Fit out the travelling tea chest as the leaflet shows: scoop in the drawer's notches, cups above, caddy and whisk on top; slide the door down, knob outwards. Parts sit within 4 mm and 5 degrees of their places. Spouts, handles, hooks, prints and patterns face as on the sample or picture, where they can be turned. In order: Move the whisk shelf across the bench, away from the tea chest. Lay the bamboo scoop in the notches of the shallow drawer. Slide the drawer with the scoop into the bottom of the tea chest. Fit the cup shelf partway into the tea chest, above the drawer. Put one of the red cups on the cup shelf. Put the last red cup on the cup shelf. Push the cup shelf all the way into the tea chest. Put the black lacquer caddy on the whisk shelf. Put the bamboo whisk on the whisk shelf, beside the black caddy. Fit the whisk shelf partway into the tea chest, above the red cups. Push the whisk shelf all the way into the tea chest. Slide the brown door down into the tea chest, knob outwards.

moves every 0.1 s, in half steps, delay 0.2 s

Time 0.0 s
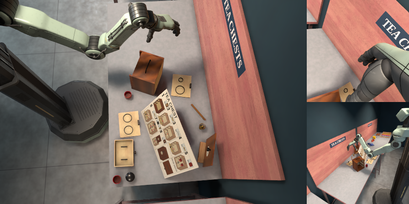C572 R520739416500600500589500546115t519487648i527625649m505626650r484626645e440746401

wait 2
Ri501500500m501500500r500488501
Ri502500500m502500500r500451492
Ri503500500m502500500r502430465
Rm502500500r503442438
Rr503474446
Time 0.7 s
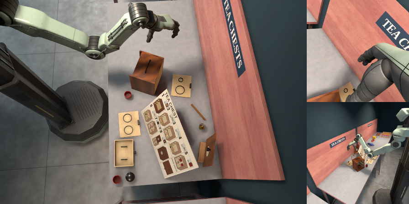C572 R520739416500600500589500546115t519487648i529625649m507626650r483590642e440746401

hold
Rr500500492
Ri500499500
R497504503t500504501i500494501m500496500
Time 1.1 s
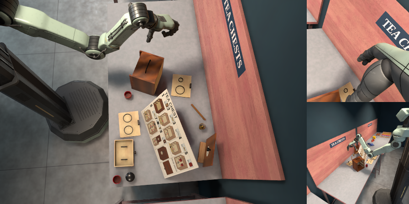C572 R520739416500600500589500546115t519487647i530625649m508626650r486548581e440746401

R491514509t500507501i500491501m500493500
R484524516501502502500t500509501i500489500m500490500
R478532522501502504500t500510500i500490500m500490500
R471540527501502504500t500510500i500490500m500489500
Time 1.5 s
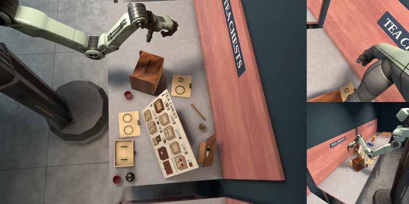C572 R519741417500600500589500546107t520493649i530617650m508620650r486548580e439748402

R464548531501502504500t500511500i500490500m500489500
R455554536502502506500t500510500i500489500m500489500
R446560539503502508500t500511500i500490500m500490500
R439562539500502506500t500511500i500490500m500490500
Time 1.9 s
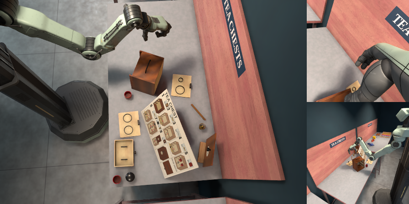C572 R512750424497600501590502544080t520506649i530603650m508606650r486548580e432755405

R435562540500502506500t500510500i500489500m500489500
R430560538503504508500t500510500i500489500m500489500
R427558535503504508500t500509500i500489500m500489500
R424554532501502508500t500509500i500489500m500489500
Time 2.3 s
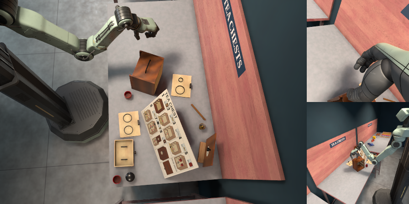C572 R498764433492600502590506542053t520519649i530589650m508592650r486548580e419766410

R421552528501502508500t500510500i500494500m500489500
R420550527500504506500t500510500i500496500m500495500
R417546523500504506500t500504500m500496500
R420540518500504506500t500504500
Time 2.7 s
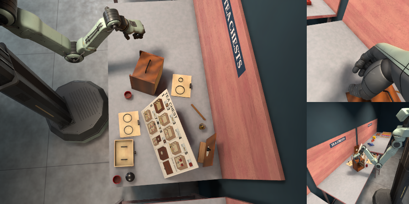C572 R480776439487599503591510540028t520531649i530578650m508578650r486548580e403775412

R425534515500502506500t500503499i500497499m500497499r500500499
R434528511500502506500t500510497i500495498m500495498r500500497
R444522508t500501500i501500500m500501500r500501500
R456516506499502504500m500502501r500500501
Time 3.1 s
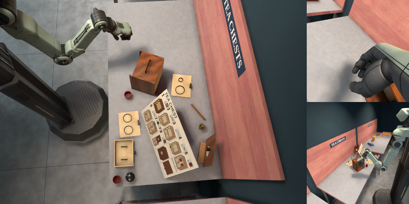C572 R462785443484599503592514538020t520536648i530575650m508575649r486548580e385781412

R465512503i500503501
R477508501
hold
hold
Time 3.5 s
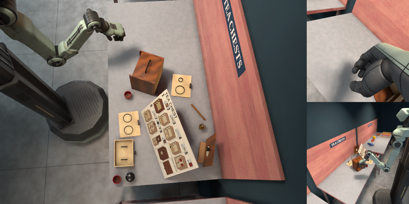C572 R453788444482598503592516536020t520537649i531576650m508576650r487548580e375783410

hold
R502494499
R500484500e503484501
R500468500e500468500
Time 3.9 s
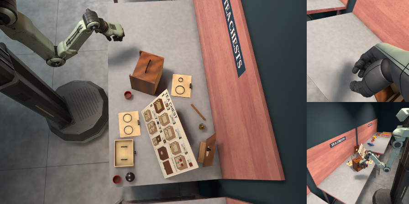C572 R453788444481598503592516536020t520537649i531576650m508576650r487548580e374783410

R500456500e503458501
R500450500e507458502
R500454500e507458502
R500460500e502460499
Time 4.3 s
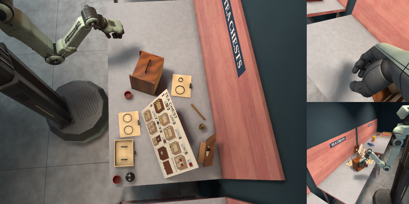C572 R453780444482598503592516536020t520537649i531576650m508576650r487548580e375777410

R500464500e500460500
R498462501e500460500
R498460501e500460500
R500462500e500460500
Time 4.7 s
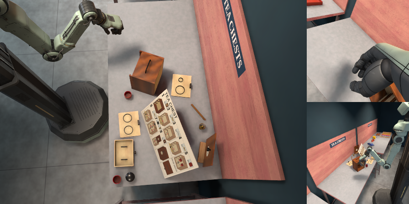C572 R453771444481598503592516536020t520537649i531576650m508576650r487548580e375769411

R500464500e500460500
R500470500e493462498
R500484500e491472497
hold
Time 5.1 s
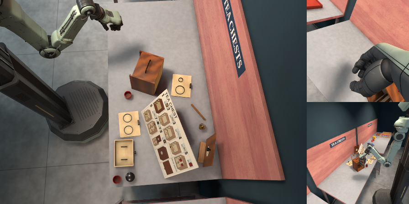C572 R453762444482598503592516536020t520537649i531576650m508576650r487548580e375760411

hold
hold
hold
R500498500
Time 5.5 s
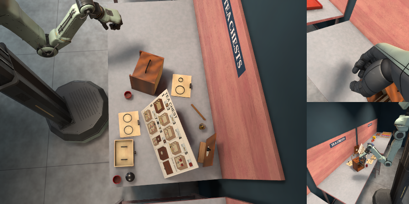C572 R452761444481598503592516536020t520537649i531576650m508576650r487548580e374756410

B500500496
B500500487
B500500474
R501500497 B500500462
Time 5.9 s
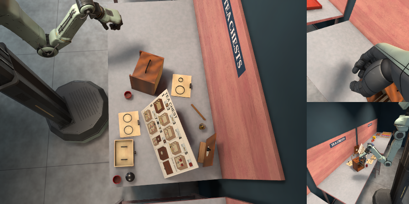C572 R453761443482598503592516535020t520537649i531576650m508576650r487548580e374756410

B500500453
B500500447
R499498498 B500500443
B500500442
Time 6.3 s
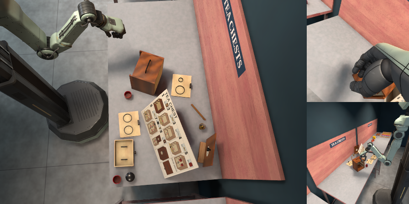C572 R458761429482598506596516524020t520537649i531576650m508576650r487548580e375756407

B500500444
B500500449
B500500457
R501500502 B500500468
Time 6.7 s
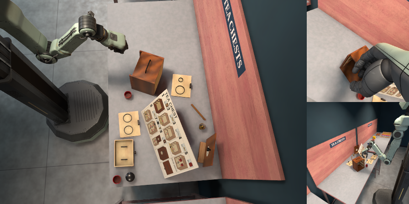C572 R461761408483598509598516507020t520537649i531576650m508576650r487548580e376756401

B500500480
B500500491
R501500502 B504500495
B510500489
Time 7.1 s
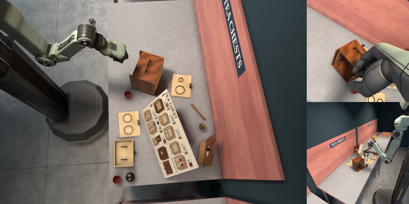C572 R462761398484598510599516498020t520537649i531576650m508576650r487548580e377756397

B516500479
B523499469
B529499462
B535499456
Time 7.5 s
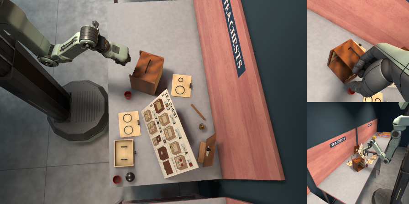C572 R467761393485598511599516494020t520537649i531576650m508576650r487548580e381756396

B539498450
R501500497 B543498443
B546497441
B548497438
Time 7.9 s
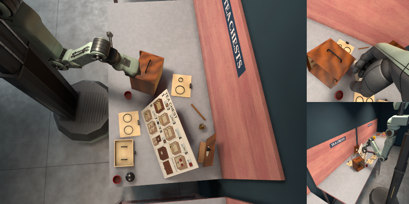C572 R481761375487598513596516479020t520537649i531576650m508576650r487548580e395756391

B549497437
B549497437
B548497438
B547497440
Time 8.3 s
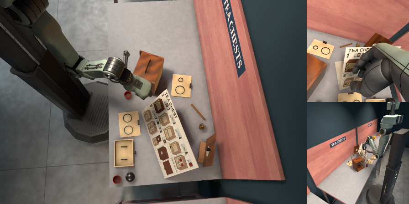C572 R497761344490598516590516459020t520537649i531576650m508576650r487548580e419756378

B544497444
B540498448
B536498455
B531498461
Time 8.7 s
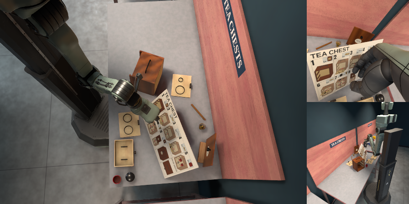C572 R505761320492598517582516445020t520537649i531576650m508576650r487548580e431756368

B525499468
R499500503 B519499477
R499498504500500500500 B512499484
B505499493
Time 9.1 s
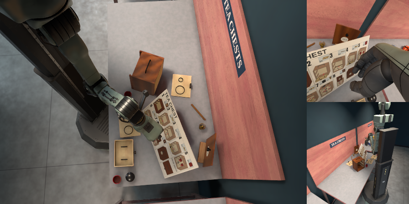C572 R508761302494598518575516436020t520537649i531576650m508576650r487548580e440756357

B502499502
B504499510
B507499520
R504502499 B511500531
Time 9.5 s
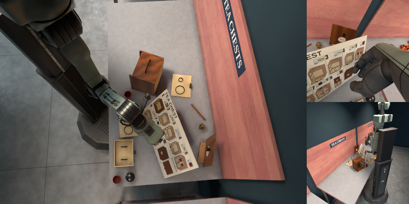C572 R509761300494598518574516435020t520537649i531576650m508576650r487548580e443756354

B514500541
R504502501 B516500548
B518500555
B520501561
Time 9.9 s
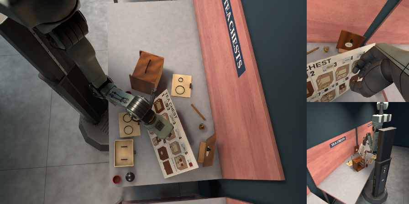C572 R520761307493598518580516443020t520537649i531576650m508576650r487548580e448756354

B522501565
R503500501 B523501567
B523501568
B522501568
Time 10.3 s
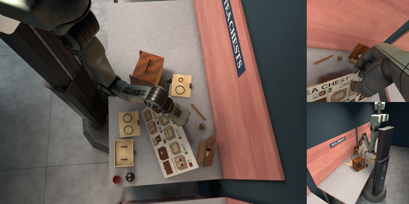C572 R539761322490598516589516457020t520537649i531576650m508576650r487548580e459756355

B521501565
B519501560
B518501554
R499500498 B516501546
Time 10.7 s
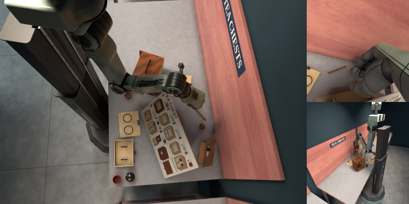C572 R555761341487598514595516475020t520537649i531576650m508576650r487548580e471756359

B513501538
B509501529
B506501518
R496498499 B503500507
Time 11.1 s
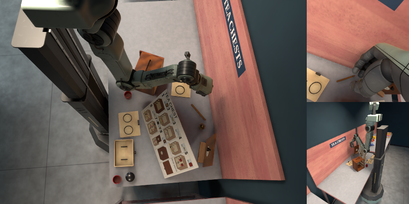C572 R564761356485598512598517488020t520537649i531576650m508576650r487548580e479756363

R497498497
hold
hold
hold
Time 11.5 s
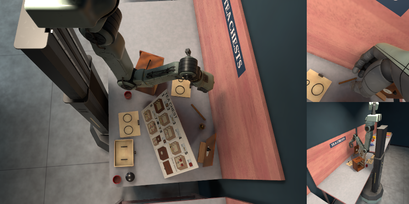C572 R565761359485598511598516490020t520537649i531576650m508576650r487548580e480756364

hold
R502510506
R504520511498500501500
R504532518499500503500
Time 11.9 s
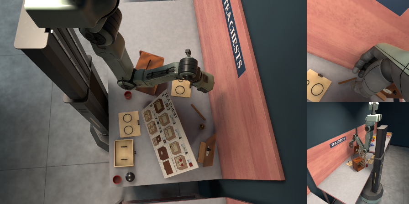C572 R565761359485598511598516490020t520537649i531576650m508576650r487548580e480756364

R506542525499500503500
R508552531497500503500
R509560535497500503500
R511572540497500503500
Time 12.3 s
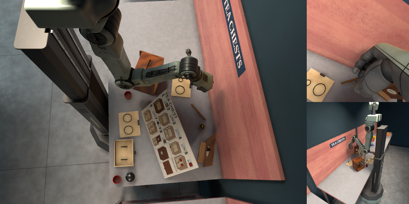C572 R567769363483598510598518490020t520537649i531576650m508576650r487548580e477757365

R513580546497500503500
R513584546497500503500
R513586546497500503500
R513586546497500503500
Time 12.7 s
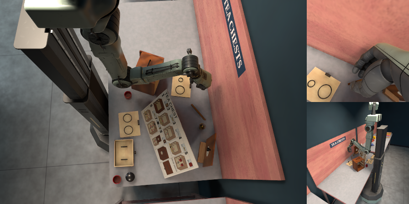C572 R569786372479598507597521489020t520537649i531576650m508576650r487548580e472757367

R513588544
R513586540498500501500
R510584537499500503500
R510576530498500501500
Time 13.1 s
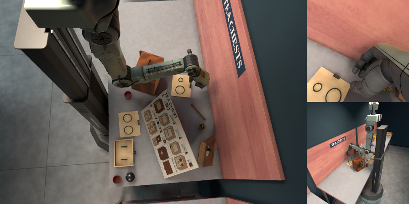C572 R572805382476597505596524489020t520537649i531576650m508576650r487548580e471757368

R508568525498500501500
R506556517
R504546511
R502534506
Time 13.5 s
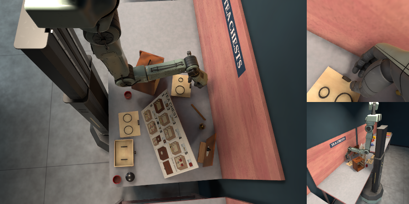C572 R574823388474596503596526489020t520537649i531576650m508576650r487548580e475757369

R501524502
R500512500500500500500
hold
hold
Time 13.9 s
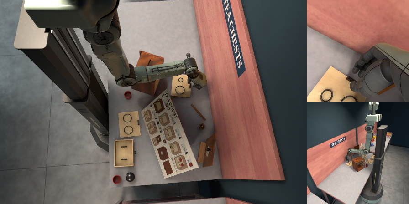C572 R574829389474597503596526489020t520537649i531576650m508576650r487548580e475757369

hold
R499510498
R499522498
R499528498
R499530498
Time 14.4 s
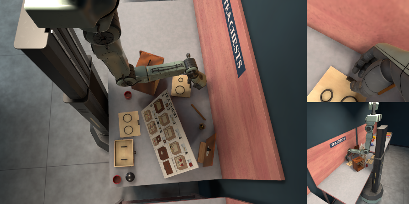C572 R574830389474597503596526489020t520537649i531576650m508576650r487548580e475757369

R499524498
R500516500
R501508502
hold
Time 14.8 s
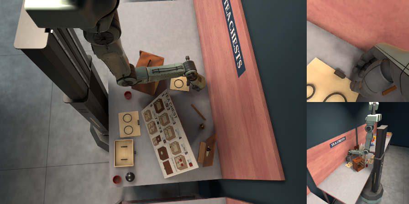C572 R574836389474596503596526489020t520537649i531576650m508576650r487548580e476757369

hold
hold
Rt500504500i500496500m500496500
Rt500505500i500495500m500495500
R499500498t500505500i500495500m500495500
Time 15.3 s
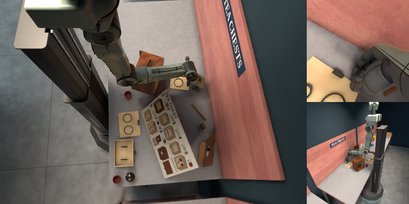C572 R574837389474597503596526489020t520537649i531576650m508576650r487548580e476757369

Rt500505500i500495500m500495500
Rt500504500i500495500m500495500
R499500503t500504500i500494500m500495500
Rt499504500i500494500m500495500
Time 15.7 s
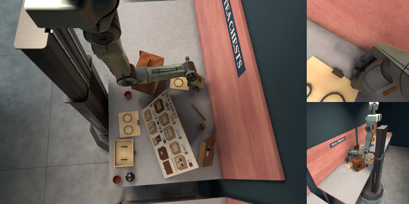C572 R574837389474597503596526489007t520543649i531569650m508569650r487548580e476757369

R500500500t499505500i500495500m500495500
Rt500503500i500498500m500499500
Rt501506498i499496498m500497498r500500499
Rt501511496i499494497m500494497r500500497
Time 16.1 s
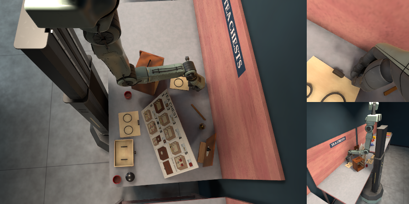C572 R574837389474597503596526489000t519548649i531563650m508563650r487548580e476757369

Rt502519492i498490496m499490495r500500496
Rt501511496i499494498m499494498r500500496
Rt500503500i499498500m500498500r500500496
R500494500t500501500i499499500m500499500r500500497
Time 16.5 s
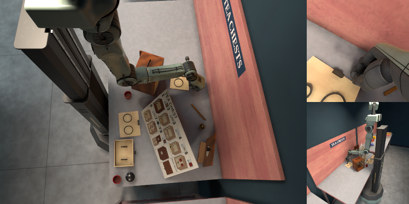C572 R574837389474597503596526489000t520552648i531561649m508561649r487548576e476757369

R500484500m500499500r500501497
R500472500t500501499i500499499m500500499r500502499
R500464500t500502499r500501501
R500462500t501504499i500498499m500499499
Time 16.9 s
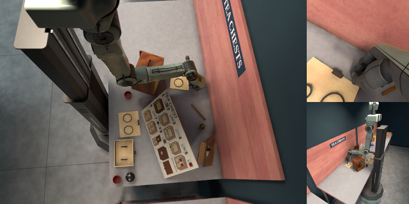C572 R574834389474597503596526489000t519550649i531561650m508561650r487549572e476757369

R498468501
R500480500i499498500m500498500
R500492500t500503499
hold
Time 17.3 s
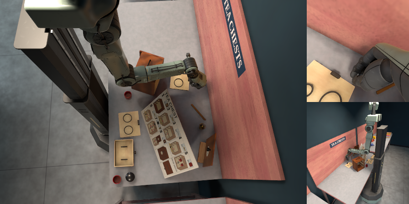C572 R574827389474597503596526489000t520550648i531562650m508562650r487550574e475757369

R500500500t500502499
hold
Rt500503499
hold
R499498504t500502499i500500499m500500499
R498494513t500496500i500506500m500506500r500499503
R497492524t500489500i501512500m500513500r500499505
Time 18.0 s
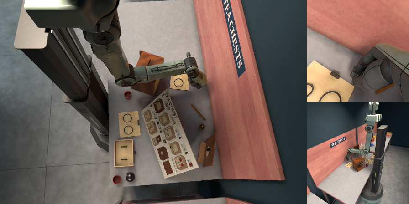C572 R574826389474597503596526489000t519549648i531561650m508561650r487550574e475757369

R497496537500502500500t500487501i502513501m500514501r500499505
R495500542i500509500
R494506540
R496512531
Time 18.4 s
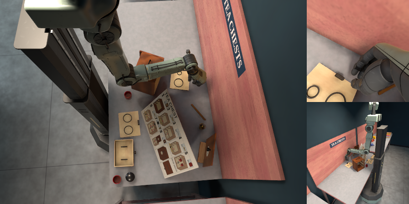C572 R573825394474597503596526488013t519540648i532572650m508573650r487548578e475757370

R497516518
R499512509
hold
R500500500
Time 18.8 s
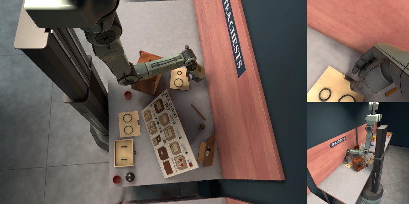C572 R572828401474597503596526488021t519536649i531576650m508577650r487548579e476757371

R500500500
hold
R500506500
R500516500
R500524500
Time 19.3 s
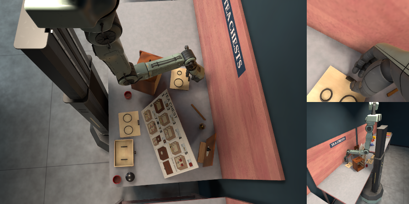C572 R572828401474597503596526488021t519536649i531576650m508577650r487548579e476757371

R500530500
R500530500
R500524500
R499514498
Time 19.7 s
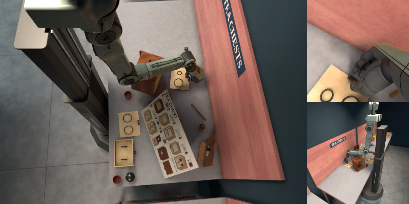C572 R572833401474596503596526488021t519536649i531576650m508577650r487548579e477757371

hold
hold
R500500500
hold
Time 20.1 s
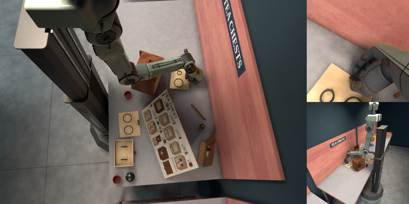C572 R572837401474597503596526488021t519536649i531576650m508577650r487548579e478757371

Rt500505499i500497500m500496499
Rt500507499i500496500m500494499
Rt500506500i500495500
Rt500501500i500495500m500496500
Rt500497500i500495500m500496500
Ri500495500m500496500
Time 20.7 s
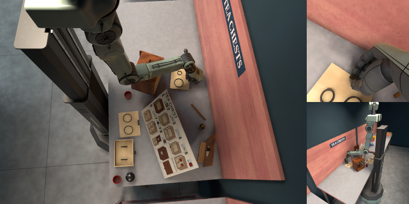C572 R572837401474597503596526488011t519542648i531572650m508571649r487548579e478757371

Ri500495500m500495500
Ri500494500m500496500
Ri499500500m500495500
Rt501506499i499498499m500499499
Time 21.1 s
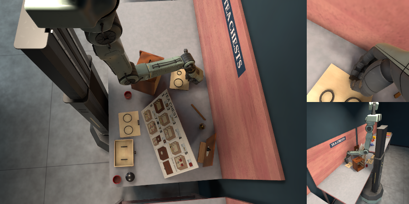C572 R572837401474597503596526488009t519538649i531567650m508567650r487548579e478757371

Rt501515496i499495497m500497497r500501497
Rt502521493i498491496m499494495r500500496
Rt502520493i498490496m499492496
Rt502519494m499491496r500500497
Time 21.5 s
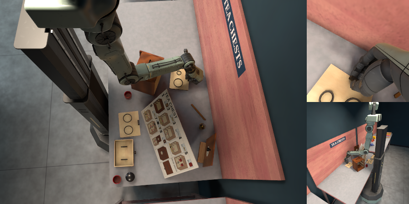C572 R572837401474597503596526488006t520540648i531565650m508566649r487549578e477757371

Rr500500497
Rr500500497
Rr500501497
Rr500501497
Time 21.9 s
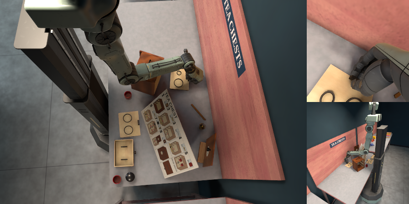C572 R572837401474597503596526488005t519541648i531565650m508565649r487549573e477757371

R500494500
R500484500i497490496r500501497
R500472500
R500462500
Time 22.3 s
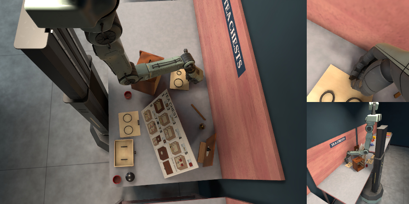C572 R572836401474597503596526488005t519541648i531565650m508565649r487549570e477757371

R500460500500500500500r500502499
R500466500
R500478500
hold
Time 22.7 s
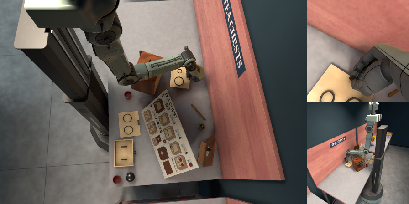C572 R572829401475597503596525488005t519541648i530565650m508565649r487551568e476757371

R501498502
hold
hold
R498492507500496500500
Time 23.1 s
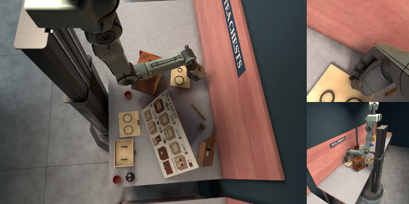C572 R572826401475597503596526488005t519541648i530565650m508565649r487552567e476757371

R497486516500492500500
R494486527500486500500
R492490534500482500500
R489492542501476502500
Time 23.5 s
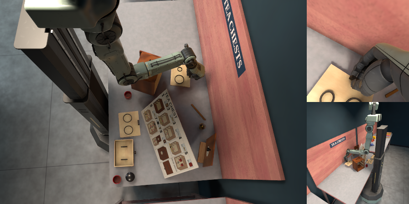C572 R572824404475597502596525492005t519541648i530565650m508565649r487552567e476757371

R485492549501472502500
R481492557502468499500
R478494560502464499500
R476496561502464499500
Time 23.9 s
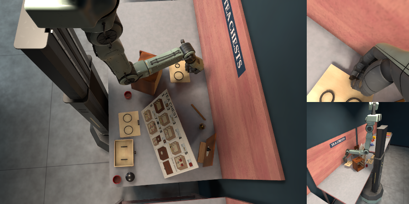C572 R569823412475597497596526508005t519541648i530565650m508565649r487552567e476757372

R475498559502464499500
R475498557501464502500
R473498558501464502500
R470500556502464499500
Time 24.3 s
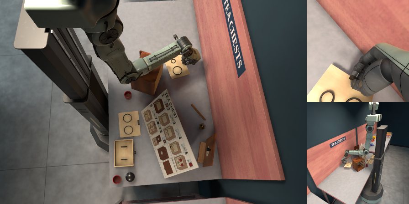C572 R564822425477597491591524534005t519541648i530565650m508565649r487552567e476757373

R468500555502464499500
R467500553503464501500
R466500551503464501500
R465500552503464501500
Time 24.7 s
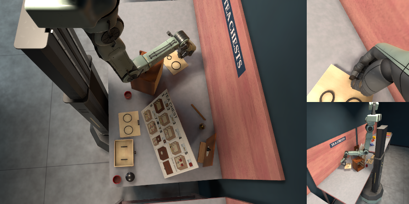C572 R558822438481597485577524558005t519541648i530565650m508565649r487552567e477756375

R464500550501464502500
R463502548500464500500
R461502549502464499500
R461500547503464501500
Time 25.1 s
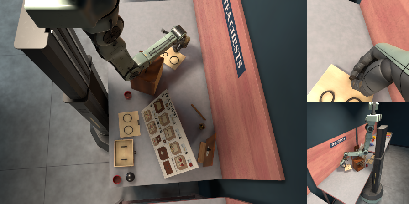C572 R549822450486597480555524580005t519541648i530565650m508565649r487552567e479756379

R460500545501464502500
R459502543501464502500
R458504544503464501500
R458502544503464501500
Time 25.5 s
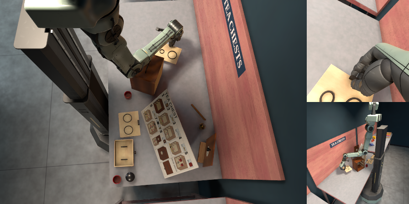C572 R541823459492597478534524591005t519541648i530565650m508565649r487552567e480755382

R457502542501464502500
R454502540500464500500
R453502541500464500500
R452504539501464502500
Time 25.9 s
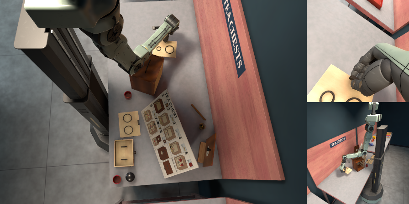C572 R532824469498597477507523597005t519541648i530565650m508565649r487552567e482754386

R453504537503464501500
R453504535503464501500
R450504533501464502500
R446504535501464502500
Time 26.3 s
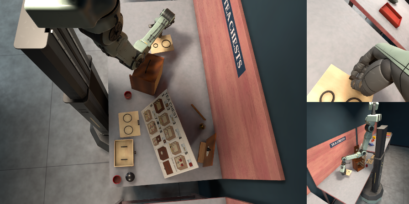C572 R522825478505597478479523595005t519541648i530565650m508565649r487552567e483753392

R446504533501464502500
R446504533501464502500
R445506531501464502500
R444506529500464500500
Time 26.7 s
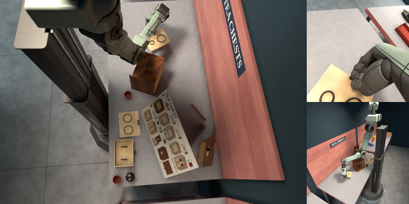C572 R510826485510598480453522585005t519541648i530565650m508565649r487552567e483751398

R443508525500466500500
R446508522501468502500
R453508518501472502500
R461508515503478501500
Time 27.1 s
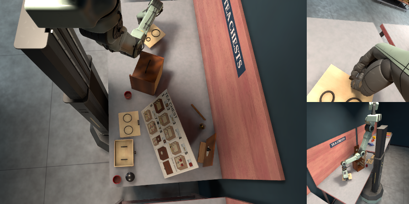C572 R498828492515598484431522569005t519541648i530565650m508565649r487552567e482748406

R466510511501482502500
R475510508500486500500
R483510506500490500500
hold
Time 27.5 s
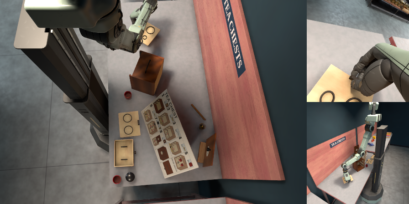C572 R489830496517598487419521555005t519541648i530565650m508565649r487552567e480746411

R498500501
hold
hold
R500506500
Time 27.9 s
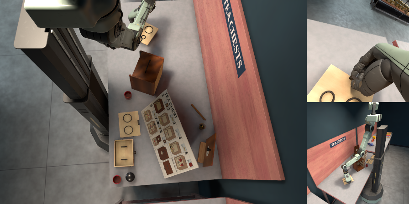C572 R486831496517598488417521552005t519541648i530565650m508565649r487552567e480745413

R500514500
R498518501
R498518501
R500514500
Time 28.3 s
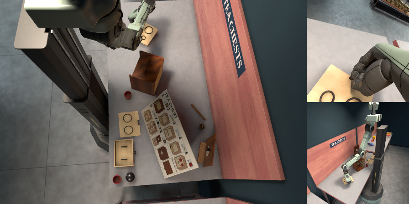C572 R486833496517598488417521552005t519541648i530565650m508565649r487552567e480745414

R501512497
hold
R500500500
hold
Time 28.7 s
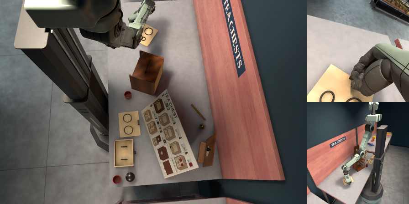C572 R486837496517598488417521552005t519541648i530565650m508565649r487552567e481744415

R500500500
Rt501514496i499492497m500494497
Rt500505499i500497499m500498499
Rt500499500i500501500m500501500
hold
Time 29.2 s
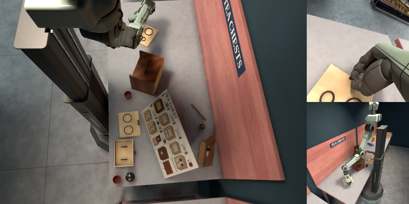C572 R486837496517598488417521552005t519541648i530565650m508565649r487552567e481744415

Ri499501500m500501500
Rt500500499i500501500m500501500
R498500501t500498500i500503500m500503500
Rt500496500i500504500m500504500
hold
Rt500498500i500504500m500504500r500498503
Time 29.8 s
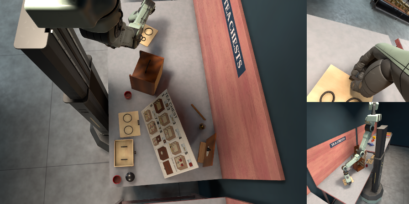C572 R486837497517598488417521552013t519537648i530569650m508570649r487552567e481744415

Rt500501500i500504500m500503500r500497507
Ri501503500m500503500r500497508
Rt501502500r500499507
Rr500499505
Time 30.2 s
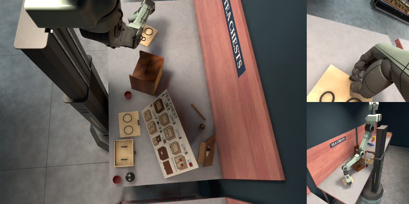C572 R486837497517598488417521552018t519536648i530574650m508574649r487549574e481744415

hold
R502500499r500500502
R502498499
R502490499
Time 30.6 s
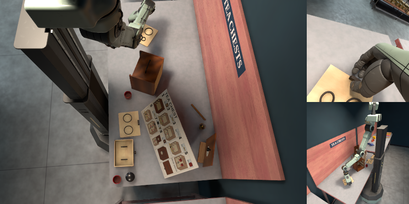C572 R486837497517598488417521552018t520537648i531574650m508575649r487548579e481744415

R499482498
R499474498
R501470497
R502472499
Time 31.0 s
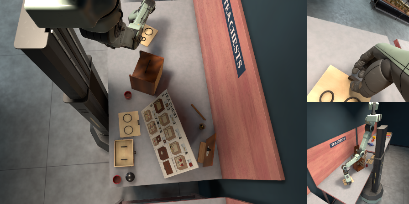C572 R486834496517598488417521552018t520537648i531574650m508575649r487549579e480745414

R502478499
R502488499
hold
R498500501
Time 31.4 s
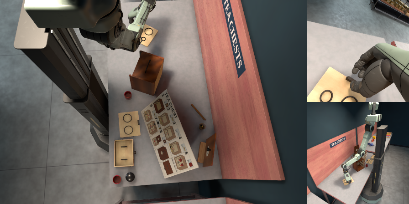C572 R487828496517598488417521552018t520537648i531574650m508575649r487549579e480746412

R498500501
hold
R502500499
Rt500499501i500503501
Rt499488503i498516503m499493495
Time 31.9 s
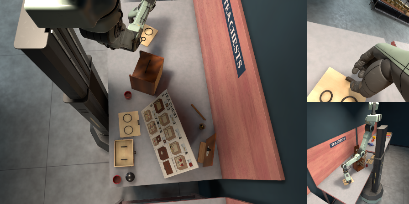C572 R486828496517598488417521552018t520537648i531574650m508575649r487549579e480746412

R498500501t499471503i496532503m498479472
Rt500462500i493539499m499477452
Rt501464496i494533495m500490455
R502498499t501476496i493519495m501498474
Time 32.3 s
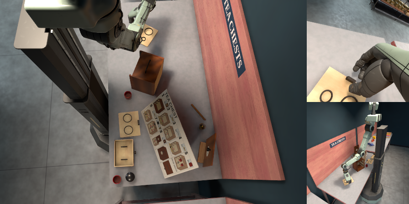C572 R486828496517598488417521552034t519524651i529592653m507563639r487549579e480746412

R500498500m501500491
Rt500496499m501500494
hold
hold
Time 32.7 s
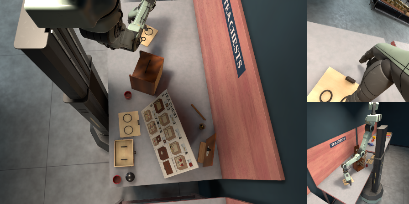C572 R486828496517598488417521552082t520487648i521625648m507551594r487549579e480746412

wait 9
R502500499
hold
hold
hold
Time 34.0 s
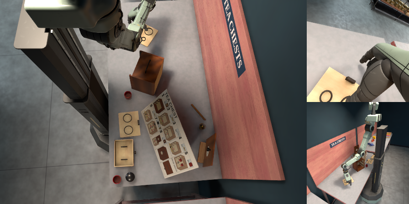C572 R486828496517598488417521552083t520487647i520625648m508552590r487549579e480746412

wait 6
R504498494500504500500t500508502i500491502
R507496489500510500500t500512502i500487502
R511496484502514499500t500514501i500486501
R516498480502518499500t500511500i500489500
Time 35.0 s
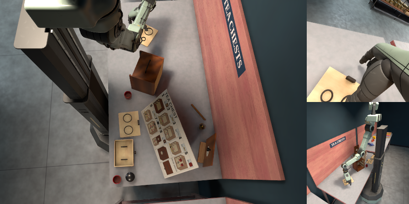C572 R487828496517598488418521554076t520491648i520620650m508552590r487549579e480746411

R522500476501524497500t500508499i500490499
R523500473503528497500t500508500i500490495
R523500469503530497500t500508497i500490489
R527500468503534497500t500510490i501491485
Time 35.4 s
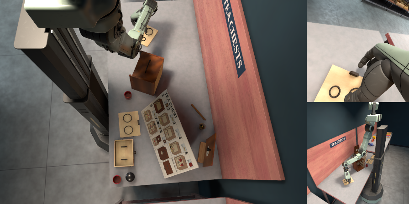C572 R491828491516598486428521566053t520506649i520603649m508552590r487549579e479750404

R529500467503536497500t501511484i502491486
R529500467501536497500t502509483i502491492
R530498469501536496500t502508490i502491497
R528496470501534496500t501508495i501490499
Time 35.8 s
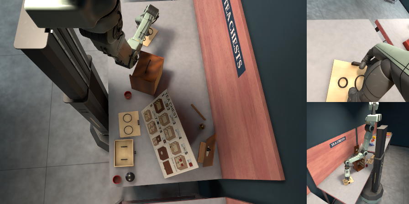C572 R497827484514598485449520583032t521520636i522589632m508552590r487549579e476754393

R528496470503534495500t500510499i500495500
R530496469501536496500i500495500
R528496470501536496500t500502500
R528494470501536496500t500500499
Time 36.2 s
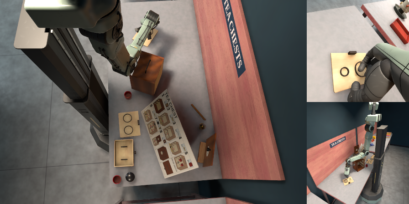C572 R504827477512598482474520594016t522531629i523580631m508552590r487549579e473756383

R528494470501536497500t500501500
R528494472501536497500t500504500
R528494472501536497500t500501500i500498500
R528494470499536498500t501504498i501495498m500500497r500500498
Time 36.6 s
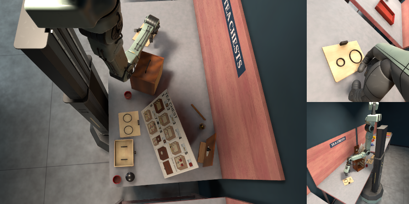C572 R510825470508598481502519598013t522533629i523577631m508552590r487549579e470757376

R528492470499536496500t500500499i500500499m500501500r500500501
R526492470501534496500t500501500i500502500m500500501r500500501
R526492470501534497500
R530494469501536497500t500500501
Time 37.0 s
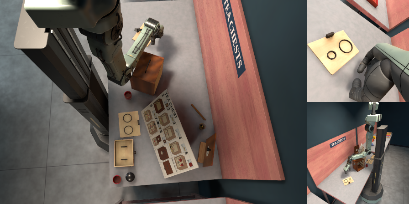C572 R516824463504598479530519594009t523536628i524575629m508553588r487548579e468757371

R530494469501536497500
R530494469502536499500
R529496467502536499500
R530496465501536497500
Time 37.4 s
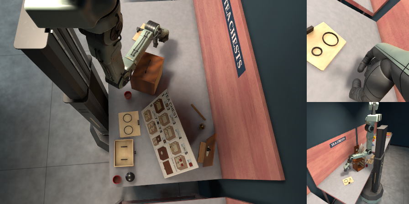C572 R522822457499598480554517582010t522536629i524577630m508552590r487549580e466757367

R530494465501536497500
R530496465501534497500
R532498462501534497500
R534498461503536497500
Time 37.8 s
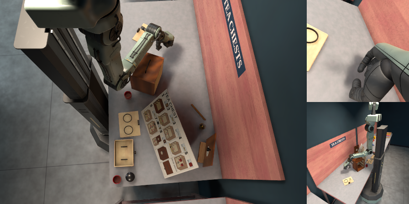C572 R529821449495598483575515564010t522536629i524577630m508552590r487549580e464757365

R533498460503536497500
R533498460503536497500
R533500460503536497500
R534500455503536497500
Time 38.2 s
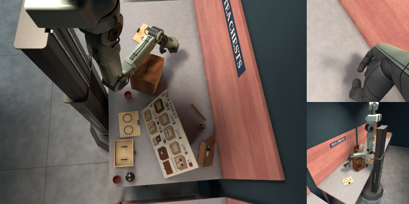C572 R537821439492599489592512538010t522536629i524577630m508552590r487549580e462757363

R533502453503534495500
R535502453504534494500
R532502451505536496500
R534502449504536494500
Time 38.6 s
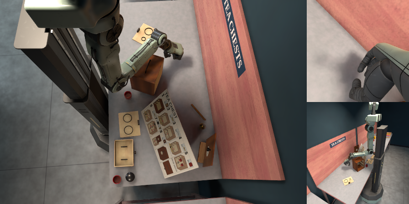C572 R544821431492599494598509515010t522536629i524577630m508552590r487549580e461757362

R534502449504536494500
R534502449504536494500
R533502447504534494500
R532502445504534494500
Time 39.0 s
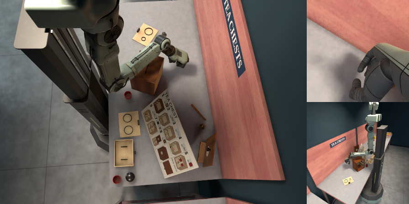C572 R551821420494600500599506488010t522536629i524577630m508552590r487549580e460757362

R532502443504536494500
R532502443504536492500
R530504444502534493500
R527504442502534493500
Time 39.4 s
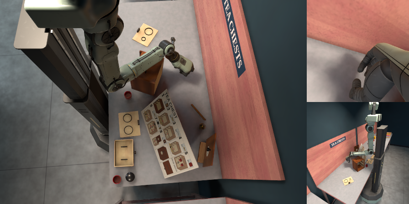C572 R559822407499600506592503461010t522536629i524577630m508552590r487549580e459757362

R525502443504536492500
R525502443504536492500
R523504444503534491500
R523504444501536491500
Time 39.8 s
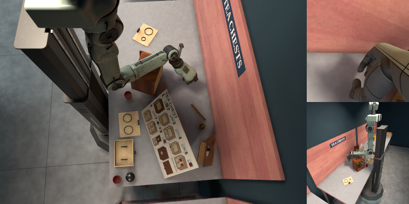C572 R565822395506599509578500438010t522536629i524577630m508552590r487549580e460757364

R522502444501536491500
R520502447501534491500
R518504448501534491500
R516506448501536491500
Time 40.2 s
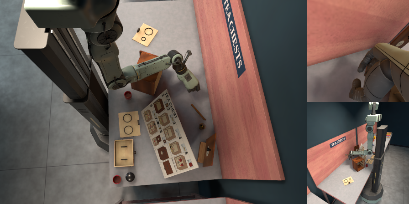C572 R571823382515599508559498419010t522536629i524577630m508552590r487549580e462757366

R513506451501536491500
R512506454499534490500
R511506458499534490500
R511506463499532492500
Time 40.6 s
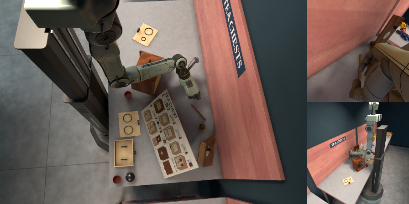C572 R575824370524597505535496406010t522536629i524577630m508552590r487549580e466757367

R507504477501520496500
R502502493499508498500
hold
hold
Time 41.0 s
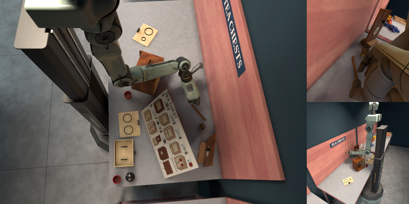C572 R577826364529596500516495401010t522536629i524577630m508552590r487549580e470757369

hold
R500500500
R501502491499508498500
R505506477500522494500
R509510470501532491500
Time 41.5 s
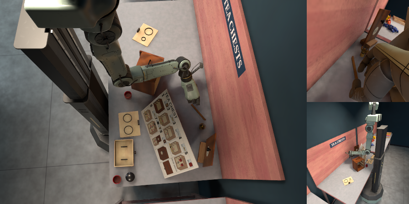C572 R577825364529596499516495401010t522536629i524577630m508552590r487549580e471757369

R509514470501534489500
R508514472499534490500
R504516475499534490500
R505516477499536490500
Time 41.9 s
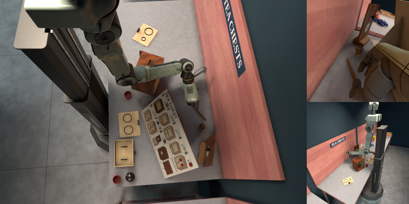C572 R579828358535594493494495400010t522536629i524577630m508552590r487549580e476757370

R506518479499536490500
R505518484499532492500
R504518488499528492500
R503516491500524494500
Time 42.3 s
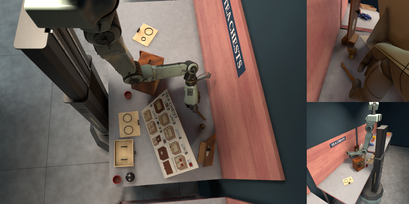C572 R580831352539590482467496406010t522536629i524577630m508552590r487549580e485755372

R502516493500520494500
R503514495501516496500
R501512497501512497500
R500508500501508497500
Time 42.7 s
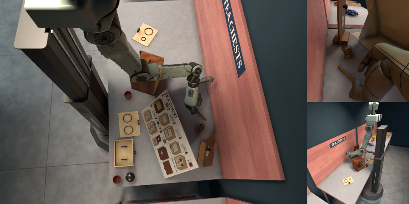C572 R581835349540588475450498414010t522536629i524577630m508552590r487549580e493753374

R500504500
hold
hold
hold
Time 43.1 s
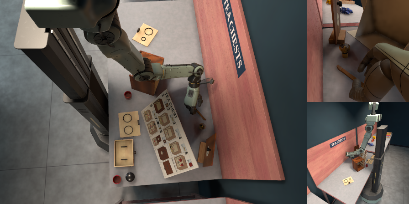C572 R581837349540587472444500417010t522536629i524577630m508552590r487549580e497752375

R500510500
R501520497501498502500
R501526497
R500528500
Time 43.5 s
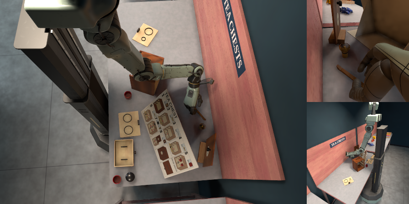C572 R581838349540587473444500417010t522536629i524577630m508552590r487549580e497752375

R500524500
R500516500
R500508500
hold
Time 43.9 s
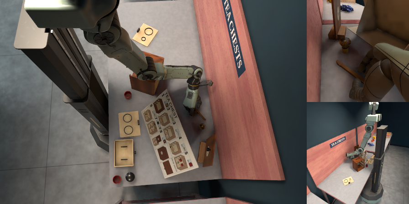C572 R581844349540588473445499416010t522536629i524577630m508552590r487549580e501751375

R499502498
hold
Rt499501500i500499500
Rt499505500i500496500
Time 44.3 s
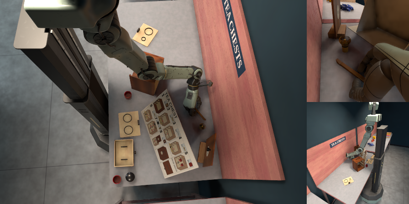C572 R581845349540588473445500416010t523536628i524577630m508552590r487549580e502751376

hold
Ri500496500
Ri501496501
Ri501496501
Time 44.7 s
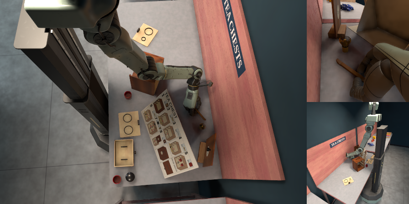C572 R581845349540588473445500416004t523540628i524573630m508552590r487549580e502751376

Rt500502500i501495500
Rt500499500i500499499
Rt500501499i500498498m500500498r500500498
Rt500503499i500497498m500499496r500500496
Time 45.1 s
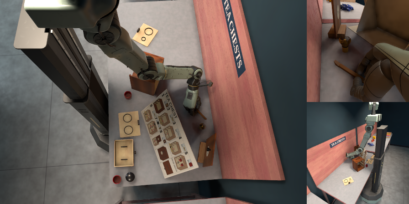C572 R581845348540588473445500416001t523541628i525569631m508552590r487549580e502751376

hold
R501500502t500504499i501497499m500500496r500500496
Ri501497499m500500496r500500497
R500500500t500502500i500498500m500500496r500500497
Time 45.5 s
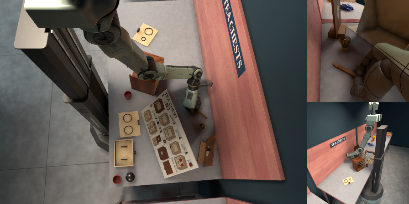C572 R581845348540588473445499416000t523541628i525568630m508551586r487549576e502751376

Rt500501500m500500497r500501497
Rm500501498
R500500500m500501500r500501500
R500492500
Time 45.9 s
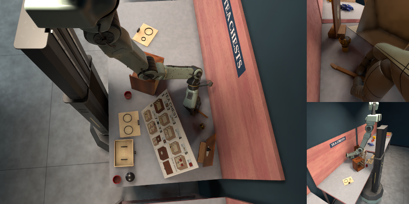C572 R581845349540588473445499416000t523542628i525568631m508552581r487549572e502751376

R500482500
R500478500t500502499m500500501
R500478500
R499478498
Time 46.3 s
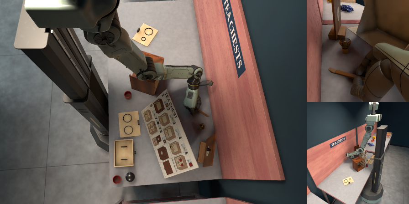C572 R581841349540588473445499416000t523542628i525567631m508553581r487550572e499752375

R500478500t500502500
R500486500
Ri500498499
hold
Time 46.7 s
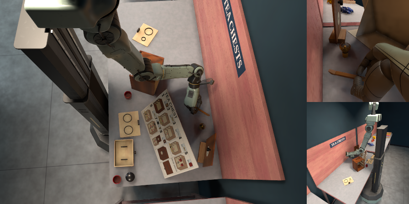C572 R581837349540588473445500416000t522542628i525567631m508552582r487550572e497752374

hold
R501488497
R501472496500498500500
R497458492500494500500
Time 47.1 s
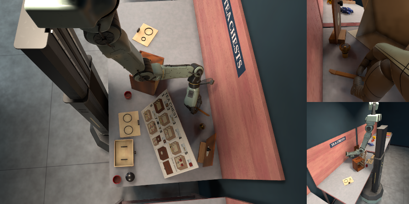C572 R581837349540588473445499416000t522542628i525567631m508552582r487550572e496752374

R496448489501488497500
R494440483503484497500
R492434477504480499500t501503498
R492432471504476499500t501504498i501497499m500500499
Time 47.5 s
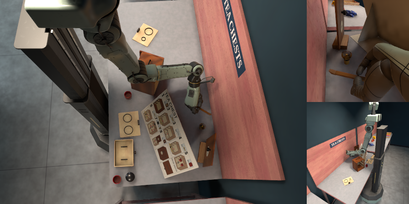C572 R581827347542588477451501413000t522542628i525567631m508552582r487550572e489755372

R494430468505472496500m500501498r500500499
R493426466505468496500i501496498m500501497r500501498
R492422463506466498500t500505498i500495498m500500497r500501497
R493422460508464499500m500500497r500501497
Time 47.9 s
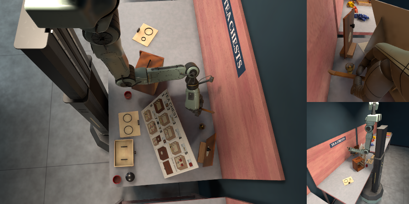C572 R579811341546588490469505405000t523542628i525567631m508553580r487550572e475757368

R493426460508464499500m500501497
R493428460506466498500t501504499i501496498r500501498
R493428460506466500500r500500499
R494430462506464500500t501502499i500497499m500499502r500499501
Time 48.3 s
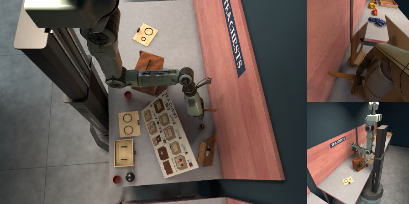C572 R578794333547588508496512401000t522542628i524567631m508554576r487551569e465757367

R496432461506464500500i500497498m500499504r500499503
R495434460507466502500m500499504r500499504
R496438461506468504500t501503498
R496444468505470503500t501504498
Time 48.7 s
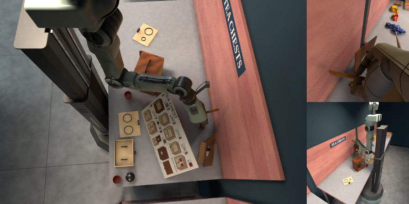C572 R576779325542587526523517404000t522542629i524567631m508553579r487551570e466757367

R496454474505474503500
R497462478503480503500r500500499
R499470484503486503500
R499480490503490501500t500503499i500498499
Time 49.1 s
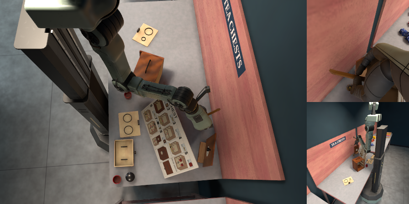C572 R575766318533587538543522413000t523542628i524567631m508553580r487550572e477757360

Rm500500501r500500501
hold
R500500500m500500501
hold
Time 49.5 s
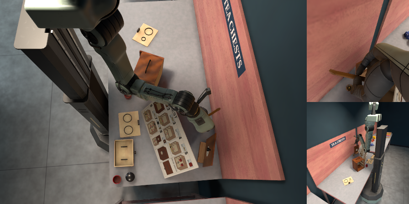C572 R575763317530586540547523415000t523542629i524567631m508553581r487550572e479756358

B498500501
B491500501
B480500500
B468500500
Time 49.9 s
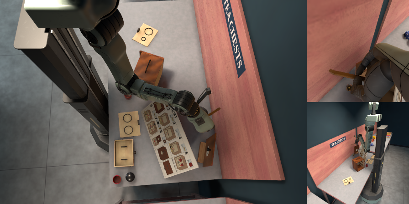C572 R574764317530586540547523415000t523543629i524568631m508553581r487550572e479756358

B459500500
B452500500
B447500500
B445500500
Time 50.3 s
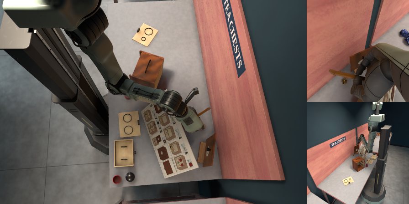C572 R559763317530586541547523415000t523543629i524568631m508553581r487550572e467756358

B445500500
B449500501
B455500501
B463500500
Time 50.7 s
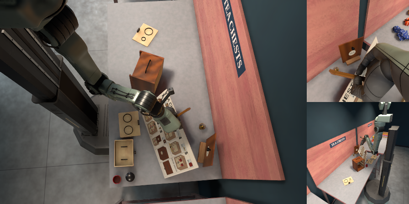C572 R535763317530586541547523415000t523543629i524568631m508553581r487550572e442756358

B473500500
B485500500
hold
hold
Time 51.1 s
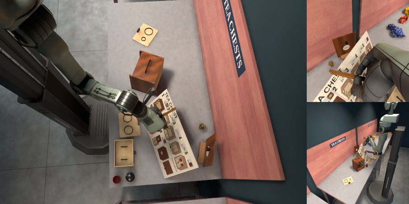C572 R519763317531586541548523415000t523543629i524568631m508553581r487550572e425756358

hold
hold
hold
R490506495500496500500
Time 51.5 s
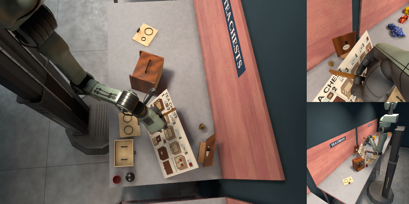C572 R520764317530586541547523415000t523543629i524568631m508553581r487550572e424756358

R485518488498492501500
R480528484497486499500
R472536478496482499500
R461544473496478499500
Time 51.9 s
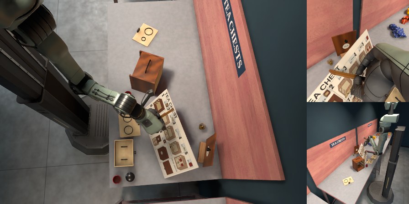C572 R517766316528587541551523417000t523543629i524568631m508553581r487550572e423756358

R455554466496474499500i500497499
R449562462493470498500t500503498
R446568459493466498500i501496498m500500499r500500499
R444572458493464498500t500504498m500500498r500500498
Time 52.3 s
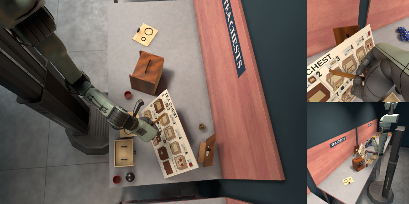C572 R508777309521588543566520428000t523543628i524568632m508553581r487550572e418757360

R441572456493464498500t501505498i501495497m500500497r500501497
R441570456493466498500m500500497r500501497
R442572458493466498500m500501497
R442574458492464496500
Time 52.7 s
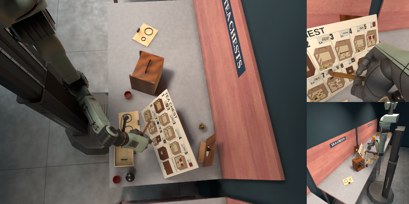C572 R495793299511589543584515447000t522542628i525567631m508553579r487551570e416757359

R442574458494464496500
R444572458494466496500
R446572459492468496500
R451566466495470497500
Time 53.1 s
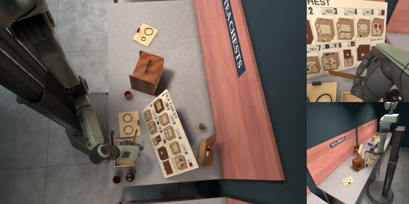C572 R482810290503591542595510471000t522542628i524567631m508554576r487551568e417756352

R457558472496474499500
R466550475496480499500
R475542481497484499500
R484532489497490499500
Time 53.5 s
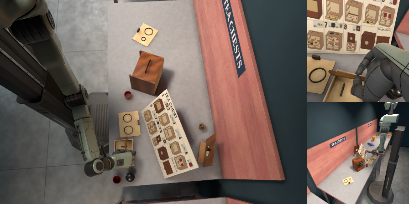C572 R471824283497592539599506492000t522542628i524567631m508554576r487551568e419753340

R492524494497494499500
R497512497
Rt500503499i500497499m500500501r500500501
R500500500m500499503r500499502
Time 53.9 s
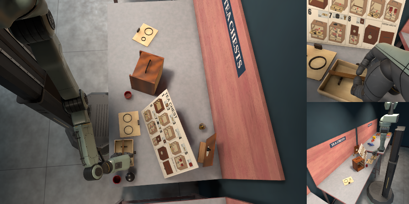C572 R468831280496592538600505499000t522542628i524567631m508554576r487551568e420751333

Rm500499504r500499503
Rr500499503
R502506499501502502500
R503512497501504504500
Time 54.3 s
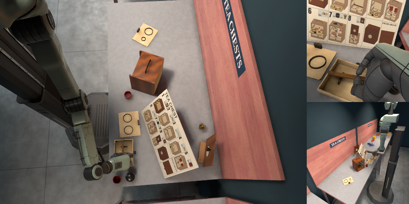C572 R468831280496592538600505499000t522542629i524567632m508553580r487550571e420751333

R504514494501506504500t501503499m500500502r500500501
R504514494503504503500
R501516497
R500516500
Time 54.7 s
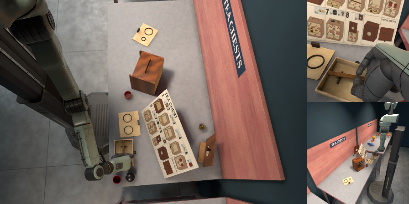C572 R469834279494592540600508496000t522543629i524567632m508553582r487550573e421750330

hold
hold
hold
R500500500
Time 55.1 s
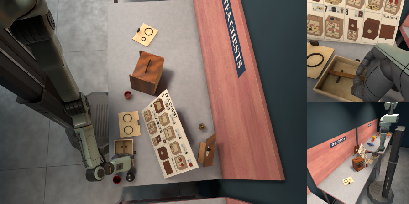C572 R469836279494592540600508496000t522543629i524567632m508553582r487550573e421750329

hold
R499502498
R499504498
R499504498497500499500
R499506498496500499500
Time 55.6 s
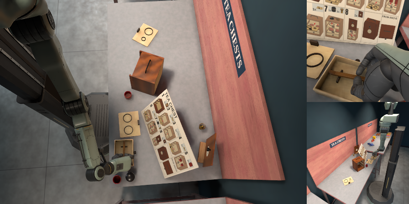C572 R469836279494592540600508496000t523543629i524567632m508553582r487550573e421750329

R500508500492500501500
R502506499487500500500
R500508500485500499500
R499508503485500499500
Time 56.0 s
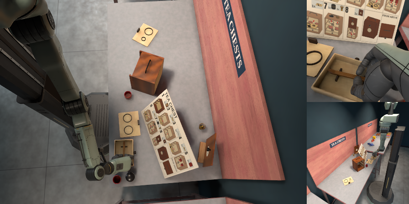C572 R469838278494593537600508496000t523543629i524567632m508553582r487550573e421750330

R500508500485500499500
R500508500487500500500
R500506500490500501500
R500506500492500501500
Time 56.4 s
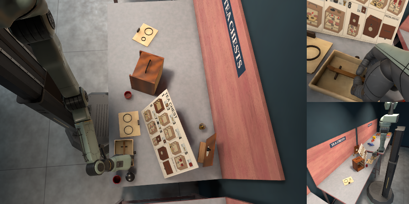C572 R469839278495597526600506495000t523543629i524567632m508553582r487550573e419752337

R500504500496500499500
hold
hold
R501500502
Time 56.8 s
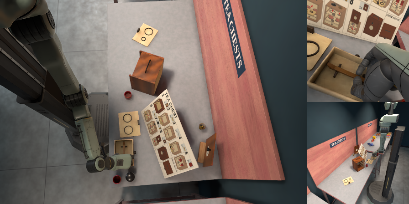C572 R469841278495598520600506495000t523542629i524567632m508553582r487550573e419753340

R499502504
R499502504
hold
hold
Ri501496497m500500499r500500499
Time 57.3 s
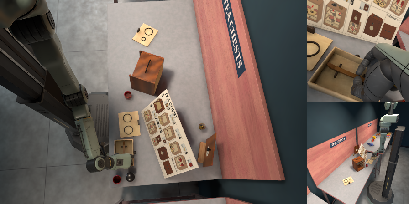C572 R469841278495598520600506495000t523542629i524567632m508553582r487550573e418754341

Ri500497498
Rt500501500i500499500
Rt500499500i500500501m500500501r500500501
Ri500501500m500500501r500500501
Rt500498500
Rt500498500i500502500
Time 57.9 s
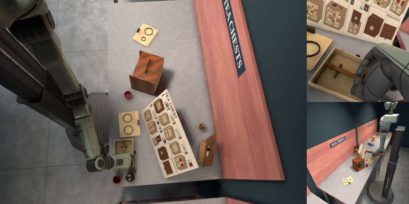C572 R469841278495598520600506495000t523542629i524567632m508553581r487550572e418754341

Rt500496500i499504500
Ri499506500m500500502r500499502
Rt500498500i500504499m500500503r500499504
Ri500504500
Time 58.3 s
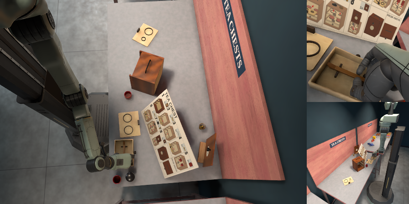C572 R469841278495598520600506495003t523540628i524570631m508553582r487550573e418754341

Ri499504500m500500502
Rm500500502
Rt499497501i499504501
hold
R501500502i499504501
R501494504t499496502
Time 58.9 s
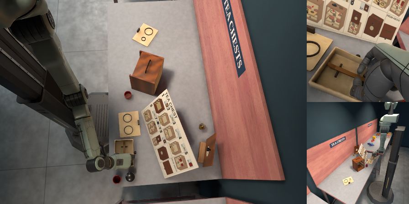C572 R469841278495598520600506495004t523540628i524573630m508553587r487549577e418754341

R502486506i499504501
R503478508t500497501
R503472508t500501500i500499500m499500503r500499503
R503474509t501505498i501496498m500500501r500500502
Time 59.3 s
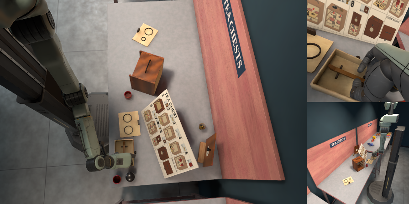C572 R469838279495598520600506495009t522536630i523577631m508553587r487549577e418754343

R503480508t500503499i500498499m500500502r500500502
R501488504t500500499
Rt500501499i500498499m500500499r500500499
Rt501502499i501496499m500500496r500500496
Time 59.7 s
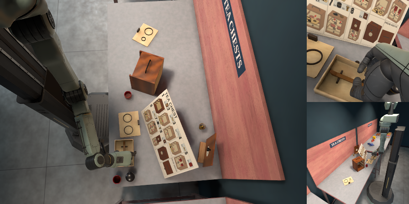C572 R470833281495598520600506495005t522540628i524575630m508552589r487549579e417755345

hold
Rt500499501i500501501m500500503r500500502
R501496497500504500500m500500503
R503490495500508500500m500500503
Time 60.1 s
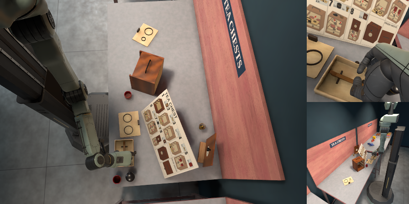C572 R470833281495598520600506495002t523541627i525571629m508552585r487549576e417755346

R504490492497512499500
R505492490497518499500
R506492487500522500500
R507492483498526501500
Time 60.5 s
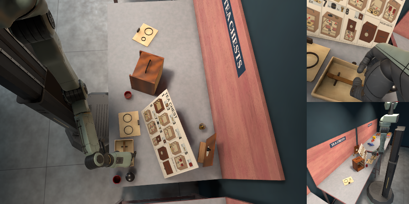C572 R470831279497598519599506487005t522539629i524574630m508552589r487549579e417755347

R507492483497530499500
R508492485497532499500
R508494485496534499500
R508494485496534499500
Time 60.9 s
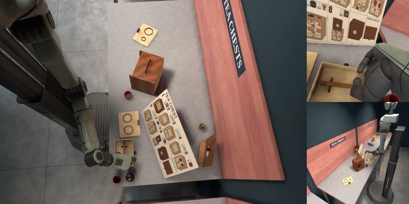C572 R472829275502598519593505463005t522539629i524574630m508552589r487549579e416756351

R508496487498532501500
R508496487498528501500
R506498492498524501500
R504498494498520501500
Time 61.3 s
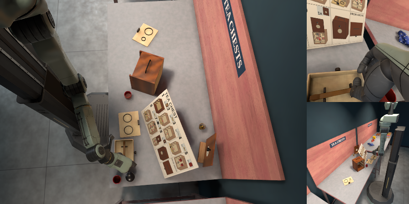C572 R474828272506598516583505444005t522539629i524574630m508552589r487549579e415757355

R503498495498516501500
R503498495497512499500
R502498499497506499500
hold
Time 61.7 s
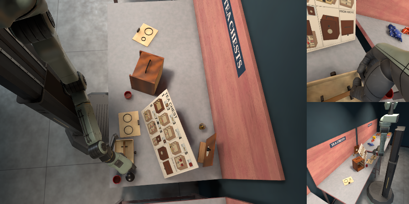C572 R475828271508599514573504432005t522539629i524574630m508552589r487549579e414757358

R500500500
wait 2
Rt500496505i499503505m499500505
Rt500483515i498520517m498505524
Rt501464520i501537519m497529549
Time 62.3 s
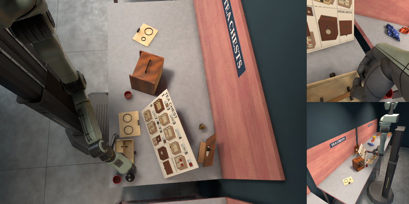C572 R475828270508599513573503431005t522539629i524574631m508552589r487549579e414757359

Rt498461514i504542511m500556551
Rt498470504i506525502m502565532
Rt497483498i506512498
Rt498491498i504504499m501520500
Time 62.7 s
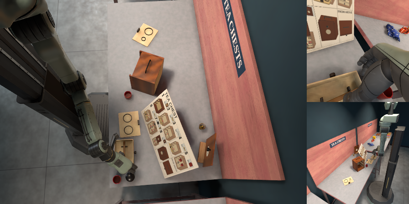C572 R475828270508599513573503431087t522499650i525619651m506593646r487549579e414757359

Rm500507499
Rm500503500
hold
Rt500506501i500498500m500497500
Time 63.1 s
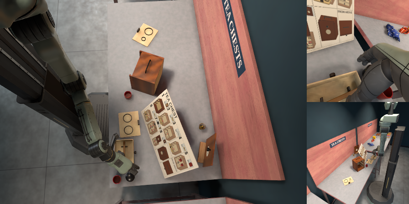C572 R475828270508599513573503431115t519487648i530625649m508625650r487549579e414757359

R501500502500504500500t500509501i500495501m500493500
R501500502500510500500t500511501i500492501m500491500
R503498503499514503500t500511500i500491500m500490500
R503498503498518501500t500511500i500490500m500490500
R504498505498522501500t500511500i500490500m500489500
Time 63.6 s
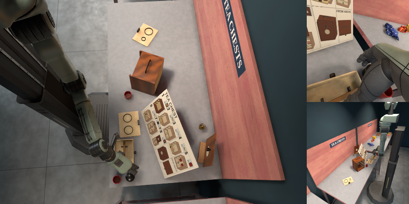C572 R475828271509599513570503429104t519496649i530619650m508619650r487549579e414757360

R504498507498526501500t500510500i500490500m500489500
R504498507498532501500t500511500i500490500m500489500
R505500509499534503500t500510500i500490500m500490500
R507498508499534503500t500509500i500490500m500490500
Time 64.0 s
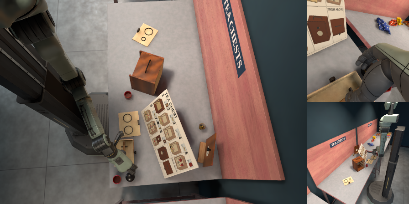C572 R476827271510599510557503418076t519510649i530606650m508605650r487549579e412757364

R507496508498536501500t500508500i500489500m500489500
R505498509498536501500t500509500i500489500m500489500
R505498509499534503500t500509500i500493500m500494500
R507496508499534503500t500502499i500497499r500500499
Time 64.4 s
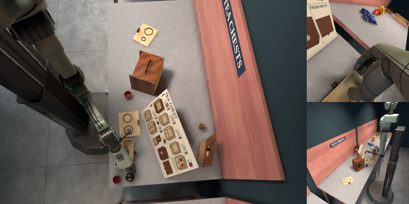C572 R477827273511599507533503406051t519522649i530592650m508592650r487549579e410757368

R508498506499536503500t500498500i500498500m500499500r500500501
R508498506499536503500t500501500i500496500m500496500
R507498508499536503500t500501500i501500500m500499500r500500501
R505498509499536503500t501507499i500498499m500497499r500500497
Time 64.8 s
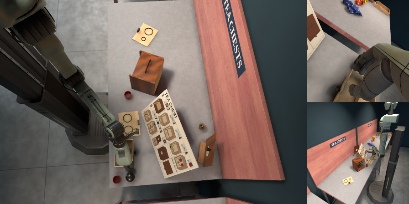C572 R479826275510599502506502400039t519527648i530585650m508585650r487549579e410757367

R506498506501536502500t500502500i500499500m500499500r500500499
R506498506501536502500t500502500i500498500
R506498506499534504500t500504499i500497499m500497499r500500498
R509498508501534504500t500499500i501500500m501500500r500500501
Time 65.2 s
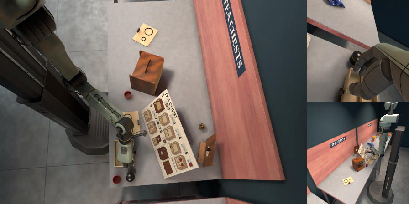C572 R480826276509600499478501402032t520531648i531583650m508582649r487549578e414757364

R507498508501536502500i500501500m500501500
R506498506501536504500i500501501
R506498506501534504500
R506500506501534504500
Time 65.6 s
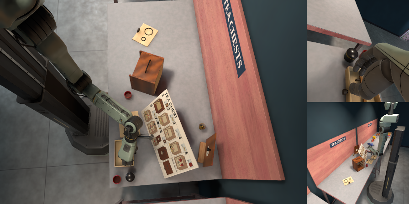C572 R481825278506600496452500412031t520531648i531582649m508582649r487549579e420757360

R507500508503536503500
R508498506503536501500
R508498506501534502500
R506500506501534504500
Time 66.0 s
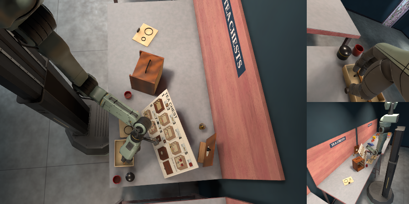C572 R482825279503600496430499428033t520530648i531582650m508582649r487549580e429755355

R506500506503536503500
R506500506503536501500
R506500504503534501500
R504502505503534503500
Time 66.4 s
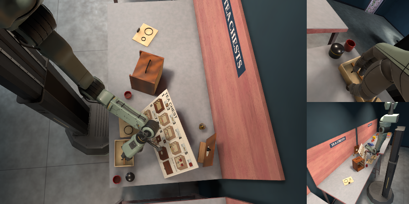C572 R484825281500600496413498450033t520530648i531582650m508582649r487549580e438752349

R504502507503534503500
R506504506503530501500
R506504504502528499500
R503504503503522501500
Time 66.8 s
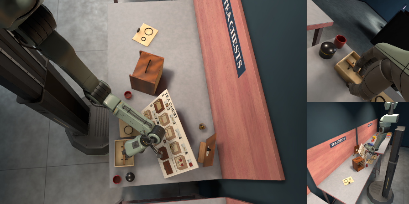C572 R485826282497600497403497475033t520530648i531582650m508582649r487549580e446748343

R501506502503518501500
R501508502502514499500
R499508503502508499500
R500504500500504500500
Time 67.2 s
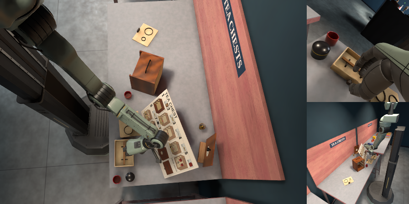C572 R486827283497600499400496493033t520530648i531582650m508582649r487549580e452744338

R500502500
hold
hold
R498508501
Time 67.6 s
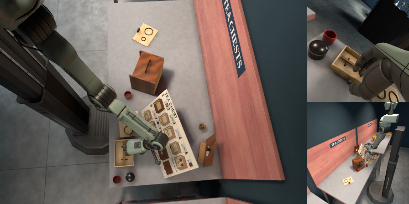C572 R486828283497600500400497497033t520530648i531582650m508582649r487549580e453743337

R496516501
R496522499
R497526499502500499500
R496526499
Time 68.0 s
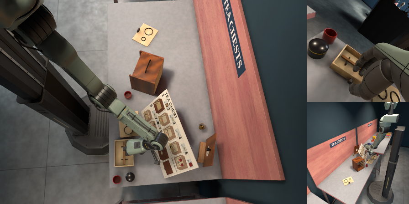C572 R485831283497600500400497497033t520530648i531582650m508582649r487549580e453743336

R496522499
R496516501
R498510501
R500506500
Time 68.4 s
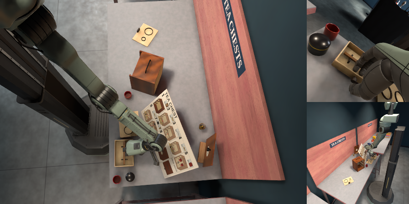C572 R484836283497600501400497497033t520530648i531582650m508582649r487549580e455741334

hold
hold
Rt500501500i500498500m500499500
Rt500504500i500494500m500496500
hold
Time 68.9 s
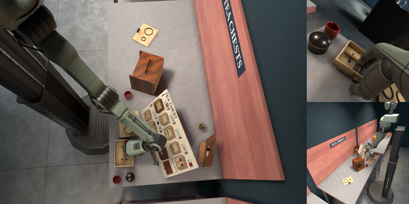C572 R484837283497600501400497497032t520530648i531581650m508582649r487549580e456741334

Rt500504500i500494499m500496500
Rt500503500i500494499m500496500
Rt500503500i500495500m500496500
Rt500503500m500496500
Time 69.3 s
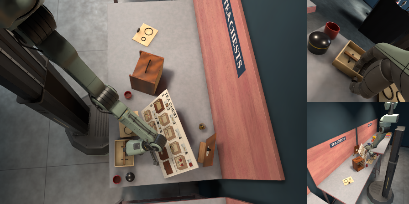C572 R484837283497600501400497497022t520535648i531575650m508578650r487549580e456741334

Rt500499500i500502500m500496500
Rm500496500
Rm500496500
Rt500504500i500498500m500499500
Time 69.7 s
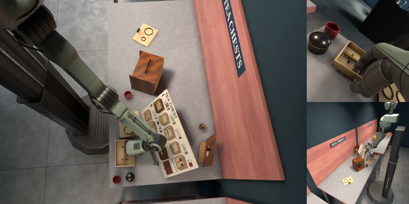C572 R484837283497600501400497497018t520535649i531573650m508573650r487549580e456741334

Rt501513497i499494499m500497498r500500497
Rt502520494i498490497m500494496r500500496
Rt501519494i498491497m500491496
Rt501519494i499490497m499490496r500500497
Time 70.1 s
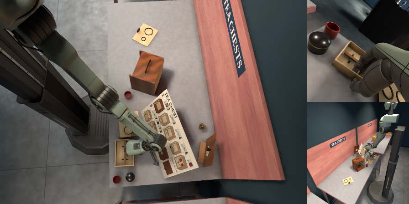C572 R484837283497600501400497497015t520537648i531572650m508572650r487549578e456741334

Ri499490497r500500497
Rr500500497
Rm500491496r500501497
Rr500501497
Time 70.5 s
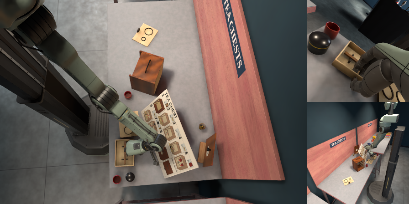C572 R484837283497600500400497497014t520538648i531571650m508571649r487549574e456741334

hold
R500498500r500501497
R500492500
R498484501
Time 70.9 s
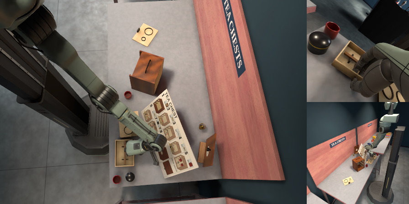C572 R484837283497600500400497497014t520538648i531571650m508571649r487550570e456741334

R500478500r500501498
R498474501
R500474500
R500480500
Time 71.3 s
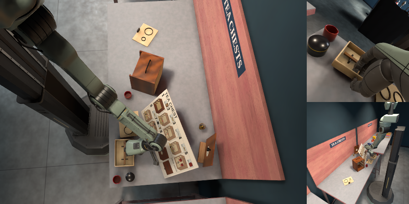C572 R484833283497600500400497497014t520538648i531571650m508571649r487551568e454742335

R500488500
R500496500
hold
hold
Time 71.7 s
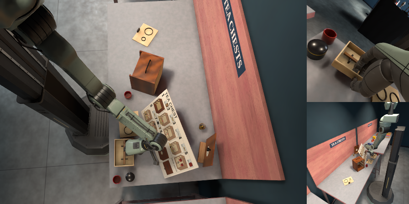C572 R484830283497600501400497497014t520538648i531571650m508571649r487551567e452744337

R499488496500498500500
R494474489499494503500
R487466479499490503500
R479464467501486502500
R469462451501480502500
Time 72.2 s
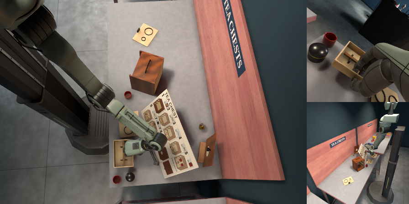C572 R483826281496600500400496494014t520538648i531571650m508571649r487551567e451744337

R465458440499474503500
R458456430497468503500
R453456423497466505500
R453460423497468505500
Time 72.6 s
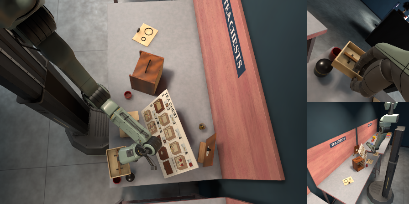C572 R476817270495600500403495477014t520538648i531571650m508571649r487551567e445747338

R457464428497468503500
R465470438497472503500
R470476449497478503500
R477482461497482503500
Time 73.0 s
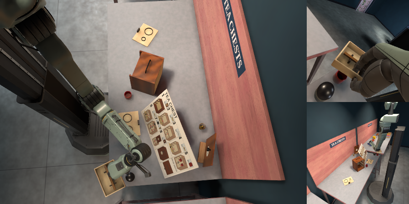C572 R466808253493600498412493454014t520538648i531571650m508571649r487551567e439749337

R482488472498488501500
R492492484498494501500
hold
hold
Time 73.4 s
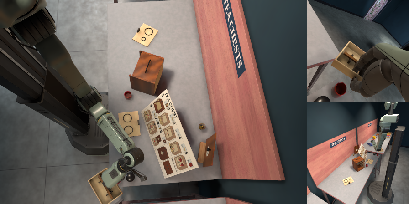C572 R461805245493600496418492443014t520538648i531571650m508571649r487551567e435749336

R501500502498500501500
hold
B500500506
B500500517
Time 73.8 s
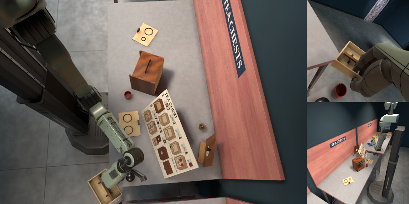C572 R461805245492600495418491443014t520538648i531571650m508571649r487551567e435749336

R500500500 B500500530
R503500501 B500500540
B500500549
B500500555
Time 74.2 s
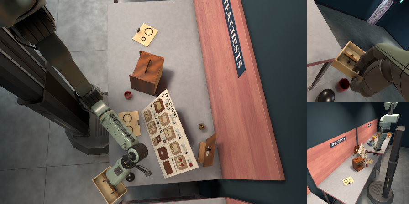C572 R469805250493600495422491438014t520538648i531571650m508571649r487551567e437750338

R501498502 B500500558
B500500559
B500500558
B500500554
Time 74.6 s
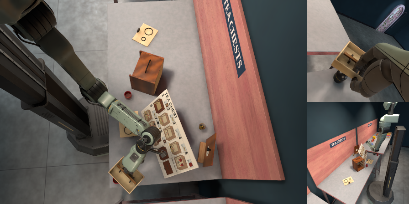C572 R488805265494600494434491426014t520538648i531571650m508571649r487551567e441749346

B500500548
B500500539
R497500499 B500500528
B500500517
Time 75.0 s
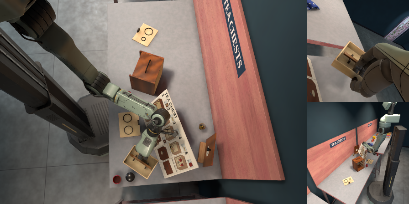C572 R503805282495600492446491416014t520538648i531571650m508571649r487551567e444749355

R499500496 B499500507
R499500498 B493500506
B483500512
B471499522
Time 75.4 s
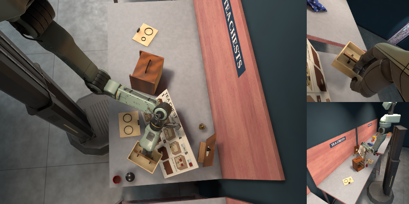C572 R507805287495600492451491414014t520538648i531571650m508571649r487551567e443749358

B462499529
R494496500 B454499534
B448498539
B445498543
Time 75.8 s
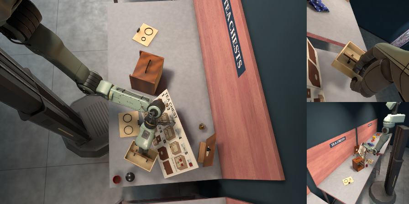C572 R500805289495600492457491410014t520538648i531571650m508571649r487551567e434749356

B444498542
B444498542
B447498541
B452498536
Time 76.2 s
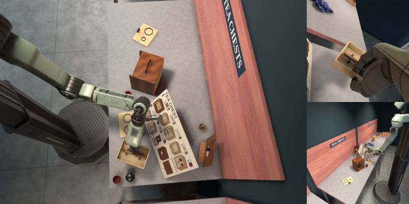C572 R487805292497600491469491406014t520538648i531571650m508571649r487551567e414750350

B459499530
Rt502518494 B468499523
B479499517
R503500501 B489499509
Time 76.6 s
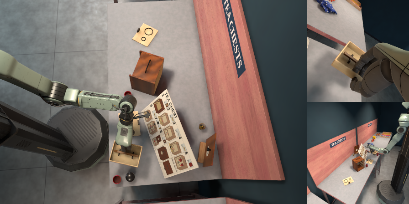C572 R477804293498600491479491403014t520538648i531571650m508571649r487551567e397750342

hold
hold
hold
R500500500
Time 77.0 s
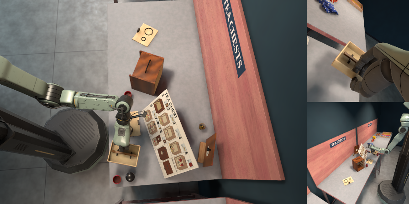C572 R475805293498600491481491402014t520538648i531571650m508571649r487551567e392750340

hold
hold
hold
R501500502
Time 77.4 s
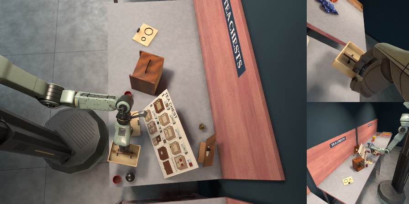C572 R475805293498600491481491402014t520538648i531571650m508571649r487551567e392750340

R496502512498496501500
R491506524498492501500
R485508539498488501500
R481510551498486501500
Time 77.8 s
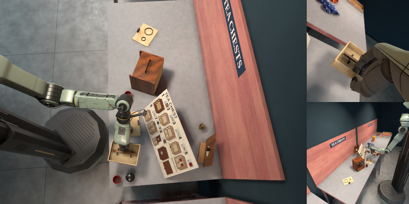C572 R475805295498600490483490402014t520538648i531571650m508571649r487551567e392750340

R477514563498482501500
R472516575498478501500
R467516585500474500500
R463514590500472500500
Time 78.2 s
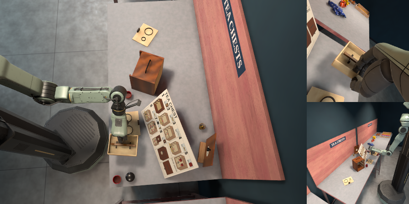C572 R470808307499599489496489401014t520538648i531571650m508571649r487551567e383753344

R458514594502470499500
R456514595502468499500
R455514593502466499500
R455514593504466499500
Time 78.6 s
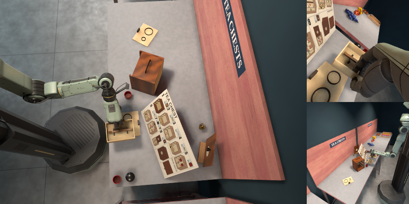C572 R462811327502599488518488402014t520538648i531571650m508571649r487551567e368756347

R455514593504468501500
R455514593504468501500
R456514595504468501500
R458516596503470503500
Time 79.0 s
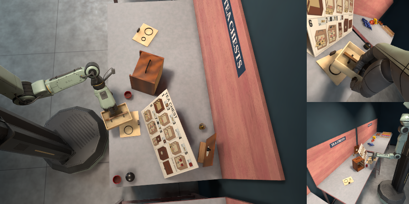C572 R450814350505599491545489411014t520538648i531571650m508571649r487551567e352757344

R463518597503470503500
R465520598503468503500
R472522600504468505500
R480524599502468506500
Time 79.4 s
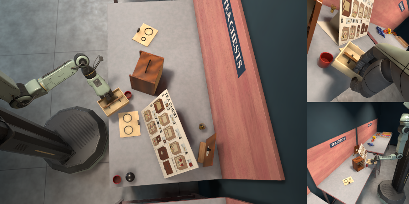C572 R442818369506600492562490422014t520538648i531571650m508571649r487551567e349757342

R496526601501468504500
R510530600503466503500
R527532594503466503500
R540532588503466503500
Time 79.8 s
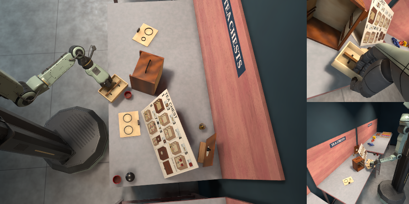C572 R439823391505600493579492440014t520538648i531571650m508571649r487551567e353757344

R545526578504472501500
R545522565504478499500
R542518551504484499500
R538516538504490499500
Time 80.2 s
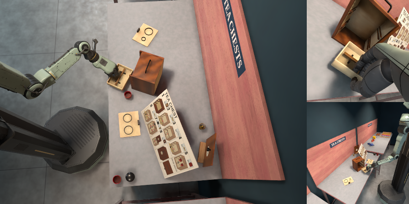C572 R447830409505600496591494459014t520538648i531571650m508571649r487551567e361757354

R531512523504494499500
R525510511
R514504504502498499500
hold
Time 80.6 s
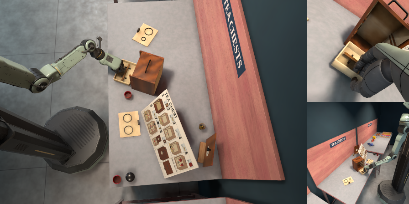C572 R454833417505600498594495466014t520538648i531571650m508571649r487551567e367755361

hold
hold
R501500496499500498500
R502500493499500496500
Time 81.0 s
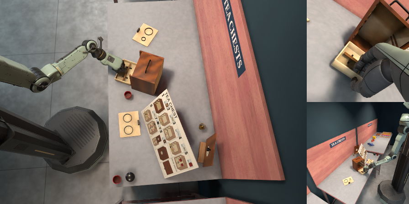C572 R455834417505600498594495467014t520538648i531571650m508571649r487551567e368755361

R508500493
R513498496
R517500494
R521506493
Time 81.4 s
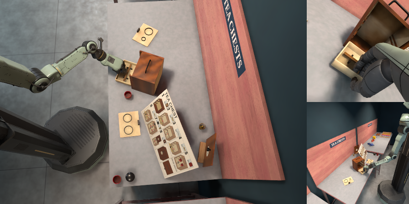C572 R457834416507600498594493467014t520538648i531571650m508571649r487551567e368755361

R522506491
R521502493
R517500494
R515500495
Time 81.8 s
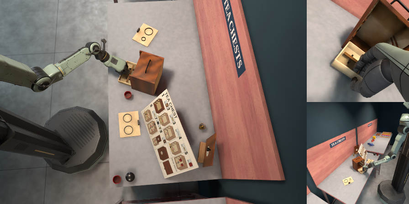C572 R462835414506600498594493467014t520538648i531571650m508571649r487551567e370754362

hold
hold
hold
R501500497
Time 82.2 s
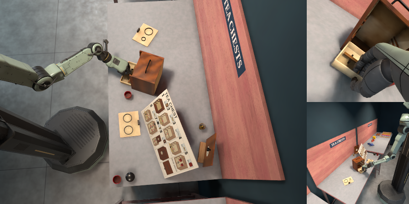C572 R464835413507600498594493467014t520538648i531571650m508571649r487551567e372754363

R503500497
R509498495
R515498495
R523500492
R530500488
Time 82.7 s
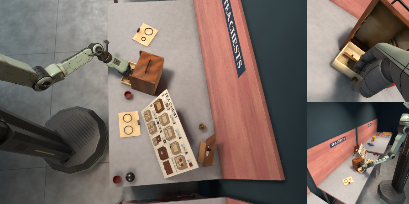C572 R465835413507600498594493467014t520538648i531571650m508571649r487551567e372754363

R539498485
R545498483
R551500481
R555500482
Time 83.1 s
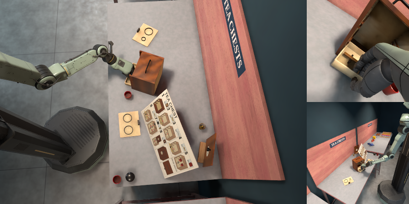C572 R473835410506600498594493467014t520538648i531571650m508571649r487551567e376753364

R551500481
R545500483
R539500485
R532500487
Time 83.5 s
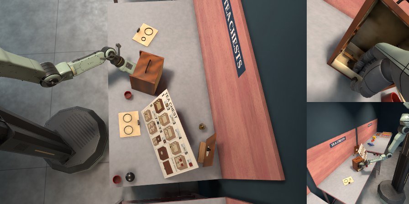C572 R485835405506600498594493467014t520538648i531571650m508571649r487551567e385750367

R525500492
R517500494
hold
hold
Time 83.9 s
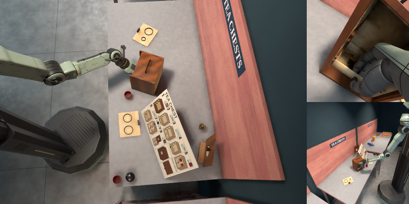C572 R491835404506600498594493467014t520538648i531571650m508571649r487551567e389748368

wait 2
R500500500t502513496i499492497m499494497
Rt501505499i500497499m500498499
Rt500499500i500501500m500501500
hold
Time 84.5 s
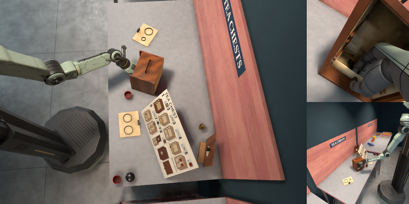C572 R491835403507600498594493467014t520538648i531571650m508571649r487551567e390748368

Ri500501500m500501500
Rt500499500i500501500
Rt500497500i500503500m500503500
Rt500496500i500504500m500504500
Ri500504500m500504500r500499501
Rt500499500i500504500m500504500r500498506
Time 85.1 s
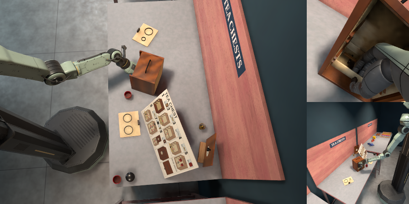C572 R491835403507600498594493467023t520534648i531575650m508576650r487551567e390748368

Rt500501500
Rr500499507
Rr500499507
Rr500499506
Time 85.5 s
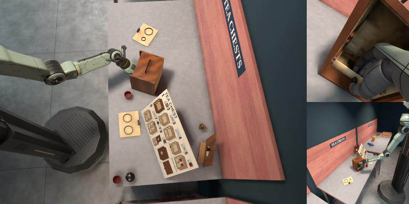C572 R491835403507600498594493467027t520533648i531579650m508579650r487549573e390748368

hold
hold
hold
R498496501499500498500
R498492501497500492500
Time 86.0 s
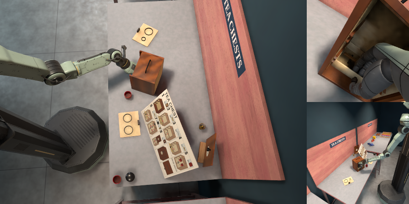C572 R491835403507600498594493467027t520533648i531579650m508579650r487548579e390748368

R498490501496500487500
R498486501495500485500
R494486502494500483500
R491488503494500481500
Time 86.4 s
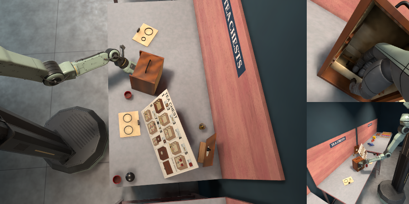C572 R491833403514599496593486467027t520533648i531579650m508579650r487548579e388749367

R489490506493500479500
R485492505494500481500
R481494506496500487500
R480496509495500491500
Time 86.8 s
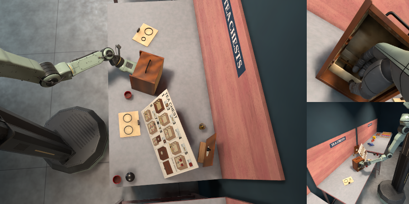C572 R489830404529595491590469468027t520533648i531579650m508579650r487548579e381751366

R487498504
R496500501499500498500
hold
hold
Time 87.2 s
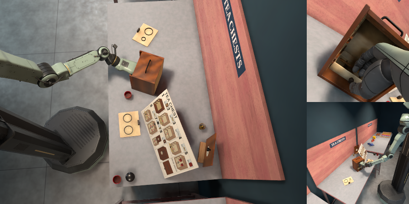C572 R487829405534593488588465469027t520533648i531579650m508579650r487548579e379752366

R488496502i499498500m500499500
R474492504t500499500i499500500m499500500
R460488507t500505499i499497499m500498499r500500499
R449488504t500500501i500499500m500499500r500500501
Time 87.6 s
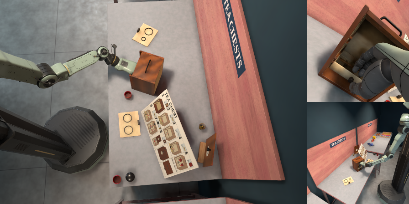C572 R485829405534593489588464469026t520533648i531579650m508579650r487548579e378752366

R438488491497500499500i500501500m500501500r500500501
R432490474494500500500t500505499i500497500m500497500r500500499
R435494450491498503500t500501500i500499500m500499500r500501500
R442496427488496508500t500503499r500501500
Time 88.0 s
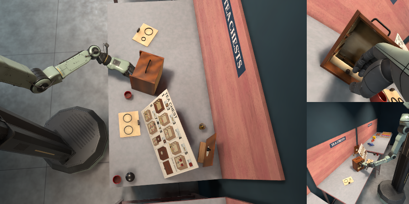C572 R473826404534593487588463469025t520534649i530578650m508579649r487548580e369755360

R460492412485494511500t500509498i500497499m500497499r500500498
R483490404485492513500t500501500i501500500m500500501r500499500
R509490406491490516500t500505499i500497499m500497499r500500499
R529492408493490517500t499494502i500501501m500501501r500500502
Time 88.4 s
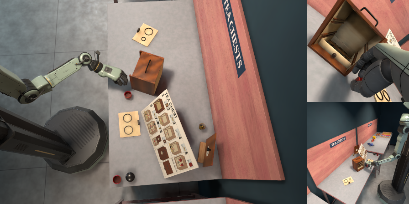C572 R462824387529594480591467476015t520541647i530575649m508575649r487549578e356757348

R542498417494488519500r500500501
R548504423493486523500t500495501i500502501
R552508422491486524500
R554512417491486524500
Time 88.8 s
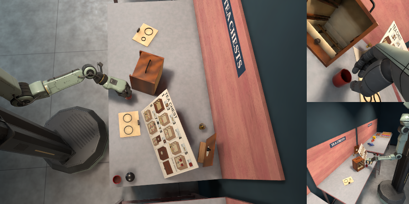C572 R469824366514596477598483488020t519536649i531576650m508576650r487548580e353757345

R551512411491486522500
R546508411490486520500
R540504417489486516500
R535500427492488513500
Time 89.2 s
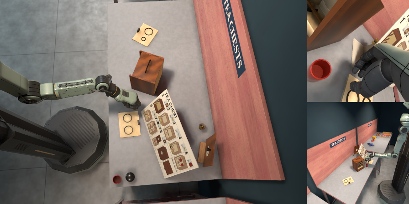C572 R479826349502596472600498498021t520536649i531576650m508576650r487548580e362757347

R530500439492492509500
R528500451494494506500
R522506465497494503500
R514510479498496501500
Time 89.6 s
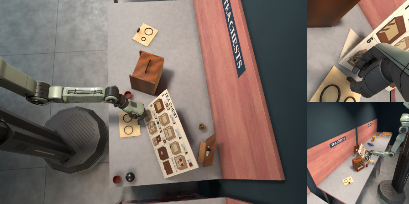C572 R487827332494594466599508506021t520536649i531576650m508576650r487548580e376755345

R506510492
R503504497
R500500500
hold
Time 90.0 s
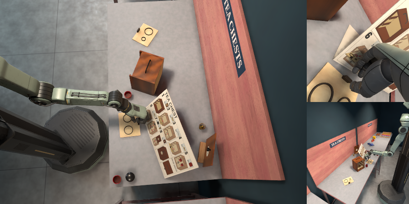C572 R489828329495594466599509508021t520536649i531576650m508576650r487548580e378754344

hold
R500506500
R500516500
R500526500
R500532500
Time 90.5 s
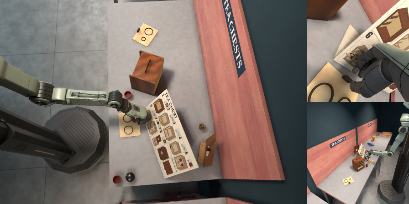C572 R489830329495594465599509508021t520536649i531576650m508576650r487548580e379754344

R498530501
R498522501
R501512502499500498500
hold
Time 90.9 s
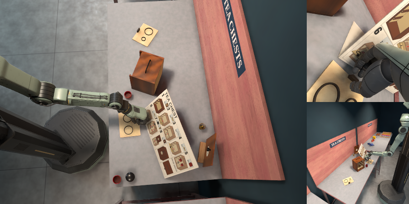C572 R489836329495594465599509508021t520536649i531576650m508576650r487548580e380754344

R500500500
hold
Rt500501500i500499500m500499500
Rt500504500i500496500m500496500
Rt500505500i500495500m500495500
Rt500505500i500494500m500495500
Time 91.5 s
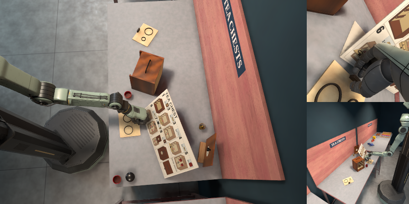C572 R489837329495594465599508508020t520536649i531576650m508576650r487548580e380754344

Rt500504500i500494500m500495500
Rt500504500i500494500m500495500
Rt500505500i500494500m500494500
Rt500501499i500498499m500499499
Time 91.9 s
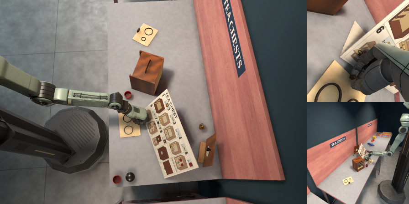C572 R489837329495594465599508508007t520542649i531568651m508569650r487548580e380754344

Rt501509497i499495498m500497498r500500499
Rt501517494i498492497m499494496r500500496
Rt502522492i498490496m499491495
Rt502520493r500500496
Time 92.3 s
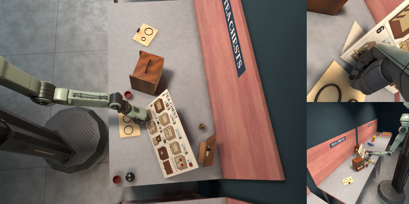C572 R489837329495594465599508508006t520542649i531567650m508567650r487548579e380754344

Rt502520493i498489496m500491496r500500497
Rr500500497
Rr500501497
hold
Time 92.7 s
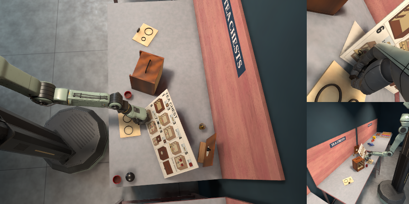C572 R489837329495594465599508508004t520543648i531566650m508567649r487548574e380754344

Ri497490496r500501497
R500492500
R500482500r500501497
R500472500
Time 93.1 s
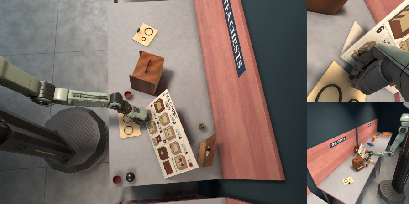C572 R489837329495594465599508508004t520543648i531566650m509567649r487550570e380754344

R498464501
R500462500t503521493r500501499
R500468500
R500478500
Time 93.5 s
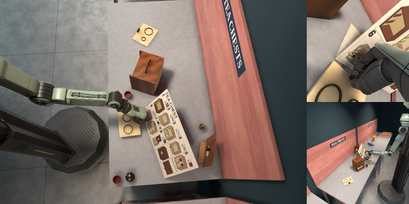C572 R489830329496594465599508508004t520543648i531566650m509567649r487551568e378754344

hold
hold
hold
R501498502
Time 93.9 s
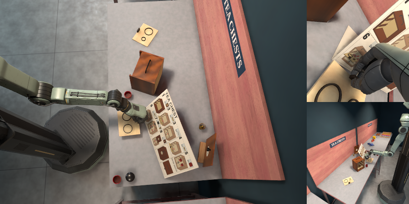C572 R489826329495594465599508508004t520544649i531566650m509567650r487551567e377755344

R497494505500496500500
R495490510500490500500
R489494518500484500500
R485500524501482502500
R480502530501476502500
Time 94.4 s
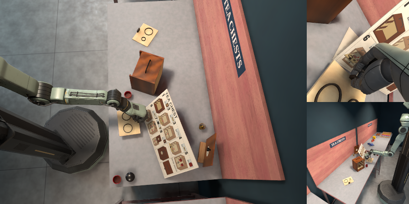C572 R489825330497594465599508512004t520544649i531566650m509567650r487551567e376755344

R476500535501472502500
R470498542501468502500
R467494547501466502500
R463492548501464502500
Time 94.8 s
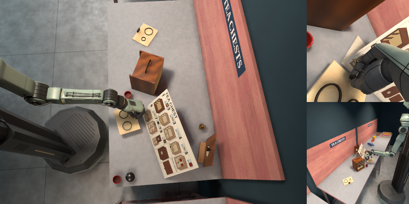C572 R485825337502594465595509529004t520544649i531567650m509567650r487551567e371756345

R462490551501464502500
R459490554499464504500
R458490556499462504500
R458490558501462502500
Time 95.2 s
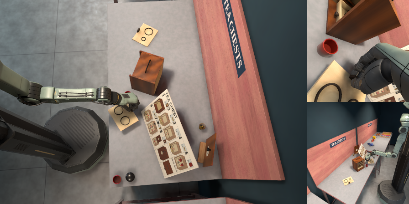C572 R477823348511594467584509554004t520544649i531567650m509567650r487551567e363757345

R457490561503464501500
R458490563503464501500
R457494561501464504500
R459494562501464502500
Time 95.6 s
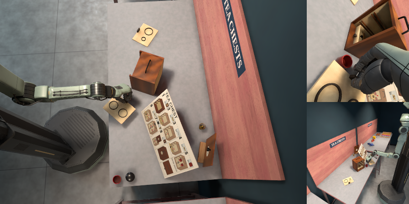C572 R468821361519594470565510575004t520544649i531567650m509567650r487551567e356757345

R459496562503464501500
R461500561503464501500
R465502560503462501500
R466502558503462501500
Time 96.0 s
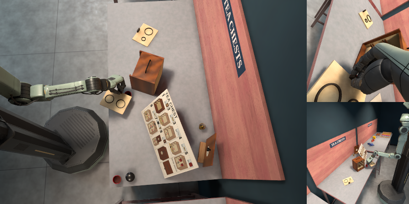C572 R459820375526594477542511590004t520544649i531567650m509567650r487551567e351757345

R470504554502464499500
R471504552502464499500
R475504551503464501500
R480504547501464502500
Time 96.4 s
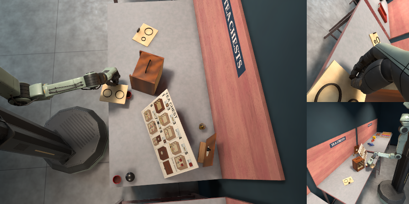C572 R452820388532594486515510598004t520544649i531567650m509567650r487551567e351757344

R483504544501462502500
R485504539501462502500
R489502535501464502500
R490502533501464502500
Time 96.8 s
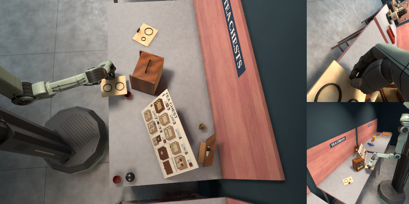C572 R447821399534594496486509599004t520544649i531567650m509567650r487551567e355757345

R491500530501464502500
R494500527501464502500
R498498526501464502500
R500496525501464502500
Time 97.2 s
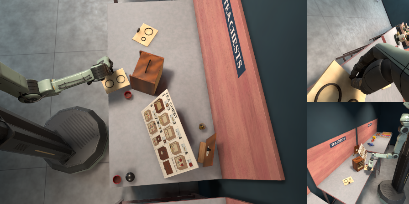C572 R444822407533594506459509591004t520544649i531567650m509567650r487551567e362757348

R501496523501464502500
R503496520501464502500
R504496520500464500500
R506498519502464499500
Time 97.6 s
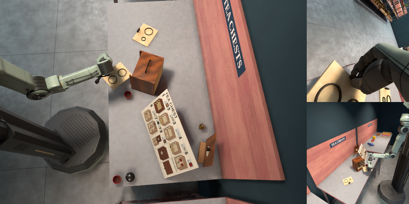C572 R444821413530594515435508576004t520544649i531567650m509567650r487551567e371756352

R509498516502464499500
R514500510500468500500
R517504507500472500500
R523510501500478500500
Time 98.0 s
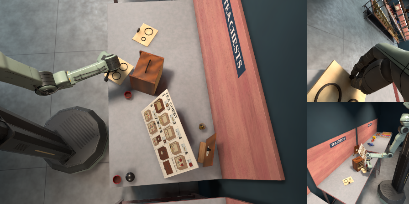C572 R445821417524594524417507555004t520544649i531567650m509567650r487551567e381753357

R530512494499484498500
R529512492499490498500
R523510492500494500500
R513506496
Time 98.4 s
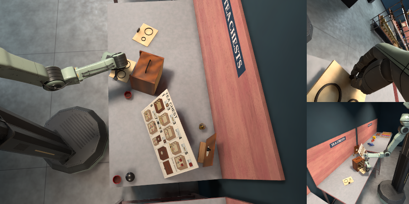C572 R450823418520594528408508539004t520544649i531567650m509567650r487551567e391749361

hold
hold
hold
R501500497497500499500
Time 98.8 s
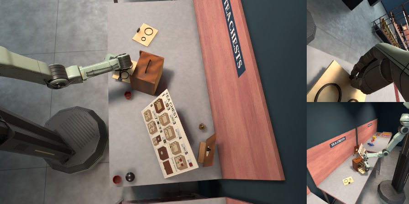C572 R453824417519594529407507536004t520544649i531567650m509567650r487551567e395747362

R503500497
R509498497
R513498496
R517500494
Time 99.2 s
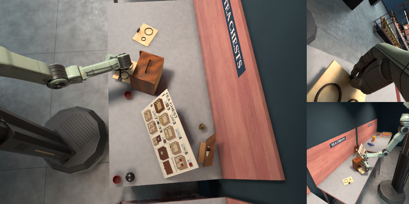C572 R454824417519594528407508536004t520544649i531567650m509567650r487551567e395747362

R521500493
R521498493
R521498493
R516500492m499492497
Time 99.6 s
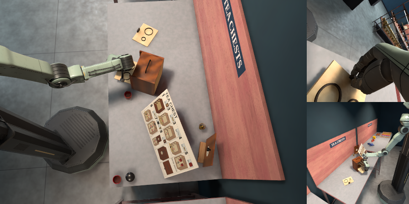C572 R458824415519594528407508536004t520544649i531567650m509567650r487551567e400744363

R513500496
R508500497
hold
hold
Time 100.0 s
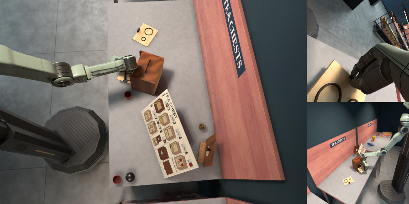C572 R461824414519594528407508536004t520544649i531567650m508567650r487551567e403743363

hold
R502498499
R503498497502500499500
R507500496
R511500496
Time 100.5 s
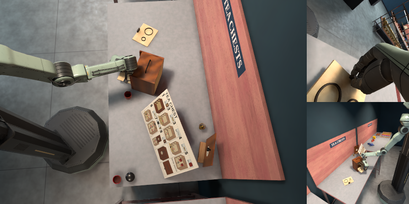C572 R462824414519594529407508536004t520544649i531567650m508567650r487551567e403743363

R517498494
R519498494
R515500495
R511500496
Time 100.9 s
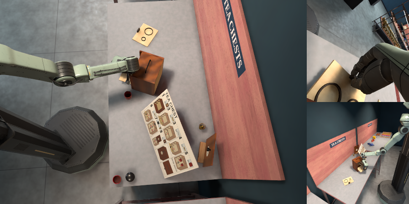C572 R465824413519594529407508537004t520544649i531567650m508567650r487551567e406741363

R505500496
hold
hold
hold
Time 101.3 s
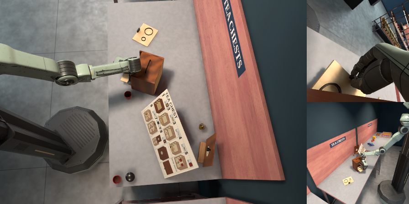C572 R467824412519594529407508536004t520544649i531567650m508567650r487551567e409739363

Rt501510497i499494498m499496498
Rt499500500i500499500m500499500
Rt500499500i500501500m500501500
hold
R500500500t500500499i500501500m500501500
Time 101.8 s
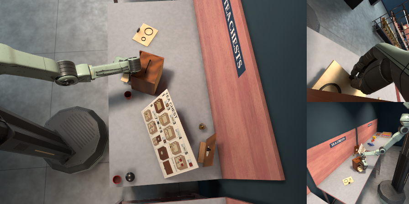C572 R467824412520594529407508537006t520542649i531567651m508567650r487551567e409739363

Ri500501500m500502500
Rt500496500i500506500m500506500r500500501
Rt500494500i500507499m500506499r500498506
Rt500496500i500505499r500499506
Rt500499500r500499507
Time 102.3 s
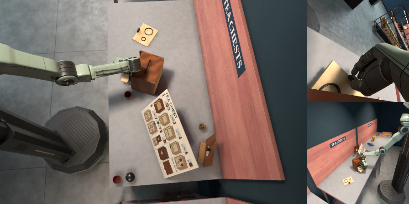C572 R467824412520594529407508536014t520539649i531572651m508572650r487551568e409739363

Rt500501500r500499506
Rr500499505
Rr500499503
hold
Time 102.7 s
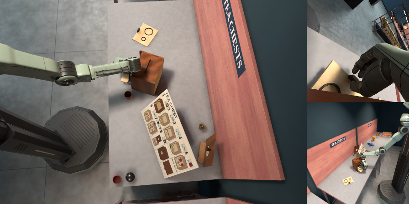C572 R467824412520594529407508537019t520537649i531575650m508575649r487549578e409739363

Rr500500501
hold
R500494500
R500484500
R498476501
R492470503
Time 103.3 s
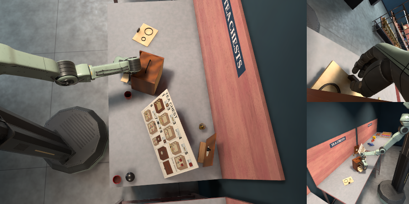C572 R467824412520594529407508537019t520537649i531575650m508575649r487549580e408739363

R487472504
R483480506
R485488505
hold
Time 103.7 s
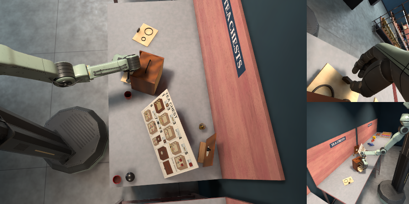C572 R466818412520594529407508537019t520537649i531575650m508575649r487549580e405742362

hold
hold
hold
Rt500499500i500502501m500499500
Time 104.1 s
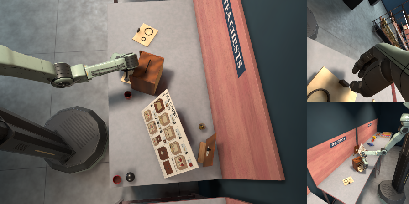C572 R464816413520594529407508537019t520537649i531575650m508575649r487549580e403743362

Rt499489503i498515504m499492495
Rt499471503i496531503m498479472
Rt500458500i493539499m499480454
Rt501463496i494533495m500489452
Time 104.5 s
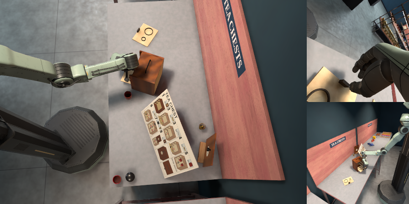C572 R464816413520594529407508537028t519530650i530585653m508569645r487549580e403743362

Rt501477496i493519495m501499472
Rm501500488
Rm501500496
hold
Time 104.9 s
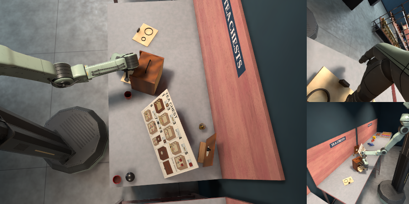C572 R464816413520594529407508537081t520488648i521624649m507552592r487549580e403743362

hold
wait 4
R489498497503502501500t500508502i500491502
R480496492504506501500t500511502i500487502
R479496480506510498500t500513501i500486501
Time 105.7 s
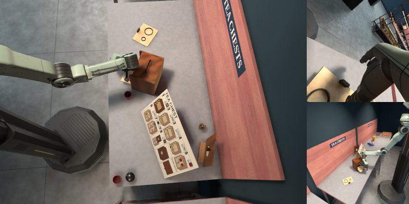C572 R464816413520594529407508537082t520487647i520625648m508552590r487549580e403743362

R481496468509514497500t500511500i500489500
R485500454511520496500t499508499i499490500
R487504443513524496500t499508500i499490500
R489508434516528492500t500509500i500490500
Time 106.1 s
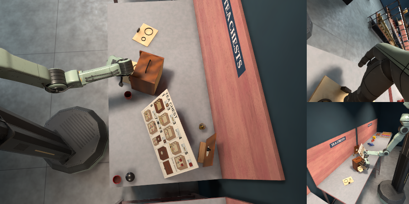C572 R459815408524592532411507545058t520503649i520607650m508552590r487549580e395748357

R491510427518530492500t500510500i500496500
R494510426518530490500t500499500
R496512425515530489500t500504500i500493500m500500499r500500499
R499516427515530489500t500500499i500498500m500501500r500499500
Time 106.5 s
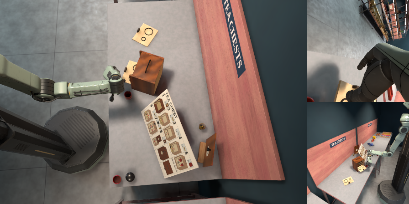C572 R458817393536585538424504564042t519514649i519597650m508552590r487549580e380754348

R502518430513530489500t500504500
R504520437511528488500t500503500m500500501r500500501
R508520447509524489500
R510522459508520491500t500501500
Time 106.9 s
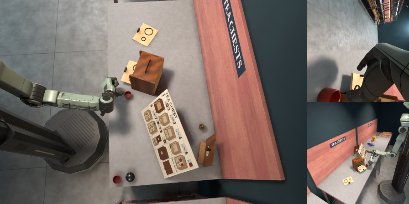C572 R459820375553576537443501582040t519515649i519595650m508553590r487548580e366757343

R513524470506516492500
R516522484503510495500
R515518495501506497500
R508510499
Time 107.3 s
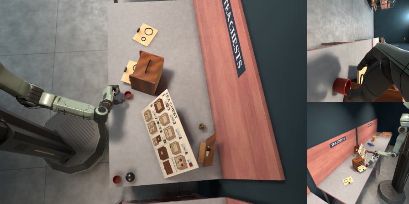C572 R461824368561572534452499588038t519516649i519595650m508553590r487548580e364757343

R503504501
hold
hold
R505506503
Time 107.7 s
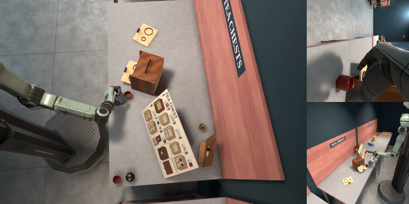C572 R463826368562571533454499589038t519516649i519595650m508553590r487548580e365757342

R512516504499500498500
R520522508
R522524509
R522524509
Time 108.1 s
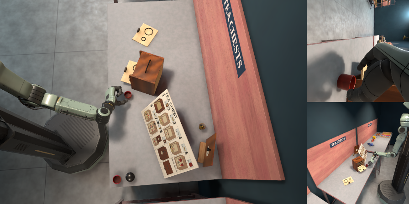C572 R466829369563571533454500589038t519516649i519595650m508553590r487548580e368756342

R518522509
R515516508
R508512506
R505506503
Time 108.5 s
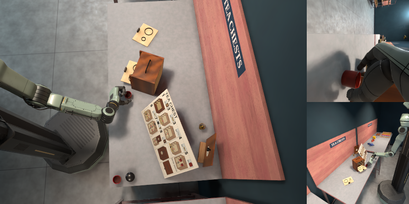C572 R470834371563571533454500589038t519516649i519595650m508553590r487548580e373755341

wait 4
Rt500501500i500498500
Rt500505500i500495500
Ri500495500
Rt500504500i500494500
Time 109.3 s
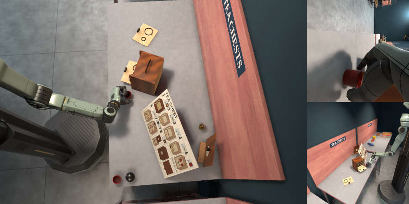C572 R471835371563571533454500589038t519517649i519595650m508553590r487548580e375755341

Rt500504500i500494500
Rt500504500i500494500
Rt500504500i500494500
Rt500504500i500494500
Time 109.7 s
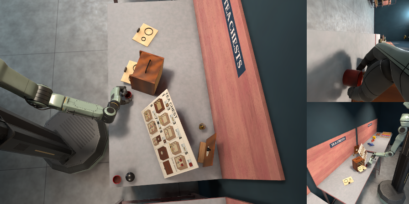C572 R470835371563571533454500589029t519522649i520588650m508552590r487548580e375755341

Rt501503499i501496499m500500499r500500499
Rt501507499i501493498m500500497r500500497
Rt501512498i502489497m500499496r500500496
Rm500500496r500500496
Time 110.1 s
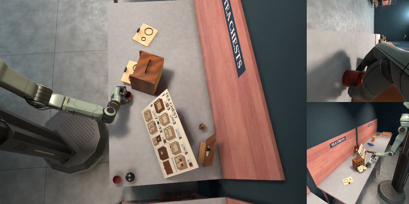C572 R470835371563571533454500589025t519524649i520584650m508552589r487548580e375755341

Rt501513498i501489498m500500496r500500496
Rm500500496r500500497
Rm500500496r500500497
Rt501512498m500500496r500501497
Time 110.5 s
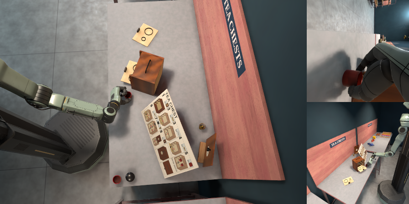C572 R470835371563571533454500589024t519525649i520583650m508552584r487549574e375755341

hold
Rm500500496r500501497
R500498500
R500492500m500501497r500501498
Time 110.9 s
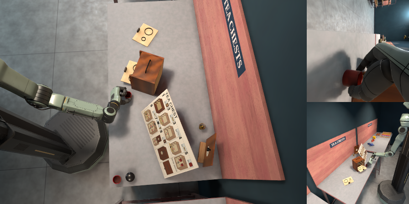C572 R471835371563571533454500589024t519525649i520584650m508552579r487549571e375755341

R500484500
R500476500m500501499r500502499
R500472500
R501474502
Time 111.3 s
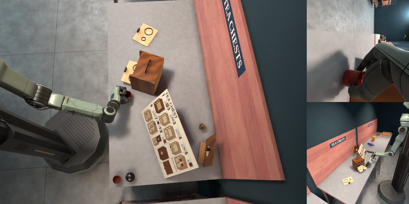C572 R470832371563571533454500589024t519525649i520584650m508553576r487551568e374755341

R501480502
R500490500
hold
hold
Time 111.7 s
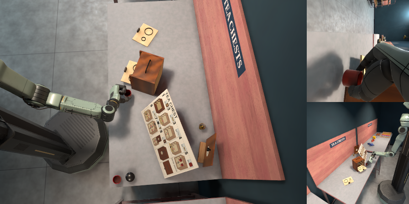C572 R471827371563571533454500589024t519525649i520584650m508554576r487552568e372756342

R499486503500502500500
R497474505498504501500
R496464512498510501500
R494456519498516501500
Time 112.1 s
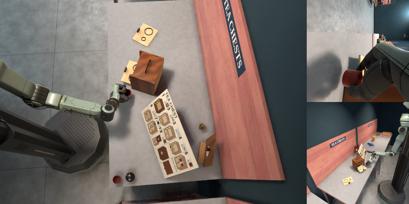C572 R470825372563571532455500589024t519525649i520584650m508554576r487552568e371756342

R488452527496522501500
R486450534496528501500
R486448540496532501500
R487446542498534501500
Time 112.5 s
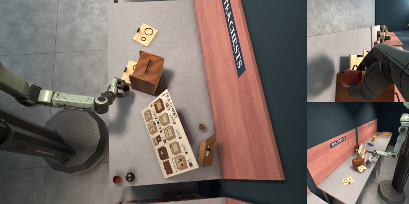C572 R469816376566573520468502595024t519525649i520584650m508554576r487552568e362757344

R489446544497534499500
R494450544499534498500
R499456542501534497500
R503462541501534497500
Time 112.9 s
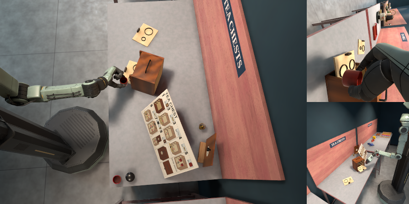C572 R466804384568573500494505600024t519525649i520584650m508554576r487552568e349757345

R508472537503534497500
R512482536503532497500
R515498531503532497500
R517514526503532497500
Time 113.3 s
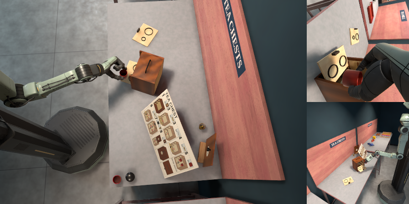C572 R468796393567572481523504597024t519525649i520584650m508554576r487552568e347757342

R518528522501532497500
R516540518501532496500
R517546513499532496500
R516548509499532496500
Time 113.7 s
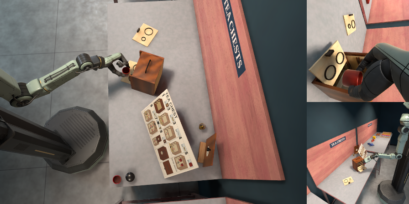C572 R472802398562571466547502588024t519525649i520584650m508554576r487552568e352757344

R518544509499532496500
R519534506501530496500
R520526504501526496500
R518522503501522496500
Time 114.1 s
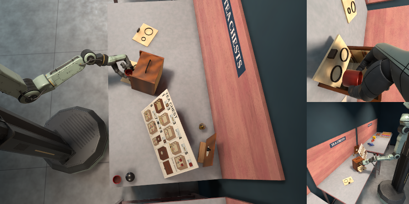C572 R475810399555569452565502576024t519525649i520584650m508554576r487552568e358757348

R516520503503516495500
R511520503503510497500
R506518500502506499500
R502510499
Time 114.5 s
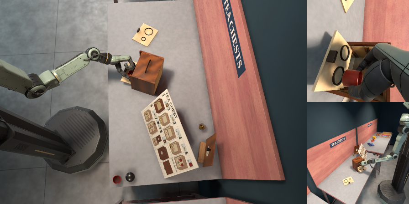C572 R478815400549568445575498566024t519525649i520584650m508554576r487552568e364756354

hold
hold
hold
R500506500
R500512500
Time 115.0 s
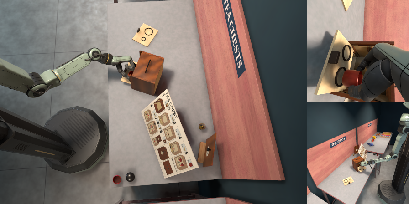C572 R479817400548568445576498564024t519525649i520584650m508554576r487552568e366756355

R500514500
R500514500
R500512500
R500510500
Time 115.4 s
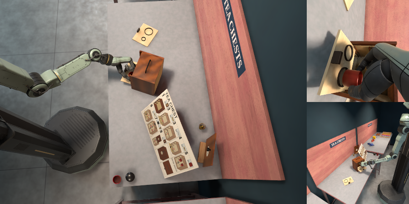C572 R479820399548568445576498564024t519525649i520584650m508554576r487552568e366756356

R500506500
hold
hold
Rt500509498i501491498
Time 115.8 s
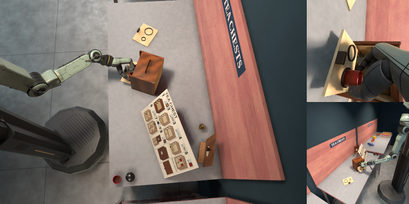C572 R479821399548568445576498565024t519525649i520584650m508554576r487552568e367756356

Rt500503500i500497500
Rt500499500i500501500
hold
Rt500499500i500501500
hold
Rt500497500i500503500
Rt500494500i500507500m500499504r500499503
Rt500495500i500507500m500498508r500499506
Rt500498500m500498509r500499506
Rm500500508r500499506
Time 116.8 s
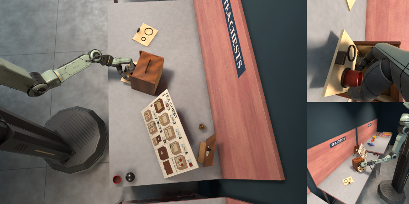C572 R479821399548568445576498565032t519520649i520589650m508553577r487552569e367756356

Rm500501506r500498505
Rr500498505
hold
Rt500501500
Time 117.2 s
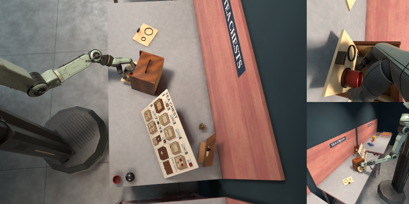C572 R479821399548568445576498565035t519518649i520593650m508552588r487550577e367756356

hold
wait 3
R494492508
R488482515
R480474521
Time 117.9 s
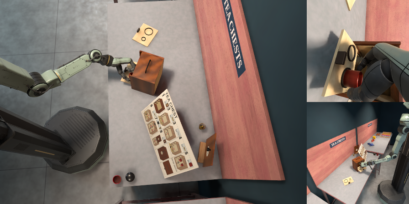C572 R479821400548568445576498564035t519519649i520593650m508552589r487548580e367756356

R477470527
R480472523
R485478518
R491488509
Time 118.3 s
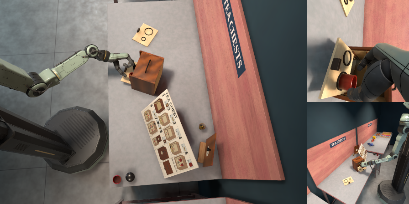C572 R474815405549568445576498565035t519519649i520593650m508552589r487548580e365756356

hold
hold
hold
R494490506t500498500i500503500
R485480511502504499500
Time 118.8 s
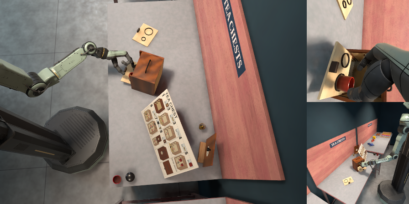C572 R473813406549568445576498565035t519519649i520593650m508552589r487548580e364756356

R478474505505508496500i500502500
R475472496507514496500
R477476482511520494500
R479480469513524494500
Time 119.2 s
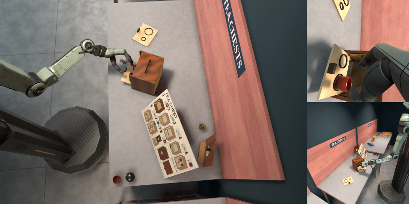C572 R470809408548568445578496562038t519517649i519596650m508552589r487548580e363756355

R479482456515528493500
R479482450518530492500
R480484446518530492500
R481482443516530491500
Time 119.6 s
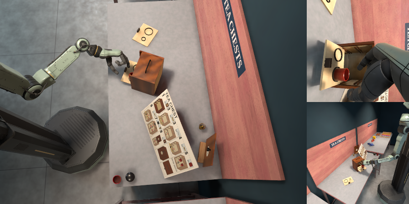C572 R465805401541572444587486547038t519517649i519596650m508552589r487548580e359757352

R484484440516532491500
R488486439518532492500
R494488437518532492500
R495490434516530491500
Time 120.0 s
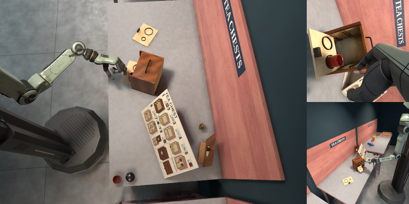C572 R460801389533578446594475522038t519517649i519596650m508552589r487548580e354757346

R500494430515530489500
R503500427518530490500
R506502424518530490500
R508504423517532488500
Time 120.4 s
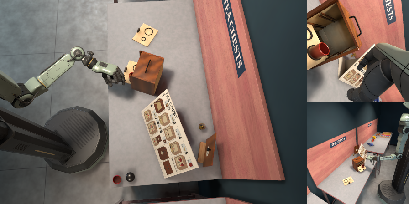C572 R459799372526584452594466492038t519517649i519596650m508552589r487548580e349757341

R510510421515532489500
R513512420515530489500
R515512419515530487500
R515514417516530486500
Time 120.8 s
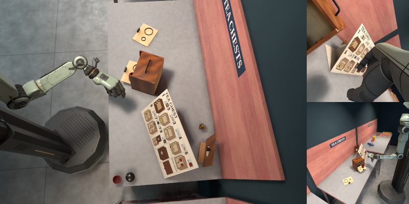C572 R460801357523588457587462468038t519517649i519596650m508552589r487548580e347757341

R512516416516530486500
R511516414514530485500
R511516414514530485500
R509516413516530484500
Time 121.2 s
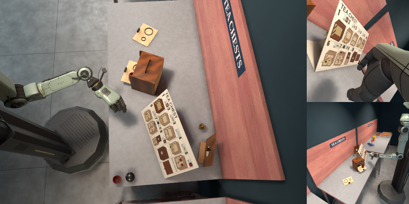C572 R463804339522591465573460444038t519517649i519596650m508552589r487548580e346757342

R506514411516530484500
R502514411514530485500
R498514410514528485500
R492514408514528485500
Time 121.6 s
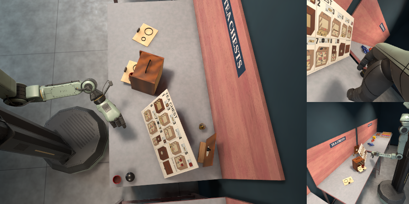C572 R465807319525592471553462424038t519517649i519596650m508552589r487548580e347757344

R486512406514530485500
R481510405513530483500
R479510404513530483500
R474510403515530482500
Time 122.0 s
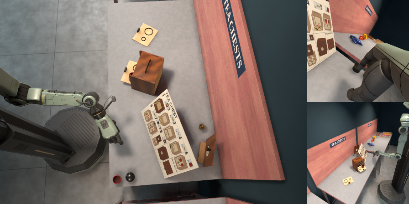C572 R464811299530592476530467411038t519517649i519596650m508552589r487548580e348757345

R472510404516528484500
R470514404516528484500
R472518408516528484500
R475520411516528484500
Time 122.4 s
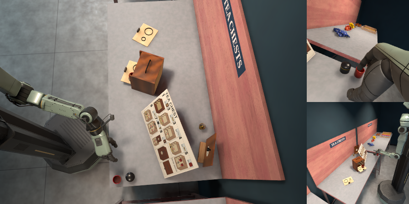C572 R459813278537591480506477403038t519517649i519596650m508552589r487548580e351757346

R482522422515526487500
R488522432513524489500
R494524445510520492500
R499524458508516493500
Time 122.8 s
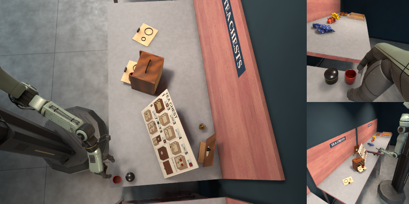C572 R453818257545588484481492402038t519517649i519596650m508552589r487548580e359757341

R503522472507510496500
R504518482504506499500
R504510492
hold
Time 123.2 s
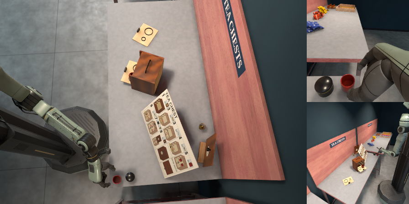C572 R453823249547587485471499404038t519517649i519596650m508552589r487548580e363757338

hold
hold
R506508498
R511518496
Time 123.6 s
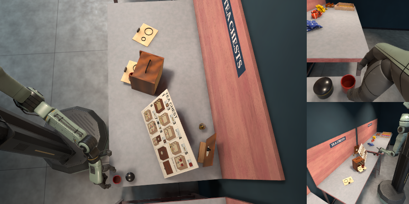C572 R453824248547587485470500405038t519517649i519596650m508552589r487548580e365756337

R515526495501500497500
R517532494
R517532494
R516526497
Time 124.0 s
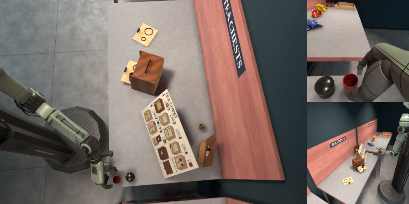C572 R456828247548587485470500405038t519517649i519596650m508552589r487548580e367756335

R509520497
R508514497
R504508499
hold
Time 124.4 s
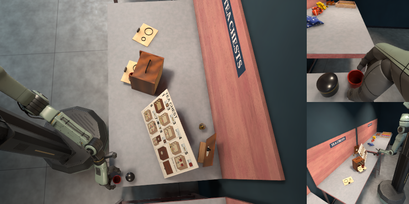C572 R459834246548586485470500405038t519517649i519596650m508552589r487548580e372755332

hold
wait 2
Rt500504500i500496500
Rt500505500i500495500
Rt500505500i500495500
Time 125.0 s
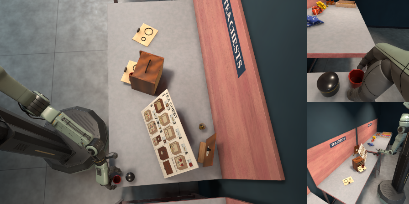C572 R460835246548586485470500405038t519517649i519596650m508552589r487548580e373755331

Rt500504500i500494500
Rt500504500i500494500
Rt500504500i500494500
Rt500504500i500494500
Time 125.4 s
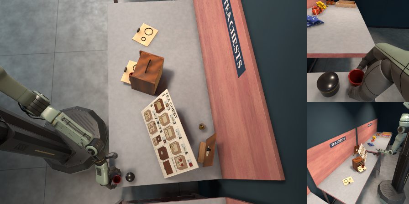C572 R460835246548586485470500405028t519523649i520588650m508552589r487548580e373755331

Rt501503499i501496499
Rt501507498i501492498m500500498r500500497
Rt501512498i501489498m500500496r500500496
Ri501489498
Rt501512498m500500496r500500497
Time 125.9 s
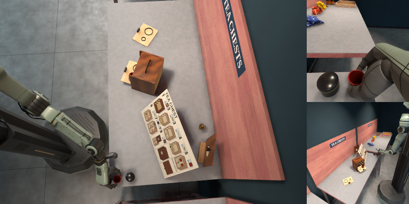C572 R460835246548586485470501405025t519524648i520585650m508552589r487548579e373755331

Ri502488498m500500496r500500497
Rm500500496r500500497
Rm500500496r500501497
Rm500500496r500501497
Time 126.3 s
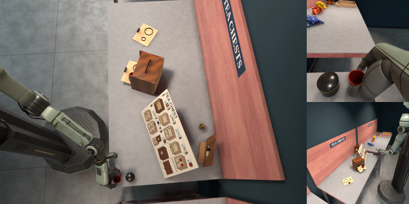C572 R460835246548586485470500405024t519526648i520585650m508553583r487548574e373755331

R500496500
R500488500m500501497r500501497
R498480501
R500474500
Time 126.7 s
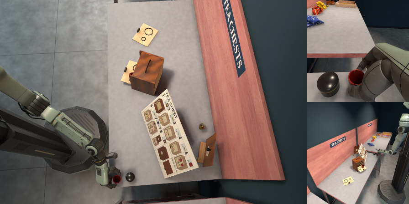C572 R460834246548586485470501405024t519526648i520585650m508553578r487549571e373755331

R500474500m500501499r500502498
R500478500
R500484500
hold
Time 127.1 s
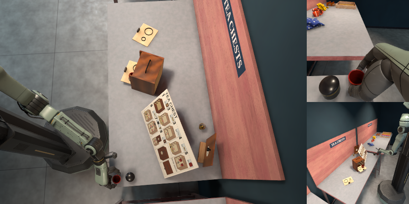C572 R460829246548586485470501405025t519526648i520585650m508554576r487551568e371755332

hold
hold
hold
R501490508
R502482518498498501500
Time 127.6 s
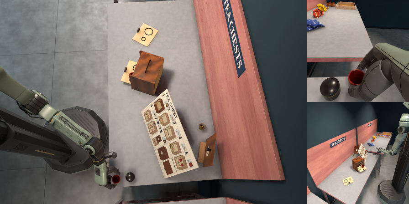C572 R460827246548587485470501405025t519526648i520585650m508554576r487552567e371755333

R503480533498496501500
R503484547498494501500
R504486564498492501500
R506488576499492503500
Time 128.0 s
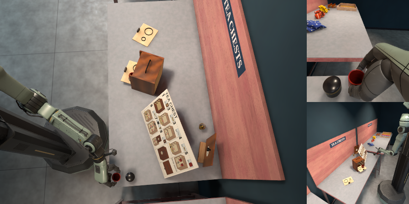C572 R460824250548586485471500404025t519526648i520585650m508554576r487552567e368756335

R506484587499492503500
R504482596499492503500
R504480600501492502500
R506478601503492501500
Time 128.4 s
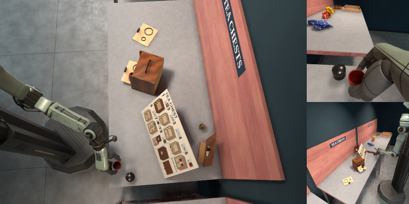C572 R461821266547587486477497403025t519526648i520585650m508554576r487552567e361757341

R508476601
R508476601502494499500
R508478601504492499500
R508480601503492497500
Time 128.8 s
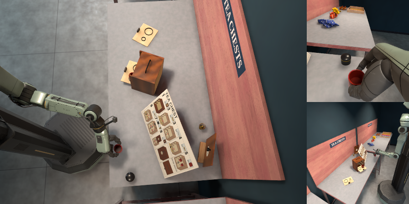C572 R462816289547588488481497402025t519526648i520585650m508554576r487552567e354757345

R508480601503492497500
R508480601503492497500
R510482600503492497500
R509486602503490497500
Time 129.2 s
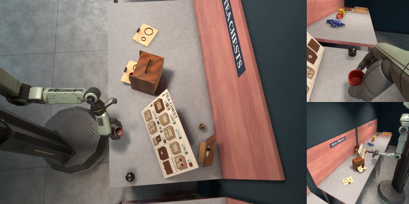C572 R463811311549587492486498401025t519526648i520585650m508554576r487552567e350757345

R507486603503488495500
R504486602503488495500
R502488602501490497500
R501490603501490497500
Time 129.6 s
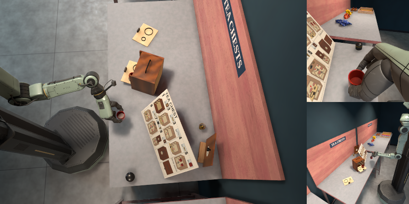C572 R465807334552585495493499400025t519526648i520585650m508554576r487552567e351757344

R501490603501488497500
R499490604501488497500
R497490604502490499500
R499492604503490501500
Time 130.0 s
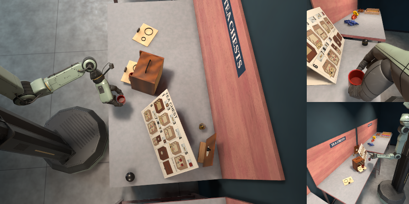C572 R465804356555584499500499400025t519526648i520585650m508554576r487552567e355757346

R505494604501490504500
R511498604501490504500
R523504602501492504500
R534512596499492504500
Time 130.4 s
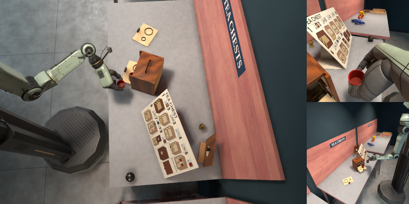C572 R464802379555584503507499400025t519526648i520585650m508554576r487552567e362757352

R547520590499492503500
R552528580501492502500
R551532565
R549532551500496500500
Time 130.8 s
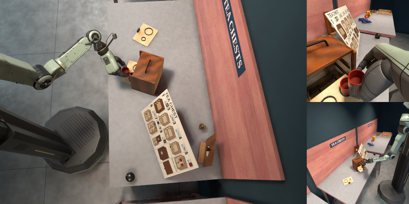C572 R473806403553585505513498401025t519526648i520585650m508554576r487552567e377751370

R540532537499496498500
R530530528
R521526518502498499500
R514520510
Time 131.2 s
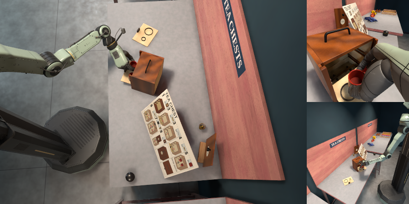C572 R482812413553585506516497401025t519526648i520585650m508554576r487552567e386746379

R505512503500498500500
hold
R500498500
hold
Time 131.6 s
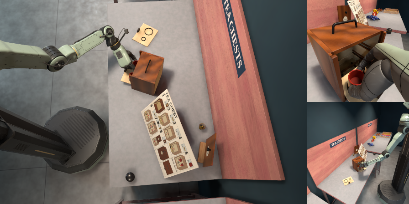C572 R485817416553584507517497401025t519526648i520585650m508554576r487552567e390742383

hold
hold
R500506500
R500512500
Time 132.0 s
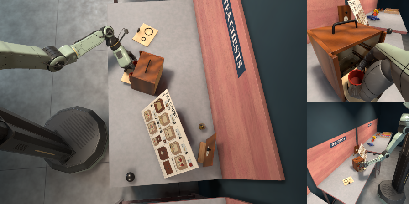C572 R485817416553584507517497402025t519526648i520585650m508554576r487552567e390743383

R500514500
R500514500
R500512500
R500510500
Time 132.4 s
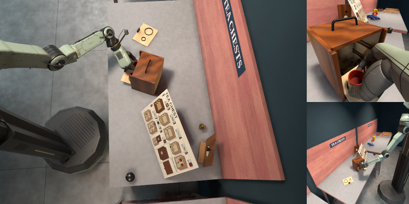C572 R485819416553584507517497402025t519526648i520585650m508554576r487552567e391742384

R499506498
hold
hold
hold
Rt500506499i500494499
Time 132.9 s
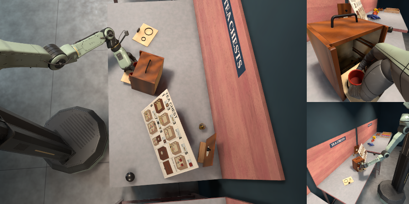C572 R485821416553584507517497402027t519524649i520586650m508554576r487552567e392741385

Rt499500500i500499500
Rt500499500i500501500
hold
Rt500499500i500501500
Ri500501500
Rt500495500i500505500m500500501r500500501
Rt500494500i500507500m500499506r500498505
Rt500496500i500505500m500499507r500498506
Rt501499500m500500507r500499506
Rm499500507r500499506
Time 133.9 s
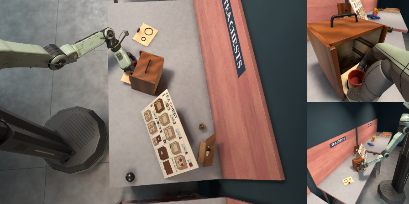C572 R485821416553584507517497402036t519518649i520593650m508553581r487550571e392741385

Rt500501500m499499506r500499506
Rr500498505
hold
Rm500500501
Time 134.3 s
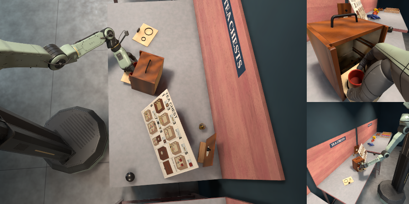C572 R485821416553584507517497402035t520519649i520593650m508553588r487549578e392741385

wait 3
R496494499
R489484499
R482474497
R478464497
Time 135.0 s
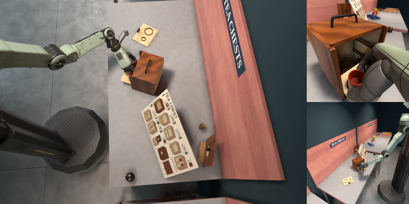C572 R485821416553584507517497402035t519519649i520593650m508552589r487548580e391742384

R475462496
R480468496
R487480498
hold
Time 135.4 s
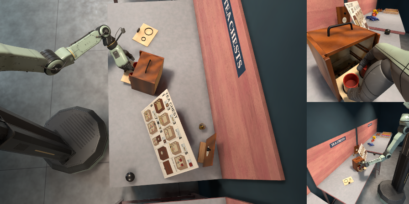C572 R480813415553584507517497402035t519519649i520593650m508552589r487548580e385746380

R501498502
hold
hold
R489496506
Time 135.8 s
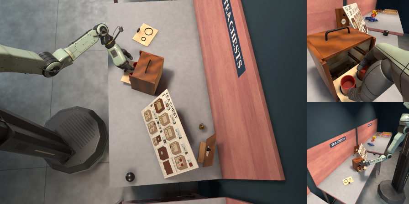C572 R479811415553584507517497402035t519519649i520593650m508552589r487548580e383747378

R477492512
R466492518
R458500520
R451518525
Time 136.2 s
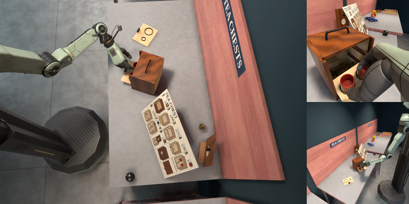C572 R475810417553584507517497402035t519519649i520593650m508552589r487548580e381748378

R449534525
R456548519
R464554512
R473550509
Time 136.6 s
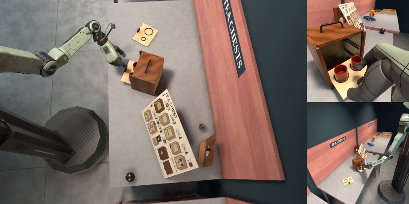C572 R466813421554584507517497402035t519519649i520593650m508552589r487548580e378748379

R482544504
R490536501
R497526499
R506510498
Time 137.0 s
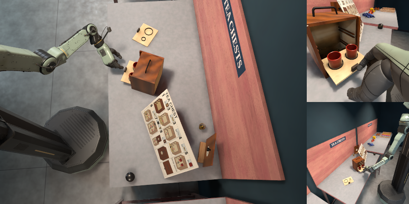C572 R460824423554584507517497402035t519519649i520593650m508552589r487548580e377747382

R511498496
R513494496
R515494493
R518492492
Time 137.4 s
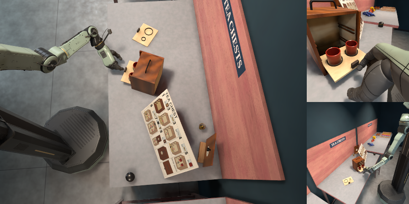C572 R460827423553584507517497402035t519519649i520593650m508552589r487548580e378746383

R524492490
R534494489
R540498487i499500499
R543500484
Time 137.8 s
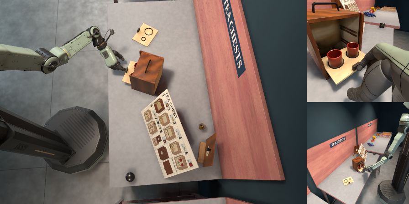C572 R465826421553584507517497402035t519519649i520593650m508552589r487548580e380746383

R545500483
R543500484
R539500485
R532498489
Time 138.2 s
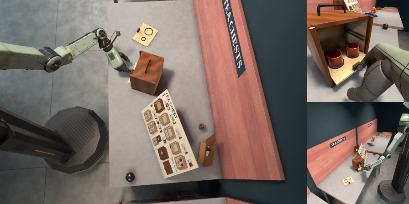C572 R474826418553584507517497402035t519519649i519593649m508552589r487548580e385744384

R526500489i500500501
R519500494
R513498496
R507500496
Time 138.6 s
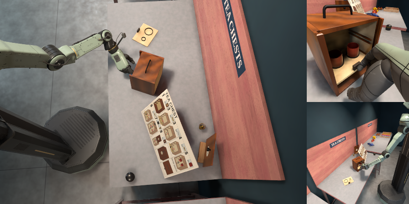C572 R482826415553584507517497402035t519519649i519593650m508552589r487548580e390742385

R502500499
R489500506
R480500509
R473500509
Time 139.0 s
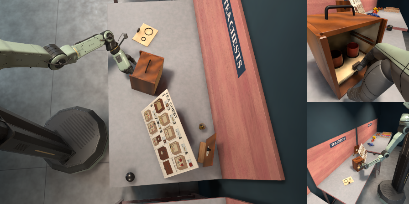C572 R484826414553584507517497402035t519519649i519593650m508552589r487548580e392741385

R473500507
R483500506
R494500502
hold
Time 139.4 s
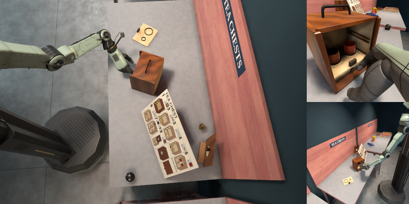C572 R478826416553584507517497402035t519519649i519593650m508552589r487548580e388743384

hold
R489496499t500497500i500503499
R478490497501498502500t500495500i500505499
R469486483500496506500i500504500
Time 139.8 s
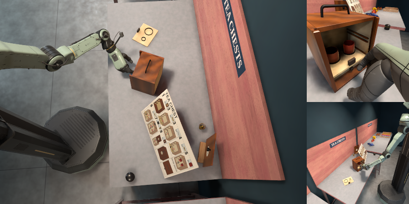C572 R478826417553584507517497402035t519519649i519593650m508552589r487548580e387743384

R466484467497494511500
R468486447496490514500
R470488430496488518500
R472488415494486521500
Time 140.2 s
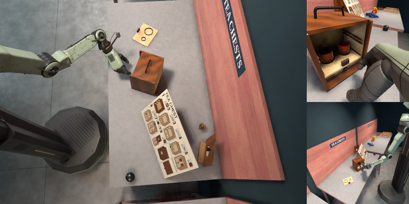C572 R471823413549587508520497402042t519515649i519598650m508553589r487548580e380749376

R475488405494484521500
R479492399492484521500
R484494400491484522500
R486494399489484523500
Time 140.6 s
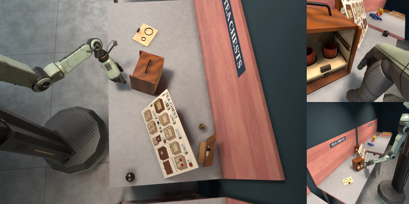C572 R464820395534594509531498405042t519514649i519598650m508553589r487548580e369755360

R486494399489486523500
R486496399489486523500
R488496401488484521500
R490496400486484521500
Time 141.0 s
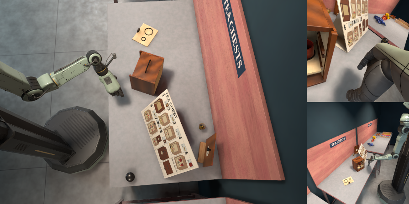C572 R460819372516599506543498410042t519514649i519598650m508553589r487548580e361757350

R490496400485484520500
R490498400485484520500
R490498400484486520500
R492498399483484518500
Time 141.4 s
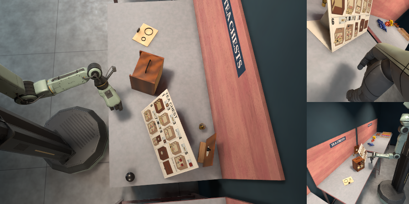C572 R456818347497600497556499417042t519514649i519598650m508553589r487548580e355757345

R492498399483484518500
R492498399481484519500
R494498401480484517500
R494500401480484517500
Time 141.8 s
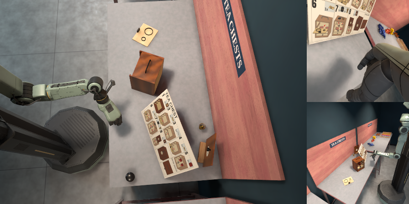C572 R454818327484598486564499424042t519514649i519598650m508553589r487548580e354757345

R494500401480484517500
R494500401480484515500
R492500401480484515500
R492502401480484515500
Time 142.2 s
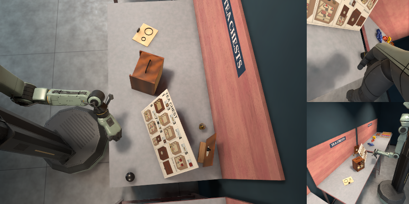C572 R452817304474592471574500432042t519514649i519598650m508553589r487548580e356757345

R494502401480484515500
R494500399477484514500
R494500401477484512500
R492502401477484512500
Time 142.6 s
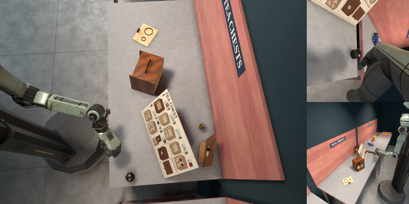C572 R449817281467583455581500442042t519514649i519598650m508553589r487548580e359757343

R493502403477484512500
R495502409478484511500
R496502417482484508500
R497502427484488508500
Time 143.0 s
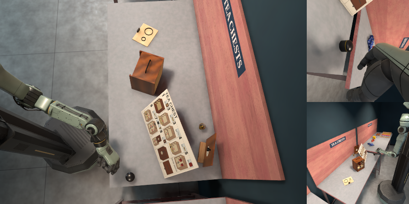C572 R448817258466571438587500452042t519514649i519598650m508553589r487548580e362757341

R497502440485490505500
R497500454489490504500
R500500468492494503500
R501500483494498502500
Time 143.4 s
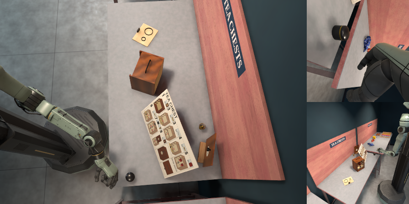C572 R446817241468561427592500460042t519514649i519598650m508553589r487548580e366756337

hold
hold
hold
B500500500
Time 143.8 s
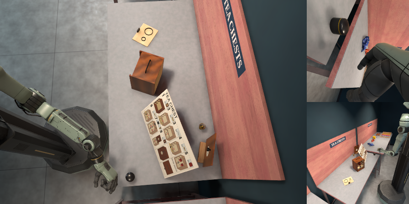C572 R446817236469557424593500462042t519514649i519598650m508553589r487548580e367756336

B504500498
B510500494
B518500493
B525500492
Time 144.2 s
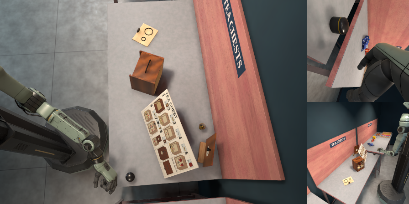C572 R445816235468557424592500461042t519514649i519598650m508553589r487548580e367756336

B533500492
B539500490
B544501486
B549501481
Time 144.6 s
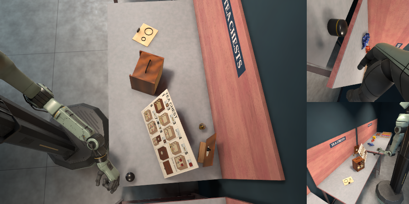C572 R449817238464557427590500456042t519514649i519598650m508553589r487548580e376756341

B554500476
R500500500 B557500472
B559500471
B561500468
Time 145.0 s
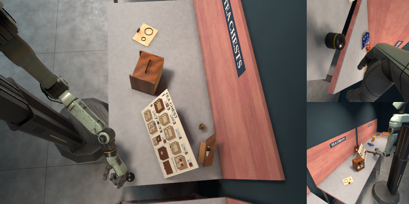C572 R458817244458557430586500449042t519514649i519598650m508553589r487548580e393756353

B561500466
B561500465
B560500465
B559500465
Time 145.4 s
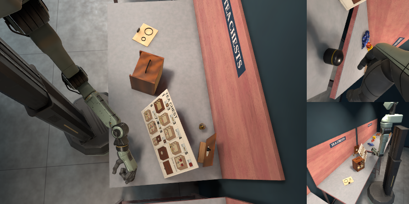C572 R469816251451557434580500440042t519514649i519598650m508553589r487548580e415756365

B555500466
B551500467
B546500470
B541500474
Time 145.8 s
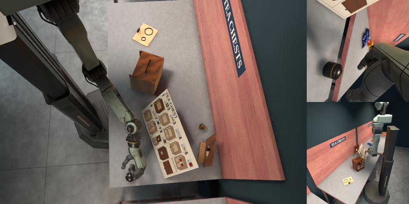C572 R480817255445557439574500433042t519514649i519598650m508553589r487548580e438756375

B535500477
B529500481
R500500500 B522500486
B514500491
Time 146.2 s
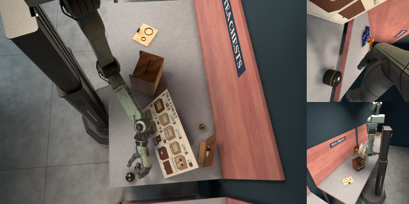C572 R487817257440557444569500427042t519514649i519598650m508553589r487548580e454756380

B506501496
hold
hold
hold
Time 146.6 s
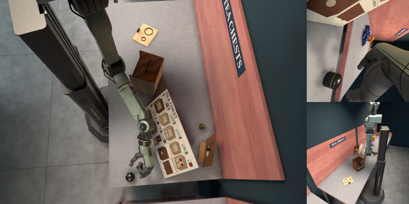C572 R489817258439557445567500426042t519514649i519598650m508553589r487548580e461756382

hold
R503510503 B500500500
R503520503
R503530503
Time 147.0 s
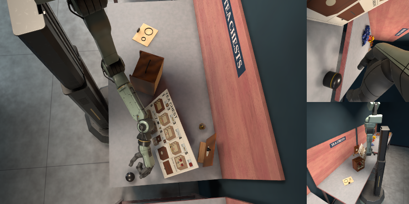C572 R489817258439557445567500426042t519514649i519598650m508553589r487548580e460756382

R505536503
R501538502
R495534497
R492526494
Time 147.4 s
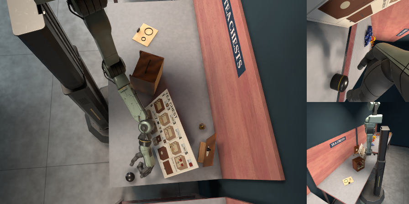C572 R489824258439557445567500426042t519514649i519598650m508553589r487548580e462756380

R491516492
R494508496
hold
R500500500500498500500
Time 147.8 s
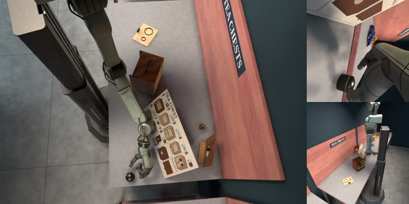C572 R488829257439557445567500426042t519514649i519598650m508553589r487548580e463755377

hold
R498500501
hold
hold
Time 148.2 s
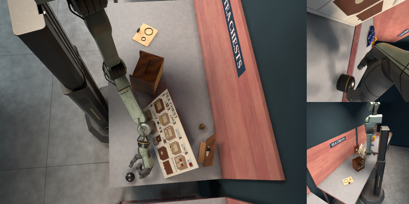C572 R488829257439557444568500426042t519514649i519598650m508553589r487548580e463755377

R494504496
R486510490
R479518482
R476522478502500499500
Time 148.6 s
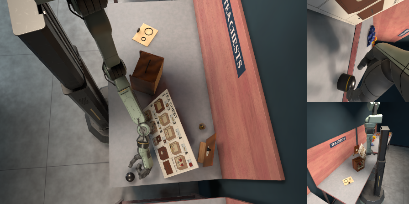C572 R486830256439557445568500426042t519514649i519598650m508553589r487548580e463755377

R477520480
R481518481
R485514486
R491508491
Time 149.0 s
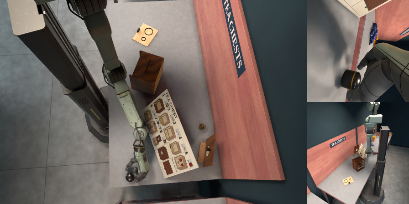C572 R481834252439558445567501426042t519514649i519598650m508553589r487548580e463754372

hold
R498502501
hold
hold
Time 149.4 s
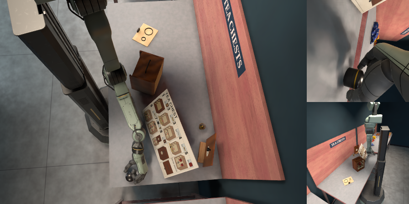C572 R480836250440558445567500426042t519514649i519598650m508553589r487548580e464753369

Rt500503500i500498500
Rt500506500i500495500
Rt500506500
Rt500504500i500495500
Rt500504500i500495500
Ri500494500
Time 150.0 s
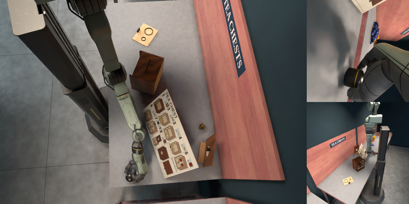C572 R480836250440558445568501426034t519520649i519594650m508553589r487548580e464753369

Rt500503500i500494500
Rt500499500i500499500
Rt501503499i501496499r500500499
Rt501508499i501492499m500500497r500500497
Rt501512498i501489498m500500496r500500496
Rr500500496
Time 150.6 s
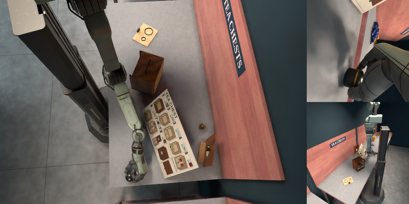C572 R480836250440558445568501426030t519522649i520589650m508552589r487548580e464753369

Rt501512498i501489498m500500496r500500496
Rm500500496r500500497
Rr500501497
Rm500500496r500501497
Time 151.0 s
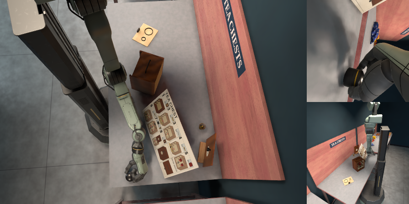C572 R480836250440558445568501426028t520523648i520588650m508552585r487548574e464753369

R500498500
R500492500m501500496r500501497
R500484500
R500476500m500501497r500501498
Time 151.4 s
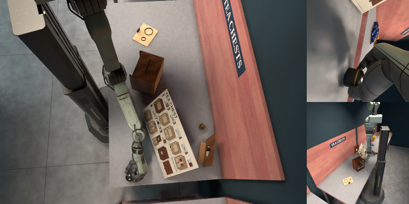C572 R480836250439558445568501426028t520523648i520588650m508553580r487549571e464753369

R500472500
R500474500m500501499r500502499
R500480500
R500488500
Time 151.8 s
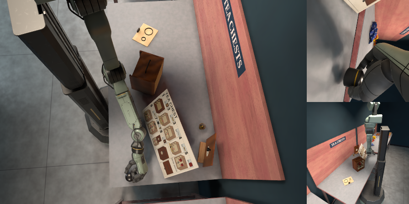C572 R480831250440558445568501426028t520523648i520588650m508553576r487550568e462754372

hold
hold
R501486504
R504472507498500501500
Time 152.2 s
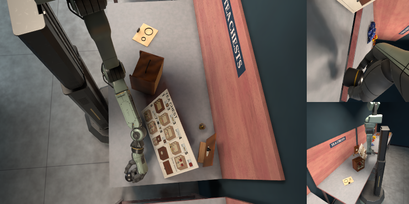C572 R480829250440558445568501426028t520523648i520588650m508554576r487552567e462754373

R507458515
R510450524499500503500
R518442536
R527436548497498505500
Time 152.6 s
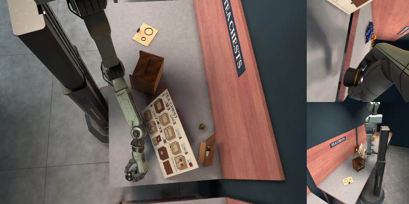C572 R481823252439557445568500426028t520523648i520588650m508554576r487552567e460755377

R532432559497498505500
R537432568498498507500
R539434573498496507500
R542436575500496506500
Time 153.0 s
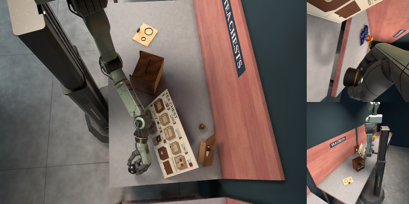C572 R486809262439555443569501427028t520523648i520588650m508554576r487552567e457757388

R542436575500496506500
R542438577500496506500
R543442578502494506500t500511498
R543444578504494505500
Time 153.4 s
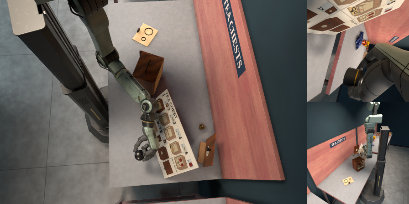C572 R495794279439552440571504430028t520523648i520588650m508554576r487552567e451757397

R544446580504494505500
R544448582505492503500
R543450585507490502500
R544454587507490502500
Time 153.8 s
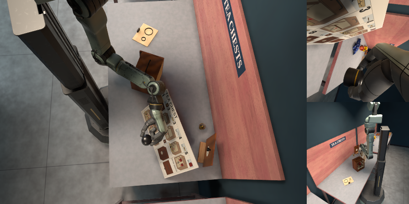C572 R505782296440551438575508434028t520523648i520588650m508554576r487552567e446757400

R542458589507490502500
R541462592507490502500
R538468595507488502500
R537472597506488500500
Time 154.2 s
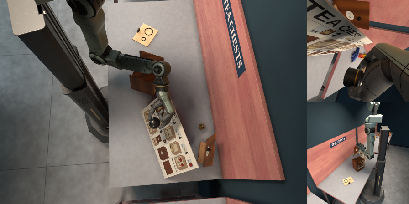C572 R514771316445553435580511442028t520523648i520588650m508554576r487552567e444757399

R535476598508486499500
R532480601508486499500
R528486602508484497500
R526492603508484497500
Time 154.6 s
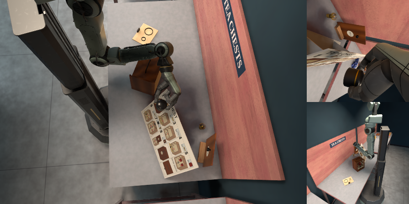C572 R523765337453556432586514452028t520523648i520588650m508554576r487552567e444757397

R522498604506484498500
R521502607506482498500
R516508606505480496500
R512514606505480496500
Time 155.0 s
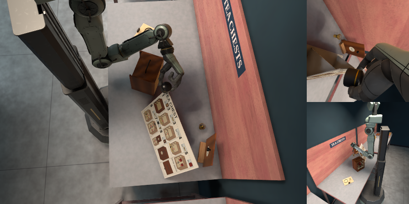C572 R528763360463560429592515464028t519523648i520588650m508554576r487552567e445757394

R506518606505480496500
R504522606503478497500
R501528605503476497500
R497532604503476497500
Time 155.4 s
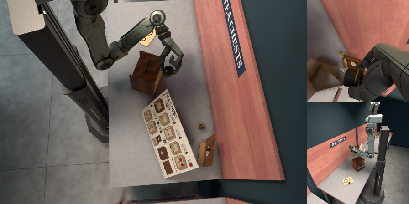C572 R531766384476562426597513480028t519523648i520588650m508554576r487552567e446757392

R492538604501476496500
R490542602499476496500
R487544599499474496500
R484548598501472496500
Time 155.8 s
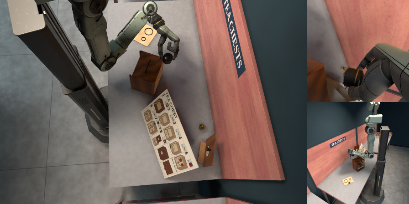C572 R531773407493563422599510499028t519523648i520588650m508554576r487552567e447757391

R481552595501472496500
R478554592499472496500
R475556590497470497500
R473558591497468499500
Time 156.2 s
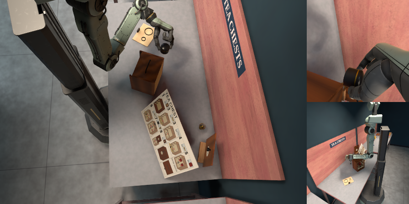C572 R528783428511561422598508520028t519523648i520588650m508554576r487552567e450757391

R473562589499468498500
R471564585499468496500
R468564582499468496500
R468564582499466498500
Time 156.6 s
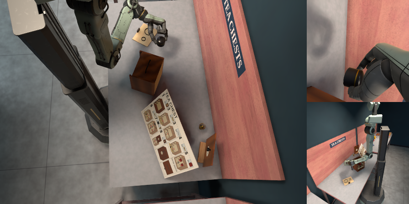C572 R522797450533558425589507545028t519523648i520588650m508554576r487552567e452757396

R466564581501466497500
R466564581501466497500
R466564581502466499500
R465558579504468499500
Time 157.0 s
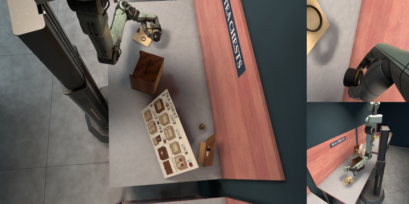C572 R516809466550555433578505563028t519523648i520588650m508554576r487552567e453757400

R465552573506472498500
R470544567508476499500
R475536557507482502500
R479530545507486502500
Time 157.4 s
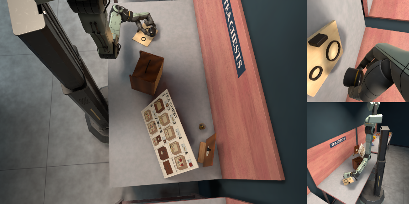C572 R509822483565554447561503579028t519523648i520588650m508554576r487552567e453757407

R485522532
R492518520504496501500t499511499i502488498
R496510512
R498504501501498502500
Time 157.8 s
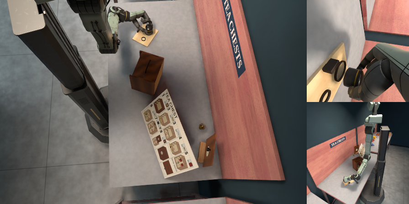C572 R504829494570556456553500585028t519523648i520588650m508554576r487552567e452756414

hold
hold
R501504502
R501510504
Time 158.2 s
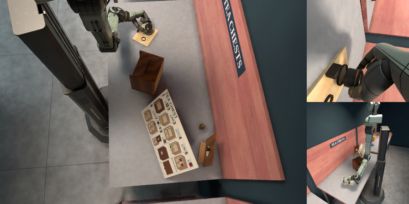C572 R504830495570557458551500586028t518523649i520588650m508554576r487552567e452756415

R501514504t502512498i501489498
R501514502
R500512500
R500508500
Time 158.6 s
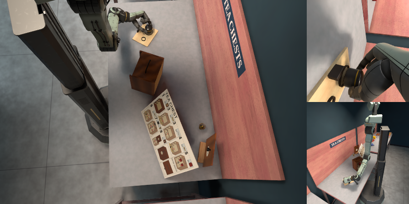C572 R504832496570557458551500586028t518523649i520588650m508554576r487552567e452755417

R500504500
R500502500
hold
hold
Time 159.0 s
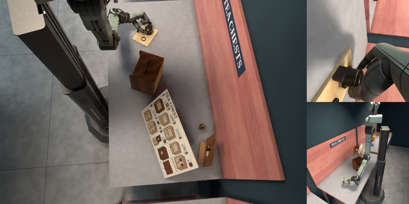C572 R504834496570557458551500586028t519523649i520588650m508554576r487552567e452755418

Rt501509499i501491499
Rt500503500i500497500
Rt500499500i500501500
hold
Rt500499500
Rt500499500i500501500
Rt500497500i500503500
Rt500495500i500506500m500499504r500498503
Rt501496500m500499507r500499506
Rm500500507r500499506
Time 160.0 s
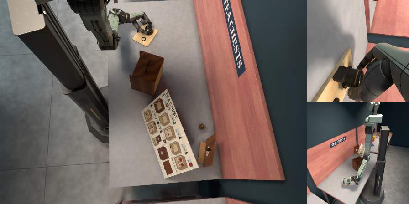C572 R504834496570557458551500586035t519519649i520593650m508553577r487551568e452755418

Rm499500507r500499507
Rm499500507r500499506
Rr500498505
Rm500500503
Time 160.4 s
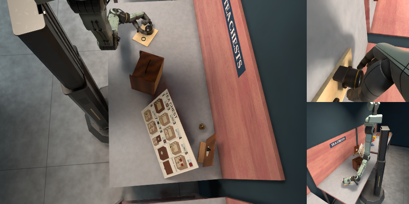C572 R504834496570557458551500586038t520517649i520596650m508553585r487550576e452755418

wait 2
R498498501
R491492505
R482486510
R473478515
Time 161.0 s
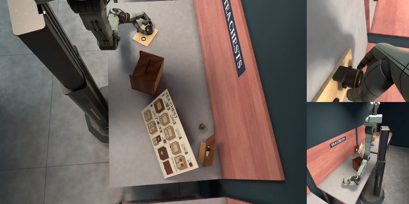C572 R504834496570557458551500586038t520517649i520596650m508553590r487548580e452755418

R466474520
R470476518
R477480514
R488488508
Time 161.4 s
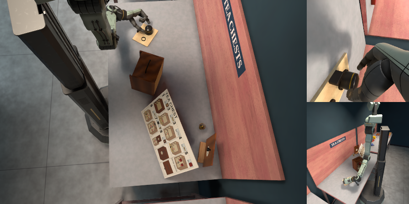C572 R498830499570557458551500586038t520517649i520596650m508553590r487548580e450755419

hold
hold
hold
R501498497504504499500t500503500i500497500
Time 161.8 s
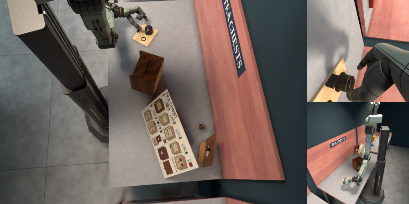C572 R495827501570557458551500586038t520517649i520596650m508553590r487548580e450754420

R502496493506508498500t500507500i500493500
R506494485508512497500t500510500i500490500
R510494480511516496500t500501500i500499500
R516492473513520494500t500504499i500495499m500500499r500500499
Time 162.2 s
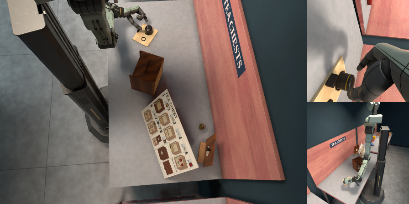C572 R495827500569558457555497584032t520521649i520591650m508553590r487548580e450754420

R521488468515524493500t500499500i500498500m501500500r500501500
R525486462517528494500t500503500i500496500m500500501
R530484456518530492500t500503500i500497500m500500501r500500501
R534482451518530492500t500504500i500497500
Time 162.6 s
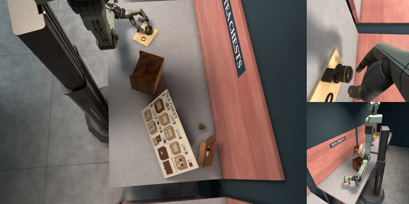C572 R499825493564560452568486572026t520524648i520586650m508552589r487549579e450755419

R536480450518530492500t500502500m500500499
R537478448518530490500t500506499i500493499m500500497r500500497
R539478445518530490500t500501500i500499500m499500500r500500499
R541478444518530492500t500502500i500497500m500500501
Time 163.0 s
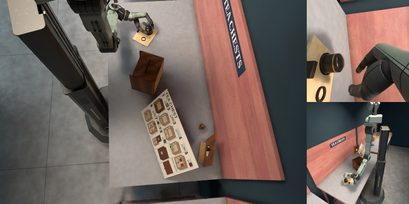C572 R506820482556565448581472551021t520528648i520583650m508552589r487548580e452756415

R542476444518530490500t500499501i500503501
R543476439518530490500r500500501
R547478438518530490500
R548480436519530487500
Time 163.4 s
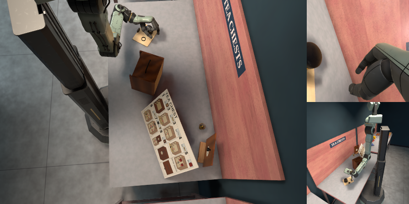C572 R516815468546570446588460523019t520530649i520583650m508552589r487548579e454757407

R547480434519530487500
R549480431518530490500
R551482430518530490500
R550484429519530487500
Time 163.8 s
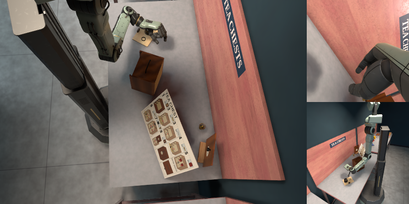C572 R526811455540575447588452499019t520529649i520583650m508552589r487548580e454757403

R549484427519528487500
R551486424519528487500
R550488422516530486500
R550490422516530486500
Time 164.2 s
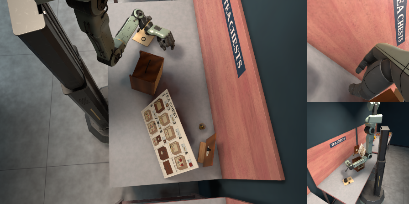C572 R538808436533580451579448468019t520529649i520583650m508552589r487548580e453757397

R549490420519528487500
R549492418519528487500
R546494417516530486500
R546494417516530486500
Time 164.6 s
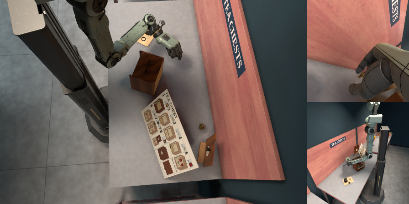C572 R548806421530584455566448446019t520529649i520583650m508552589r487548580e452757396

R546496415516530486500
R545498413515530487500
R542498412515530487500
R541500413516530486500
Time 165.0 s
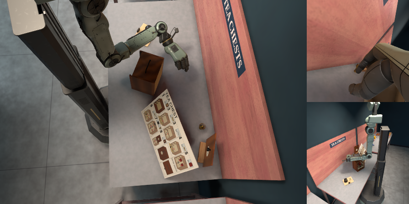C572 R557805402529587460546451426019t520529649i520583650m508552589r487548580e453757396

R537502410515530489500
R535504408515530487500
R533508409515530487500
R530512408515532487500
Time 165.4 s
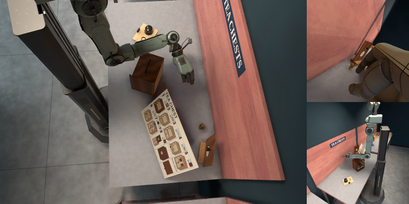C572 R566805382528589465523458412019t520529649i520583650m508552589r487548580e458757398

R526514407515532487500
R522520408513530487500
R518526410512530485500
R514532415513532483500
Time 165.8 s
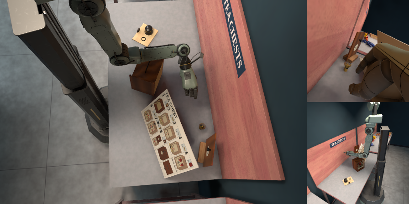C572 R572808362529591469497469405019t520529649i520583650m508552589r487548580e467756398

R509538419513530483500
R504548425513528483500
R501554432513528483500
R498554444511526484500
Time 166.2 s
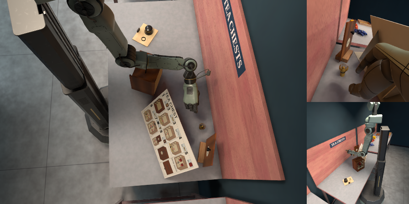C572 R575818341534590472468483407019t520529649i520583650m508552589r487548580e478754394

R496552457511522484500
R496546468508518487500
R496540476507516489500
R500530481506512492500
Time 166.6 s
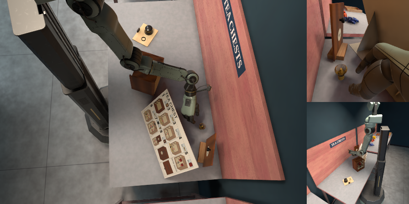C572 R574828331539588473453494412019t520529649i520583650m508552589r487548580e483753391

R504520486503506495500
R502512493501502497500
hold
hold
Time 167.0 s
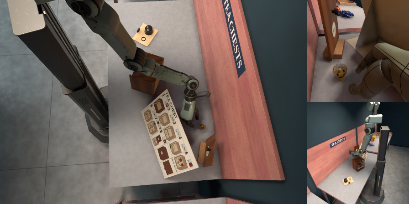C572 R574834327542587473446500416019t520529649i520583650m508552589r487548580e488751388

hold
R509502495
R518504490
R526506483
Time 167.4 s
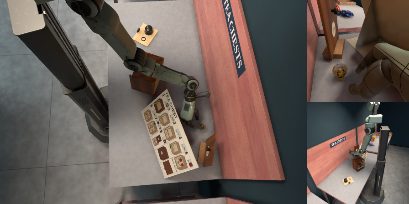C572 R575834327542587473446500416019t520529649i520583650m508552589r487548580e488751388

R530508482
R530508482
R524508484
R519506487
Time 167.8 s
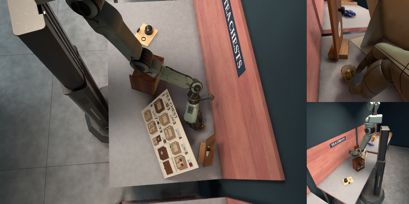C572 R581836324542587473446500416019t520529649i520583650m508552589r487548580e496747385

R512504492
R507500496
hold
hold
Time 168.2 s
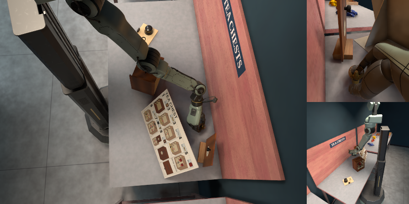C572 R584837321542587473446500416019t520529649i520583650m508552589r487548580e504742382

hold
Rt500503500i500496500
Rt499506500i500493500
Ri500493500
Rt500505500i501493500
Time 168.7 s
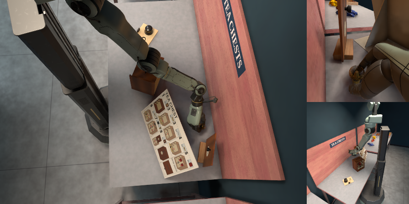C572 R585837321542587473446500416017t520531649i520581651m508552589r487548580e505742382

Rt500505500i501493500
Rt500505500i501493500
Rt500503499i500495499
Rt501508497i501492497m500500497r500500497
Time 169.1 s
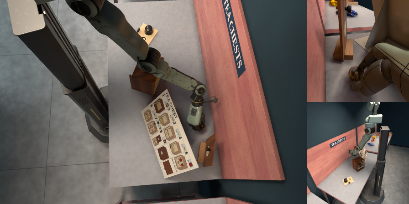C572 R585837321542587473446500416008t519536649i521574651m508552589r487548580e505742382

Rt501512496i502488495m500500496r500500496
hold
Rt501513497i502488497m500500496r500500497
Ri502488497m500500496r500500497
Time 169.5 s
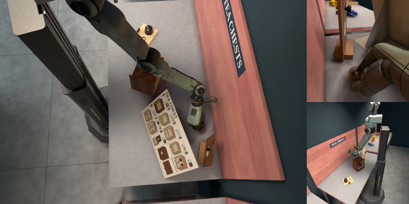C572 R584837321542587473446500416007t519537649i521573650m508552586r487548576e505742382

Rm500500496r500500497
Rm500500496r500501497
Rt502512497m500500496r500501497
hold
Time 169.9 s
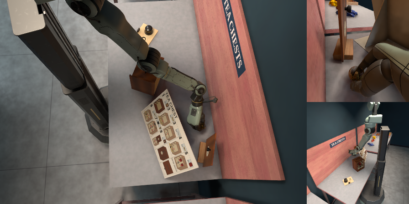C572 R584837321542587473446500416007t519537649i521573651m508553581r487548573e505742382

Rm500501497r500501497
R500492500
R500484500
R500478500m500501499r499502499
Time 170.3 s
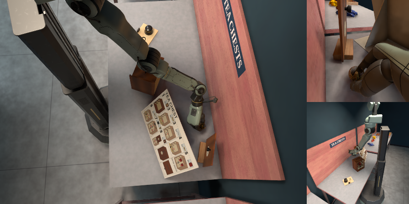C572 R585837321542587473446500416007t519537649i521573651m508553577r487550569e505742382

R500474500
R500476500
R500478500
hold
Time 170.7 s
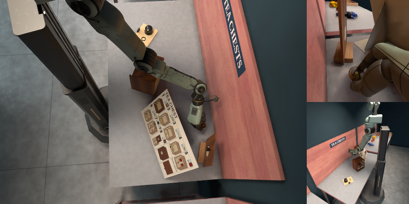C572 R585832321542587473446500416008t519537649i521573651m508555576r486552568e501744383

hold
hold
hold
R500486500
R500474500
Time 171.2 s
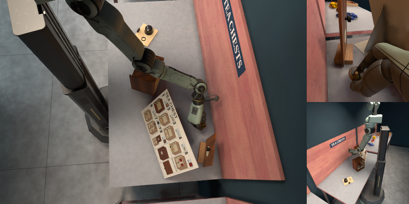C572 R584830321542587473446500416008t519537649i521573651m508555576r486552568e499745384

R499462503
R495452504
R491440505
R487430504
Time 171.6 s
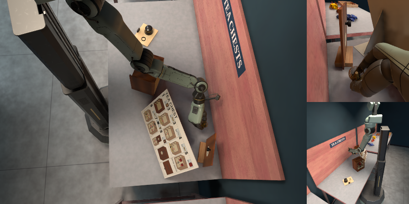C572 R584825321542587473446500416008t519537649i521573651m508555576r486552568e496747385

R484418508
R478410509
R475408513
R473406513
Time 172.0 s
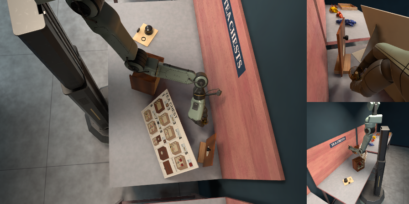C572 R581806323542587473446500416008t519537649i521573651m508555576r486552568e486751387

R471408514
R467410515
R465410516
R467410515t503513497
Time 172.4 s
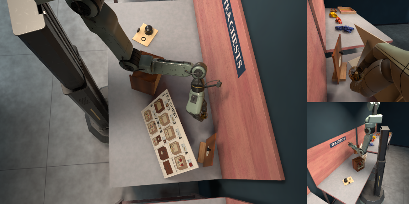C572 R575788325542587473446500416008t519537649i521573651m508555576r486552568e482753389

R469418515
R471426514
R474438511
R478448509
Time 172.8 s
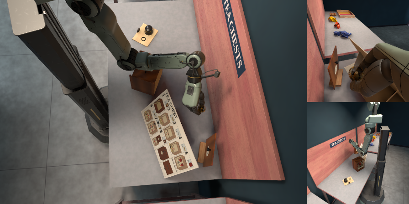C572 R568769329543586473446500416007t520537649i521573651m508555576r486552568e479754390

R484460508
R489470506
R494484502
hold
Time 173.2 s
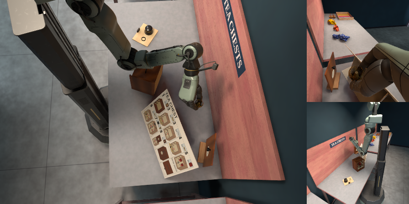C572 R562757331542586473446500416007t520537649i521573651m508555576r486552568e480754390

hold
hold
B494500500
B482500500
B470500500
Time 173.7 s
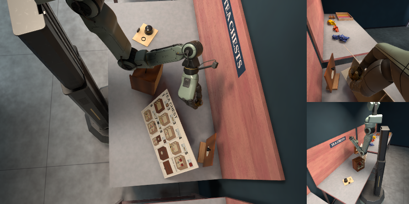C572 R562755331542587473446500416007t520537649i521573651m508555576r486552568e480753390

B460500500
B453500501
R496498499 B448500501
B446500501
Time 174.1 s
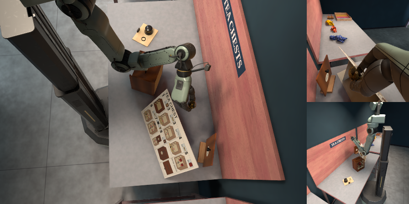C572 R548755327542587473446500416007t520537649i521573651m508555576r486552568e463753384

B447500500
B451500500
B458500500
B468500501
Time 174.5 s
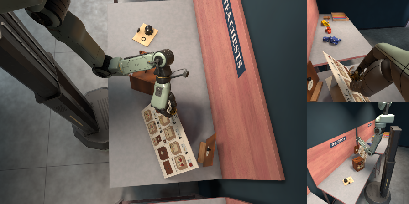C572 R528755320542587473446500416007t520537649i521573651m508555576r486552568e446753378

B479500500
hold
B499500504
B503500511
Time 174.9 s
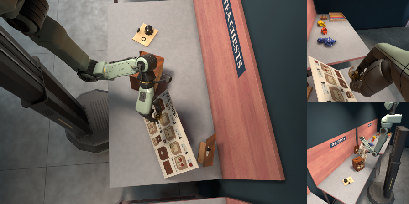C572 R513754315543586473446501416007t520537649i521573651m508555576r486552568e432753374

Rt501512497 B504500519
B505500527
R499498503 B506500534
B508500541
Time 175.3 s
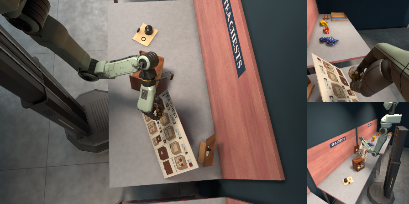C572 R517755319543587475449500414007t520537649i521573651m508555576r486552568e433753375

B510500547
B510500553
B511501558
B512501561
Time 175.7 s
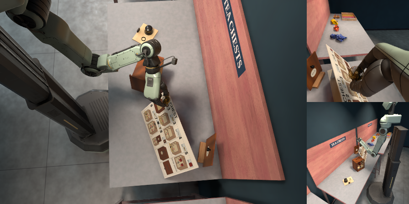C572 R525755337546587480460500408008t520537649i521573651m508555576r486552568e436753382

B512501562
R501500502 B512501564
B513501565
B513501565
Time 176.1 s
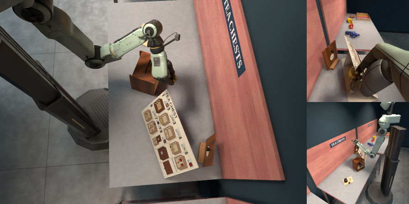C572 R535755370549587490480500402008t520537649i521573651m508555576r486552568e438753397

B512501563
R498500501 B512501561
B512501558
B510501553
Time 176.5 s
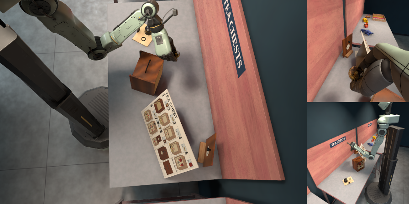C572 R538755399550587499497500400008t520537649i521573651m508555576r486552568e437753406

B509501547
B508500542
B507500535
B506500529
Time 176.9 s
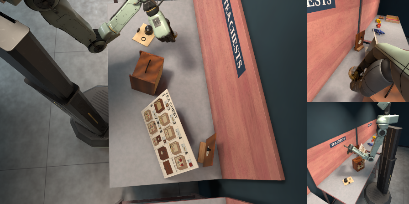C572 R535755428549587508516500401008t520537649i521573651m508555576r486552568e435753418

R501500497 B504500521
R501500497 B502500513
hold
R499498496
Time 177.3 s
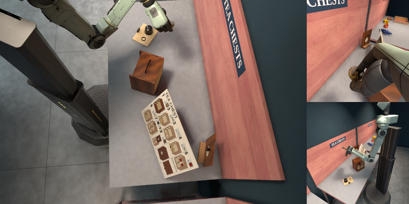C572 R533755440549587511523500403008t520537649i521573651m508555576r486552568e434753422

hold
R500500500
hold
hold
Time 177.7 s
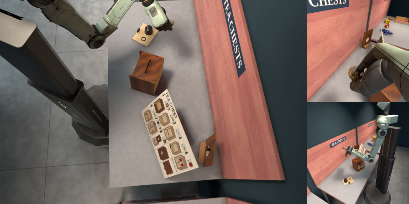C572 R532755441549587512524500403008t520537649i521573651m508555576r486552568e433753422

hold
R495510504
R489520510
R481532519
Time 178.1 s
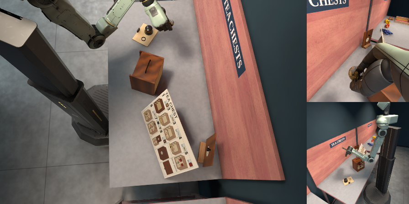C572 R532755441549587512524500403008t520537649i521573651m508555576r486552568e433753422

R477540525
R472552528
R466564532
R462572538
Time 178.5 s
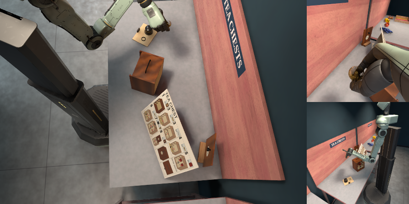C572 R528762445549587512524500403008t520537649i521573651m508555576r486552568e429754421

R459578541
R458582544
R456584546
R456584544
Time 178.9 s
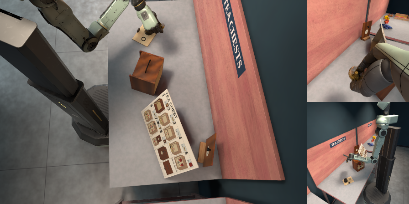C572 R520777453549586512524500403008t520537649i521573651m508555576r486552568e422756418

R457582542
R457582542
R458584544501498502500
R459582543
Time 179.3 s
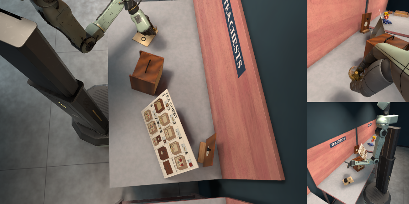C572 R511796463549586511524499403008t520537649i521573651m508555576r486552568e419756417

R461580540
R463574535
R470566531
R476556523
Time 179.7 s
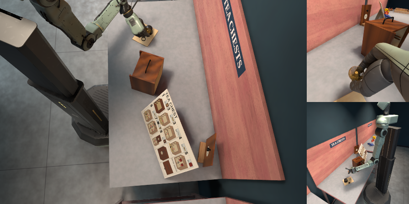C572 R501815472549586511524499403008t520537649i521573651m508555576r486552568e419756421

R480546517
R489534512
R494524506
R497512503
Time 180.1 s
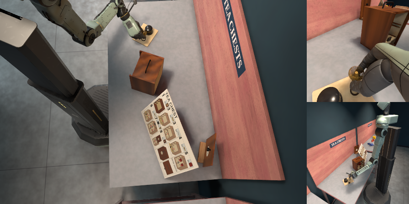C572 R496828477549586512524499403008t520537649i521573651m508555576r486552568e420755426

hold
hold
hold
R502506499
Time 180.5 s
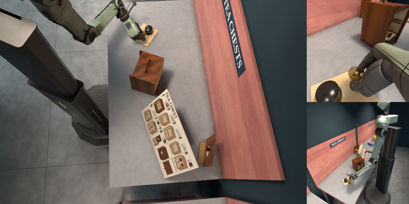C572 R495831478549587512524500403008t520537649i521573651m508555576r486552568e421754428

R502512499
R502514499
R500514500
R500512500
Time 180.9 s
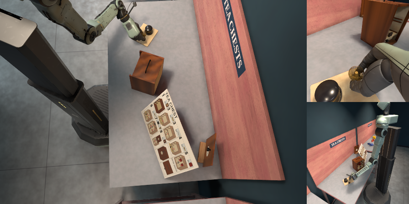C572 R495833478548587512525500403008t520537649i521573651m508555576r486552568e421754429

R500510500
hold
hold
Rt501509498i501490497
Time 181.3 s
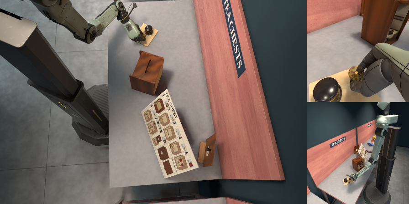C572 R495835478549587512525500403007t520537649i521573651m508555576r486552568e422754430

Rt500503499i500497499
Rt500499500i500501500
hold
Ri500501500
Rt500499500i500501500
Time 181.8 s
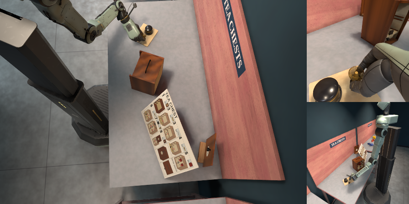C572 R495835478548587512525500403010t520535649i521574651m508555576r486552568e422754430

Rt500497500i500503500
Rt500493499i499507499m500498503r500498503
Rt500495499i499506499m500499504r501497507
Rt500499500i499503500m500499509r501497508
Rm500499509r500499507
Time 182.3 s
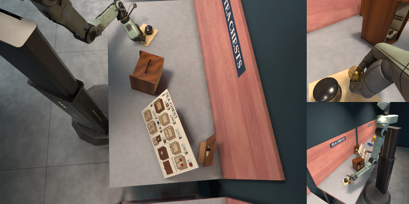C572 R495836478548587512524500403016t520531649i521579650m508553578r486551570e422754430

Rm500498505r500500505
Rm500499504r500500503
Rm499500503
hold
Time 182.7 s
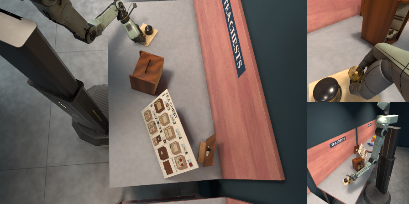C572 R495836478548587512524500403016t520531649i520581651m508551586r486549579e422754430

Rm500501501
R498500501
R489498497
R477494493
R463490489
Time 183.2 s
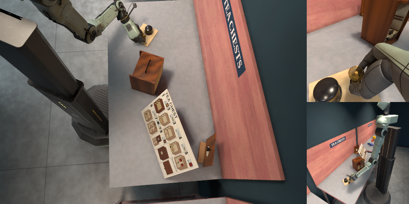C572 R495835478548587512525500403016t520531649i520581651m508552589r487549579e422754430

R456488489
R461490490
R470492493
R484496495
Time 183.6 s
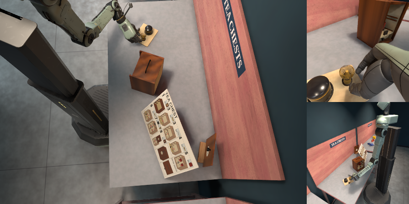C572 R488833476548587512525500403016t520531649i520581651m508552589r487549579e418755425

R496500499
hold
hold
hold
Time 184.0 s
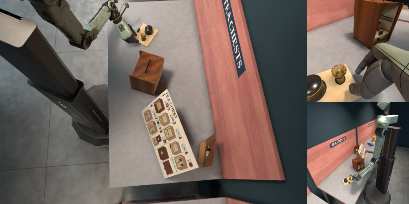C572 R483832475548587512525500403016t520531649i520581651m508552589r487549579e416756422

Rt499496501i500506501m499500505
Rt499483502i501519502m498506526
Rt500468501i505533501m498533551
Rt501465498i509534498m500560551
Rt501473496i506522496m501559530
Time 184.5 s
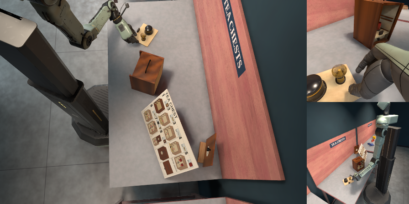C572 R483832475548587512524500403026t519525650i521589652m507552599r487549579e416756422

Rt500486497i505511497m501540508
Rm501519501
Rm501509500
hold
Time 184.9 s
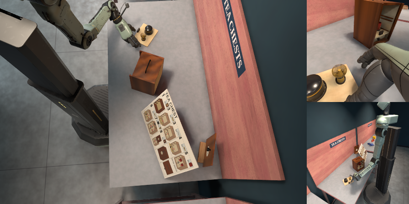C572 R483832475548587512524500403111t520489648i529621650m507617650r487549579e416756422

hold
hold
R492492501500498500500t500506501i501499500m500498499
R484484501497494499500t500510501i501495500m500495499
R485478505496490499500t500512501i500493500m500492500
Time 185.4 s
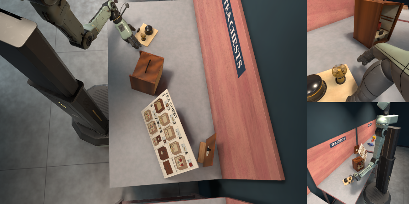C572 R483832475548587512524500403115t519487647i530624650m508626650r487549579e416756422

R491474509494488500500t500511500i500494498m500490500
R496474514493488498500t500511500i500495498m500489500
R499476515493488498500t500510500i500495499m500489500
R501480515493488498500t500511500i500493500m500490500
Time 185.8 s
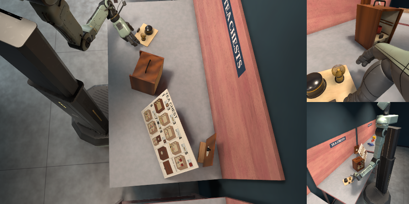C572 R481828477548587513531497405096t520501649i530613651m508617650r487549579e414756419

R503482514493486498500t500511500i500490500m500490500
R503484516493486498500t500511500i500490500m500489500
R503486516493488498500t500510500i500489500m500489500
R503488516493488498500t500508500i500489500m500489500
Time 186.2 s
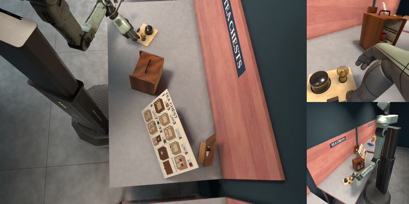C572 R481823480548587513540491409071t520514649i530605650m508603650r487549579e414756419

R503490516493488498500t500508500i500489500m500489500
R503492516493488498500t500508500i500490500m500489500
R503494516493488498500t500509500i500490500m500489500
R503494516491486499500t500508500i500489500m500495500
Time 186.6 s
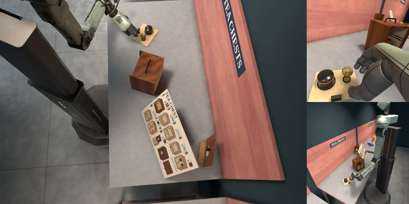C572 R481820483548587512549486414045t520525649i530590650m508589650r487549579e414756420

R503496516491486499500t500503500i500495500m500495500
R503500516493488498500m500499500
R503502516493488498500t500503499i500499499m500497499
R503502516493488498500t500501500i500498500m500499500
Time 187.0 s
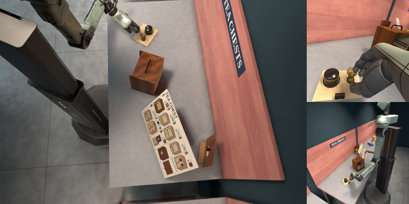C572 R482819487547587511557480420025t520534649i530578650m508579650r487549579e414756422

R503504516493488498500i500499500
R503506516491488499500t500504499i500498500m500498500r500500499
R504508518491488499500t500501500i500499500m500499500r500500501
R504512518493488498500t500502500r500500501
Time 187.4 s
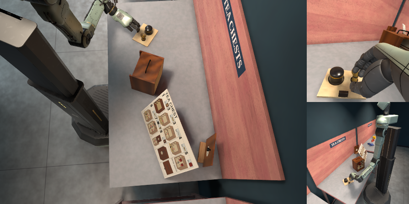C572 R483820490548587511564474427023t520535649i530577650m508577650r487549579e414756423

R503516516493488498500t500505499i500497499m500498499r500500498
R503520514491488499500t500499500i501500500m500500501r500499500
R504524513493488498500i500501500m500501500r500500501
R503526509495492497500
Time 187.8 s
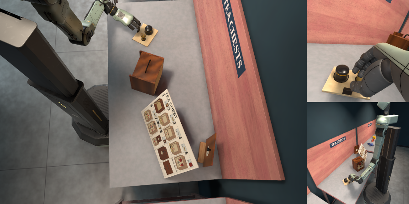C572 R484823495548587509570468436016t520540648i531575649m508575649r487549578e415755427

R501522504497496499500
R501512502
hold
hold
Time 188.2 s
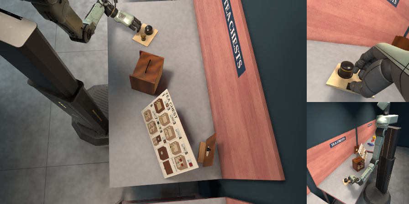C572 R484828496548587508573465441021t520536648i531576650m508576649r487549580e415754430

R502510499498500501500
R506522498
R506528498
R506530498
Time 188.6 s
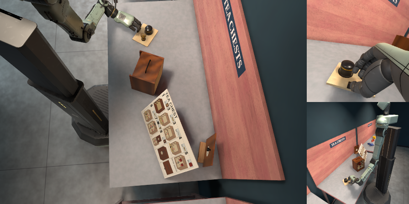C572 R484829496548587508573465441021t520536648i530576650m508577649r487549580e415754431

R506526498
R503518497
R499508498
R500502500
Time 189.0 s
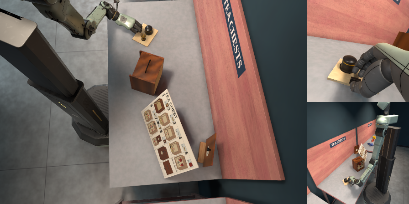C572 R486835496548587508573465442021t520536648i530576650m508577649r487549580e417753434

R500500500
hold
Rt500501500m500499500
Rt500504500i500496500m500496500
hold
Rt500504500i500496500m500496500
Rt500503500i500496500m500496500
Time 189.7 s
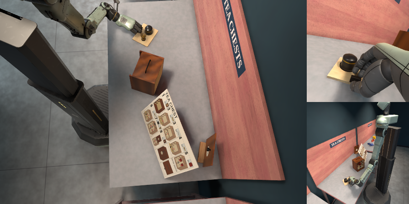C572 R486836496548587508573465442019t520538648i530576650m508575649r487549580e417753435

Rt500503500i500496500m500496500
Rt500503500i500496500m500496500
Rt500499500i500496500m500501500
Rt499500500i500501500m500499500
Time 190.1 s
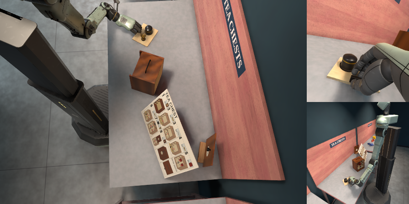C572 R486836496548587508573465442009t520542648i531570650m508570650r487549580e417753435

Rt501509497i499497498m500495498r500500498
Rt502519494i498492497m499491496r500500496
Rt503524491i498489496m499489495
Ri498489496m499489495r500500496
Rr500500497
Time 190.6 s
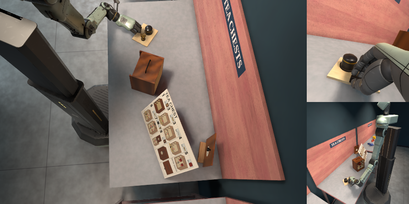C572 R486837496548587508573465442006t520544648i530568649m508569649r487549578e417753435

Rr500500497
Rr500501497
Ri498488496r500501497
hold
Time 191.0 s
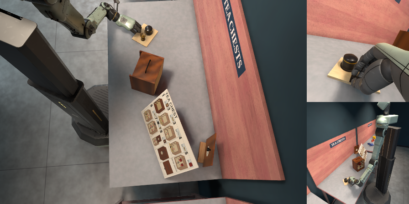C572 R486837496548587508573465442004t520545648i530568649m508568649r487549574e417753435

R500498500t502522492r500501497
R500490500
R500480500
R500472500r500501498
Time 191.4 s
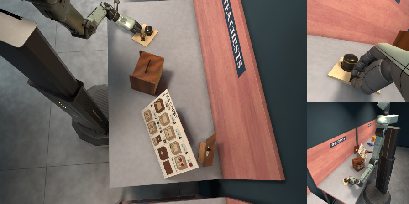C572 R486836496548587508573465441004t520544648i530568650m508568649r487550570e417753435

R499468498
R499468498
R500474500
R500484500
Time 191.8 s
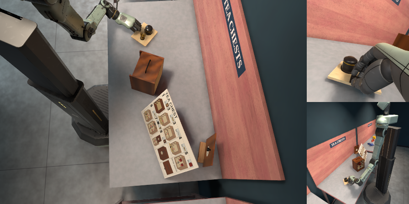C572 R486830496548587508573465441004t520545648i530568650m508568650r486551567e416754430

hold
Rt501520492i499492496m500488494
hold
R500498500
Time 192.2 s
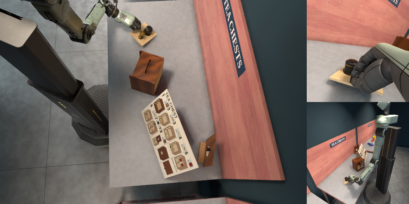C572 R486827495548587508573465442001t520547648i530565649m508568650r486551567e415755429

R494488500499498498500
R487478498499496498500
R472468499499494498500
R457464497499490496500
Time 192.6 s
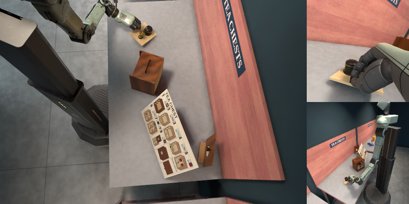C572 R485826496548587508573465442000t521547648i530564648m509568650r486551567e415755428

R441458499500486494500t499519492i499494498
R427456497501484491500
R417454496501480491500
R408452495501478491500t496519492i499494498m498487494
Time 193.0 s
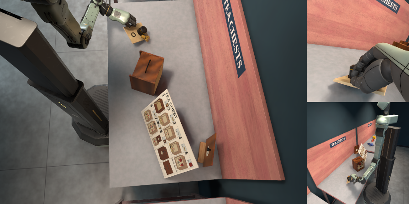C572 R476818495550586512577463448000t523548647i530563648m509567649r486551567e412756420

R401452495503476491500
R402454497503476491500
R402456497503476491500i498494497
R402458497503476491500
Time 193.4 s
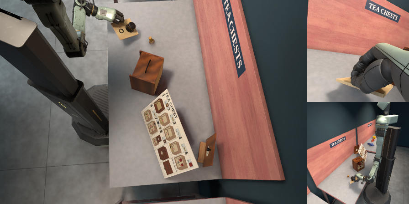C572 R456807495553582522581458460000t523549647i530562648m507566649r486551567e410757407

R408460497501478491500
R417464496502480493500t495519493
R425468497504482494500
R438474497503486495500
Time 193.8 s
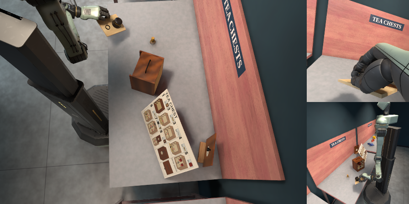C572 R435798494554577533584453474000t523548647i530562647m506566649r486551567e412757401

R453480499501488496500t494518492
R466486501501492497500
R482494502
R494498500500498500500
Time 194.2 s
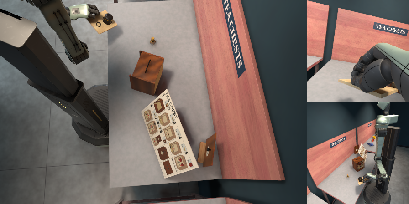C572 R420791494553574542585450483000t523549648i530562647m506566649r486551567e413757401

hold
Rt493518492m501489494
hold
R500500500499500498500 B497500499
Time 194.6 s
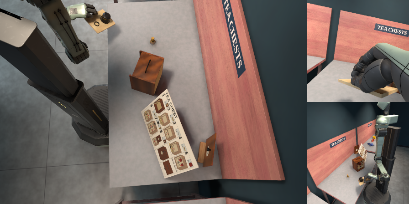C572 R419791494552574543585450484000t523549647i530562647m506566649r486551567e413757401

B491500497
Rt492518492 B484500494
R499496496 B478500491
B472500488
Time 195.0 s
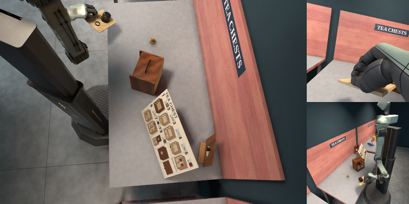C572 R418791493552574542585449484000t523549648i530562647m508567649r486551567e413757400

B466500486
B461501484
B457501482
Rt491518492 B452501482
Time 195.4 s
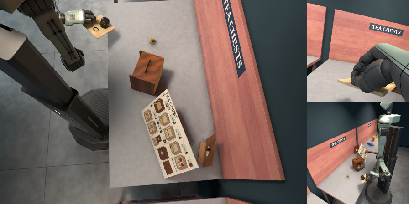C572 R416791479554574541584449480000t522549648i530562647m508567649r486551567e406757384

B448501481
B444501479
B441501478
B439501477
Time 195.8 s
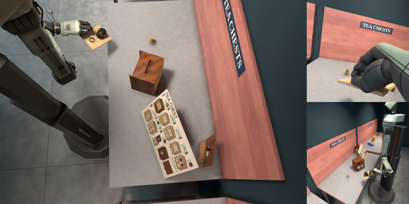C572 R413791461556574538583449476000t522549647i530562647m508567649r486551567e399757369

R499498498 B438502476
B437502475
Rt490517492i499494498m499488494 B437501477
B437501478
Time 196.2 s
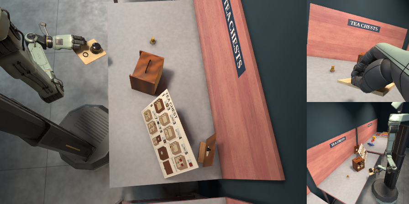C572 R406791436559574534581449470000t522549647i530562647m508567649r486551567e385757345

B438502476
B439502476
B442501479
B445501480
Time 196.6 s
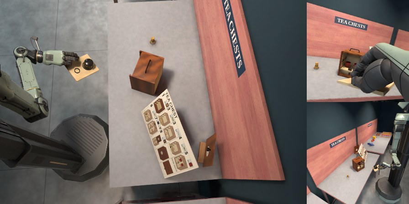C572 R396791407561574528578449463000t521548647i530561648m508567649r486551567e366757316

B448501480
B452501481
B456501483
B462501486
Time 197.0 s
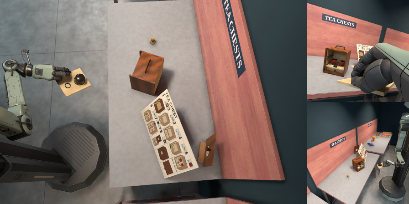C572 R387791388563574525576449459000t521548647i530561648m508567649r486551567e354757301

R501500502 B467501489
B473501491
B479500493
R501500502 B485500495
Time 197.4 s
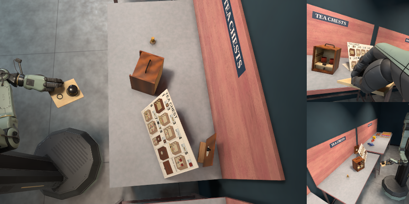C572 R380790373564574522574449455000t521548647i530561648m508567649r486551567e343757288

B491500496
B498500496
B505500492
B513500483
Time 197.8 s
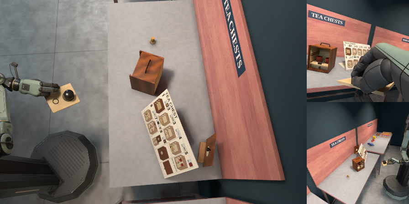C572 R376790367564573521573449454000t521548647i530561648m508567649r486551567e338757283

B521500472
B529499462
R504502501 B535499454
B541498449
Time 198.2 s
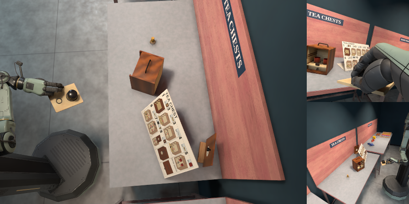C572 R386790368566573517570449450000t521548647i530561648m508567649r486551567e345757287

B545498443
R502498499 B548497439
R502498499 B550497437
B551497438
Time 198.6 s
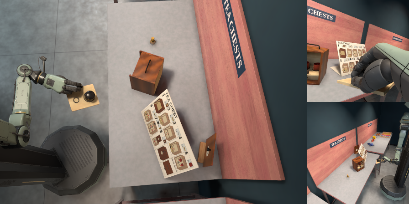C572 R411791369567574508562449441000t521548647i530561648m508567649r486551567e357757294

B550497438
B548497440
B545497445
B540498451
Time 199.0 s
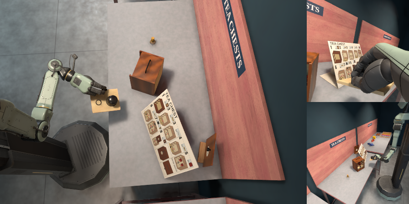C572 R446791364567574494550449430000t521548647i530561648m508567649r486551567e377757301

B535498459
B528499466
B521499475
B513499484
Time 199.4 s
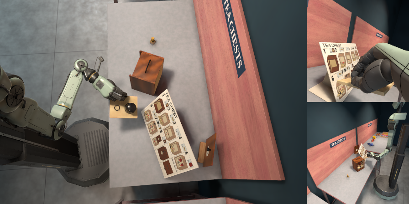C572 R475791354565574483537449422000t521548647i530561648m508567649r486551567e398757303

R494498502
hold
hold
hold
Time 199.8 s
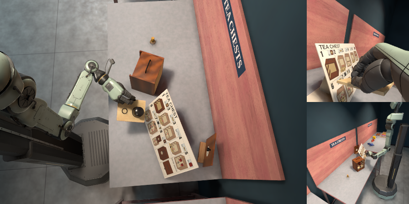C572 R481791351565574481534449421000t521548647i530561647m508567649r486551567e401757303

hold
hold
R495492510497496499500 B500500500
R487486519497492499500
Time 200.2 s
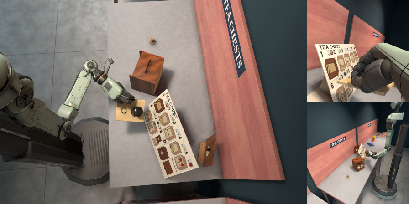C572 R480791351565574481534449421000t521548647i530561647m508567649r486551567e401757304

R480480530497488497500
R475476540495484497500
R469474552495478497500
R461474561494474496500
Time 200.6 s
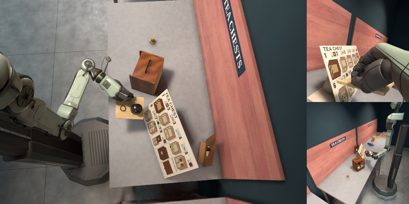C572 R478788355567572483538448424000t521548647i530561647m508567649r486551567e401757303

R452474571498472494500
R446476577500472494500
R440482579503472495500
R441488581505470496500
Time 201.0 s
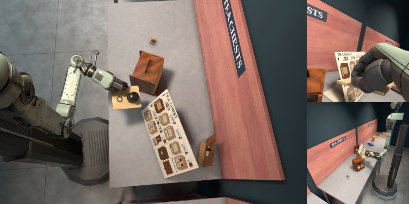C572 R470782369571570494549444433000t521548647i530561647m508567649r486551567e402757304

R444496584504470501500
R448506585503468503500
R452520583501466504500
R460534583499466504500
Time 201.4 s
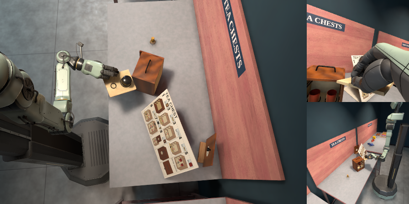C572 R456779388573568512561444444000t521548647i530561647m508567649r486551567e403757309

R473552577498468507500
R482566567498470507500
R497572554500478506500
R511568539499486504500
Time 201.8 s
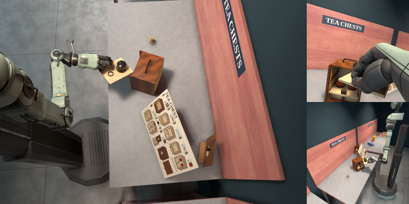C572 R447789408565570530576446463000t520548647i530560647m508567649r486551567e401757315

R521558525501492502500
R523546513
R525532504500498500500
R521518499
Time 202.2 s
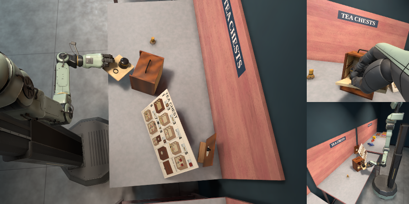C572 R448801416560572535580448470000t520548647i530560647m508567650r486551567e401757319

R511508496
hold
hold
hold
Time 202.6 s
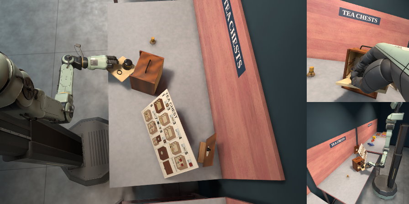C572 R453806417560572536580448471000t520548647i530560647m508567650r486551567e401757320

R497502499500498500500
R495506497501494497500
R492510496501492497500
R492512494501490497500
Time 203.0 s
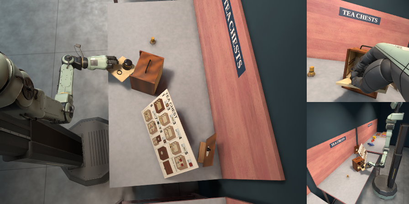C572 R452807417559572536580448471000t520548647i530560647m508567650r486551567e402757320

R489516493503488495500
R489520493504486494500
R487522494504484494500
R487526492503484495500
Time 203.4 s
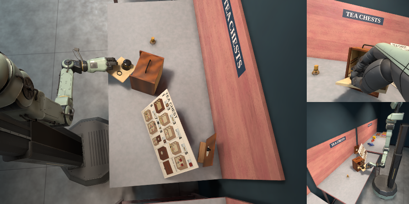C572 R450810416558570542581446476000t520548647i530560647m508567650r486551567e402757316

R487528492503482495500
R487530494505482496500
R489534493505484496500
R491536492505484496500
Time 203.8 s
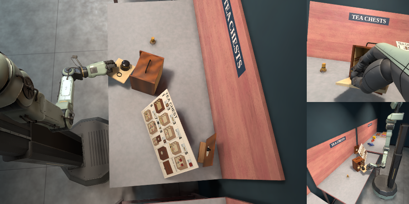C572 R447815415555566551581444485000t520548647i530560647m508567650r486551567e402757311

R494538494505484496500
R494538494503484497500
R494534496503490497500
R497530497501496497500
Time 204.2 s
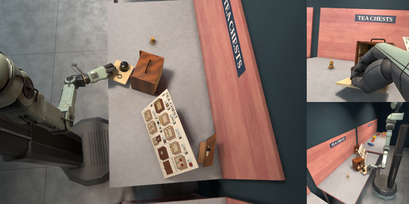C572 R445823414550563560581442493000t520548647i530560647m508567650r486551567e403757309

R498524501500498500500
R498520501m500486493
R499516498
R499514498
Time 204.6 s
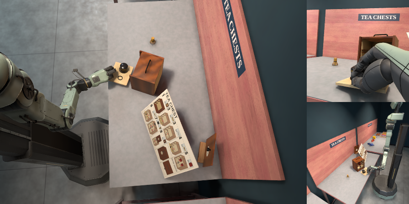C572 R444831414547561564581442497000t520548647i530560647m508567650r486551567e402757313

R500512500m498488493
R500512500
R500514500
R500512500i499495498m499486493
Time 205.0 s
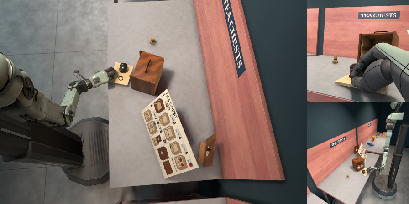C572 R444834413547561564581442496000t520548647i530560647m509568650r486551567e402757317

R500508500
hold
hold
hold
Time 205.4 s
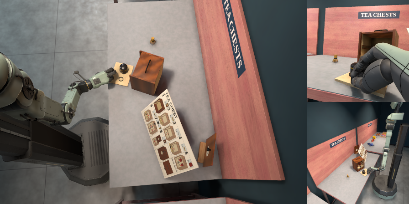C572 R444836413547561564581441496000t519548647i530561647m508567650r486551567e401757319

Rt496509497i499497499m500493497
R500500500t499500500i499500500m500499500
R500498500t500499500i500501500m500501500
hold
Rt499500499i501502500m500501499
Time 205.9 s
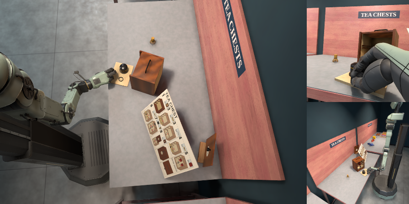C572 R444836413547561564581442496000t520546648i530561648m509568650r486551567e401757318

Rt499500499m500501499
Rt500496499i500506500m500505499r500500501
Rt500493501i500509502m500507500r500498506
Rt500493501i500509502m500504500
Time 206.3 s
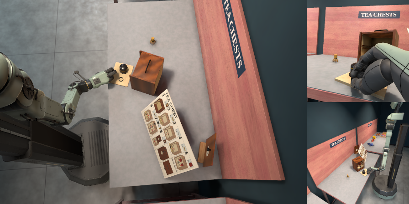C572 R444836413547561563581441497004t519544647i530564647m509571649r486551567e401757318

Rt500496501i500506501r500499506
R498492501i500504500r500499506
R496482501i500502500r500499506
R496472501i500501501
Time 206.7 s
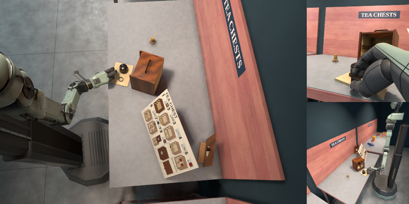C572 R444835413547561563581441497017t519538648i530573649m509575650r487549574e401757318

R494468502
R496472501
R496476501
R498488501
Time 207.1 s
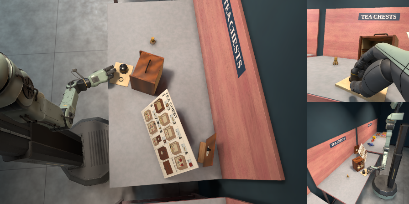C572 R443829414547562563581442497019t519537648i530575650m509575649r487548579e402757313

hold
hold
hold
R500498500498502501500
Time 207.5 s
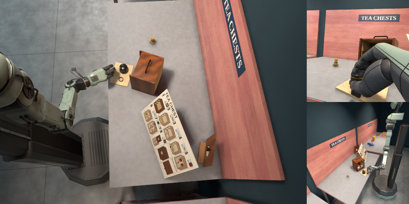C572 R443827414547562563581442497019t519537648i530574650m509575649r487548579e402757310

R499498503494506502500
R499498504490510501500
R499496504486512503500
R499498504483514506500
R500498506479518507500
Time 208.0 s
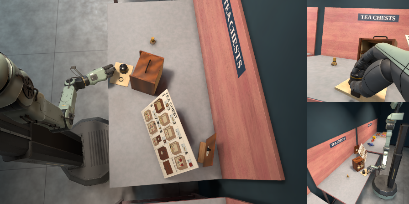C572 R443827414550565557581442495019t519537648i530574650m509575649r487548579e402757312

R501498508475522508500
R501500508474524511500
R501500508475524513500
R503500508475524513500
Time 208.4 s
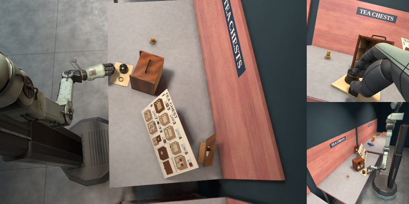C572 R443827414552575541583445493018t519537648i530574650m509575649r487548579e401757318

R504500507475524513500
R505500509477524514500
R503502508480520515500
R503502508482518515500
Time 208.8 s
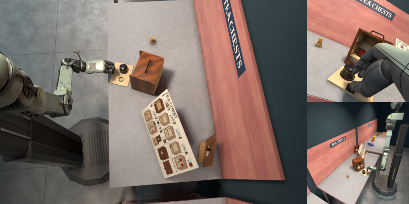C572 R443828415550585516586451487018t520537648i530574650m509575649r487548579e399755330

R502502506487516511500
R503502503488512508500
R503502501492510507500
R503502501496506506500
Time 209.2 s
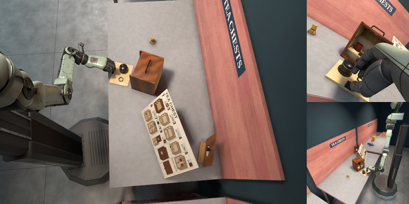C572 R443829416541591496589459480018t520537648i530574650m509575649r487548579e399751344

R503500501497502503500
hold
hold
R500512500500502500500
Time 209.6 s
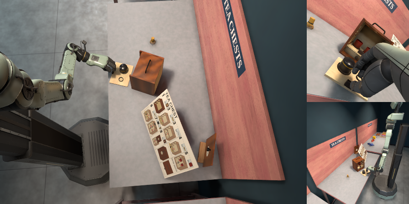C572 R444829416538592491589461478018t520537648i530574650m509575649r487548579e399750347

R502522499
R504528499
R506532498
R506526498
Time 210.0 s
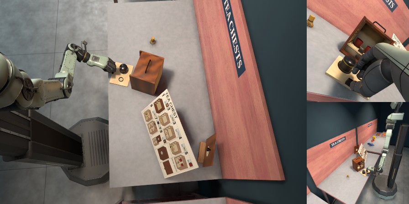C572 R444831416538592491589461478018t520537648i530574650m509575649r487548579e399749349

R502518499
hold
R500502500
hold
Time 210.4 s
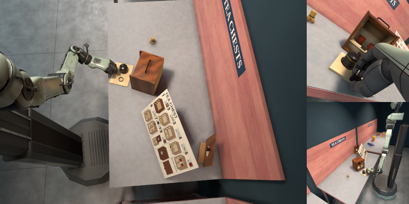C572 R445837415538592491589461478018t520537648i530574650m509575649r487548579e399747353

hold
Rt500502500i500496500m500497500
Rt500504500i500495500m500496500
Ri500495500m500496500
Rt500503500i500500499m500495500
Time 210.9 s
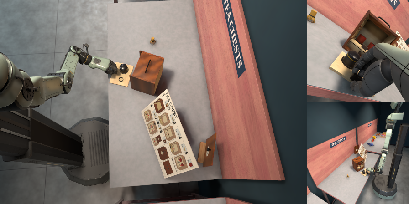C572 R445838415538592491589461478017t520538648i530574650m508575649r487548579e399747353

Rt500503500m500495500
Rt500503500i500501500m499500500
Rt501508498i500495499m499497498r500500499
Rt502517493i499489497m499492495r500500497
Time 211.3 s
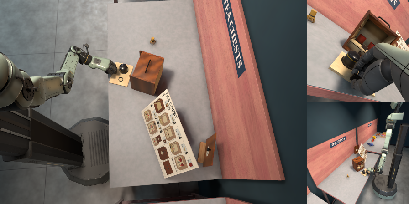C572 R445838415538592491589461478009t520542648i530571649m509570650r487548579e399747353

Rt503525489i498486495m499487493r500500496
Rt502524490
Rm499488495r500500497
Rr500500497
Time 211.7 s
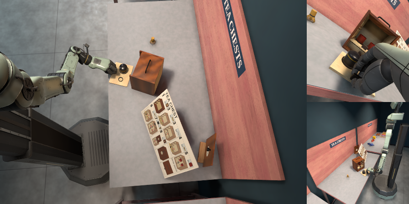C572 R445838415538592491589461478005t520545647i531569649m508569649r487548577e399747354

Rr500500497
Rr500501497
hold
Rr500501497
R500494500
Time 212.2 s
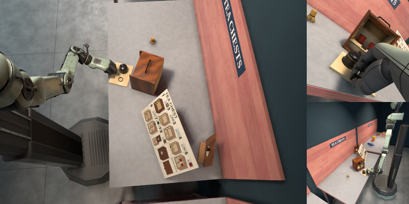C572 R445838415538592491589461478005t520545647i531569649m507568649r487549571e399747353

R500484500r500501498
R500476500
R500470500r500502499
R499466498
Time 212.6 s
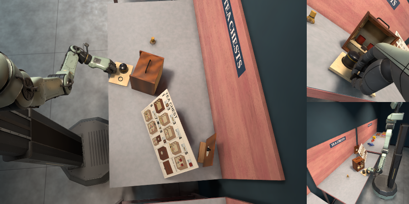C572 R445836416538592491589461478005t519545647i531569649m507568649r487550569e400748352

R499470498
R500480500
hold
hold
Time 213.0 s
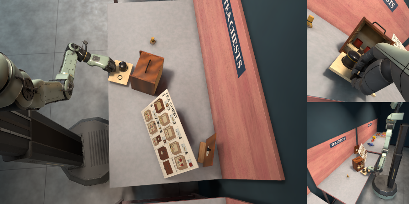C572 R445829415537592491590461478005t519545647i531569649m507568649r487552568e400750347

hold
R499498498
hold
hold
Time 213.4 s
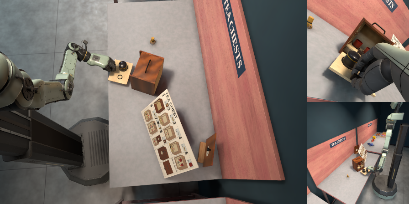C572 R445829416538592491589461478005t519545647i531569649m507568649r487552568e400750346

R501486502499502498500
R501472502
R502458506499502498500
R506448504501504497500
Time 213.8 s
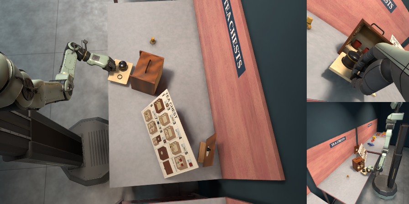C572 R445827416538592490589461477005t519545647i531569649m507568649r487552568e400750346

R509438509501506497500
R515434512501508497500
R523442511501510497500
R529458505499508498500
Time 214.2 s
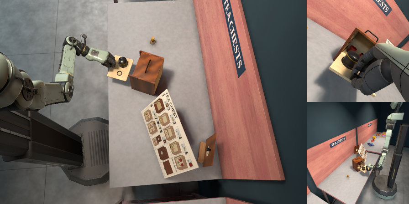C572 R446815417538592490588460474005t519545647i531569649m507568649r487552568e401751344

R527480499499506498500
R523496494
R513502496
hold
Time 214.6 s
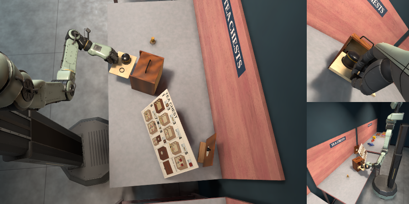C572 R452807418538592488586460469005t519545647i531569649m507568649r487552568e402750346

Ri497487495m500488494
hold
hold
R502498499500498500500
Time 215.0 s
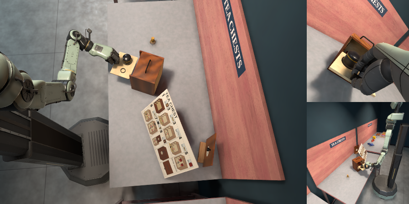C572 R453808418538592488586460469005t519545647i530569649m508568649r487552568e403750346

R504498499
R509500497
R513500496
R516498492
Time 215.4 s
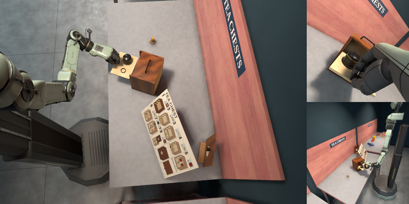C572 R454808417538592488586460469005t519545648i530568649m508568649r487552568e403751345

R518498492
R521498493
R521498493
R518500492
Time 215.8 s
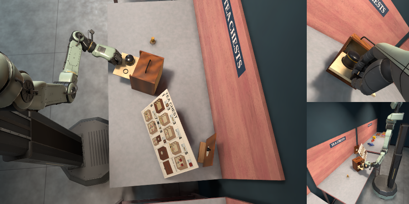C572 R458808416538592488586460469005t519545648i530568649m508568649r487552568e404751344

R513500494
R508498497
R502498499
hold
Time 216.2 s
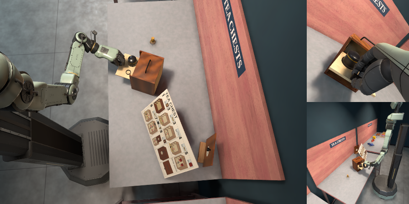C572 R462808415538592488586460469005t519545648i530568649m508568649r487552568e405752343

hold
R501498497500500500500
R503498497501500502500
R507498496
R511498496
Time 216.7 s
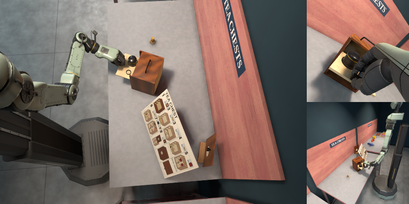C572 R462808415538592488587461469005t519545648i530568649m508568649r487552568e405752342

R517500494
R519500494
R517498494
R511498494
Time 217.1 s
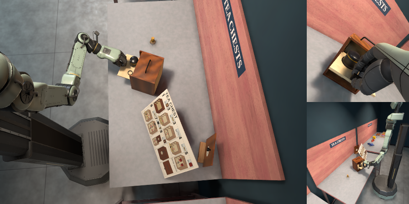C572 R465808414537592488587461469005t519545648i530568649m508568649r487552568e406752341

R505498496
hold
hold
R500500500t501517494i499490497m499491496
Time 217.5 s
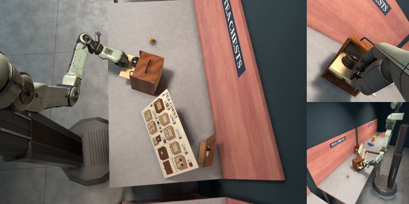C572 R467808413537592488587461469005t519545648i530568649m508568649r487552568e407752341

Rt500506498i500497499m500497499
Rt500499500i500501500m500501500
hold
Ri499501500
Rt500500499m500501500
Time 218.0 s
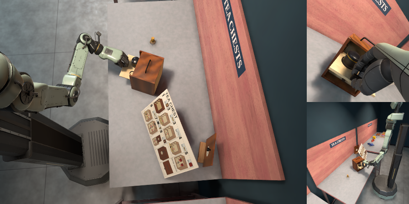C572 R467808413537592488587461469008t519543648i530570650m508570650r487552568e407752341

Rt500498500i500503500m500503500
Rt500498500
Rt500498500i500501500
Ri500501500m500501500r500499503
Rt500498501m500501500r500497507
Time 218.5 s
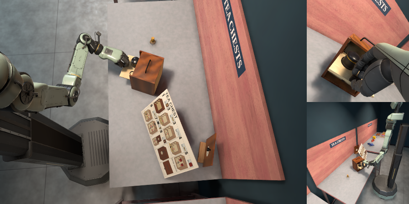C572 R467808413537592488587461469013t519541648i530572650m508572650r487552568e407752341

Ri501501500m500501500r500497508
Ri501501500m500501500r500499506
Rr500500505
Rr500500503
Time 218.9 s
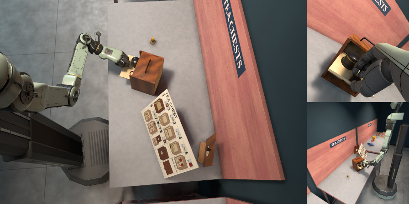C572 R467808413537592488587461469016t519538648i530573650m508574650r487549574e407752341

Ri500501500
hold
R500492500r500500501
R498482501t501499500
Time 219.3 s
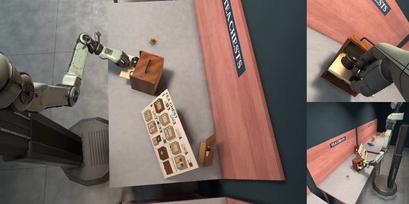C572 R467808413537592488587461469017t519538649i531574650m508574650r487549579e407752341

R492474503
R487472504
R483476506
R485482505
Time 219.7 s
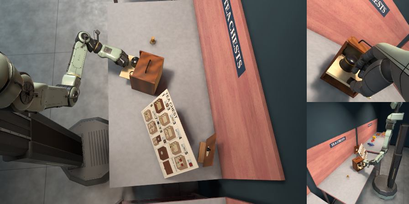C572 R466803413537592489587461469018t520537649i531575650m508574650r487549580e406752340

R491490503
hold
hold
hold
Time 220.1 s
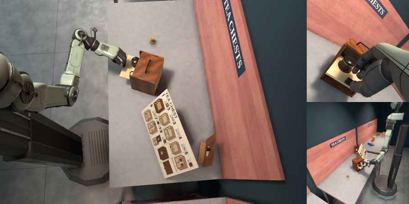C572 R463800414537592488587461469018t520537649i531575650m508574650r487549580e406752341

Rt500499500i500502501
Rt500489502i499515503m499491493
Rt499471503i496531503m498479472
Rt500458500i493541499m500478452
Rt501464497i494533496m500490455
Rt501478496i493518496m501499475
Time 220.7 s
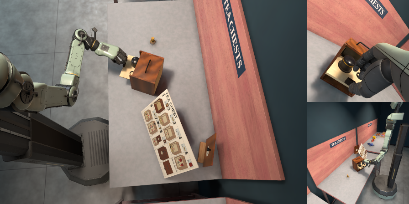C572 R463800414537592488587461469033t519525651i530591653m507562638r487549580e406752341

Rm501500492
Ri497502499m501501495
hold
R497496505503500501500t499504501i499496501m500501497
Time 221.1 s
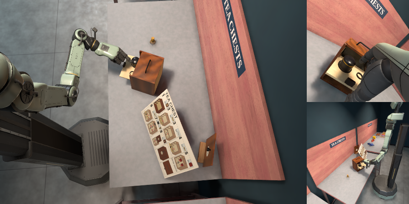C572 R463800414537592488587461469080t520488648i521623649m508551594r487549580e406752341

R493490511504500501500t499508501i499491501
R493484517510500499500t500510501i500490501
R498478526514500497500t500510500i500491500
R506474532518502496500t500510500i500491500
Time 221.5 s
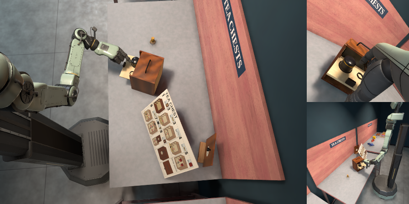C572 R463799415537592490587462469075t519492649i519619650m508552590r487549580e405752341

R516470537524502496500t500510500i500490500
R524466540528500495500t500510500i500490500
R528462546532500494500t500510500i500490500
R531460549534502495500t500510500i500489500
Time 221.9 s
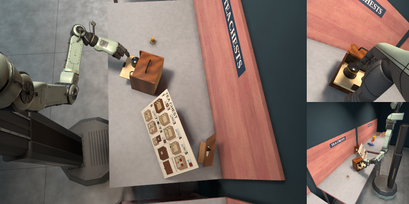C572 R464794423539592503586465463055t519505649i520606650m508552590r487549580e406751343

R533460548534502495500t500509500i500489500
R535460549534502493500t500509500i500489500
R537462549534502493500t500509500i500495500
R537462549535500492500t500509500i500495500
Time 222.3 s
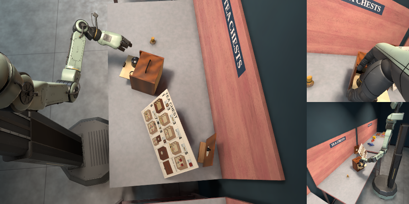C572 R471785434543587525584472454036t519517649i520592650m508552590r487549580e408750346

R537462549535500492500t500504499i500492499m500500499r500500499
R539464546534502493500t500499500i500498500m500501500r500499500
R537464547534502493500t500501500i500499500m500500501
R537466547534502493500t501508499i501493499m500500499r500500499
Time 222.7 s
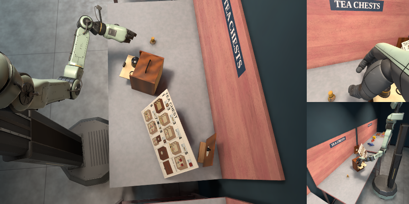C572 R479776446547575546582481446022t519527649i520584650m508552589r487549580e410749349

R535470543532500494500t500501500i499500500m500500501r500501500
R529472537528500495500t500499500i500502500m500500501
R525476530522502495500t499498500m500500501r500500501
R521482525518500496500
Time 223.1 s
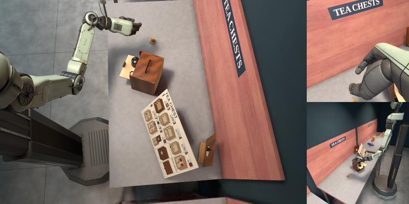C572 R488768458551559562581491442016t520531648i520579650m508552589r487549579e413746354

R515488518514500497500
R508492512509500497500
hold
R500498500
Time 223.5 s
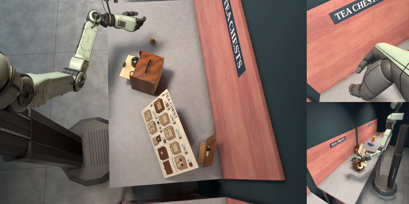C572 R493763464553549569580498440020t519529648i520583650m508552590r487549580e415744357

hold
hold
R500502500
R500508500e500508500
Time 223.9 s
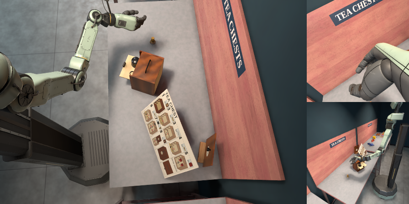C572 R493762464553547570580498440020t519529648i520583650m508552590r487549580e415744358

R500518500e500518500
R500526500e500528500
R500534500e500536500
R500542500e500540500
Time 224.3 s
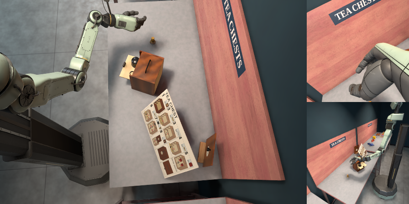C572 R493765464553547570580498441020t519529648i520583650m508552590r487549580e415746358

R500548500e500540500
R500548500e500540500
R500542500e500540500
R499540498e500540500
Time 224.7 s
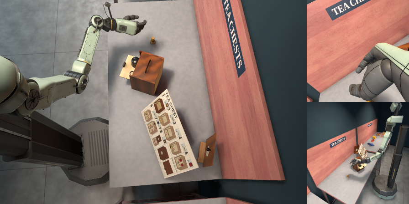C572 R493774465553547570580498441020t519529648i520583650m508552590r487549580e415754358

R499538498e500540500
R500540500e500540500
R500538500e501540502
R500540500e500540500
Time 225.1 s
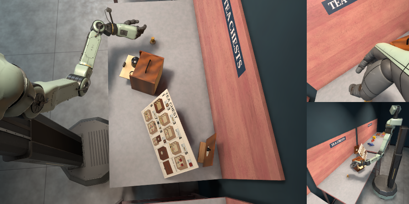C572 R493783464553547570580498440020t519529648i520583650m508552590r487549580e415763358

R500540500e500540500
R500538500e500540500
R502538499e500540500
R502538499e500540500
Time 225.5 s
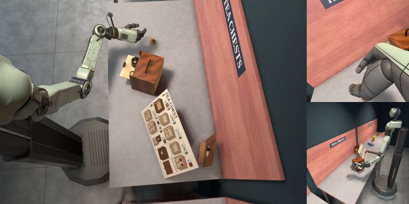C572 R493793465553547570580498441020t519529648i520583650m508552590r487549580e415772358

R500540500e500540500
R499538498e500540500
R499540498e500540500
R500540500e500540500
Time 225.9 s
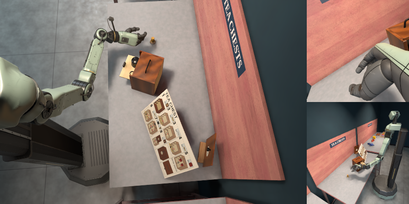C572 R493801465553547570580498441020t519529648i520583650m508552590r487549580e415781358

R500540500e501540502
R500538500e501540502
R500540500e500540500
R500540500e500540500
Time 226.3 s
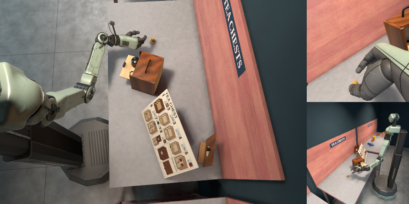C572 R493810464553547570580498440020t519529648i520583650m508552590r487549580e415790358

R500538500e500540500
R500538500e500540500
R500538500e500540500
R500534500e500540500
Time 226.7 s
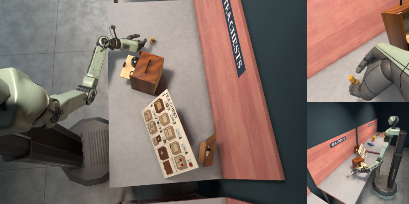C572 R493819464553547570580498441020t519529648i520583650m508552590r487549580e415799358

R500526500e500538500
R500518500e500526500
Re500510500
hold
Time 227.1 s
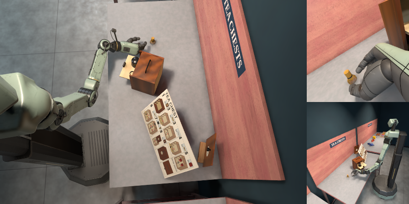C572 R493827464553547570580498440020t519529648i520583650m508552590r487549580e415808358

R499502498
hold
hold
R511498496502502499500
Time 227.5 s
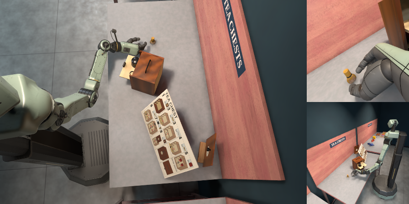C572 R493827464553547570580498441020t519529648i520583650m508552590r487549580e415809358

R522496491506504498500
R534498489509504497500
R540502489511504494500
R534504499507504496500
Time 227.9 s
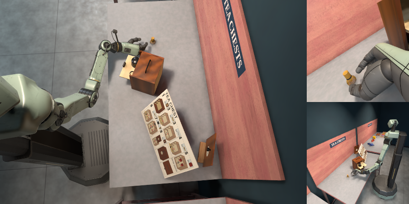C572 R495827464555545571579498439020t519529648i520583650m508552590r487549580e416809358

R521506508504502499500
R511504507
hold
R499500498
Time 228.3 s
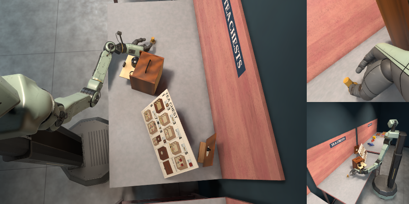C572 R503827463557540572578500438020t519529648i520583650m508552590r487549580e419808359

hold
R500502500
R504506507
R511510513
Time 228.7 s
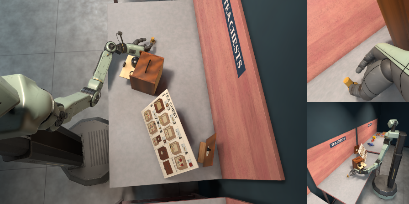C572 R503828463557540572578500437020t519529648i520583650m508552590r487549580e419808359

R517514520
R520518523
R520518521
R516516518500500500500
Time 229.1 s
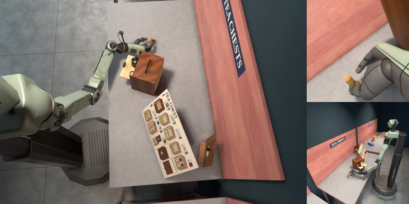C572 R505830466557540572578500438020t519529648i520583650m508552590r487549580e420806362

R513510515
R509508509
R504504505
hold
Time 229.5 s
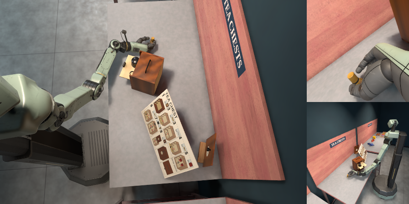C572 R509833470558539572578500437020t519529648i520583650m508552590r487549580e423801367

hold
Rt500501500i499499500
R500500500t500505500i500496500
hold
Ri500496500
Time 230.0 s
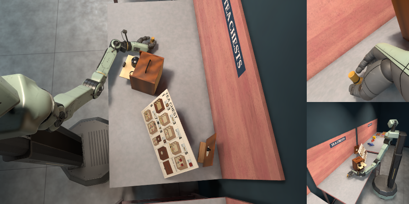C572 R510834471558539572578500437019t519530648i520583650m508552590r487549580e424801368

Rt500503500i500496500
Rt500503500i500496500
Rt500503500i500495500
Rt500503500i501495500
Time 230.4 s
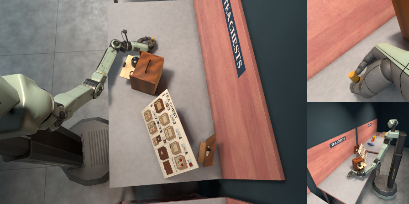C572 R510834471558539572578500437011t519535648i520578650m508552590r487549580e424801368

Rt500503500i501495500
Rt500500501i500497500
Rt500503499i500497499m500500499r500500499
Rt501507498i501493498m500500496r500500496
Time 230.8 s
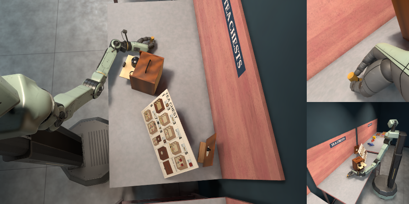C572 R510834471558539572578500437007t520537649i521573650m508552590r487549580e424801368

Rt501510497i501491497
Rm500500496r500500496
Rt501510497i502490497m500500496r500500497
Rm500500496r500500497
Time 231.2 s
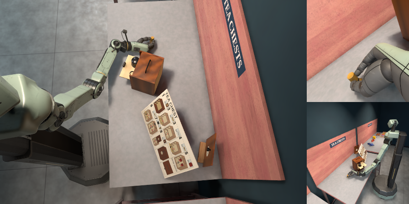C572 R510834471558539572578500437005t520538648i521572650m508552586r487549576e424801368

Rt501511497m500500496r500500497
Ri501490497m500500496r500501497
Rm500500496r500501497
Rm500500496r500501497
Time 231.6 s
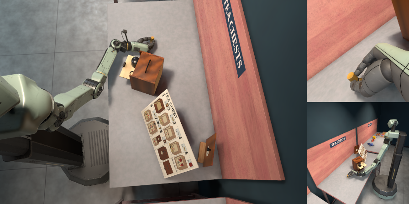C572 R510834471558539572578500437005t520539648i522572650m508553581r487549572e424801368

R500498500
R500488500m500501498r500501498
R500480500
R500476500
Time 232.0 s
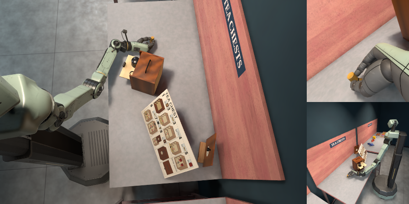C572 R510834471558540572578500437005t520539648i521572650m508553577r487550569e424801368

R500476500
R500484500
hold
hold
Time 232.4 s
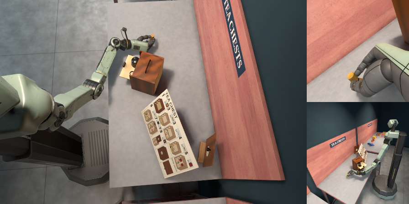C572 R510828471557540572578500437005t520539648i521572650m508554576r487551568e423801368

R497500499498498501500
R495498497493494504500
R493496498490490508500
R491492499489488510500
R489494497483486512500
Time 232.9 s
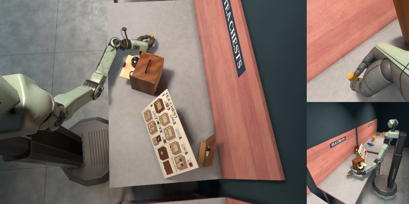C572 R509829471555542572579500439005t520539648i521572650m508554576r487551568e423802366

R486494496479484513500
R482492497477480512500
R480492498475478513500
R477494499473478513500
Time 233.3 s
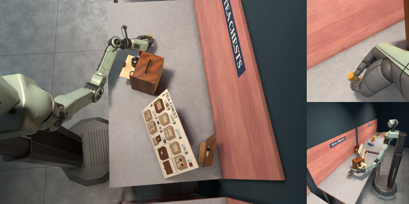C572 R506828471543556571585500448005t520539648i521572650m508554576r487551568e423804364

R475494500473478513500
R474494498472478511500
R474494498472478509500
R475496500472480509500
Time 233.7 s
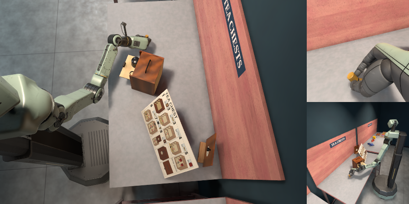C572 R500827470526573564593500463005t520539648i521572650m508554576r487551568e424804363

R473498501469480508500
R471498501468478506500
R471498501470478506500
R468500500470478506500
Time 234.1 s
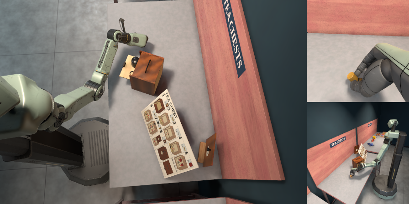C572 R493827469511587549598499478005t520539648i521572650m508554576r487551568e425801367

R469498502470480504500
R469500502469480502500
R469502502470478499500
R469504502470478499500
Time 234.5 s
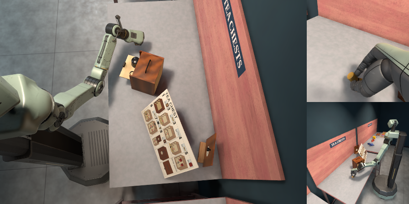C572 R486827468502596528600500495005t520539648i521572650m508554576r487551568e426797372

R469502502470480499500
R469504502470480497500
R469506502471478495500
R469508502470478493500
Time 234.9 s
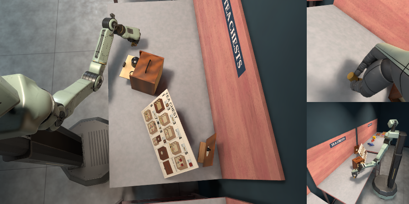C572 R479828468500600505599500511005t520539648i521572650m508554576r487551568e424793377

R469508502470480493500
R471510501472480492500
R473510503472478492500
R473512503472478490500
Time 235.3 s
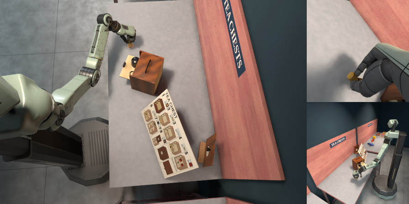C572 R471830467507598480596500529005t520539648i521572650m508554576r487551568e420788383

R473512503475480487500
R477512501477482489500
R482512502480484490500
R487510500484486491500
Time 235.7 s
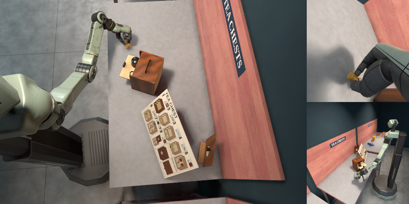C572 R466833467519591462590500545005t520539648i521572650m508554576r487551568e415785387

R487510500487488492500
R489512499492492494500
R489514499
R491510499
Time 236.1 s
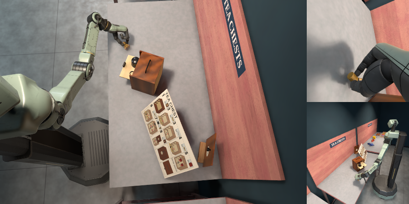C572 R464834466528584454585500553005t520539648i521572650m508554576r487551568e413784388

hold
hold
hold
R502504499498500501500
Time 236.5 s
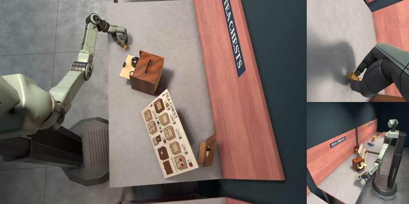C572 R462836466530583454584500554005t520539648i521572650m508554576r487551568e412784388

R502508499
hold
hold
hold
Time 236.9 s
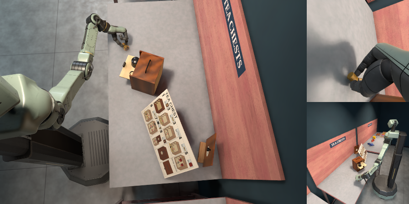C572 R462837466530583453584500554005t519539648i521572650m508554576r487551568e412784388

Rt501505499i501495499
Rt500499500i500499500
Ri500501500
hold
R499502498t500499500i500501500
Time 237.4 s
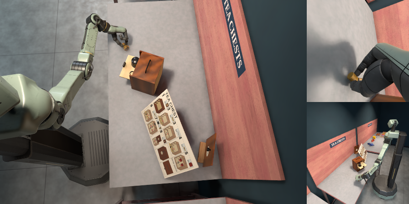C572 R462837466530583453584500554006t519538648i521573650m508554576r487551568e412784388

Ri500501500
Rt500495500i499505500m500500501r500500501
Rt500490500i498510499m500501504r500498505
Ri499508500m500499505r500497507
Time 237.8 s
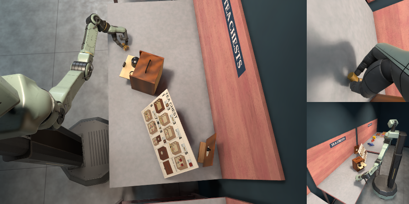C572 R462837466530583453584500554009t519536648i521574650m508554576r487551568e412784388

Rt500497500m500499509r500498508
Rm500500505r500500506
Rm499502504r500501504
Rm499500503
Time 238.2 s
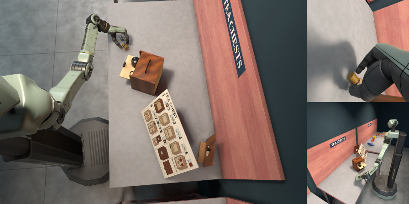C572 R462837466530583453584500554021t519527648i520583650m508553582r487548575e412784388

Rm500500503r500500501
hold
Rm500500502
R500498500503500501500
R500498500508500504500m500499501
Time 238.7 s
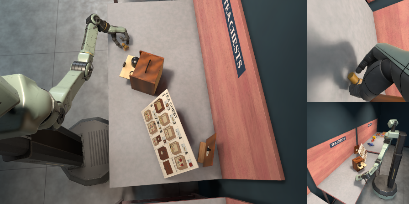C572 R462837466530583453584500554021t519529648i520584650m508553588r487549579e412784388

R501498497511500507500
R503496495513500508500
R503496495518500511500
R504498494521502514500
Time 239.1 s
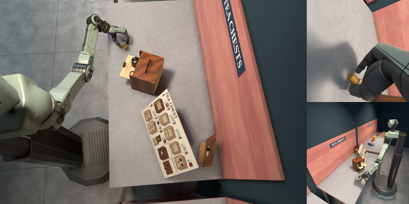C572 R462837466527586457584500554020t519529648i520584650m508552589r487549579e412787386

R504498494525502517500
R504496494527500518500
R506498492529500518500
R503498491532500519500
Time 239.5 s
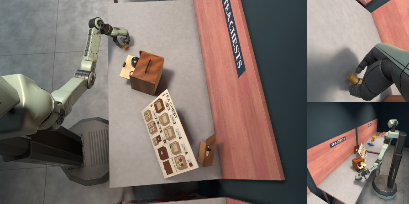C572 R462837466518594472585500553020t519529648i520583650m508552589r487549579e415794378

R506500492532500519500
R506500492530500520500
R504502492530500520500
R504502492530500520500
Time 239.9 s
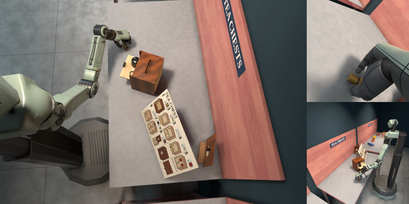C572 R463837465504600495584500554020t519529648i520583650m508552589r487549579e417802368

R504502492529500518500
R504502492527500516500
R504504494522502516500
R503502497519502513500
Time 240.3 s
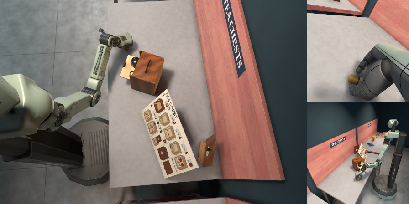C572 R463837465488597520584500554020t519529648i520583650m508552589r487549579e420810355

R501502497515500508500
R501502497511500507500
R501502497508500504500
hold
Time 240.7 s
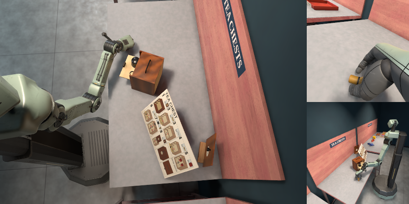C572 R463837465480593532585500553020t519529648i520583650m508552589r487549579e420812351

hold
R500500500
hold
R499500498498500501500
R499502498493500498500
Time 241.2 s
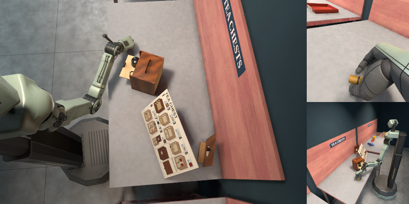C572 R463837464479591535585499553020t519529648i520583650m508552589r487549579e420812349

R500504500490500495500
R498504501487500494500
R497504499487500492500
R497504499489500493500
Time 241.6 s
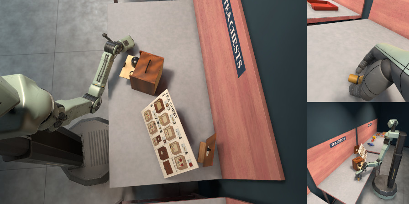C572 R463838464481594530585500553020t519529648i520583650m508552589r487549579e420811352

R497502499494500496500
hold
hold
hold
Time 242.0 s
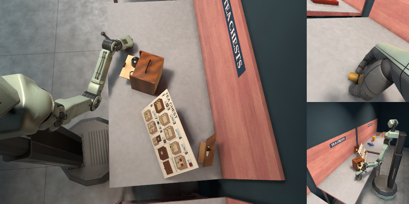C572 R463839464485596524585500553020t519529648i520583650m508552589r487549579e419811353

Rt500503501i500496500
Rt500504500i500494500
Rt500505500i500494500
Rt500505500i501494500
Rt500504500i501494500
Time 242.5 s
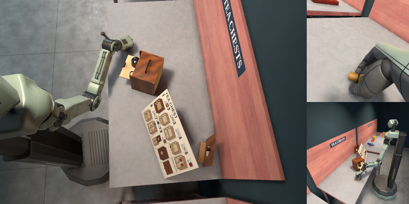C572 R463839464485596524585500553015t519532649i520579650m508552589r487549579e419811353

Rt500504500i501494500
Rt500501500i500499500
Rt500504499i500496499
Rt501507498i501492497m500500497r500500497
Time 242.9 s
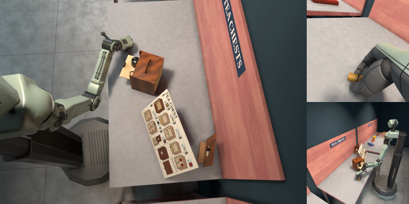C572 R463839464485596524585500553009t519535649i521574651m508552589r487549579e419811353

Rt501510497i502489496m500500496
Rr500500496
Rt501511497m500500496r500500497
Rm500500496r500500497
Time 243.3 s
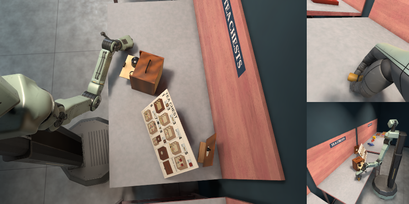C572 R463839464485596524585500553007t519536648i521572650m508553586r487549577e419811353

Rm500500496r500500497
Rt501510498m500500496r500501497
hold
Rm500500496r500501497
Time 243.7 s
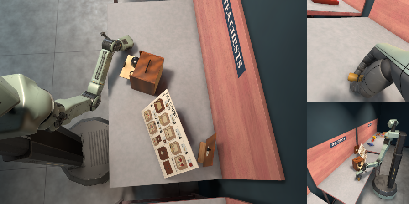C572 R463839464485596524585500553007t519537648i522573650m508553581r487549572e419811353

hold
R502494499m500501497r500501497
R500486500
R500478500
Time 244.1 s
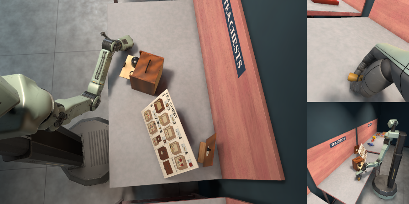C572 R463839463485596524585500553007t519537649i522573650m508553577r487550569e419811353

R500476500
R500482500498500501500
R500492500
hold
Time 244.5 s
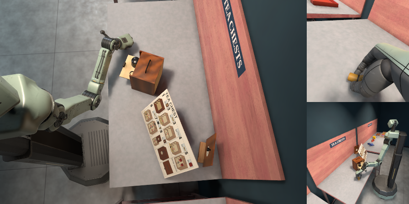C572 R463834464485596524585500553008t519537649i522573650m508554576r487551568e420810354

hold
R499492498497498497500
R501484496494496496500
R500474494489494493500
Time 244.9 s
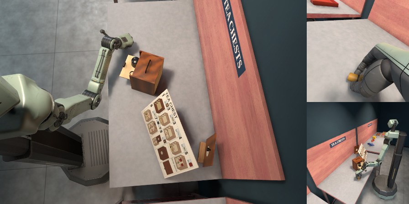C572 R463834463485596523585501553008t519537649i522573650m508554576r487551568e420810355

R501468491486492490500
R498462488484488489500
R496460482479486488500
R497452478478486484500
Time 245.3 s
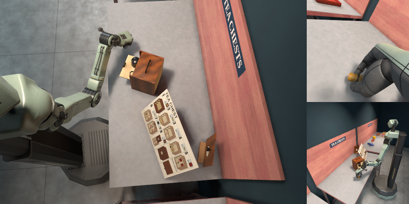C572 R463828461490599514582500558008t519537649i522573650m508554576r487551568e420808358

R496452474477484480500
R494452468476484478500t502511498i501491498r500501500
R492454465476484478500
R492458463476484478500
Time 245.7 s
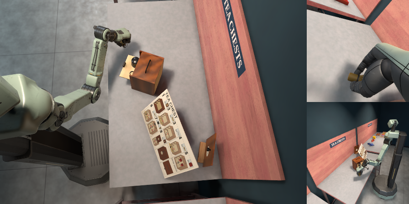C572 R463817455503600497574500567008t519537649i522573650m508554576r487551568e420805363

R491460461476484478500
R490462457478484478500t502509497i502489497
R493466454477484476500
R493470454479482475500
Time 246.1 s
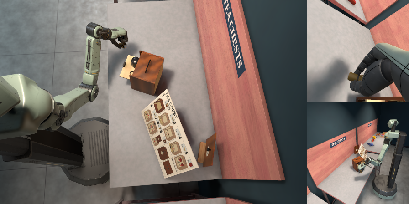C572 R462808446521596482565500576007t520538649i521574651m508554576r487552568e417804365

R493474454481482475500
R494478451480484473500
R496480449480486473500
R496482449483484474500
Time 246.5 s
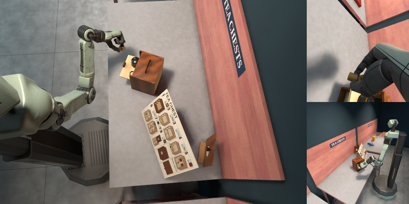C572 R461801435542586473555500584007t520537648i522573650m508554576r487552568e413807362

R498486450484484472500
R501492451484484472500
R503496451484484472500
R505498452486484471500
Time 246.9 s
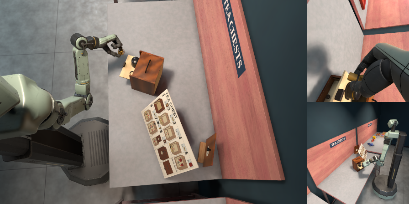C572 R462797424563571469544500590007t520537648i522573650m508554576r487552568e408812354

R510502453488484470500
R511506452491484472500
R516510453491486473500
R526514451494490481500
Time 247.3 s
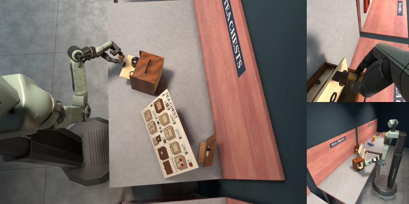C572 R464796413581553473532500595007t520537648i522573650m508554576r487552568e405818338

R537520452497496491500
R539522460
R537524471499500498500
R530520484
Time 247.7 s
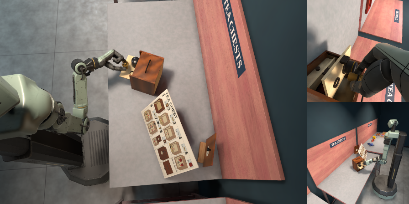C572 R471799403588542476526501597007t520537648i522573650m508554576r487552568e404822320

R522514491
R511508494
hold
hold
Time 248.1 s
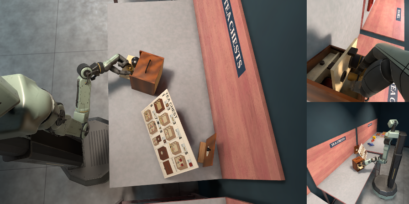C572 R477802399588541476526501597007t520537648i522573650m508554576r487552568e404822314

hold
R504504499
R508510497
R507512496
R505512496
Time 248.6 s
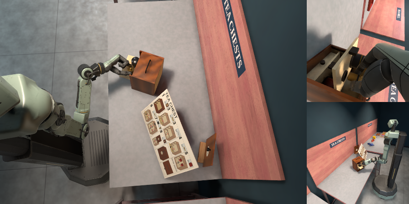C572 R478803399588541476526501597007t520537648i522573650m508554576r487552568e404822314

R504512499
R502512499
R500508500
hold
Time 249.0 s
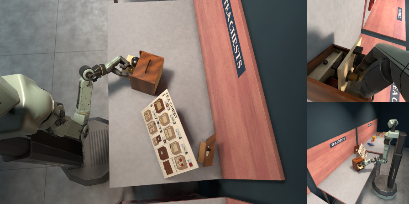C572 R479806398588541476526501597007t520537648i522573650m508554576r487552568e403822312

hold
hold
Rt500505499i500494499
Rt501500500i500500501
Rt500499500i500501500
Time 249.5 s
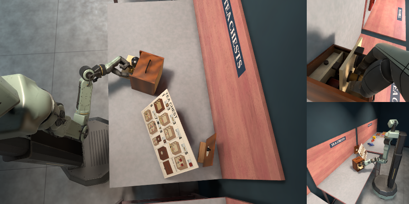C572 R479807398588541476526500597007t520537648i522573650m508554576r487552568e403822311

hold
Rt500499500i500501499
hold
Rt501495500i500505500m500500501r500500501
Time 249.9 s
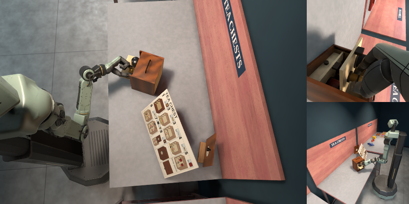C572 R479807398588541476526501597010t520535649i522575651m508554576r487552568e403822311

Rt500495500i499506500m500500502r500498505
Rm500498509r500499506
Rt499500500i499502500m500498509r500499506
Rm500498506r500499506
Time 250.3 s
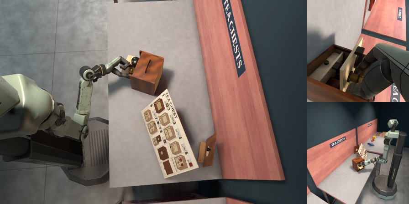C572 R479807398588541476526501597016t520532649i521579651m508554577r487551569e403822311

Rt500501500m500499504r500498505
Rm500500503r500499504
hold
Rm500501502
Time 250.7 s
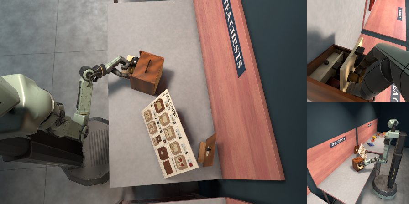C572 R479807398588541476526501597016t519531649i520581651m508551586r487549578e403822311

hold
R494498502m499501502
R482494504
R471490508
R461488511
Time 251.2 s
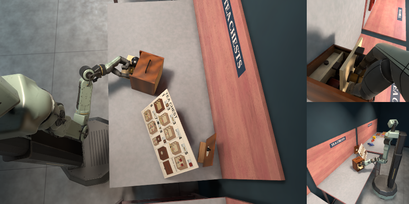C572 R478806399588541476526501597016t519531649i520581651m508552589r487549580e403822311

R460488511
R465490509
R478492505
R492496503
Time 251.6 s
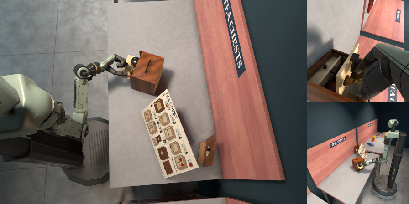C572 R470804401588541477526500597016t519531649i520581651m508552590r487549580e403822313

hold
hold
R485498505
R468496513
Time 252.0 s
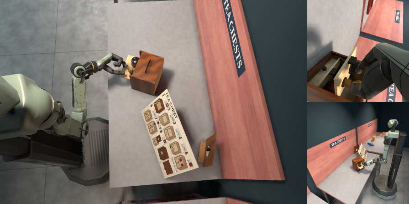C572 R468803401588541476526500597016t519531649i520581651m508552590r487549580e403822314

R456498521
R452506527
R465524528
R484540527
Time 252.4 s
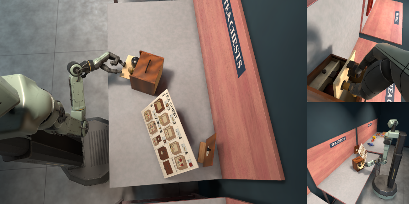C572 R461803404588541476526500597016t519531649i520581651m508552590r487549580e403822316

R504536513
R516524503
R518510498
R513498496
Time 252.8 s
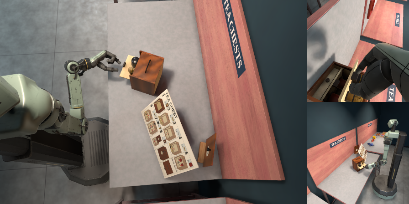C572 R457809409588541476526501597016t520531649i520581651m508552590r487549580e402822318

R513494496
R515494495
R521492493
R527490491i500499499
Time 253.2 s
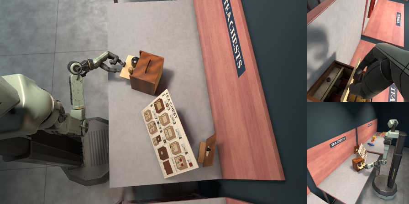C572 R461810408588541476526501597016t520531649i520582651m508552590r487549580e403822317

R534494487i499499499
R539500485
R543500484
R545500483
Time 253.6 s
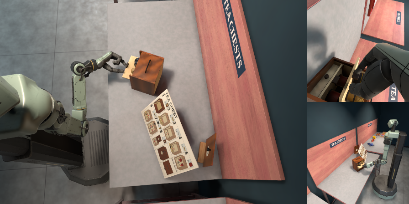C572 R466808407588541476526501597016t520531649i521581650m508552590r487549580e403822316

R543500484
R539500485
R534500487
R527500491
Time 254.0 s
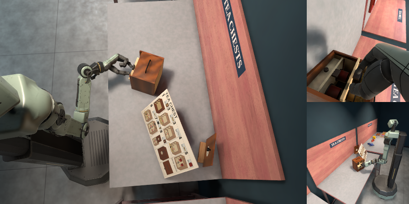C572 R476808403588541476526501597016t520531649i520580650m508552590r487549580e404822314

R521498493
R513500496i500500501
R508500497
R500500500
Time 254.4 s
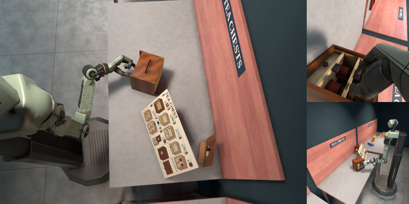C572 R482808401588541476526501597016t520531649i520580650m508552590r487549580e404822313

R491500503
R479500507
R473500509i500500499
R474500511
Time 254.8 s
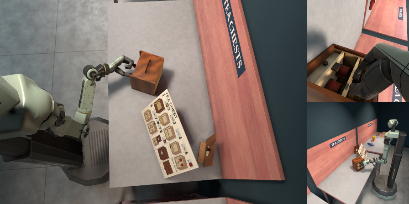C572 R482808401588541476526500597016t520531649i520581651m508552590r487549580e404822313

R484500508
R494500502
hold
hold
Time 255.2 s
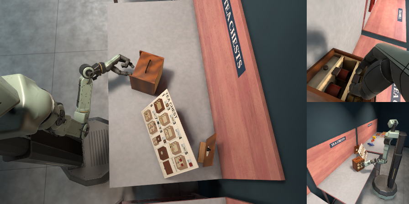C572 R477808403588541476526501597016t520531649i521580650m508552590r487549580e404822314

R494496502
R487492504
R482486508
R480484509
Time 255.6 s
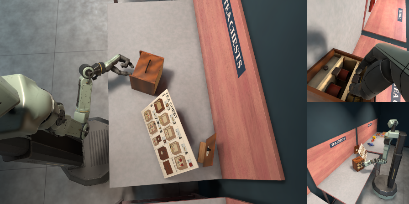C572 R476808403588541476526500597016t520531649i521581650m508552590r487549580e404822314

R481484506
R487486504501500502500
R494490502
hold
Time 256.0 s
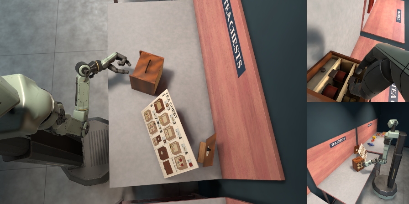C572 R472805405588541476526500597016t520531649i521581650m508552590r487549580e404822317

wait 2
Rt500496501i500507502m500500505
Rt499482503i502521503m499506526
Rt500467501i505533501m498534550
Rt500463498i509534498m500563551
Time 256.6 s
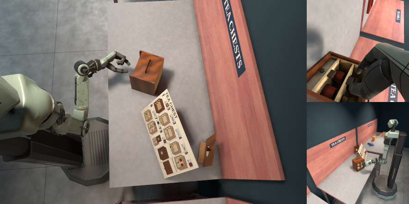C572 R472804405588542477526500597018t519531649i521582650m508552591r487549580e404822317

Rt501474496i507523496m502558529
Ri505511497m502539507
Rt500495499m501517500
Ri501501500m500508500
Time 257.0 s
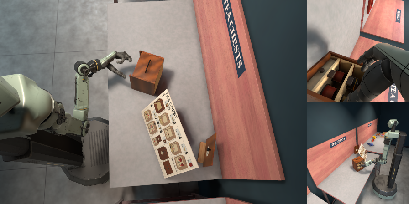C572 R472804405588542476526500597104t519492649i529622650m507608650r487549580e404822317

hold
hold
hold
hold
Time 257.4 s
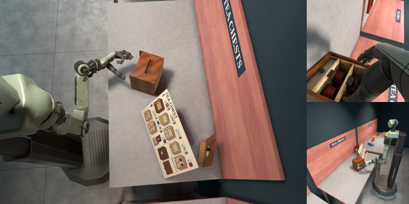C572 R472804405588542477526500597115t519487647i531626649m508625650r487549580e404822317

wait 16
R499488498501502502500t500506501i500496501m500498500
R500474494502504506500t500510501i500492501m500495500
R504462486503506509500t500512501i500490501m500492500
R513454477507510508500t500511500i500490500m500490500
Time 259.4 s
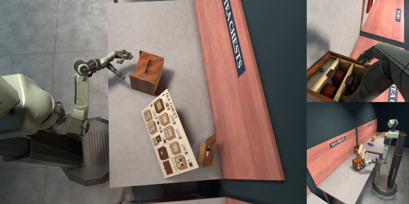C572 R472802404587543476527500596114t519491648i531623650m508624650r487549580e404822318

R525446468511514507500t500510500i500490500m500490500
R535442461513516508500t500510500i500490500m500489500
R549440452515518508500t500511500i500490500m500489500
R560438446517522507500t500511500i500490500m500489500
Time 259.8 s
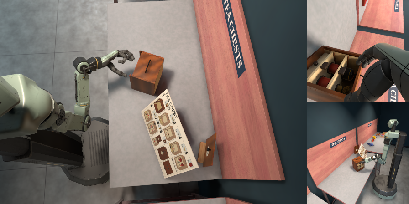C572 R475792398582550472534496594086t520505649i530609650m508612650r487549580e406821325

R566440446519524506500t500511500i500490500m500490500
R572446444519526506500t500510500i500490500m500490500
R576452443516526505500t500509500i500489500m500489500
R578456442516526505500t500508500i500489500m500489500
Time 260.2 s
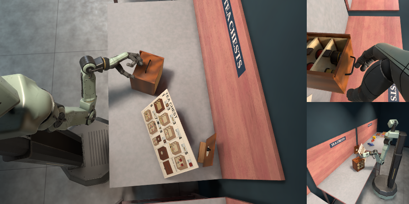C572 R491777385572560466552485584056t520520649i530594650m508596650r487549580e417817337

R579462440517526507500t500509500i500489500m500489500
R579466440517526507500t500509500i500494500m500489500
R581472439516526505500t500504500i500494500m500495500
R582476437518526504500t500503500m500495500
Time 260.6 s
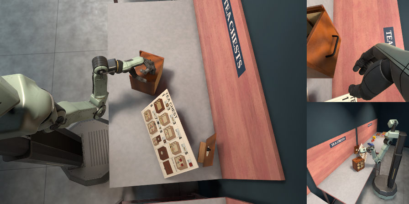C572 R506770373563568462567479572034t519529649i531582650m508584650r487549580e428813343

R582480435519526506500t500501499i500497499m500499499
R581484433517526507500t500505499i500496499m500496499r500500498
R580490431516526505500t500502500i500499500m500499500r500500501
R578494430516526505500t500501500i500499500r500500501
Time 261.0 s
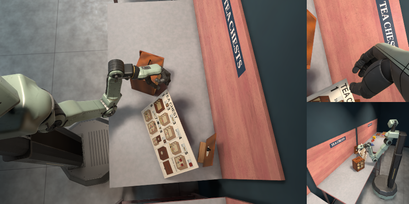C572 R524765359550577460581474553025t520534648i530577650m508578649r487549579e445807343

R577498426516524505500t500505499i500498499m500498499r500500498
R574502425518524504500t500500501i500501500m501500500r500499500
R572506424518522504500t500499501r500500501
R571508422516522505500m500501501
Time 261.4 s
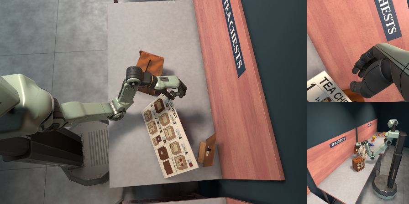C572 R543765341537585463591473530018t520538648i530574649m508576649r487548578e461800334

R568510420516520505500t500499500
R566510419517518507500
R565512415517518507500
R562512414517516507500
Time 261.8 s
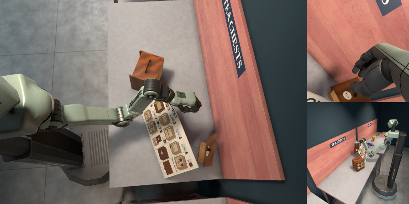C572 R556767325528591468596475514022t520536649i531576650m508577650r487548580e469796326

R559510413519516506500
R559510413520514508500
R560512415518514509500
R561514417518514509500
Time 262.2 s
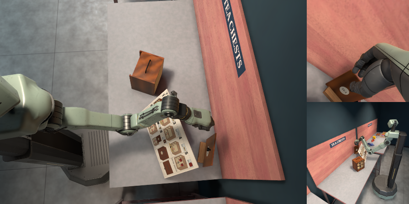C572 R569769306518596479598481498022t519535649i531576650m508577650r487549580e478790314

R555516425520514508500
R548520436517514507500
R539526451515512506500
R529528467511510503500
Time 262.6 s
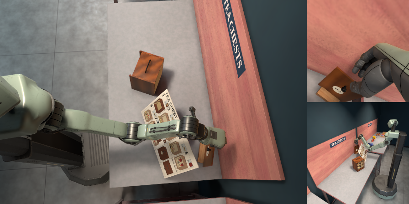C572 R581772288508599492598491485022t519535649i531576650m508577650r487549580e485780301

R517528482506506500500
R510524492502504499500
R504514499
hold
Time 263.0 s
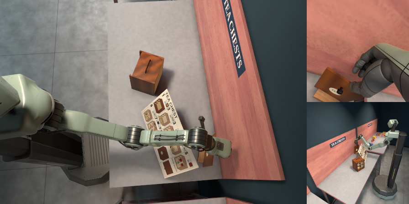C572 R587778282505600499597495478022t519535649i531576650m508577650r487549580e487776295

R501502502
hold
hold
hold
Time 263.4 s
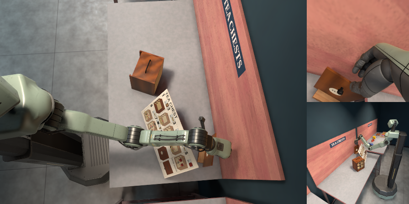C572 R587779282505600498597495477022t519535649i531576650m508577650r487549580e487777295

R498506501
R500516500
R501524502502500499500
R501526502
R500526500
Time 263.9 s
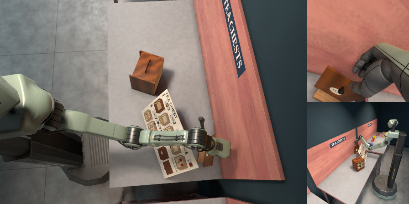C572 R587782282505600498597495478022t519535649i531576650m508577650r487549580e486778295

R500522500
R500518500
R500512500
R500506500
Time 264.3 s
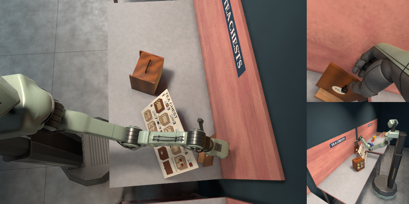C572 R587787282505600499597495478022t519535649i531576650m508577650r487549580e484780296

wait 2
Rt500502500i500499500m500498500
Rt500506500i500495500m500495500
Rm500495500
Rt500505500i500495500m500495500
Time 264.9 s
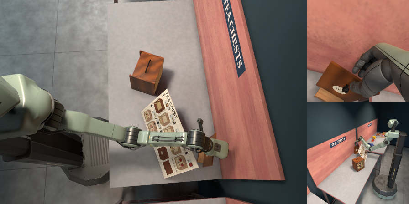C572 R587788282505600499597494477022t519536649i531576650m508576650r487549580e484781296

Rt500505500i500495500m500495500
Rt500505500i500495500m500495500
Rt500505500i500495500m500495500
Rt500501500i500494500m500494500
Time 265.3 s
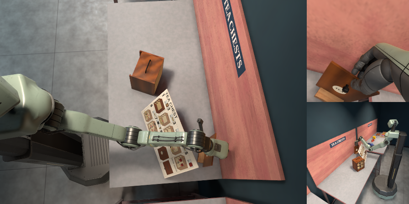C572 R587788282505600499597494477007t520543649i531569650m508569650r487549580e484781296

Rt500505498i500498499m500498498r500500499
Rt501514495i499496497m500496496r500500497
Rt502522492i498493497m499493496r500500496
Rt502521492i498491496m499491496r500500496
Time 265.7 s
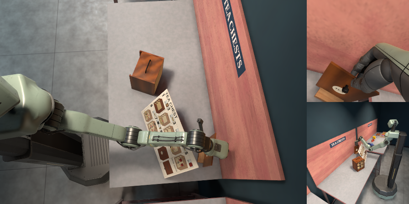C572 R587788282505600499597494478003t520544649i531566650m508566650r487549580e484781296

Rt502519493r500500497
Rr500500497
Rr500500497
Rr500501497
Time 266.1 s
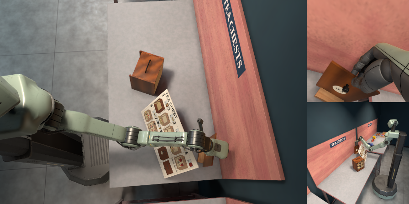C572 R587788282505600499597494477001t520546648i531566650m508567650r487549575e484781296

Rr500501497
hold
R500498500r500501497
R500490500
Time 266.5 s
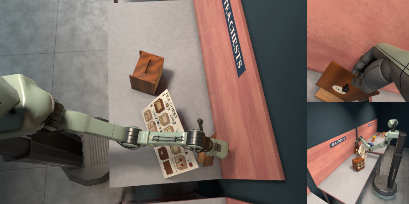C572 R587788282505600499597494477001t520546648i531566649m508567650r487550571e484781296

R500482500
R500472500r500501499
R498468501
R498470501
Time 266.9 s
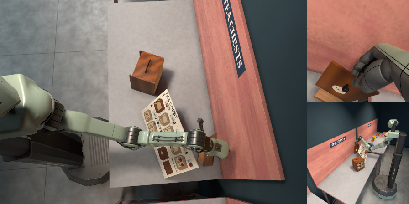C572 R587786282506600499597494477001t520546648i531566649m508567650r487550568e484780296

R500476500
hold
R500496500
hold
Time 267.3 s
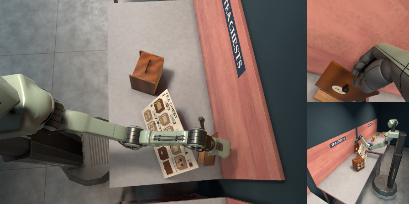C572 R587780282506600499597494477001t520546648i531566649m508567650r487551568e486777295

hold
R499488503
R499474504
R498460513501498497500
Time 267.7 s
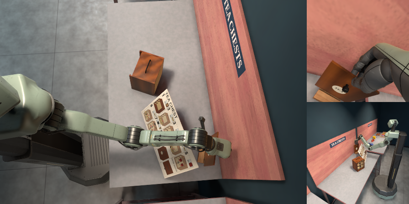C572 R587780282505600499597494477001t520546648i531566649m508567650r487551568e487777295

R497454524501498496500
R494454534500500494500
R494456540500500494500
R497464535501498496500
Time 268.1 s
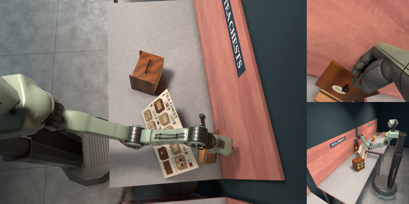C572 R587772285507600500597493478001t520546648i531566649m508567650r487551568e489774296

R498474526503498495500
R498486513
hold
hold
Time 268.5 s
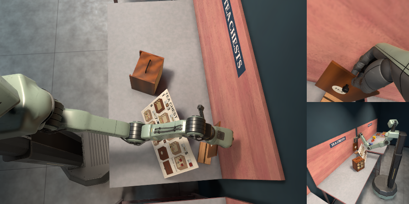C572 R586764292512599500597488479001t520546648i531566649m508567650r487551568e490773300

hold
R500494500
R500484500e500484500
R499472498e500470500
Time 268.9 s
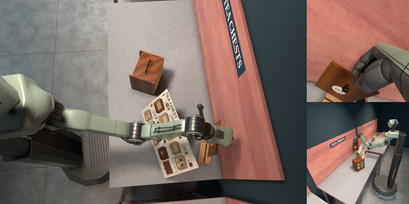C572 R586764293512599501597488479001t520546648i531566649m508567650r487551568e490773300

R499462498e500462500
R498456501e503458501
R500450500e504454501
R500454500e503456501
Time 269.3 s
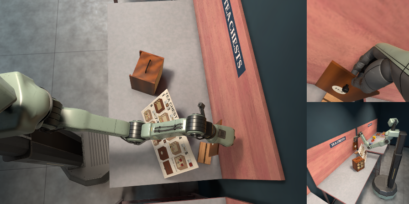C572 R586758293512599501597488479001t520546648i531566649m508567650r487551568e490767300

R500460500e501458502
R498458501e501458502
R498458501e501460502
R500458500e501460502
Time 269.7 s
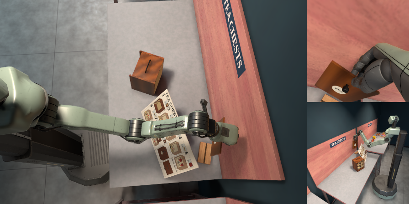C572 R586748293512599501597488479001t520546648i531566649m508567650r487551568e491757300

R500462500e500460500
R500460500e500460500
R500460500e501460502
R500458500e501460502
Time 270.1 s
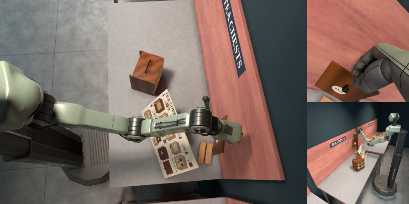C572 R586739293512599501597488479001t520546648i531566649m508567650r487551568e491748300

R500460500e501460502
R498460501e500460500
R498460501e500460500
R500460500e500460500
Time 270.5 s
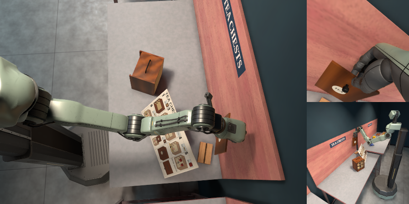C572 R586729293512599501597488479001t520546648i531566649m508567650r487551568e491737300

R500460500e500460500
R500460500e500460500
R500466500e498464501
R500476500e494470502
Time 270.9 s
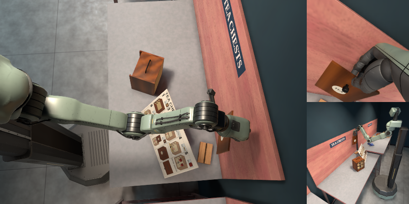C572 R586721293512599501597488479001t520546648i531566649m508567650r487551568e491730300

R498488501
hold
R500498500
hold
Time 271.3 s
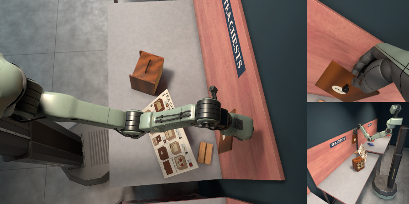C572 R586715293512599501597488479001t520546648i531566649m508567650r487551568e490724300

Rt503519493m499490495
hold
B498500503
B491500510
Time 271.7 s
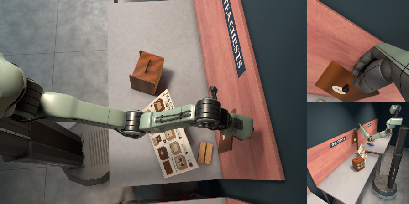C572 R586715293512599501597488479001t520546648i531566649m508567650r487551568e490724300

B480500521
R494496502 B470499532
R489492504 B462499542
B455498549
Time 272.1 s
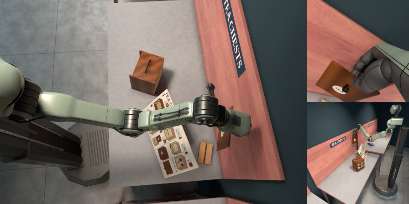C572 R582716300512599501598489483001t520546648i531566649m508566650r487551568e482724305

R496496501 B449497555
B445497559
B444497559
B444497560
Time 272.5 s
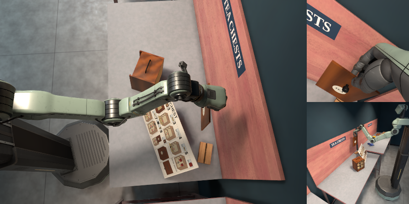C572 R562715324512599503599488497001t520546648i531566649m508566649r487551568e466724314

B445497558
B448497554
B454498549
B461498541
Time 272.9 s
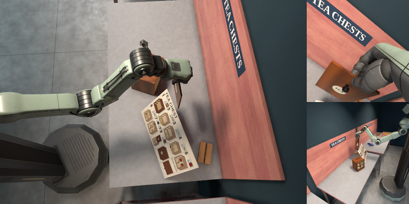C572 R531715350511599505598488515001t520546648i531566649m508566649r487551568e439724322

B470499532
R506502500 B479499522
B489499512
R506504500
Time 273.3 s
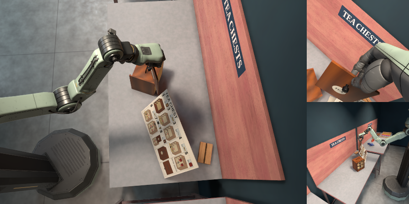C572 R506715365511599506595488528001t520546648i531566649m508566649r487551568e419724326

hold
hold
hold
hold
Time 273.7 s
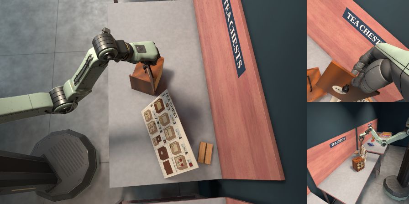C572 R503715367510599507595488530001t520546648i531566649m508566649r487551568e416724325

hold
hold
R502500499
hold
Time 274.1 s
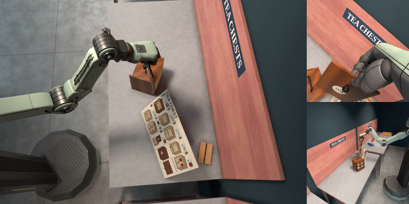C572 R503715367510599507595488530001t520546648i531566649m508566649r487551568e416724325

hold
R494500508500504500500
R490506520498508501500
R488510534496514501500
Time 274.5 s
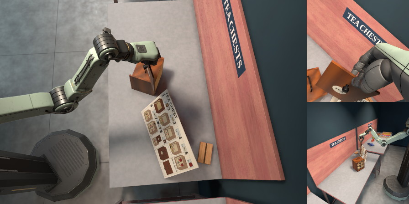C572 R503715367510599507595488530001t520546648i531566649m508566649r487551568e416724325

R485512543496518501500
R479516551496522501500
R475520559494526502500
R472522568494530502500
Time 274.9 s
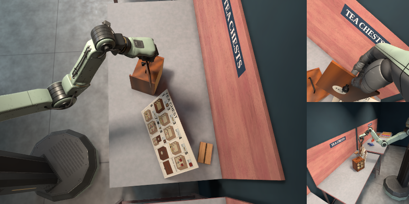C572 R501717373510599504597490521001t520546648i531566649m508566649r487551568e413724331

R470524575494534502500
R471528577492536503500
R472530575492534503500
R473530566495530504500
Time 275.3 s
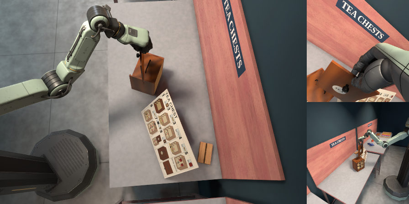C572 R495723387508600498600492498001t520546648i531566649m508566649r487551568e407722344

R477528558497526503500
R482526548499522503500
R485526537499516503500
R489524525498510501500
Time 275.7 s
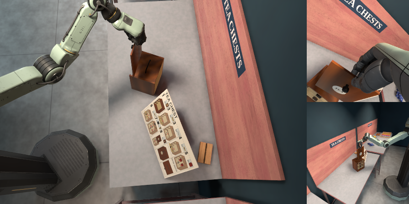C572 R489730402504600492596494474001t520546648i531566649m508566649r487551568e402713356

R494520515500506500500i498490497m500491496
R499510504
R500502500
hold
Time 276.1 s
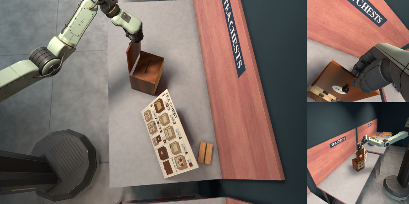C572 R486735408502600491594495465001t520546648i531566650m508566650r487551568e400708360

hold
R499504498
R501508496502500499500
R501510496
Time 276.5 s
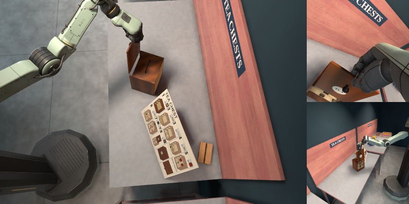C572 R486736408502600491594495465001t520546648i531566650m509566650r487551568e400708360

R501510497
R502510499
R504508499
R506504498
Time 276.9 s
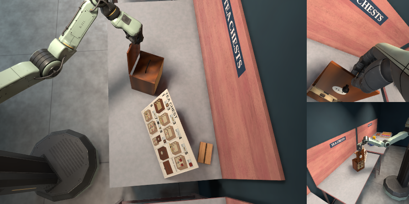C572 R487738408502600492594495465001t520546648i531566650m509566650r487551568e400710359

R506502500
R506500504
R504500507
R503502509
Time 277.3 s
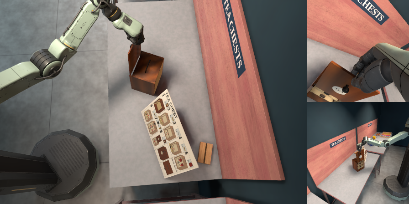C572 R488739408502600492594495465001t520546648i531566650m509566650r487551568e401709359

R501504508
R497506499504500499500
R493508485508500497500
R491512478509500497500
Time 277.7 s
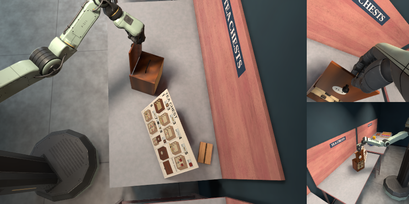C572 R489740410502600492594495465001t520546648i531566650m509566650r487551568e401708360

R491514480508500497500
R494508487504500499500
hold
hold
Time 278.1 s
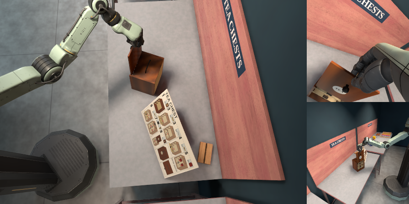C572 R487742406504600498594495465001t520546648i531566650m509566650r487551568e399718356

R501500502
hold
R499502498
R499512498
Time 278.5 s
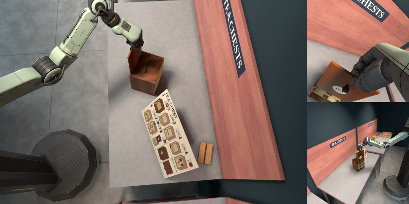C572 R487743406505600498594495465001t520546648i531566650m509566650r487551568e399718356

R500526500
R500540500
R500552500503500501500
R499566498i497490496
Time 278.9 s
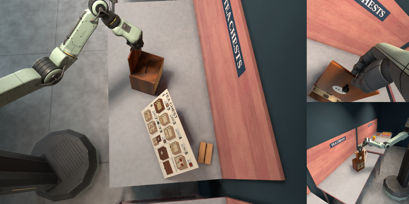C572 R487746406504600498594495465001t520546648i531566650m509566650r487551568e398720355

R501576497
R502580499
R500580500
R500578500
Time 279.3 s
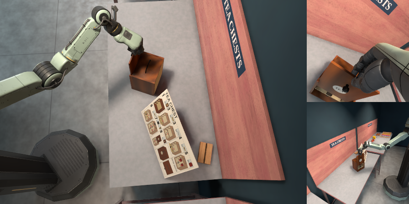C572 R487760406504600499594496465001t520546648i530566650m509566650r487551568e397725353

R499576498
R499564498
R500552500
R500540500
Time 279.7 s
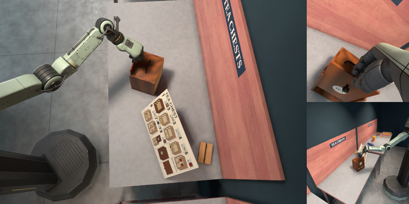C572 R487780406504600499594496465001t520546648i530566650m509566650r487551568e395729351

R500528500
R500514500
hold
hold
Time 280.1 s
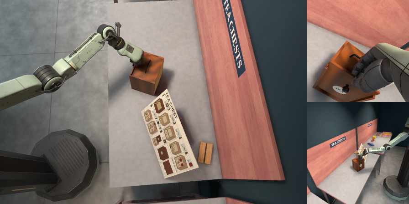C572 R487788406504600499594496465001t520546648i530566650m509566650r487551568e395729351

Rt503515495i499492497m499493497
Rt501505499i500497499m500498499
Rt500499500i500501500m500501500
hold
Ri499501500m500501500
Rt500500499m500501500
Rt500497500i500503500m500503500
Rt500493500i500507500m500507500r500499503
Rt500490500i501509500m500509500r500498507
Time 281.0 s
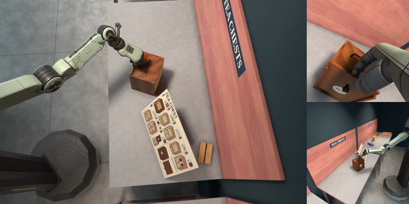C572 R487788406504600499594496465005t520544649i530568650m509568650r487551568e395729351

Rt500489500i501511500m500510500r500497508
Rt500489500i501511500m499510500r500499507
Rt500489500i500511500m499511500r500500505
Rt500489500i500511500m500511500r500500503
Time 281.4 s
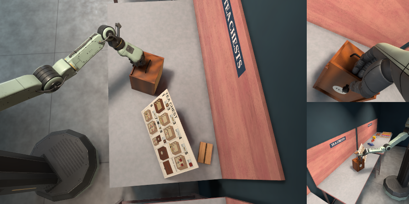C572 R487788406504600499594496465025t519534648i530578650m509578650r487549574e395729351

Rt500489500i500511500m500511500
Rt500489500i500511500m500511500
Rt500491500i500508500m500509500
Ri500505500
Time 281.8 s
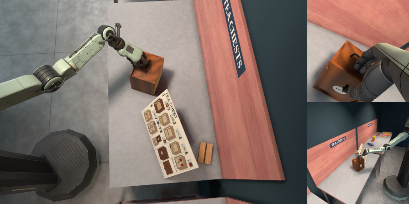C572 R487788406504600499594496465053t519520649i531592650m508592650r487548579e395729351

hold
hold
hold
hold
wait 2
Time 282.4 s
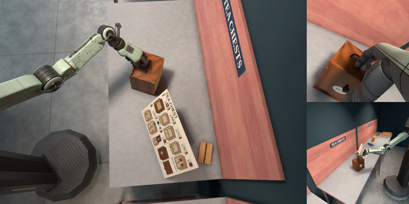C572 R487788406504600499594496465070t519512649i531600650m508601650r487548579e395729351

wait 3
R500498500
R500486500
R499472498
R497458497
R492450494
R478452484
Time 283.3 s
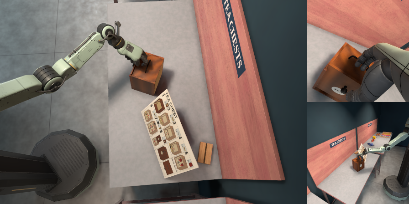C572 R487784405504600499594496465070t519512649i531600650m508601650r487548579e395729351

R466458473
R461462471
R463464470
R468470475
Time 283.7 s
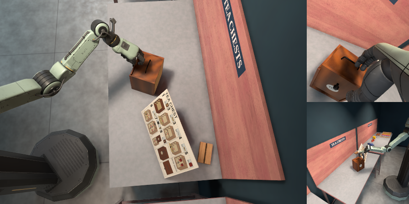C572 R482773401504600500594496465070t519512649i531600650m508601650r487548579e392735348

R477478482
R487488492
hold
hold
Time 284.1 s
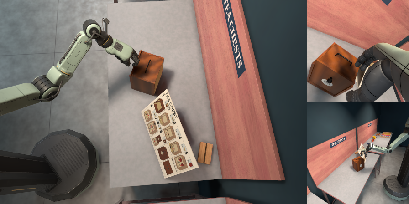C572 R475767396504600500594496465070t519512649i531600650m508601650r487548579e388741345

hold
hold
hold
hold
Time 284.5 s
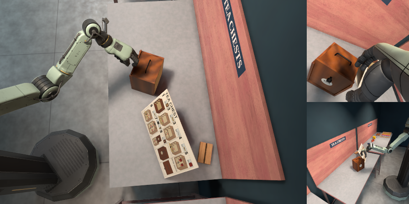C572 R475767396504600499594496465070t519512649i531600650m508601650r487548579e388741345

hold
hold
hold
hold
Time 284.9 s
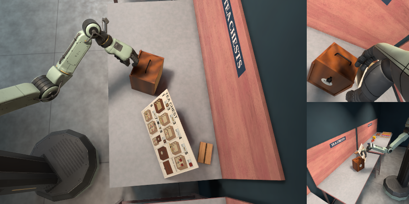C572 R475767396504600499594496465070t519512649i531600650m508601650r487548579e388741345

hold
hold
hold
hold
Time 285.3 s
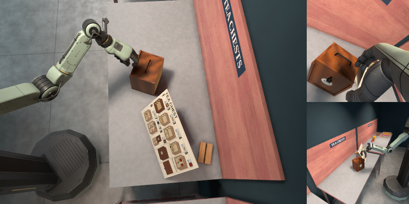C572 R475767396504600499594496465070t519512649i531600650m508601650r487548579e388741345

done
